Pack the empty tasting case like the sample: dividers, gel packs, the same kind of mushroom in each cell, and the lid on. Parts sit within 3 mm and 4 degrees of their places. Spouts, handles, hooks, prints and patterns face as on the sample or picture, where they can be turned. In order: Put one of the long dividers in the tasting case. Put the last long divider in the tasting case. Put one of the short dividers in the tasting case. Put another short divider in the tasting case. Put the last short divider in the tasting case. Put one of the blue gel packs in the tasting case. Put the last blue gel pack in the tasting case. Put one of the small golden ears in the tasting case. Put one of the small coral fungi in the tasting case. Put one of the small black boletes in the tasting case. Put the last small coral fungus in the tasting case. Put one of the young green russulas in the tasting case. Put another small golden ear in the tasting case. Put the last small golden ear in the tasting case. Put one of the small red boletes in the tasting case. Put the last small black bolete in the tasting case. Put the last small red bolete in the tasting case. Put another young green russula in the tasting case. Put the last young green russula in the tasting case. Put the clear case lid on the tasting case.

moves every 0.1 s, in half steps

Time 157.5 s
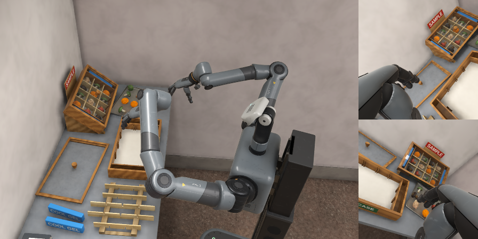C542 R516793616501600499406501533096t517487622i529606624m506607625r482607621e629740607 L468770537500600501594501467096t517513622i529394623m506393625r482393621e494752444

hold
R500496500 L500496500
R500488500e500488500 L500488500e500488500
R500474500e500472500 L502476499e500474500
R502462499e500462500 L502464499e500462500
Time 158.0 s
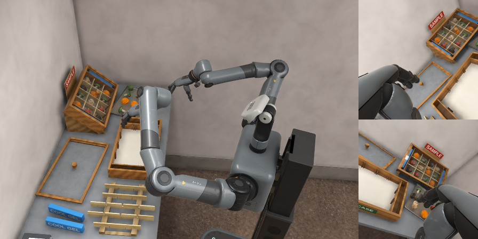C542 R515790616501600499406501533096t517487622i529606624m506607625r482607621e629737607 L468767537500600501594500467096t517513622i529394623m506393625r482393621e494749444

R502454499e500460500 L502454499e501458502
R500450500e500460500 L500448500e501456502
R500454500e500460500 L500454500e501458502
R500460500e500460500 L500460500e500460500
R500460500e500460500 L500462500e500460500
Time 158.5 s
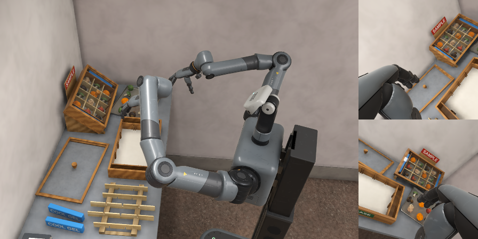C542 R516776616501600499406501533096t517487622i529606624m506607625r482607621e629726607 L468753537500600501594500467096t517513622i529394623m506393625r482393621e495737444

R500458500e500460500 L500460500e500460500
R500458500e500460500 L500458500e500460500
R500462500e500460500 L500462500e500460500
R500464500e500460500 L500462500e499462498
R502460499e500460500 L500458500e500460500
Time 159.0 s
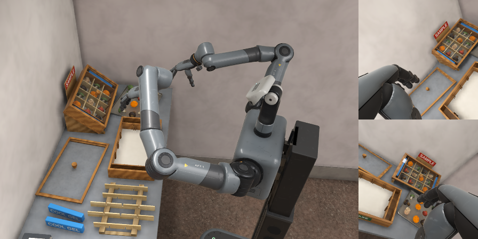C542 R516765616501600499406501533096t517487622i529606624m506607625r482607621e629715607 L468742537500600501594501467096t517513622i529394623m506393625r482393621e495726444

R501460497e500460500 L500460500e500460500
R500462500e500460500 L502462499e499460498
R500460500e500460500 L502460499e499460498
R500458500e500460500 L499458498e500460500
R500464500e500460500 L500464500e499462498
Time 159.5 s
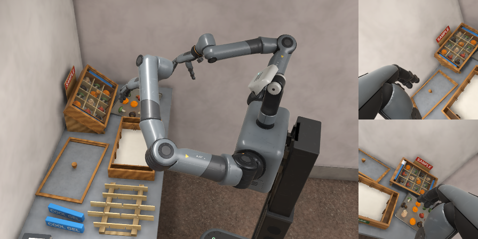C542 R516754616501600499406501533096t517487622i529606624m506607625r482607621e629704607 L468731537500600501594500467096t517513622i529394623m506393625r482393621e495715444

R500474500e500460500 L500476500e498468497
L500488500
R500498500
hold
L500498500
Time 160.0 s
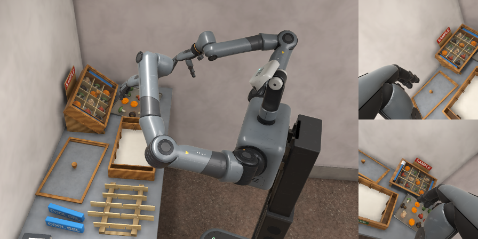C542 R516752616501600499406501533096t517487622i529606623m506607625r482607621e629699607 L468728537500600501594500467096t517513622i529394623m506393625r482393621e494711444

hold
hold
B500500496
B500500487
B500500474
R504500502 L502500503 B500500461
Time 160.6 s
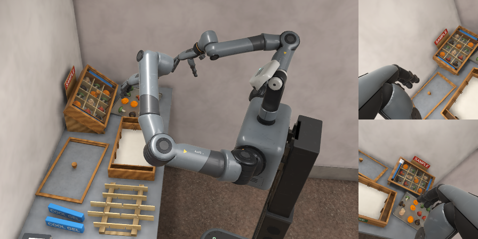C542 R520752618501600500407501536096t517487622i529606623m506607625r482607621e633699606 L469728541500600501593500464096t517513622i529394623m506393625r482393621e493711447

R505500504 L504498507 B500500451
B500500443
R504500502 B500500436
B500500430
L500500500 B500500426
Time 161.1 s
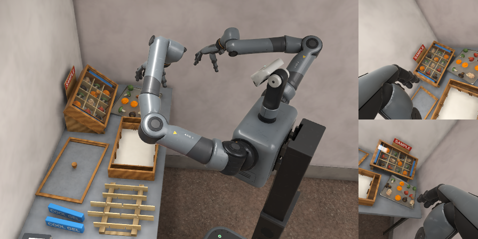C542 R551752634500600499417501556096t517487622i529606623m506607625r482607621e658698596 L484728570500600501583500444096t517513622i529394623m506393625r482393621e486710473

R502498499 B500500423
B500500422
B500500424
B500500428
B500500433
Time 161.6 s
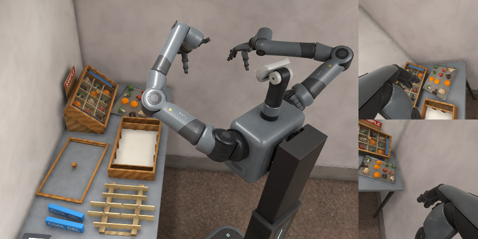C542 R594752643500600499437501577096t517487622i529606623m506607625r482607621e685698576 L511728601500600501563500423096t517513622i529394623m506393625r482393621e485710508

B500500440
L498500497 B500500449
R497500499 B500500459
L496500498 B500500470
R495498499 B500500482
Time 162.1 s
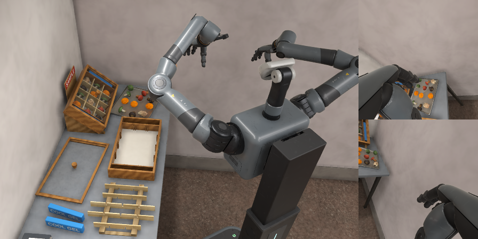C542 R621752642500600499452501588096t517487622i529606623m506607625r482607621e699698559 L533728616500600501548500412096t517513622i529394623m506393625r482393621e490710529

R495498499 B500500493
L496500498
hold
hold
hold
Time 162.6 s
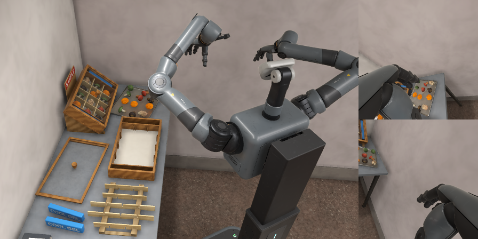C542 R622752642500600499453501588096t517487622i529606623m506607625r482607621e700699558 L534728616501600501547500412096t517513622i529394623m506393625r482393621e490711530

hold
hold
L504502500501502497500
L512506500500504493500
L520510502500506488500
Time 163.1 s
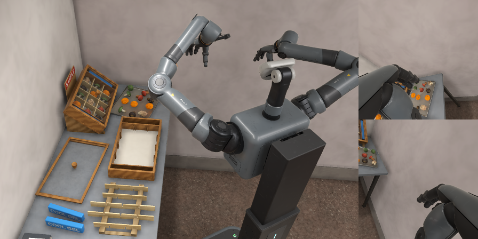C542 R622752642500600499453501588096t517487622i529606623m506607625r482607621e700699558 L535729616503600501546499411096t517513622i529394623m506393625r482393621e490711530

L531514505501510486500
L540516504500514481500e497516502
L550516502500514474500e493522500
L557516501501516467500e496526505
L564514498500518462500e492536502
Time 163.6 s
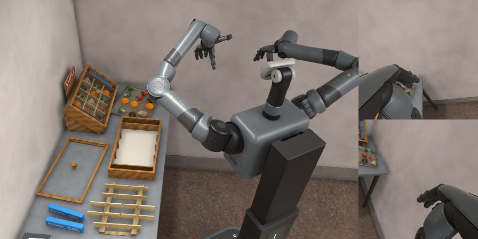C542 R622752642500600499453501588096t517487622i529606623m506607625r482607621e700699558 L548733617524597499533491406096t517513622i529394623m506393625r482393621e489717531

L570508495502518457500e491542501
L573500493502516450500e495540503
L576490491501514443500e493546500
L575474489501514436500e496550500
Re500500500 L568462489500512432500e493558497
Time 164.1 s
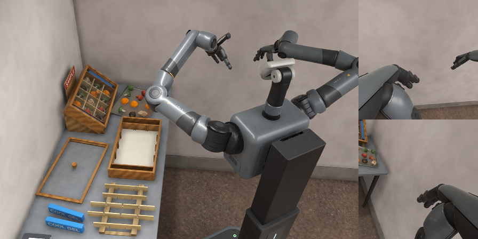C542 R623752642500600499453501588096t517487622i529606623m506607625r482607621e700699558 L570731615567574494511481402096t517513622i529394623m506393625r482393621e488728532

L555448490499508426500e494562494
L536430494497502418500e498566492
L514422501493496413500e497570488
L487414510491492409500e500572484
L457412514488488404500e503578482
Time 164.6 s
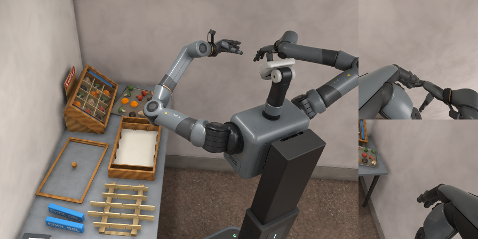C542 R622752642500600499453501588096t517487622i529606623m506607625r482607621e700699558 L579712614598515491495477403096t517513622i529394623m506393625r482393621e487746530

L432408516486488405500e505574478
L413414511485490411500e508568479
L396426507484492413500e510564478
L380444510481492415500e512564474
L363466518478490418500e517562473
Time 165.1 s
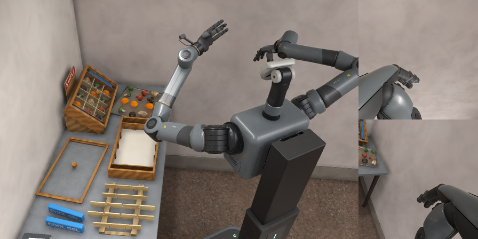C542 R622752642500600499453501588096t517487622i529606623m506607625r482607621e700699558 L552685618572430506481472406096t517513622i529394623m506393625r482393621e489764523

L355490520474490420500e517562471
L361510515472494423500e517558471
L375520506474500431500e518552472
L391526501477504436500e521548473
L401538499477506439500
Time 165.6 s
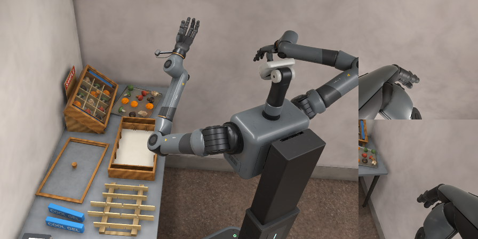C542 R622752642500600499453501588096t517487622i529606623m506607625r482607621e700699558 L517686622518405527465468412096t517513622i529394623m506393625r482393621e493777515

L416552497474510443500
L430562496475514447500e523544469
L447568495475518452500e528544469
L469572491475524455500e527540467
L485568483477528458500e526536465
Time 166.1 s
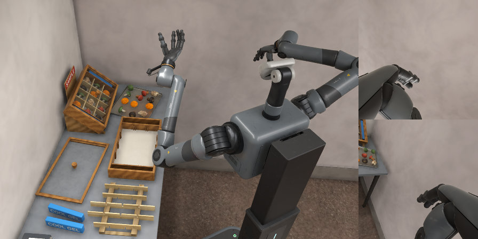C542 R622752642500600499453501588096t517487622i529606623m506607625r482607621e700699558 L495705622476418552436473428096t517513622i529394623m506393625r482393621e498788506

L501562478479530461500e527536464
L516556472484534465500e527532464
L528546462488536470500e526530463
L539532453492538475500e525528461
L547520443495540477500e526524463
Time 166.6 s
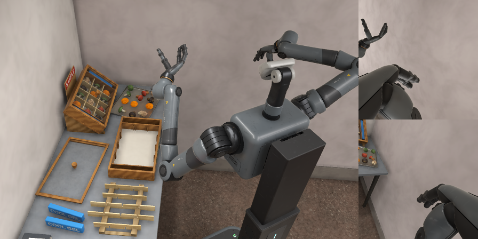C542 R622752642500600499453501588096t517487622i529606623m506607625r482607621e700699558 L501719613474436572411488457096t517513622i529394623m506393625r482393621e506797496

L552510435502540480500e527522460
L551504426505540481500e528520457
L516534422493536476500e528520438
L444608436462522469500e525512410
L386670443435506462500e519502392
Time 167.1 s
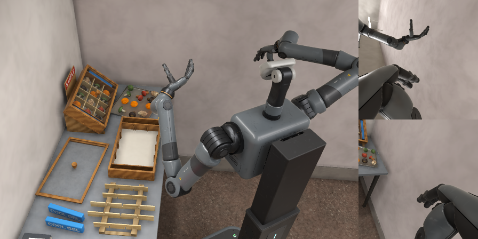C542 R623752642500600499453501588096t517487622i529606623m506607625r482607621e700699558 L505732595484449585401508487096t517513622i529394623m506393625r482393621e514803478

L366692430423496458500e517490389
L373688407422490456500e518482391
L389676387425486454500e518472395
L405658371429482452500e519466401
L418640358431478453500e519460409
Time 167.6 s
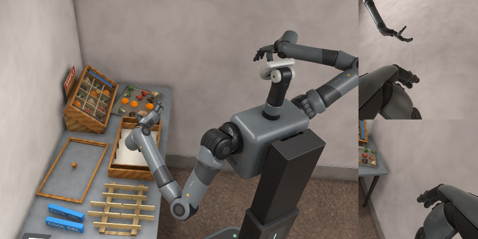C542 R622752642500600499453501588096t517487622i529606623m506607625r482607621e700699558 L473783568471524593412532464096t517513622i529394623m506393625r482393621e519798450

L429620349436476453500e519456416
L440602344440474455500e517454424
L452584344443472457500e517452431
L462566350447470460500e516450438
L471550356452470464500
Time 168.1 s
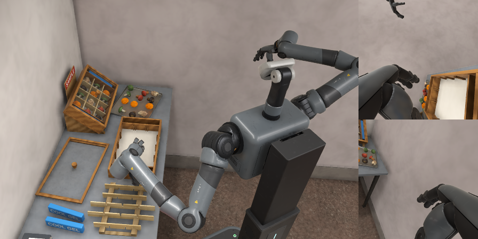C542 R622752642500600499453501588096t517487622i529606623m506607625r482607621e700699558 L459810525475578557440534427096t517513622i529394623m506393625r482393621e525785430

L476536365457470468500
L482524375459472471500
L487514386463474474500
L490508399468474478500
L493502413471476480500
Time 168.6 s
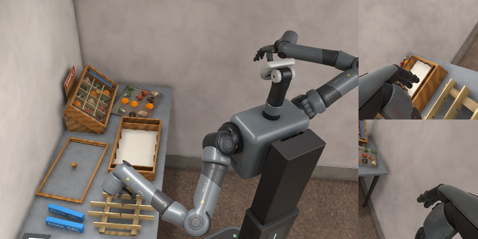C542 R622752642500600499453501588096t517487622i529606623m506607625r482607621e700699558 L455817491488597520469516406096t517513622i529394623m506393625r482393621e528773419

L496498425476480484500
L499496437480484486500
L499496449484486489500
L499496461488488491500
L500496474492492495500
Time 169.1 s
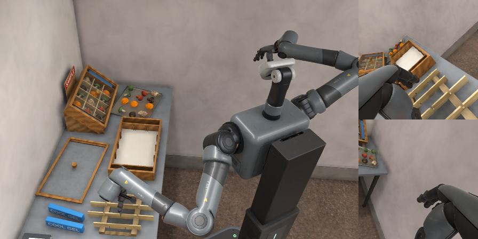C542 R622752642500600499453501588096t517487622i529606623m506607625r482607621e700699558 L455816474499600502485502401096t517513622i529394623m506393625r482393621e530766414

L501496486496496498500
hold
hold
hold
L498516501t500496501i500504501m500505500r500505500e501520509
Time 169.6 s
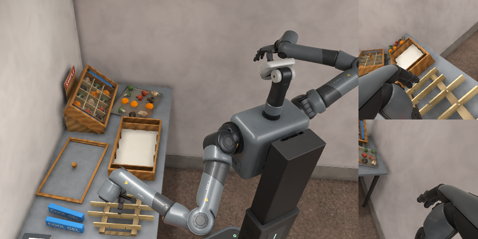C542 R622752642500600499453501588096t517487622i529606623m506607625r482607621e700699558 L455816472500600500487500401096t517513622i529394624m506393625r482393621e530765414

L497534502498500501500t500490502i499510501m500511500r501511500e503540520
L497552502t500490501i499511501m500512500r501512500e503538520
L500564500t500488501i499512500m500512500r501512500
L500556500500500500500t500489500i499512500m500512500r501512500
L500540500t500489500i499512500m500512500r501512500
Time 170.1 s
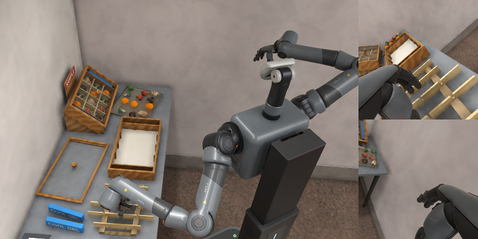C542 R622752642500600499453501588096t517487622i529606623m506607625r482607621e700699558 L455830472500600500487500401068t517496624i527413625m506411625r484412621e531773418

L500520500t500489500i499512500m500512500r501512500
Lt500489500i499512500m500512500r501512500
Lt500490500i499512500m500512500r501512500
Lt500491500i499512500m500512500r501512500
Lt500491500i499506500m500511500r501510500
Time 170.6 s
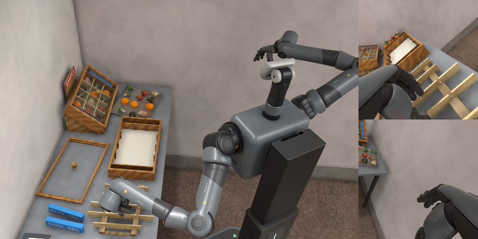C542 R622752642500600499453501588096t517487622i529606623m506607625r482607621e700699558 L455832472500600500487500401035t517481624i526431625m506430625r485430621e531774419

Lt500490500i499506500m500505500r500505500
Lt500500499i500502500m500501500r500503500
Lt500493498i499508498m500503499
L500504500t499500500i500502500m500501500
L501522502t500496500m500502500
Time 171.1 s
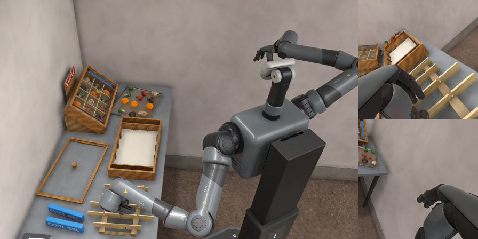C542 R622752642500600499453501588096t517487622i529606623m506607625r482607621e700699558 L455833472500600500487500401022t517474623i525437624m506435624r486435621e531774419

L500540504t500498501
L500552504t501489498i500505498m500504499
L501552502t500500501i500499500m500501500
L501542502t500500501m500499500
L502530499t499503501i500497501
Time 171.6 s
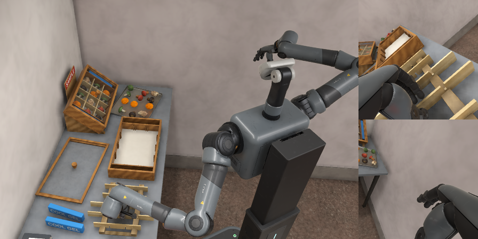C542 R622752642500600499453501588096t517487622i529606623m506607625r482607621e700699558 L455844473500600500487500401018t517470624i525436624m506437624r486435621e530778422

L500516500
L500508500
hold
hold
Lt500498500i500501500m500501500r500502500
Lt500494500i500505500m500505500r500505500
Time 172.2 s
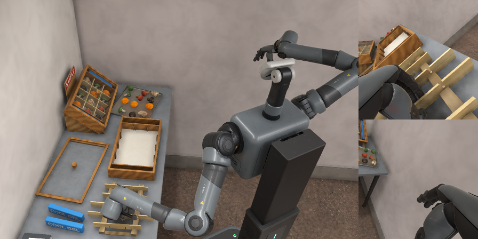C542 R622752642500600499453501588096t517487622i529606623m506607625r482607621e700699558 L455847473500600500487500401018t516470624i525436625m506436624r486436621e530779422

Lr500505500
Lt500495500i499505500m500505500r500506500
Lt500495500i499505500m500505500r500506500
Lt500495500i499505500m500505500r501506500
Lt500495500i499506500m500505500r501506500
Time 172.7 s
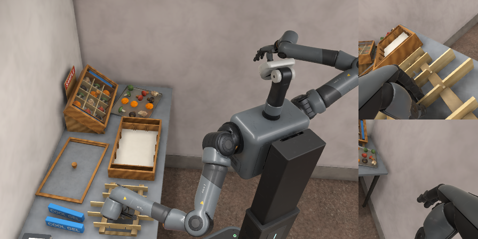C542 R622752642500600499453501588096t517487622i529606623m506607625r482607621e700699558 L455847473500600500487500401002t516462624i524443625m506444625r487445621e530779422

Li500502500m500505500r500505500
Lt501497499i500503499m500501500r500505500
Lt501489496i499506497m500502498r500502499
Lt502482493i499510496m500503498r500504498
Lt503478491i499512495m500504497r500504498
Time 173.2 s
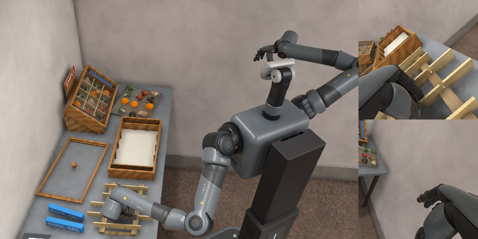C542 R622752642500600499453501588096t517487622i529606623m506607625r482607621e700699558 L455847473500600500487500401000t516461624i524445625m506445624r487447621e530779422

Lt503480492r500504498
Lm500505498
hold
hold
L500484500
L501466502
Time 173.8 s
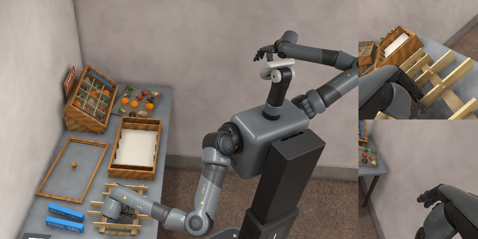C542 R622752642500600499453501588096t517487622i529606623m506607625r482607621e700699558 L455846473500600500487500401000t517461624i524445625m506446624r487447621e530779422

L500446507500498500500
L499430522500492500500
L499434552500480500500
L497446584500468500500
L495462604500460500500
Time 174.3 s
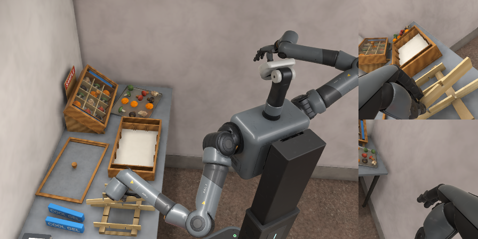C542 R622752642500600499453501588096t517487622i529606623m506607625r482607621e700699558 L454829487500600499506499400000t517460624i524445625m506446624r487448621e531776420

L495478611500458500500
L496488613501456502500
L496492613501456502500
L496496613503456501500
L496498613503456501500
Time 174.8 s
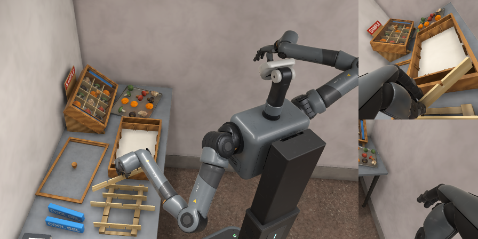C542 R622752642500600499453501588096t517487622i529606623m506607625r482607621e700699558 L453826517500600500546500411000t517460623i524445625m506446624r487448621e525785430

L496500613501456502500
L496502613500456500500
L496502613500456500500
L496500613500456500500
L497502614501456502500
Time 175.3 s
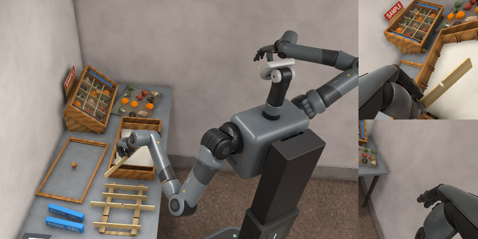C542 R622752642500600499453501588096t517487622i529606623m506607625r482607621e700699558 L452826548501600500578500438000t517460623i524445625m506446624r487448621e517799455

L497502614499456503500
L496502613498456501500
L497502610500458500500
L498504600500462500500
L498506585501466502500
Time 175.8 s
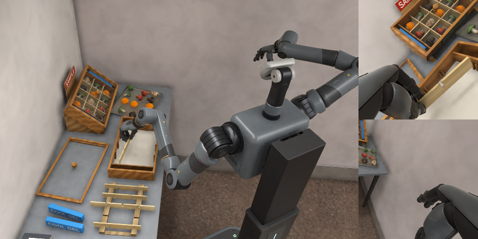C542 R622752642500600499453501588096t517487622i529606623m506607625r482607621e700699558 L451827578500600500596499473000t517460623i524445625m506446624r487448621e513802490

L499512559501476502500
L499516533500488500500
L500512512500494500500
hold
hold
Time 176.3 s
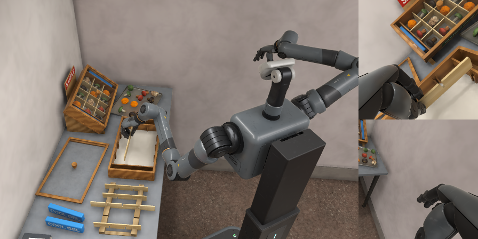C542 R622752642500600499453501588096t517487622i529606623m506607625r482607621e700699558 L451829584500600500598500482000t517460623i524445625m506446624r487448621e513801500

hold
L499510498502500499500
L499520498501498497500
L501526497501498497500
L499528498501498497500
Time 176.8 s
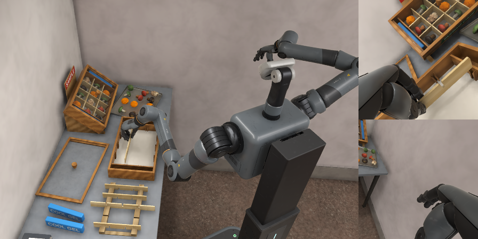C542 R622752642500600499453501588096t517487622i529606623m506607625r482607621e700699558 L451834584502600500599498483000t517460623i524445625m506446624r487448621e514801500

L499530498
L500528500
L502530499
L500530500
L500528500
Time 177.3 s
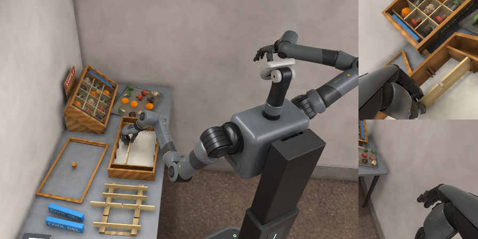C542 R622752642500600499453501588096t517487622i529606623m506607625r482607621e700699558 L451842584502600500599498484000t517460623i524445625m506446624r487448621e515802499

L500524500
L502518499
L500510500
hold
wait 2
L500502500t501490497i500506498m500502499r500501499
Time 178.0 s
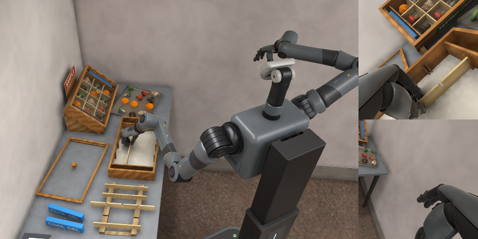C542 R622752642500600499453501588096t517487622i529606623m506607625r482607621e700699558 L451845584502600500599498484000t517460623i524445625m506446624r487448621e516802499

Lt500499500i500501500m500501500r500501500
Lt500501500i500499500m500499500r500499500
Lt500501500i500498500m500498500r500498500
Lt500502500i500498500m500497500r500497500
Lt500502500i500497500m500497500r500497500
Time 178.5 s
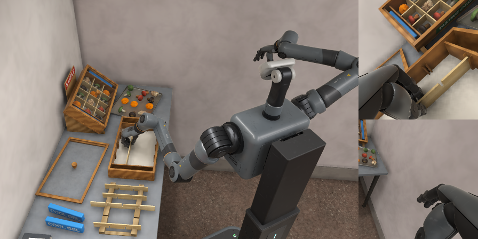C542 R622752642500600499453501588096t517487622i529606623m506607625r482607621e700699558 L451845584502600500599498484003t517463624i524442625m506444624r487446621e516802499

Lt500507499i501494499m500494500r499491500
Lt500505500i500496500
Lt500504500i500497500
L500494500t500503500i500498500m500497500r500497500
L500478500t500503500i500498500m500497500r500497500
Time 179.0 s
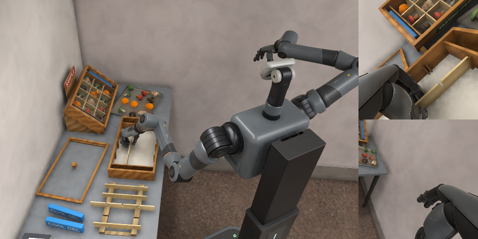C542 R622752642500600499453501588096t517487622i529606623m506607625r482607621e700699558 L451845584502600500599498484015t516469624i525437625m506438624r486437621e516802499

L500456493500502500500
L500434481500508500500e488500477
L502430457500518500500e488504449
L504446418500536500500
L505468389500548500500
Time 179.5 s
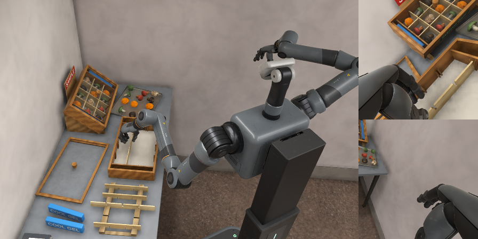C542 R623752642500600499453501588096t517487622i529606623m506607625r482607621e700699558 L451830574502600500595498469019t516471624i525436625m506435624r486435621e514803487

L505484378500554500500
L504492376500556500500
L505496378500556500500
L506498379500554500500
L506500379500554500500
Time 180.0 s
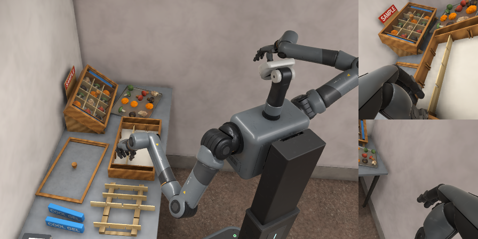C542 R622752642500600499453501588096t517487622i529606623m506607625r482607621e700699558 L453828544501600500570499429019t516471624i525436625m506435624r486435621e518797450

L505500378499554498500
L504500376499554498500
L504500376500554500500
L505500378502554499500e522440437
L504500380502554499500e520454455
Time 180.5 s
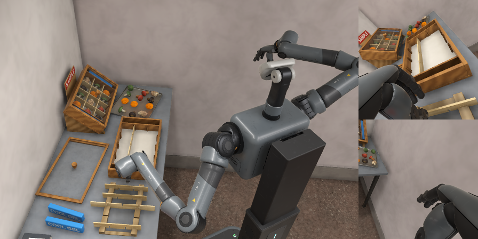C542 R622752642500600499453501588096t517487622i529606623m506607625r482607621e700699558 L455828508499600499520499402019t516471624i525436625m506435624r486435621e524779424

L503504390499548498500
L502508407499540498500
L501516436499528498500
L499518463499514498500
L498510485499506498500
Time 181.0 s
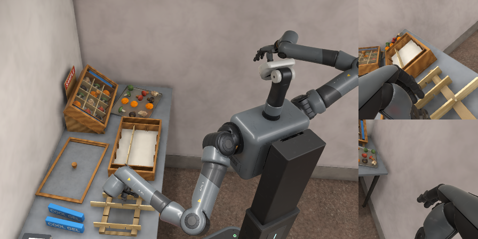C542 R622752642500600499453501588096t517487622i529606623m506607625r482607621e700699558 L456830487499600500488500401019t516471624i525436625m506435624r486435621e526773420

hold
hold
hold
L502522499
L502544499
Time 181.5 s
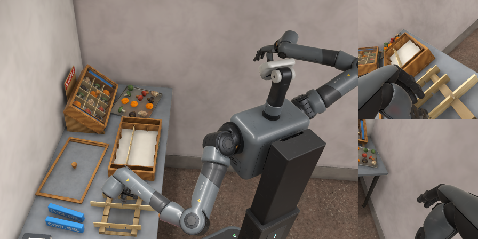C542 R622752642500600499453501588096t517487622i529606623m506607625r482607621e700699558 L455831486500600499486499401019t516471624i525436625m506435624r486435621e526774420

L500556500
L500558500
L500546500
L502532499
L502518499
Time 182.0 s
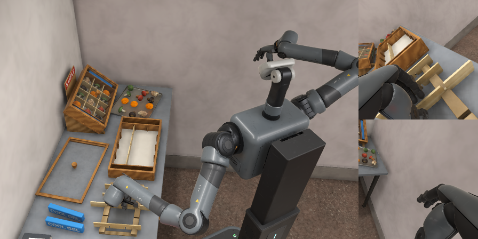C542 R622752642500600499453501588096t517487622i529606623m506607625r482607621e700699558 L456845486500600499487499401019t516471624i525436625m506435624r486435621e526778423

L500510500
hold
L500500500
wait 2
Lt500494500i499506500m500505500r500505500
hold
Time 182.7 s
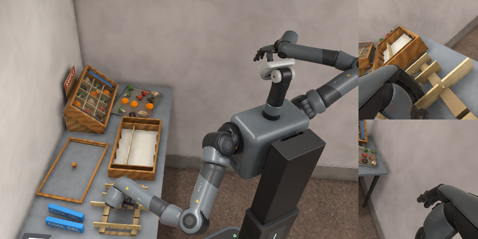C542 R622752642500600499453501588096t517487622i529606623m506607625r482607621e700699558 L456847486500600500487499401018t516470624i525437625m506436624r486436621e526778423

Lt500494500i499506500m500505500r500505500
Lt500495500i499507500m500505500r500505500
Lt500495500i499506500m500505500r500505500
Lt500495500i499506499m500505500r500505500
Lt500499500i500502499m500505500r500505500
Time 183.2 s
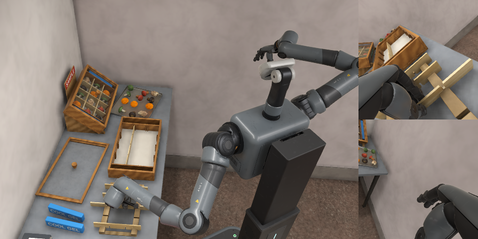C542 R622752642500600499453501588096t517487622i529606623m506607625r482607621e700699558 L456847486500600500487500401002t516463624i524445626m506444625r487444621e526778423

Lt501496499i500505499m500501500r501507500
Lt502488496i499509497m500501499r501507500
Lt502481492i499513495m500503497
Lt503479491i499514494m500504497r500504498
Lt503479492m500504498r500505497
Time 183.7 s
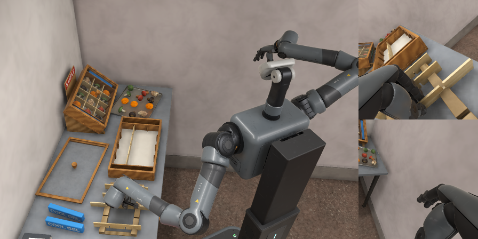C542 R622752642500600499453501588096t517487622i529606623m506607625r482607621e700699558 L456847486500600500487500401000t516462623i524446625m506446624r487449622e526778423

hold
hold
L499484498r500504498
L500468500500498500500
L501446506500496500500
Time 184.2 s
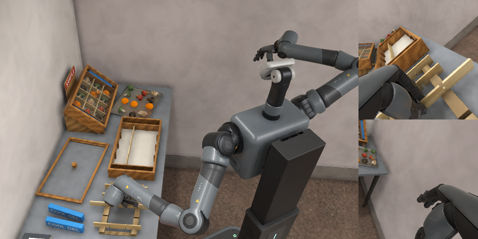C542 R622752642500600499453501588096t517487622i529606623m506607625r482607621e700699558 L455843486500600499487499401000t517462624i524446625m506447624r487449621e526777422

L504430518500492500500
L508432551500478500500
L511446583500462500500
L513464602500454500500
L513478609501452502500
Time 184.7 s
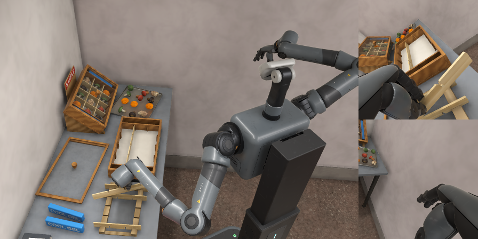C542 R622752642500600499453501588096t517487622i529606623m506607625r482607621e700699558 L458828502500600499513499401000t517462624i524446625m506447624r487449621e527777422

L514486611503450501500
L516492610503450501500
L514496611501450502500
L515498613500450500500
L515498613500448500500
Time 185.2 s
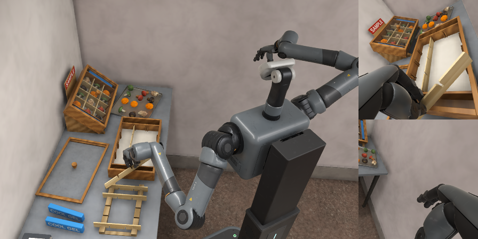C542 R622752642500600499453501588096t517487622i529606623m506607625r482607621e700699558 L462826533500600499557499418000t517462624i524446625m506447624r487449621e523792438

L514500611501448502500
L514500611501450502500
L514500611500450500500
L514500611500450500500
L515500608501452502500t501479492m500502500
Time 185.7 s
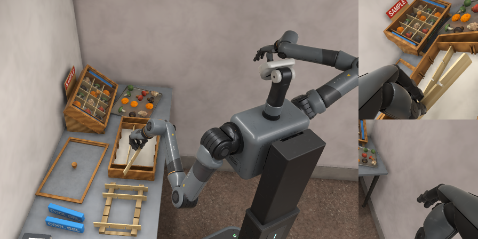C542 R622752642500600499453501588096t517487622i529606623m506607625r482607621e700699558 L466826563501600500589499454000t517462624i524446625m506447623r487450621e520805472

L513504598499456503500
L512508584500462500500
L509512558500474500500
L505514532501484502500
L502512511
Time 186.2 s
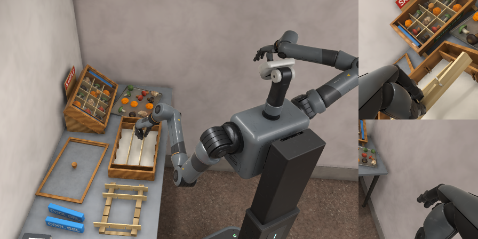C542 R623752642500600499453501588096t517487622i529606623m506607625r482607621e700699558 L468828583500600499599500483000t516462624i524446625m506447624r487449621e521805496

L501504502
L499500498
hold
hold
hold
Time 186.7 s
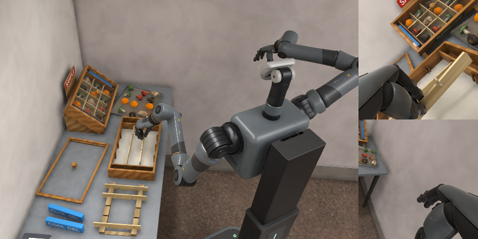C542 R622752642500600499453501588096t517487622i529606623m506607625r482607621e700699558 L468829583500600500599500484000t516462624i524446625m506447624r487449621e521805496

L499508503485500502500
L499516505471498506500
L498522508474498507500
L499528505483500503500
L501528502
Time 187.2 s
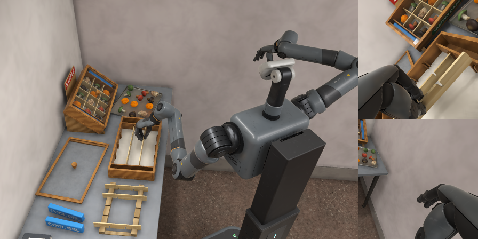C542 R622752642500600499453501588096t517487622i529606623m506607625r482607621e700699558 L468834584496598482599501485000t516462624i524446625m506447624r487449621e519802503

L501528497498500501500
L501530497
L499530498
L500528500
L500524500
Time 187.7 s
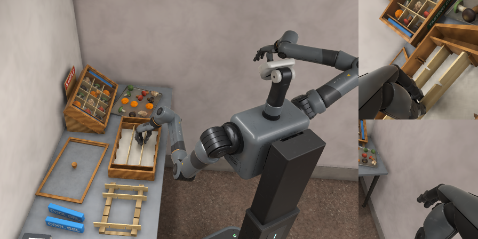C542 R622752642500600499453501588096t517487622i529606623m506607625r482607621e700699558 L468842583496598481599501485000t516462624i524446625m506447624r487449621e520803502

L500518500
L500510500
hold
L500502500
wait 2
Lt501489497i499507498m500501500r500502499
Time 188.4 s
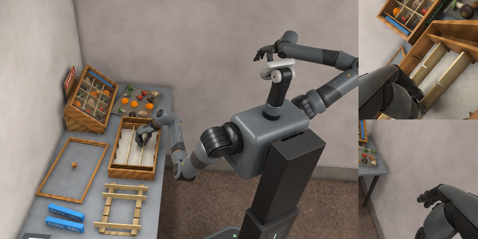C542 R623752642500600499453501588096t517487622i529606623m506607625r482607621e700699558 L468845584496598481599501485000t516462624i524446625m506447624r487449621e520803502

L500502500t500501500i500501500m500501500r500501500
Li500499500m500499500r500499500
Lt500501500i500498500m500498500r500498500
Lt500501500i500497500m500497500r500497500
Lt500502500i500497500m500496500r500497500
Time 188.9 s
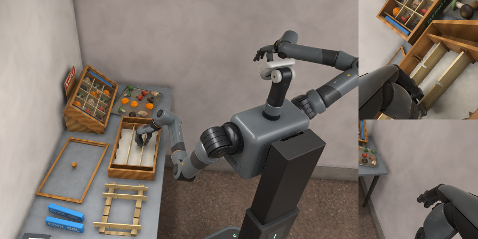C542 R622752642500600499453501588096t517487622i529606623m506607625r482607621e700699558 L468845584496598481599501485004t516464624i524444626m506445625r487447621e520803502

Lt500507499i501492499m500493500r499492500
L500500500t500505499i501494499r499491500
Lt500503499
Lt500499500i500499500m500499500r500497500
L500490500t501502500i500498500m500497500r500496500
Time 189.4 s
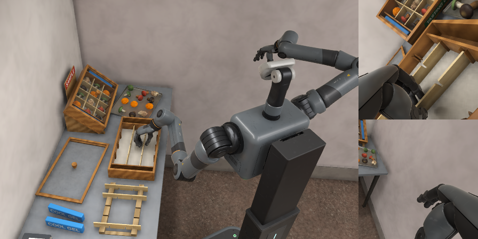C542 R622752642500600499453501588096t517487622i529606623m506607625r482607621e700699558 L468845584496598481599501485015t516469623i525437625m506438625r486438621e520803502

L500476500
L500456496500502500500
L497436488502506499500
L492438460503524498500
L485454422505546497500e480510388
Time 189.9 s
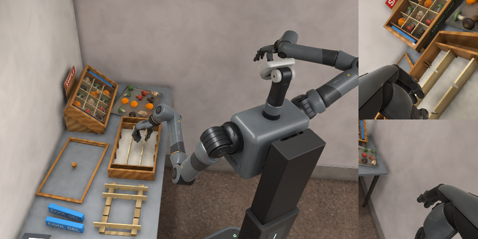C542 R623752642500600499453501588096t517487622i529606623m506607625r482607621e700699558 L467832580495598483597501476019t517471623i525436625m506436625r486435621e519804497

L481472397505560497500
L480484388507566496500
L482492389506566494500
L481496392506566494500
L480500395505566492500
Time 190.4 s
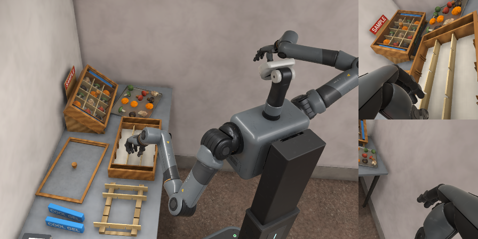C542 R622752642500600499453501588096t517487622i529606623m506607625r482607621e700699558 L462828548492599494561500421019t517471623i525436625m506436625r486435621e517799455

L479500393504566491500
L478500391504566491500
L478500391502564492500
L479502400499560491500e486428443
L482504413499554491500
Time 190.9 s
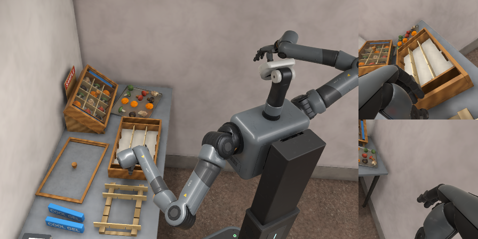C542 R622751642500600499453501588096t517487622i529606623m506607625r482607621e700699558 L457828520497600499504500400019t517471623i525436625m506436625r486435621e513777428

L485510434500540493500
L490516457500524496500
L494516478498512497500
L496508490
hold
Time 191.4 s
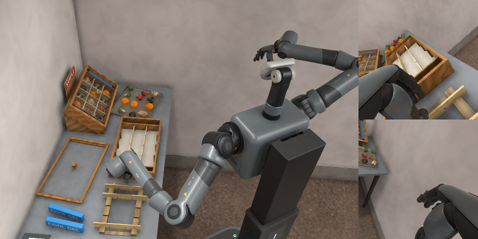C542 R622752642500600499453501588096t517487622i529606623m506607625r482607621e700699558 L455831512500600500487500401019t517471623i525436625m506436625r486435621e512773427

L500500500500500500500
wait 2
L500514500
L502536499
L502550499
L499556498500502500500
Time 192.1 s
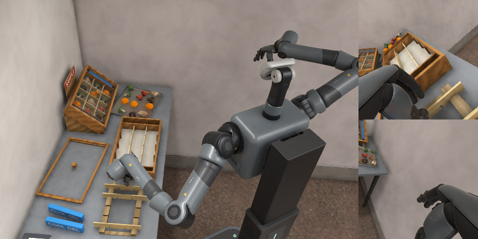C542 R622752642500600499453501588096t517487622i529606623m506607625r482607621e700699558 L455837512500600500487500401019t517471623i525436625m506436625r486435621e512775428

L499552498
L500538500
L502524499
L500512500
hold
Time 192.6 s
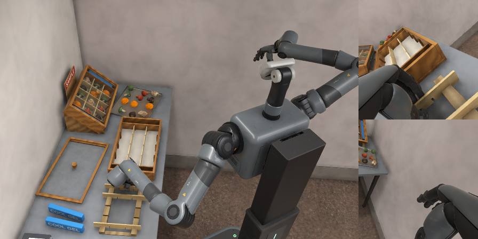C542 R622752642500600499453501588096t517487622i529606623m506607625r482607621e700699558 L455847512500600500486500401019t517471623i525436625m506436625r486435621e513778430

L500502500
hold
hold
Lr500501500
Lt500496500i500505500m500505500r501506500
hold
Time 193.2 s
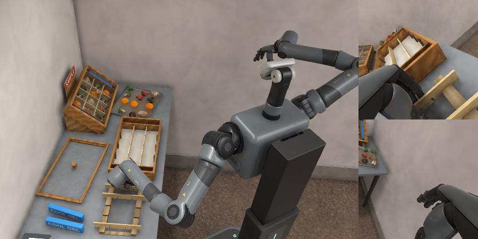C542 R622752642500600499453501588096t517487622i529606623m506607625r482607621e700699558 L455847512500600500486500401018t517471623i525436625m506436625r486436621e513779430

Li500505500m500505500r501506500
Lt500497500i500505500m500505500r501506500
Lt500497500i500505500m500505500r501506500
Li500505500m500505500r501506500
Lt499497501i499506500m500505500
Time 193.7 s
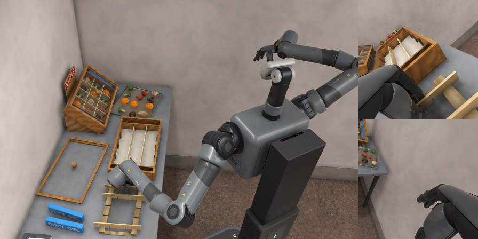C542 R622752642500600499453501588096t517487622i529606623m506607625r482607621e700699558 L455847512500600500486500401004t517465623i524444625m506445625r487447621e513779430

Lt499497501i500501500m500504500
Lt500496500m500501499
Lt501495498i500505498m500502499r500505499
Lt502488496i499510497m500504498
L500500500t502482493i499514495m500507497r500504498
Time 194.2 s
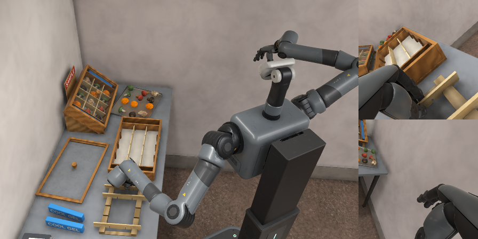C542 R622752642500600499453501588096t517487622i529606623m506607625r482607621e700699558 L455847512500600500486500401000t517463624i524446625m506447625r487450622e513779430

Lt502481493r500504498
Lt502480492i499513495m500506497
Lr500503499
hold
hold
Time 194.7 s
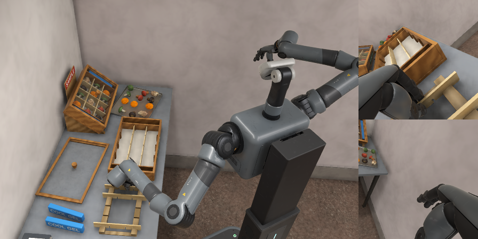C542 R622752642500600499453501588096t517487622i529606623m506607625r482607621e700699558 L455847512500600500486500401000t517463623i524447625m506448624r487450621e513779431

L501490497
L501476497
L500456504
L502434511
L505428535
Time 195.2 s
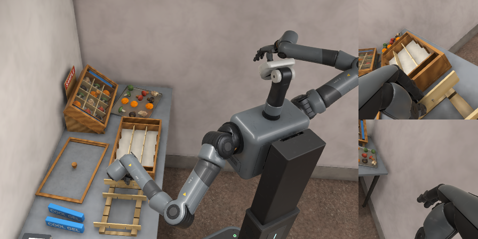C542 R622752642500600499453501588096t517487622i529606623m506607625r482607621e700699558 L456835514500600500487500401000t517462623i524447625m506448624r487450621e512776429

L508438570
L510454597500502500500
L512470608
L512484612500502500500
L514492611
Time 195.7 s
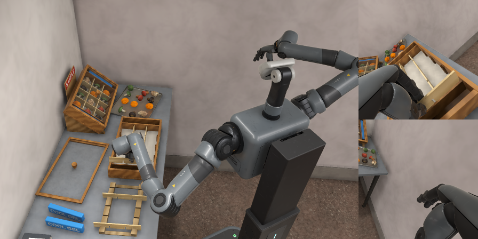C542 R622752642500600499453501588096t517487622i529606623m506607625r482607621e700699558 L459826541500600499485499401000t517462623i524447625m506448624r487450621e500776440

L513496602
L510502590503502501500
L510508569
L507516542
L503514520
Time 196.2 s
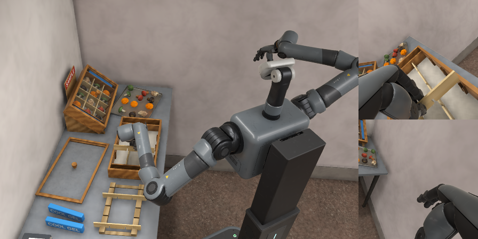C542 R622752642500600499453501588096t517487622i529606623m506607625r482607621e700699558 L461828560500600499484499401000t517462623i524447625m506448624r487450621e493781456

L500506504
hold
hold
L500502500
L501510502501502497500
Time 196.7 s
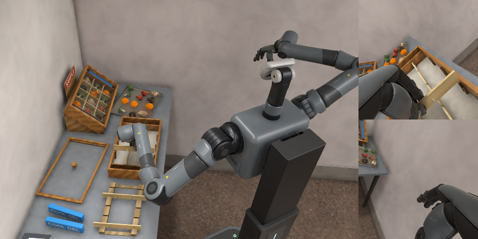C542 R622752642500600499453501588096t517487622i529606623m506607625r482607621e700699558 L461829560500600500484500401000t517462623i524447625m506448624r487450621e493781456

L501520502502502496500
L500526500
L500530500502502499500
L500528500
L500528500
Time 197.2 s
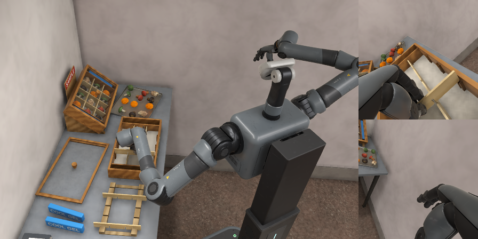C542 R622752642500600499453501588096t517487622i529606623m506607625r482607621e700699558 L461836561502600501482502402000t517462623i524447625m506448624r487450621e494783458

L500530500
L500532500
L500528500
L502524499
L502516499
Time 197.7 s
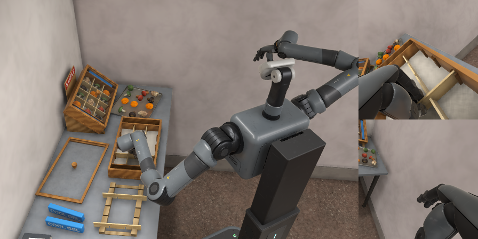C542 R622752642500600499453501588096t517487622i529606623m506607625r482607621e700699558 L461844561502600502482502402000t517462623i524447625m506448624r487450621e496786459

L499510498
hold
L500502500
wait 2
L500500500t502486495i499511496m500504499
L500502500t501495499i500504499m500501500r500501500
Lt500501500i500499500m500499500r500499500
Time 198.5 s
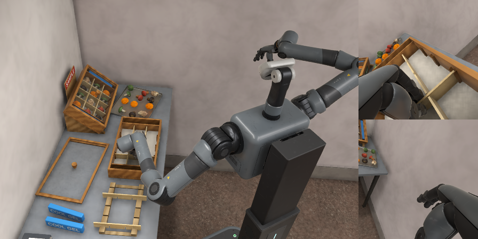C542 R622752642500600499453501588096t517487622i529606623m506607625r482607621e700699558 L461845561502600502482502402000t517463623i524446626m506448625r487450621e496786459

Lt500501500r500498500
Lt500501500i500498500m500498500r500498500
Lt500502500i500498500m500497500r500497500
Lt500505500i501493500m500492500r499493500
Lt500507500i501491499m500492500r499492499
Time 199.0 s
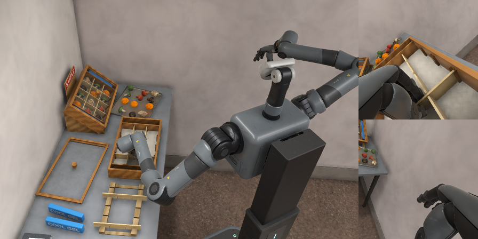C542 R622752642500600499453501588096t517487622i529606623m506607625r482607621e700699558 L461846561502600501482502402006t517466624i524443626m506444625r487446621e496786459

Lt500504500i501494499r499491500
Lt500498500i500500499m500499500r500497500
L500490500t500501500i500498500m500497500r500495500
L500474500
L500454496
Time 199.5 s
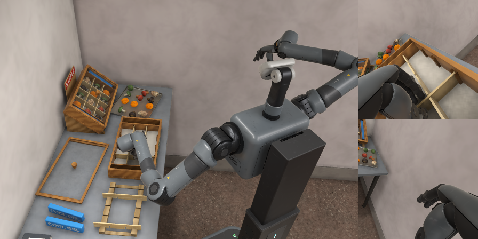C542 R622752642500600499453501588096t517487622i529606623m506607625r482607621e700699558 L461843561502600502482502402017t517470624i525436625m506437625r486437621e495785459

L499434487
L496436458
L494452422500498500500
L493470396
L490482389498498501500
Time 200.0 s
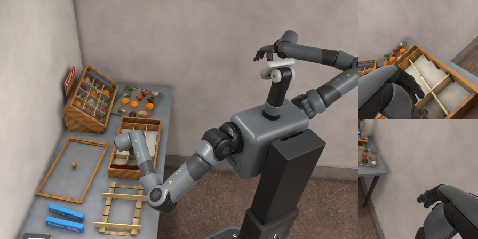C542 R622752642500600499453501588096t517487622i529606623m506607625r482607621e700699558 L460829546501600502483502401019t517471624i525435625m506436625r486436621e497778444

L489492387
L489498387
L489500387
L489500387497498499500
L489500387
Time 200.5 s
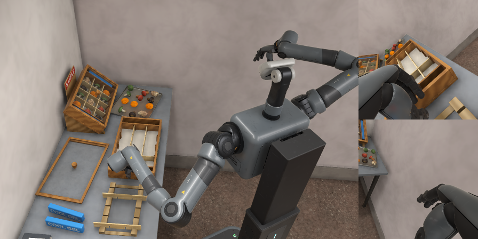C542 R622752642500600499453501588096t517487622i529606623m506607625r482607621e700699558 L457828518500600501484501401019t517471624i525435625m506436625r486436621e511771426

L489500387
L489502387497498499500
L489502387
L490500389
L490500389498498501500
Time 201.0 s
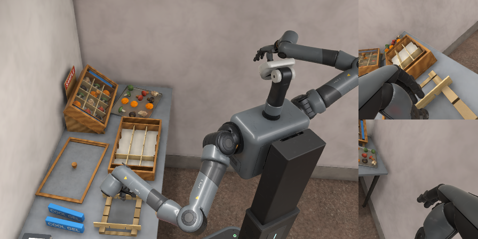C542 R622752642500600499453501588096t517487622i529606623m506607625r482607621e700699558 L454828483500600500485500401019t517471624i525435625m506436625r486436621e524767417

L490502396
L492504406
L494510429e518516503
L496516455e512526509
L497516480
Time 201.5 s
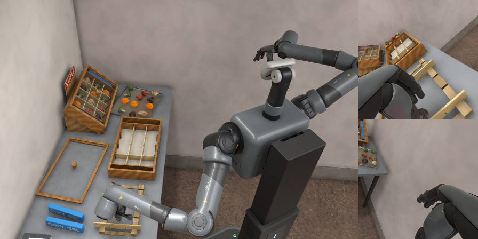C542 R622752642500600499453501588096t517487622i529606623m506607625r482607621e700699558 L453830461500600500486500401019t517471624i525435625m506436625r486436621e530769416

hold
hold
L500500500500498500500
hold
L497514499
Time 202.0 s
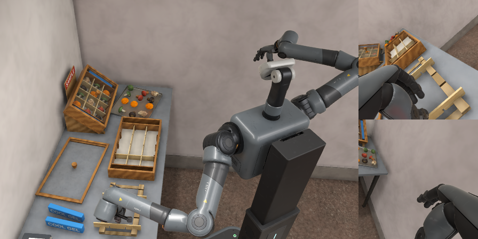C542 R622752642500600499453501588096t517487622i529606623m506607625r482607621e700699558 L452831460500600500487500401019t517471624i525435625m506436625r486436621e530769416

L494534501
L494550501
L496558500
L497552499
L500536500
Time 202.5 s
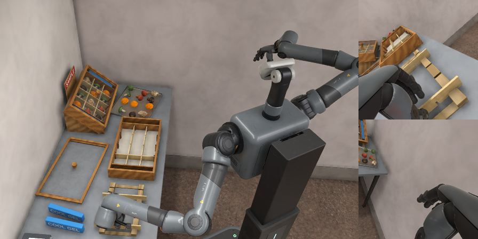C542 R622752642500600499453501588096t517487622i529606623m506607625r482607621e700699558 L451843461500600500487500401019t517471624i525435625m506436625r486436621e528774420

L500522500
L500512500
L500506500
hold
hold
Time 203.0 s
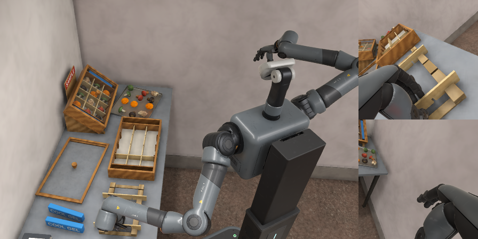C542 R622752642500600499453501588096t517487622i529606623m506607625r482607621e700699558 L451847461500600500487500401019t517471624i525435625m506436625r486436621e528776421

Lt500498500i500501500m500501500
Lt500494500i499505500m500506500r500504500
Lt500494500
Lt500494500i499506500m500506500r500504500
Lt500495500i499506500m500506500r500505500
Lt500495500i499506500m500506500
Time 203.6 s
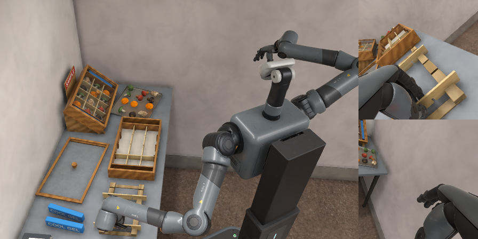C542 R622752642500600499453501588096t517487622i529606623m506607625r482607621e700699558 L451847461500600500487500401004t517464624i524443625m506444625r486441621e528776420

Lt500495500i499506500m500506500r500505500
Lt500499499i500502499m500501499r501506500
Lt501491497i500505498m500502498r501508500
Lt502484494i499509496m500504497
Lt502480492i499511495m500506497r500504499
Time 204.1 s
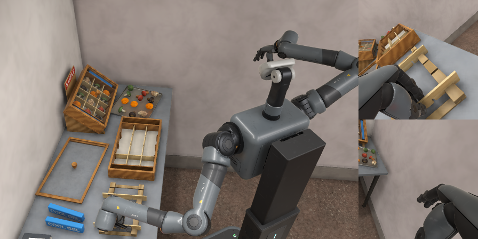C542 R622752642500600499453501588096t517487622i529606623m506607625r482607621e700699558 L451847461500600500487500401000t517462624i524445625m506446624r487448622e528776421

Lr500504498
Lt502481492i499511495r500505498
Li499511496r500504498
hold
hold
L500488500
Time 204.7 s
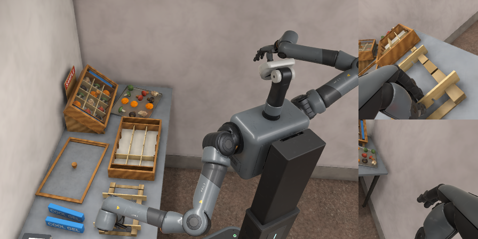C542 R622752642500600499453501588096t517487622i529606623m506607625r482607621e700699558 L451847461500600500487500401000t517461623i524446625m506446624r487448621e528776421

L500472500
L501450506
L502430518
L505428546
L508442582
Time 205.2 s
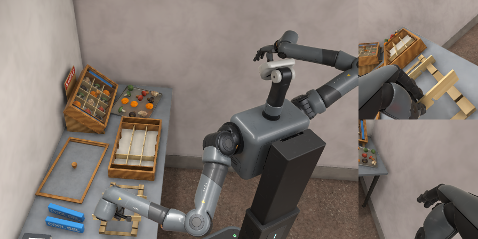C542 R622752642500600499453501588096t517487622i529606623m506607625r482607621e700699558 L451832465500600500487500401000t517461623i524445625m506447624r487449621e529771418

L511460606500502500500
L510476616e470502512
L509486619e462504519
L510492616
L512494615
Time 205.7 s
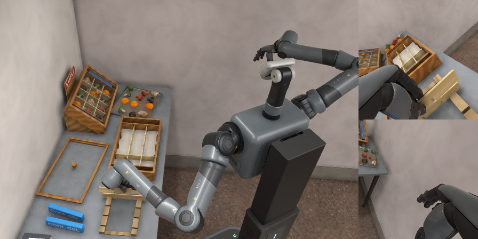C542 R622752642500600499453501588096t517487622i529606623m506607625r482607621e700698558 L454826496500600499486499401000t517461623i524445625m506447624r487449621e520772422

L513498617502502499500
L511500618
L511500618501502502500
L511500618501502502500
L510500616
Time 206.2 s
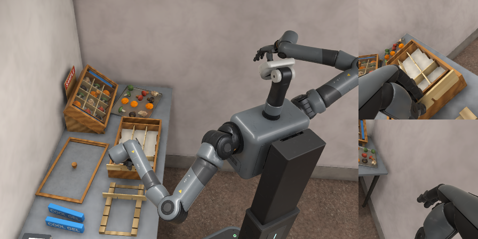C542 R622752642500600499453501588096t517487622i529606623m506607625r482607621e700698558 L458826529500600499484499401000t517461623i524445625m506447624r487449621e505777435

L510498616
L511500618
L511500618503502501500
L511500618
L511502610
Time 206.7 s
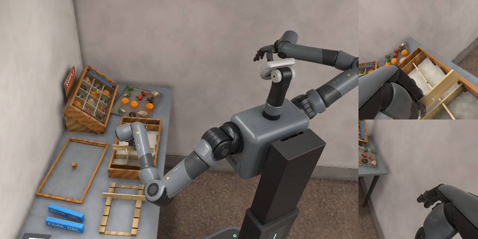C542 R622752642500600499453501588096t517487622i529606623m506607625r482607621e700698558 L460826561500600499484499401000t517461623i524445625m506447624r487449621e493782458

L509504600500502500500
L506510576
L506516548
L505516523
hold
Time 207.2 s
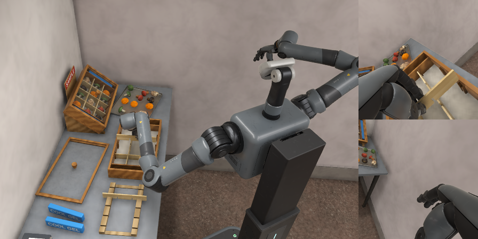C542 R622752642500600499453501588096t517487622i529606623m506607625r482607621e700698558 L462829579500600499483499401000t517461623i524445625m506447624r487449621e490784474

L500500500
Lt503482493i499512495m500504498
hold
L500506500503500501500
L500518500506502499500
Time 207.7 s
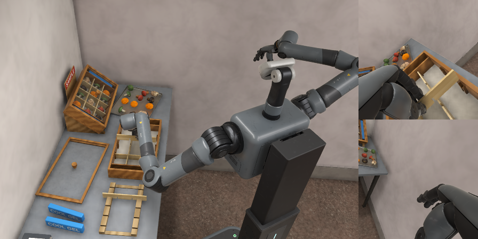C542 R622752642500600499453501588096t517487622i529606623m506607625r482607621e700698558 L462829579500600500483500401000t517461623i524445625m506447624r487449621e490785474

L499526498506502499500
L499528498504500500500
L502530499502500499500
L502530499
L500530500
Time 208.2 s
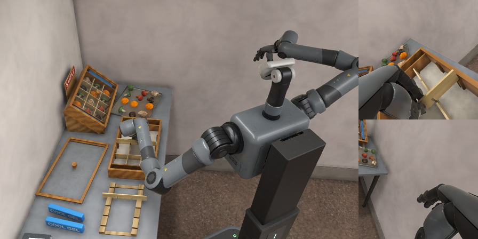C542 R622752642500600499453501588096t517487622i529606623m506607625r482607621e700699558 L462837579501600503482503402000t517461623i524445625m506447624r487449621e493787474

L500530500
L500528500
L500526500
L499520498
L500512500
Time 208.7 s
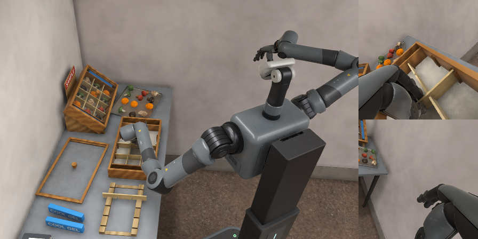C542 R622752642500600499453501588096t517487622i529606623m506607625r482607621e700698558 L462844579501600503482503402000t517461623i524445625m506447624r487449621e494789475

L500506500
L500502500
hold
hold
L502502499t501487496i499509497m500502500
Lt500496499i500503499m500501500r500501500
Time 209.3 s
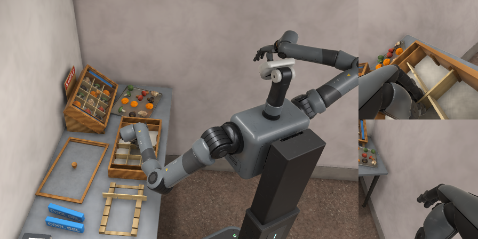C542 R622752642500600499453501588096t517487622i529606623m506607625r482607621e700698558 L462845579501600503482503402000t517461623i524445625m506447624r487449621e494789475

Lt500501500i500499500m500499500r500499500
Lt500501500i500499500r500498500
Lt500502500i500498500m500498500r500498500
Lt500502500i500498500m500497500r500497500
Lt500506500i501493500m500493500r499492500
Lt500505500r499491500
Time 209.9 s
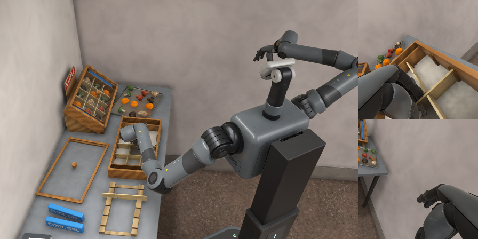C542 R622752642500600499453501588096t517487622i529606623m506607625r482607621e700699558 L462845579501600503482503402005t517464624i524442625m506444625r487446621e494789475

Lt500503500i500496500
Lt500499500i500500499m500499500r500498500
L498488501t500503500i500498500m500497500r500496500
L498472501t500503500i500498500m500497500
L499450491r500497500
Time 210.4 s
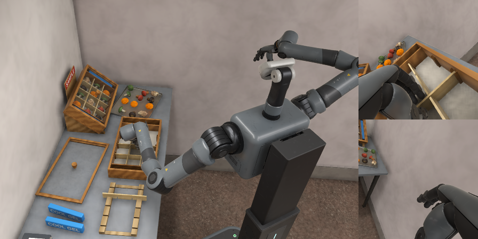C542 R622752642500600499453501588096t517487622i529606623m506607625r482607621e700698558 L462843579501600503482504402017t517470624i525436625m506437625r486436621e494788475

L499430479
L495434449
L491454412500498500500
L489474390
L489486382497498499500e525480407
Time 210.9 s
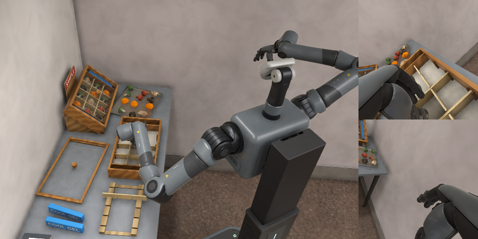C542 R622752642500600499453501588096t517487622i529606623m506607625r482607621e700699558 L460829562500600504483504402019t517471624i525436625m506436625r486435621e494782457

L489494382
L489498382497498499500
L489500382497498499500
L489500382497498499500
L488502381497498499500
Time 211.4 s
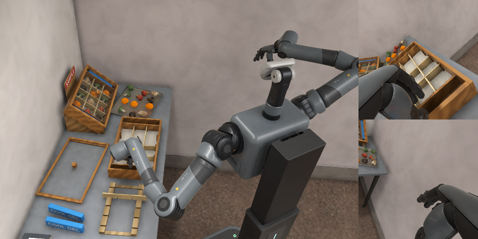C542 R622752642500600499453501588096t517487622i529606623m506607625r482607621e700699558 L458827530500600502485502401019t517471624i525436625m506436625r486435621e505776435

L486502382496498500500
L489504390
L492506402497498499500
L493510427
L495516454
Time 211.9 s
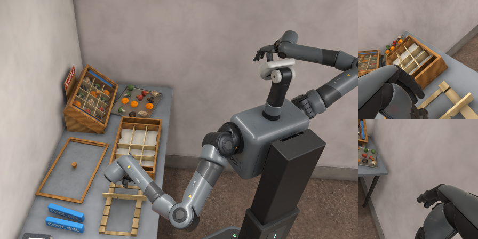C542 R622752642500600499453501588096t517487622i529606623m506607625r482607621e700699558 L455829502500600500486500401019t517471624i525436625m506436625r486435621e517772423

L495514477
L499508494
L500502500
hold
L500500500500498500500
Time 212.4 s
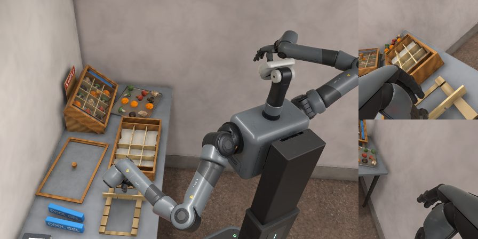C542 R622752642500600499453501588096t517487622i529606623m506607625r482607621e700699558 L454831499500600500486500401019t517471624i525436625m506436625r486435621e518772422

L500516500
L500536500
L500550500
L500558500
L501550502
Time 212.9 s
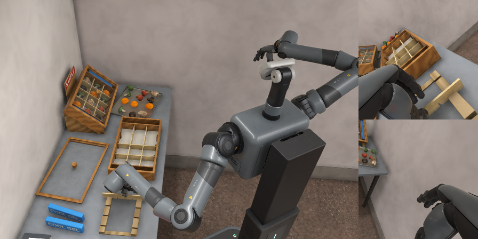C542 R622752642500600499453501588096t517487622i529606623m506607625r482607621e700699558 L454841499500600500487500401019t517471624i525436625m506436625r486435621e518775425

L502536499
L502522499
L500510500
L500504500
L500502500
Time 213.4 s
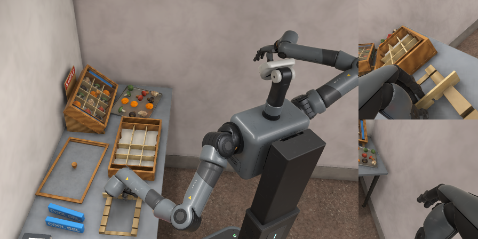C542 R622752642500600499453501588096t517487622i529606623m506607625r482607621e700699558 L454847499500600500487500401019t517471624i525436625m506436625r486435621e518777426

hold
hold
Lt500498500i500502500m500501500r500501500
Lt500494500i499506500m500505500r500505500
hold
Lt500495500i499506500m500505500r500505500
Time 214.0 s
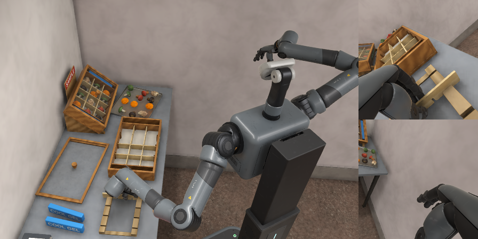C542 R622752642500600499453501588096t517487622i529606623m506607625r482607621e700699558 L454847499500600500487500401009t517466624i525441625m506440625r486439621e518777426

Lt500495500i499507500m500505500r500505500
Lt500496500i499507500m500505500r500505500
Lt500495500m500505500r500505500
Lt500500499i500502499m500505500r500506500
Lt501493498i499507498m500501499r501508500
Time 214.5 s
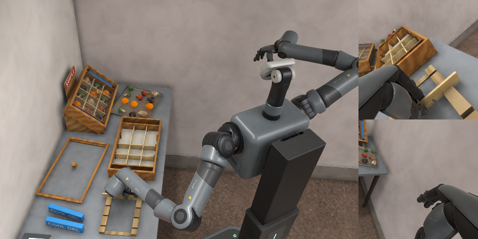C542 R622752642500600499453501588096t517487622i529606623m506607625r482607621e700699558 L455847500500600500487500401002t517464624i524445626m506446625r487447621e518777426

Lt502486495i499510496m500502498
Lt503479492i499514494m500503497
Lr500505498
Lt502479492r500506497
Lm500503499
hold
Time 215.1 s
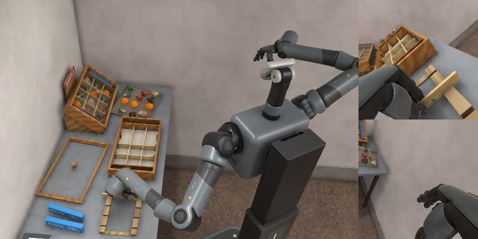C542 R622752642500600499453501588096t517487622i529606623m506607625r482607621e700699558 L454847500500600500487500401000t517462623i524447625m506447623r487450622e518777426

hold
L500490500
L500474500
L500452504
L501432513
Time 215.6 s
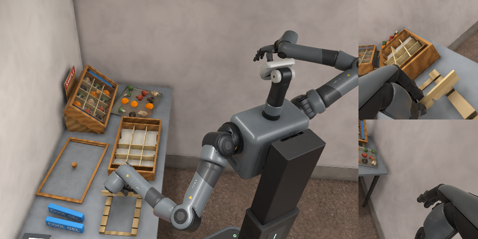C542 R622752642500600499453501588096t517487622i529606623m506607625r482607621e700699558 L455839500500600500487500401000t517462623i524446625m506447624r487450622e518776425

L504430542
L506442576500502500500
L508458601
L509474610500502500500
L509484610
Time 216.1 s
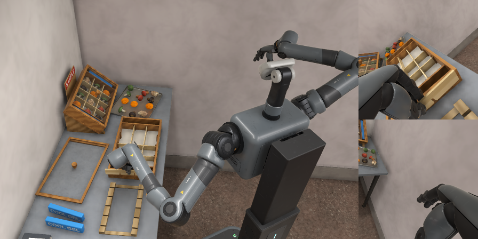C542 R622752642500600499453501588096t517487622i529606623m506607625r482607621e700699558 L456827521500600499486499401000t517462623i524446625m506447624r487450622e508775430

L510490611500502500500
L511494610
L511496610
L510498611503502501500
L510500611
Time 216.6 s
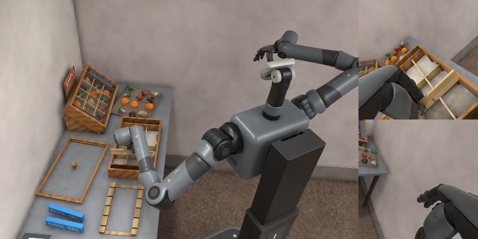C542 R622752642500600499453501588096t517487622i529606623m506607625r482607621e700699558 L459825554500600499484499401000t517462623i524446625m506447624r487450622e495779450

L510502611
L510500611501502502500i499514494m500502499
L512500612
L511500610502502499500
L510502601502502499500
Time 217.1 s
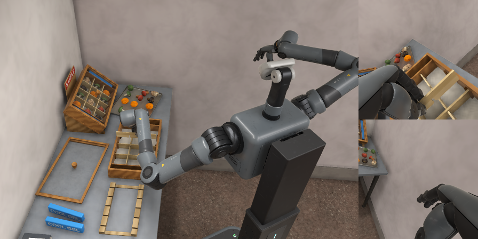C542 R622752642500600499453501588096t517487622i529606623m506607625r482607621e700699558 L462825585500600499483499401000t517462623i524446625m506447624r487450622e488782476

L509506591
L508512567501502502500
L506518541
L502514518
L500506504
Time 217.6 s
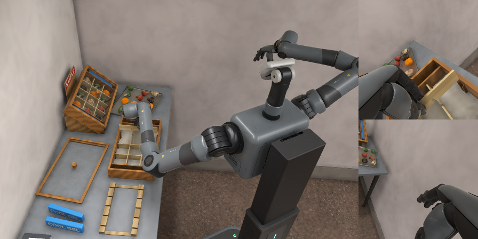C542 R622752642500600499453501588096t517487622i529606623m506607625r482607621e700699558 L463828598500600499482499402000t517462623i524446625m506447624r487450622e489783492

hold
hold
L501510502t503480493i499514495m500501500
L501522502
L501528502
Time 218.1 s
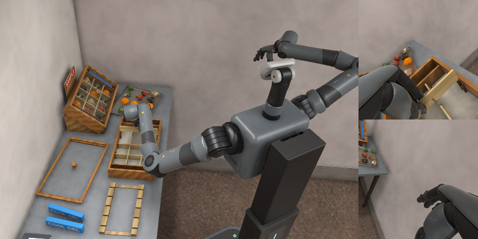C542 R622752642500600499453501588096t517487622i529606623m506607625r482607621e700699558 L463832598500600499482499402000t517461624i524445626m506447624r487450622e489784492

L500528500
L500528500
L501530497
L502530499
L500530500
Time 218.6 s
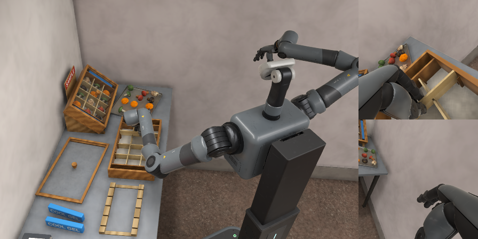C542 R622752642500600499453501588096t517487622i529606623m506607625r482607621e700699558 L463840598500600500482500402000t517461624i524446626m506446624r487450622e491785493

L499528498
L499524498
L502518499
L500510500
L499504498
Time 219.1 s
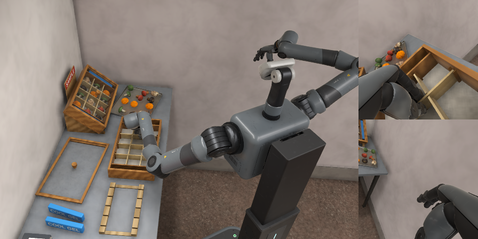C542 R622752642500600499453501588096t517487622i529606623m506607625r482607621e700699558 L463845598500600500482500402000t517461624i524446626m506446624r487450622e492787494

L500502500t502481492i499515494r500506497
hold
hold
Lt502485495i499511496r500505498
L500502500t501495499i500504499m500501500r500502499
Lt500501500i500499500m500499500r500499500
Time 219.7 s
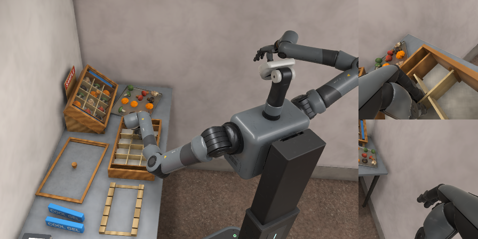C542 R623752642500600499453501588096t517487622i529606623m506607625r482607621e700699558 L463845598500600500482500402000t517463624i524446626m506447624r487450622e492787494

Lt500501500i500498500m500498500r500498500
L499504498t500501500i500498500m500497500r500498500
Lt500502500i500497500m500497500r500497500
Lt500505500i501492500m500494500r499493500
Lt500506500i501492499m500494500r499489500
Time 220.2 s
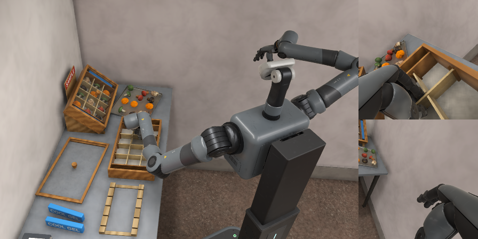C542 R622752642500600499453501588096t517487622i529606623m506607625r482607621e700699558 L463846598500600500482499402010t517467624i525440626m506441624r487444622e492787494

Lt500503500i500495499r499492499
Li500499499
L500492500
L500478500i500501500
L500458500
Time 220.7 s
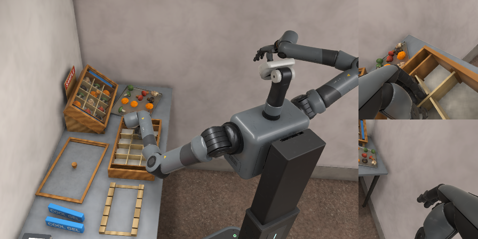C542 R622752642500600499453501588096t517487622i529606623m506607625r482607621e700699558 L463842598500600500482500402015t517469624i525437625m506438624r486438621e492786494

L500434496
L497418483500498500500
L489412460500494500500
L484418432499490498500
L478434410499486498500
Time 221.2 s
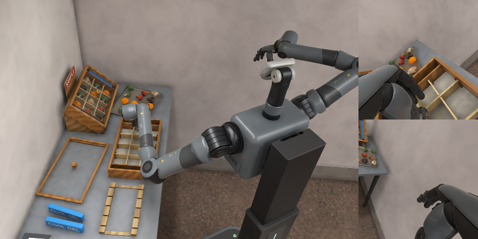C542 R623752642500600499453501588096t517487622i529606623m506607625r482607621e700699558 L461820587499600500488500401014t517469624i525438625m506438624r486438621e487782483

L475452398499484498500
L474468392499484498500
L474478389500484500500
L473486387500482500500
L472492386499482498500e537492412
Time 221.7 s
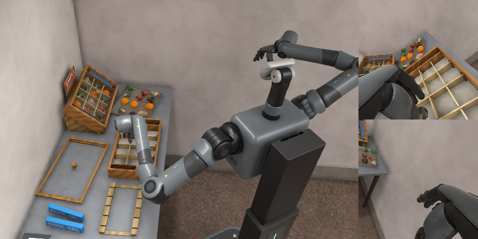C542 R622752642500600499453501588096t517487622i529606623m506607625r482607621e700699558 L454813557499600500504500400014t517469624i525438625m506438624r486438621e490777456

L472496386499482498500
L473500390499484498500
L476504400497486499500
L479508416498488501500
L485516446500490500500
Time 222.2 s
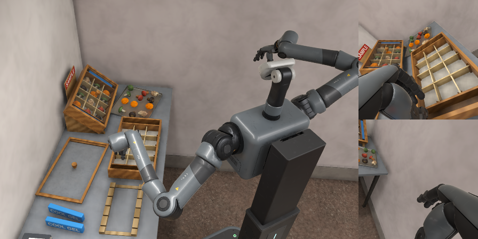C542 R622752642500600499453501588096t517487622i529606623m506607625r482607621e700699558 L447814531499600500517500401014t517469624i525438625m506438624r486438621e502776437

L493518469
hold
hold
hold
hold
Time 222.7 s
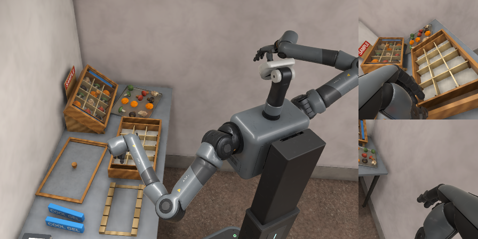C542 R622752642500600499453501588096t517487622i529606623m506607625r482607621e700699558 L447816529500600500518500402014t517469624i525438625m506438624r486438621e505776435

B502500501
B509500506
L498502501 B520500515
B532501525
R490506511 L494506506 B542501533
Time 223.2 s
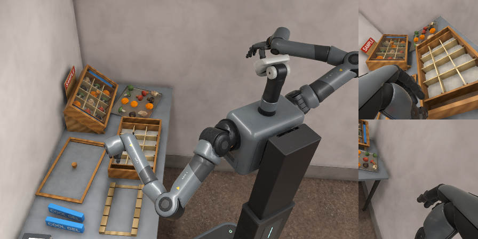C542 R610751651500600500448500586096t517487622i529606623m506607625r482607621e693699569 L441815529499600500524500403014t517469624i525438625m506438624r486438621e503776438

B550502538
B557502542
B562503545
R497498499 L499500498 B564503546
B563503546
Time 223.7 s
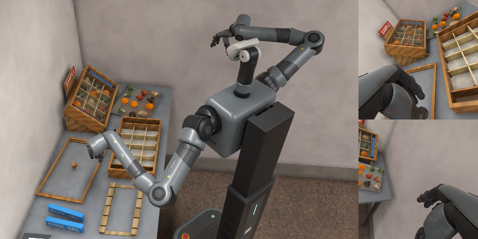C542 R569752676500600499436501577096t517487622i529606623m506607625r482607621e662699610 L421815528500600500538500408014t517469624i525438625m506438624r486438621e496776449

B561503544
L499500498500498500500 B557502541
B550502536
L503498498500500500500 B541501530
B531501523
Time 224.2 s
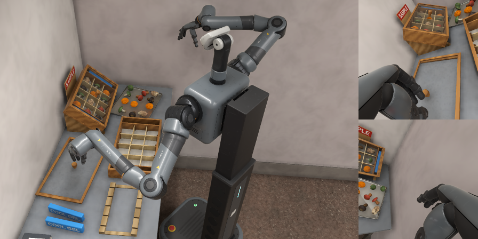C542 R522752695501600499424501566096t517487622i529606623m506607625r482607621e628699643 L400816526500600499553499415014t517469624i525438625m506438624r486438621e488776458

R509496495 B520501514
L503496498
R510496496
hold
hold
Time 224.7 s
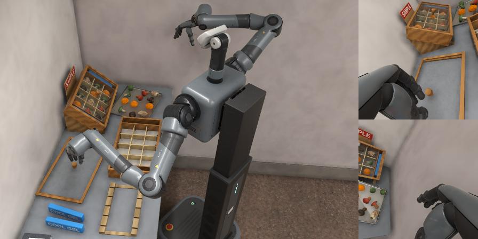C542 R520751696500600499424501564096t517487622i529606623m506607625r482607621e622699647 L398815525500600500554500416014t517469624i525438625m506438624r486438621e486776460

hold
hold
L499502491499490498500t500504500i500496500m500496500r500496500 B500500500
L503498477499480498500t500510500i501491500m500490500r499490500
L504496465497466499500t500512500i501489500m500488500r499489500
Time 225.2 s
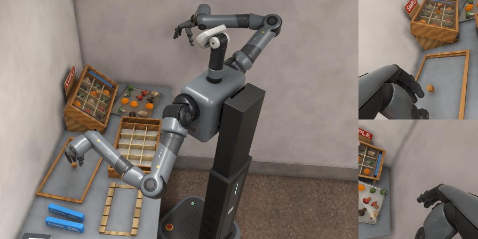C542 R519752696500600499424501564096t517487622i529606623m506607625r482607621e622699647 L398816522501600499563498422026t517474624i525432625m506432624r486432621e488777459

L502498454496452498500
L502502442498442497500m500496500r500496500
L501502436497436495500
L500500432497434495500
L502500431497432495500
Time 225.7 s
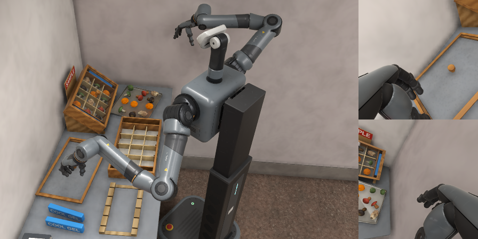C542 R519752696500600499424501564096t517487622i529606623m506607625r482607621e622699647 L399816505506600499595494470039t517481624i526426625m506426624r485426621e498780459

L503500432499432494500
L503500432499432494500
L502500431500432493500
L500500432500432493500
L500502432501432495500
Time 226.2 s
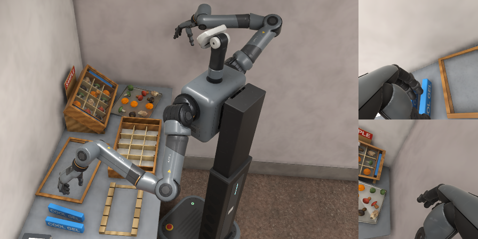C542 R519752696500600499424501564096t517487622i529606623m506607625r482607621e622699647 L399815486511599505593488534039t517481624i526426625m506426624r485426621e502785463

L502502431501432495500
L505506431503432493500
L502508431504432495500e482510513
L502516431504434495500
L503524432502434496500
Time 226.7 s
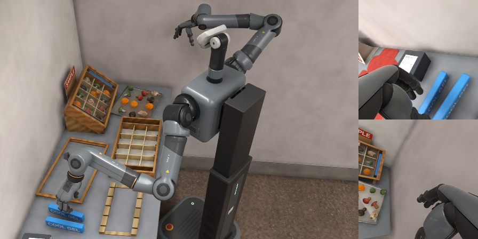C542 R519752696500600499424501564096t517487622i529606623m506607625r482607621e622699647 L400818467508598516553482583039t517481624i526426625m506426624r485426621e498789467

L506538440503440498500
L505546450503452498500
L502546468502470499500
L500538488500486500500
L501520497
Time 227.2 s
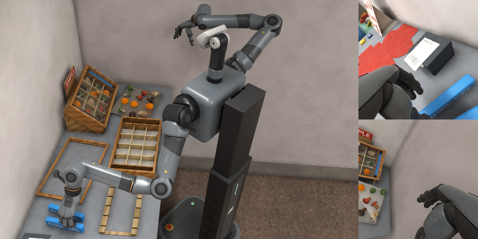C542 R519752696500600499424501564096t517487622i529606623m506607625r482607621e622699647 L401829458503598521524479595039t517481624i526426625m506426624r485426621e496793472

hold
hold
L501522502500504500500
L501544502500506500500
L503556501500504500500e510504501
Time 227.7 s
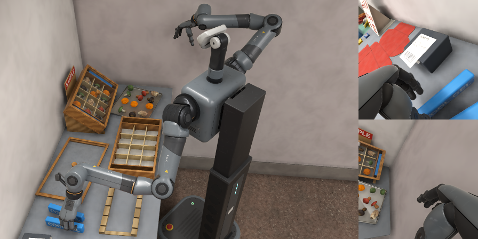C542 R519752696500600499424501564096t517487622i529606623m506607625r482607621e622699647 L401836458504598520527479594039t517481624i526426625m506426624r485426621e497794473

L503556501500504500500
L502546499
L500532500
L500518500
L500508500
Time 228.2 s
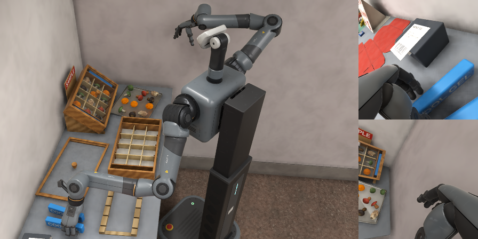C542 R519752696500600499424501564096t517487622i529606623m506607625r482607621e622699647 L401845458504598520528479594039t517481624i526426625m506426624r485426621e498795474

L500504500
hold
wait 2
Lt500493500i499506500m500505500r500505500
hold
Lt500493500i499506500m500505500
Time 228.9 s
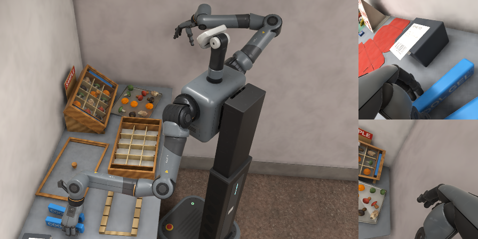C542 R519752696500600499424501564096t517487622i529606623m506607625r482607621e622699647 L401845458504598520528479594030t517476624i526430625m506429625r485429621e498795474

Lt500494500i499506500m500505500r500505500
Lt500495500i499506500m500505500
Lt500500499i500502499m500505500r500505500
Li500501499m500505500r500505500
Lt500500499m500505500r500505500
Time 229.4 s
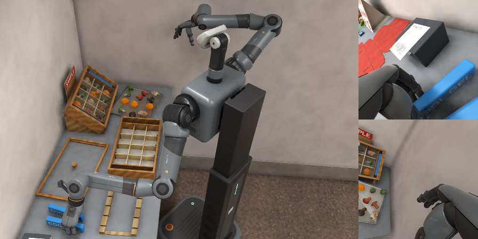C542 R519752696500600499424501564096t517487622i529606623m506607625r482607621e622699647 L401845458504598520528479594023t517474624i525434625m506436625r486436621e498795474

Lt501488498i499507499m500501499r500505500
Lt502477494i499512497m500502498
Lt503470490i499515495m500505497
Lt503473491i499515495r500505498
L500500500i499516495m500507497
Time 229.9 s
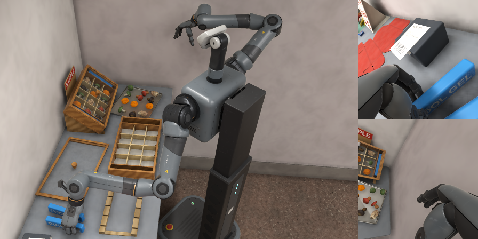C542 R519752696500600499424501564096t517487622i529606623m506607625r482607621e622699647 L401845458504598520528479594019t517471623i525435625m506436624r486438621e498795474

hold
hold
L500482500m500506498
L500462500
L500434500
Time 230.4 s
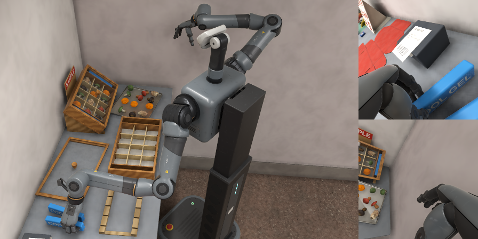C542 R519752696500600499424501564096t517487622i529606623m506607625r482607621e622699647 L401842458504598520528479594019t517471624i525435625m506436624r486439621e498795474

L500414504500502500500
L500406523499512498500e491482482
L501412548499524498500e491482482
L502434576500538496500e494488487
L505456596500548496500e495492491
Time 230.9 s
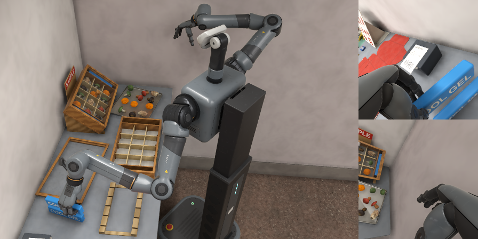C542 R519752696500600499424501564096t517487622i529606623m506607625r482607621e622699647 L402820468509598518544480588019t517471624i525435625m506436624r486439621e496791470

L507470604498554497500
L509480607497556495500
L512488608497556495500
L513492609498556497500
L516496610498554497500e484492496
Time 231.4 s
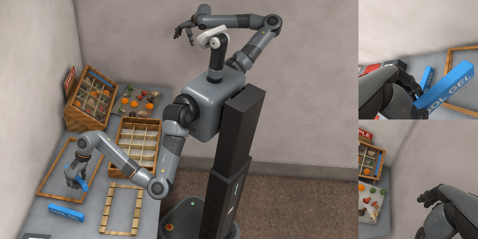C542 R519752696500600499424501564096t517487622i529606623m506607625r482607621e622699647 L405815497520598506581480555019t517471624i525435625m506436624r486439621e494790469

L519498608498554497500
L521498607498556497500
L522500609496556498500
L525500606497554499500
L528498607497554499500
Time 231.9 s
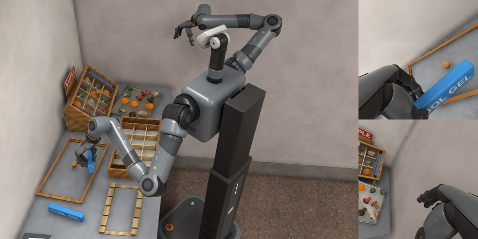C542 R519752696500600499424501564096t517487622i529606623m506607625r482607621e622699647 L411815526522597490597479508019t517471624i525435625m506436624r486439621e486788470

L531498608497554499500e454492514
L531500605497554499500
L533500604497554499500
L534498606497552502500
L538498604497552502500
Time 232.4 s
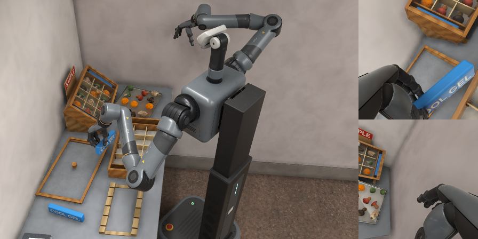C542 R519752696500600499424501564096t517487622i529606623m506607625r482607621e622699647 L420815555513596476589478460019t517471624i525435625m506436624r486439621e472786477

L539500603498552501500
L542500603498552501500
L544498602499552503500
L545498601499552503500
L547500600499552503500
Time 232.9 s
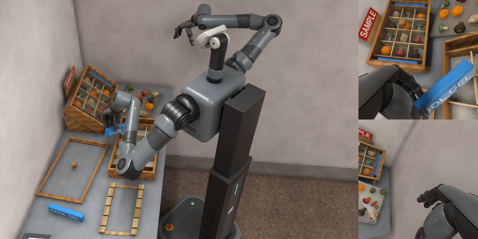C542 R519752696500600499424501564096t517487622i529606623m506607625r482607621e622699647 L431815582496595470559478423019t517471624i525435625m506436624r486439621e460787492

L548500597499552503500t502475492i499517494
L550498596499552503500
L552498597499550503500
L553500594500548504500
L552502588502548503500
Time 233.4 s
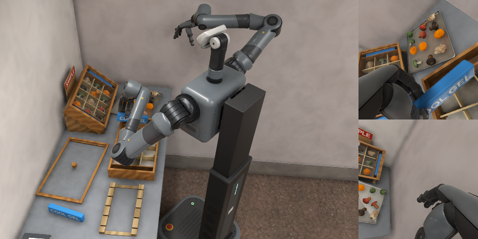C542 R519752696500600499424501564096t517487622i529606623m506607625r482607621e622699647 L445815609478594473517477404019t517471624i525435625m506436624r486439621e453787512

L546504580501544502500
L534510559501530502500
L521514534503518501500
L509510515
L504504502502502499500
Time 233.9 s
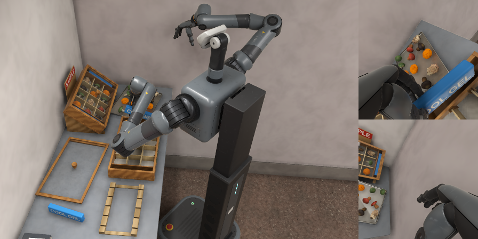C542 R519752696500600499424501564096t517487622i529606623m506607625r482607621e622699647 L452818623471594480493477403019t517471624i525435625m506436624r486439621e452787523

hold
hold
L500514500504502495500
L500530500508504490500
L501540497506502491500
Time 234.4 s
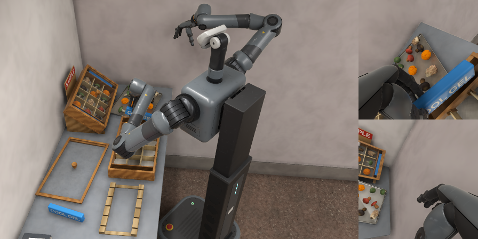C542 R519752696500600499424501564096t517487622i529606623m506607625r482607621e622699647 L453821623474595484490481402019t517471624i525435625m506436624r486439621e453788520

L501542497504502495500
L499540498
L500538500502500499500
L500532500
L502524499
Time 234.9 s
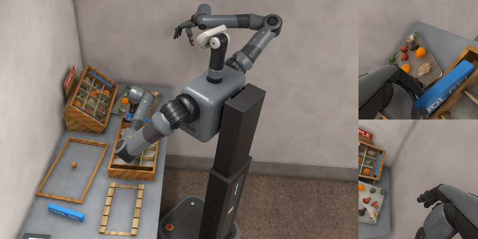C542 R519752696500600499424501564096t517487622i529606623m506607625r482607621e622699647 L453832623476596486489483402019t517471624i525435625m506436624r486439621e456790518

L502516499
L500508500
L500502500
hold
hold
L500500500t501481494i499513495m500504498r500503499
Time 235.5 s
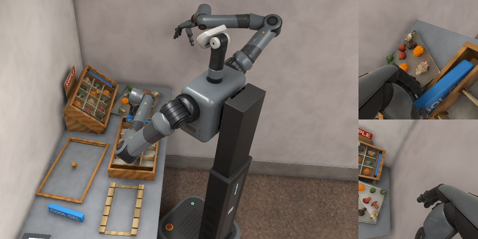C542 R519752696500600499424501564096t517487622i529606623m506607625r482607621e622699647 L453835623476596486489483402019t517471624i525435625m506436624r486439621e457791517

L500502500t500493499i500505499m500501500r500501500
Lt500501500i500499500m500499500r500499500
Lt500501500i500498500r500499500
Lt500501499i500497500m500498500r500498500
Lt500501499i500497500m500497500r500497500
Lt500502500i500495501m500496500r500496500
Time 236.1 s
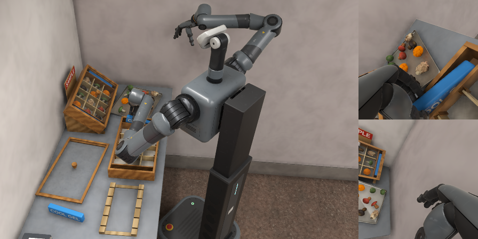C542 R519752696500600499424501564096t517487622i529606623m506607625r482607621e622699647 L453835623476596486489483402024t517475624i525434625m506435625r486437621e457791517

Lt500502500m500498500
Li501494501
L500500500t500502500i501493500m500498500r500497500
L500486500t500505500i501489500m500494500r499492500
L497470495i501489500
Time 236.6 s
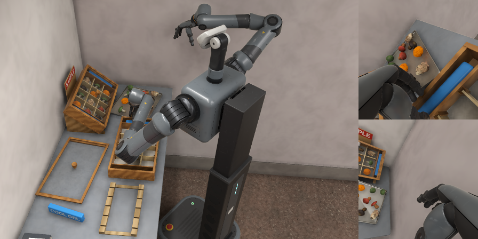C542 R519752696500600499424501564096t517487622i529606623m506607625r482607621e622699647 L453833623476596486489483402033t517478624i526427625m506430625r485431621e457791517

L489460471500502500500t500503500i500497500
L480460440501502497500i500502500
L470472413502504496500i500504500
L464486395501504495500
L462494392501504495500
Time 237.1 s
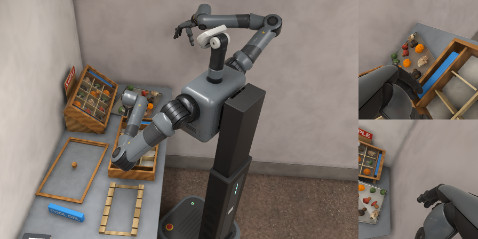C542 R519752696500600499424501564096t517487622i529606623m506607625r482607621e622699647 L447825605478597488486485402039t516481624i526425625m506426625r485426621e455785499

L462498392501506495500
L462500392501506495500
L462500392501504495500
L464500391501504495500
L462500392501504495500
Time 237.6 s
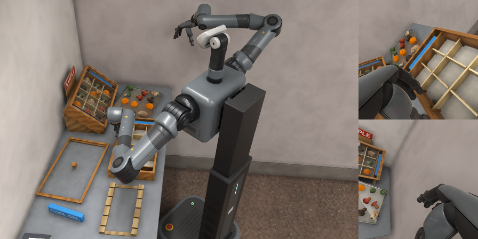C542 R519752696500600499424501564096t517487622i529606623m506607625r482607621e622699647 L437825575483598492480488403039t516481624i526425625m506426625r485426621e460766470

L462500392501504495500
L462500392501506495500e535416446
L463500394501506495500e541440456
L462502392501504495500e545464463
L461502390501504495500e550488467
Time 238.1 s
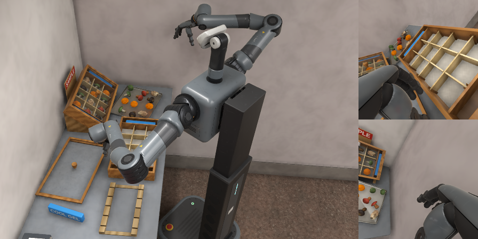C542 R519752696500600499424501564096t517487622i529606623m506607625r482607621e622699647 L427825546487599495475492404039t516481624i526425625m506426625r485426621e471746456

L461500390500504493500
L463502389500504493500
L463502389500504493500
L463502389499506494500
L463504389499506494500e508506498
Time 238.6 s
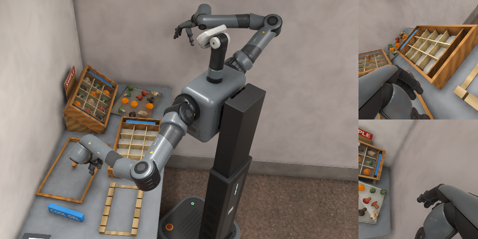C542 R519752696500600499424501564096t517487622i529606623m506607625r482607621e622699647 L417824519491600498470496405039t516481624i526425625m506426625r485426621e481750451

L463504389500504493500
L463502389500504493500
L464502391500504493500
L463506394500504493500e472506515
L467512403499504494500e465506519
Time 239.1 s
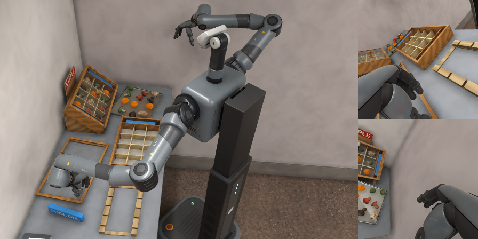C542 R519751696500600499424501564096t517487622i529606623m506607625r482607621e622699647 L406825486497600500465499406039t516481624i526425625m506426625r485426621e478752453

L472514416500504496500e466512521
L481520442e469516519
L490524469499502498500
L497516488
hold
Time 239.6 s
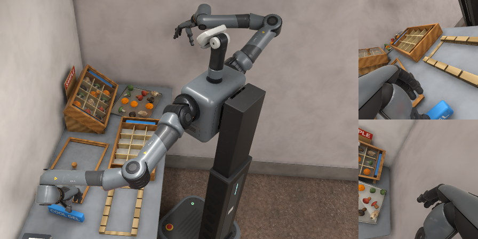C542 R519752696500600499424501564096t517487622i529606623m506607625r482607621e622699647 L401829473499600501463501407039t516481624i526425625m506426625r485426621e472755457

hold
L503522501497502499500
L503544501
L500556500500502500500
L498558501500502500500
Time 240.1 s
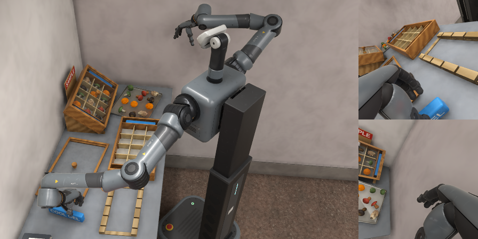C542 R519752696500600499424501564096t517487622i529606623m506607625r482607621e622699647 L401837473500600500462500408039t516481624i526425625m506426625r485426621e470760459

L501546502
L501532502
L501518502
L500508500
hold
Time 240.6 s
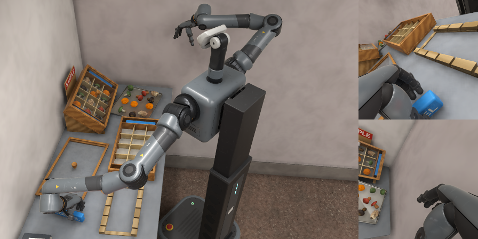C542 R519752696500600499424501564096t517487622i529606623m506607625r482607621e622699647 L401845473500600500462500408039t516481624i526425625m506426625r485426621e468764463

hold
L500500500
hold
Lt500497500i500504500m500503500r500503500
Lt500495500i499506500m500505500r500505500
Lt500495500i499506500m500505500
Lt500495500i499506500m500505500r500505500
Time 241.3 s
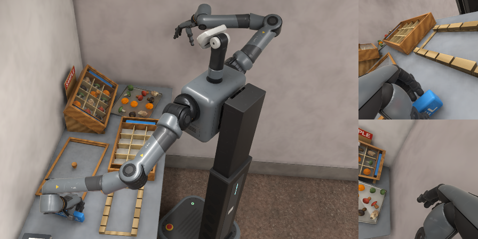C542 R519752696500600499424501564096t517487622i529606623m506607625r482607621e622699647 L401845473500600500462500408030t517477624i526431625m506430625r485430621e468765463

Lt500495500i499506500m500505500r500505500
Lt500495500i499506500m500505500r500505500
Lt500495500i499507500m500505500r500505500
Lt500501500i500501499m500505500r500505500
Lm500505500r500505500
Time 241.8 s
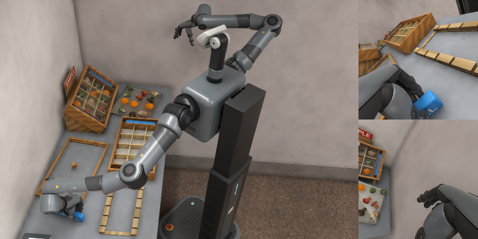C542 R519752696500600499424501564096t517487622i529606623m506607625r482607621e622699647 L401845473500600500462500408021t516475624i525436626m506437625r486437621e468764463

Lt501495499i500505499m500500499r501506500
Lt502484497i499510498m500502499r501506500
Lt503475493i499515496m500504498r500503499
Lt503469489i499517494m500507497r500505498
hold
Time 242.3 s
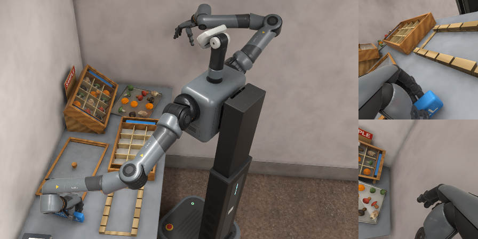C542 R519752696500600499424501564096t517487622i529606623m506607625r482607621e622699647 L401845473500600500462500408019t517473624i525438625m506439624r486441621e468764463

Lt503471490i499518494
hold
hold
L500486500
L500466500
L499442498e510462478
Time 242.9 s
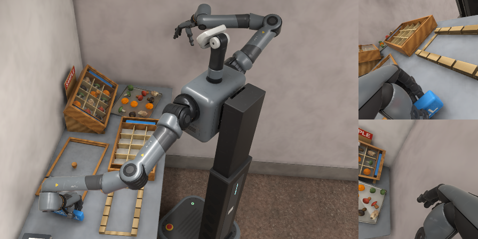C542 R519752696500600499424501564096t517487622i529606623m506607625r482607621e622699647 L401840473500600500462500408018t517473624i525438625m506439624r486441621e469763461

L501422502
L510406517500502500500
L521406534500506500500
L534424559500510500500
L544444579502512499500e533468477
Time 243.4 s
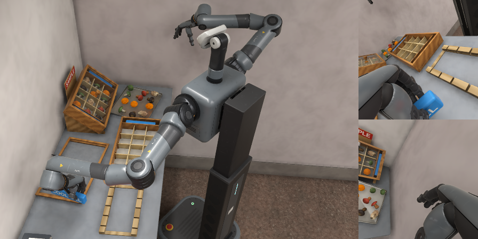C542 R519752696500600499424501564096t517487622i529606623m506607625r482607621e622699647 L406820480500600499457499410018t517473624i525438625m506439624r486441621e476749453

L549462592502512499500e529474482
L552476597502514499500e517484490
L554484596502514499500
L554490596502514499500
L555494598503514501500e497498502
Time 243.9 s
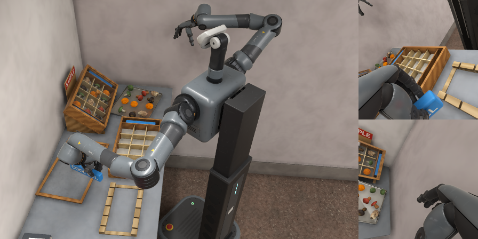C542 R519752696500600499424501564096t517487622i529606623m506607625r482607621e622699647 L422813509500600499445499417018t517473624i525438625m506439624r486441621e481745450

L555496598501514502500e485492507
L553498599502514499500e477492509
L553498599502514499500e467492515
L553500599503514501500e462486519
L552500597503514501500e453482526
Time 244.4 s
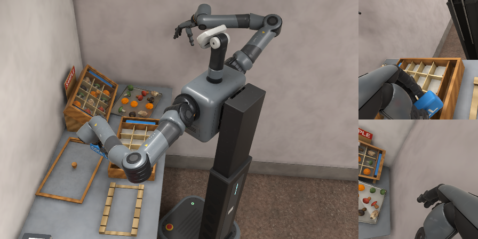C542 R519752696500600499424501564096t517487622i529606623m506607625r482607621e622699647 L437813536500600499434500425018t517473624i525438625m506439624r486441621e473742454

L547502588503514501500e449480531
L540506574503512501500
L527512552
L514514531501504502500
L506510513
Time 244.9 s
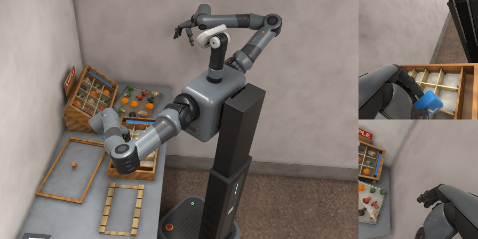C542 R519752696500600499424501564096t517487622i529606623m506607625r482607621e622698647 L445816551499600499428499430018t517473624i525438625m506439624r486441621e462740461

hold
L500500500
hold
Lt502472490i499519493m500505498
B500500506
B500500518
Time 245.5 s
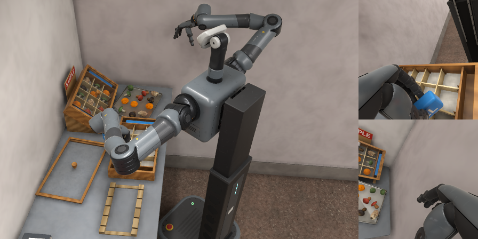C542 R518752696500600499423501564096t517487622i529606623m506607625r482607621e622698647 L445816551499600500429499430018t516473624i525438625m506439624r486440622e463741461

L499500498 B500500533
R496498498 B500500546
L500500496 B500500556
B500500564
R499500498 B500500570
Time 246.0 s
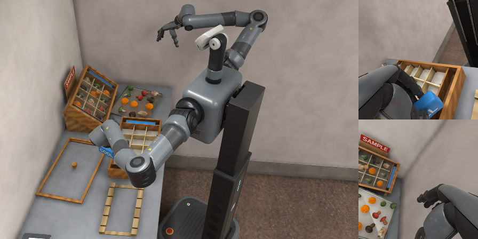C542 R493752687500600499413501550096t517487622i529606623m506607625r482607621e603699658 L447816531499600499442499418018t516473624i525438625m506439624r486440622e480740445

B500500574
B500500575
B500500575
B500500572
B500500567
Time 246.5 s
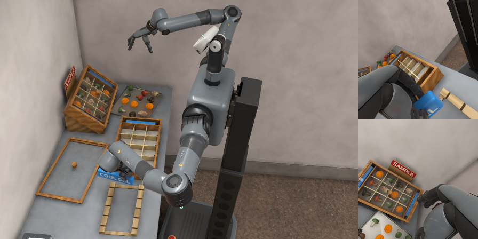C542 R460752666501600499403501526096t517487622i529606623m506607625r482607621e571699667 L455816504500600499465499406018t516473624i525438625m506439624r486440622e512740428

B500500559
B500500549
B500500538
R502500503 B500500526
L499498503 B500500513
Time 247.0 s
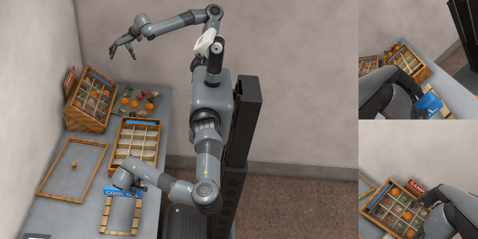C542 R438752644501600500400501506096t517487622i529606623m506607625r482607621e550699667 L467816484500600500484499401018t516473624i525438625m506439624r486440622e534740422

R502500503
R502500503 L499500503500500500500
hold
hold
hold
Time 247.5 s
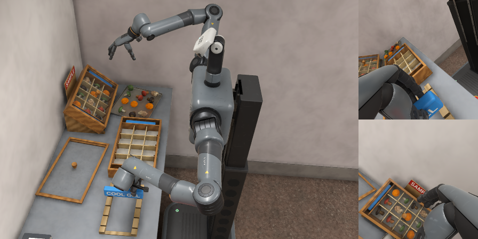C542 R438752644501600500400501506096t517487622i529606623m506607625r482607621e550699667 L467816484500600500485500401018t516473624i525438625m506439624r486440622e534741422

L501500502
L500498516499500498500
L500498535500500496500
L501498563501500495500
L503500585500500493500
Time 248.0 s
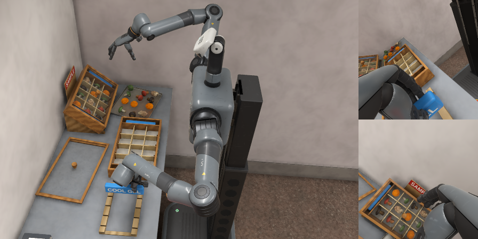C542 R438751644501600500400501506096t517487622i529606623m506607625r482607621e550698667 L467816492503600499485500401018t516473624i525438625m506439624r486440622e530744423

L501500598499500491500
L501498605500500488500
L503498608500500488500
L504498606501500490500
L503502601501500490500
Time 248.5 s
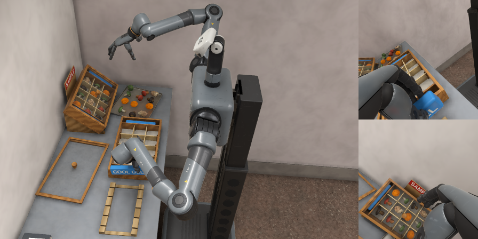C542 R438752644501600500400501506096t517487622i529606623m506607625r482607621e550698667 L468816520514599498485500401018t516473624i525438625m506439624r486440622e513764431

L501506591501500490500
L502512564501500495500
L501516537501500497500
L502510515
hold
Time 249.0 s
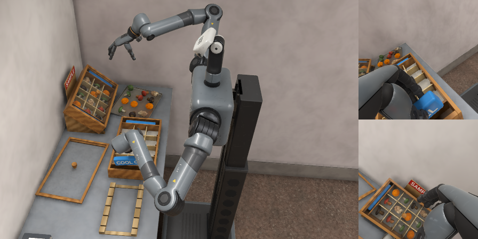C542 R438752644501600500400501506096t517487622i529606623m506607625r482607621e550698667 L469819535520598498484501401018t516473624i525438625m506438624r486440622e503773440

L502500499t504472490i498519492r500506497
hold
L500502500
L500514500501498502500
L501528502501496502500t504472491m500504499r500504498
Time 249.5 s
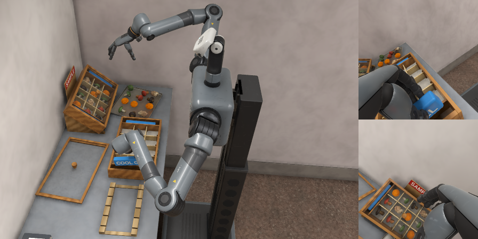C542 R438752644501600500400501506096t517487622i529606623m506607625r482607621e550698667 L469821535519598498485501401018t516474624i525439625m506439624r486441621e504774440

L501538502501496502500
L501540502
L500542500501498502500
L500538500
L500532500
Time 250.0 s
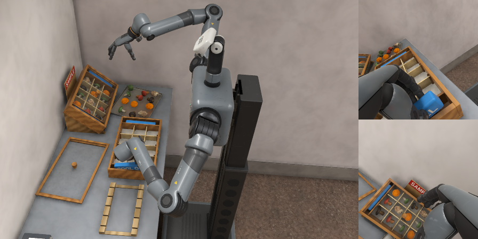C542 R438752644501600500400501506096t517487622i529606623m506607625r482607621e550699667 L469832535519598500487502401018t516474624i525439625m506439625r486440621e507778441

L500524500
L500516500
L500508500
L500504500
hold
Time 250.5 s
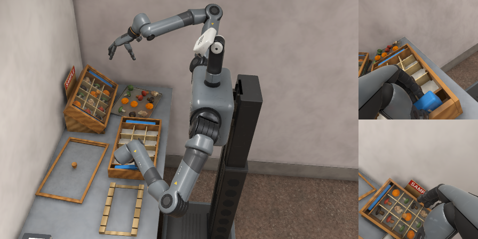C542 R438752644501600500400501506096t517487622i529606623m506607625r482607621e550698667 L469836536518598500487502401018t516474624i525439625m506439625r486440621e507779442

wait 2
Lt502485497i499510497m500502499r500502499
L500504500t499500500i500501500m500501500r500500501
Lt500501500i500499500m500499500r500499500
Lt500501500i500499500m500498500r500498500
Lt500502500i500498500m500498500r500498499
Lt500503500i500498500m500497500r500497500
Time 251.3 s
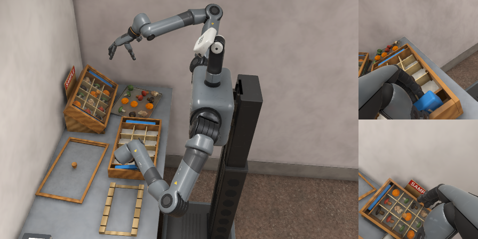C542 R439752644501600499400501506096t517487622i529606623m506607625r482607621e550698667 L469836536518598500487502401022t516475624i525436626m506437625r486438621e507779442

L501504497t500505500i500497500m500497500r500497500
Li500498499
Lt499506500i500499499
L501504497499500498500t499506500
L501502497500500500500t499506500
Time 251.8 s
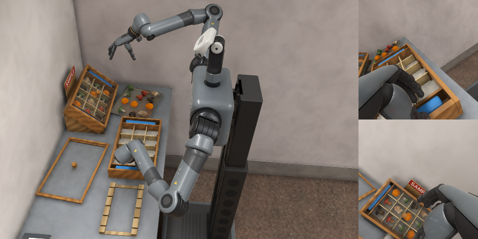C542 R438752644501600499400501506096t517487622i529606623m506607625r482607621e550699667 L469836536518598499487502401027t516477623i525433625m506433625r486435621e507779442

L506496494500500504500
L511488491500500512500t500505500
L523488488502500522500t501497500i500499500r500498500
L531494486503500531500t501493500
L535502484503500531500t501492500i500500501
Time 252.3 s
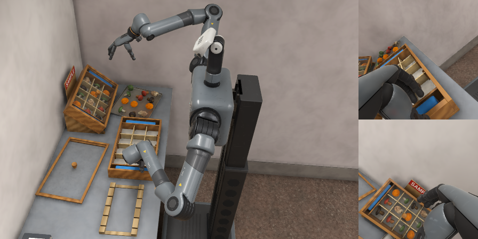C542 R438752644501600499400501506096t517487622i529606623m506607625r482607621e550699667 L473834533502600500487500401030t516479624i525432625m506433625r486434621e515776436

L531506486503500528500i500501500
L522514489502500522500t500497500i500501500
L513522494499500514500
L506524499500500507500
L502520499
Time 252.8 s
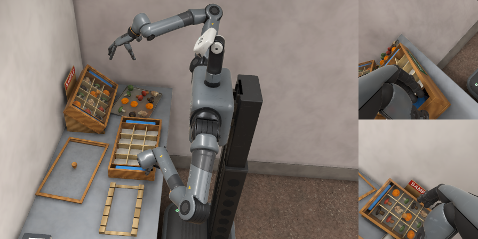C542 R438752644501600499400501506096t517487622i529606623m506607625r482607621e550699667 L477839531484599502487499401024t517474624i525433625m506433625r486433621e526774433

L499512498
L498510497
hold
L495510496i500498501
Li500497501
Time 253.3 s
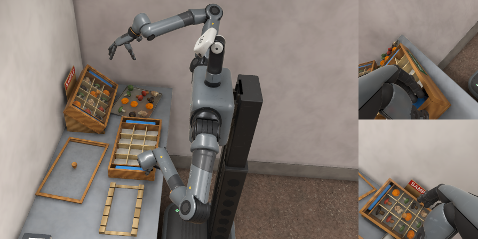C542 R439752644501600500400501506096t517487622i529606623m506607625r482607621e550698667 L477839531484599503487501401023t517473624i525435624m506433625r486433621e526774433

L495510496
L495510496i500496501
L495508496
L497496495
L498486497i500496501
L498486501i500499500
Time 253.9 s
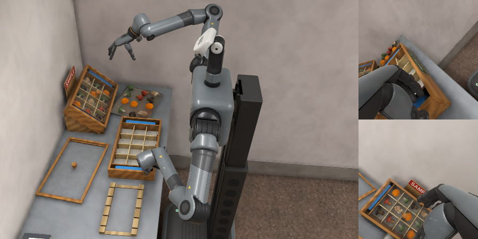C542 R438752644501600500400501506096t517487622i529606623m506607625r482607621e550699667 L477837531484599502487500401025t517474624i525431625m506433625r486433621e525774433

L500492500i500501500
hold
Li500502500
hold
Rm500493500r500499500
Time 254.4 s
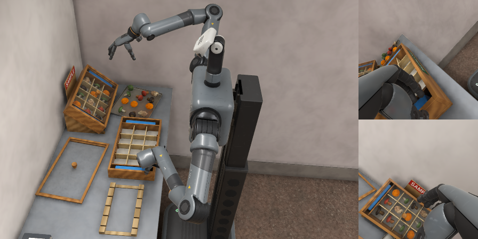C542 R438752644501600500400501506096t517487622i529606623m506607625r482607621e550699667 L477836531484599502487500401024t517474624i525433625m506433625r486433621e525773432

Rm500467495r502480501
Rm500444474r504448488
Ri500499500m500448458r505437459
Rm500470460r503456448
Rr501484459
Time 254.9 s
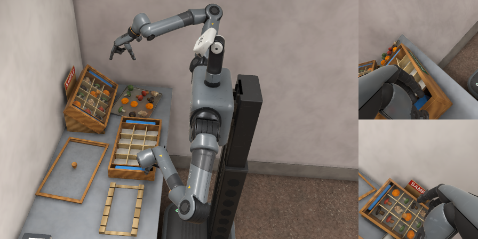C542 R438752644501600500400501506071t517487622i529605624m506546587r487541586e550698667 L477836531484599502487500401024t517474624i525433625m506433625r486433621e525773432

Rm500497491
Rm500499494r500500494
R501500502500502500500t500503501i499492502m500500496 L500498500
R499500510500510500500t500508502i499487502 L500484500
R498502515497516499500t500511502i499485501 L500470504e519518507
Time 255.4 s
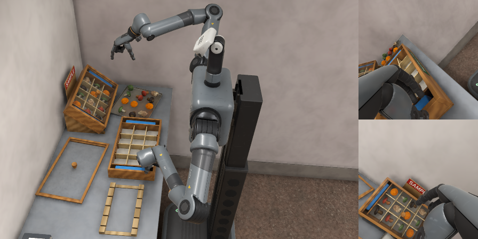C542 R438752645501600499401501511061t517492623i528595625m506544575r487540567e550698667 L476834531484599501487499401024t517474624i525433625m506433625r486433621e525773432

R497502518497518499500t500510501i499489500 L498466508501502502500e572586552
R499504517498516501500t500511500i499490500 L495472496e615628601
R500502516498514501500t500510500i500496500 L493476485499498498500e612620629
R501502513498514501500t500510500i500496500 L496478486e584594641
R497504514498514501500t500503500i500496500 L495478489e558572645
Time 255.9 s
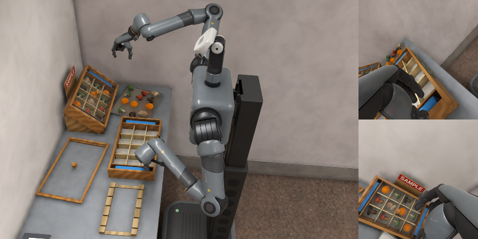C542 R438752649500600497403501524041t517507624i527584625m506544575r487540567e550698667 L476827529484599503487501401024t517473624i525433625m506433625r486433621e549799458

R497504514500514500500t500502500 L494478490497500499500e537552641
R497504514500514500500t500502500 L492478491e518536632
R495512531496530500500 L480466468498500497500e478522567
R495526553492552502500 L461452437498500492500e433506471
R491546562493566504500t500502500 L443454415496500490500e413486403
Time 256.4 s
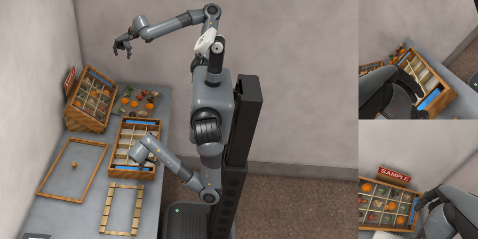C542 R437757659497600493416502555036t517510624i527581625m506544575r487540567e548698667 L470817519488599501487500401024t517473624i525433625m506433625r486433621e548807478

R488566561495568503500t500503499i500495499r500500499 L433468402498500489500e418464381
R491586557495562503500t500498500i500500499r500501500 L432482401501500490500e430446378
R494598555496554505500t499501500i500501500 L433488402499500491500e441430384
R498608546498542504500 L440494410498500492500e450424399
R498612534498534504500t500502500 L447500417499500491500e458440435
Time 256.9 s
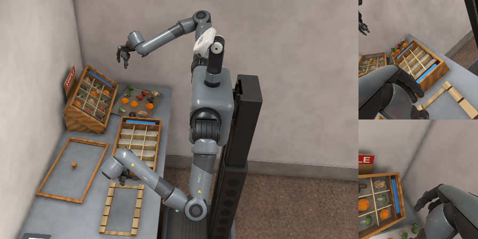C542 R434782673491599492453503588034t516511624i527581625m506544575r487541567e539711674 L452813493497600500487499401024t517473624i525433625m506433625r486433621e529792447

R498612524499526503500r500499500 L459510436
R497612518499520503500 L474516462499500498500
R499614514499516503500 L490514483499500498500
R500614512501512502500 L499506494
R501606509501506502500
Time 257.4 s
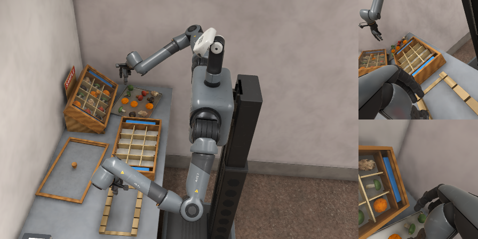C542 R434813677488599493468503595034t517512624i527581625m506544575r487540567e532733678 L447815485500600500487500401024t517473624i525433625m506433625r486433621e524788444

R502596503
R500572500500502500500
R500548500e491530496
R500526500e492510498
Re497502499
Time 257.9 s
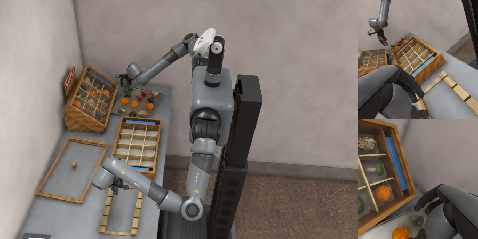C542 R434828678488599493469503595034t517512624i527581625m506544575r487540567e529745678 L447815485500600500487500401024t517473624i525433625m506433625r486433621e524788444

L501500502
hold
L500500500
R500498500503504501500
R502498499504510500500
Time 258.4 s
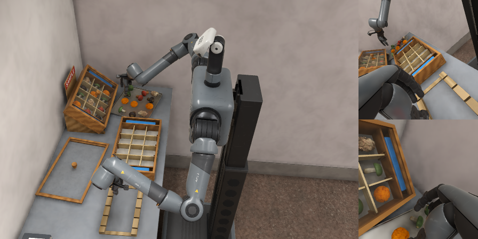C542 R434828678487599495471501596034t517512624i527581625m506544575r487540567e529745677 L447815485500600500487500401024t517473624i525433625m506433625r486433621e524788444

R503498498510518496500
R503498498515526493500
R502500496517530490500
R501500497517532490500
R501502497514526492500
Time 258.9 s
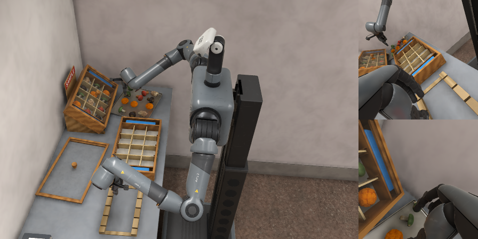C542 R435828678495599511496489599034t517512624i527581625m506544575r487540567e522754674 L447815485500600500487500401024t517473624i525433625m506433625r486433621e524788444

R501502497510518494500
R502500499505510497500
hold
hold
hold
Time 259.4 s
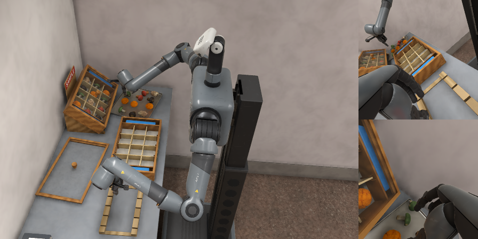C542 R435828678498599514502486599034t517512624i527581625m506544575r487540567e518757673 L447815485500600500487500401024t517473624i525433625m506433625r486433621e524788444

R500536500
R498572501501498497500
R498584501
R497576499e489534481
R502562499e491524485
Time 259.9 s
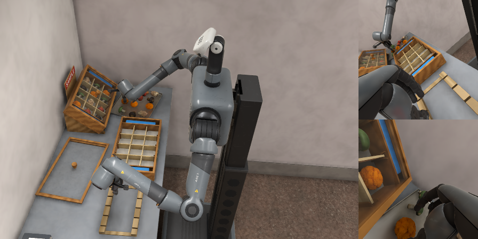C542 R435846678499599515501485599034t517512624i527581625m506544575r487540567e516765669 L447815485500600500487500401024t517473624i525433625m506433625r486433621e524788444

R502542499
R502526499
R500514500
hold
hold
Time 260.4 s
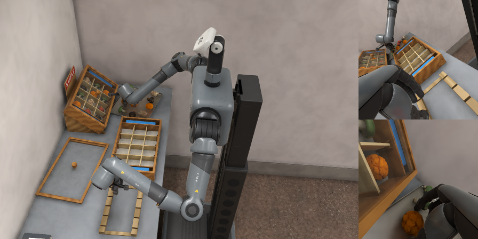C542 R435851678499599515501485599034t517512624i527581625m506544575r487540567e515768666 L447815485500600500487500401024t517473624i525433625m506433625r486433621e524788444

hold
Rt500504500i500495500
hold
Rt500504500i500495500
Rt500504500i500495500
Rt500504500i500494500
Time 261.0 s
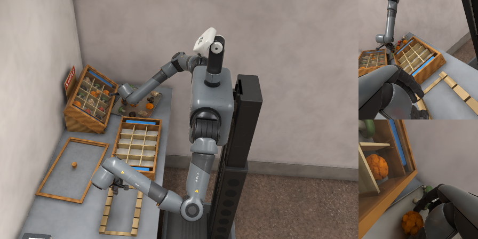C542 R435851678499599515501485599027t517516624i526575625m506544575r487540567e515768666 L447815485500600500487500401024t517473624i525433625m506433625r486433621e524788444

Rt500504500i500494500
Rt500502499i500497499m500500499r500500499
Rm500500498r500500498
Rt501503499m500500497r500500497
Rt501504500i500496500m500500497
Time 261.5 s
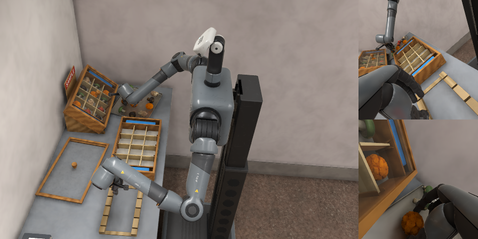C542 R435851678499599515501485599025t517517623i526573625m506544573r487540565e515768667 L447815485500600500487500401024t517473624i525433625m506433625r486433621e524788444

Rm500500497r500501498
hold
hold
R500484500
R501466497500498500500
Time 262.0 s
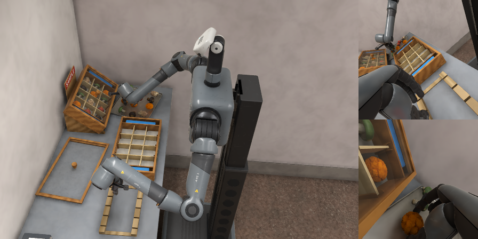C542 R435848678499599515501485599024t517517624i526573625m506544570r487541563e515768667 L447815485500600500487500401024t517473624i525433625m506433625r486433621e524788444

R501444490500494500500
R503430477500488500500
R503434444500474500500e516460523
R505448412500458500500
R505464396500448500500
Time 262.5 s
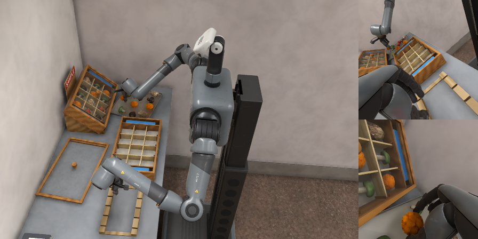C542 R435833663495599514476485596024t517517624i526573625m506544570r487541563e519759672 L447815485500600500487500401024t517473624i525433625m506433625r486433621e524788444

R506478391499446498500
R508488390501446497500e501494502
R507494388500444500500e497498499
R504496387498444501500e495506496
R504498387500444500500e492510495
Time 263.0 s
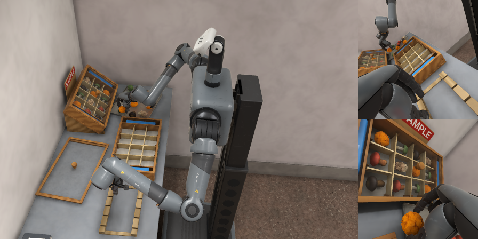C542 R437830632489599510431485570024t517517624i526573625m506544570r487541563e520758673 L447815485500600500487500401024t517473624i525433625m506433625r486433621e524788444

R507500388500444500500e489512493
R507502388500444500500e489514493
R505500389497444499500e483516487
R505500389497446499500e479518485
R505502389500446500500e473516483
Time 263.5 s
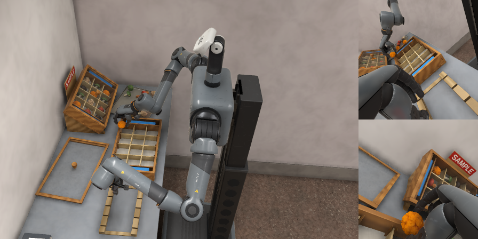C542 R439830601486599503404485525024t517517624i526573625m506544570r487541563e515763669 L447815485500600500487500401024t517473624i525433625m506433625r486433621e524788444

R505500389500444500500e470514481
R505500389497444499500e466514479
R503500390497444499500e461514475
R503500390500444500500e456512471
R503500390500446500500e453510465
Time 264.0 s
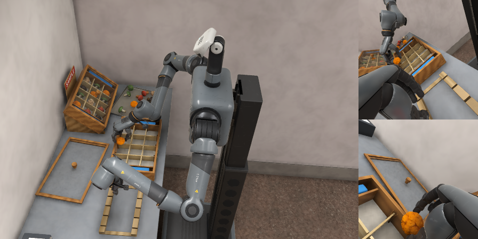C542 R440830573486599496404485478024t517517624i526573625m506544570r487541563e505767662 L447815485500600500487500401024t517473624i525433625m506433625r486433621e524788444

R502502400497450499500e452504464
R502506415497458499500e457502468
R501514441500470500500
R501516467500482500500
R501512486
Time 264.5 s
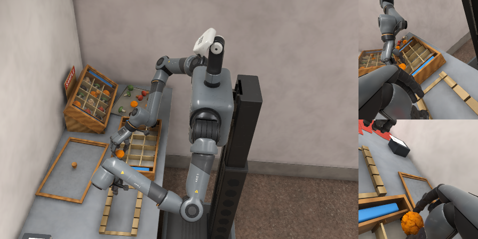C542 R441833552488599492417485446024t517517624i526573625m506544570r487541563e495769654 L447815485500600500487500401024t517473624i525433625m506433625r486433621e524788444

R499504498
hold
hold
R500520500497500499500
R501540502
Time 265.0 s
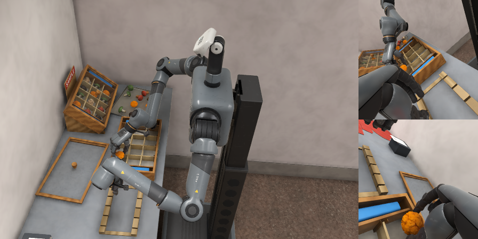C542 R441836552488599490417485446024t517517624i526573625m506544570r487541563e495770654 L447815485500600500487500401024t517473624i525433625m506433625r486433621e524788444

R501544502
R500540500t499503500r500500499
R500528500
R500516500
R498508501
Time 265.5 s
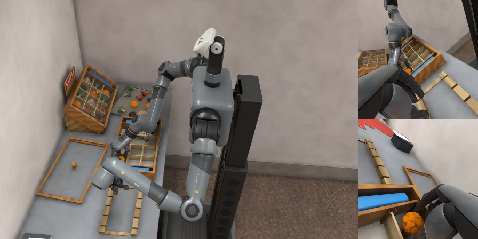C542 R441844552488599490417485446024t516517624i526572625m506544570r487541562e498775652 L447815485500600500487500401024t517473624i525433625m506433625r486433621e524788444

R500502500
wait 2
Rt501503499i500498499
Rt500501500i500499500
Rt500499500i500501500
Rt500498500i500501500
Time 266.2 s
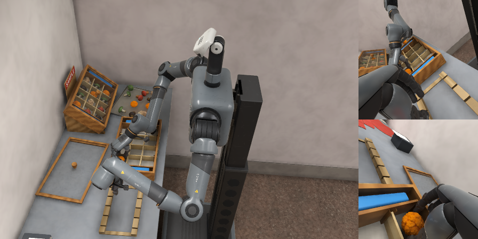C542 R441844552488599490417485446025t516516624i526573625m506544570r487541562e498775652 L447815485500600500487500401024t517473624i525433625m506433625r486433621e524788444

Rt500498500i500502500
Rt500497500i500503500
Rt500497500i500505500m500500501r500500501
Rt501499500m500500503r500500502
Ri500502500r500499503
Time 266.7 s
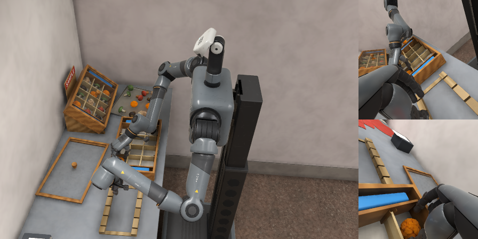C542 R441844552488599490417485446030t516514624i526577625m506544572r487541564e498775652 L447815485500600500487500401024t517473624i525433625m506433625r486433621e524788444

Rm500500503
Ri500502500
Rt501500500r500500501
hold
R500500500
Rt501500500
R500498500
R500486500i500502499
R500470500i500502499e491478508
R500446500
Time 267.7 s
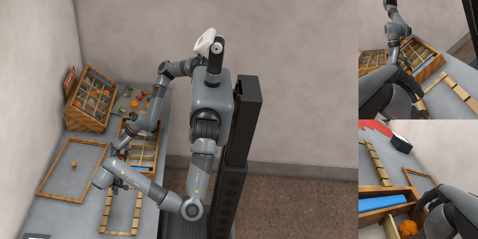C542 R441841552488599490417485446030t517514624i526579624m506544574r487540566e497773652 L447815485500600500487500401024t517473624i525433625m506433625r486433621e524788444

R500428500i500500501
R500420500i500499501r500500501
R502422499m500500501e483454515
R502440499
R500460500
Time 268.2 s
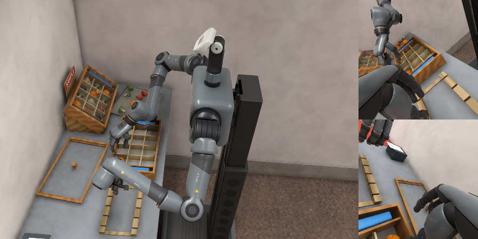C542 R441822552488599490417485446030t517514624i526579625m506544575r487540567e493762656 L447815485500600500487500401024t517473624i525433625m506433625r486433621e524788444

R500480500
hold
hold
hold
R498500501
R495500508502500499500
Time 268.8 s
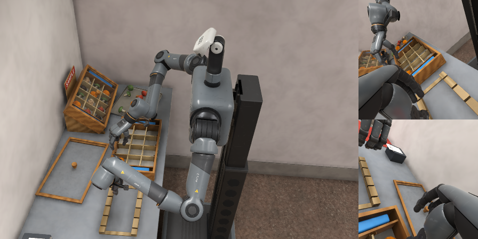C542 R440819553488599490417485446030t517514624i526579625m506544575r487540567e493761657 L447815485500600500487500401024t517473624i525433625m506433625r486433621e524788444

R488500519503502498500e508502505
R479500531508504498500e514510508
R473500544511504495500e517510508
R470500558513504494500e522508513
R468500571516502492500e526510515
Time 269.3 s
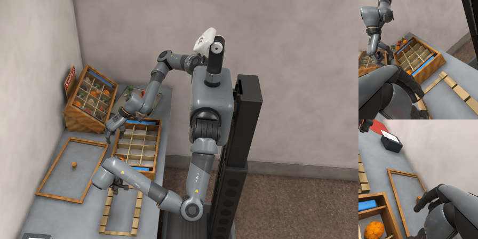C542 R434819565492600500415494448030t517514624i526579625m506544575r487540567e497762659 L447815485500600500487500401024t517473624i525433625m506433625r486433621e524788444

R472500585519500489500e531512516
R479500595519498486500e535512519
R487498604517496482500e539510521
R495496611516492481500e543508521
R506494613513486478500e546504521
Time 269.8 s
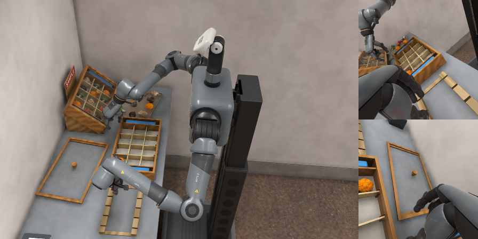C542 R430818593508598516419515444030t517514624i526579625m506544575r487540567e507765665 L447815485500600500487500401024t517473624i525433625m506433625r486433621e524788444

R518490613510480478500e549502522
R529482609505474478500e549500522
R537476602499470479500e550496521
R542470596494466483500e549494519
R544462588490462487500e548490517
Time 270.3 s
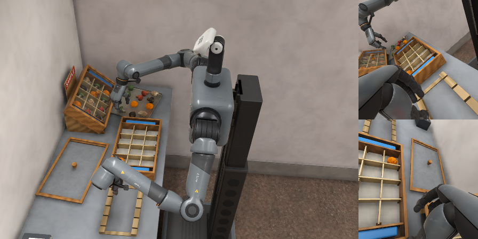C542 R440812622520596519441527424030t517514624i526579625m506544575r487540567e521765671 L447815485500600500487500401024t517473624i525433625m506433625r486433621e524788444

R547456577487460494500e547488516
R545452566485458498500e543488513
R543450556485458502500
R540448546483460506500
R536450539484464508500
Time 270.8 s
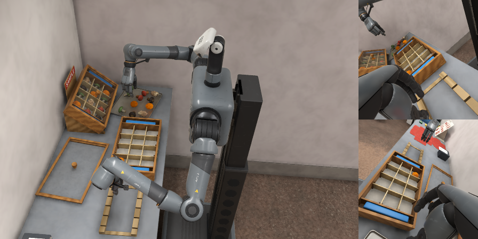C542 R451799638511599510474513404030t517514624i526579625m506544575r487540567e534760675 L447815485500600500487500401024t517473624i525433625m506433625r486433621e524788444

R533454531485468509500e526482508
R528458523487470510500e523484507
R521466515489476509500e516488504
R515474512491482508500e511492503
R510482508496488505500e508494502
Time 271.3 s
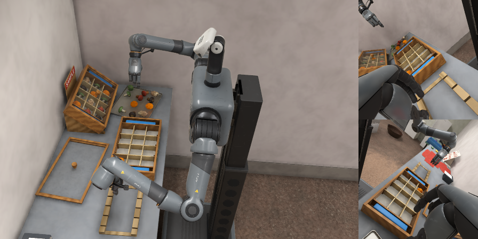C542 R457790642501600501495501400030t517514624i526579625m506544575r487540567e540757676 L447815485500600500487500401024t517473624i525433625m506433625r486433621e524788444

R504492502498494501500e501494502
hold
R500500500
hold
hold
R507508512
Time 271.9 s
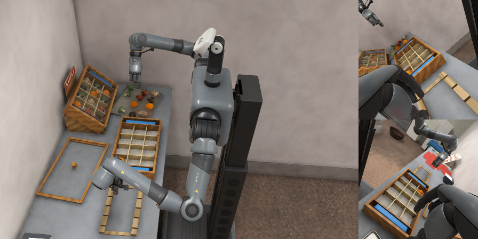C542 R458789643500600500498500400030t517514624i526579625m506544575r487540567e540756676 L447815485500600500487500401024t517473624i525433625m506433625r486433621e524788444

R512522523
R512550528
R512576528
R509600523
R506610513
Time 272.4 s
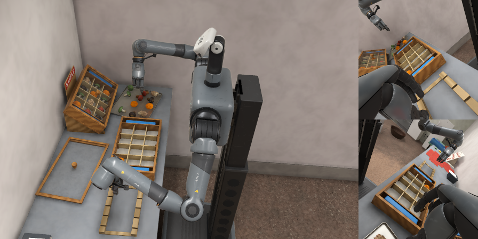C542 R461805649500600500498500400030t517514624i526579625m506544575r487540567e545762674 L447815485500600500487500401024t517473624i525433625m506433625r486433621e524788444

R504606507501500502500
R502594503
R501568502
R500544500
R500522500
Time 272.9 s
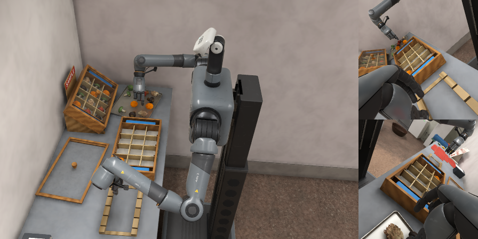C542 R461826650500600500498500400030t517514624i526579625m506544575r487540567e545769671 L447815485500600500487500401024t517473624i525433625m506433625r486433621e524788444

hold
hold
hold
hold
R499534498500488500500
R498568497500476500500
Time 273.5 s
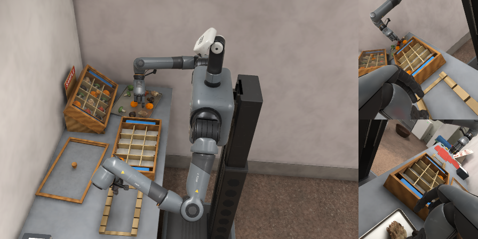C542 R461833650500600500504500400030t517514624i526579625m506544575r487540567e544771670 L447815485500600500487500401024t517473624i525433625m506433625r486433621e524788444

R496580498499480498500
R497576499500488500500
R500560500
R502542499
R502524499
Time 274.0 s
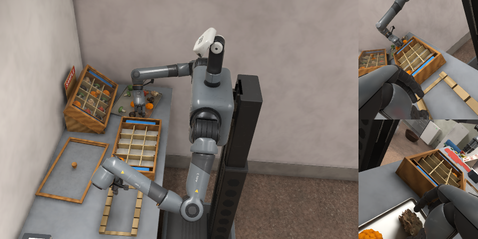C542 R461850650500600499512499401030t517514624i526579625m506544575r487540567e538778666 L447815485500600500487500401024t517473624i525433625m506433625r486433621e524788444

R500514500500500500500
hold
hold
hold
R502500499
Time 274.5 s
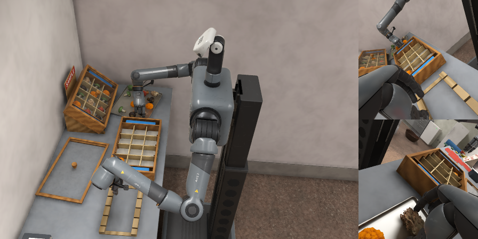C542 R460851650500600499512499401030t517514624i526579625m506544575r487540567e538778666 L447815485500600500487500401024t517473624i525433625m506433625r486433621e524788444

hold
hold
Rt500505500i500494500
hold
Ri500494500
Rt500504500i500494500
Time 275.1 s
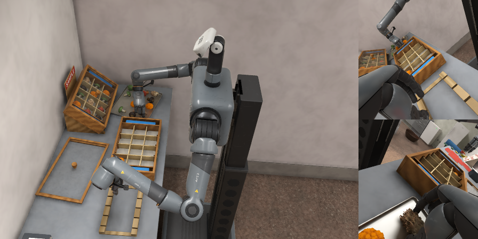C542 R460851650500600499512499401024t517518624i526574625m506544575r487540567e538778666 L447815485500600500487500401024t517473624i525433625m506433625r486433621e524788444

Rt499500500i500498500
Rt500504500i499495499m500500498r500500498
Rt501505499m500500497r500500497
Rt501507499i499493498
Rm500500497r500500497
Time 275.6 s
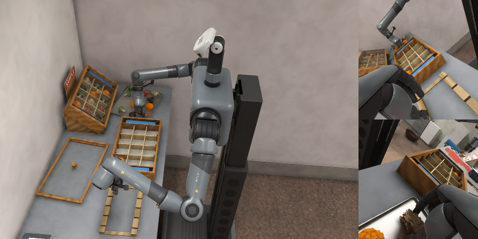C542 R460851650500600499512499401021t517519623i526571625m506544572r487540564e538778666 L447815485500600500487500401024t517473624i525433625m506433625r486433621e524788444

Rm500500497r500500497
Rm500500497
R500490500m500500497r500501498
R500474500
R501452495500504500500
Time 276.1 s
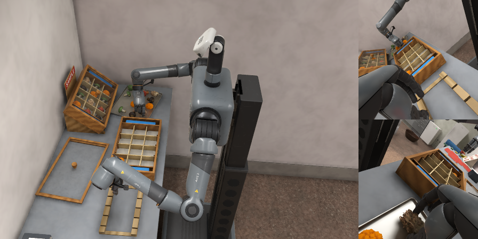C542 R460848650500600500512500401021t516520623i526570625m506544568r487541561e538777666 L447815485500600500487500401024t517473624i525433625m506433625r486433621e524788444

R500430484500510500500
R500424458500524500500e531474516
R500434423500542500500
R498452398500558500500
R498468386500566500500
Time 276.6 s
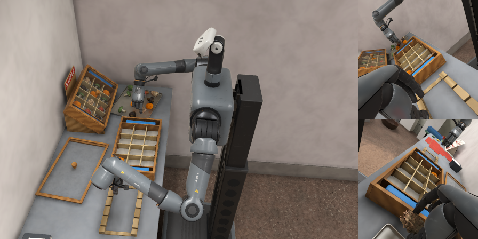C542 R460832637500600501488501401021t516520623i526570625m506544568r487541561e549773669 L447815485500600500487500401024t517473624i525433625m506433625r486433621e524788444

R499480383498568501500
R498488382498568501500e533538470
R497494380498568501500e523562453
R497498380498570501500e514582431
R497500380498570501500e504596404
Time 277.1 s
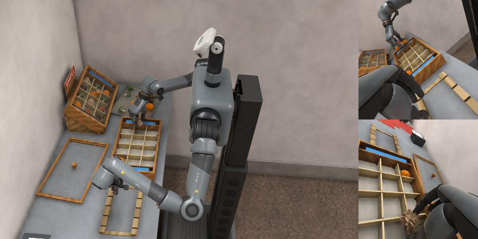C542 R460828602501600500426501433021t516520623i526570625m506544568r487541561e556786659 L447815485500600500487500401024t517473624i525433625m506433625r486433621e524788444

R496500378501570502500e495598381
R496500383501566502500e486586373
R498502393501560502500
R497508415501546502500
R499514444500530500500
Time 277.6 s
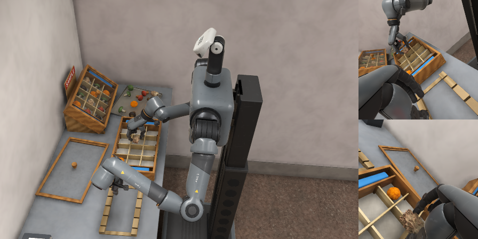C542 R459828573500600500401500484021t516520623i526570625m506544568r487541561e553806628 L447815485500600500487500401024t517473624i525433625m506433625r486433621e524788444

R499514472500516500500
R502508492
R502504499
hold
R500500500
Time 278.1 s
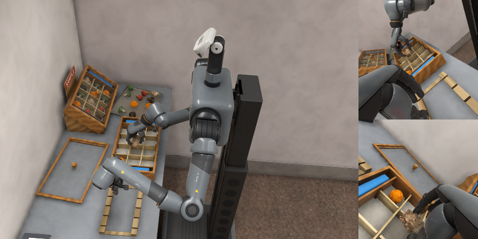C542 R459830569500600500400500492021t516520623i526570625m506544568r487541561e553807623 L447815485500600500487500401024t517473624i525433625m506433625r486433621e524788444

R500512500498502501500
R500534500498504501500
R501546502497504499500
R501544502
R500536500500502500500t502506499m500500499r500501499
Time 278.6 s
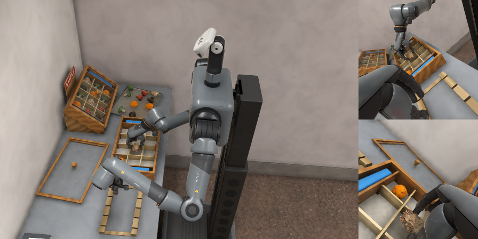C542 R459838569500600498400500494021t516520623i526570625m506544568r487541561e555807624 L447815485500600500487500401024t517473624i525433625m506433625r486433621e524788444

R500524500
R500512500
hold
hold
hold
Rt501502500i500497500
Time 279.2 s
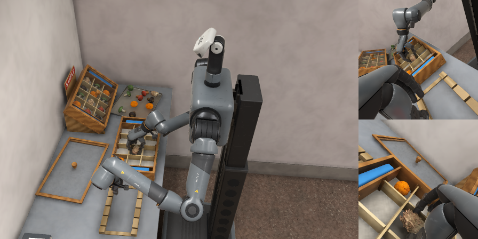C542 R459842569500600499400500495020t517520623i526570625m506544567r487542560e556806623 L447815485500600500487500401024t517473624i525433625m506433625r486433621e524788444

Rt500499500i500499500
Ri500501500
Rt500498500i500502500
Rt500498500i500502500
Rt500497500i500502500
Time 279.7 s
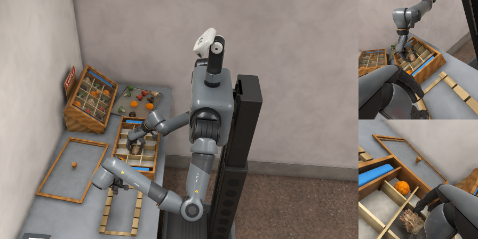C542 R459841569500600499400499495023t517519623i526573625m506544567r487542560e556806623 L447815485500600500487500401024t517473624i525433625m506433625r486433621e524788444

Rt500497500i500502500
R500500500t500496500
hold
Rt500496500
Rt500496500
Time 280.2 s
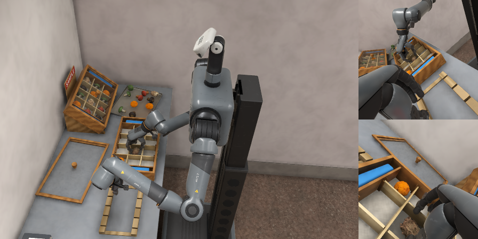C542 R459841569500600498400499495024t517518623i526573625m506544567r487542560e556806623 L447815485500600500487500401024t517473624i525433625m506433625r486433621e524788444

hold
Rt500495500i500502499
Ri500503500
hold
R502492499t500495501
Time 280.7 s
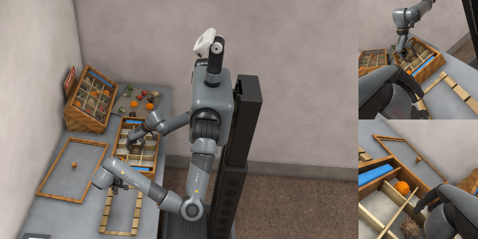C542 R459841569500600498400499495025t517517623i526574624m506544567r487542560e556806623 L447815485500600500487500401024t517473624i525433625m506433625r486433621e524788444

R502476499
R498454508500502500500
R496434524497506499500t500501500m500500503r500499503
R493438554493512497500t500503500m500500505r500499505e497496514
R490460591492518495500m500500506r500499505e510492524
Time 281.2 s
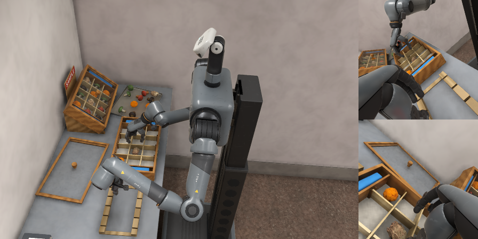C542 R458829575500600496400500499030t517514624i526576625m506544569r487541562e555806624 L447815485500600500487500401024t517473624i525433625m506433625r486433621e524788444

R487480616491522494500t500502500m500500505r500499504
R485492622490526495500
R485498622491526496500t500501500
R485500622491526496500m500500501r500500501
R485500622491526496500
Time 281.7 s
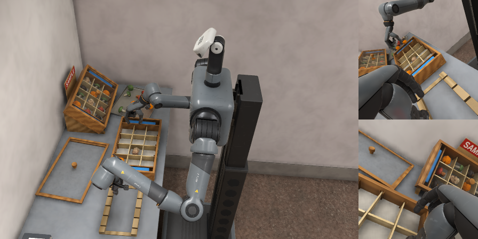C542 R454826607503599486403506522028t517516624i526576625m506544574r487540566e560804630 L447815485500600500487500401024t517473624i525433625m506433625r486433621e524788444

R486500623491526496500
R486502623489526497500
R485502622490526499500
R486508614492524498500
R488516603493522500500
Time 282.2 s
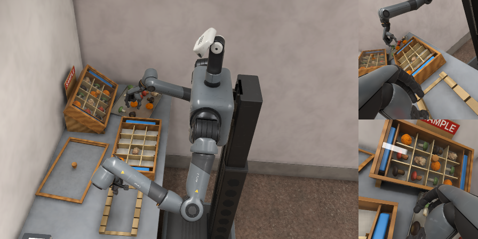C542 R450827640501597475411513543027t517516624i526576625m506544575r487540567e558803634 L447815485500600500487500401024t517473624i525433625m506433625r486433621e524788444

R492522580494518501500
R494526548496512500500
R497522523
hold
hold
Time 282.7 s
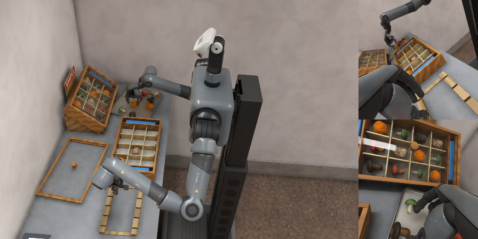C542 R448833653499596471415515551027t517516624i526576625m506544575r487540567e556803635 L447815485500600500487500401024t517473624i525433625m506433625r486433621e524788444

hold
hold
R500532500502500499500t500503500i500498500
R500564500503498498500t500505500i500495500
R500570500504498500500
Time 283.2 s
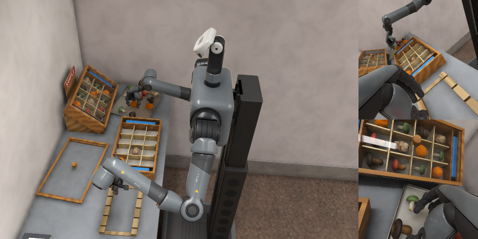C542 R448840652500596472415514551024t517518624i526574625m506544575r487540567e556803634 L447815485500600500487500401024t517473624i525433625m506433625r486433621e524788444

R500560500t500504500i500495500
R500546500t500501500i500499500
R500532500t500504499i500496499m500500499r500500499
R500518500t500501500i500499500m500501500r500500501
R500508500t500502500i500498500m500501500r500500499
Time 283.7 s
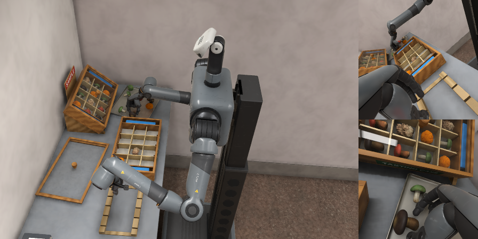C542 R448851652500596473415514551017t517523623i526569624m506544574r487540566e557804631 L447815485500600500487500401024t517473624i525433625m506433625r486433621e524788444

Rt500504500i500496500m500500498r500500498
Rt500501500i500499500m500499500r500500499
R500500500i500501500r500500501
hold
Rt500502500i500498500m500500501
Rt500504500i500496500
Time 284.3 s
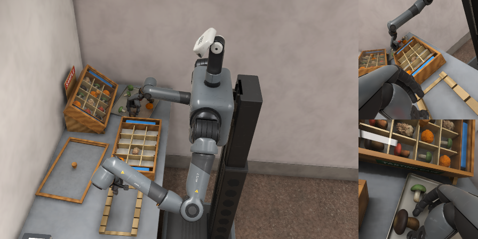C542 R448851652499596473415514551014t517525623i525567625m506543575r487540567e557804631 L447815485500600500487500401024t517473624i525433625m506433625r486433621e524788444

Rt500505500
Rt500504500i500496500
Rt500504500i500496500
Rt500504500i500496500
Ri500496500
Rt500502499i500498499m500500499r500500499
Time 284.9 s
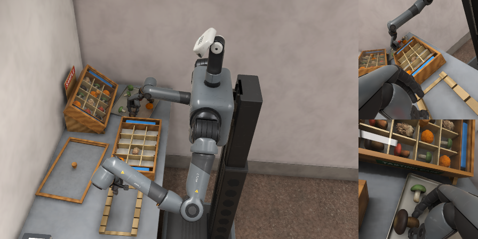C542 R448851652499596473415513551006t517530624i525562625m506543575r487540567e557804631 L447815485500600500487500401024t517473624i525433625m506433625r486433621e524788444

Rt500504498i500496498m500500497r500500497
hold
Rt501506499i500495499m500500497r500500497
Rm500500497r500500497
Rm500500497r500500497
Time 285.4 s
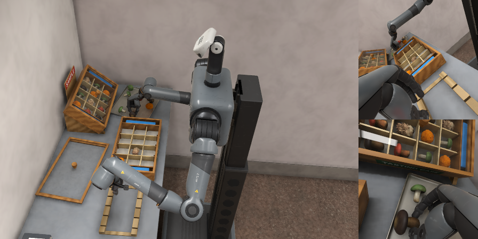C542 R448851652499596473415514551005t517531623i525562625m506543571r487540563e557804631 L447815485500600500487500401024t517473624i525433625m506433625r486433621e524788444

R500498500i500494499m500500497
R500484500m500500497r500501498
R500466500
R500440493502498499500e502492515
R499422479504496500500e500492516
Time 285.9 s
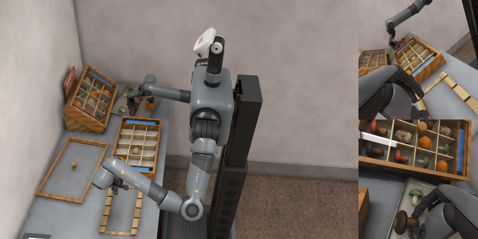C542 R448844652500597474415513550005t517531623i525561625m506544567r487541560e557803633 L447815485500600500487500401024t517473624i525433625m506433625r486433621e524788444

R496420448513494502500
R493430415523492503500
R491448393527488502500
R490466384528486504500
R488480381529486506500
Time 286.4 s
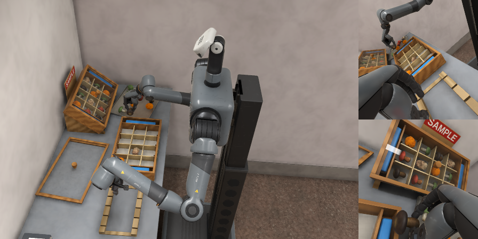C542 R446827630498600494410501544005t517531623i525561625m506543567r487541560e556804630 L447815485500600500487500401024t517473624i525433625m506433625r486433621e524788444

R490490380530486507500
R490498380530486507500e471512480
R490504380529486508500e464512480
R491514390526488508500e467510476
R494524410523490507500
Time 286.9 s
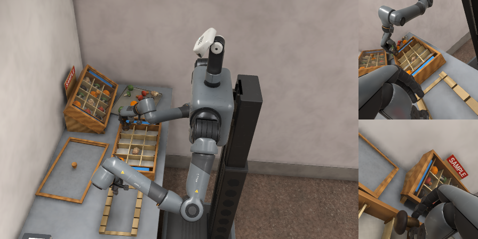C542 R444827598490597522406483531005t517531623i525561625m506543567r487541560e547808623 L447815485500600500487500401024t517473624i525433625m506433625r486433621e524788444

R494528440515492505500
R498530471
R501518490501498502500
R502506499
hold
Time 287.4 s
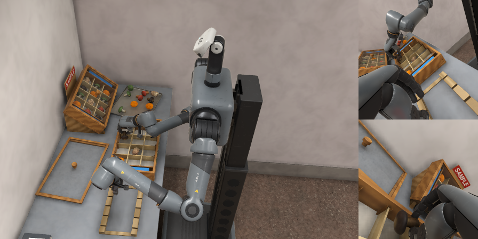C542 R443832590486595529406478526005t517531623i525561625m506543567r487541560e545808621 L447815485500600500487500401024t517473624i525433625m506433625r486433621e524788444

hold
R500522500
R500546500502500499500
R502550499
R501540497
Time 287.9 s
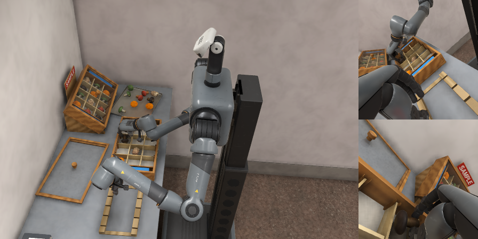C542 R443840590487595530406479525005t517531623i525561625m506543567r487541560e546808621 L447815485500600500487500401024t517473624i525433625m506433625r486433621e524788444

R500528500
R500518500
hold
hold
hold
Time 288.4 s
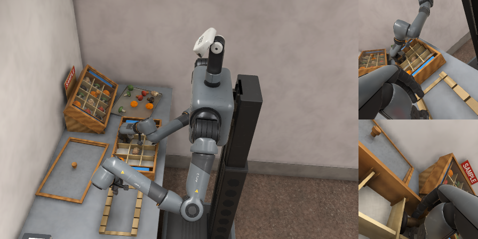C542 R443844589487595530406479525005t517531623i525561625m506543567r487541560e546808621 L447815485500600500487500401024t517473624i525433625m506433625r486433621e524788444

R500500500502500499500t501502500i500497499
Rt499500500i500499500
R500500500t500499500i500501500
Rt500499500i500502500
Rt500498500i500503500
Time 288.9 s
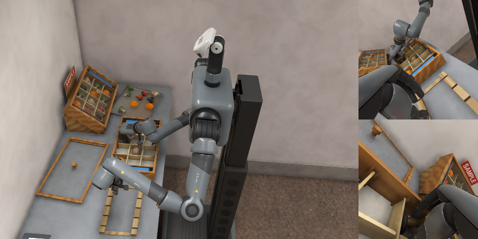C542 R443844589487594530406479525006t516530624i525562625m506543567r487541560e546808621 L447815485500600500487500401024t517473624i525433625m506433625r486433621e524788444

Rt500497500i500503500
Rt500495500i500503500
Rt500494500i500503500
Rt500493500i500504500
Rt500492500
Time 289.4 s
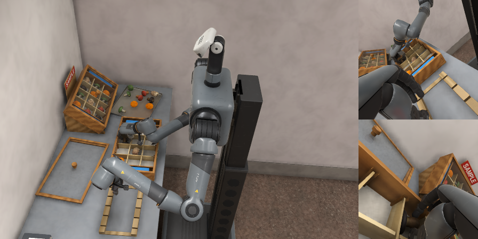C542 R443844589487594530406479525008t517529623i525564625m506543567r487541560e546808621 L447815485500600500487500401024t517473624i525433625m506433625r486433621e524788444

Ri501505500
Rt501492501i501506501
Rt501492501
Rt501491501i501507501
Ri501507501
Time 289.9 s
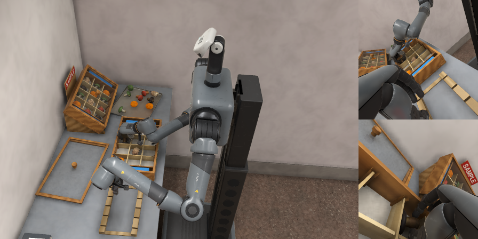C542 R443844589487594530406479525009t517528622i525564624m506543567r487541560e546808621 L447815485500600500487500401024t517473624i525433625m506433625r486433621e524788444

Rt501490502i501508501
Rt500489502
R500494500i501509501
R500480500t500488502i501509502
R500456504i501509502e497500507
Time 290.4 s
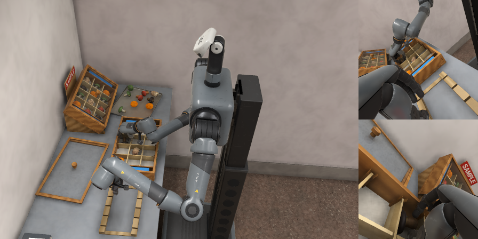C542 R443842589487594530406479525014t518524624i525566625m506543567r487541560e546808621 L447815485500600500487500401024t517473624i525433625m506433625r486433621e524788444

R503432512498502501500e497500507
R511430538497510502500t499503500i500499500m500500502r500500502e509498506
R523444573492522502500t500508499i500495499m500500505r500499504e528494511
R532460598489530502500t500508499i500494499m500500506r500499505e543492516
R535474607490532504500t500505499m500500505r500499504e548490517
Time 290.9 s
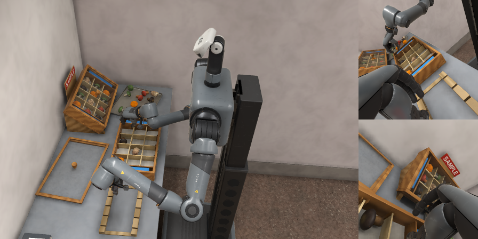C542 R448827604490596526410480540016t517523624i525569625m506543571r487540563e551807624 L447815485500600500487500401024t517473624i525433625m506433625r486433621e524788444

R536486609490532504500r500500503e552486515
R535492610489534505500e549486512
R534496608490534506500m500501501e547486509
R536498609493534507500
R536500609493532507500
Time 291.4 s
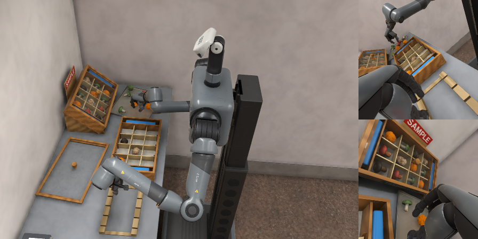C542 R457824634492598519429481567013t517526623i525567625m506544574r487540566e565803627 L447815485500600500487500401024t517473624i525433625m506433625r486433621e524788444

R536500609491532508500
R536500609492534510500e528490499
R536500609494534509500e522492501
R536500609494532509500e513494499
R536500609495532510500e509496499
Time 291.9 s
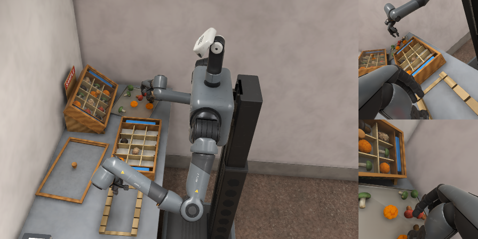C542 R467824664488599513454483587013t517526623i525567625m506544575r487540566e572801626 L447815485500600500487500401024t517473624i525433625m506433625r486433621e524788444

R536500609497534511500e501500502
R536500609497534511500e495502503
R535502603496532509500e490502506
R530504592496528509500e488502507
R525510571498522508500e490502506
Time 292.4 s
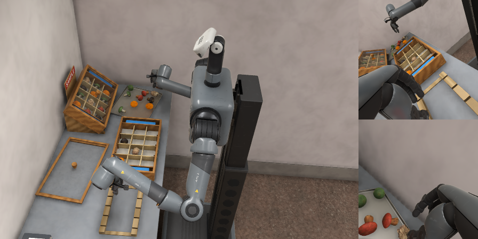C542 R476825693483598512484485597013t517526623i525567625m506544575r487540566e571801628 L447815485500600500487500401024t517473624i525433625m506433625r486433621e524788444

R517516546500514504500
R507514524502508503500
hold
hold
R499500498
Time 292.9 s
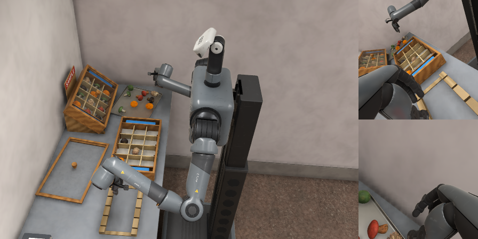C542 R478827699481597514492484598013t517526623i525567625m506544575r487540566e570801628 L447815485500600500487500401024t517473624i525433625m506433625r486433621e524788444

hold
R499504498500508500500t500495500i501505499
R498506497499526498500t500489500i501511500
R499508494499538498500t500489500
R497510495500542500500
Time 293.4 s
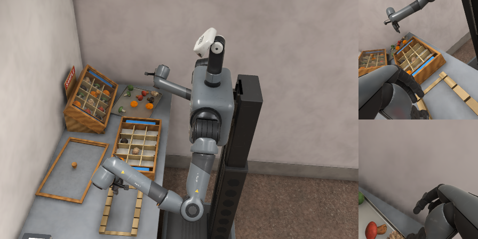C542 R478829699484597516508485599026t517517623i526576625m506544575r487540566e563804626 L447815485500600500487500401024t517473624i525433625m506433625r486433621e524788444

R498514497500536500500
R499518498499524498500
R502518499501512497500
R502520499
R500520500500500500500e505498501
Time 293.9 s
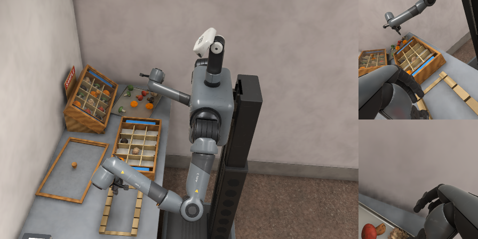C542 R478833698488597520527484595030t517514623i526578625m506544575r487540566e556806623 L447815485500600500487500401024t517473624i525433625m506433625r486433621e524788444

R500520500e507498503
R500534500
R500558500
R500566500
R500554500
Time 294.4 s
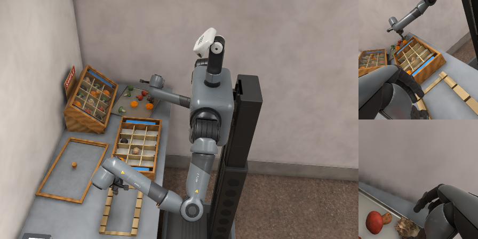C542 R478845698488597519527484595030t517514623i526578625m506544575r487540566e557807622 L447815485500600500487500401024t517473624i525433625m506433625r486433621e524788444

R500534500
R500518500
R500508500
hold
hold
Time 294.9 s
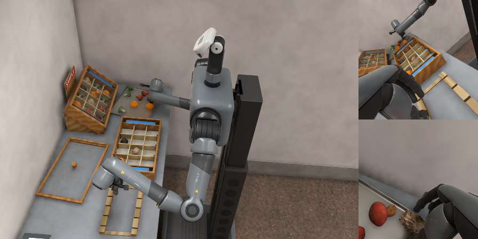C542 R478850698488597519527484595030t517514623i526578625m506544575r487540566e557807621 L447815485500600500487500401024t517473624i525433625m506433625r486433621e524788444

Rt500506500i499494499
hold
Ri499495500
Rt500504500i500496500
Rt500503500i500496500
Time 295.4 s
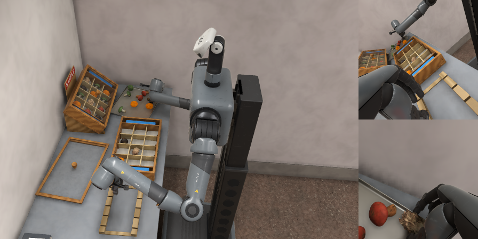C542 R478851698488597519527484595021t517520623i526572625m506544575r487540566e557807621 L447815485500600500487500401024t517473624i525433625m506433625r486433621e524788444

Rt500503500i500501500
Ri500497500
Rt501504499i500495499m500500497r500500497
hold
Rt501505499i500494499m500500497r500500497
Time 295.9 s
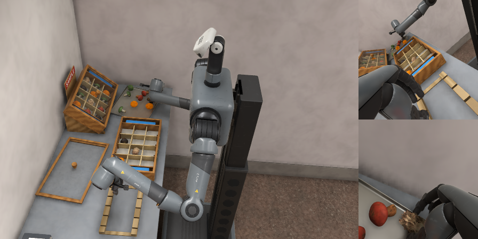C542 R478851698488597519527484595019t517521623i526570625m506544572r487541563e557807621 L447815485500600500487500401024t517473624i525433625m506433625r486433621e524788444

Rm500500497r500500497
Rm500500497r500500497
Rm500500497
R500492500
R500478500m500500498r500501499
R500458496500498500500e509498506
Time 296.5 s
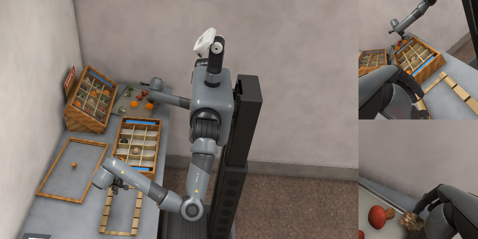C542 R478847698488597519527484595019t517521623i526570625m506544568r487541560e557807621 L447815485500600500487500401024t517473624i525433625m506433625r486433621e524788444

R498436489500494500500e511496507
R491426470500482500500e520494502
R479430443500466500500e535492495
R470446420500452500500e545490493
R464462407500442500500e552486496
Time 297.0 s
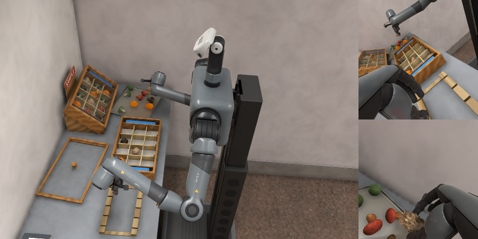C542 R474831686483597516503484599019t517522623i526570625m506544567r487541560e564805621 L447815485500600500487500401024t517473624i525433625m506433625r486433621e524788444

R463474401500438500500e552480501
R462484399500438500500e547478509
R459490398498436501500e538478516
R459496398498436501500e531478523
R459498398497436499500e521478534
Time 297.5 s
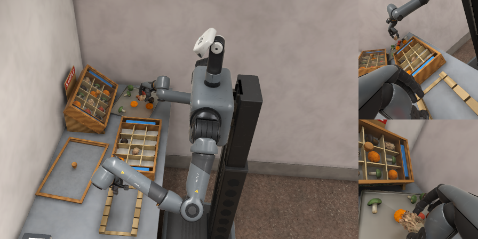C542 R462826655477597503442484580019t517522623i526570625m506544567r487541560e576799624 L447815485500600500487500401024t517473624i525433625m506433625r486433621e524788444

R459500398497436499500e509480541
R459502398498436501500e499482548
R457502400498436501500e485484556
R457500400500436500500e470484563
R456500398500436500500
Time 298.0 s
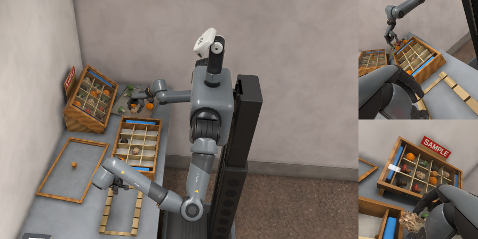C542 R451826627480597490407484533019t517522623i526570625m506544567r487541560e573795638 L447815485500600500487500401024t517473624i525433625m506433625r486433621e524788444

R458502404498440501500
R463506417498446501500
R472510435498458501500
R482516459497474499500
R489514478499486498500
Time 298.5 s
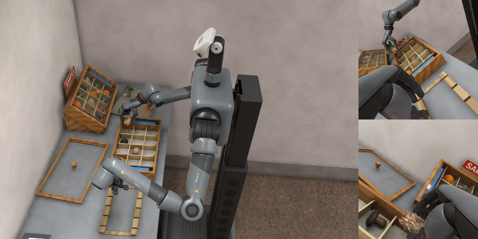C542 R444829608485597483401484495019t517522623i526570625m506544567r487541560e560793649 L447815485500600500487500401024t517473624i525433625m506433625r486433621e524788444

R496508493500494500500
hold
hold
hold
R498522501
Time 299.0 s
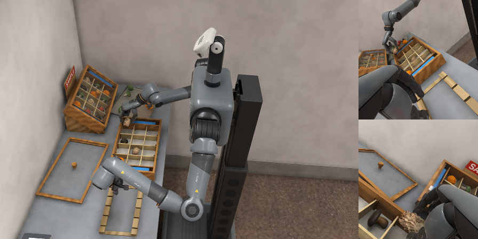C542 R444829608485597482401484494019t517522623i526570625m506544567r487541560e559792650 L447815485500600500487500401024t517473624i525433625m506433625r486433621e524788444

R498546501
R501550502
R501542502t500504500
R500528500
R500516500498500501500
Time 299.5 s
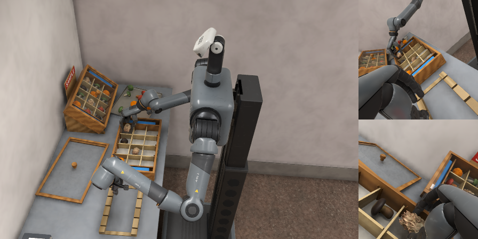C542 R444841608485597482401484494019t516521623i526570625m506544567r487541560e560795647 L447815485500600500487500401024t517473624i525433625m506433625r486433621e524788444

R500508500
Rt501505499i500494499
hold
hold
Rt500503500i500497500
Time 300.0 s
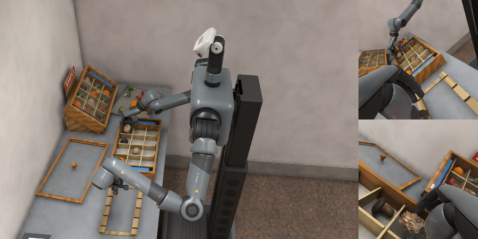C542 R444841608485597482402484494019t516522623i526569625m506544567r487541560e560795647 L447815485500600500487500401024t517473624i525433625m506433625r486433621e524788444

Rt500500501i500501500
Rt500499500
Rt500498500i500502500
Rt500498500i500502500
Rt500497500i500503500
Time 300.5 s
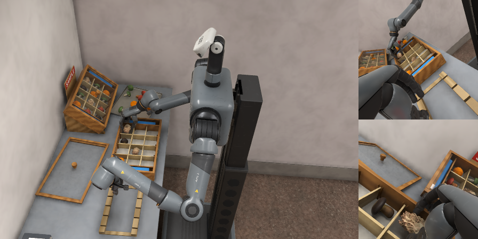C542 R444841608485597482402484494021t516520624i526571625m506544567r487541560e560795647 L447815485500600500487500401024t517473624i525433625m506433625r486433621e524788444

Rt500497500
Rt500496500i500503500
hold
Rt501495500i501504500
hold
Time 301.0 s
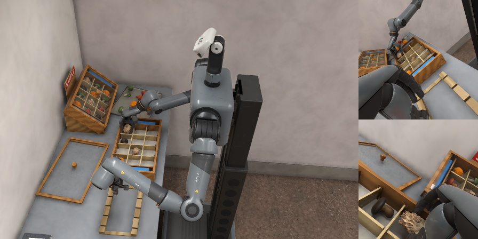C542 R444841608485597482402483494022t516519623i526572625m506544567r487541560e560795647 L447815485500600500487500401024t517473624i525433625m506433625r486433621e524788444

Rt501494500i501505500
hold
Rt501493500i501506500
hold
Ri501507501
Rt501492500
hold
Rt501491501i501508501
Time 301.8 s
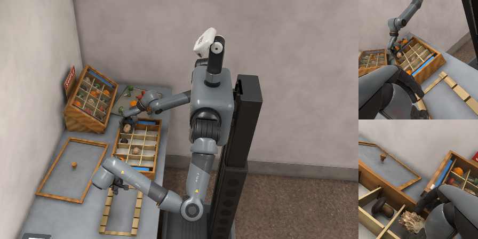C542 R444841608485597482402483494022t516520623i526572624m506544567r487541560e561795647 L447815485500600500487500401024t517473624i525433625m506433625r486433621e524788444

Rt500490501
R500490500
R500474500t500489501i501509501
R499452505502496499500t500489501
R498434515506490499500t500500501
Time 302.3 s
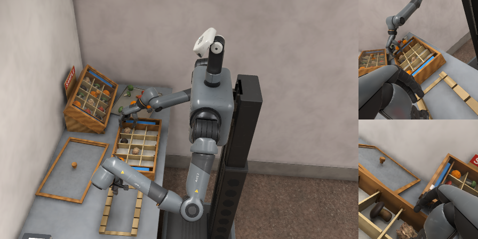C542 R444836609485597482402483493035t516510624i526580626m506544567r487541560e560793649 L447815485500600500487500401024t517473624i525433625m506433625r486433621e524788444

R492444537512474500500t500506500i500498500m500500503r500499502
R485464563519456500500t500508499i499495499m500499505r500499504
R481482577523446503500t500505499m500500505r500499505
R482492581522442505500m500500504r500500504
R484496580521444508500t500501500i500499500m500500503r500500503
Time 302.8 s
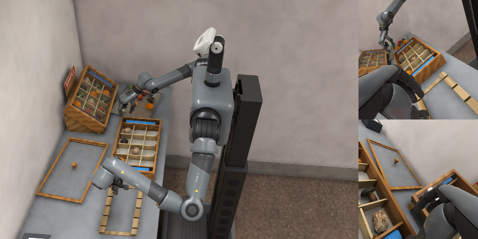C542 R441828626488599494413487452026t517517623i526576625m506544572r487540565e549767672 L447815485500600500487500401024t517473624i525433625m506433625r486433621e524788444

R484498580521446511500e453394538
R485500579520448514500e467436518
R486502577518448515500
R487508571516450514500
R489516566511452514500
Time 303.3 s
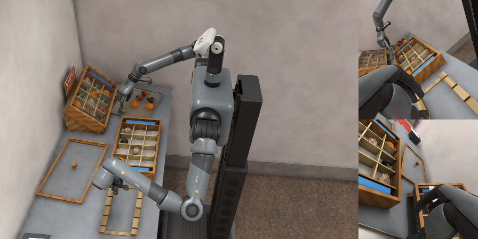C542 R436828647475597503448490415025t517517623i526575625m506544574r487540566e541754677 L447815485500600500487500401024t517473624i525433625m506433625r486433621e524788444

R492522552508460514500
R494526532505474509500
R498522515505488504500
R499512505
hold
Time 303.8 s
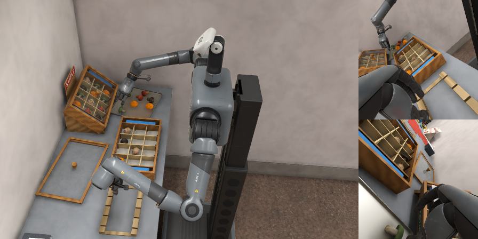C542 R434833656468595502468491406025t517518623i526575625m506544574r487540566e538761674 L447815485500600500487500401024t517473624i525433625m506433625r486433621e524788444

R502500499500500500500
hold
hold
R500532500499506498500t500504500i499496500
R497562499499512498500
R497568499499512498500t500504500i499495500
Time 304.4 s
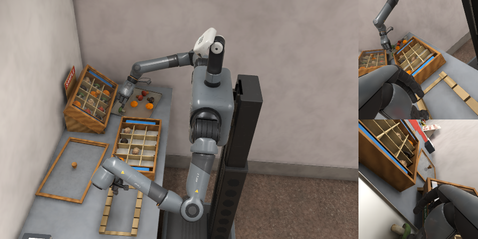C542 R434838656469595502466491407023t517519623i526574625m506544574r487540566e537765673 L447815485500600500487500401024t517473624i525433625m506433625r486433621e524788444

R498560501t500504500i499495500
R500546500502504499500t500504500
R502532499t500504500i500496500
R502518499t501500500i500499500
R500508500t501504499i500495499m500500499r500500499
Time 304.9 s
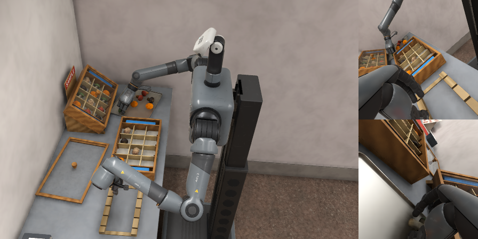C542 R434851655469595504461491408014t517525623i525567625m506544574r487540566e536771670 L447815485500600500487500401024t517473624i525433625m506433625r486433621e524788444

Rt500501500i500499500m500500501r500500501
R500502500t500502500i500498500m500501500r500499500
Rt500504499i500497499m500500498r500500498
Ri500496499m500500497r500500497
Rt500501500i500499500m500500501r500500501
Rt500501501i500499501r500500502
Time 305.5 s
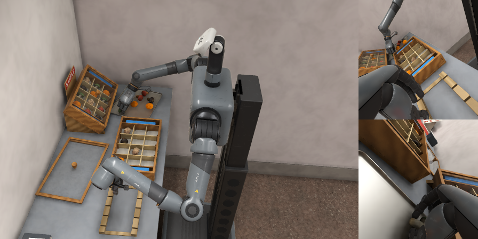C542 R434852656469595504461491408007t517529622i525562624m506544573r487540564e536772670 L447815485500600500487500401024t517473624i525433625m506433625r486433621e524788444

Rt500501501i500499501
Rt500502501i500497501
Rt500504500i500496500
Rt500504500i500495500
Rt500505500i499494500
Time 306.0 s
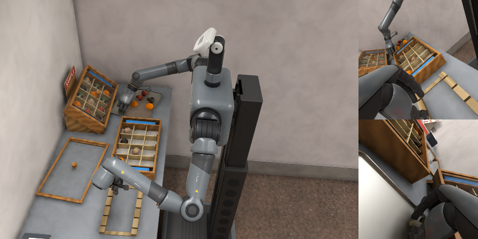C542 R434852656469595504461491408003t517532623i525559625m506544575r487540566e536772670 L447815485500600500487500401024t517473624i525433625m506433625r486433621e524788444

Rt500501500i500498499
Rt501504499i500495498m500500499r500500499
Rt501506498i500494497m500500497r500500497
Ri500495498
Ri500495499m500500497r500500497
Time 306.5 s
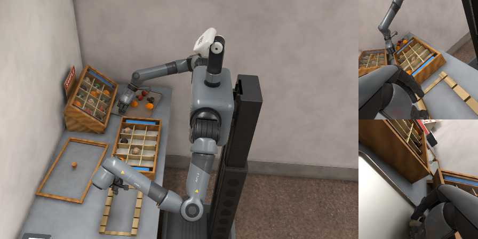C542 R434852656469595504461491408001t517533623i524557625m506544573r487540565e536772670 L447815485500600500487500401024t517473624i525433625m506433625r486433621e524788444

Rt501504499m500500497r500500497
Rm500500497r500501498
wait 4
Rt501505499m500500499r500500499
Ri499494498
Rt501506499m500500498r500501498
Rt501507498i499493497m500500498r500501498
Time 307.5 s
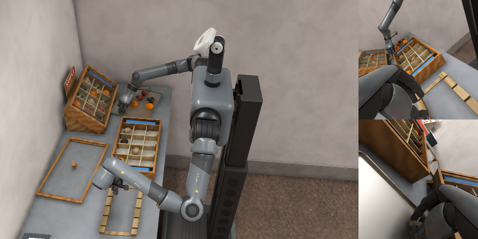C542 R434852656469595504461491408001t516533623i524557625m506544568r487542560e536772670 L447815485500600500487500401024t517473624i525433625m506433625r486433621e524788444

R500498500m500500498
R500486500t502506499r500500499e500486507
R500466500t502504500i500495499
R503438493499506498500m500500501r500499501
R508422483498514497500t502504499m500500502
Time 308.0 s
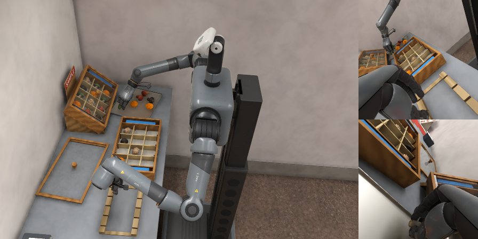C542 R434842655471595505457491410001t516533624i524557625m506544567r487541559e537766672 L447815485500600500487500401024t517473624i525433625m506433625r486433621e524788444

R516432469497528495500r500500502
R524452455495540491500
R529464447492544491500e532448513
R530474442490548492500e544496499
R531484436488550491500t501506499e560558480
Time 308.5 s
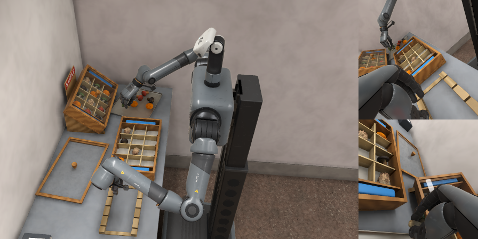C542 R442831641481598508426492433001t517533624i524557625m506544568r487542561e547754677 L447816485500600500487500401024t517473624i525433625m506433625r486433621e524788444

R531488436486554492500t501506498i500494497r500500499e571608454
R536490436487562494500t501507498i500493497m500500499
R538492432487566494500m500500498r500500498
R539496429485568495500
R538502428485566498500m500500498
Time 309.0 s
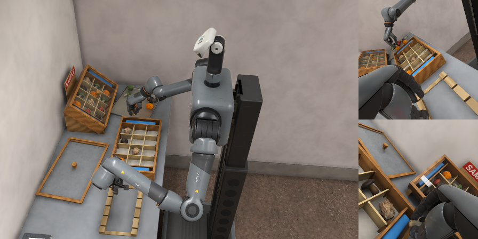C542 R452828622490599502401490488001t516534623i524557625m506544566r487542559e564784658 L447815485500600500487500401024t517473624i525433625m506433625r486433621e524788444

R538506428484566500500r500500499
R538512432485562502500
R534518437488556503500
R526526451490542504500
R514530470494524501500
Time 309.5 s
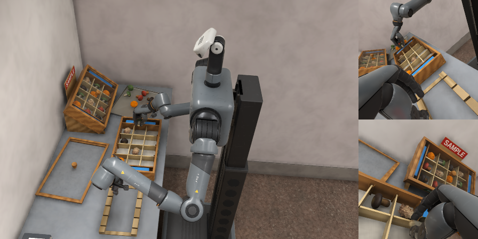C542 R461833606487599495408490538001t516534623i524557625m506544565r487542558e574799627 L447815485500600500487500401024t517473624i525433625m506433625r486433621e524788444

R507524489497510499500
Rt502504499i500495498m500500501
R500502500m500500502r500500501
Ri500495499r500500502
Rt501504499m500500502
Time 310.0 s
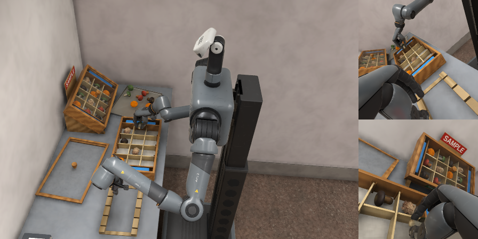C542 R461835605487599494409490540001t517533623i524557625m506544567r487542559e575800624 L447815485500600500487500401024t517473624i525433625m506433625r486433621e524788444

R500514500500502500500r500500502
R498536501
R498548501501502502500
R500544500
R502534499e501498502
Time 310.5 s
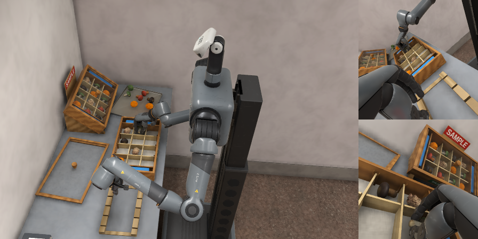C542 R461845605486599495410490542001t517533623i524557625m506544568r487542561e576800622 L447815485500600500487500401024t517473624i525433625m506433625r486433621e524788444

R500522500
R501512502
hold
R500500500
hold
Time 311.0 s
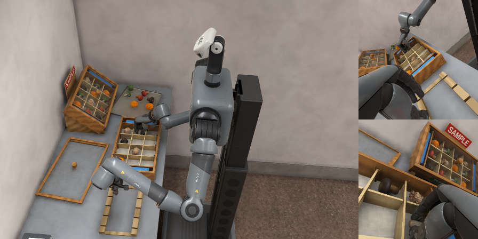C542 R461847605486599495410489542001t517533623i524557625m506544568r487542561e576800623 L447815485500600500487500401024t517473624i525433625m506433625r486433621e524788444

Rm500500501
Rt501502500i500498499
Rt500499500i500501500m500500499
Rm500500499
Rt500498500i500502500
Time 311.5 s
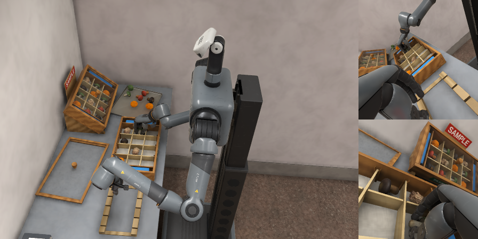C542 R461847605486599495410490542003t517532624i525559626m506544568r487542561e576800623 L447815485500600500487500401024t517473624i525433625m506433625r486433621e524788444

Rt500498500i500502500
Rt500497500i500503500
Rt500496500i500505500m500500503r500499502
Rt500495500m500500505r500499504
Rt500494500i500502499m500500505r500499504
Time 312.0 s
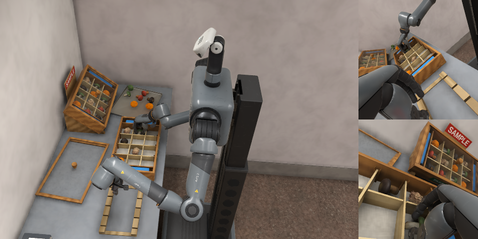C542 R461847605486599495410490542005t517531623i525561625m506544571r487541564e576800623 L447815485500600500487500401024t517473624i525433625m506433625r486433621e524788444

Ri500503500m500500504r500499503
Rt499493500r500500502
Rt499492501i500505501m500500502
Rt499491501r500500501
Rt499490502i501506501
hold
R502498499t499489502i501507502
R502484499i501508502
R503464501t498489501i501508502
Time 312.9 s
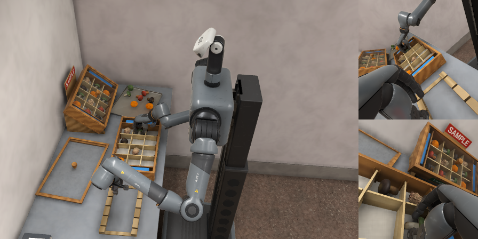C542 R461845605486599495410490542011t518526624i525563625m506544575r487540567e576800623 L447815485500600500487500401024t517473624i525433625m506433625r486433621e524788444

R501438509500498500500t498494500
R494422525501494497500t500505499i500498499
R486428558503484493500t501509499i500496499
R478444591504476491500e472478588
R475462609505470490500t500505500i500498500
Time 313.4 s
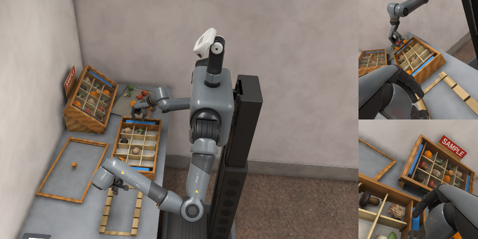C542 R459829614490599495406492534012t517526624i525565625m506544575r487540567e572797635 L447815485500600500487500401024t517473624i525433625m506433625r486433621e524788444

R472474615508468490500
R472484615508468490500
R474490614506468491500
R474496614506468491500
R474498614509468492500
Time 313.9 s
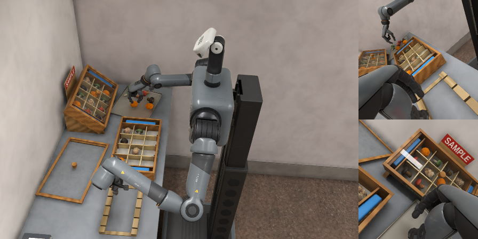C542 R451825649501600502400501500008t517529624i525564625m506544575r487540567e565783658 L447815485500600500487500401024t517473624i525433625m506433625r486433621e524788444

R476500606510470494500
R481506591509476495500
R488512564505482497500
R492516537503490498500
R499512517502496499500
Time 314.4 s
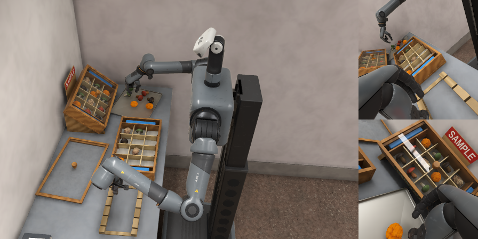C542 R447827671504600509402506480008t517529624i525564625m506544575r487540567e557774667 L447815485500600500487500401024t517473624i525433625m506433625r486433621e524788444

hold
hold
hold
R500508500t500498500i500502500
R500514500t500492500i501508500
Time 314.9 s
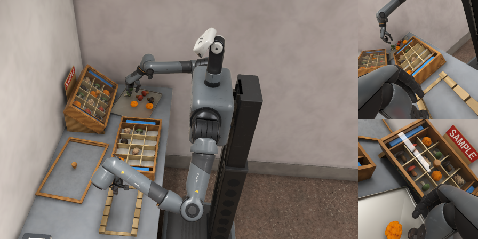C542 R447828672504600509402506480008t517529624i525564625m506544575r487540567e557774667 L447815485500600500487500401024t517473624i525433625m506433625r486433621e524788444

R500514500t500487500i501513500
R500514500t500485500i501515500
R500514500
R500512500
R502512499
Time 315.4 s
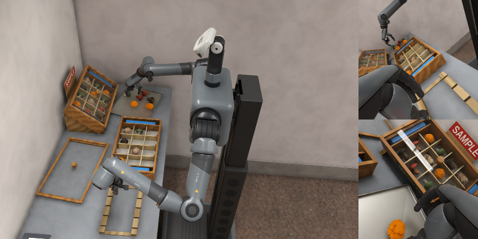C542 R447832672504600509402506480033t517513624i527581625m506544575r487540567e557776666 L447815485500600500487500401024t517473624i525433625m506433625r486433621e524788444

R502514499
R501514502
R498512501
R500514500
R502518499
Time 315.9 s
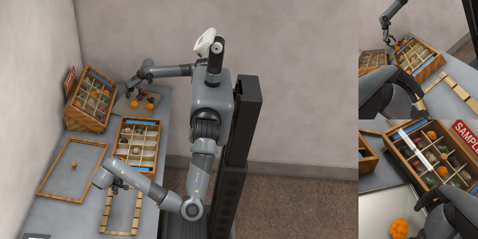C542 R447836672504600509402506480034t517512624i527581625m506544575r487540567e556777665 L447815485500600500487500401024t517473624i525433625m506433625r486433621e524788444

R500542500
R500564500
R500560500
R500544500
R500524500
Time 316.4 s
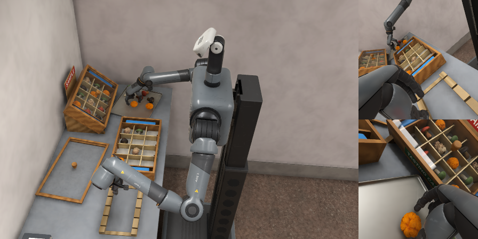C542 R447849672504600509402506480034t517512624i527581625m506544575r487540567e555781662 L447815485500600500487500401024t517473624i525433625m506433625r486433621e524788444

R502512499
R500504500
hold
hold
hold
Rt500507500i499495500
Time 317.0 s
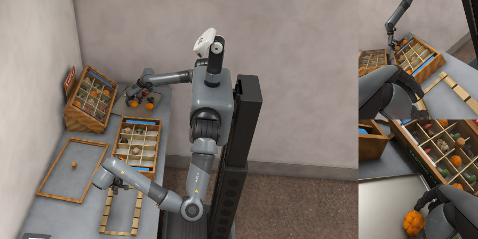C542 R447851672504600509402506480034t517512624i527581625m506544575r487540567e554782662 L447815485500600500487500401024t517473624i525433625m506433625r486433621e524788444

hold
hold
Rt500504500i499494500
Rt501502499i500496499m500500499r500500499
Rm500500497r500500498
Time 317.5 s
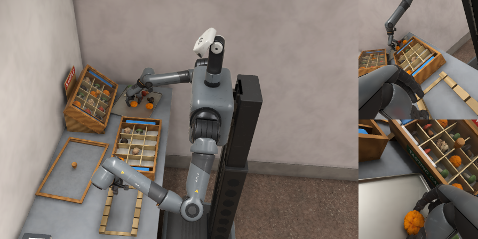C542 R447851672504600509402506480026t516517624i526576625m506544575r487540566e554782662 L447815485500600500487500401024t517473624i525433625m506433625r486433621e524788444

Rr500500497
Rt500503500i500498500m500500497
Rt500504500m500500498r500501498
hold
hold
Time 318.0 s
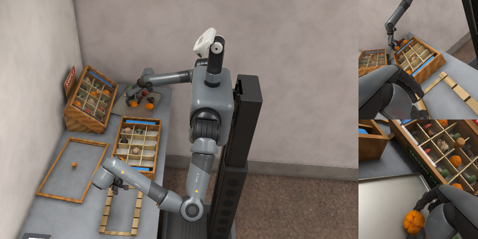C542 R447851672504600509402506480025t517518623i526576625m506544571r487541563e554782662 L447815485500600500487500401024t517473624i525433625m506433625r486433621e524788444

R500484500i500496500m500500499r500500499
R501464497500498500500
R502442487500492500500
R505428474500482500500
R509434443500460500500
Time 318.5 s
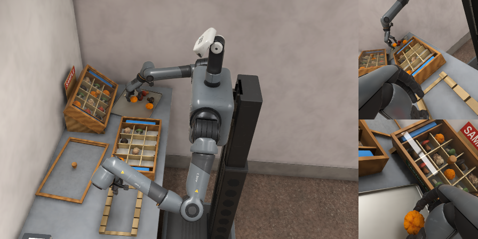C542 R447837667502599510405505469025t517518623i526575625m506544570r487541562e556777665 L447815485500600500487500401024t517473624i525433625m506433625r486433621e524788444

R513450410500442500500
R516468396502432499500
R517480394500430500500
R516490392499430498500
R514494393499430498500
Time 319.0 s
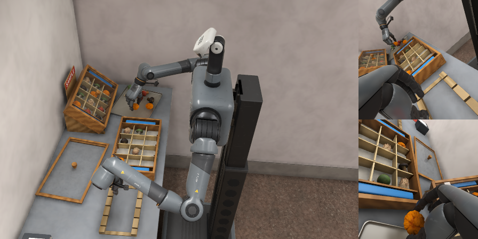C542 R452831642497599511437506423025t517518623i526575625m506544570r487541562e553769670 L447815485500600500487500401024t517473624i525433625m506433625r486433621e524788444

R515498395499428498500
R515500395497428499500e446516496
R514500393497430499500e440524490
R514500393500430500500e432526485
R515500395500430500500
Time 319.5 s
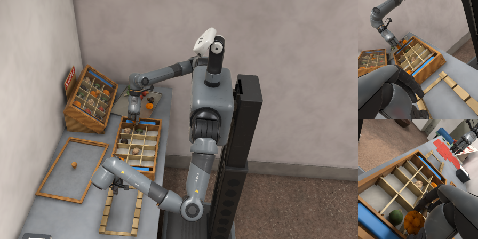C542 R456830610490599506506507400025t517518623i526575625m506544570r487541562e538773669 L447815485500600500487500401024t517473624i525433625m506433625r486433621e524788444

R515500397499432498500
R513502406499438498500
R511504418500446500500
R509510443500460500500
R507516465498476501500
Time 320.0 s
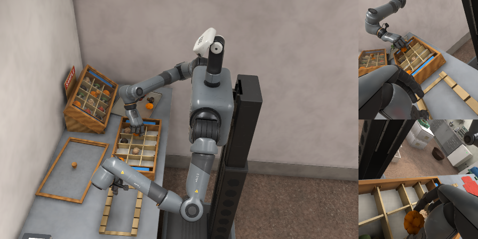C542 R459832589489599501553507416025t517518623i526575625m506544570r487541562e519780661 L447816485500600500487500401024t517473624i525433625m506433625r486433621e524788444

R504512484
R502504496499498498500
hold
hold
R498524501498502501500
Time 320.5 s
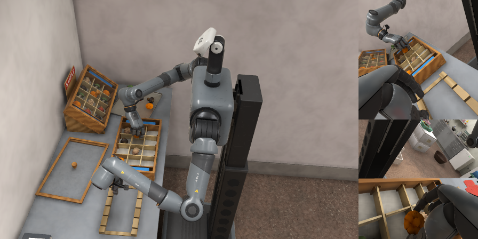C542 R460834587489599500555506417025t517518623i526575625m506544570r487541562e518781660 L447815485500600500487500401024t517473624i525433625m506433625r486433621e524788444

R498548501498504501500
R499552503498504501500
R499542503
R500528500
R500516500
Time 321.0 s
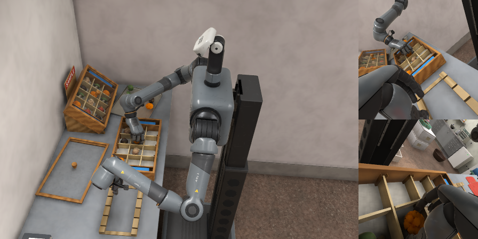C542 R459845588489599499553505416025t517518623i526575625m506544570r487541562e519784658 L447815485500600500487500401024t517473624i525433625m506433625r486433621e524788444

R500508500
hold
hold
hold
Rt500501500i500498500
Rt500499500i500499500
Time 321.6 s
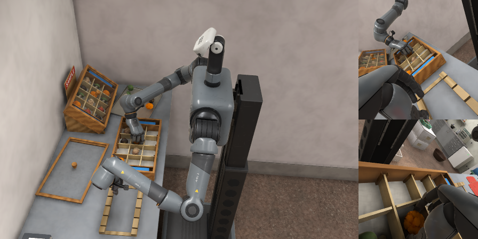C542 R459846588489599499553505416025t517518623i526575625m506544570r487541562e520784657 L447815485500600500487500401024t517473624i525433625m506433625r486433621e524788444

Ri500501500
Rt500498500i500502500
Rt500497500i500503500
Rt500496500i500503500
Rt499495500
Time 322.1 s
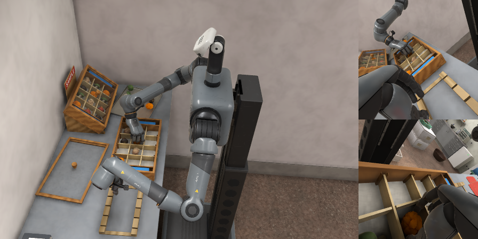C542 R459846588489599499553505416028t517517623i526578625m506544570r487541562e520784657 L447815485500600500487500401024t517473624i525433625m506433625r486433621e524788444

Rt499495500
Rt499495500
Rt499494500i500502500
hold
Rt498493500
hold
Rt498492500
Ri500503500
Rt497492500
Rt497491500
R501490502
R501476502t497490500
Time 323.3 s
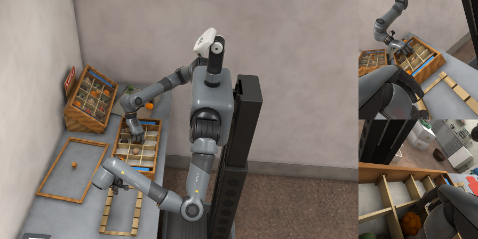C542 R460845587489599499553505415031t518514624i526579625m506544570r487541562e520784658 L447815485500600500487500401024t517473624i525433625m506433625r486433621e524788444

R499452505i500503499
R499428514i500500499
R505426539497500499500t500501500i500499500m500500501r500500501
R512440577496502498500t501506500i500498500m500500503r500499503
R517458604497502495500t502506500m500500504r500499504
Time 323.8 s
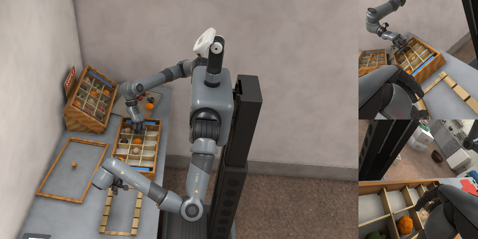C542 R461829597489599498553504415037t515509624i527581625m506544571r487541563e523776665 L447816485500600500487500401024t517473624i525433625m506433625r486433621e524788444

R517474616496500493500t501504500
R515486617496500493500t501502500i500499500m500500502
R515492617497502495500
R515496617497502495500m500500501r500500501
R518498618497502495500
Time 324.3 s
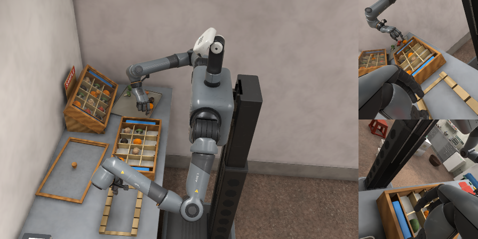C542 R465824629494600494552498414032t517513624i527579625m506544574r487540566e536763674 L447815485500600500487500401024t517473624i525433625m506433625r486433621e524788444

R518500618497502495500
R516500619497502495500
R515502613497500495500
R513504602498500497500
R510510578498502497500
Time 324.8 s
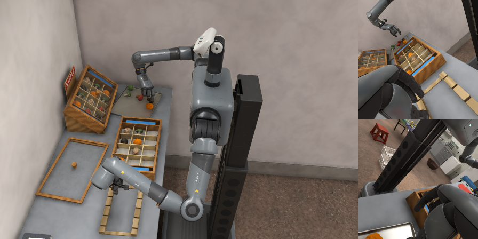C542 R470825660497599489550492414032t517513624i526579625m506544575r487540567e540758676 L447815485500600500487500401024t517473624i525433625m506433625r486433621e524788444

R507516550
R504516526
R501508509
hold
hold
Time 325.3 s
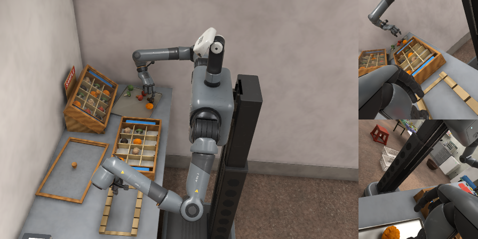C542 R471827667498599489550491414032t517513624i526579625m506544575r487540567e539759675 L447815485500600500487500401024t517473624i525433625m506433625r486433621e524788444

R500534500502508499500
R499570503502516499500
R499582503500516500500
R499576503500510500500
R500560500
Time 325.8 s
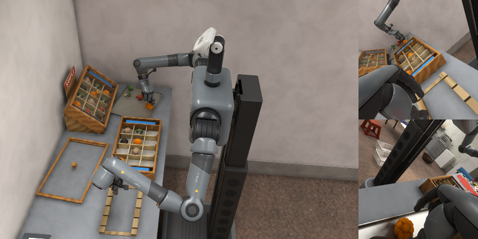C542 R471844668498599489541491409032t517513624i526579625m506544575r487540567e537767672 L447815485500600500487500401024t517473624i525433625m506433625r486433621e524788444

R499542498
R502526499
R500514500
hold
hold
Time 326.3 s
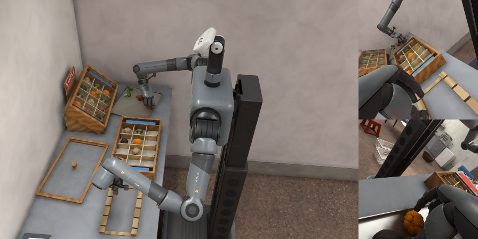C542 R470850667498599490540492409032t517513624i526579625m506544575r487540567e535771670 L447815485500600500487500401024t517473624i525433625m506433625r486433621e524788444

hold
Rt500504500i500495500
hold
Rt500504500i500495500
Rt500499500i500499500
Rt500503500i500498500m500500499r500500498
Rm500500497
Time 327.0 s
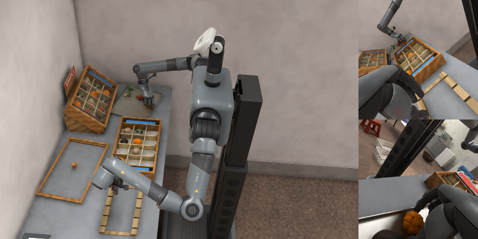C542 R470850667498599490540492409028t517515624i526576625m506544575r487540567e535771670 L447815485500600500487500401024t517473624i525433625m506433625r486433621e524788444

Ri500497500r500500497
Rt501504500i500496500m500500497
Rm500500498r500501498
Rr500501498
Rm500500499
R501492502
R501478502
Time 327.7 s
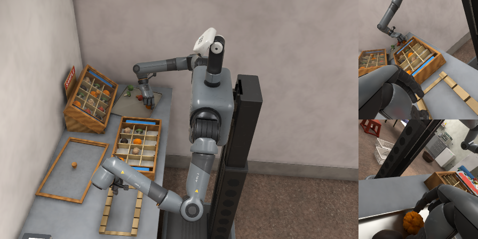C542 R470850668498599490540492409026t517516624i526575625m506544570r487541562e535770670 L447815485500600500487500401024t517473624i525433625m506433625r486433621e524788444

R501456495
R503434486e521462520
R506426464500498500500
R508432432500494500500
R511448407500492500500
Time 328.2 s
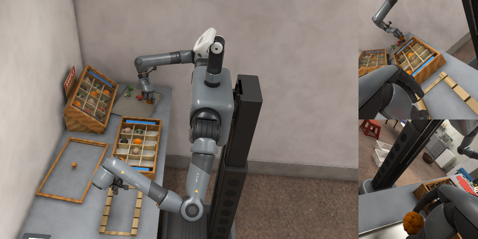C542 R471835662498600490541492409026t517517624i526575625m506544570r487541562e542762675 L447815485500600500487500401024t517473624i525433625m506433625r486433621e524788444

R512466394497492499500
R511478388497492499500
R511486388497490499500
R513492387497490499500e491512496
R513496387498492501500
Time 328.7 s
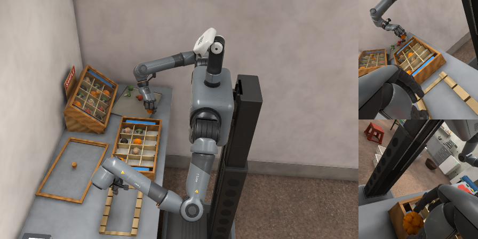C542 R475828629499599490550491414026t517517624i526575625m506544570r487541562e543762674 L447815485500600500487500401024t517473624i525433625m506433625r486433621e524788444

R511498395498492501500
R510502405498492501500
R509510427
R507516454499498498500
R503514477499498498500
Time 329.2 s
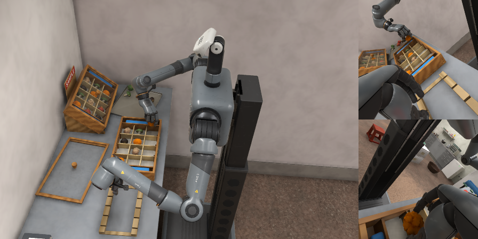C542 R478829606500599489555491417026t517517624i526575625m506544570r487541562e538770671 L447815485500600500487500401024t517473624i525433625m506433625r486433621e524788444

R500506493498498501500
R499502498
R500500500
hold
R500512500500502500500
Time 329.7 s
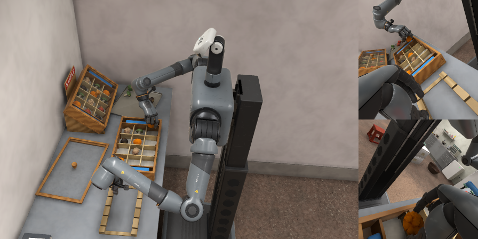C542 R478830605499599489556491417026t517517624i526574625m506544570r487541562e537770671 L447815485500600500487500401024t517473624i525433625m506433625r486433621e524788444

R500536500498504501500
R502548499
R503546501497502499500
R500534500
R500522500
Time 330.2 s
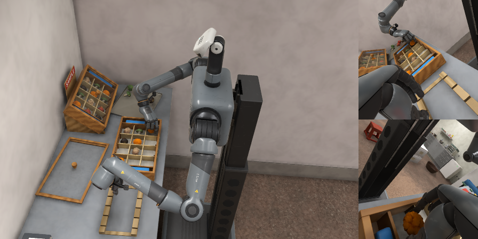C542 R478841605499599487553489416026t517517624i526574625m506544570r487541562e538775668 L447815485500600500487500401024t517473624i525433625m506433625r486433621e524788444

R500512500
hold
hold
hold
Rt500501500i500498500
Rt500499500i500499500
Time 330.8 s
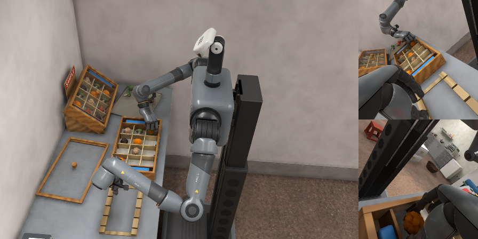C542 R478842605499599487554489416025t517517624i526575625m506544570r487541562e538775668 L447815485500600500487500401024t517473624i525433625m506433625r486433621e524788444

Ri500501500
Rt500498500i500502500
Rt500497500i500502500
Rt500495500i500503500
Rt500493500i500503500
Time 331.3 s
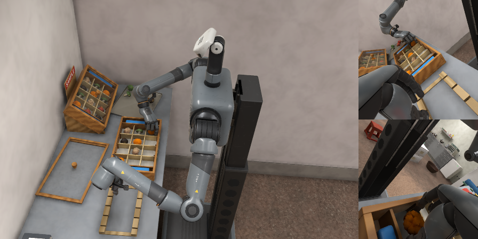C542 R478842605499599487554489416028t517517624i526578626m506544570r487541562e538775668 L447815485500600500487500401024t517473624i525433625m506433625r486433621e524788444

Rt500492500
Rt500492500
Rt500491500
hold
Rt500490500
hold
Rt500489500
hold
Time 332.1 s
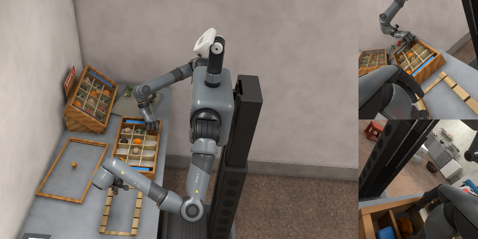C542 R478842604499599487554489416030t517515624i526579625m506544570r487541562e538775668 L447815485500600500487500401024t517473624i525433625m506433625r486433621e524788444

R498492504t500489499
R499476505t500488499
R497452507t501489499
R495426508501504502500
R489414523502518499500t500503500m500500502r500500502
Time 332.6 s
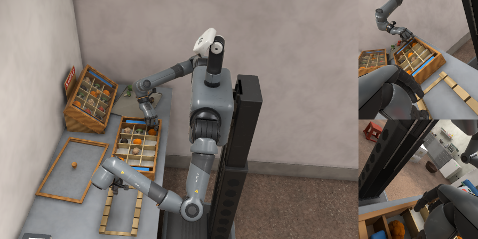C542 R478832606498599487553490415042t517503623i527580625m506544570r487541562e539771671 L447815485500600500487500401024t517473624i525433625m506433625r486433621e524788444

R474416549502538499500t500509501m500500503r500499503
R461430571502556499500m500500504r500499503
R455450584503566498500t500506500r500500503
R450468591503570498500r500500502
R449478592503570498500m500500501
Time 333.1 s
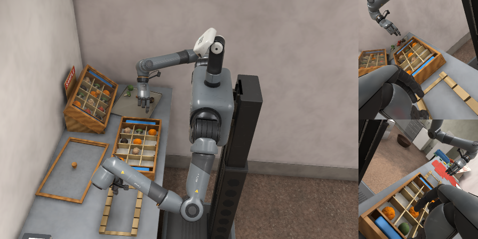C542 R467815625494600492503492400033t517512624i527580625m506544574r487540566e550759675 L447815485500600500487500401024t517473624i525433625m506433625r486433621e524788444

R449486592502570496500i500499499
R448492591502572496500
R448498591504572495500e513484502
R449500592504570495500e505482504
R447500593502570496500e500484504
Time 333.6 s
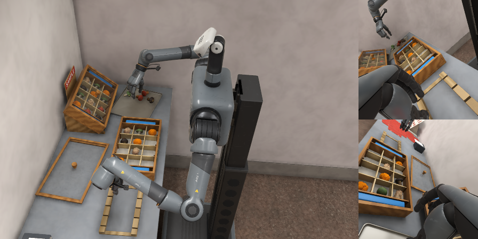C542 R453813650496600498440496420032t517513623i526579625m506544575r487540567e554755675 L447815485500600500487500401024t517473624i525433625m506433625r486433621e524788444

R448500591502570496500
R450502587502568496500
R455504579501562497500
R463510562502548499500
R476516541502532499500
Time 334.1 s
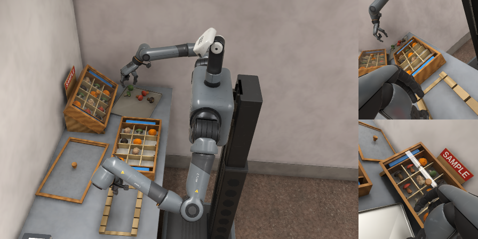C542 R440814672500600500406500467032t517513623i526579625m506544575r487540567e550752677 L447815485500600500487500401024t517473624i525433625m506433625r486433621e524788444

R487516522500518500500
R495510508
hold
R502500499
hold
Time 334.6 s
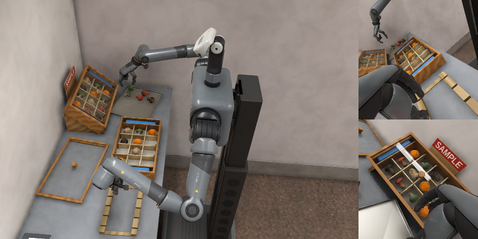C542 R438816675500600500403500475032t517513623i526579625m506544575r487540567e549754676 L447815485500600500487500401024t517473624i525433625m506433625r486433621e524788444

B497500495
B490500481
R503498501 B480501462
R509498504 L507496503 B472501446
R512496504501502502500 B469502442
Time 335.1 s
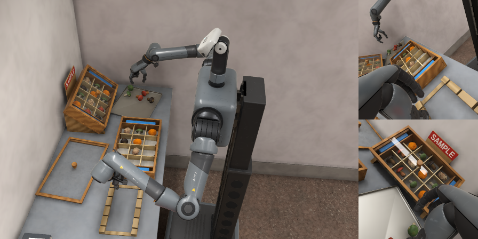C542 R458817686501600500401501484032t517513623i526579625m506544575r487540567e569754676 L448816495500600500477500403024t517473624i525433625m506433625r486433621e522788447

B471501447
R499500498500500500500 B478501460
B488500480
R488502496
L492504498
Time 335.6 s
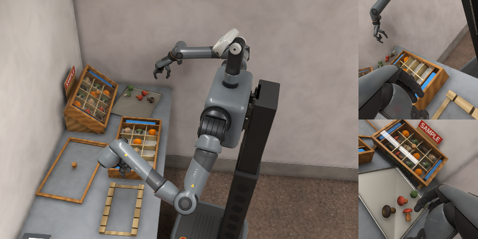C542 R487816696500600500400500497032t517513623i526579625m506544575r487540567e595754672 L453815508500600500465500406024t517473624i525433625m506433625r486433621e519788451

hold
hold
R504498500
hold
hold
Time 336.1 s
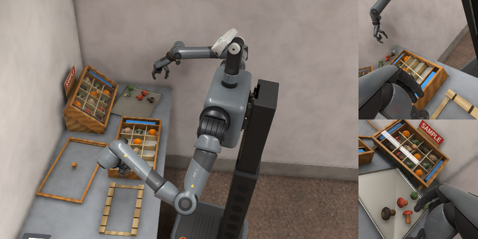C542 R486816695500600500400500497032t517513623i526579625m506544575r487540567e594754672 L453815507500600500466500406024t517473624i525433625m506433625r486433621e519788451

hold
hold
R500500500500502500500 L502498499
R497498502500508500500t499506500i499494500 L499494491500494500500
R490498504500516500500 L496490482500486500500
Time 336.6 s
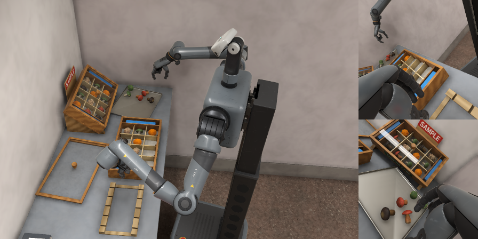C542 R486816695500600500400500500031t517514623i526578625m506544575r487540567e594754672 L453815507500600500467500406024t517473624i525433625m506433625r486433621e520788450

R483500506500530500500t500503500i500497500m500500499r500500499 L491494466500474500500
R476502510500542500500i500499500m500499500r500500501 L487498452500462500500
R470502512500552500500t500503500i499496500m500500501r500500501 L483498438500452500500
R466504514501560502500i500496500m500500501 L482498429500448500500
R462510514501564502500t500504500i500496500 L483502433500450500500
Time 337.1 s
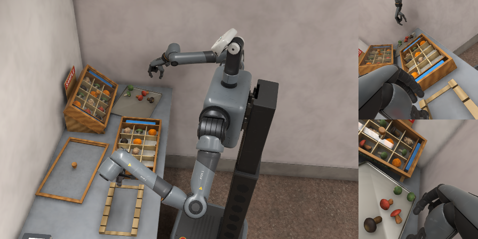C542 R478817698500600500409500540022t517519623i526571625m506544575r487540567e589761672 L449814493500600500504500400024t517473624i525433625m506433625r486433621e529788447

R462516514500566500500t501500500i500501500r500500499 L485504446498458501500
R463524516500566500500t500502500i500498500m500500498r500500498 L489506462498470501500
R465534516500564500500t500501500i500499500m500500499r500500499 L494508478500482500500
R471548513502554499500i500499500 L498506489500492500500
R476558507502540499500t500503500i500498500m500500499r500500499 L500504496
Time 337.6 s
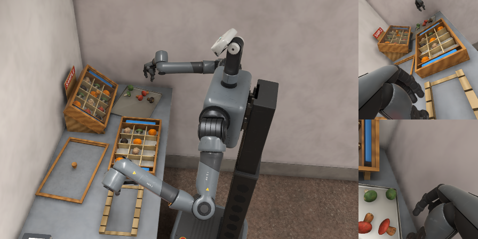C542 R468825702500600500446500584019t517521623i526569625m506544574r487540566e572776667 L446815483500600500529500404024t517473624i525433625m506433625r486433621e536789447

R488552503500524500500t500501500i500500501m500500501r500500501
R497536502t500503500i500498500m500500499r500500499
R501518502t500501500i500501500m500500501r500500501 L501498502
hold
R500500500
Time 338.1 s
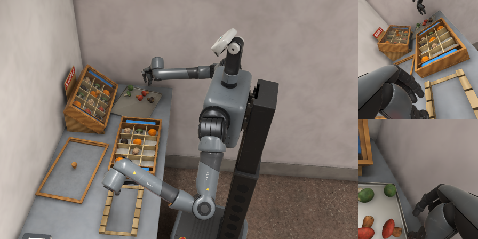C542 R467833703500600500455500590016t517523623i526569625m506544575r487540566e567780664 L446815484499600500529500404024t517473624i525433625m506433625r486433621e535789447

hold
hold
Re498514489
Re496528479
R502502499500502500500e495528477
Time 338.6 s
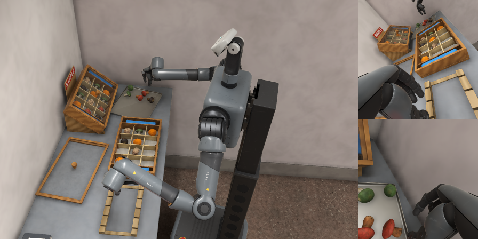C542 R466833703500600500455500590016t517523623i526570625m506544575r487540567e567783662 L446815484499600500529500404024t517473624i525433625m506433625r486433621e535789447

Re496516486
hold
hold
R501532502500498500500
R499562503
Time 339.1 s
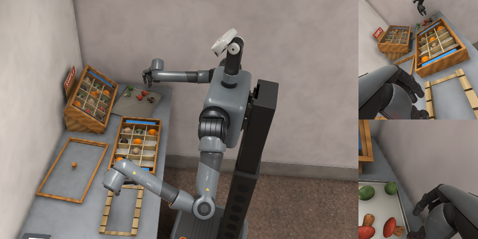C542 R467838703500600500455500589016t517524623i526570625m506544575r487540567e566786659 L446815483499600500529500404024t517473624i525433625m506433625r486433621e535789447

R498570501500498500500
R497562499
R499546498
R502530499
R500518500
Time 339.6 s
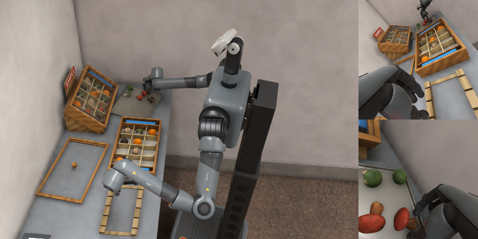C542 R466850703500600500455500589016t517524623i526570625m506544575r487540567e564789656 L446815484499600500529500404024t517473624i525433625m506433625r486433621e535789447

R500510500
hold
R500500500
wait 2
Rt500504500i500495500
hold
Rt500504500
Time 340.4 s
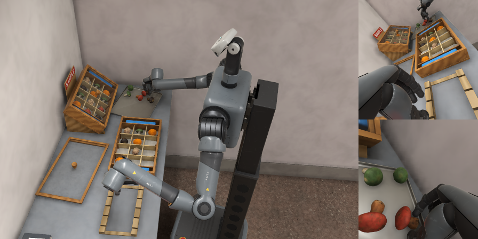C542 R466851703500600500455500589012t517526623i525566625m506544575r487540567e564789655 L446815484499600500529500404024t517473624i525433625m506433625r486433621e535789447

Rt500504500i500495500
Ri500495500
Rt500504500i500495500
Rt500501499i500498499
Rt501505499i500496498m500500498r500500498
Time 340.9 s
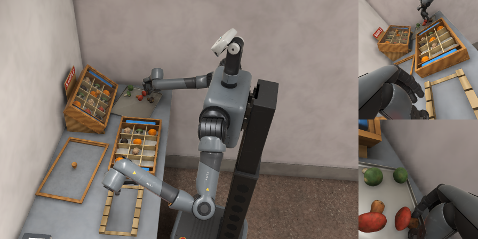C542 R466851703500600500455500589007t517529624i525562625m506544575r487540567e564789655 L446815484499600500529500404024t517473624i525433625m506433625r486433621e535789447

Rm500500497r500500497
Rt501506499i500495499
Rt500505499m500500497r500500497
Rm500500497r500500497
Rm500500497
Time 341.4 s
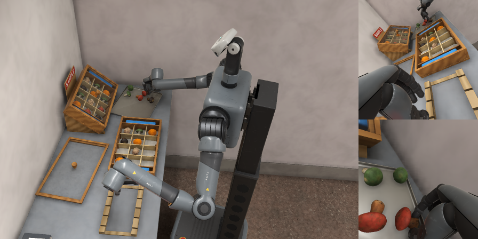C542 R466851703500600500455500589006t516530623i525562625m506544570r487540562e564789655 L446815484499600500529500404024t517473624i525433625m506433625r486433621e535789447

R500490500
R500474500t501504499m500500497r500501498
R499450491502498499500
R500430477e517484516
R498428447502494496500
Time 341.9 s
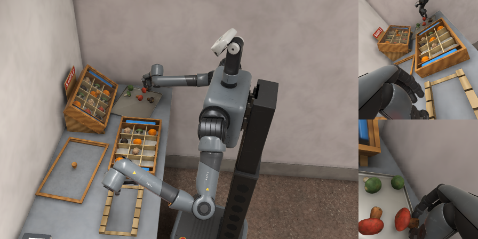C542 R466843702500600501454499589006t516530623i525562625m506544567r487541560e566787658 L446815484499600500529500404024t517473624i525433625m506433625r486433621e535789447

R496442413506488494500
R493460389507486493500
R492476380507486493500
R492486376507486493500e489514486
R492492376507484493500
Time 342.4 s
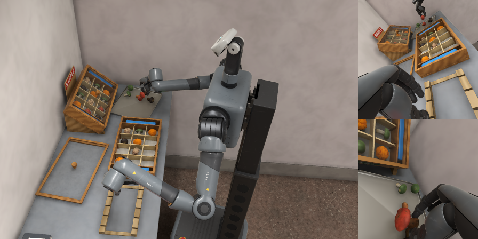C542 R465831672505600508443496582006t516530623i525562625m506544567r487541560e567790655 L446815483499600500529500404024t517473624i525433625m506433625r486433621e535789447

R493496378509484492500
R492500376507486493500
R492500376507486493500
R492500376507484493500e460518468
R492500376509484495500e456514466
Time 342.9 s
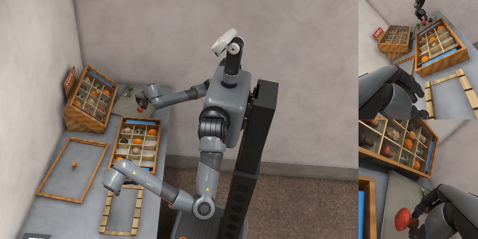C542 R463830639509598518432493573006t516530623i525562625m506544567r487541560e559796647 L446815483499600500529500404024t517473624i525433625m506433625r486433621e535789447

R493500378509484495500e453516458
R493500378509486495500e452516452
R495502377510486496500e450514446
R495502377510484496500t502504499i499495498e450512441
R493500378510484496500e450508437
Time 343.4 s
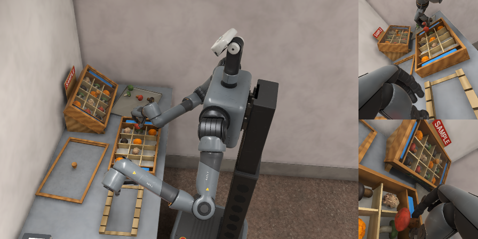C542 R462830605509595529422489561006t516530623i525562625m506544567r487541560e546799633 L446815483499600500529500404024t517473624i525433625m506433625r486433621e535789447

R494500379510486496500e448504431
R496500378510486496500e451500427
R495500377510484496500e453496423
R493500378508484498500e456490417
R495502384509486499500e463486417
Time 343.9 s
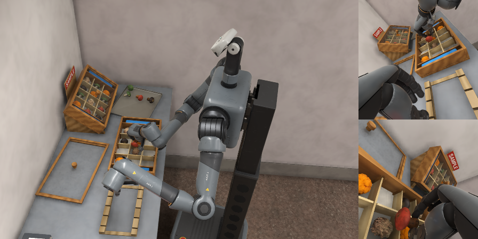C542 R460830575508592539414486549006t517530623i525561624m506544567r487541560e532799612 L446815484499600500529500404024t517473624i525433625m506433625r486433621e535789447

R495504393509486499500e461476425
R496508413506490499500e459470448
R497516445502494499500e466474471
R499516472500496500500e481484488
hold
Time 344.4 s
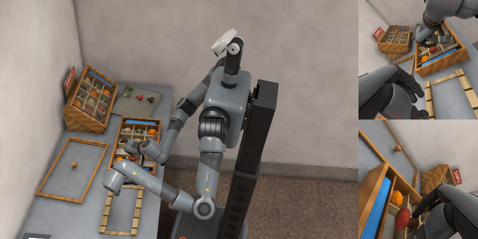C542 R459833552504589546410484540006t517530623i525561624m506544567r487541560e523792599 L446815483499600500529500404024t517473624i525433625m506433625r486433621e535789447

hold
hold
R500500500
R498514501496496500500e497500511
R498538501489492502500e495500526 L500500500
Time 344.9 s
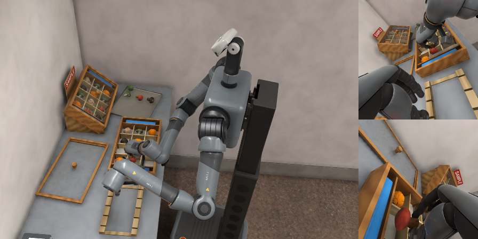C542 R459833551504589545410484539006t517530623i525561624m506544567r487541560e523792600 L446815483499600500529500404024t517473624i525433625m506433625r486433621e535789447

R499550503488492503500e501504528
R499546503492494502500
R499534503
R500522500498498501500
R502512499
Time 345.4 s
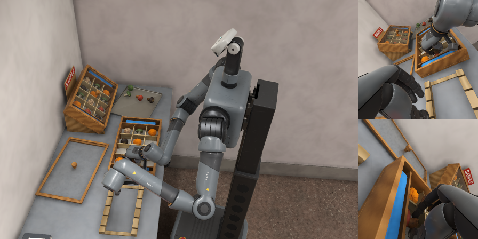C542 R459845552500592539408485535006t517530623i525561624m506544567r487541560e524794604 L446815483499600500529500404024t517473624i525433625m506433625r486433621e535789447

hold
hold
Rt501503499i500496499
Rt500501500i500499500
Rt500499500i500501500
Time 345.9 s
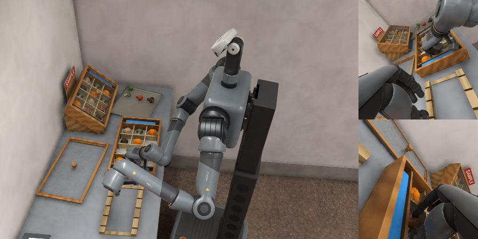C542 R459846552500592539408485535006t517530623i525562625m506544567r487541560e524794604 L446815483499600500529500404024t517473624i525433625m506433625r486433621e535789447

Rt500498500i500501500
Rt500497500i500501500
Ri500502500
Rt500496500
Rt500495501
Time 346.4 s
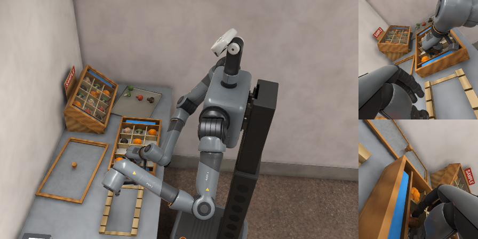C542 R459846552500592539408485535007t517530623i525563625m506544567r487541560e524794604 L446815483499600500529500404024t517473624i525433625m506433625r486433621e535789447

Ri500503500
Rt499494501
Rt499493501i500504500
hold
Rt499492500i500505500
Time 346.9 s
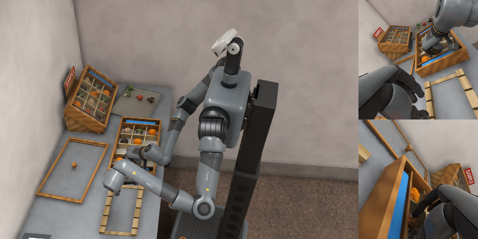C542 R459845552500592539408485535007t517529623i525563624m506544567r487541560e524794604 L446815483499600500529500404024t517473624i525433625m506433625r486433621e535789447

R500502500
R500502500500500500500t499492500i500505501
Rt499492501
Rt499492501i500506502
Rt499492501
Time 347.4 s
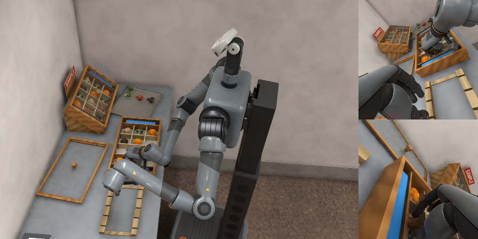C542 R459845552500592538408485536009t517528622i525564624m506544567r487541560e524794604 L446815483499600500529500404024t517473624i525433625m506433625r486433621e535789447

R501496502t499492501i500506501
R501480502t499492501
R500458504i500504501
R501430513500496500500t500497501i500498500
R501422539499492498500t501504500m500500503r500499503e490488556
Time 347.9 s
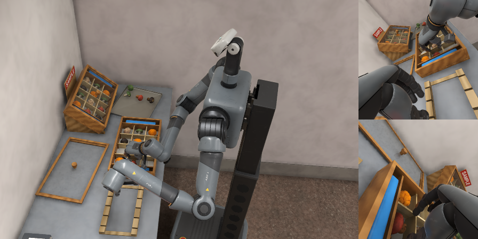C542 R459836553500592538407485534020t516520624i526570625m506544567r487541560e523793607 L446815483499600500529500404024t517473624i525433625m506433625r486433621e535789447

R499436578496484498500t501505500m500500506r500499505e502488595
R498454607495478496500t500505500m500500506r500499505e519486622
R498470619497474495500m500500505r500500504
R499484620497472495500
R499490620497474495500m500500502
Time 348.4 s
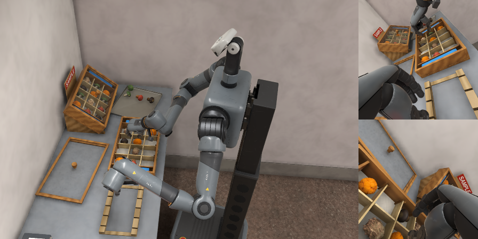C542 R458825580496594534402490514013t517525624i525567625m506544574r487540566e530788639 L446815484499600500529500404024t517473624i525433625m506433625r486433621e535789447

R499494620496474493500r500500501e565452615
R499498620496474493500e567438606
R498500623497474495500e574432593
R498500623497474495500e572428580
R497500621499474494500e567422567
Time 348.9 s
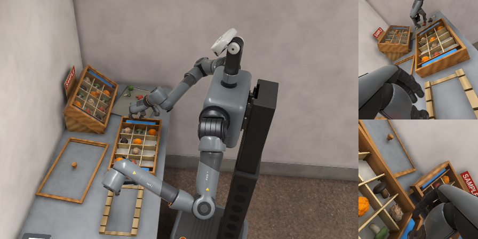C542 R458824613493595529401496489013t517525624i525567625m506544575r487540567e549772666 L446815484499600500529500404024t517473624i525433625m506433625r486433621e535789447

R497498621499474494500
R497498621496474493500
R497500621496472493500
R497500621499472494500
R497500621499474494500
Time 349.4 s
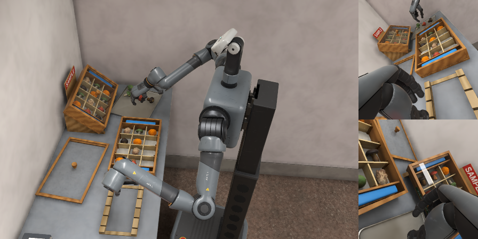C542 R457824643493596526406502467013t517525624i525567625m506544575r487540567e562750677 L446815483499600500529500404024t517473624i525433625m506433625r486433621e535789447

R497500621500474493500
R497498621500474493500
R498500616500474493500
R498504604500476493500
R499508583499480494500
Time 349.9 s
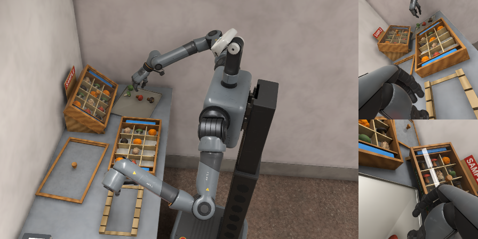C542 R456825679493597524418508443013t517525624i525567625m506544575r487540567e559739678 L446815483499600500529500404024t517473624i525433625m506433625r486433621e535789447

R499516552498486497500
R501516528501492497500
R502508511502496499500
hold
hold
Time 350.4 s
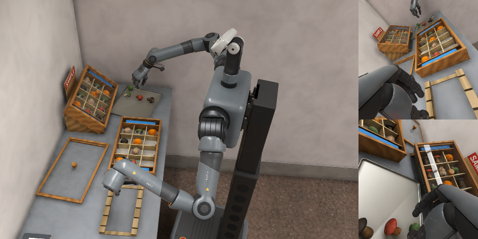C542 R456827687492597523423509437013t517525624i525567625m506544575r487540567e556742677 L446815483499600500529500404024t517473624i525433625m506433625r486433621e535789447

hold
R500510500500496500500t500496500i500505500
R499520498500494500500t500490500i501510500
R499522498499494498500t500488500i501512500
R500520500
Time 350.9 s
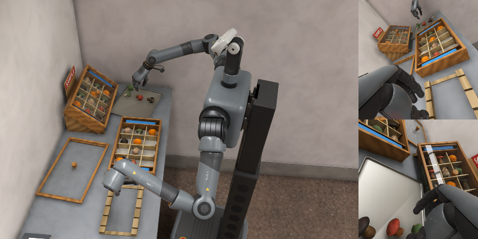C542 R456830687492597522425509435025t517518624i526576625m506544575r487540567e555745677 L446815483499600500529500404024t517473624i525433625m506433625r486433621e535789447

R500520500
R500520500i500501500
R500518500
R500524500
R500546500
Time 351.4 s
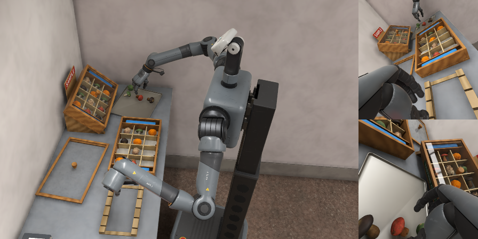C542 R456835687492597522425509434032t516513624i526579625m506544575r487540567e553748676 L446815483499600500529500404024t517473624i525433625m506433625r486433621e535789447

R500566500e481532488
R500560500e481528488
R498542501
R500526500
R502512499
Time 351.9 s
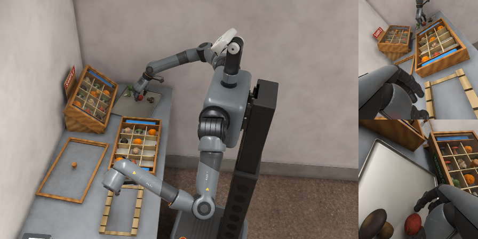C542 R456850687492597522425509434032t516513624i526579625m506544575r487540567e549756673 L446815484499600500529500404024t517473624i525433625m506433625r486433621e535788447

R503504501
hold
hold
hold
Rt500506500i499495500
hold
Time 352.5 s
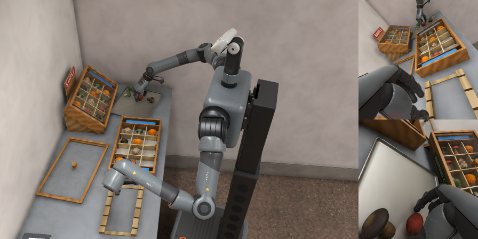C542 R456850687492597522425509434028t516515624i526577625m506544575r487540567e549756673 L446815483499600500529500404024t517473624i525433625m506433625r486433621e535788447

Ri499495500
Rt500504500i499495500
Rt500504500i499495500
Rt500504500i499495500
Rt501502499i500497499
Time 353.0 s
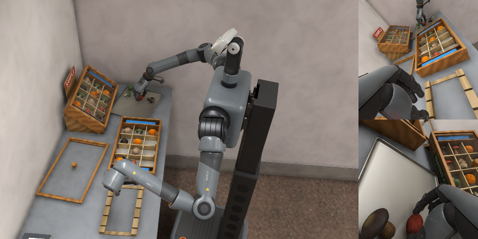C542 R456850687492597522425509434022t516519624i526572625m506544575r487540567e549756673 L446815483499600500529500404024t517473624i525433625m506433625r486433621e535788447

Rt501505499i500495499m500500497r500500498
Rr500500497
Rt501507499i500494499m500500497
Rm500500497r500500497
Rm500500497r500500497
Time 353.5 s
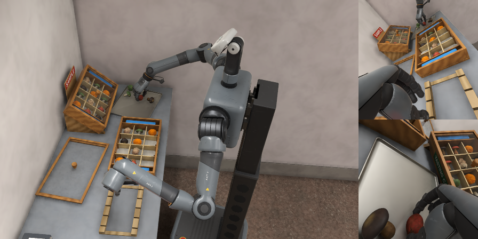C542 R456850687492597522425509434020t516520623i526571625m506544571r487540563e549756673 L446815483499600500529500404024t517473624i525433625m506433625r486433621e535788447

Rm500500497
R500492500
R500478500m500500498r500501498
R504470488502508499500
R512472462502524499500
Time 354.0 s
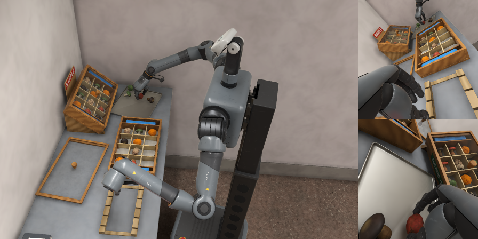C542 R457846685494597524422510438020t516521623i526570625m506544567r487541560e551753674 L446815484499600500529500404024t517473624i525433625m506433625r486433621e535788447

R520480445500532500500
R522490437498534501500e541486510
R522498437498536501500e544520503
R521504438498538501500e547544497
R521512435500540500500e543558490
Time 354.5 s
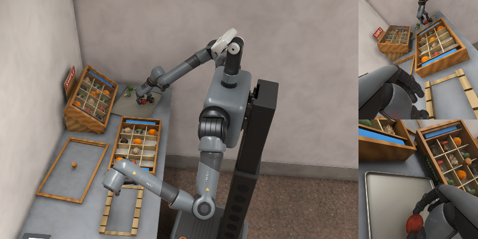C542 R463844668502597524406510468020t516521623i526570625m506544567r487541560e562752676 L446815484499600500529500404024t517473624i525433625m506433625r486433621e535788447

R519520446501536502500e528554488
R508524471501520502500e512540488
R501524490e502526492
R500518500e500512496
R499510503e499504498
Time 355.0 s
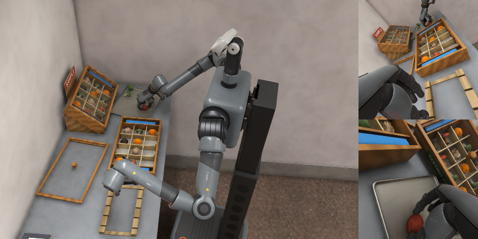C542 R465850662505597524403509480020t516521623i526570625m506544567r487541560e565762674 L446815483499600500529500404024t517473624i525433625m506433625r486433621e535789447

Re502502499
hold
R502500499
hold
Rt500503500i500497500
Rt500501500i500499500
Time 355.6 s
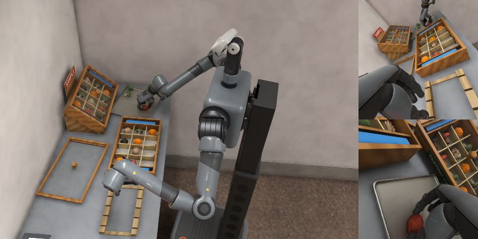C542 R465850662504597524403509480020t516521623i526570625m506544567r487541560e565762673 L446815483499600500529500404024t517473624i525433625m506433625r486433621e535789447

Rt500499500i500501500
Rt500498500i500502500
Rt500498500i500502500
Rt500497500i500503500
hold
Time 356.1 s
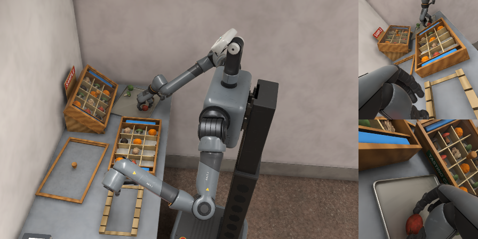C542 R465850662504597524403509480024t516518624i526573625m506544567r487541560e565762673 L446815483499600500529500404024t517473624i525433625m506433625r486433621e535789447

Ri500503500m500500503r500499503
Rt501499500m500500505r500499505
Rm500500506r500499505
Rr500500504
Rm500500503
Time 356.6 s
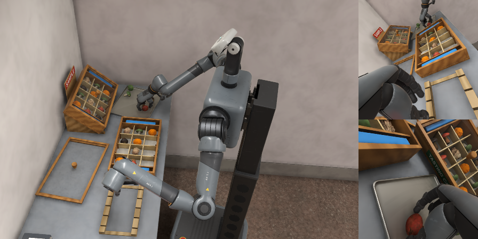C542 R465850662504597524403509480027t517516624i526576625m506544573r487540564e565762673 L446815483499600500529500404024t517473624i525433625m506433625r486433621e535789447

Rr500500502
hold
hold
R500484500
R499464503
R501438513495496496500
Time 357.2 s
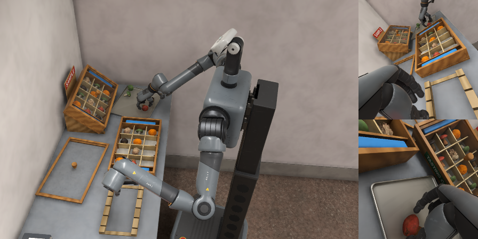C542 R465846662504597524403509480027t517516624i526576625m506544575r487540567e566760674 L446815484499600500529500404024t517473624i525433625m506433625r486433621e535789447

R503426528489492490500
R502442546484488482500
R503466559480484475500e473460505
R503476562477482474500e468494498
R505484565477480470500e454524490
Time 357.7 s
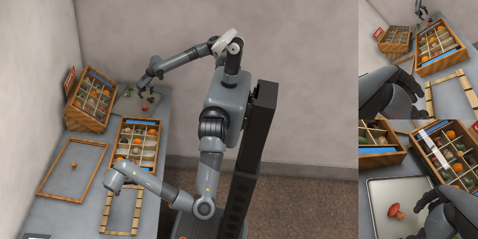C542 R466833675519598511409522466027t517516624i526576625m506544575r487540567e561747677 L446815483499600500529500404024t517473624i525433625m506433625r486433621e535789447

R504492568477478467500
R504502552481482472500
R502508534487488482500
R502508518494494490500
R501502506500498496500
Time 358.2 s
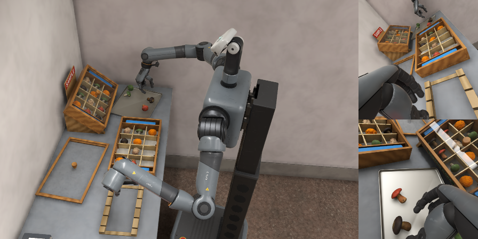C542 R467833687538593500420533450027t517516624i526576625m506544575r487540567e546754672 L446815484499600500529500404024t517473624i525433625m506433625r486433621e535788447

hold
hold
R500528500502498503500t500502500i500498500
R500558500t500505500i500494500
R501566502503500501500
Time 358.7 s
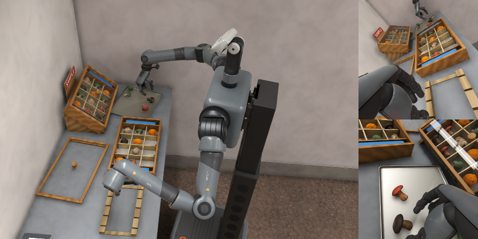C542 R468839687538593501421533449024t517518624i526574625m506544575r487540567e545757671 L446815483499600500529500404024t517473624i525433625m506433625r486433621e535788447

R500560500503500501500t500505500i500495500
R502546499t500500499i500499500
R502530499501500502500t500504499i499495499m500500499r500500499
R500518500t500501500i500499500m500500501r500501500
R500510500i500497499m500501500
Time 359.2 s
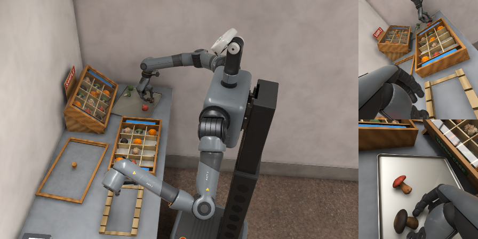C542 R468850687537593503420533449016t517523623i525567625m506544574r487540566e542763668 L446815483499600500529500404024t517473624i525433625m506433625r486433621e535788447

Rt500503500i500496499m500500498r500500498
Rt500500501i500501500m500500499r500499500
R500500500t500501500m500500501
Rr500500501
Rt500503500i500499501m500500501
Rt500505500i500496500
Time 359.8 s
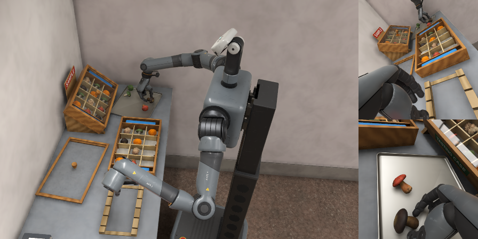C542 R468851687537593503420533449014t517525624i525567625m506544575r487540566e542763668 L446815483499600500529500404024t517473624i525433625m506433625r486433621e535788447

hold
Rt500505500i500494500
Rt500504500
Rt500504500i500495500
Rt500502500i500498500
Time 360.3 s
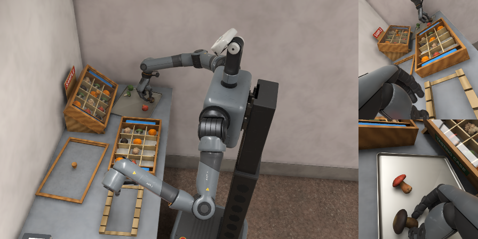C542 R468851687537593503420533449006t517530624i525562625m506544575r487540566e542763668 L446815483499600500529500404024t517473624i525433625m506433625r486433621e535788447

Rt500503499i499495498m500500499
Rt501505498i500494498m500500497r500500497
Rt501506498i500493498
Rm500500497r500500497
Rm500500497r500500497
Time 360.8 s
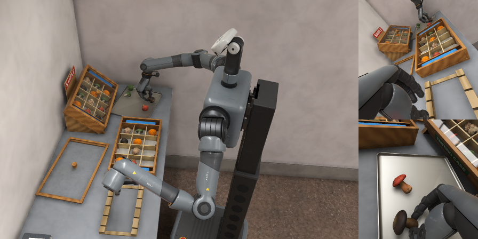C542 R468851687537593503420533449004t517531623i525560625m506544571r487540563e542763668 L446815483499600500529500404024t517473624i525433625m506433625r486433621e535788447

Rm500500497r500500497
R500496500m500500497
R500482500
R501464497m500500498r500501499
R503442486501502502500e531460528
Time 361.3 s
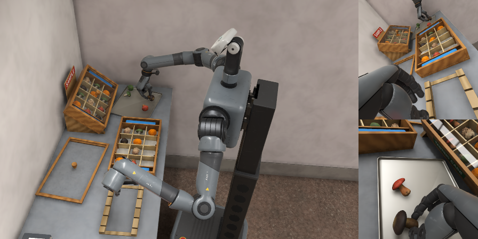C542 R468845687537593503420533450004t517531623i525560625m506544568r487541560e543761669 L446815484499600500529500404024t517473624i525433625m506433625r486433621e535788447

R503428467499506503500e545452531
R505434436500512504500
R509452403501518506500
R508468387502522508500
R509480380501522509500
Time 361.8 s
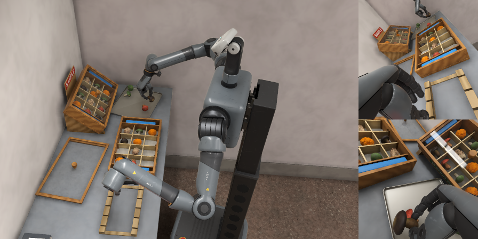C542 R469832667532595500413530461004t517531623i525559625m506544567r487541560e558749676 L446815483499600500529500404024t517473624i525433625m506433625r486433621e535788447

R509490380501522509500
R509496380502522508500
R509498380502522508500
R509498380502522508500
R509500380502524508500
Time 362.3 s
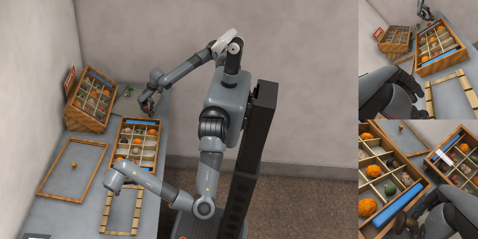C542 R472831631524597497404523483004t517531623i525559625m506544567r487541560e562752676 L446815483499600500529500404024t517473624i525433625m506433625r486433621e535788447

R509500380504524507500
R509500380504522507500e470566474
R508500383505522509500e462570465
R508500383507522507500e452578452
R507498381506522506500e444580438
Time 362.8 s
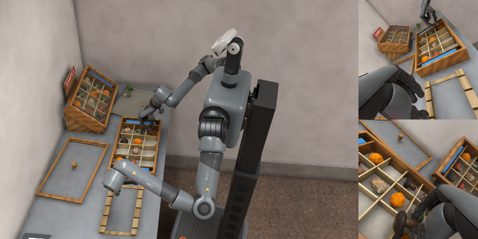C542 R474831598516599498401517505004t517531623i525559625m506544567r487541560e553771667 L446815484499600500529500404024t517473624i525433625m506433625r486433621e535789447

R507498381506522506500e439574427
R509500380507522507500e436568415
R509502380509522506500e433560402
R508500383508522505500e435552394
R509502392507520503500e447540394
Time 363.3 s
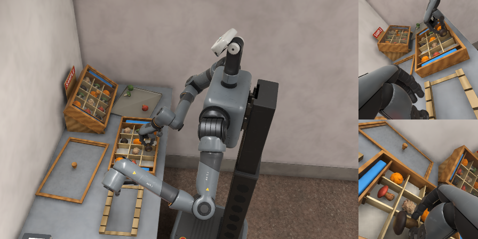C542 R476830568511599502404510525004t517531623i525559625m506544567r487541560e536789643 L446815483499600500529500404024t517473624i525433625m506433625r486433621e535789447

R507506404505516504500e459528403
R505512431504512502500e475516429
R504516460503508501500
R504512484
R501504497498500501500
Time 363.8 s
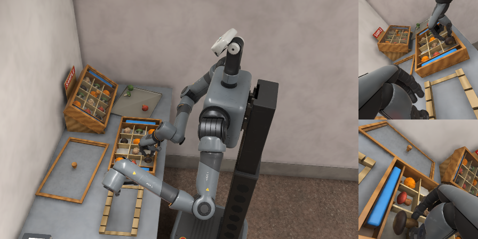C542 R477833552509599504407507535004t517531623i525559625m506544567r487541560e529794626 L446815483499600500529500404024t517473624i525433625m506433625r486433621e535788447

hold
hold
R501522497502492499500
R500544496504486500500
R498548497503488501500
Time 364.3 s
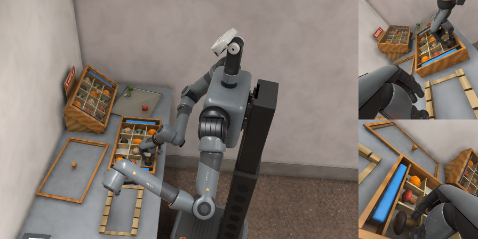C542 R477839552509599507404506529004t517531623i525559625m506544567r487541560e530794626 L446815483499600500529500404024t517473624i525433625m506433625r486433621e535788447

R497540499
R500528500500498500500
R502516499
R500508500
hold
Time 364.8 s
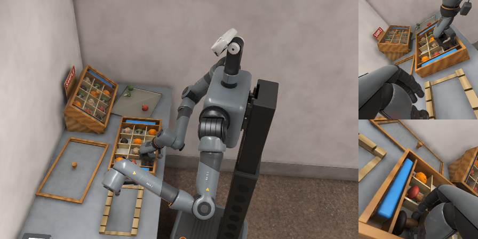C542 R477845552509599507404506527004t517531623i525559625m506544567r487541560e531795626 L446815483499600500529500404024t517473624i525433625m506433625r486433621e535788447

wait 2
Rt501503499i500497499
Rt500499500i500499500
Ri500501500
Rt500498500i500502500
Rt500498500i500502500
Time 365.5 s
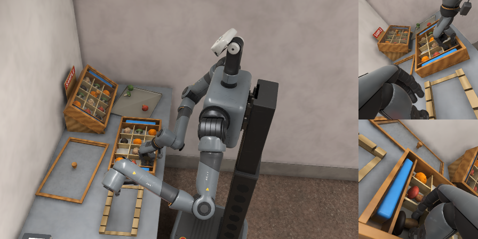C542 R476845552509599507404507527006t517530623i525561625m506544567r487541560e531795626 L446815483499600500529500404024t517473624i525433625m506433625r486433621e535788447

Rt500497500i500503500
Rt500496500
Rt500495500
Rt500494500
Ri500503500
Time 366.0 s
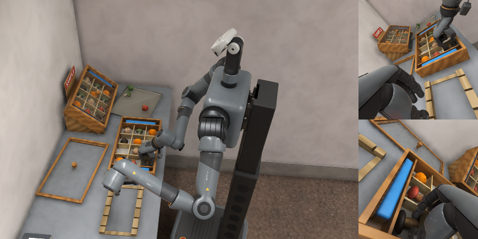C542 R476845552509599507404507527006t517530622i525562625m506544567r487541560e531795626 L446815483499600500529500404024t517473624i525433625m506433625r486433621e535788447

Rt499493501
Rt499492501i500504500
Ri500505501
Rt499491501i500506501
hold
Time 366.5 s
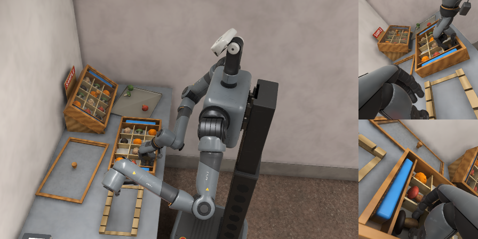C542 R476845552509599507404507527006t517530622i525561624m506544567r487541560e531795626 L446815483499600500529500404024t517473624i525433625m506433625r486433621e535788447

R504492500t499490502i501507502
R504476500i501508502e490494504
R503454505t499490501
R500436519500498500500t499493501i500499500
R495438550496496500500t500502500i500498499m500500502r500500502
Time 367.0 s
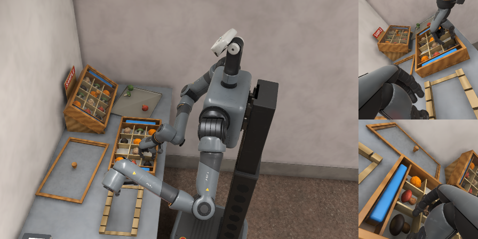C542 R476836553509599506404507527020t516520624i525568626m506544567r487541560e529793629 L446815483499600500529500404024t517473624i525433625m506433625r486433621e535789447

R489458586490492499500t501507499m500500505r500499504
R488480611489490497500t501507499i500499499m500500506r500499505e547464607
R488492618489490497500m500500505r500499504e557454608
R488496618487490498500t500502500r500500503e568450599
R488498618487490498500m500500502e570444588
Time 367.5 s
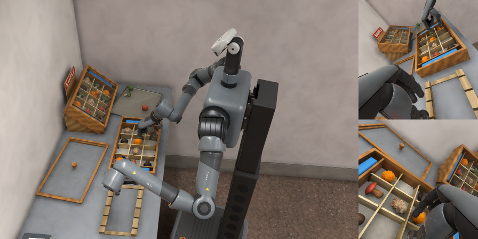C542 R473830581510599497402511517012t517526623i525566624m506544574r487540566e543783655 L446815484499600500529500404024t517473624i525433625m506433625r486433621e535789447

R487500616489490497500e568438576
R485500617489490497500e563432565
R486500619488492496500e557428554
R486500619488492496500e549426545
R487500616489490497500
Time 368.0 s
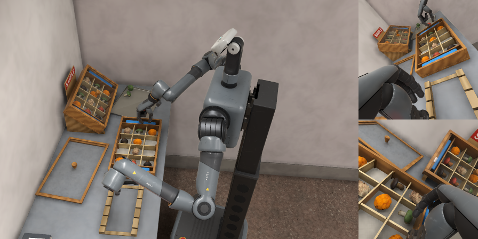C542 R470830613515598486401516507011t517527623i525566624m506544575r487540566e559764672 L446815484499600500529500404024t517473624i525433625m506433625r486433621e535789447

R487500616489490497500
R485500617488490496500
R485500617488490496500
R487500616488492496500
R486500619490492495500
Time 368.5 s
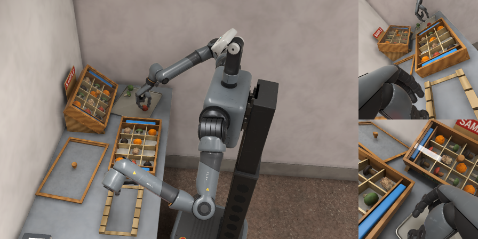C542 R466830645520595477402519496011t517527623i525566624m506544575r487540566e563749677 L446815483499600500529500404024t517473624i525433625m506433625r486433621e535789447

R488502611490490495500
R490506598490490495500
R490510576492492495500
R494518548495496496500
R497516523499498498500
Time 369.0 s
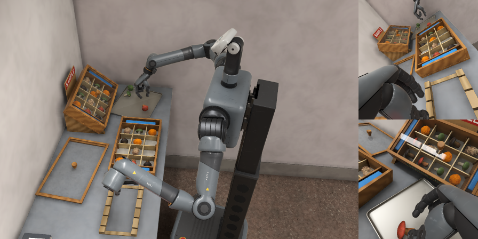C542 R463832669526592470403523487011t517527623i525566624m506544575r487540566e557752676 L446815484499600500529500404024t517473624i525433625m506433625r486433621e535789447

R500508507
hold
hold
hold
R501530502500498500500t500496500i501504500
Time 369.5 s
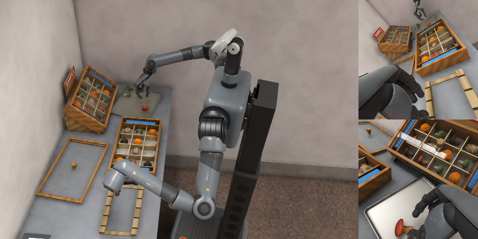C542 R463833670526592471404523487011t517527623i525566624m506544575r487540566e556753675 L446815483499600500529500404024t517473624i525433625m506433625r486433621e535789447

R501560502
R500568500500498500500
R498560501
R500546500
R502532499
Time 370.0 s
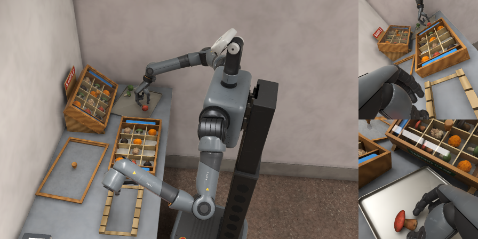C542 R463849670526592471404523485017t517523623i526570624m506544575r487540566e552762672 L446815484499600500529500404024t517473624i525433625m506433625r486433621e535789447

R500518500
R500510500
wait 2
Ri500500501
hold
Rt500503500i500499500
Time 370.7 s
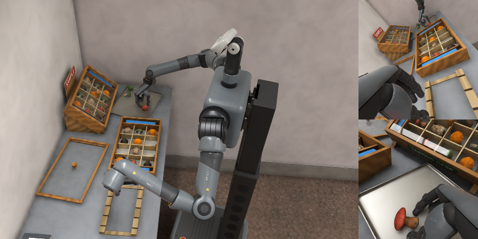C542 R463852670526592471404523485017t517523623i526569625m506544575r487540566e551763671 L446815483499600500529500404024t517473624i525433625m506433625r486433621e535789447

Rt500505500i500494500
hold
Rt500504500
Rt500504500i500494500
Ri500494500
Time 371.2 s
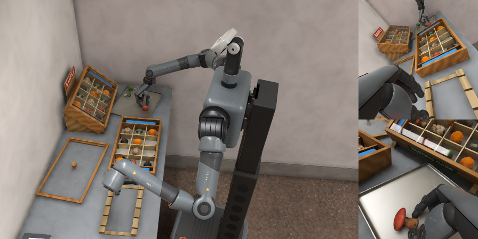C542 R463852670526592471404523485008t517529624i525563625m506544575r487540566e551763671 L446815483499600500529500404024t517473624i525433625m506433625r486433621e535789447

Rt500501500i500498500
Rt501503499i500496498m500500499
Rt501505499i500495498m500500497r500500497
Rt501507498i500494498
Rm500500497r500500497
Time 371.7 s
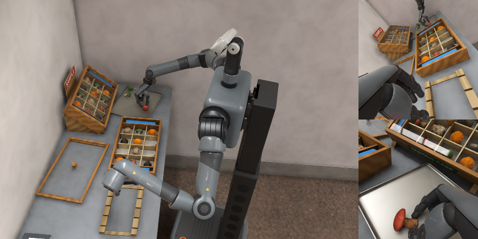C542 R463852670526592471404523485006t517530623i525561625m506544572r487540564e551763671 L446815483499600500529500404024t517473624i525433625m506433625r486433621e535789447

Rm500500497r500500497
Rm500500497r500500497
R500496500m500500497
R500484500
R500468500m500500498r500501499e506476510
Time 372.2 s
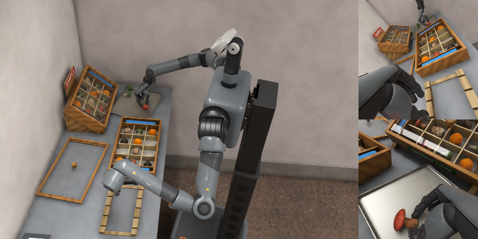C542 R463849670526592471404523485006t517530623i525561625m506544568r487540561e552763671 L446815484499600500529500404024t517473624i525433625m506433625r486433621e535789447

R501446490
R504430476503504501500
R509434445507508503500
R515446413509512504500
R520464394510516505500
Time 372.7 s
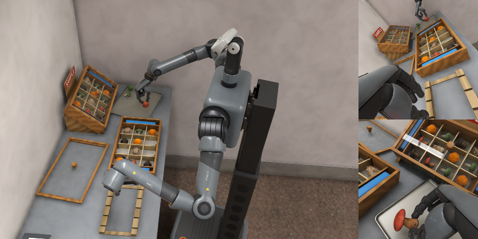C542 R465834656522594475402521494006t517530623i525561625m506544567r487541560e560751676 L446815484499600500529500404024t517473624i525433625m506433625r486433621e535788447

R520476387510516505500
R518486384509516504500
R516492385512518504500
R516496385514518503500
R517496386514518503500
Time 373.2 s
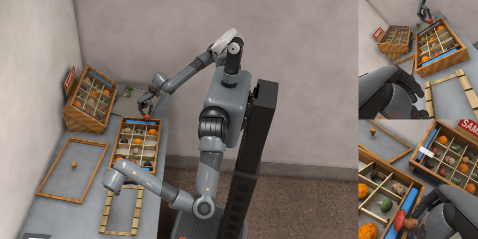C542 R470831625515598484402517512006t517530623i525561625m506544567r487541560e564756675 L446815484499600500529500404024t517473624i525433625m506433625r486433621e535788447

R515498387514518503500
R515500387513518502500e454574463
R514500386513516502500e443574453
R516500385513516502500e435574439
R517500386514516501500e429572426
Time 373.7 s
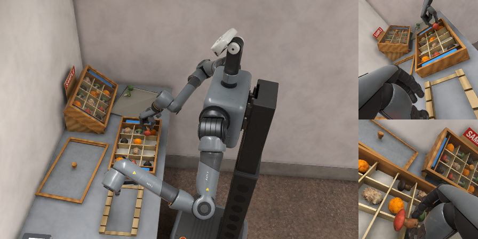C542 R475830593511599494405512530006t517530623i525561625m506544567r487541560e551776664 L446815484499600500529500404024t517473624i525433625m506433625r486433621e535788447

R517500389514516501500e427564416
R516504399513516499500e432552412
R512506413511514498500
R510512440506508499500
R507516465504504500500
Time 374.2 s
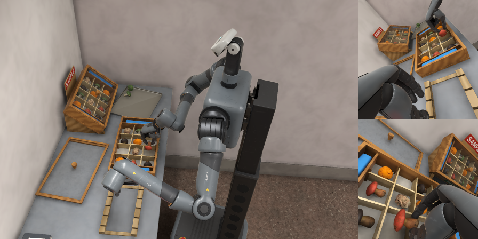C542 R478832572511599503409509541006t517530623i525561625m506544567r487541560e535789642 L446815483499600500529500404024t517473624i525433625m506433625r486433621e535789447

R503512486
hold
hold
hold
R499522498502494499500
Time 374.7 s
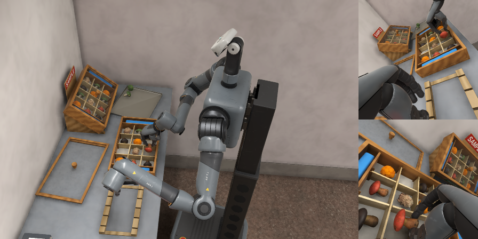C542 R478834570511599504409508542006t517530623i525561625m506544567r487541560e535790640 L446815483499600500529500404024t517473624i525433625m506433625r486433621e535789447

R498544497503488501500
R499548498503488501500
R500542500501492502500
R502530499e500500500
R502516499500500500500
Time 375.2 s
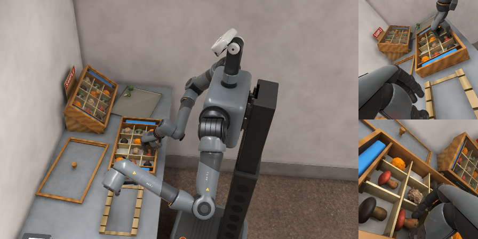C542 R478845570510599507407507535005t517530623i525561625m506544567r487541560e535791640 L446815484499600500529500404024t517473624i525433625m506433625r486433621e535789447

R500506500
hold
hold
hold
Rt501502500i500497499
Rt499500500i500499500
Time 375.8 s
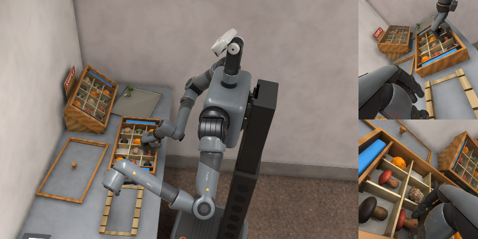C542 R478845570510599506407508535006t517530623i525561625m506544567r487541560e535791640 L446815483499600500529500404024t517473624i525433625m506433625r486433621e535789447

Rt500499500i500501500
Rt500498500i500502500
Rt500497500i500502500
R502500499t500496500i500503500
hold
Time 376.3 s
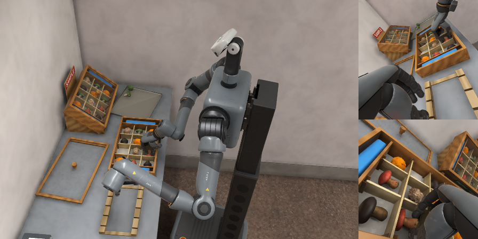C542 R478845570510599506407508535007t517530623i525563625m506544567r487541560e535791640 L446815483499600500529500404024t517473624i525433625m506433625r486433621e535789447

Rt500495500
Rt500494500i501504500
Rt500493500
Rt500492501i501505501
Rt499491501
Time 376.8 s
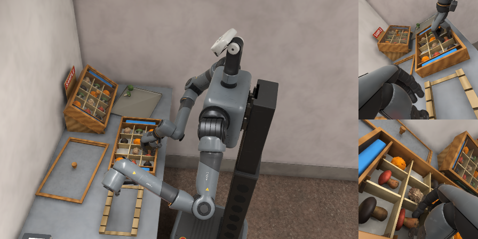C542 R478845570511599506407508535007t517530622i525562624m506544567r487541560e535791640 L446815484499600500529500404024t517473624i525433625m506433625r486433621e535789447

Ri500507501
Rt499490501
Rt499489501i501508501
hold
Rt499488501i501509501
R502492499t499487502i501510502
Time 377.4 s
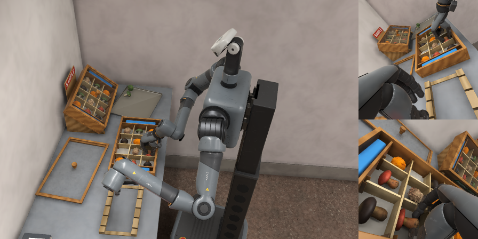C542 R478845570511599506407508535007t517530622i525562624m506544567r487541560e535791640 L446815484499600500529500404024t517473624i525433625m506433625r486433621e535789447

R502476499
R502450503t498487502i501510502
R500428512501502502500t498492500i500501500
R489426540498510501500i500495499e498480527
R476440576497518502500t500506499m500500503r500499503e513472548
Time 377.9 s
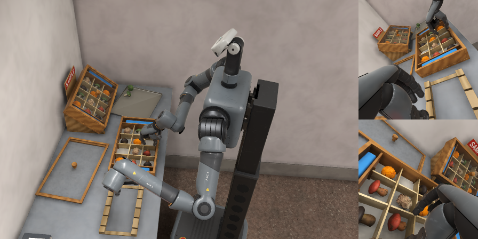C542 R477831574510599506408507538024t516516624i526570626m506544567r487541560e535788644 L447815483499600500529500404024t517473624i525433625m506433625r486433621e535789447

R468458601495524503500t501509499m500500505r500499505e530472557
R466474612493526504500t501509500m500500506r500499505e541474555
R466484612494526506500e542476549
R466492612496528505500m500500503r500500502e539476544
R466496612496528505500e536474539
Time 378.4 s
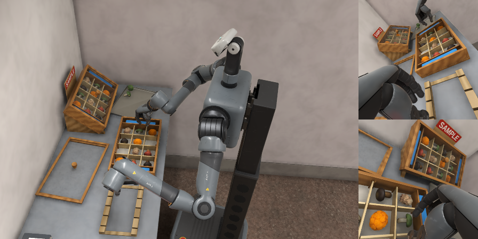C542 R467824603507600498420507559013t517526624i525567625m506544574r487540566e545781658 L446815484499600500529500404024t517473624i525433625m506433625r486433621e535789447

R466498612497526507500
R466500612497526507500
R467500614497528507500
R467500614497528507500e517478520
R466498612497526507500
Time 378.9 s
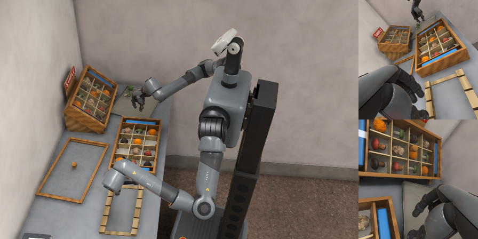C542 R458824634500600493437506578013t517526624i525567625m506544575r487540566e552775665 L446815484499600500529500404024t517473624i525433625m506433625r486433621e535789447

R465498611498526508500
R467500611498528508500
R467500611498528508500
R466500612498526508500e488488503
R466500612498526508500e480486503
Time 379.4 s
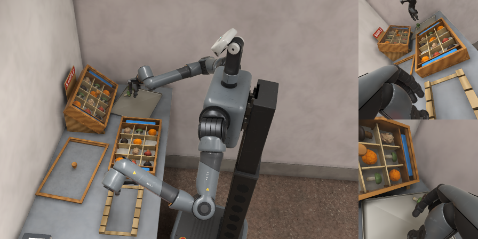C542 R449824662492599491456505590013t517526624i525567625m506544575r487540566e552772667 L446815483499600500529500404024t517473624i525433625m506433625r486433621e535788447

R466498612500528507500
R468500604500526507500
R470504593500524507500
R478510575501518506500
R484516547502512503500
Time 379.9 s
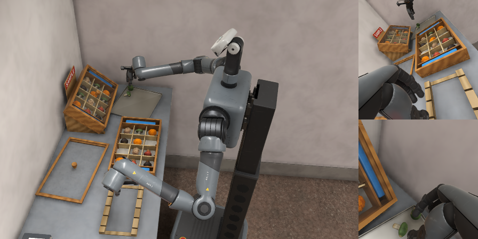C542 R439825692483598492480504598013t517526624i525567625m506544575r487540566e543770665 L446815483499600500529500404024t517473624i525433625m506433625r486433621e535789447

R491514524502506503500
R497506507501502502500
hold
hold
hold
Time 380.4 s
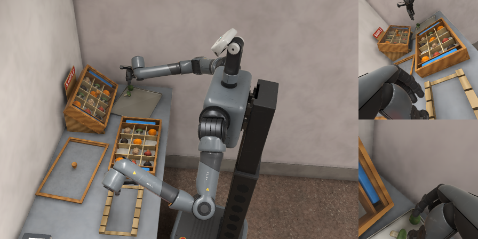C542 R438827695482598494483503598013t517526624i525567625m506544575r487540566e541771663 L446815483499600500529500404024t517473624i525433625m506433625r486433621e535789447

R500502500
Rt500497500i500503500
R500512500501504502500t500492500i501508500
R500522500499508503500t500490500i501509500
R501528502
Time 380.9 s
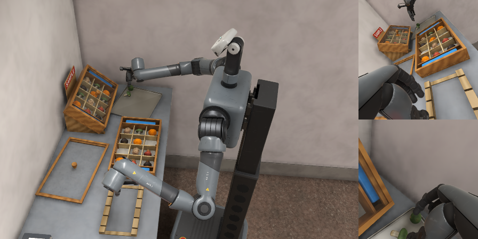C542 R437829695481598494486503599022t517520624i526573625m506544575r487540566e541772662 L446815483499600500529500404024t517473624i525433625m506433625r486433621e535789447

R501526502500504500500
R500528500
R499530498i500501500
R500548500e493510488
R500566500e487514482
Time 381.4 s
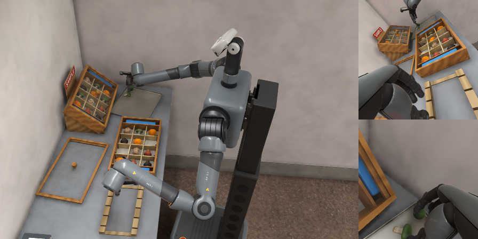C542 R437839696481598494487503599028t517516624i526577625m506544575r487540566e539775659 L446815483499600500529500404024t517473624i525433625m506433625r486433621e535789447

R500560500
R500544500
R500526500
R500512500
hold
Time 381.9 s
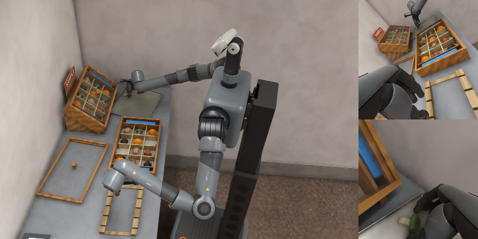C542 R437850696481598494487503599028t517516624i526577625m506544575r487540566e536778656 L446815483499600500529500404024t517473624i525433625m506433625r486433621e535789447

R502500499
hold
R500500500
Rt500503500i500497500
Rt500505500i499495500
Rt500505500
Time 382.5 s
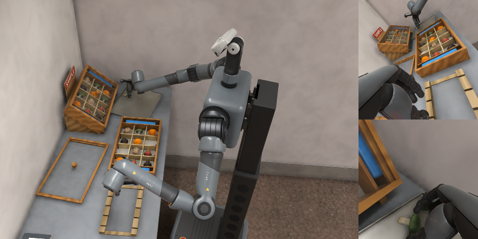C542 R437850696481598494487503599025t517518624i526574625m506544575r487540566e536778656 L446815483499600500529500404024t517473624i525433625m506433625r486433621e535789447

Rt500505500i499495500
Rt500504500i500497500
Rt501502499i500496499
Rt501504499i500495499m500500497r500500498
Rr500500497
Rt500506499i499494499m500500497
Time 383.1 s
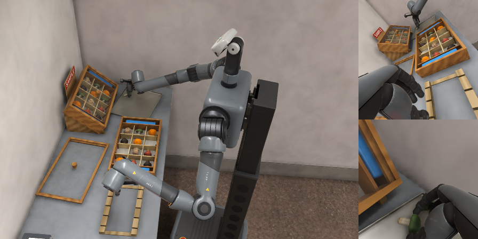C542 R437850696481598494487503599020t517520623i526571625m506544572r487540565e536778656 L446815483499600500529500404024t517473624i525433625m506433625r486433621e535789447

Rm500500497r500500497
Rm500500497r500500497
R500498500m500500497
R500484500
R504470495500496500500m500500498r500501499
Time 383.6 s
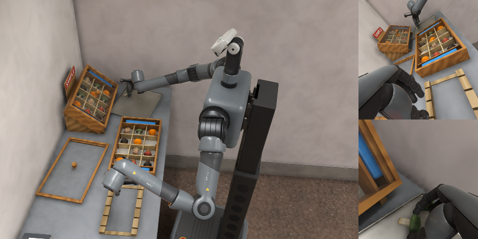C542 R437849696481598494487503599019t516521623i526570625m506544569r487540561e537778656 L446815483499600500529500404024t517473624i525433625m506433625r486433621e535789447

R518468472500482500500
R535474446500466500500
R546484430498456501500e582488541
R549496423498452501500e579484536
R546510422500454500500e567486525
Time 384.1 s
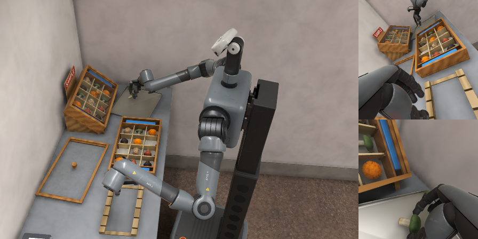C542 R445843683483598489462503592019t516521623i526570625m506544567r487541560e555775665 L446815483499600500529500404024t517473624i525433625m506433625r486433621e535789447

R540518431500458500500
R523528458497472499500
R510534482497488499500
R501524495 L500500500
R499512498
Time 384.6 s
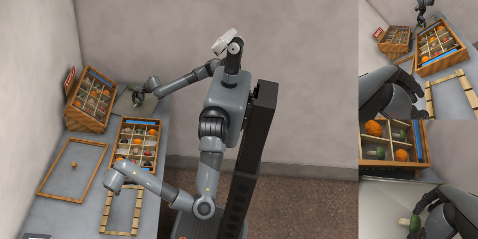C542 R453849671486598485439504579019t516521623i526570625m506544567r487541560e562776666 L446815483499600500529500404024t517473624i525433625m506433625r486433621e535788447

R501504502
hold
hold
hold
Rt501504500i499496499
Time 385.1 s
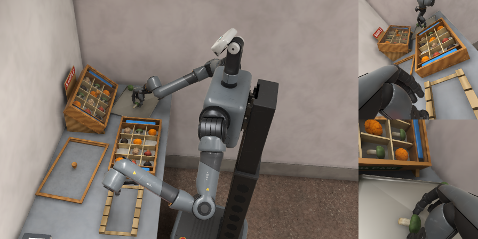C542 R453850671486598485439504579019t516521623i526570625m506544567r487541560e562776666 L446815483499600500529500404024t517473624i525433625m506433625r486433621e536788447

Rt500501500i500499500
Rt500499500i500501500
Rt500499500i500502500
Rt500498500i500502500
Rt500498500i500502500
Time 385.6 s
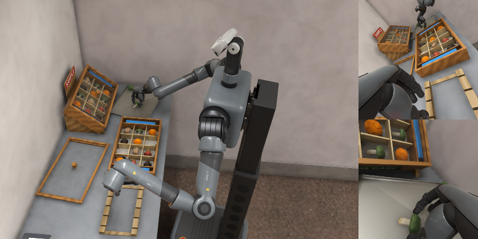C542 R453850671486598485439504579022t516519623i526573625m506544567r487541560e562776666 L446815483499600500529500404024t517473624i525433625m506433625r486433621e536788447

hold
Ri500502500m500500503r500500502
Rt501500500m500500505r500499504
Rt501500500m500500506r500499505
Rr500499504
Rm500500503
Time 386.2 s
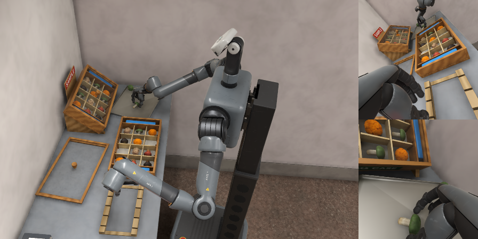C542 R453850671486598485439504579024t517518623i526575625m506544574r487540566e562776666 L446815483499600500529500404024t517473624i525433625m506433625r486433621e535788447

hold
R500496500r500500501
R500484500
R499466498502500499500
R497442495510502494500
R494426490522504486500 L500500500
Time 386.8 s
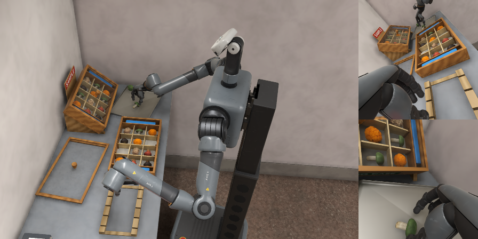C542 R453843671488599488440502580024t517518623i526575625m506544574r487540567e562773668 L446815484499600500529500404024t517473624i525433625m506433625r486433621e535788447

R487440482539508476500e441490496
R482462478553510468500e414504478
R478480479557510467500e404514462
R480492479551508471500 L499500498
R488498484538506477500 L500500500
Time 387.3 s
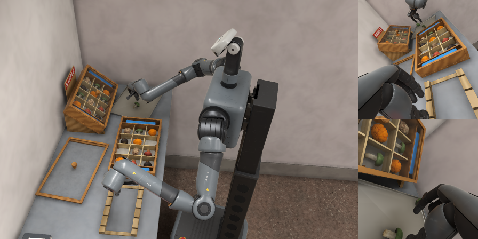C542 R449833667513594532444481581024t517518623i526575625m506544574r487540567e542774662 L446815483499600500529500404024t517473624i525433625m506433625r486433621e535789447

R494500490524504485500
R498502497512502493500
hold
hold
hold
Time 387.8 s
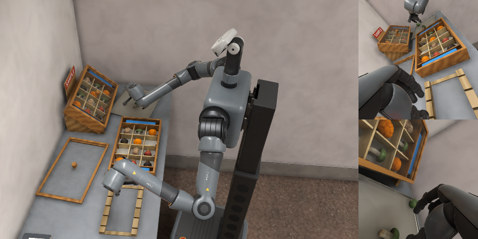C542 R448833667520588542444475579024t517518623i526575625m506544574r487540567e536775658 L446815483499600500529500404024t517473624i525433625m506433625r486433621e535789447

R502532499t500502500i500497500
R502562496498502501500t500505500i499495500
R501570497
R500560500t500504500i500495500
R502546499t500503500i500496500
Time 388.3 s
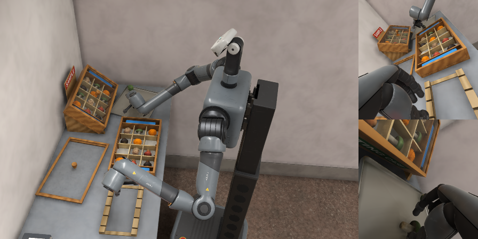C542 R449847666521589541445476580017t517523623i525569625m506544574r487540567e535780653 L446815483499600500529500404024t517473624i525433625m506433625r486433621e535789447

R502532499t500503500e495504491
R500518500t500499500
R498508501t500504500i499495499m500500499r500500499
R500504500t500501500i500499500m500500501r500501500
Rt501502500i500498500m500500501
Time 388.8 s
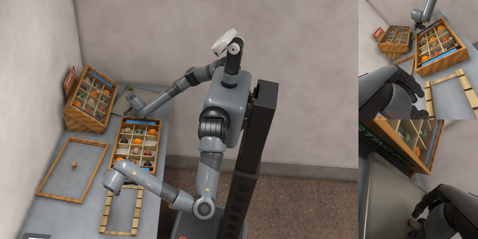C542 R448851666520589541445476580011t516526623i525565625m506544575r487541566e534781651 L446815483499600500529500404024t517473624i525433625m506433625r486433621e535789447

Ri500502500m500500501r500500501
hold
Rt501502500i500497500
Rt501504500
hold
Rt501504500i500495500
Rt500503500i499495500
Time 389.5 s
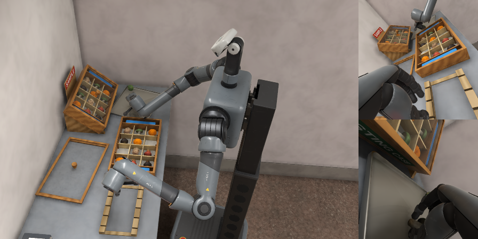C542 R448851666520589541445476580005t517531623i525560625m506544575r487540567e534781651 L446815483499600500529500404024t517473624i525433625m506433625r486433621e535789447

Rt500503500
Rt500503501i499495500
Rt500501501i500499500
Rt501502499i500496498m500500499r500500499
Rt501505498i500493497m500500497r500500497
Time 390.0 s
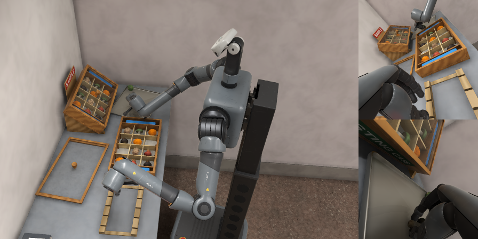C542 R449851666520589541445476580001t516532624i524557625m506544575r487540567e534781651 L446815483499600500529500404024t517473624i525433625m506433625r486433621e535789447

hold
Rt501507498i499493498m500500497r500500497
Rm500500497r500500497
Rm500500497r500500497
Rt501504499i499496499m500500497r500500497
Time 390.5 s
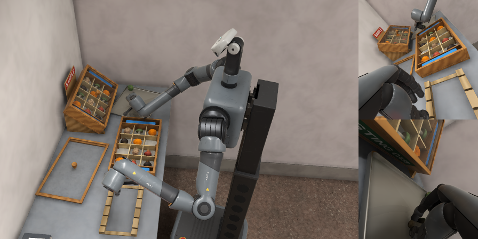C542 R449851666520589541445476580000t516533623i524556625m506544570r487540562e534781651 L446815483499600500529500404024t517473624i525433625m506433625r486433621e535789447

Rm500500497r500501498
Rm500500499
Rr500501500
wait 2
R500484500
R501464497
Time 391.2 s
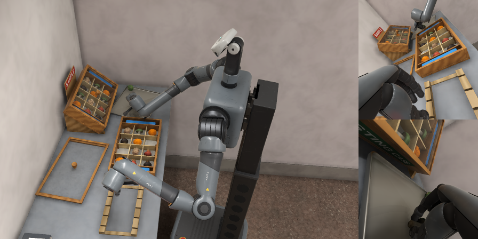C542 R448850666520589541445476580001t516533623i524556625m506544568r487541560e534781652 L446815483499600500529500404024t517473624i525433625m506433625r486433621e535789447

R501440486499498503500
R498426466496494505500
R497434434493488507500
R497452403492484510500e502496503
R496470385491482512500t502504499e496504493
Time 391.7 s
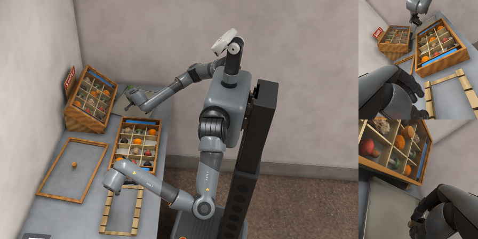C542 R448834652512592538440476576001t516533623i524556625m506544568r487541560e537778656 L446815483499600500529500404024t517473624i525433625m506433625r486433621e535789447

R493480382489480513500t502505499i500494498e492514484 L500500500
R493490382488480512500m500500499r500500499e491520477
R493494382487482513500t501504500i500496499e488520472
R493498382486480511500r500499500e486520469
R493500382486480511500t501504499m500500501r500500501e484518465
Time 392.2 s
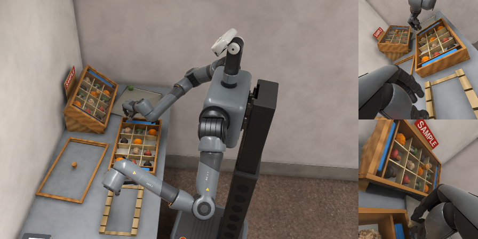C542 R446831619494596528429476566001t516533624i524556625m506544567r487541560e534783649 L446815484499600500529500404024t517473624i525433625m506433625r486433621e535789447

R493500382486480511500e483518464
R493500382486480511500e480518460
R493500382486480511500e481516458
R493500385486480511500e481514458
R494502394486482508500e482512459
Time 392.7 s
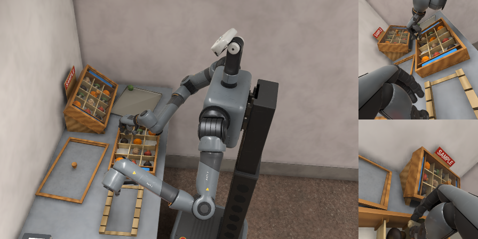C542 R443831586480597513420476555001t516533623i524556625m506544568r487541561e528787638 L446815483499600500529500404024t517473624i525433625m506433625r486433621e535788447

R495506407488484507500e486512462
R497512434490488506500e492508472
R498518462493492504500
R500512484
R501504497
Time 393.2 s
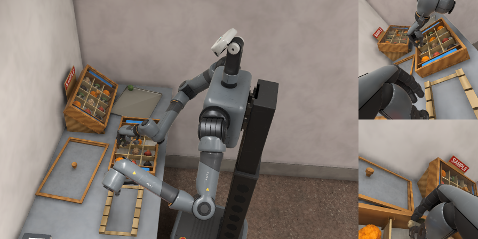C542 R442834569475597504416476549001t516533623i524556625m506544568r487541561e526789631 L446815483499600500529500404024t517473624i525433625m506433625r486433621e535788447

hold
hold
R500524500502498499500
R502546499503496498500
R502550499502496499500
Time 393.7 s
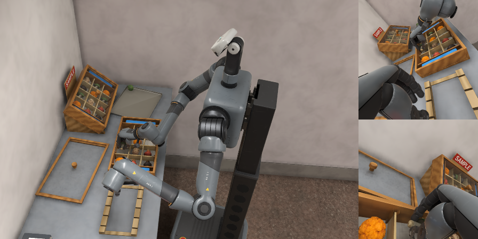C542 R442840569476597505415476547001t516533623i524556625m506544568r487541561e527790630 L446815483499600500529500404024t517473624i525433625m506433625r486433621e535788447

R500540500
R500528500500498500500
R500518500
R500508500
hold
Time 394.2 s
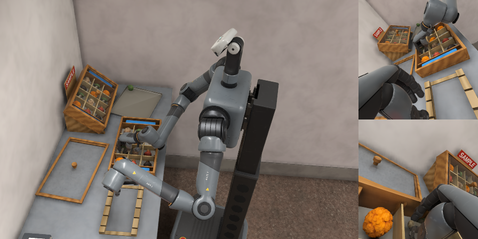C542 R442846569475597504414476546001t516533623i524556625m506544568r487541561e528792629 L446815483499600500529500404024t517473624i525433625m506433625r486433621e535788447

R501500502
hold
Rt501503500i500497499
R500500500t500501500i500499500
Rt500499500i500501500
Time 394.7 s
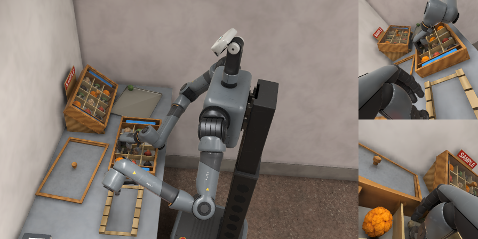C542 R442846569475597504414476546001t516532624i524557626m506544568r487541561e528792629 L446815483499600500529500404024t517473624i525433625m506433625r486433621e535788447

Rt500499500i500501500
Rt500498500i500502500
Rt500497500i500502500
Rt500495500i500504500
Rt500494500
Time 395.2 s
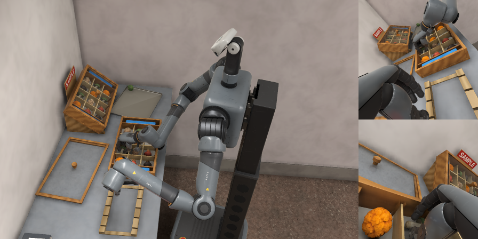C542 R442846569475597504415476546004t517531623i525561626m506544568r487541561e528792629 L446815483499600500529500404024t517473624i525433625m506433625r486433621e535788447

Rt500493500
Rt500493500
Rt499492500
hold
Rt499492501
Rt499491502
hold
Rt498491502
Rt498491501
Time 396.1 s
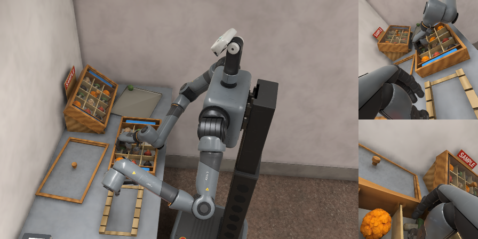C542 R442846570476597504415476546008t517528624i525562626m506544568r487541561e528791629 L446815484499600500529500404024t517473624i525433625m506433625r486433621e535788447

R507498496
R507484496e494494506
R506466499
R504442507502500499500
R499422522503498498500t500503500i500502500m500500502r500500501
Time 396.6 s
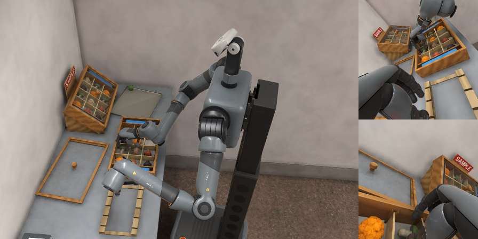C542 R443836570476597505414477546016t516520624i525562626m506544568r487541561e527790631 L447815483499600500529500404024t517473624i525433625m506433625r486433621e535789447

R497428556504492495500t501508499m500500504r500499503e502470557
R496444589505486492500t501509499i500501499m500500505r500499504e514460580
R496462608508484490500m500500504r500499504e525456588
R496474613508484490500r500500503e533454581
R496484615508484490500t500501500e539452575
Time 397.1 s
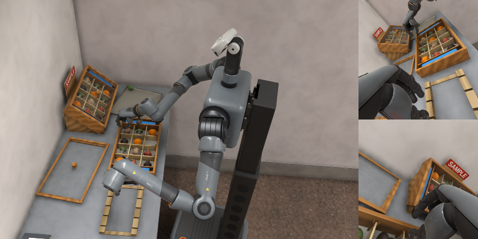C542 R442824596483598508407481533008t517529623i525563625m506544574r487540566e532780651 L446815484499600500529500404024t517473624i525433625m506433625r486433621e535789447

R496490615510484489500m500500501e540448569
R496496615510484489500e539448560
R496498615508484490500e540448553
R497500617509484492500e537448545
R496498615511484491500
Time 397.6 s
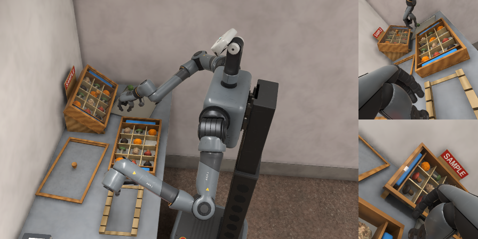C542 R441824629490598515402488516008t517529623i525563625m506544575r487541566e543765667 L446815484499600500529500404024t517473624i525433625m506433625r486433621e535789447

R497498614511484491500
R497500614512484493500
R497500617512484493500
R496500615510484494500e515456517
R496500615510484494500
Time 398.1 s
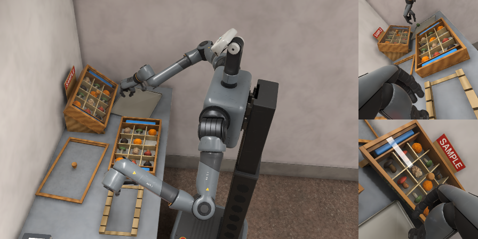C542 R440824661494597524400494500008t517529623i525563625m506544575r487541566e550753674 L446815484499600500529500404024t517473624i525433625m506433625r486433621e535789447

R497500614512484493500
R497500614513484494500
R497500614513484494500
R497502614513484494500
R497500614511484495500
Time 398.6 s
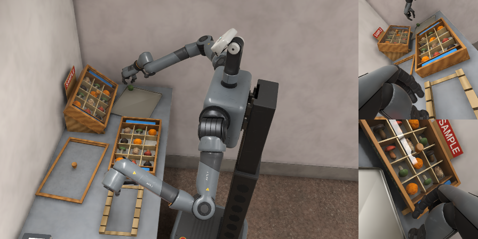C542 R439824693495594534401501484008t517529623i525563625m506544575r487541566e548746675 L446815483499600500529500404024t517473624i525433625m506433625r486433621e535788447

R498502604511486495500
R499504590512486497500
R498512562509490499500e473498491
R500516538506494499500e480504491
R500512516
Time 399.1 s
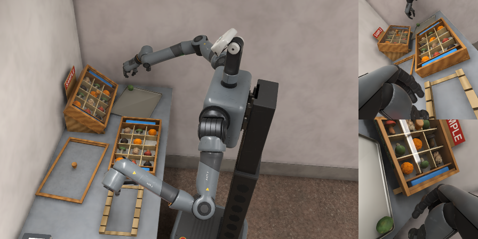C542 R438827712494591541403504475008t517529623i525563625m506544575r487541566e541745673 L446815484499600500529500404024t517473624i525433625m506433625r486433621e535789447

hold
hold
hold
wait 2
R498508501500488500500t500494500i500507500
R498518501500478500500t500488500i501512500
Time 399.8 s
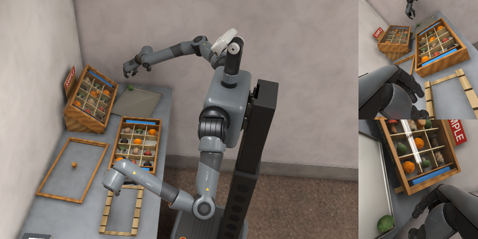C542 R438827712492591541404505472009t517528623i525565625m506544575r487541566e541746672 L446815483499600500529500404024t517473624i525433625m506433625r486433621e535788447

R500522500501480502500t500488500i501512500
R502520499503488501500
R502520499502494499500
R500518500
R500520500
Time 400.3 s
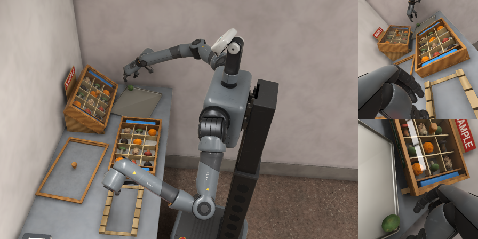C542 R438833712488591541408505461027t516516623i526576625m506544575r487541566e539750671 L446815484499600500529500404024t517473624i525433625m506433625r486433621e535788447

R500524500
R498546501
R498566501
R500562500
R500544500
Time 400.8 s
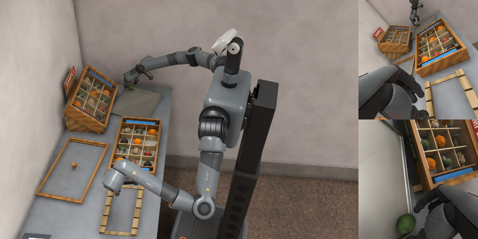C542 R438846712488591540408505461027t516516623i526576625m506544575r487541566e533759665 L446815484499600500529500404024t517473624i525433625m506433625r486433621e535789447

R500526500
R502512499
R502504499
hold
hold
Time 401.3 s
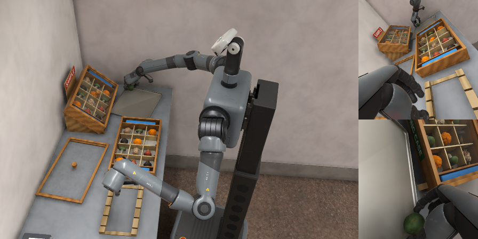C542 R438850712488591541408505461027t516516623i526576625m506544575r487541566e531762662 L446815484499600500529500404024t517473624i525433625m506433625r486433621e535788447

hold
hold
R500498500
R498496501
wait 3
Rt500506500i499496500
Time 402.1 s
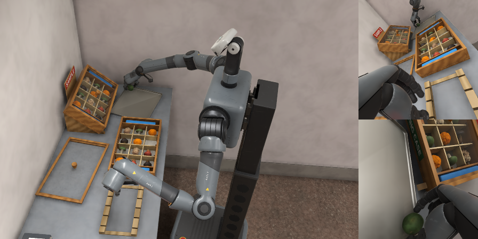C542 R437849712488591541408505462027t516516623i526576625m506544575r487541566e531762662 L446815484499600500529500404024t517473624i525433625m506433625r486433621e535788447

hold
Ri499496500
Rt500504500i499496500
hold
Rt501501500i500498500
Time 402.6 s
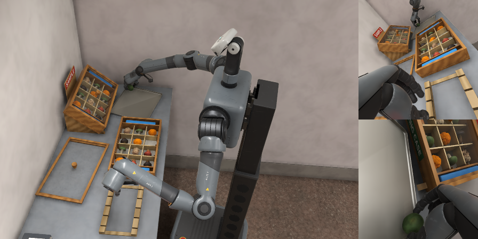C542 R437849712488591541408505461019t516522624i526572625m506544575r487541566e531762662 L446815483499600500529500404024t517473624i525433625m506433625r486433621e535788447

Rt501504499i500496499m500500497r500500498
Rr500500497
Rt501505499i500495499m500500497
Rm500500497r500500497
Rm500500497r500500497
Rm500500497
Rm500500497r500501498
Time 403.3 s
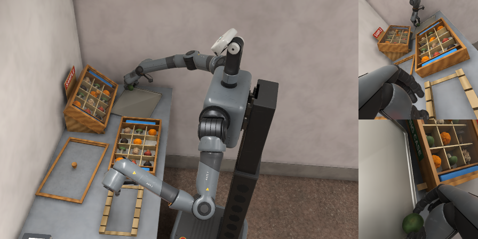C542 R437849712488591541408505461018t517523623i526571625m506544569r487541561e531762662 L446815483499600500529500404024t517473624i525433625m506433625r486433621e535788447

R500492500
R499480498
R505466490e527460533
R518458472
R536466455
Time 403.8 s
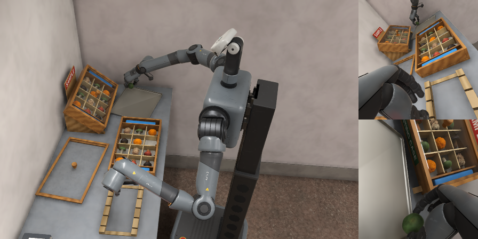C542 R439843710488590541408505462018t517523623i526571625m506544567r487542560e537754669 L446815484500600500529500404024t517473624i525433625m506433625r486433621e535789447

R547482439
R549492428
R550498425
R548498429
R546500430
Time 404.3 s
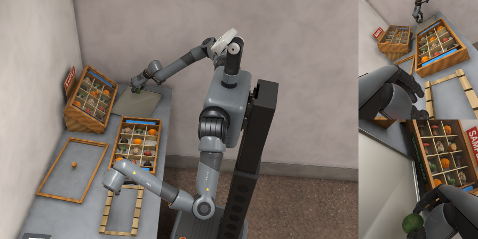C542 R453840691488591541408505462018t517523623i526571625m506544567r487542560e557750676 L446815484499600500529500404024t517473624i525433625m506433625r486433621e535789447

R548502429
R549506430
R545514435
R540526443
R529534456t500505500r500500499
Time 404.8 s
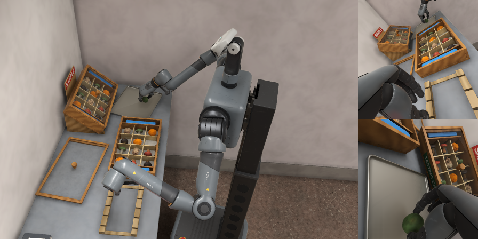C542 R465843673488591540408505462018t517523623i526571625m506544567r487542560e570754676 L446815483499600500529500404024t517473624i525433625m506433625r486433621e535789447

R514534477
R503528493
R500518500
R500508500
hold
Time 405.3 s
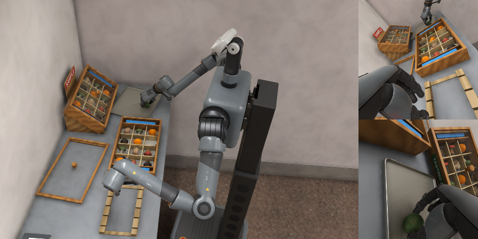C542 R467850670488591540408505462017t516523624i526571625m506544567r487542559e571759675 L446815484499600500529500404024t517473624i525433625m506433625r486433621e535789447

hold
Rt500503500i500497500
Rt500501500i500499500
Rt500499500i500501500
Rt500498500i500502500
Rt500497500i500502500
Rt500497500i500503500
Rt500496500i500502500m500500502r500500502
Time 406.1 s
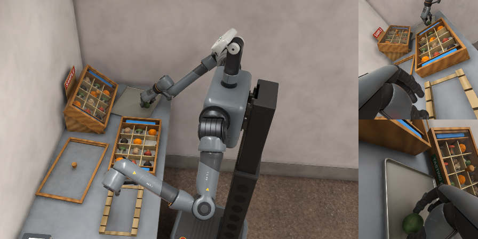C542 R467849669488591540408505462022t516520624i526573625m506544567r487542559e571759675 L446815483499600500529500404024t517473624i525433625m506433625r486433621e535789447

Rt501497500i500501500m500500504r500499504
Rm500500506r500499505
Rt501500500m500500505r500499505
hold
Rm500500502r500500502
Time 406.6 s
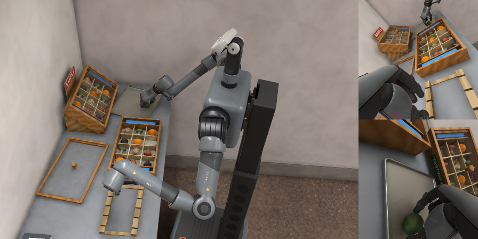C542 R467849669488591540408505462024t517518624i526574625m506544574r487540566e571759675 L446815483499600500529500404024t517473624i525433625m506433625r486433621e535789447

Rr500500501
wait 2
R500488500
R500470500498500501500
R498450504493502500500
R499440505485502495500
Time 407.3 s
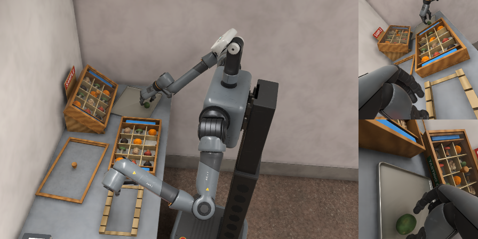C542 R467843670488592538407504462024t517518624i526574625m506543575r487540566e571754676 L446815484499600500529500404024t517473624i525433625m506433625r486433621e535789447

R496452509477502493500
R496472512470504490500
R494482513468506489500
R493484516469506491500
R495488515470506493500
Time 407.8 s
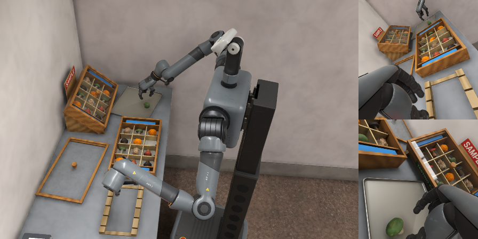C542 R466835673497599514406502465024t517518624i526574625m506543575r487540566e565739678 L446815484499600500529500404024t517473624i525433625m506433625r486433621e535789447

R497492511470506493500
R498496508470504493500e487512498
R495496508469504491500
R496498512463506490500e492544495
R495498515460506492500
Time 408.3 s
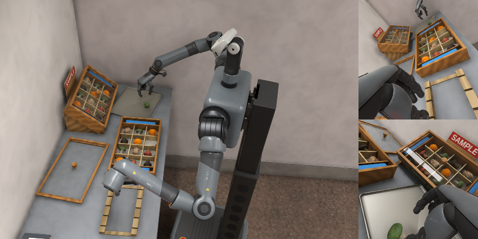C542 R465833675504599484405499470024t517518624i526574625m506543575r487540566e561743678 L446815483499600500529500404024t517473624i525433625m506433625r486433621e535788447

R498504513468504494500
R497502507479504496500
R498502501489502497500
hold
hold
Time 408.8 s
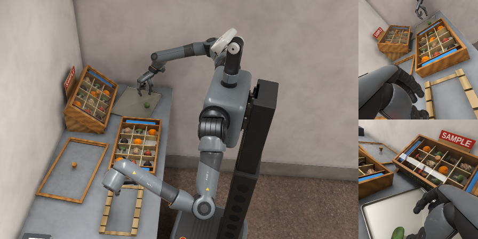C542 R464834676506594466404497472024t517518624i526574625m506543575r487540566e558749676 L446815483499600500529500404024t517473624i525433625m506433625r486433621e535788447

hold
hold
hold
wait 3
R498532501500490500500t500506500i499495500
R497562499500480500500
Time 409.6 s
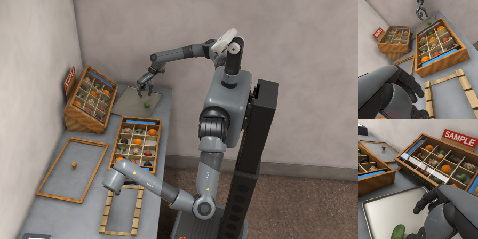C542 R464838676508594467406497467021t517520624i526572625m506543575r487540566e556751676 L447815483499600500529500404024t517473624i525433625m506433625r486433621e535788447

R496572498500482500500t500506500
R496562498501488502500t500505500i499495500
R499546498t501504499i500496499m500500499
R500530500t500502500i500499500m500500501
R503518501t500502499i500498499m500501500
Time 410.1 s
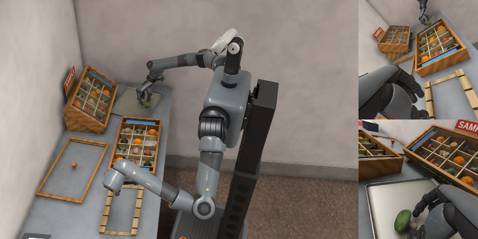C542 R463851675510594468408496460012t517527624i525567624m506543575r487540566e548763670 L446815483499600500529500404024t517473624i525433625m506433625r486433621e535788447

R502510499t500504499i500496499m500500498r500500498
Rt500501500i500500501m500501500r500500501
R500502500t500503500i500498500m500500499r500500499
Rt500503500i500498500m500500497r500500497
Rt499497500i500501500m500500501r500500501
Rt499500501i500500501r500500502
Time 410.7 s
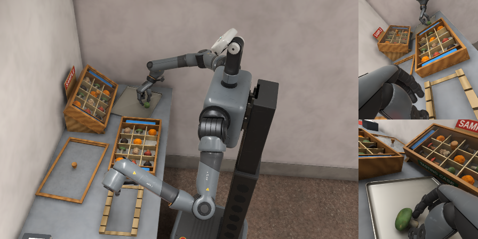C542 R464852676510594468408496460007t518530623i525564624m506544572r487540564e548764669 L446815483499600500529500404024t517473624i525433625m506433625r486433621e535788447

Rt499503501i500498501m500500503
Rt499503500i499496500
Rt499505500i499494500
Rt500506500i500494500
Ri500495500
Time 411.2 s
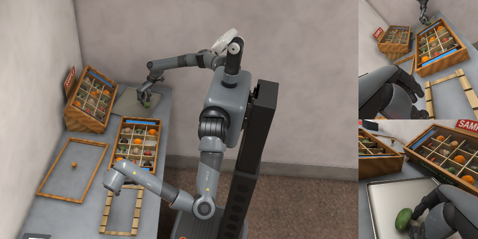C542 R464852676510594468408496460002t517533624i525560625m506544575r487540567e548764670 L447815483499600500529500404024t517473624i525433625m506433625r486433621e535788447

Rt500502499i500497499
Rt500505498i500494498m500500498r500500499
Rt500507497i499493497m500500497r500500497
Rt500508498i499493498
Rm500500497r500500497
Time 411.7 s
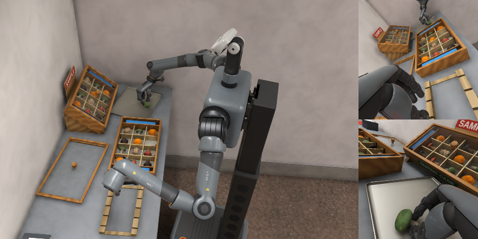C542 R464852676510594468408496460001t517534624i524558625m506544572r487540565e548764669 L446815483499600500529500404024t517473624i525433625m506433625r486433621e535788447

Rm500500497r500500497
Rm500500497r500500497
R500500500
R500486500m500500497r500500497
R500468500m500500497r500501498e511474514
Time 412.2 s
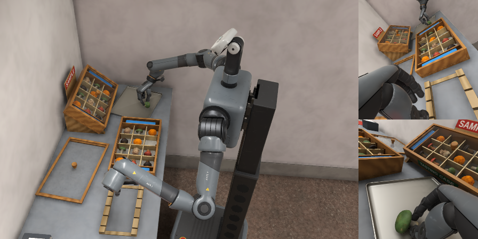C542 R464851675510594468408496460000t516534624i524557625m506544569r487540561e548763670 L446815483499600500529500404024t517473624i525433625m506433625r486433621e535788447

R501442490500492500500t502504499i500496499e517458520
R503424475501482502500m500499500r500501500e518454522
R507432446505462504500m500500501r500500501
R510448421507442507500t502505499i500495498m500500502
R511466411507434507500
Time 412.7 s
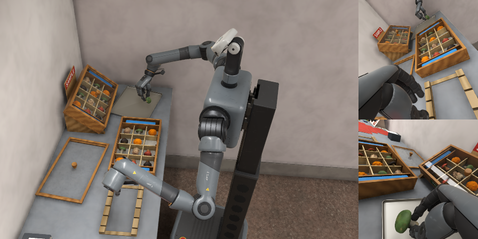C542 R465835665515596475423495437000t516534624i524558625m506544568r487541560e552753674 L447815483499600500529500404024t517473624i525433625m506433625r486433621e535789447

R512480408505434509500t502507498i500494498m500501500
R513488406504434510500m500500499r500501499
R515492409502432511500m500500498e468506489
R515496409501432509500t502505499e463508485
R515498409499434510500i500495498m500499500e462512484
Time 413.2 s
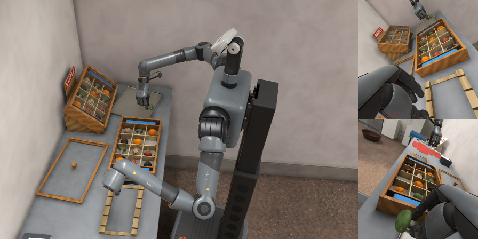C542 R469832640517598489477493403000t516534624i524558625m506544567r487542559e545754672 L446815484499600500529500404024t517473624i525433625m506433625r486433621e535788447

R513500410497434511500t502504499m500500501r500499501e460516480
R515500409497434511500m500500502e458516477
R515500409496434509500i500496499
R516500411495434508500
R514500412494434509500
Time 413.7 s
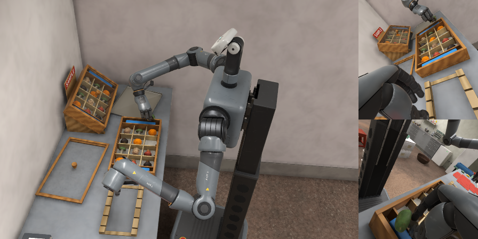C542 R473832616512599495540491409001t517534624i524558625m506544568r487541560e533759665 L446815484499600500529500404024t517473624i525433625m506433625r486433621e535788447

R513500410493434507500
R516500411491434505500e445514452
R515500413491436505500t501506498r500500501e445510449
R512502420491442505500i499494498e450512446
R511504430492448502500t501507498m500500499r500501499e459512448
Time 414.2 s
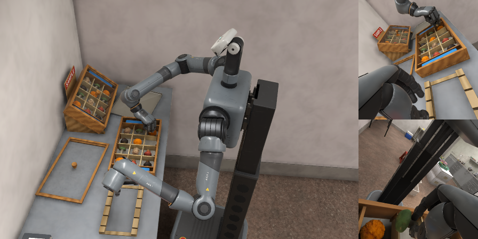C542 R477832592509599494586489450000t517534623i524558625m506544568r487541561e519763652 L446815483499600500529500404024t517473624i525433625m506433625r486433621e535788447

R509512450494462501500i499493497m500500498e469512458
R506516471496478500500t502507498r500501498
R503512489497490499500i499494498m500500498
R501504497t502505499i500496499m500501500
Rm500500501r500499501
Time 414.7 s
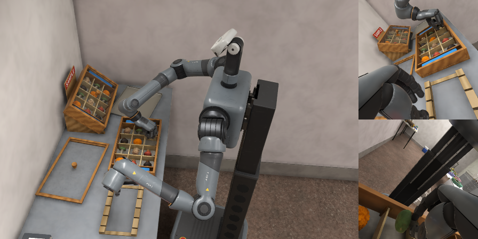C542 R478835584510599492594488469000t517534623i524558625m506544566r487542559e514765644 L446815483499600500529500404024t517473624i525433625m506433625r486433621e535789447

Rm500500502
R500504500r500499502
R501522502501496502500
R502542503502492503500
R502548503
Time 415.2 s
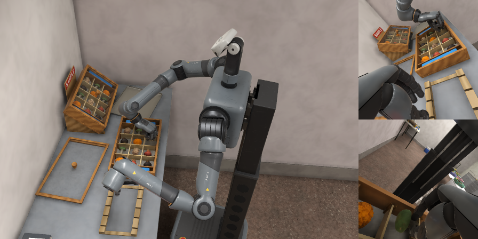C542 R478839584510599493595489472000t517534624i524558625m506544568r487541561e514767643 L446815483499600500529500404024t517473624i525433625m506433625r486433621e535789447

R499540503501496502500
R500528500
R500518500500500500500
hold
hold
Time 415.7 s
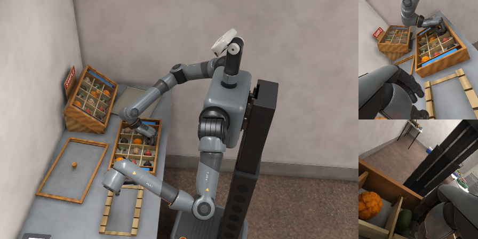C542 R478847585510599493596489473000t517534624i524558625m506544568r487541561e514770640 L446815483499600500529500404024t517473624i525433625m506433625r486433621e535789447

hold
Rt501502499i500498499
Rt499500500i500499500
Rt500499500i500501500
Rt500498500i500502500
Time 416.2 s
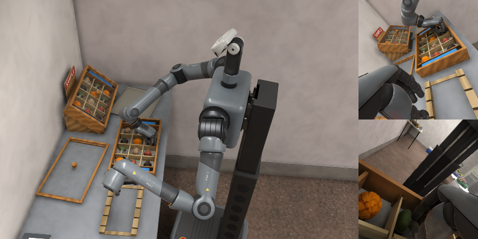C542 R478846585509599493596489473002t516533624i525558625m506544568r487541561e514770640 L446815483499600500529500404024t517473624i525433625m506433625r486433621e535789447

Ri500503500
Rt500497500i500503500
Rt500497500i500504500m500500501r500500501
Rm500500503r500500502
hold
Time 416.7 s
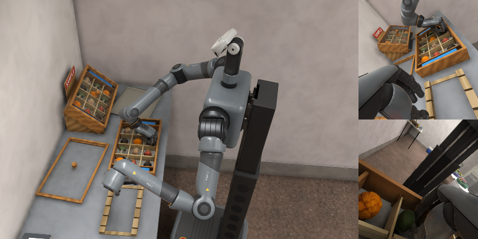C542 R478846585509599493596489473004t517532623i525561625m506544569r487541562e514770640 L446815483499600500529500404024t517473624i525433625m506433625r486433621e535789447

Rt500496500i500504500
Ri500505501
Rt500495501
Rt500494501i501507501
hold
Rt500493501i501507501
R502492499i501508502 L494500506500498500500t500505500i500495500m500495500r500495500
R502478499t500492502i501509502 L483500518500496500500t500510500i501490500m500489500r499490500
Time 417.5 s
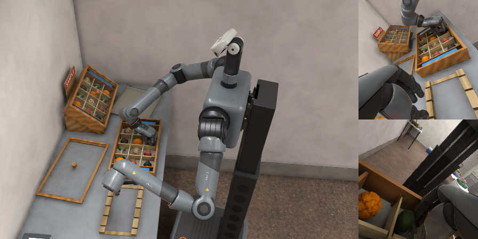C542 R478846585509599493596489473007t517530623i525562625m506544571r487541563e514770640 L446815484499600500529500404025t517474624i525433625m506432625r486432621e535789447

R503454501t499494501 L467498534500490500500
R503426505t500501500e499464529 L449498550500486500500
R506410522501500502500t500504499i500501500r500499501 L435498566500482500500
R509406546i500496499m500500502r500499502 L423498578500480500500r500499500e429510541
R516416572503500501500i500495499m500500503r500499503 L416500582498478501500e424510549
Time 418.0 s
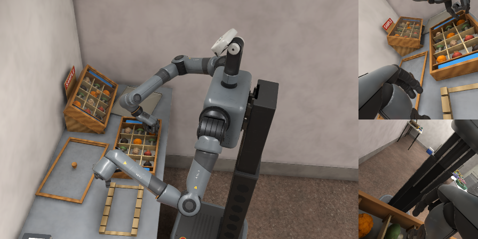C542 R480826589508599494596490473012t517528624i525568626m506544571r487540564e516760650 L431815498501600500542500409044t517483624i526423625m506422625r485423621e521791453

R521436592504500502500t500502500 L416500584499478503500
R524454605503500505500i500498500m500500502r500500502 L416500584501478502500
R527468610503500505500 L416500584501478502500
R529480613505500504500i500499500e566462554 L416502584499478503500
R528490614505500504500e562462544 L417508583499478503500
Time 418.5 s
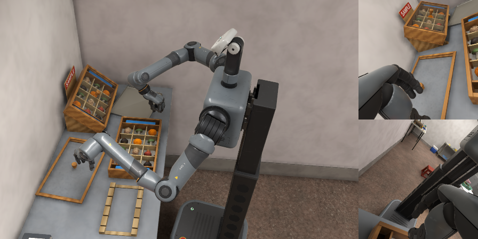C542 R486814618503600497596496473008t517529624i525564625m506544574r487540566e532749668 L407816521501600500560499420044t517483624i526423625m506422625r485423621e500790469

R525496609504498502500e556468534 L418514581501478502500
R523500599504498502500 L417522579501478502500
R518508576504500502500 L424534572499480503500
R513516548 L438546564499484503500
R506516525 L458550542499488503500
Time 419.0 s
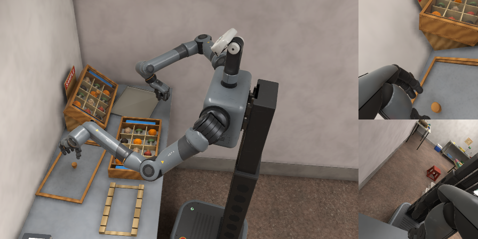C542 R492815641501600499596499473008t517529624i525563625m506544574r487540567e545744674 L387823541501600500574499433044t517483624i526423625m506422625r485423621e485784490

L478546521
R500500500501500502500 L491532505501498502500
hold
L502502499
R502500499 L501500502
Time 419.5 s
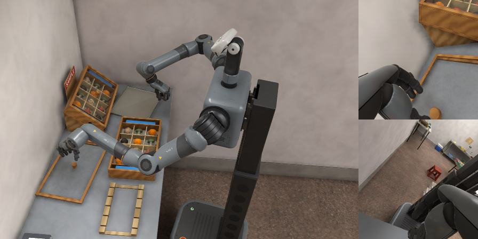C542 R492816642500600500596500473008t517529624i525563625m506544574r487540567e545744674 L384830544500600500576500435044t517483624i526423625m506422625r485423621e483783494

hold
R500500500 L498516501
L500542500
L500558500
L501562502
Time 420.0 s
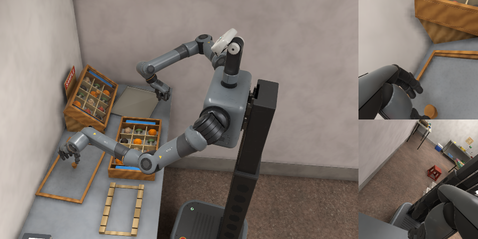C542 R492816642500600500596500473008t517529624i525563625m506544574r487540567e545744674 L383838544500600500576500435044t517483624i526423625m506422625r485423621e484784497

L501552502
L500538500
L500524500
L500514500
hold
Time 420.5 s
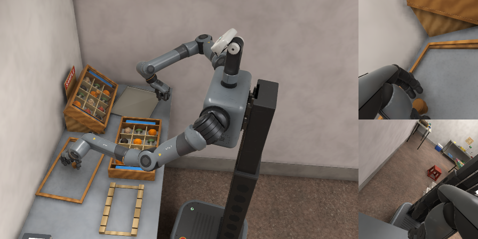C542 R492816642500600500596500473008t517529624i525563625m506544574r487540567e545744674 L383848545500600500576500435044t517483624i526423625m506422625r485423621e483783500

hold
hold
hold
L501500497
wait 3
Lt500495500i499506500m500506500r500505500
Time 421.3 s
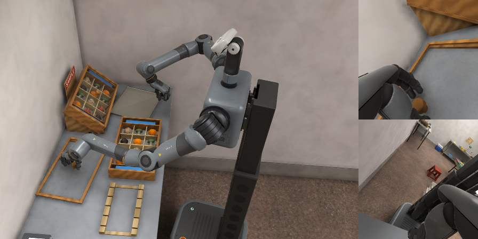C542 R492816642500600500596500473008t517529624i525563625m506544574r487540567e545744674 L383848544500600500576500435044t517483624i526423625m506422625r485423621e483784500

hold
Lt500495500i499507500m500506500r500505500
Lt500496500i499507500m500506500r500506500
Lt500496500i499507500m500506500r500506500
Lt500496500i499507500m500506500r501506500
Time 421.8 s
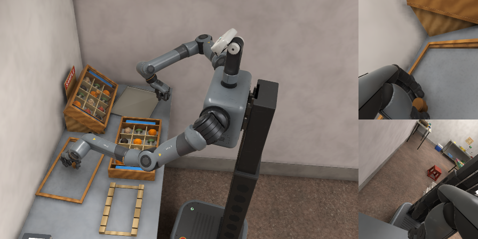C542 R492816642500600500596500473008t517529624i525563625m506544574r487540567e545744674 L383848544500600500576500435026t517477624i525435625m506433625r486432621e483784500

Lt500496500i499507500m500506500r501506500
Lt500501500i499507500m500506500r501506500
Lt500501500m500506500r501506500
Li500502499m500506500r501506500
Lm500506500r501506500
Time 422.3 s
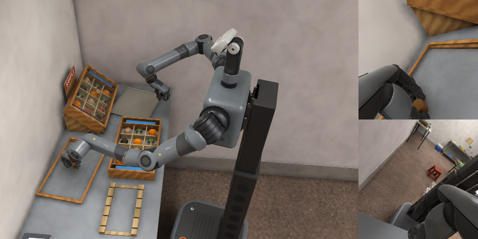C542 R492816642500600500596500473008t517529624i525563625m506544574r487540567e545744674 L383848545500600500576500435021t517478624i525440625m506441626r486441621e483783500

Lt501492499i499507498m500502499r501508500
Lt502482496i499512497m500503498
Lt502477494i499514496m500504497
Lm500505497
Lt502478494i499514495m500506497r500502499
Lm500507497
Lt503477494i499515495
hold
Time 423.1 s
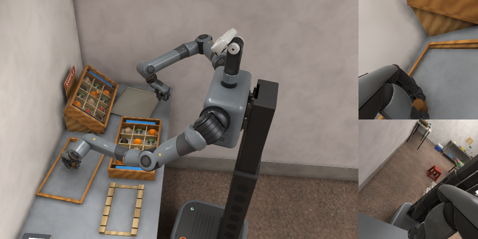C542 R492816642500600500596500473008t517529624i525563625m506544574r487540567e545744674 L383848544500600500576500435018t516476624i524442626m506441625r487449621e483784500

L502492499t503476493i499515494
L502478499i499516494
L500452500t503474492i499517493m500508496
L503426501t504472491i499518493m500509496
L521420499
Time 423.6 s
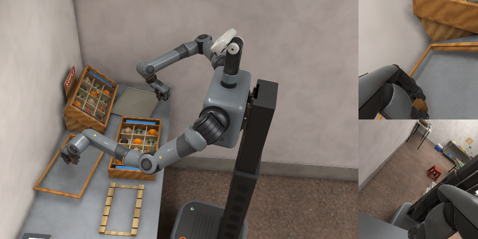C542 R492816642500600500596500473008t517529624i525563625m506544574r487540567e545744674 L384836544500600500576500435017t516475624i524442626m506441625r487449621e484784496

L552434496500498500500
L577452495
L587466496500498500500
L590476501500498500500
L592484505500496500500
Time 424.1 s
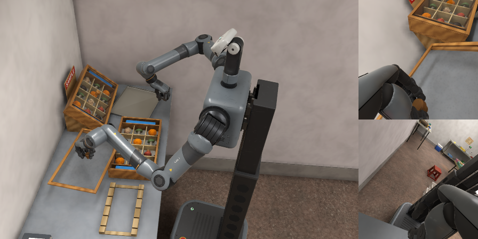C542 R492816642500600500596500473008t517529624i525563625m506544574r487540567e545744674 L405826543499600500578501437017t516475624i524442626m506440625r487449621e498795484

L593488506
L593490511501498497500
L593492518501498497500
L592496524499496498500
L589498530499496498500
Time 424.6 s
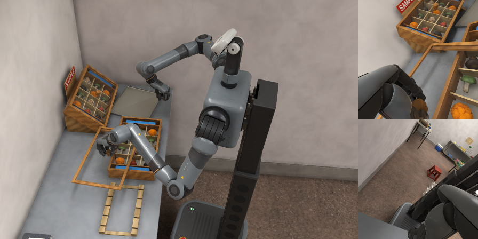C542 R492816642500600500596500473008t517529624i525563625m506544574r487540567e545744674 L428825547499600500579500439017t515475624i524442626m506440625r487449621e515803479

L584496538
L580498547500496500500
L576498555
L568498561499496498500
L559498569501496497500t506472491i498519492
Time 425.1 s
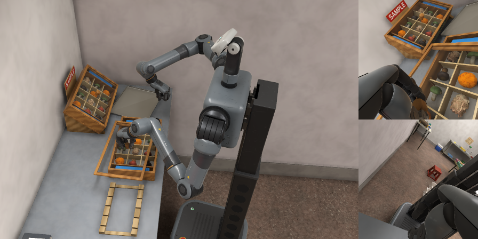C542 R492816642500600500596500473008t517529624i525563625m506544574r487540567e545744674 L451825562499600499582500443017t515475624i524442626m506440625r487449621e526807484

L550500575502496499500
L538502578500496500500
L526508566e480498529
L515514544e475496508
L506514522e487498501
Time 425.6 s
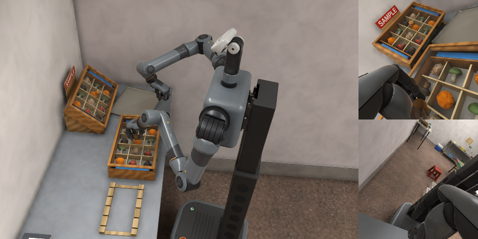C542 R492816642500600500596500473008t517529624i525563625m506544574r487540567e545744674 L459828579500600499583500445017t517475624i524441626m506441625r487449621e524808492

L502504508502498499500e497500502
hold
hold
hold
L500504500503502501500
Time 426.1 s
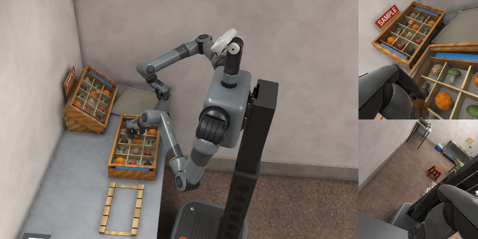C542 R492816642500600500596500473008t517529624i525563625m506544574r487540567e545744674 L459828579500600500584500445017t517475624i524441626m506441625r487449621e524808493

L500510500504504502500
L502514499504502502500
L502514499503502501500
L502512499
L500508500
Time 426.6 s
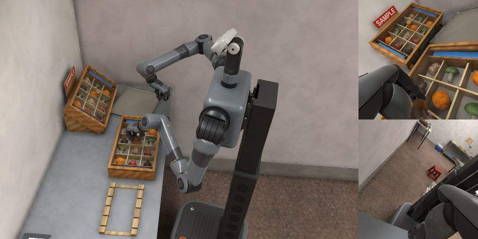C542 R492816642500600500596500473008t517529624i525563625m506544574r487540567e545744674 L459832579499600502583502444017t517475624i524441626m506441625r487449621e525808490

L500506500
L500504500
L502502499
L502502499
L502504499
L500506500
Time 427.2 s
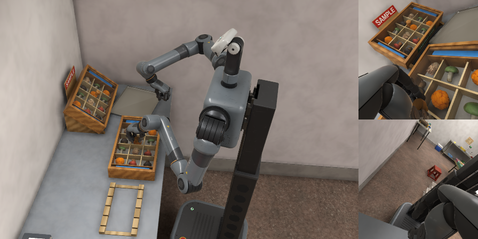C542 R492816642500600500596500473008t517529624i525563625m506544574r487540567e545744674 L459833579499600503583503444017t517475624i524442626m506441625r487449621e526808490

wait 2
L501510497t503479494i499514495m500507497
Lt501493499i500505499m500502499
L501510497t500501500i500499500m500499500r500499500
Lt500501500i500499500m500499500r500498500
Lt500502500i500498500m500498500r500497500
Lt500502500i500498500m500497500r500497500
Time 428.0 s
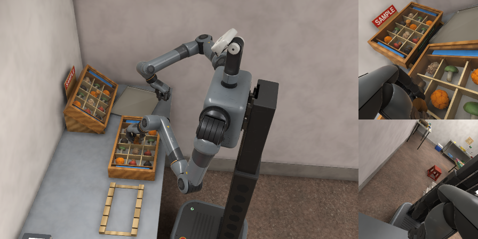C542 R492816642500600500596500473008t517529624i525563625m506544574r487540567e545744674 L459834579499600503583502444022t517477624i525439626m506439625r487447620e526808490

Lt500505500i501494499m500492500r499493500
Lt500508500i501487499m500488500r498483500
Lt500510500i502484499m500486500r498478501
Lt500505500
L500492500t500498500i500499500m500499500r499494500
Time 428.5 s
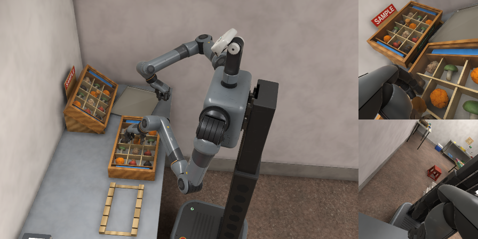C542 R492816642500600500596500473008t517529624i525563625m506544574r487540567e545744674 L459835579499600502583502444047t517487624i526423625m506423625r485425621e526808490

L500476500t500501500i500497500m500497500r500495500
L500452500t500507500i501493500m500492500r499491500
L503428501t500514500i501486500m500485500r499485500
L513410499t500517500i502483500m500483500r498483500
L530400491t500511499m500488499e476494510
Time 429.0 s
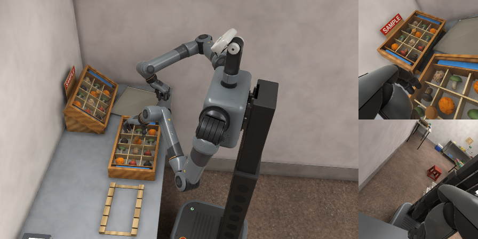C542 R492816642500600500596500473008t517529624i525563625m506544574r487540567e545744674 L461817579499600503583502444075t517500624i528408625m506408625r483408621e523808493

L549412484t500505499e483496499
L567440480e507502493
L566468481e522504489
L548492487
L528504492
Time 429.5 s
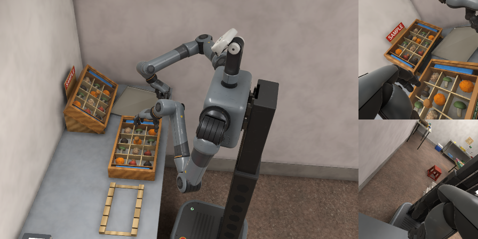C542 R492816642500600500596500473008t517529624i525563625m506544574r487540567e545744674 L476806575499600503583503444081t517502623i528405625m506405624r483405621e525808491

hold
L500502500500500500500
hold
hold
hold
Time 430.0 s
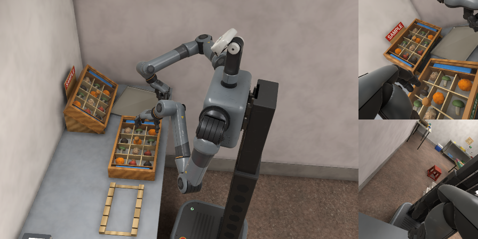C542 R492816642500600500596500473008t517529624i525563625m506544574r487540567e545744674 L476806574498600503583503444081t517502623i528405625m506405624r483405621e526808490

hold
hold
hold
hold
hold
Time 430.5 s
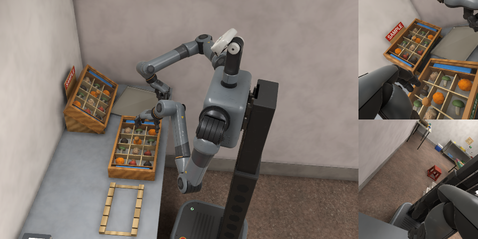C542 R492816642500600500596500473008t517529624i525563625m506544574r487540567e545744674 L476806574499600503583503444081t517502623i528405625m506405624r483405621e526808490

hold
hold
hold
hold
hold
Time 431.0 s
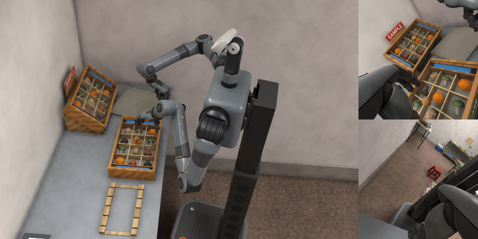C542 R492816642500600500596500473008t517529624i525563625m506544574r487540567e545744674 L476806574499600503583503444081t517502623i528405625m506405624r483405621e526808490

done
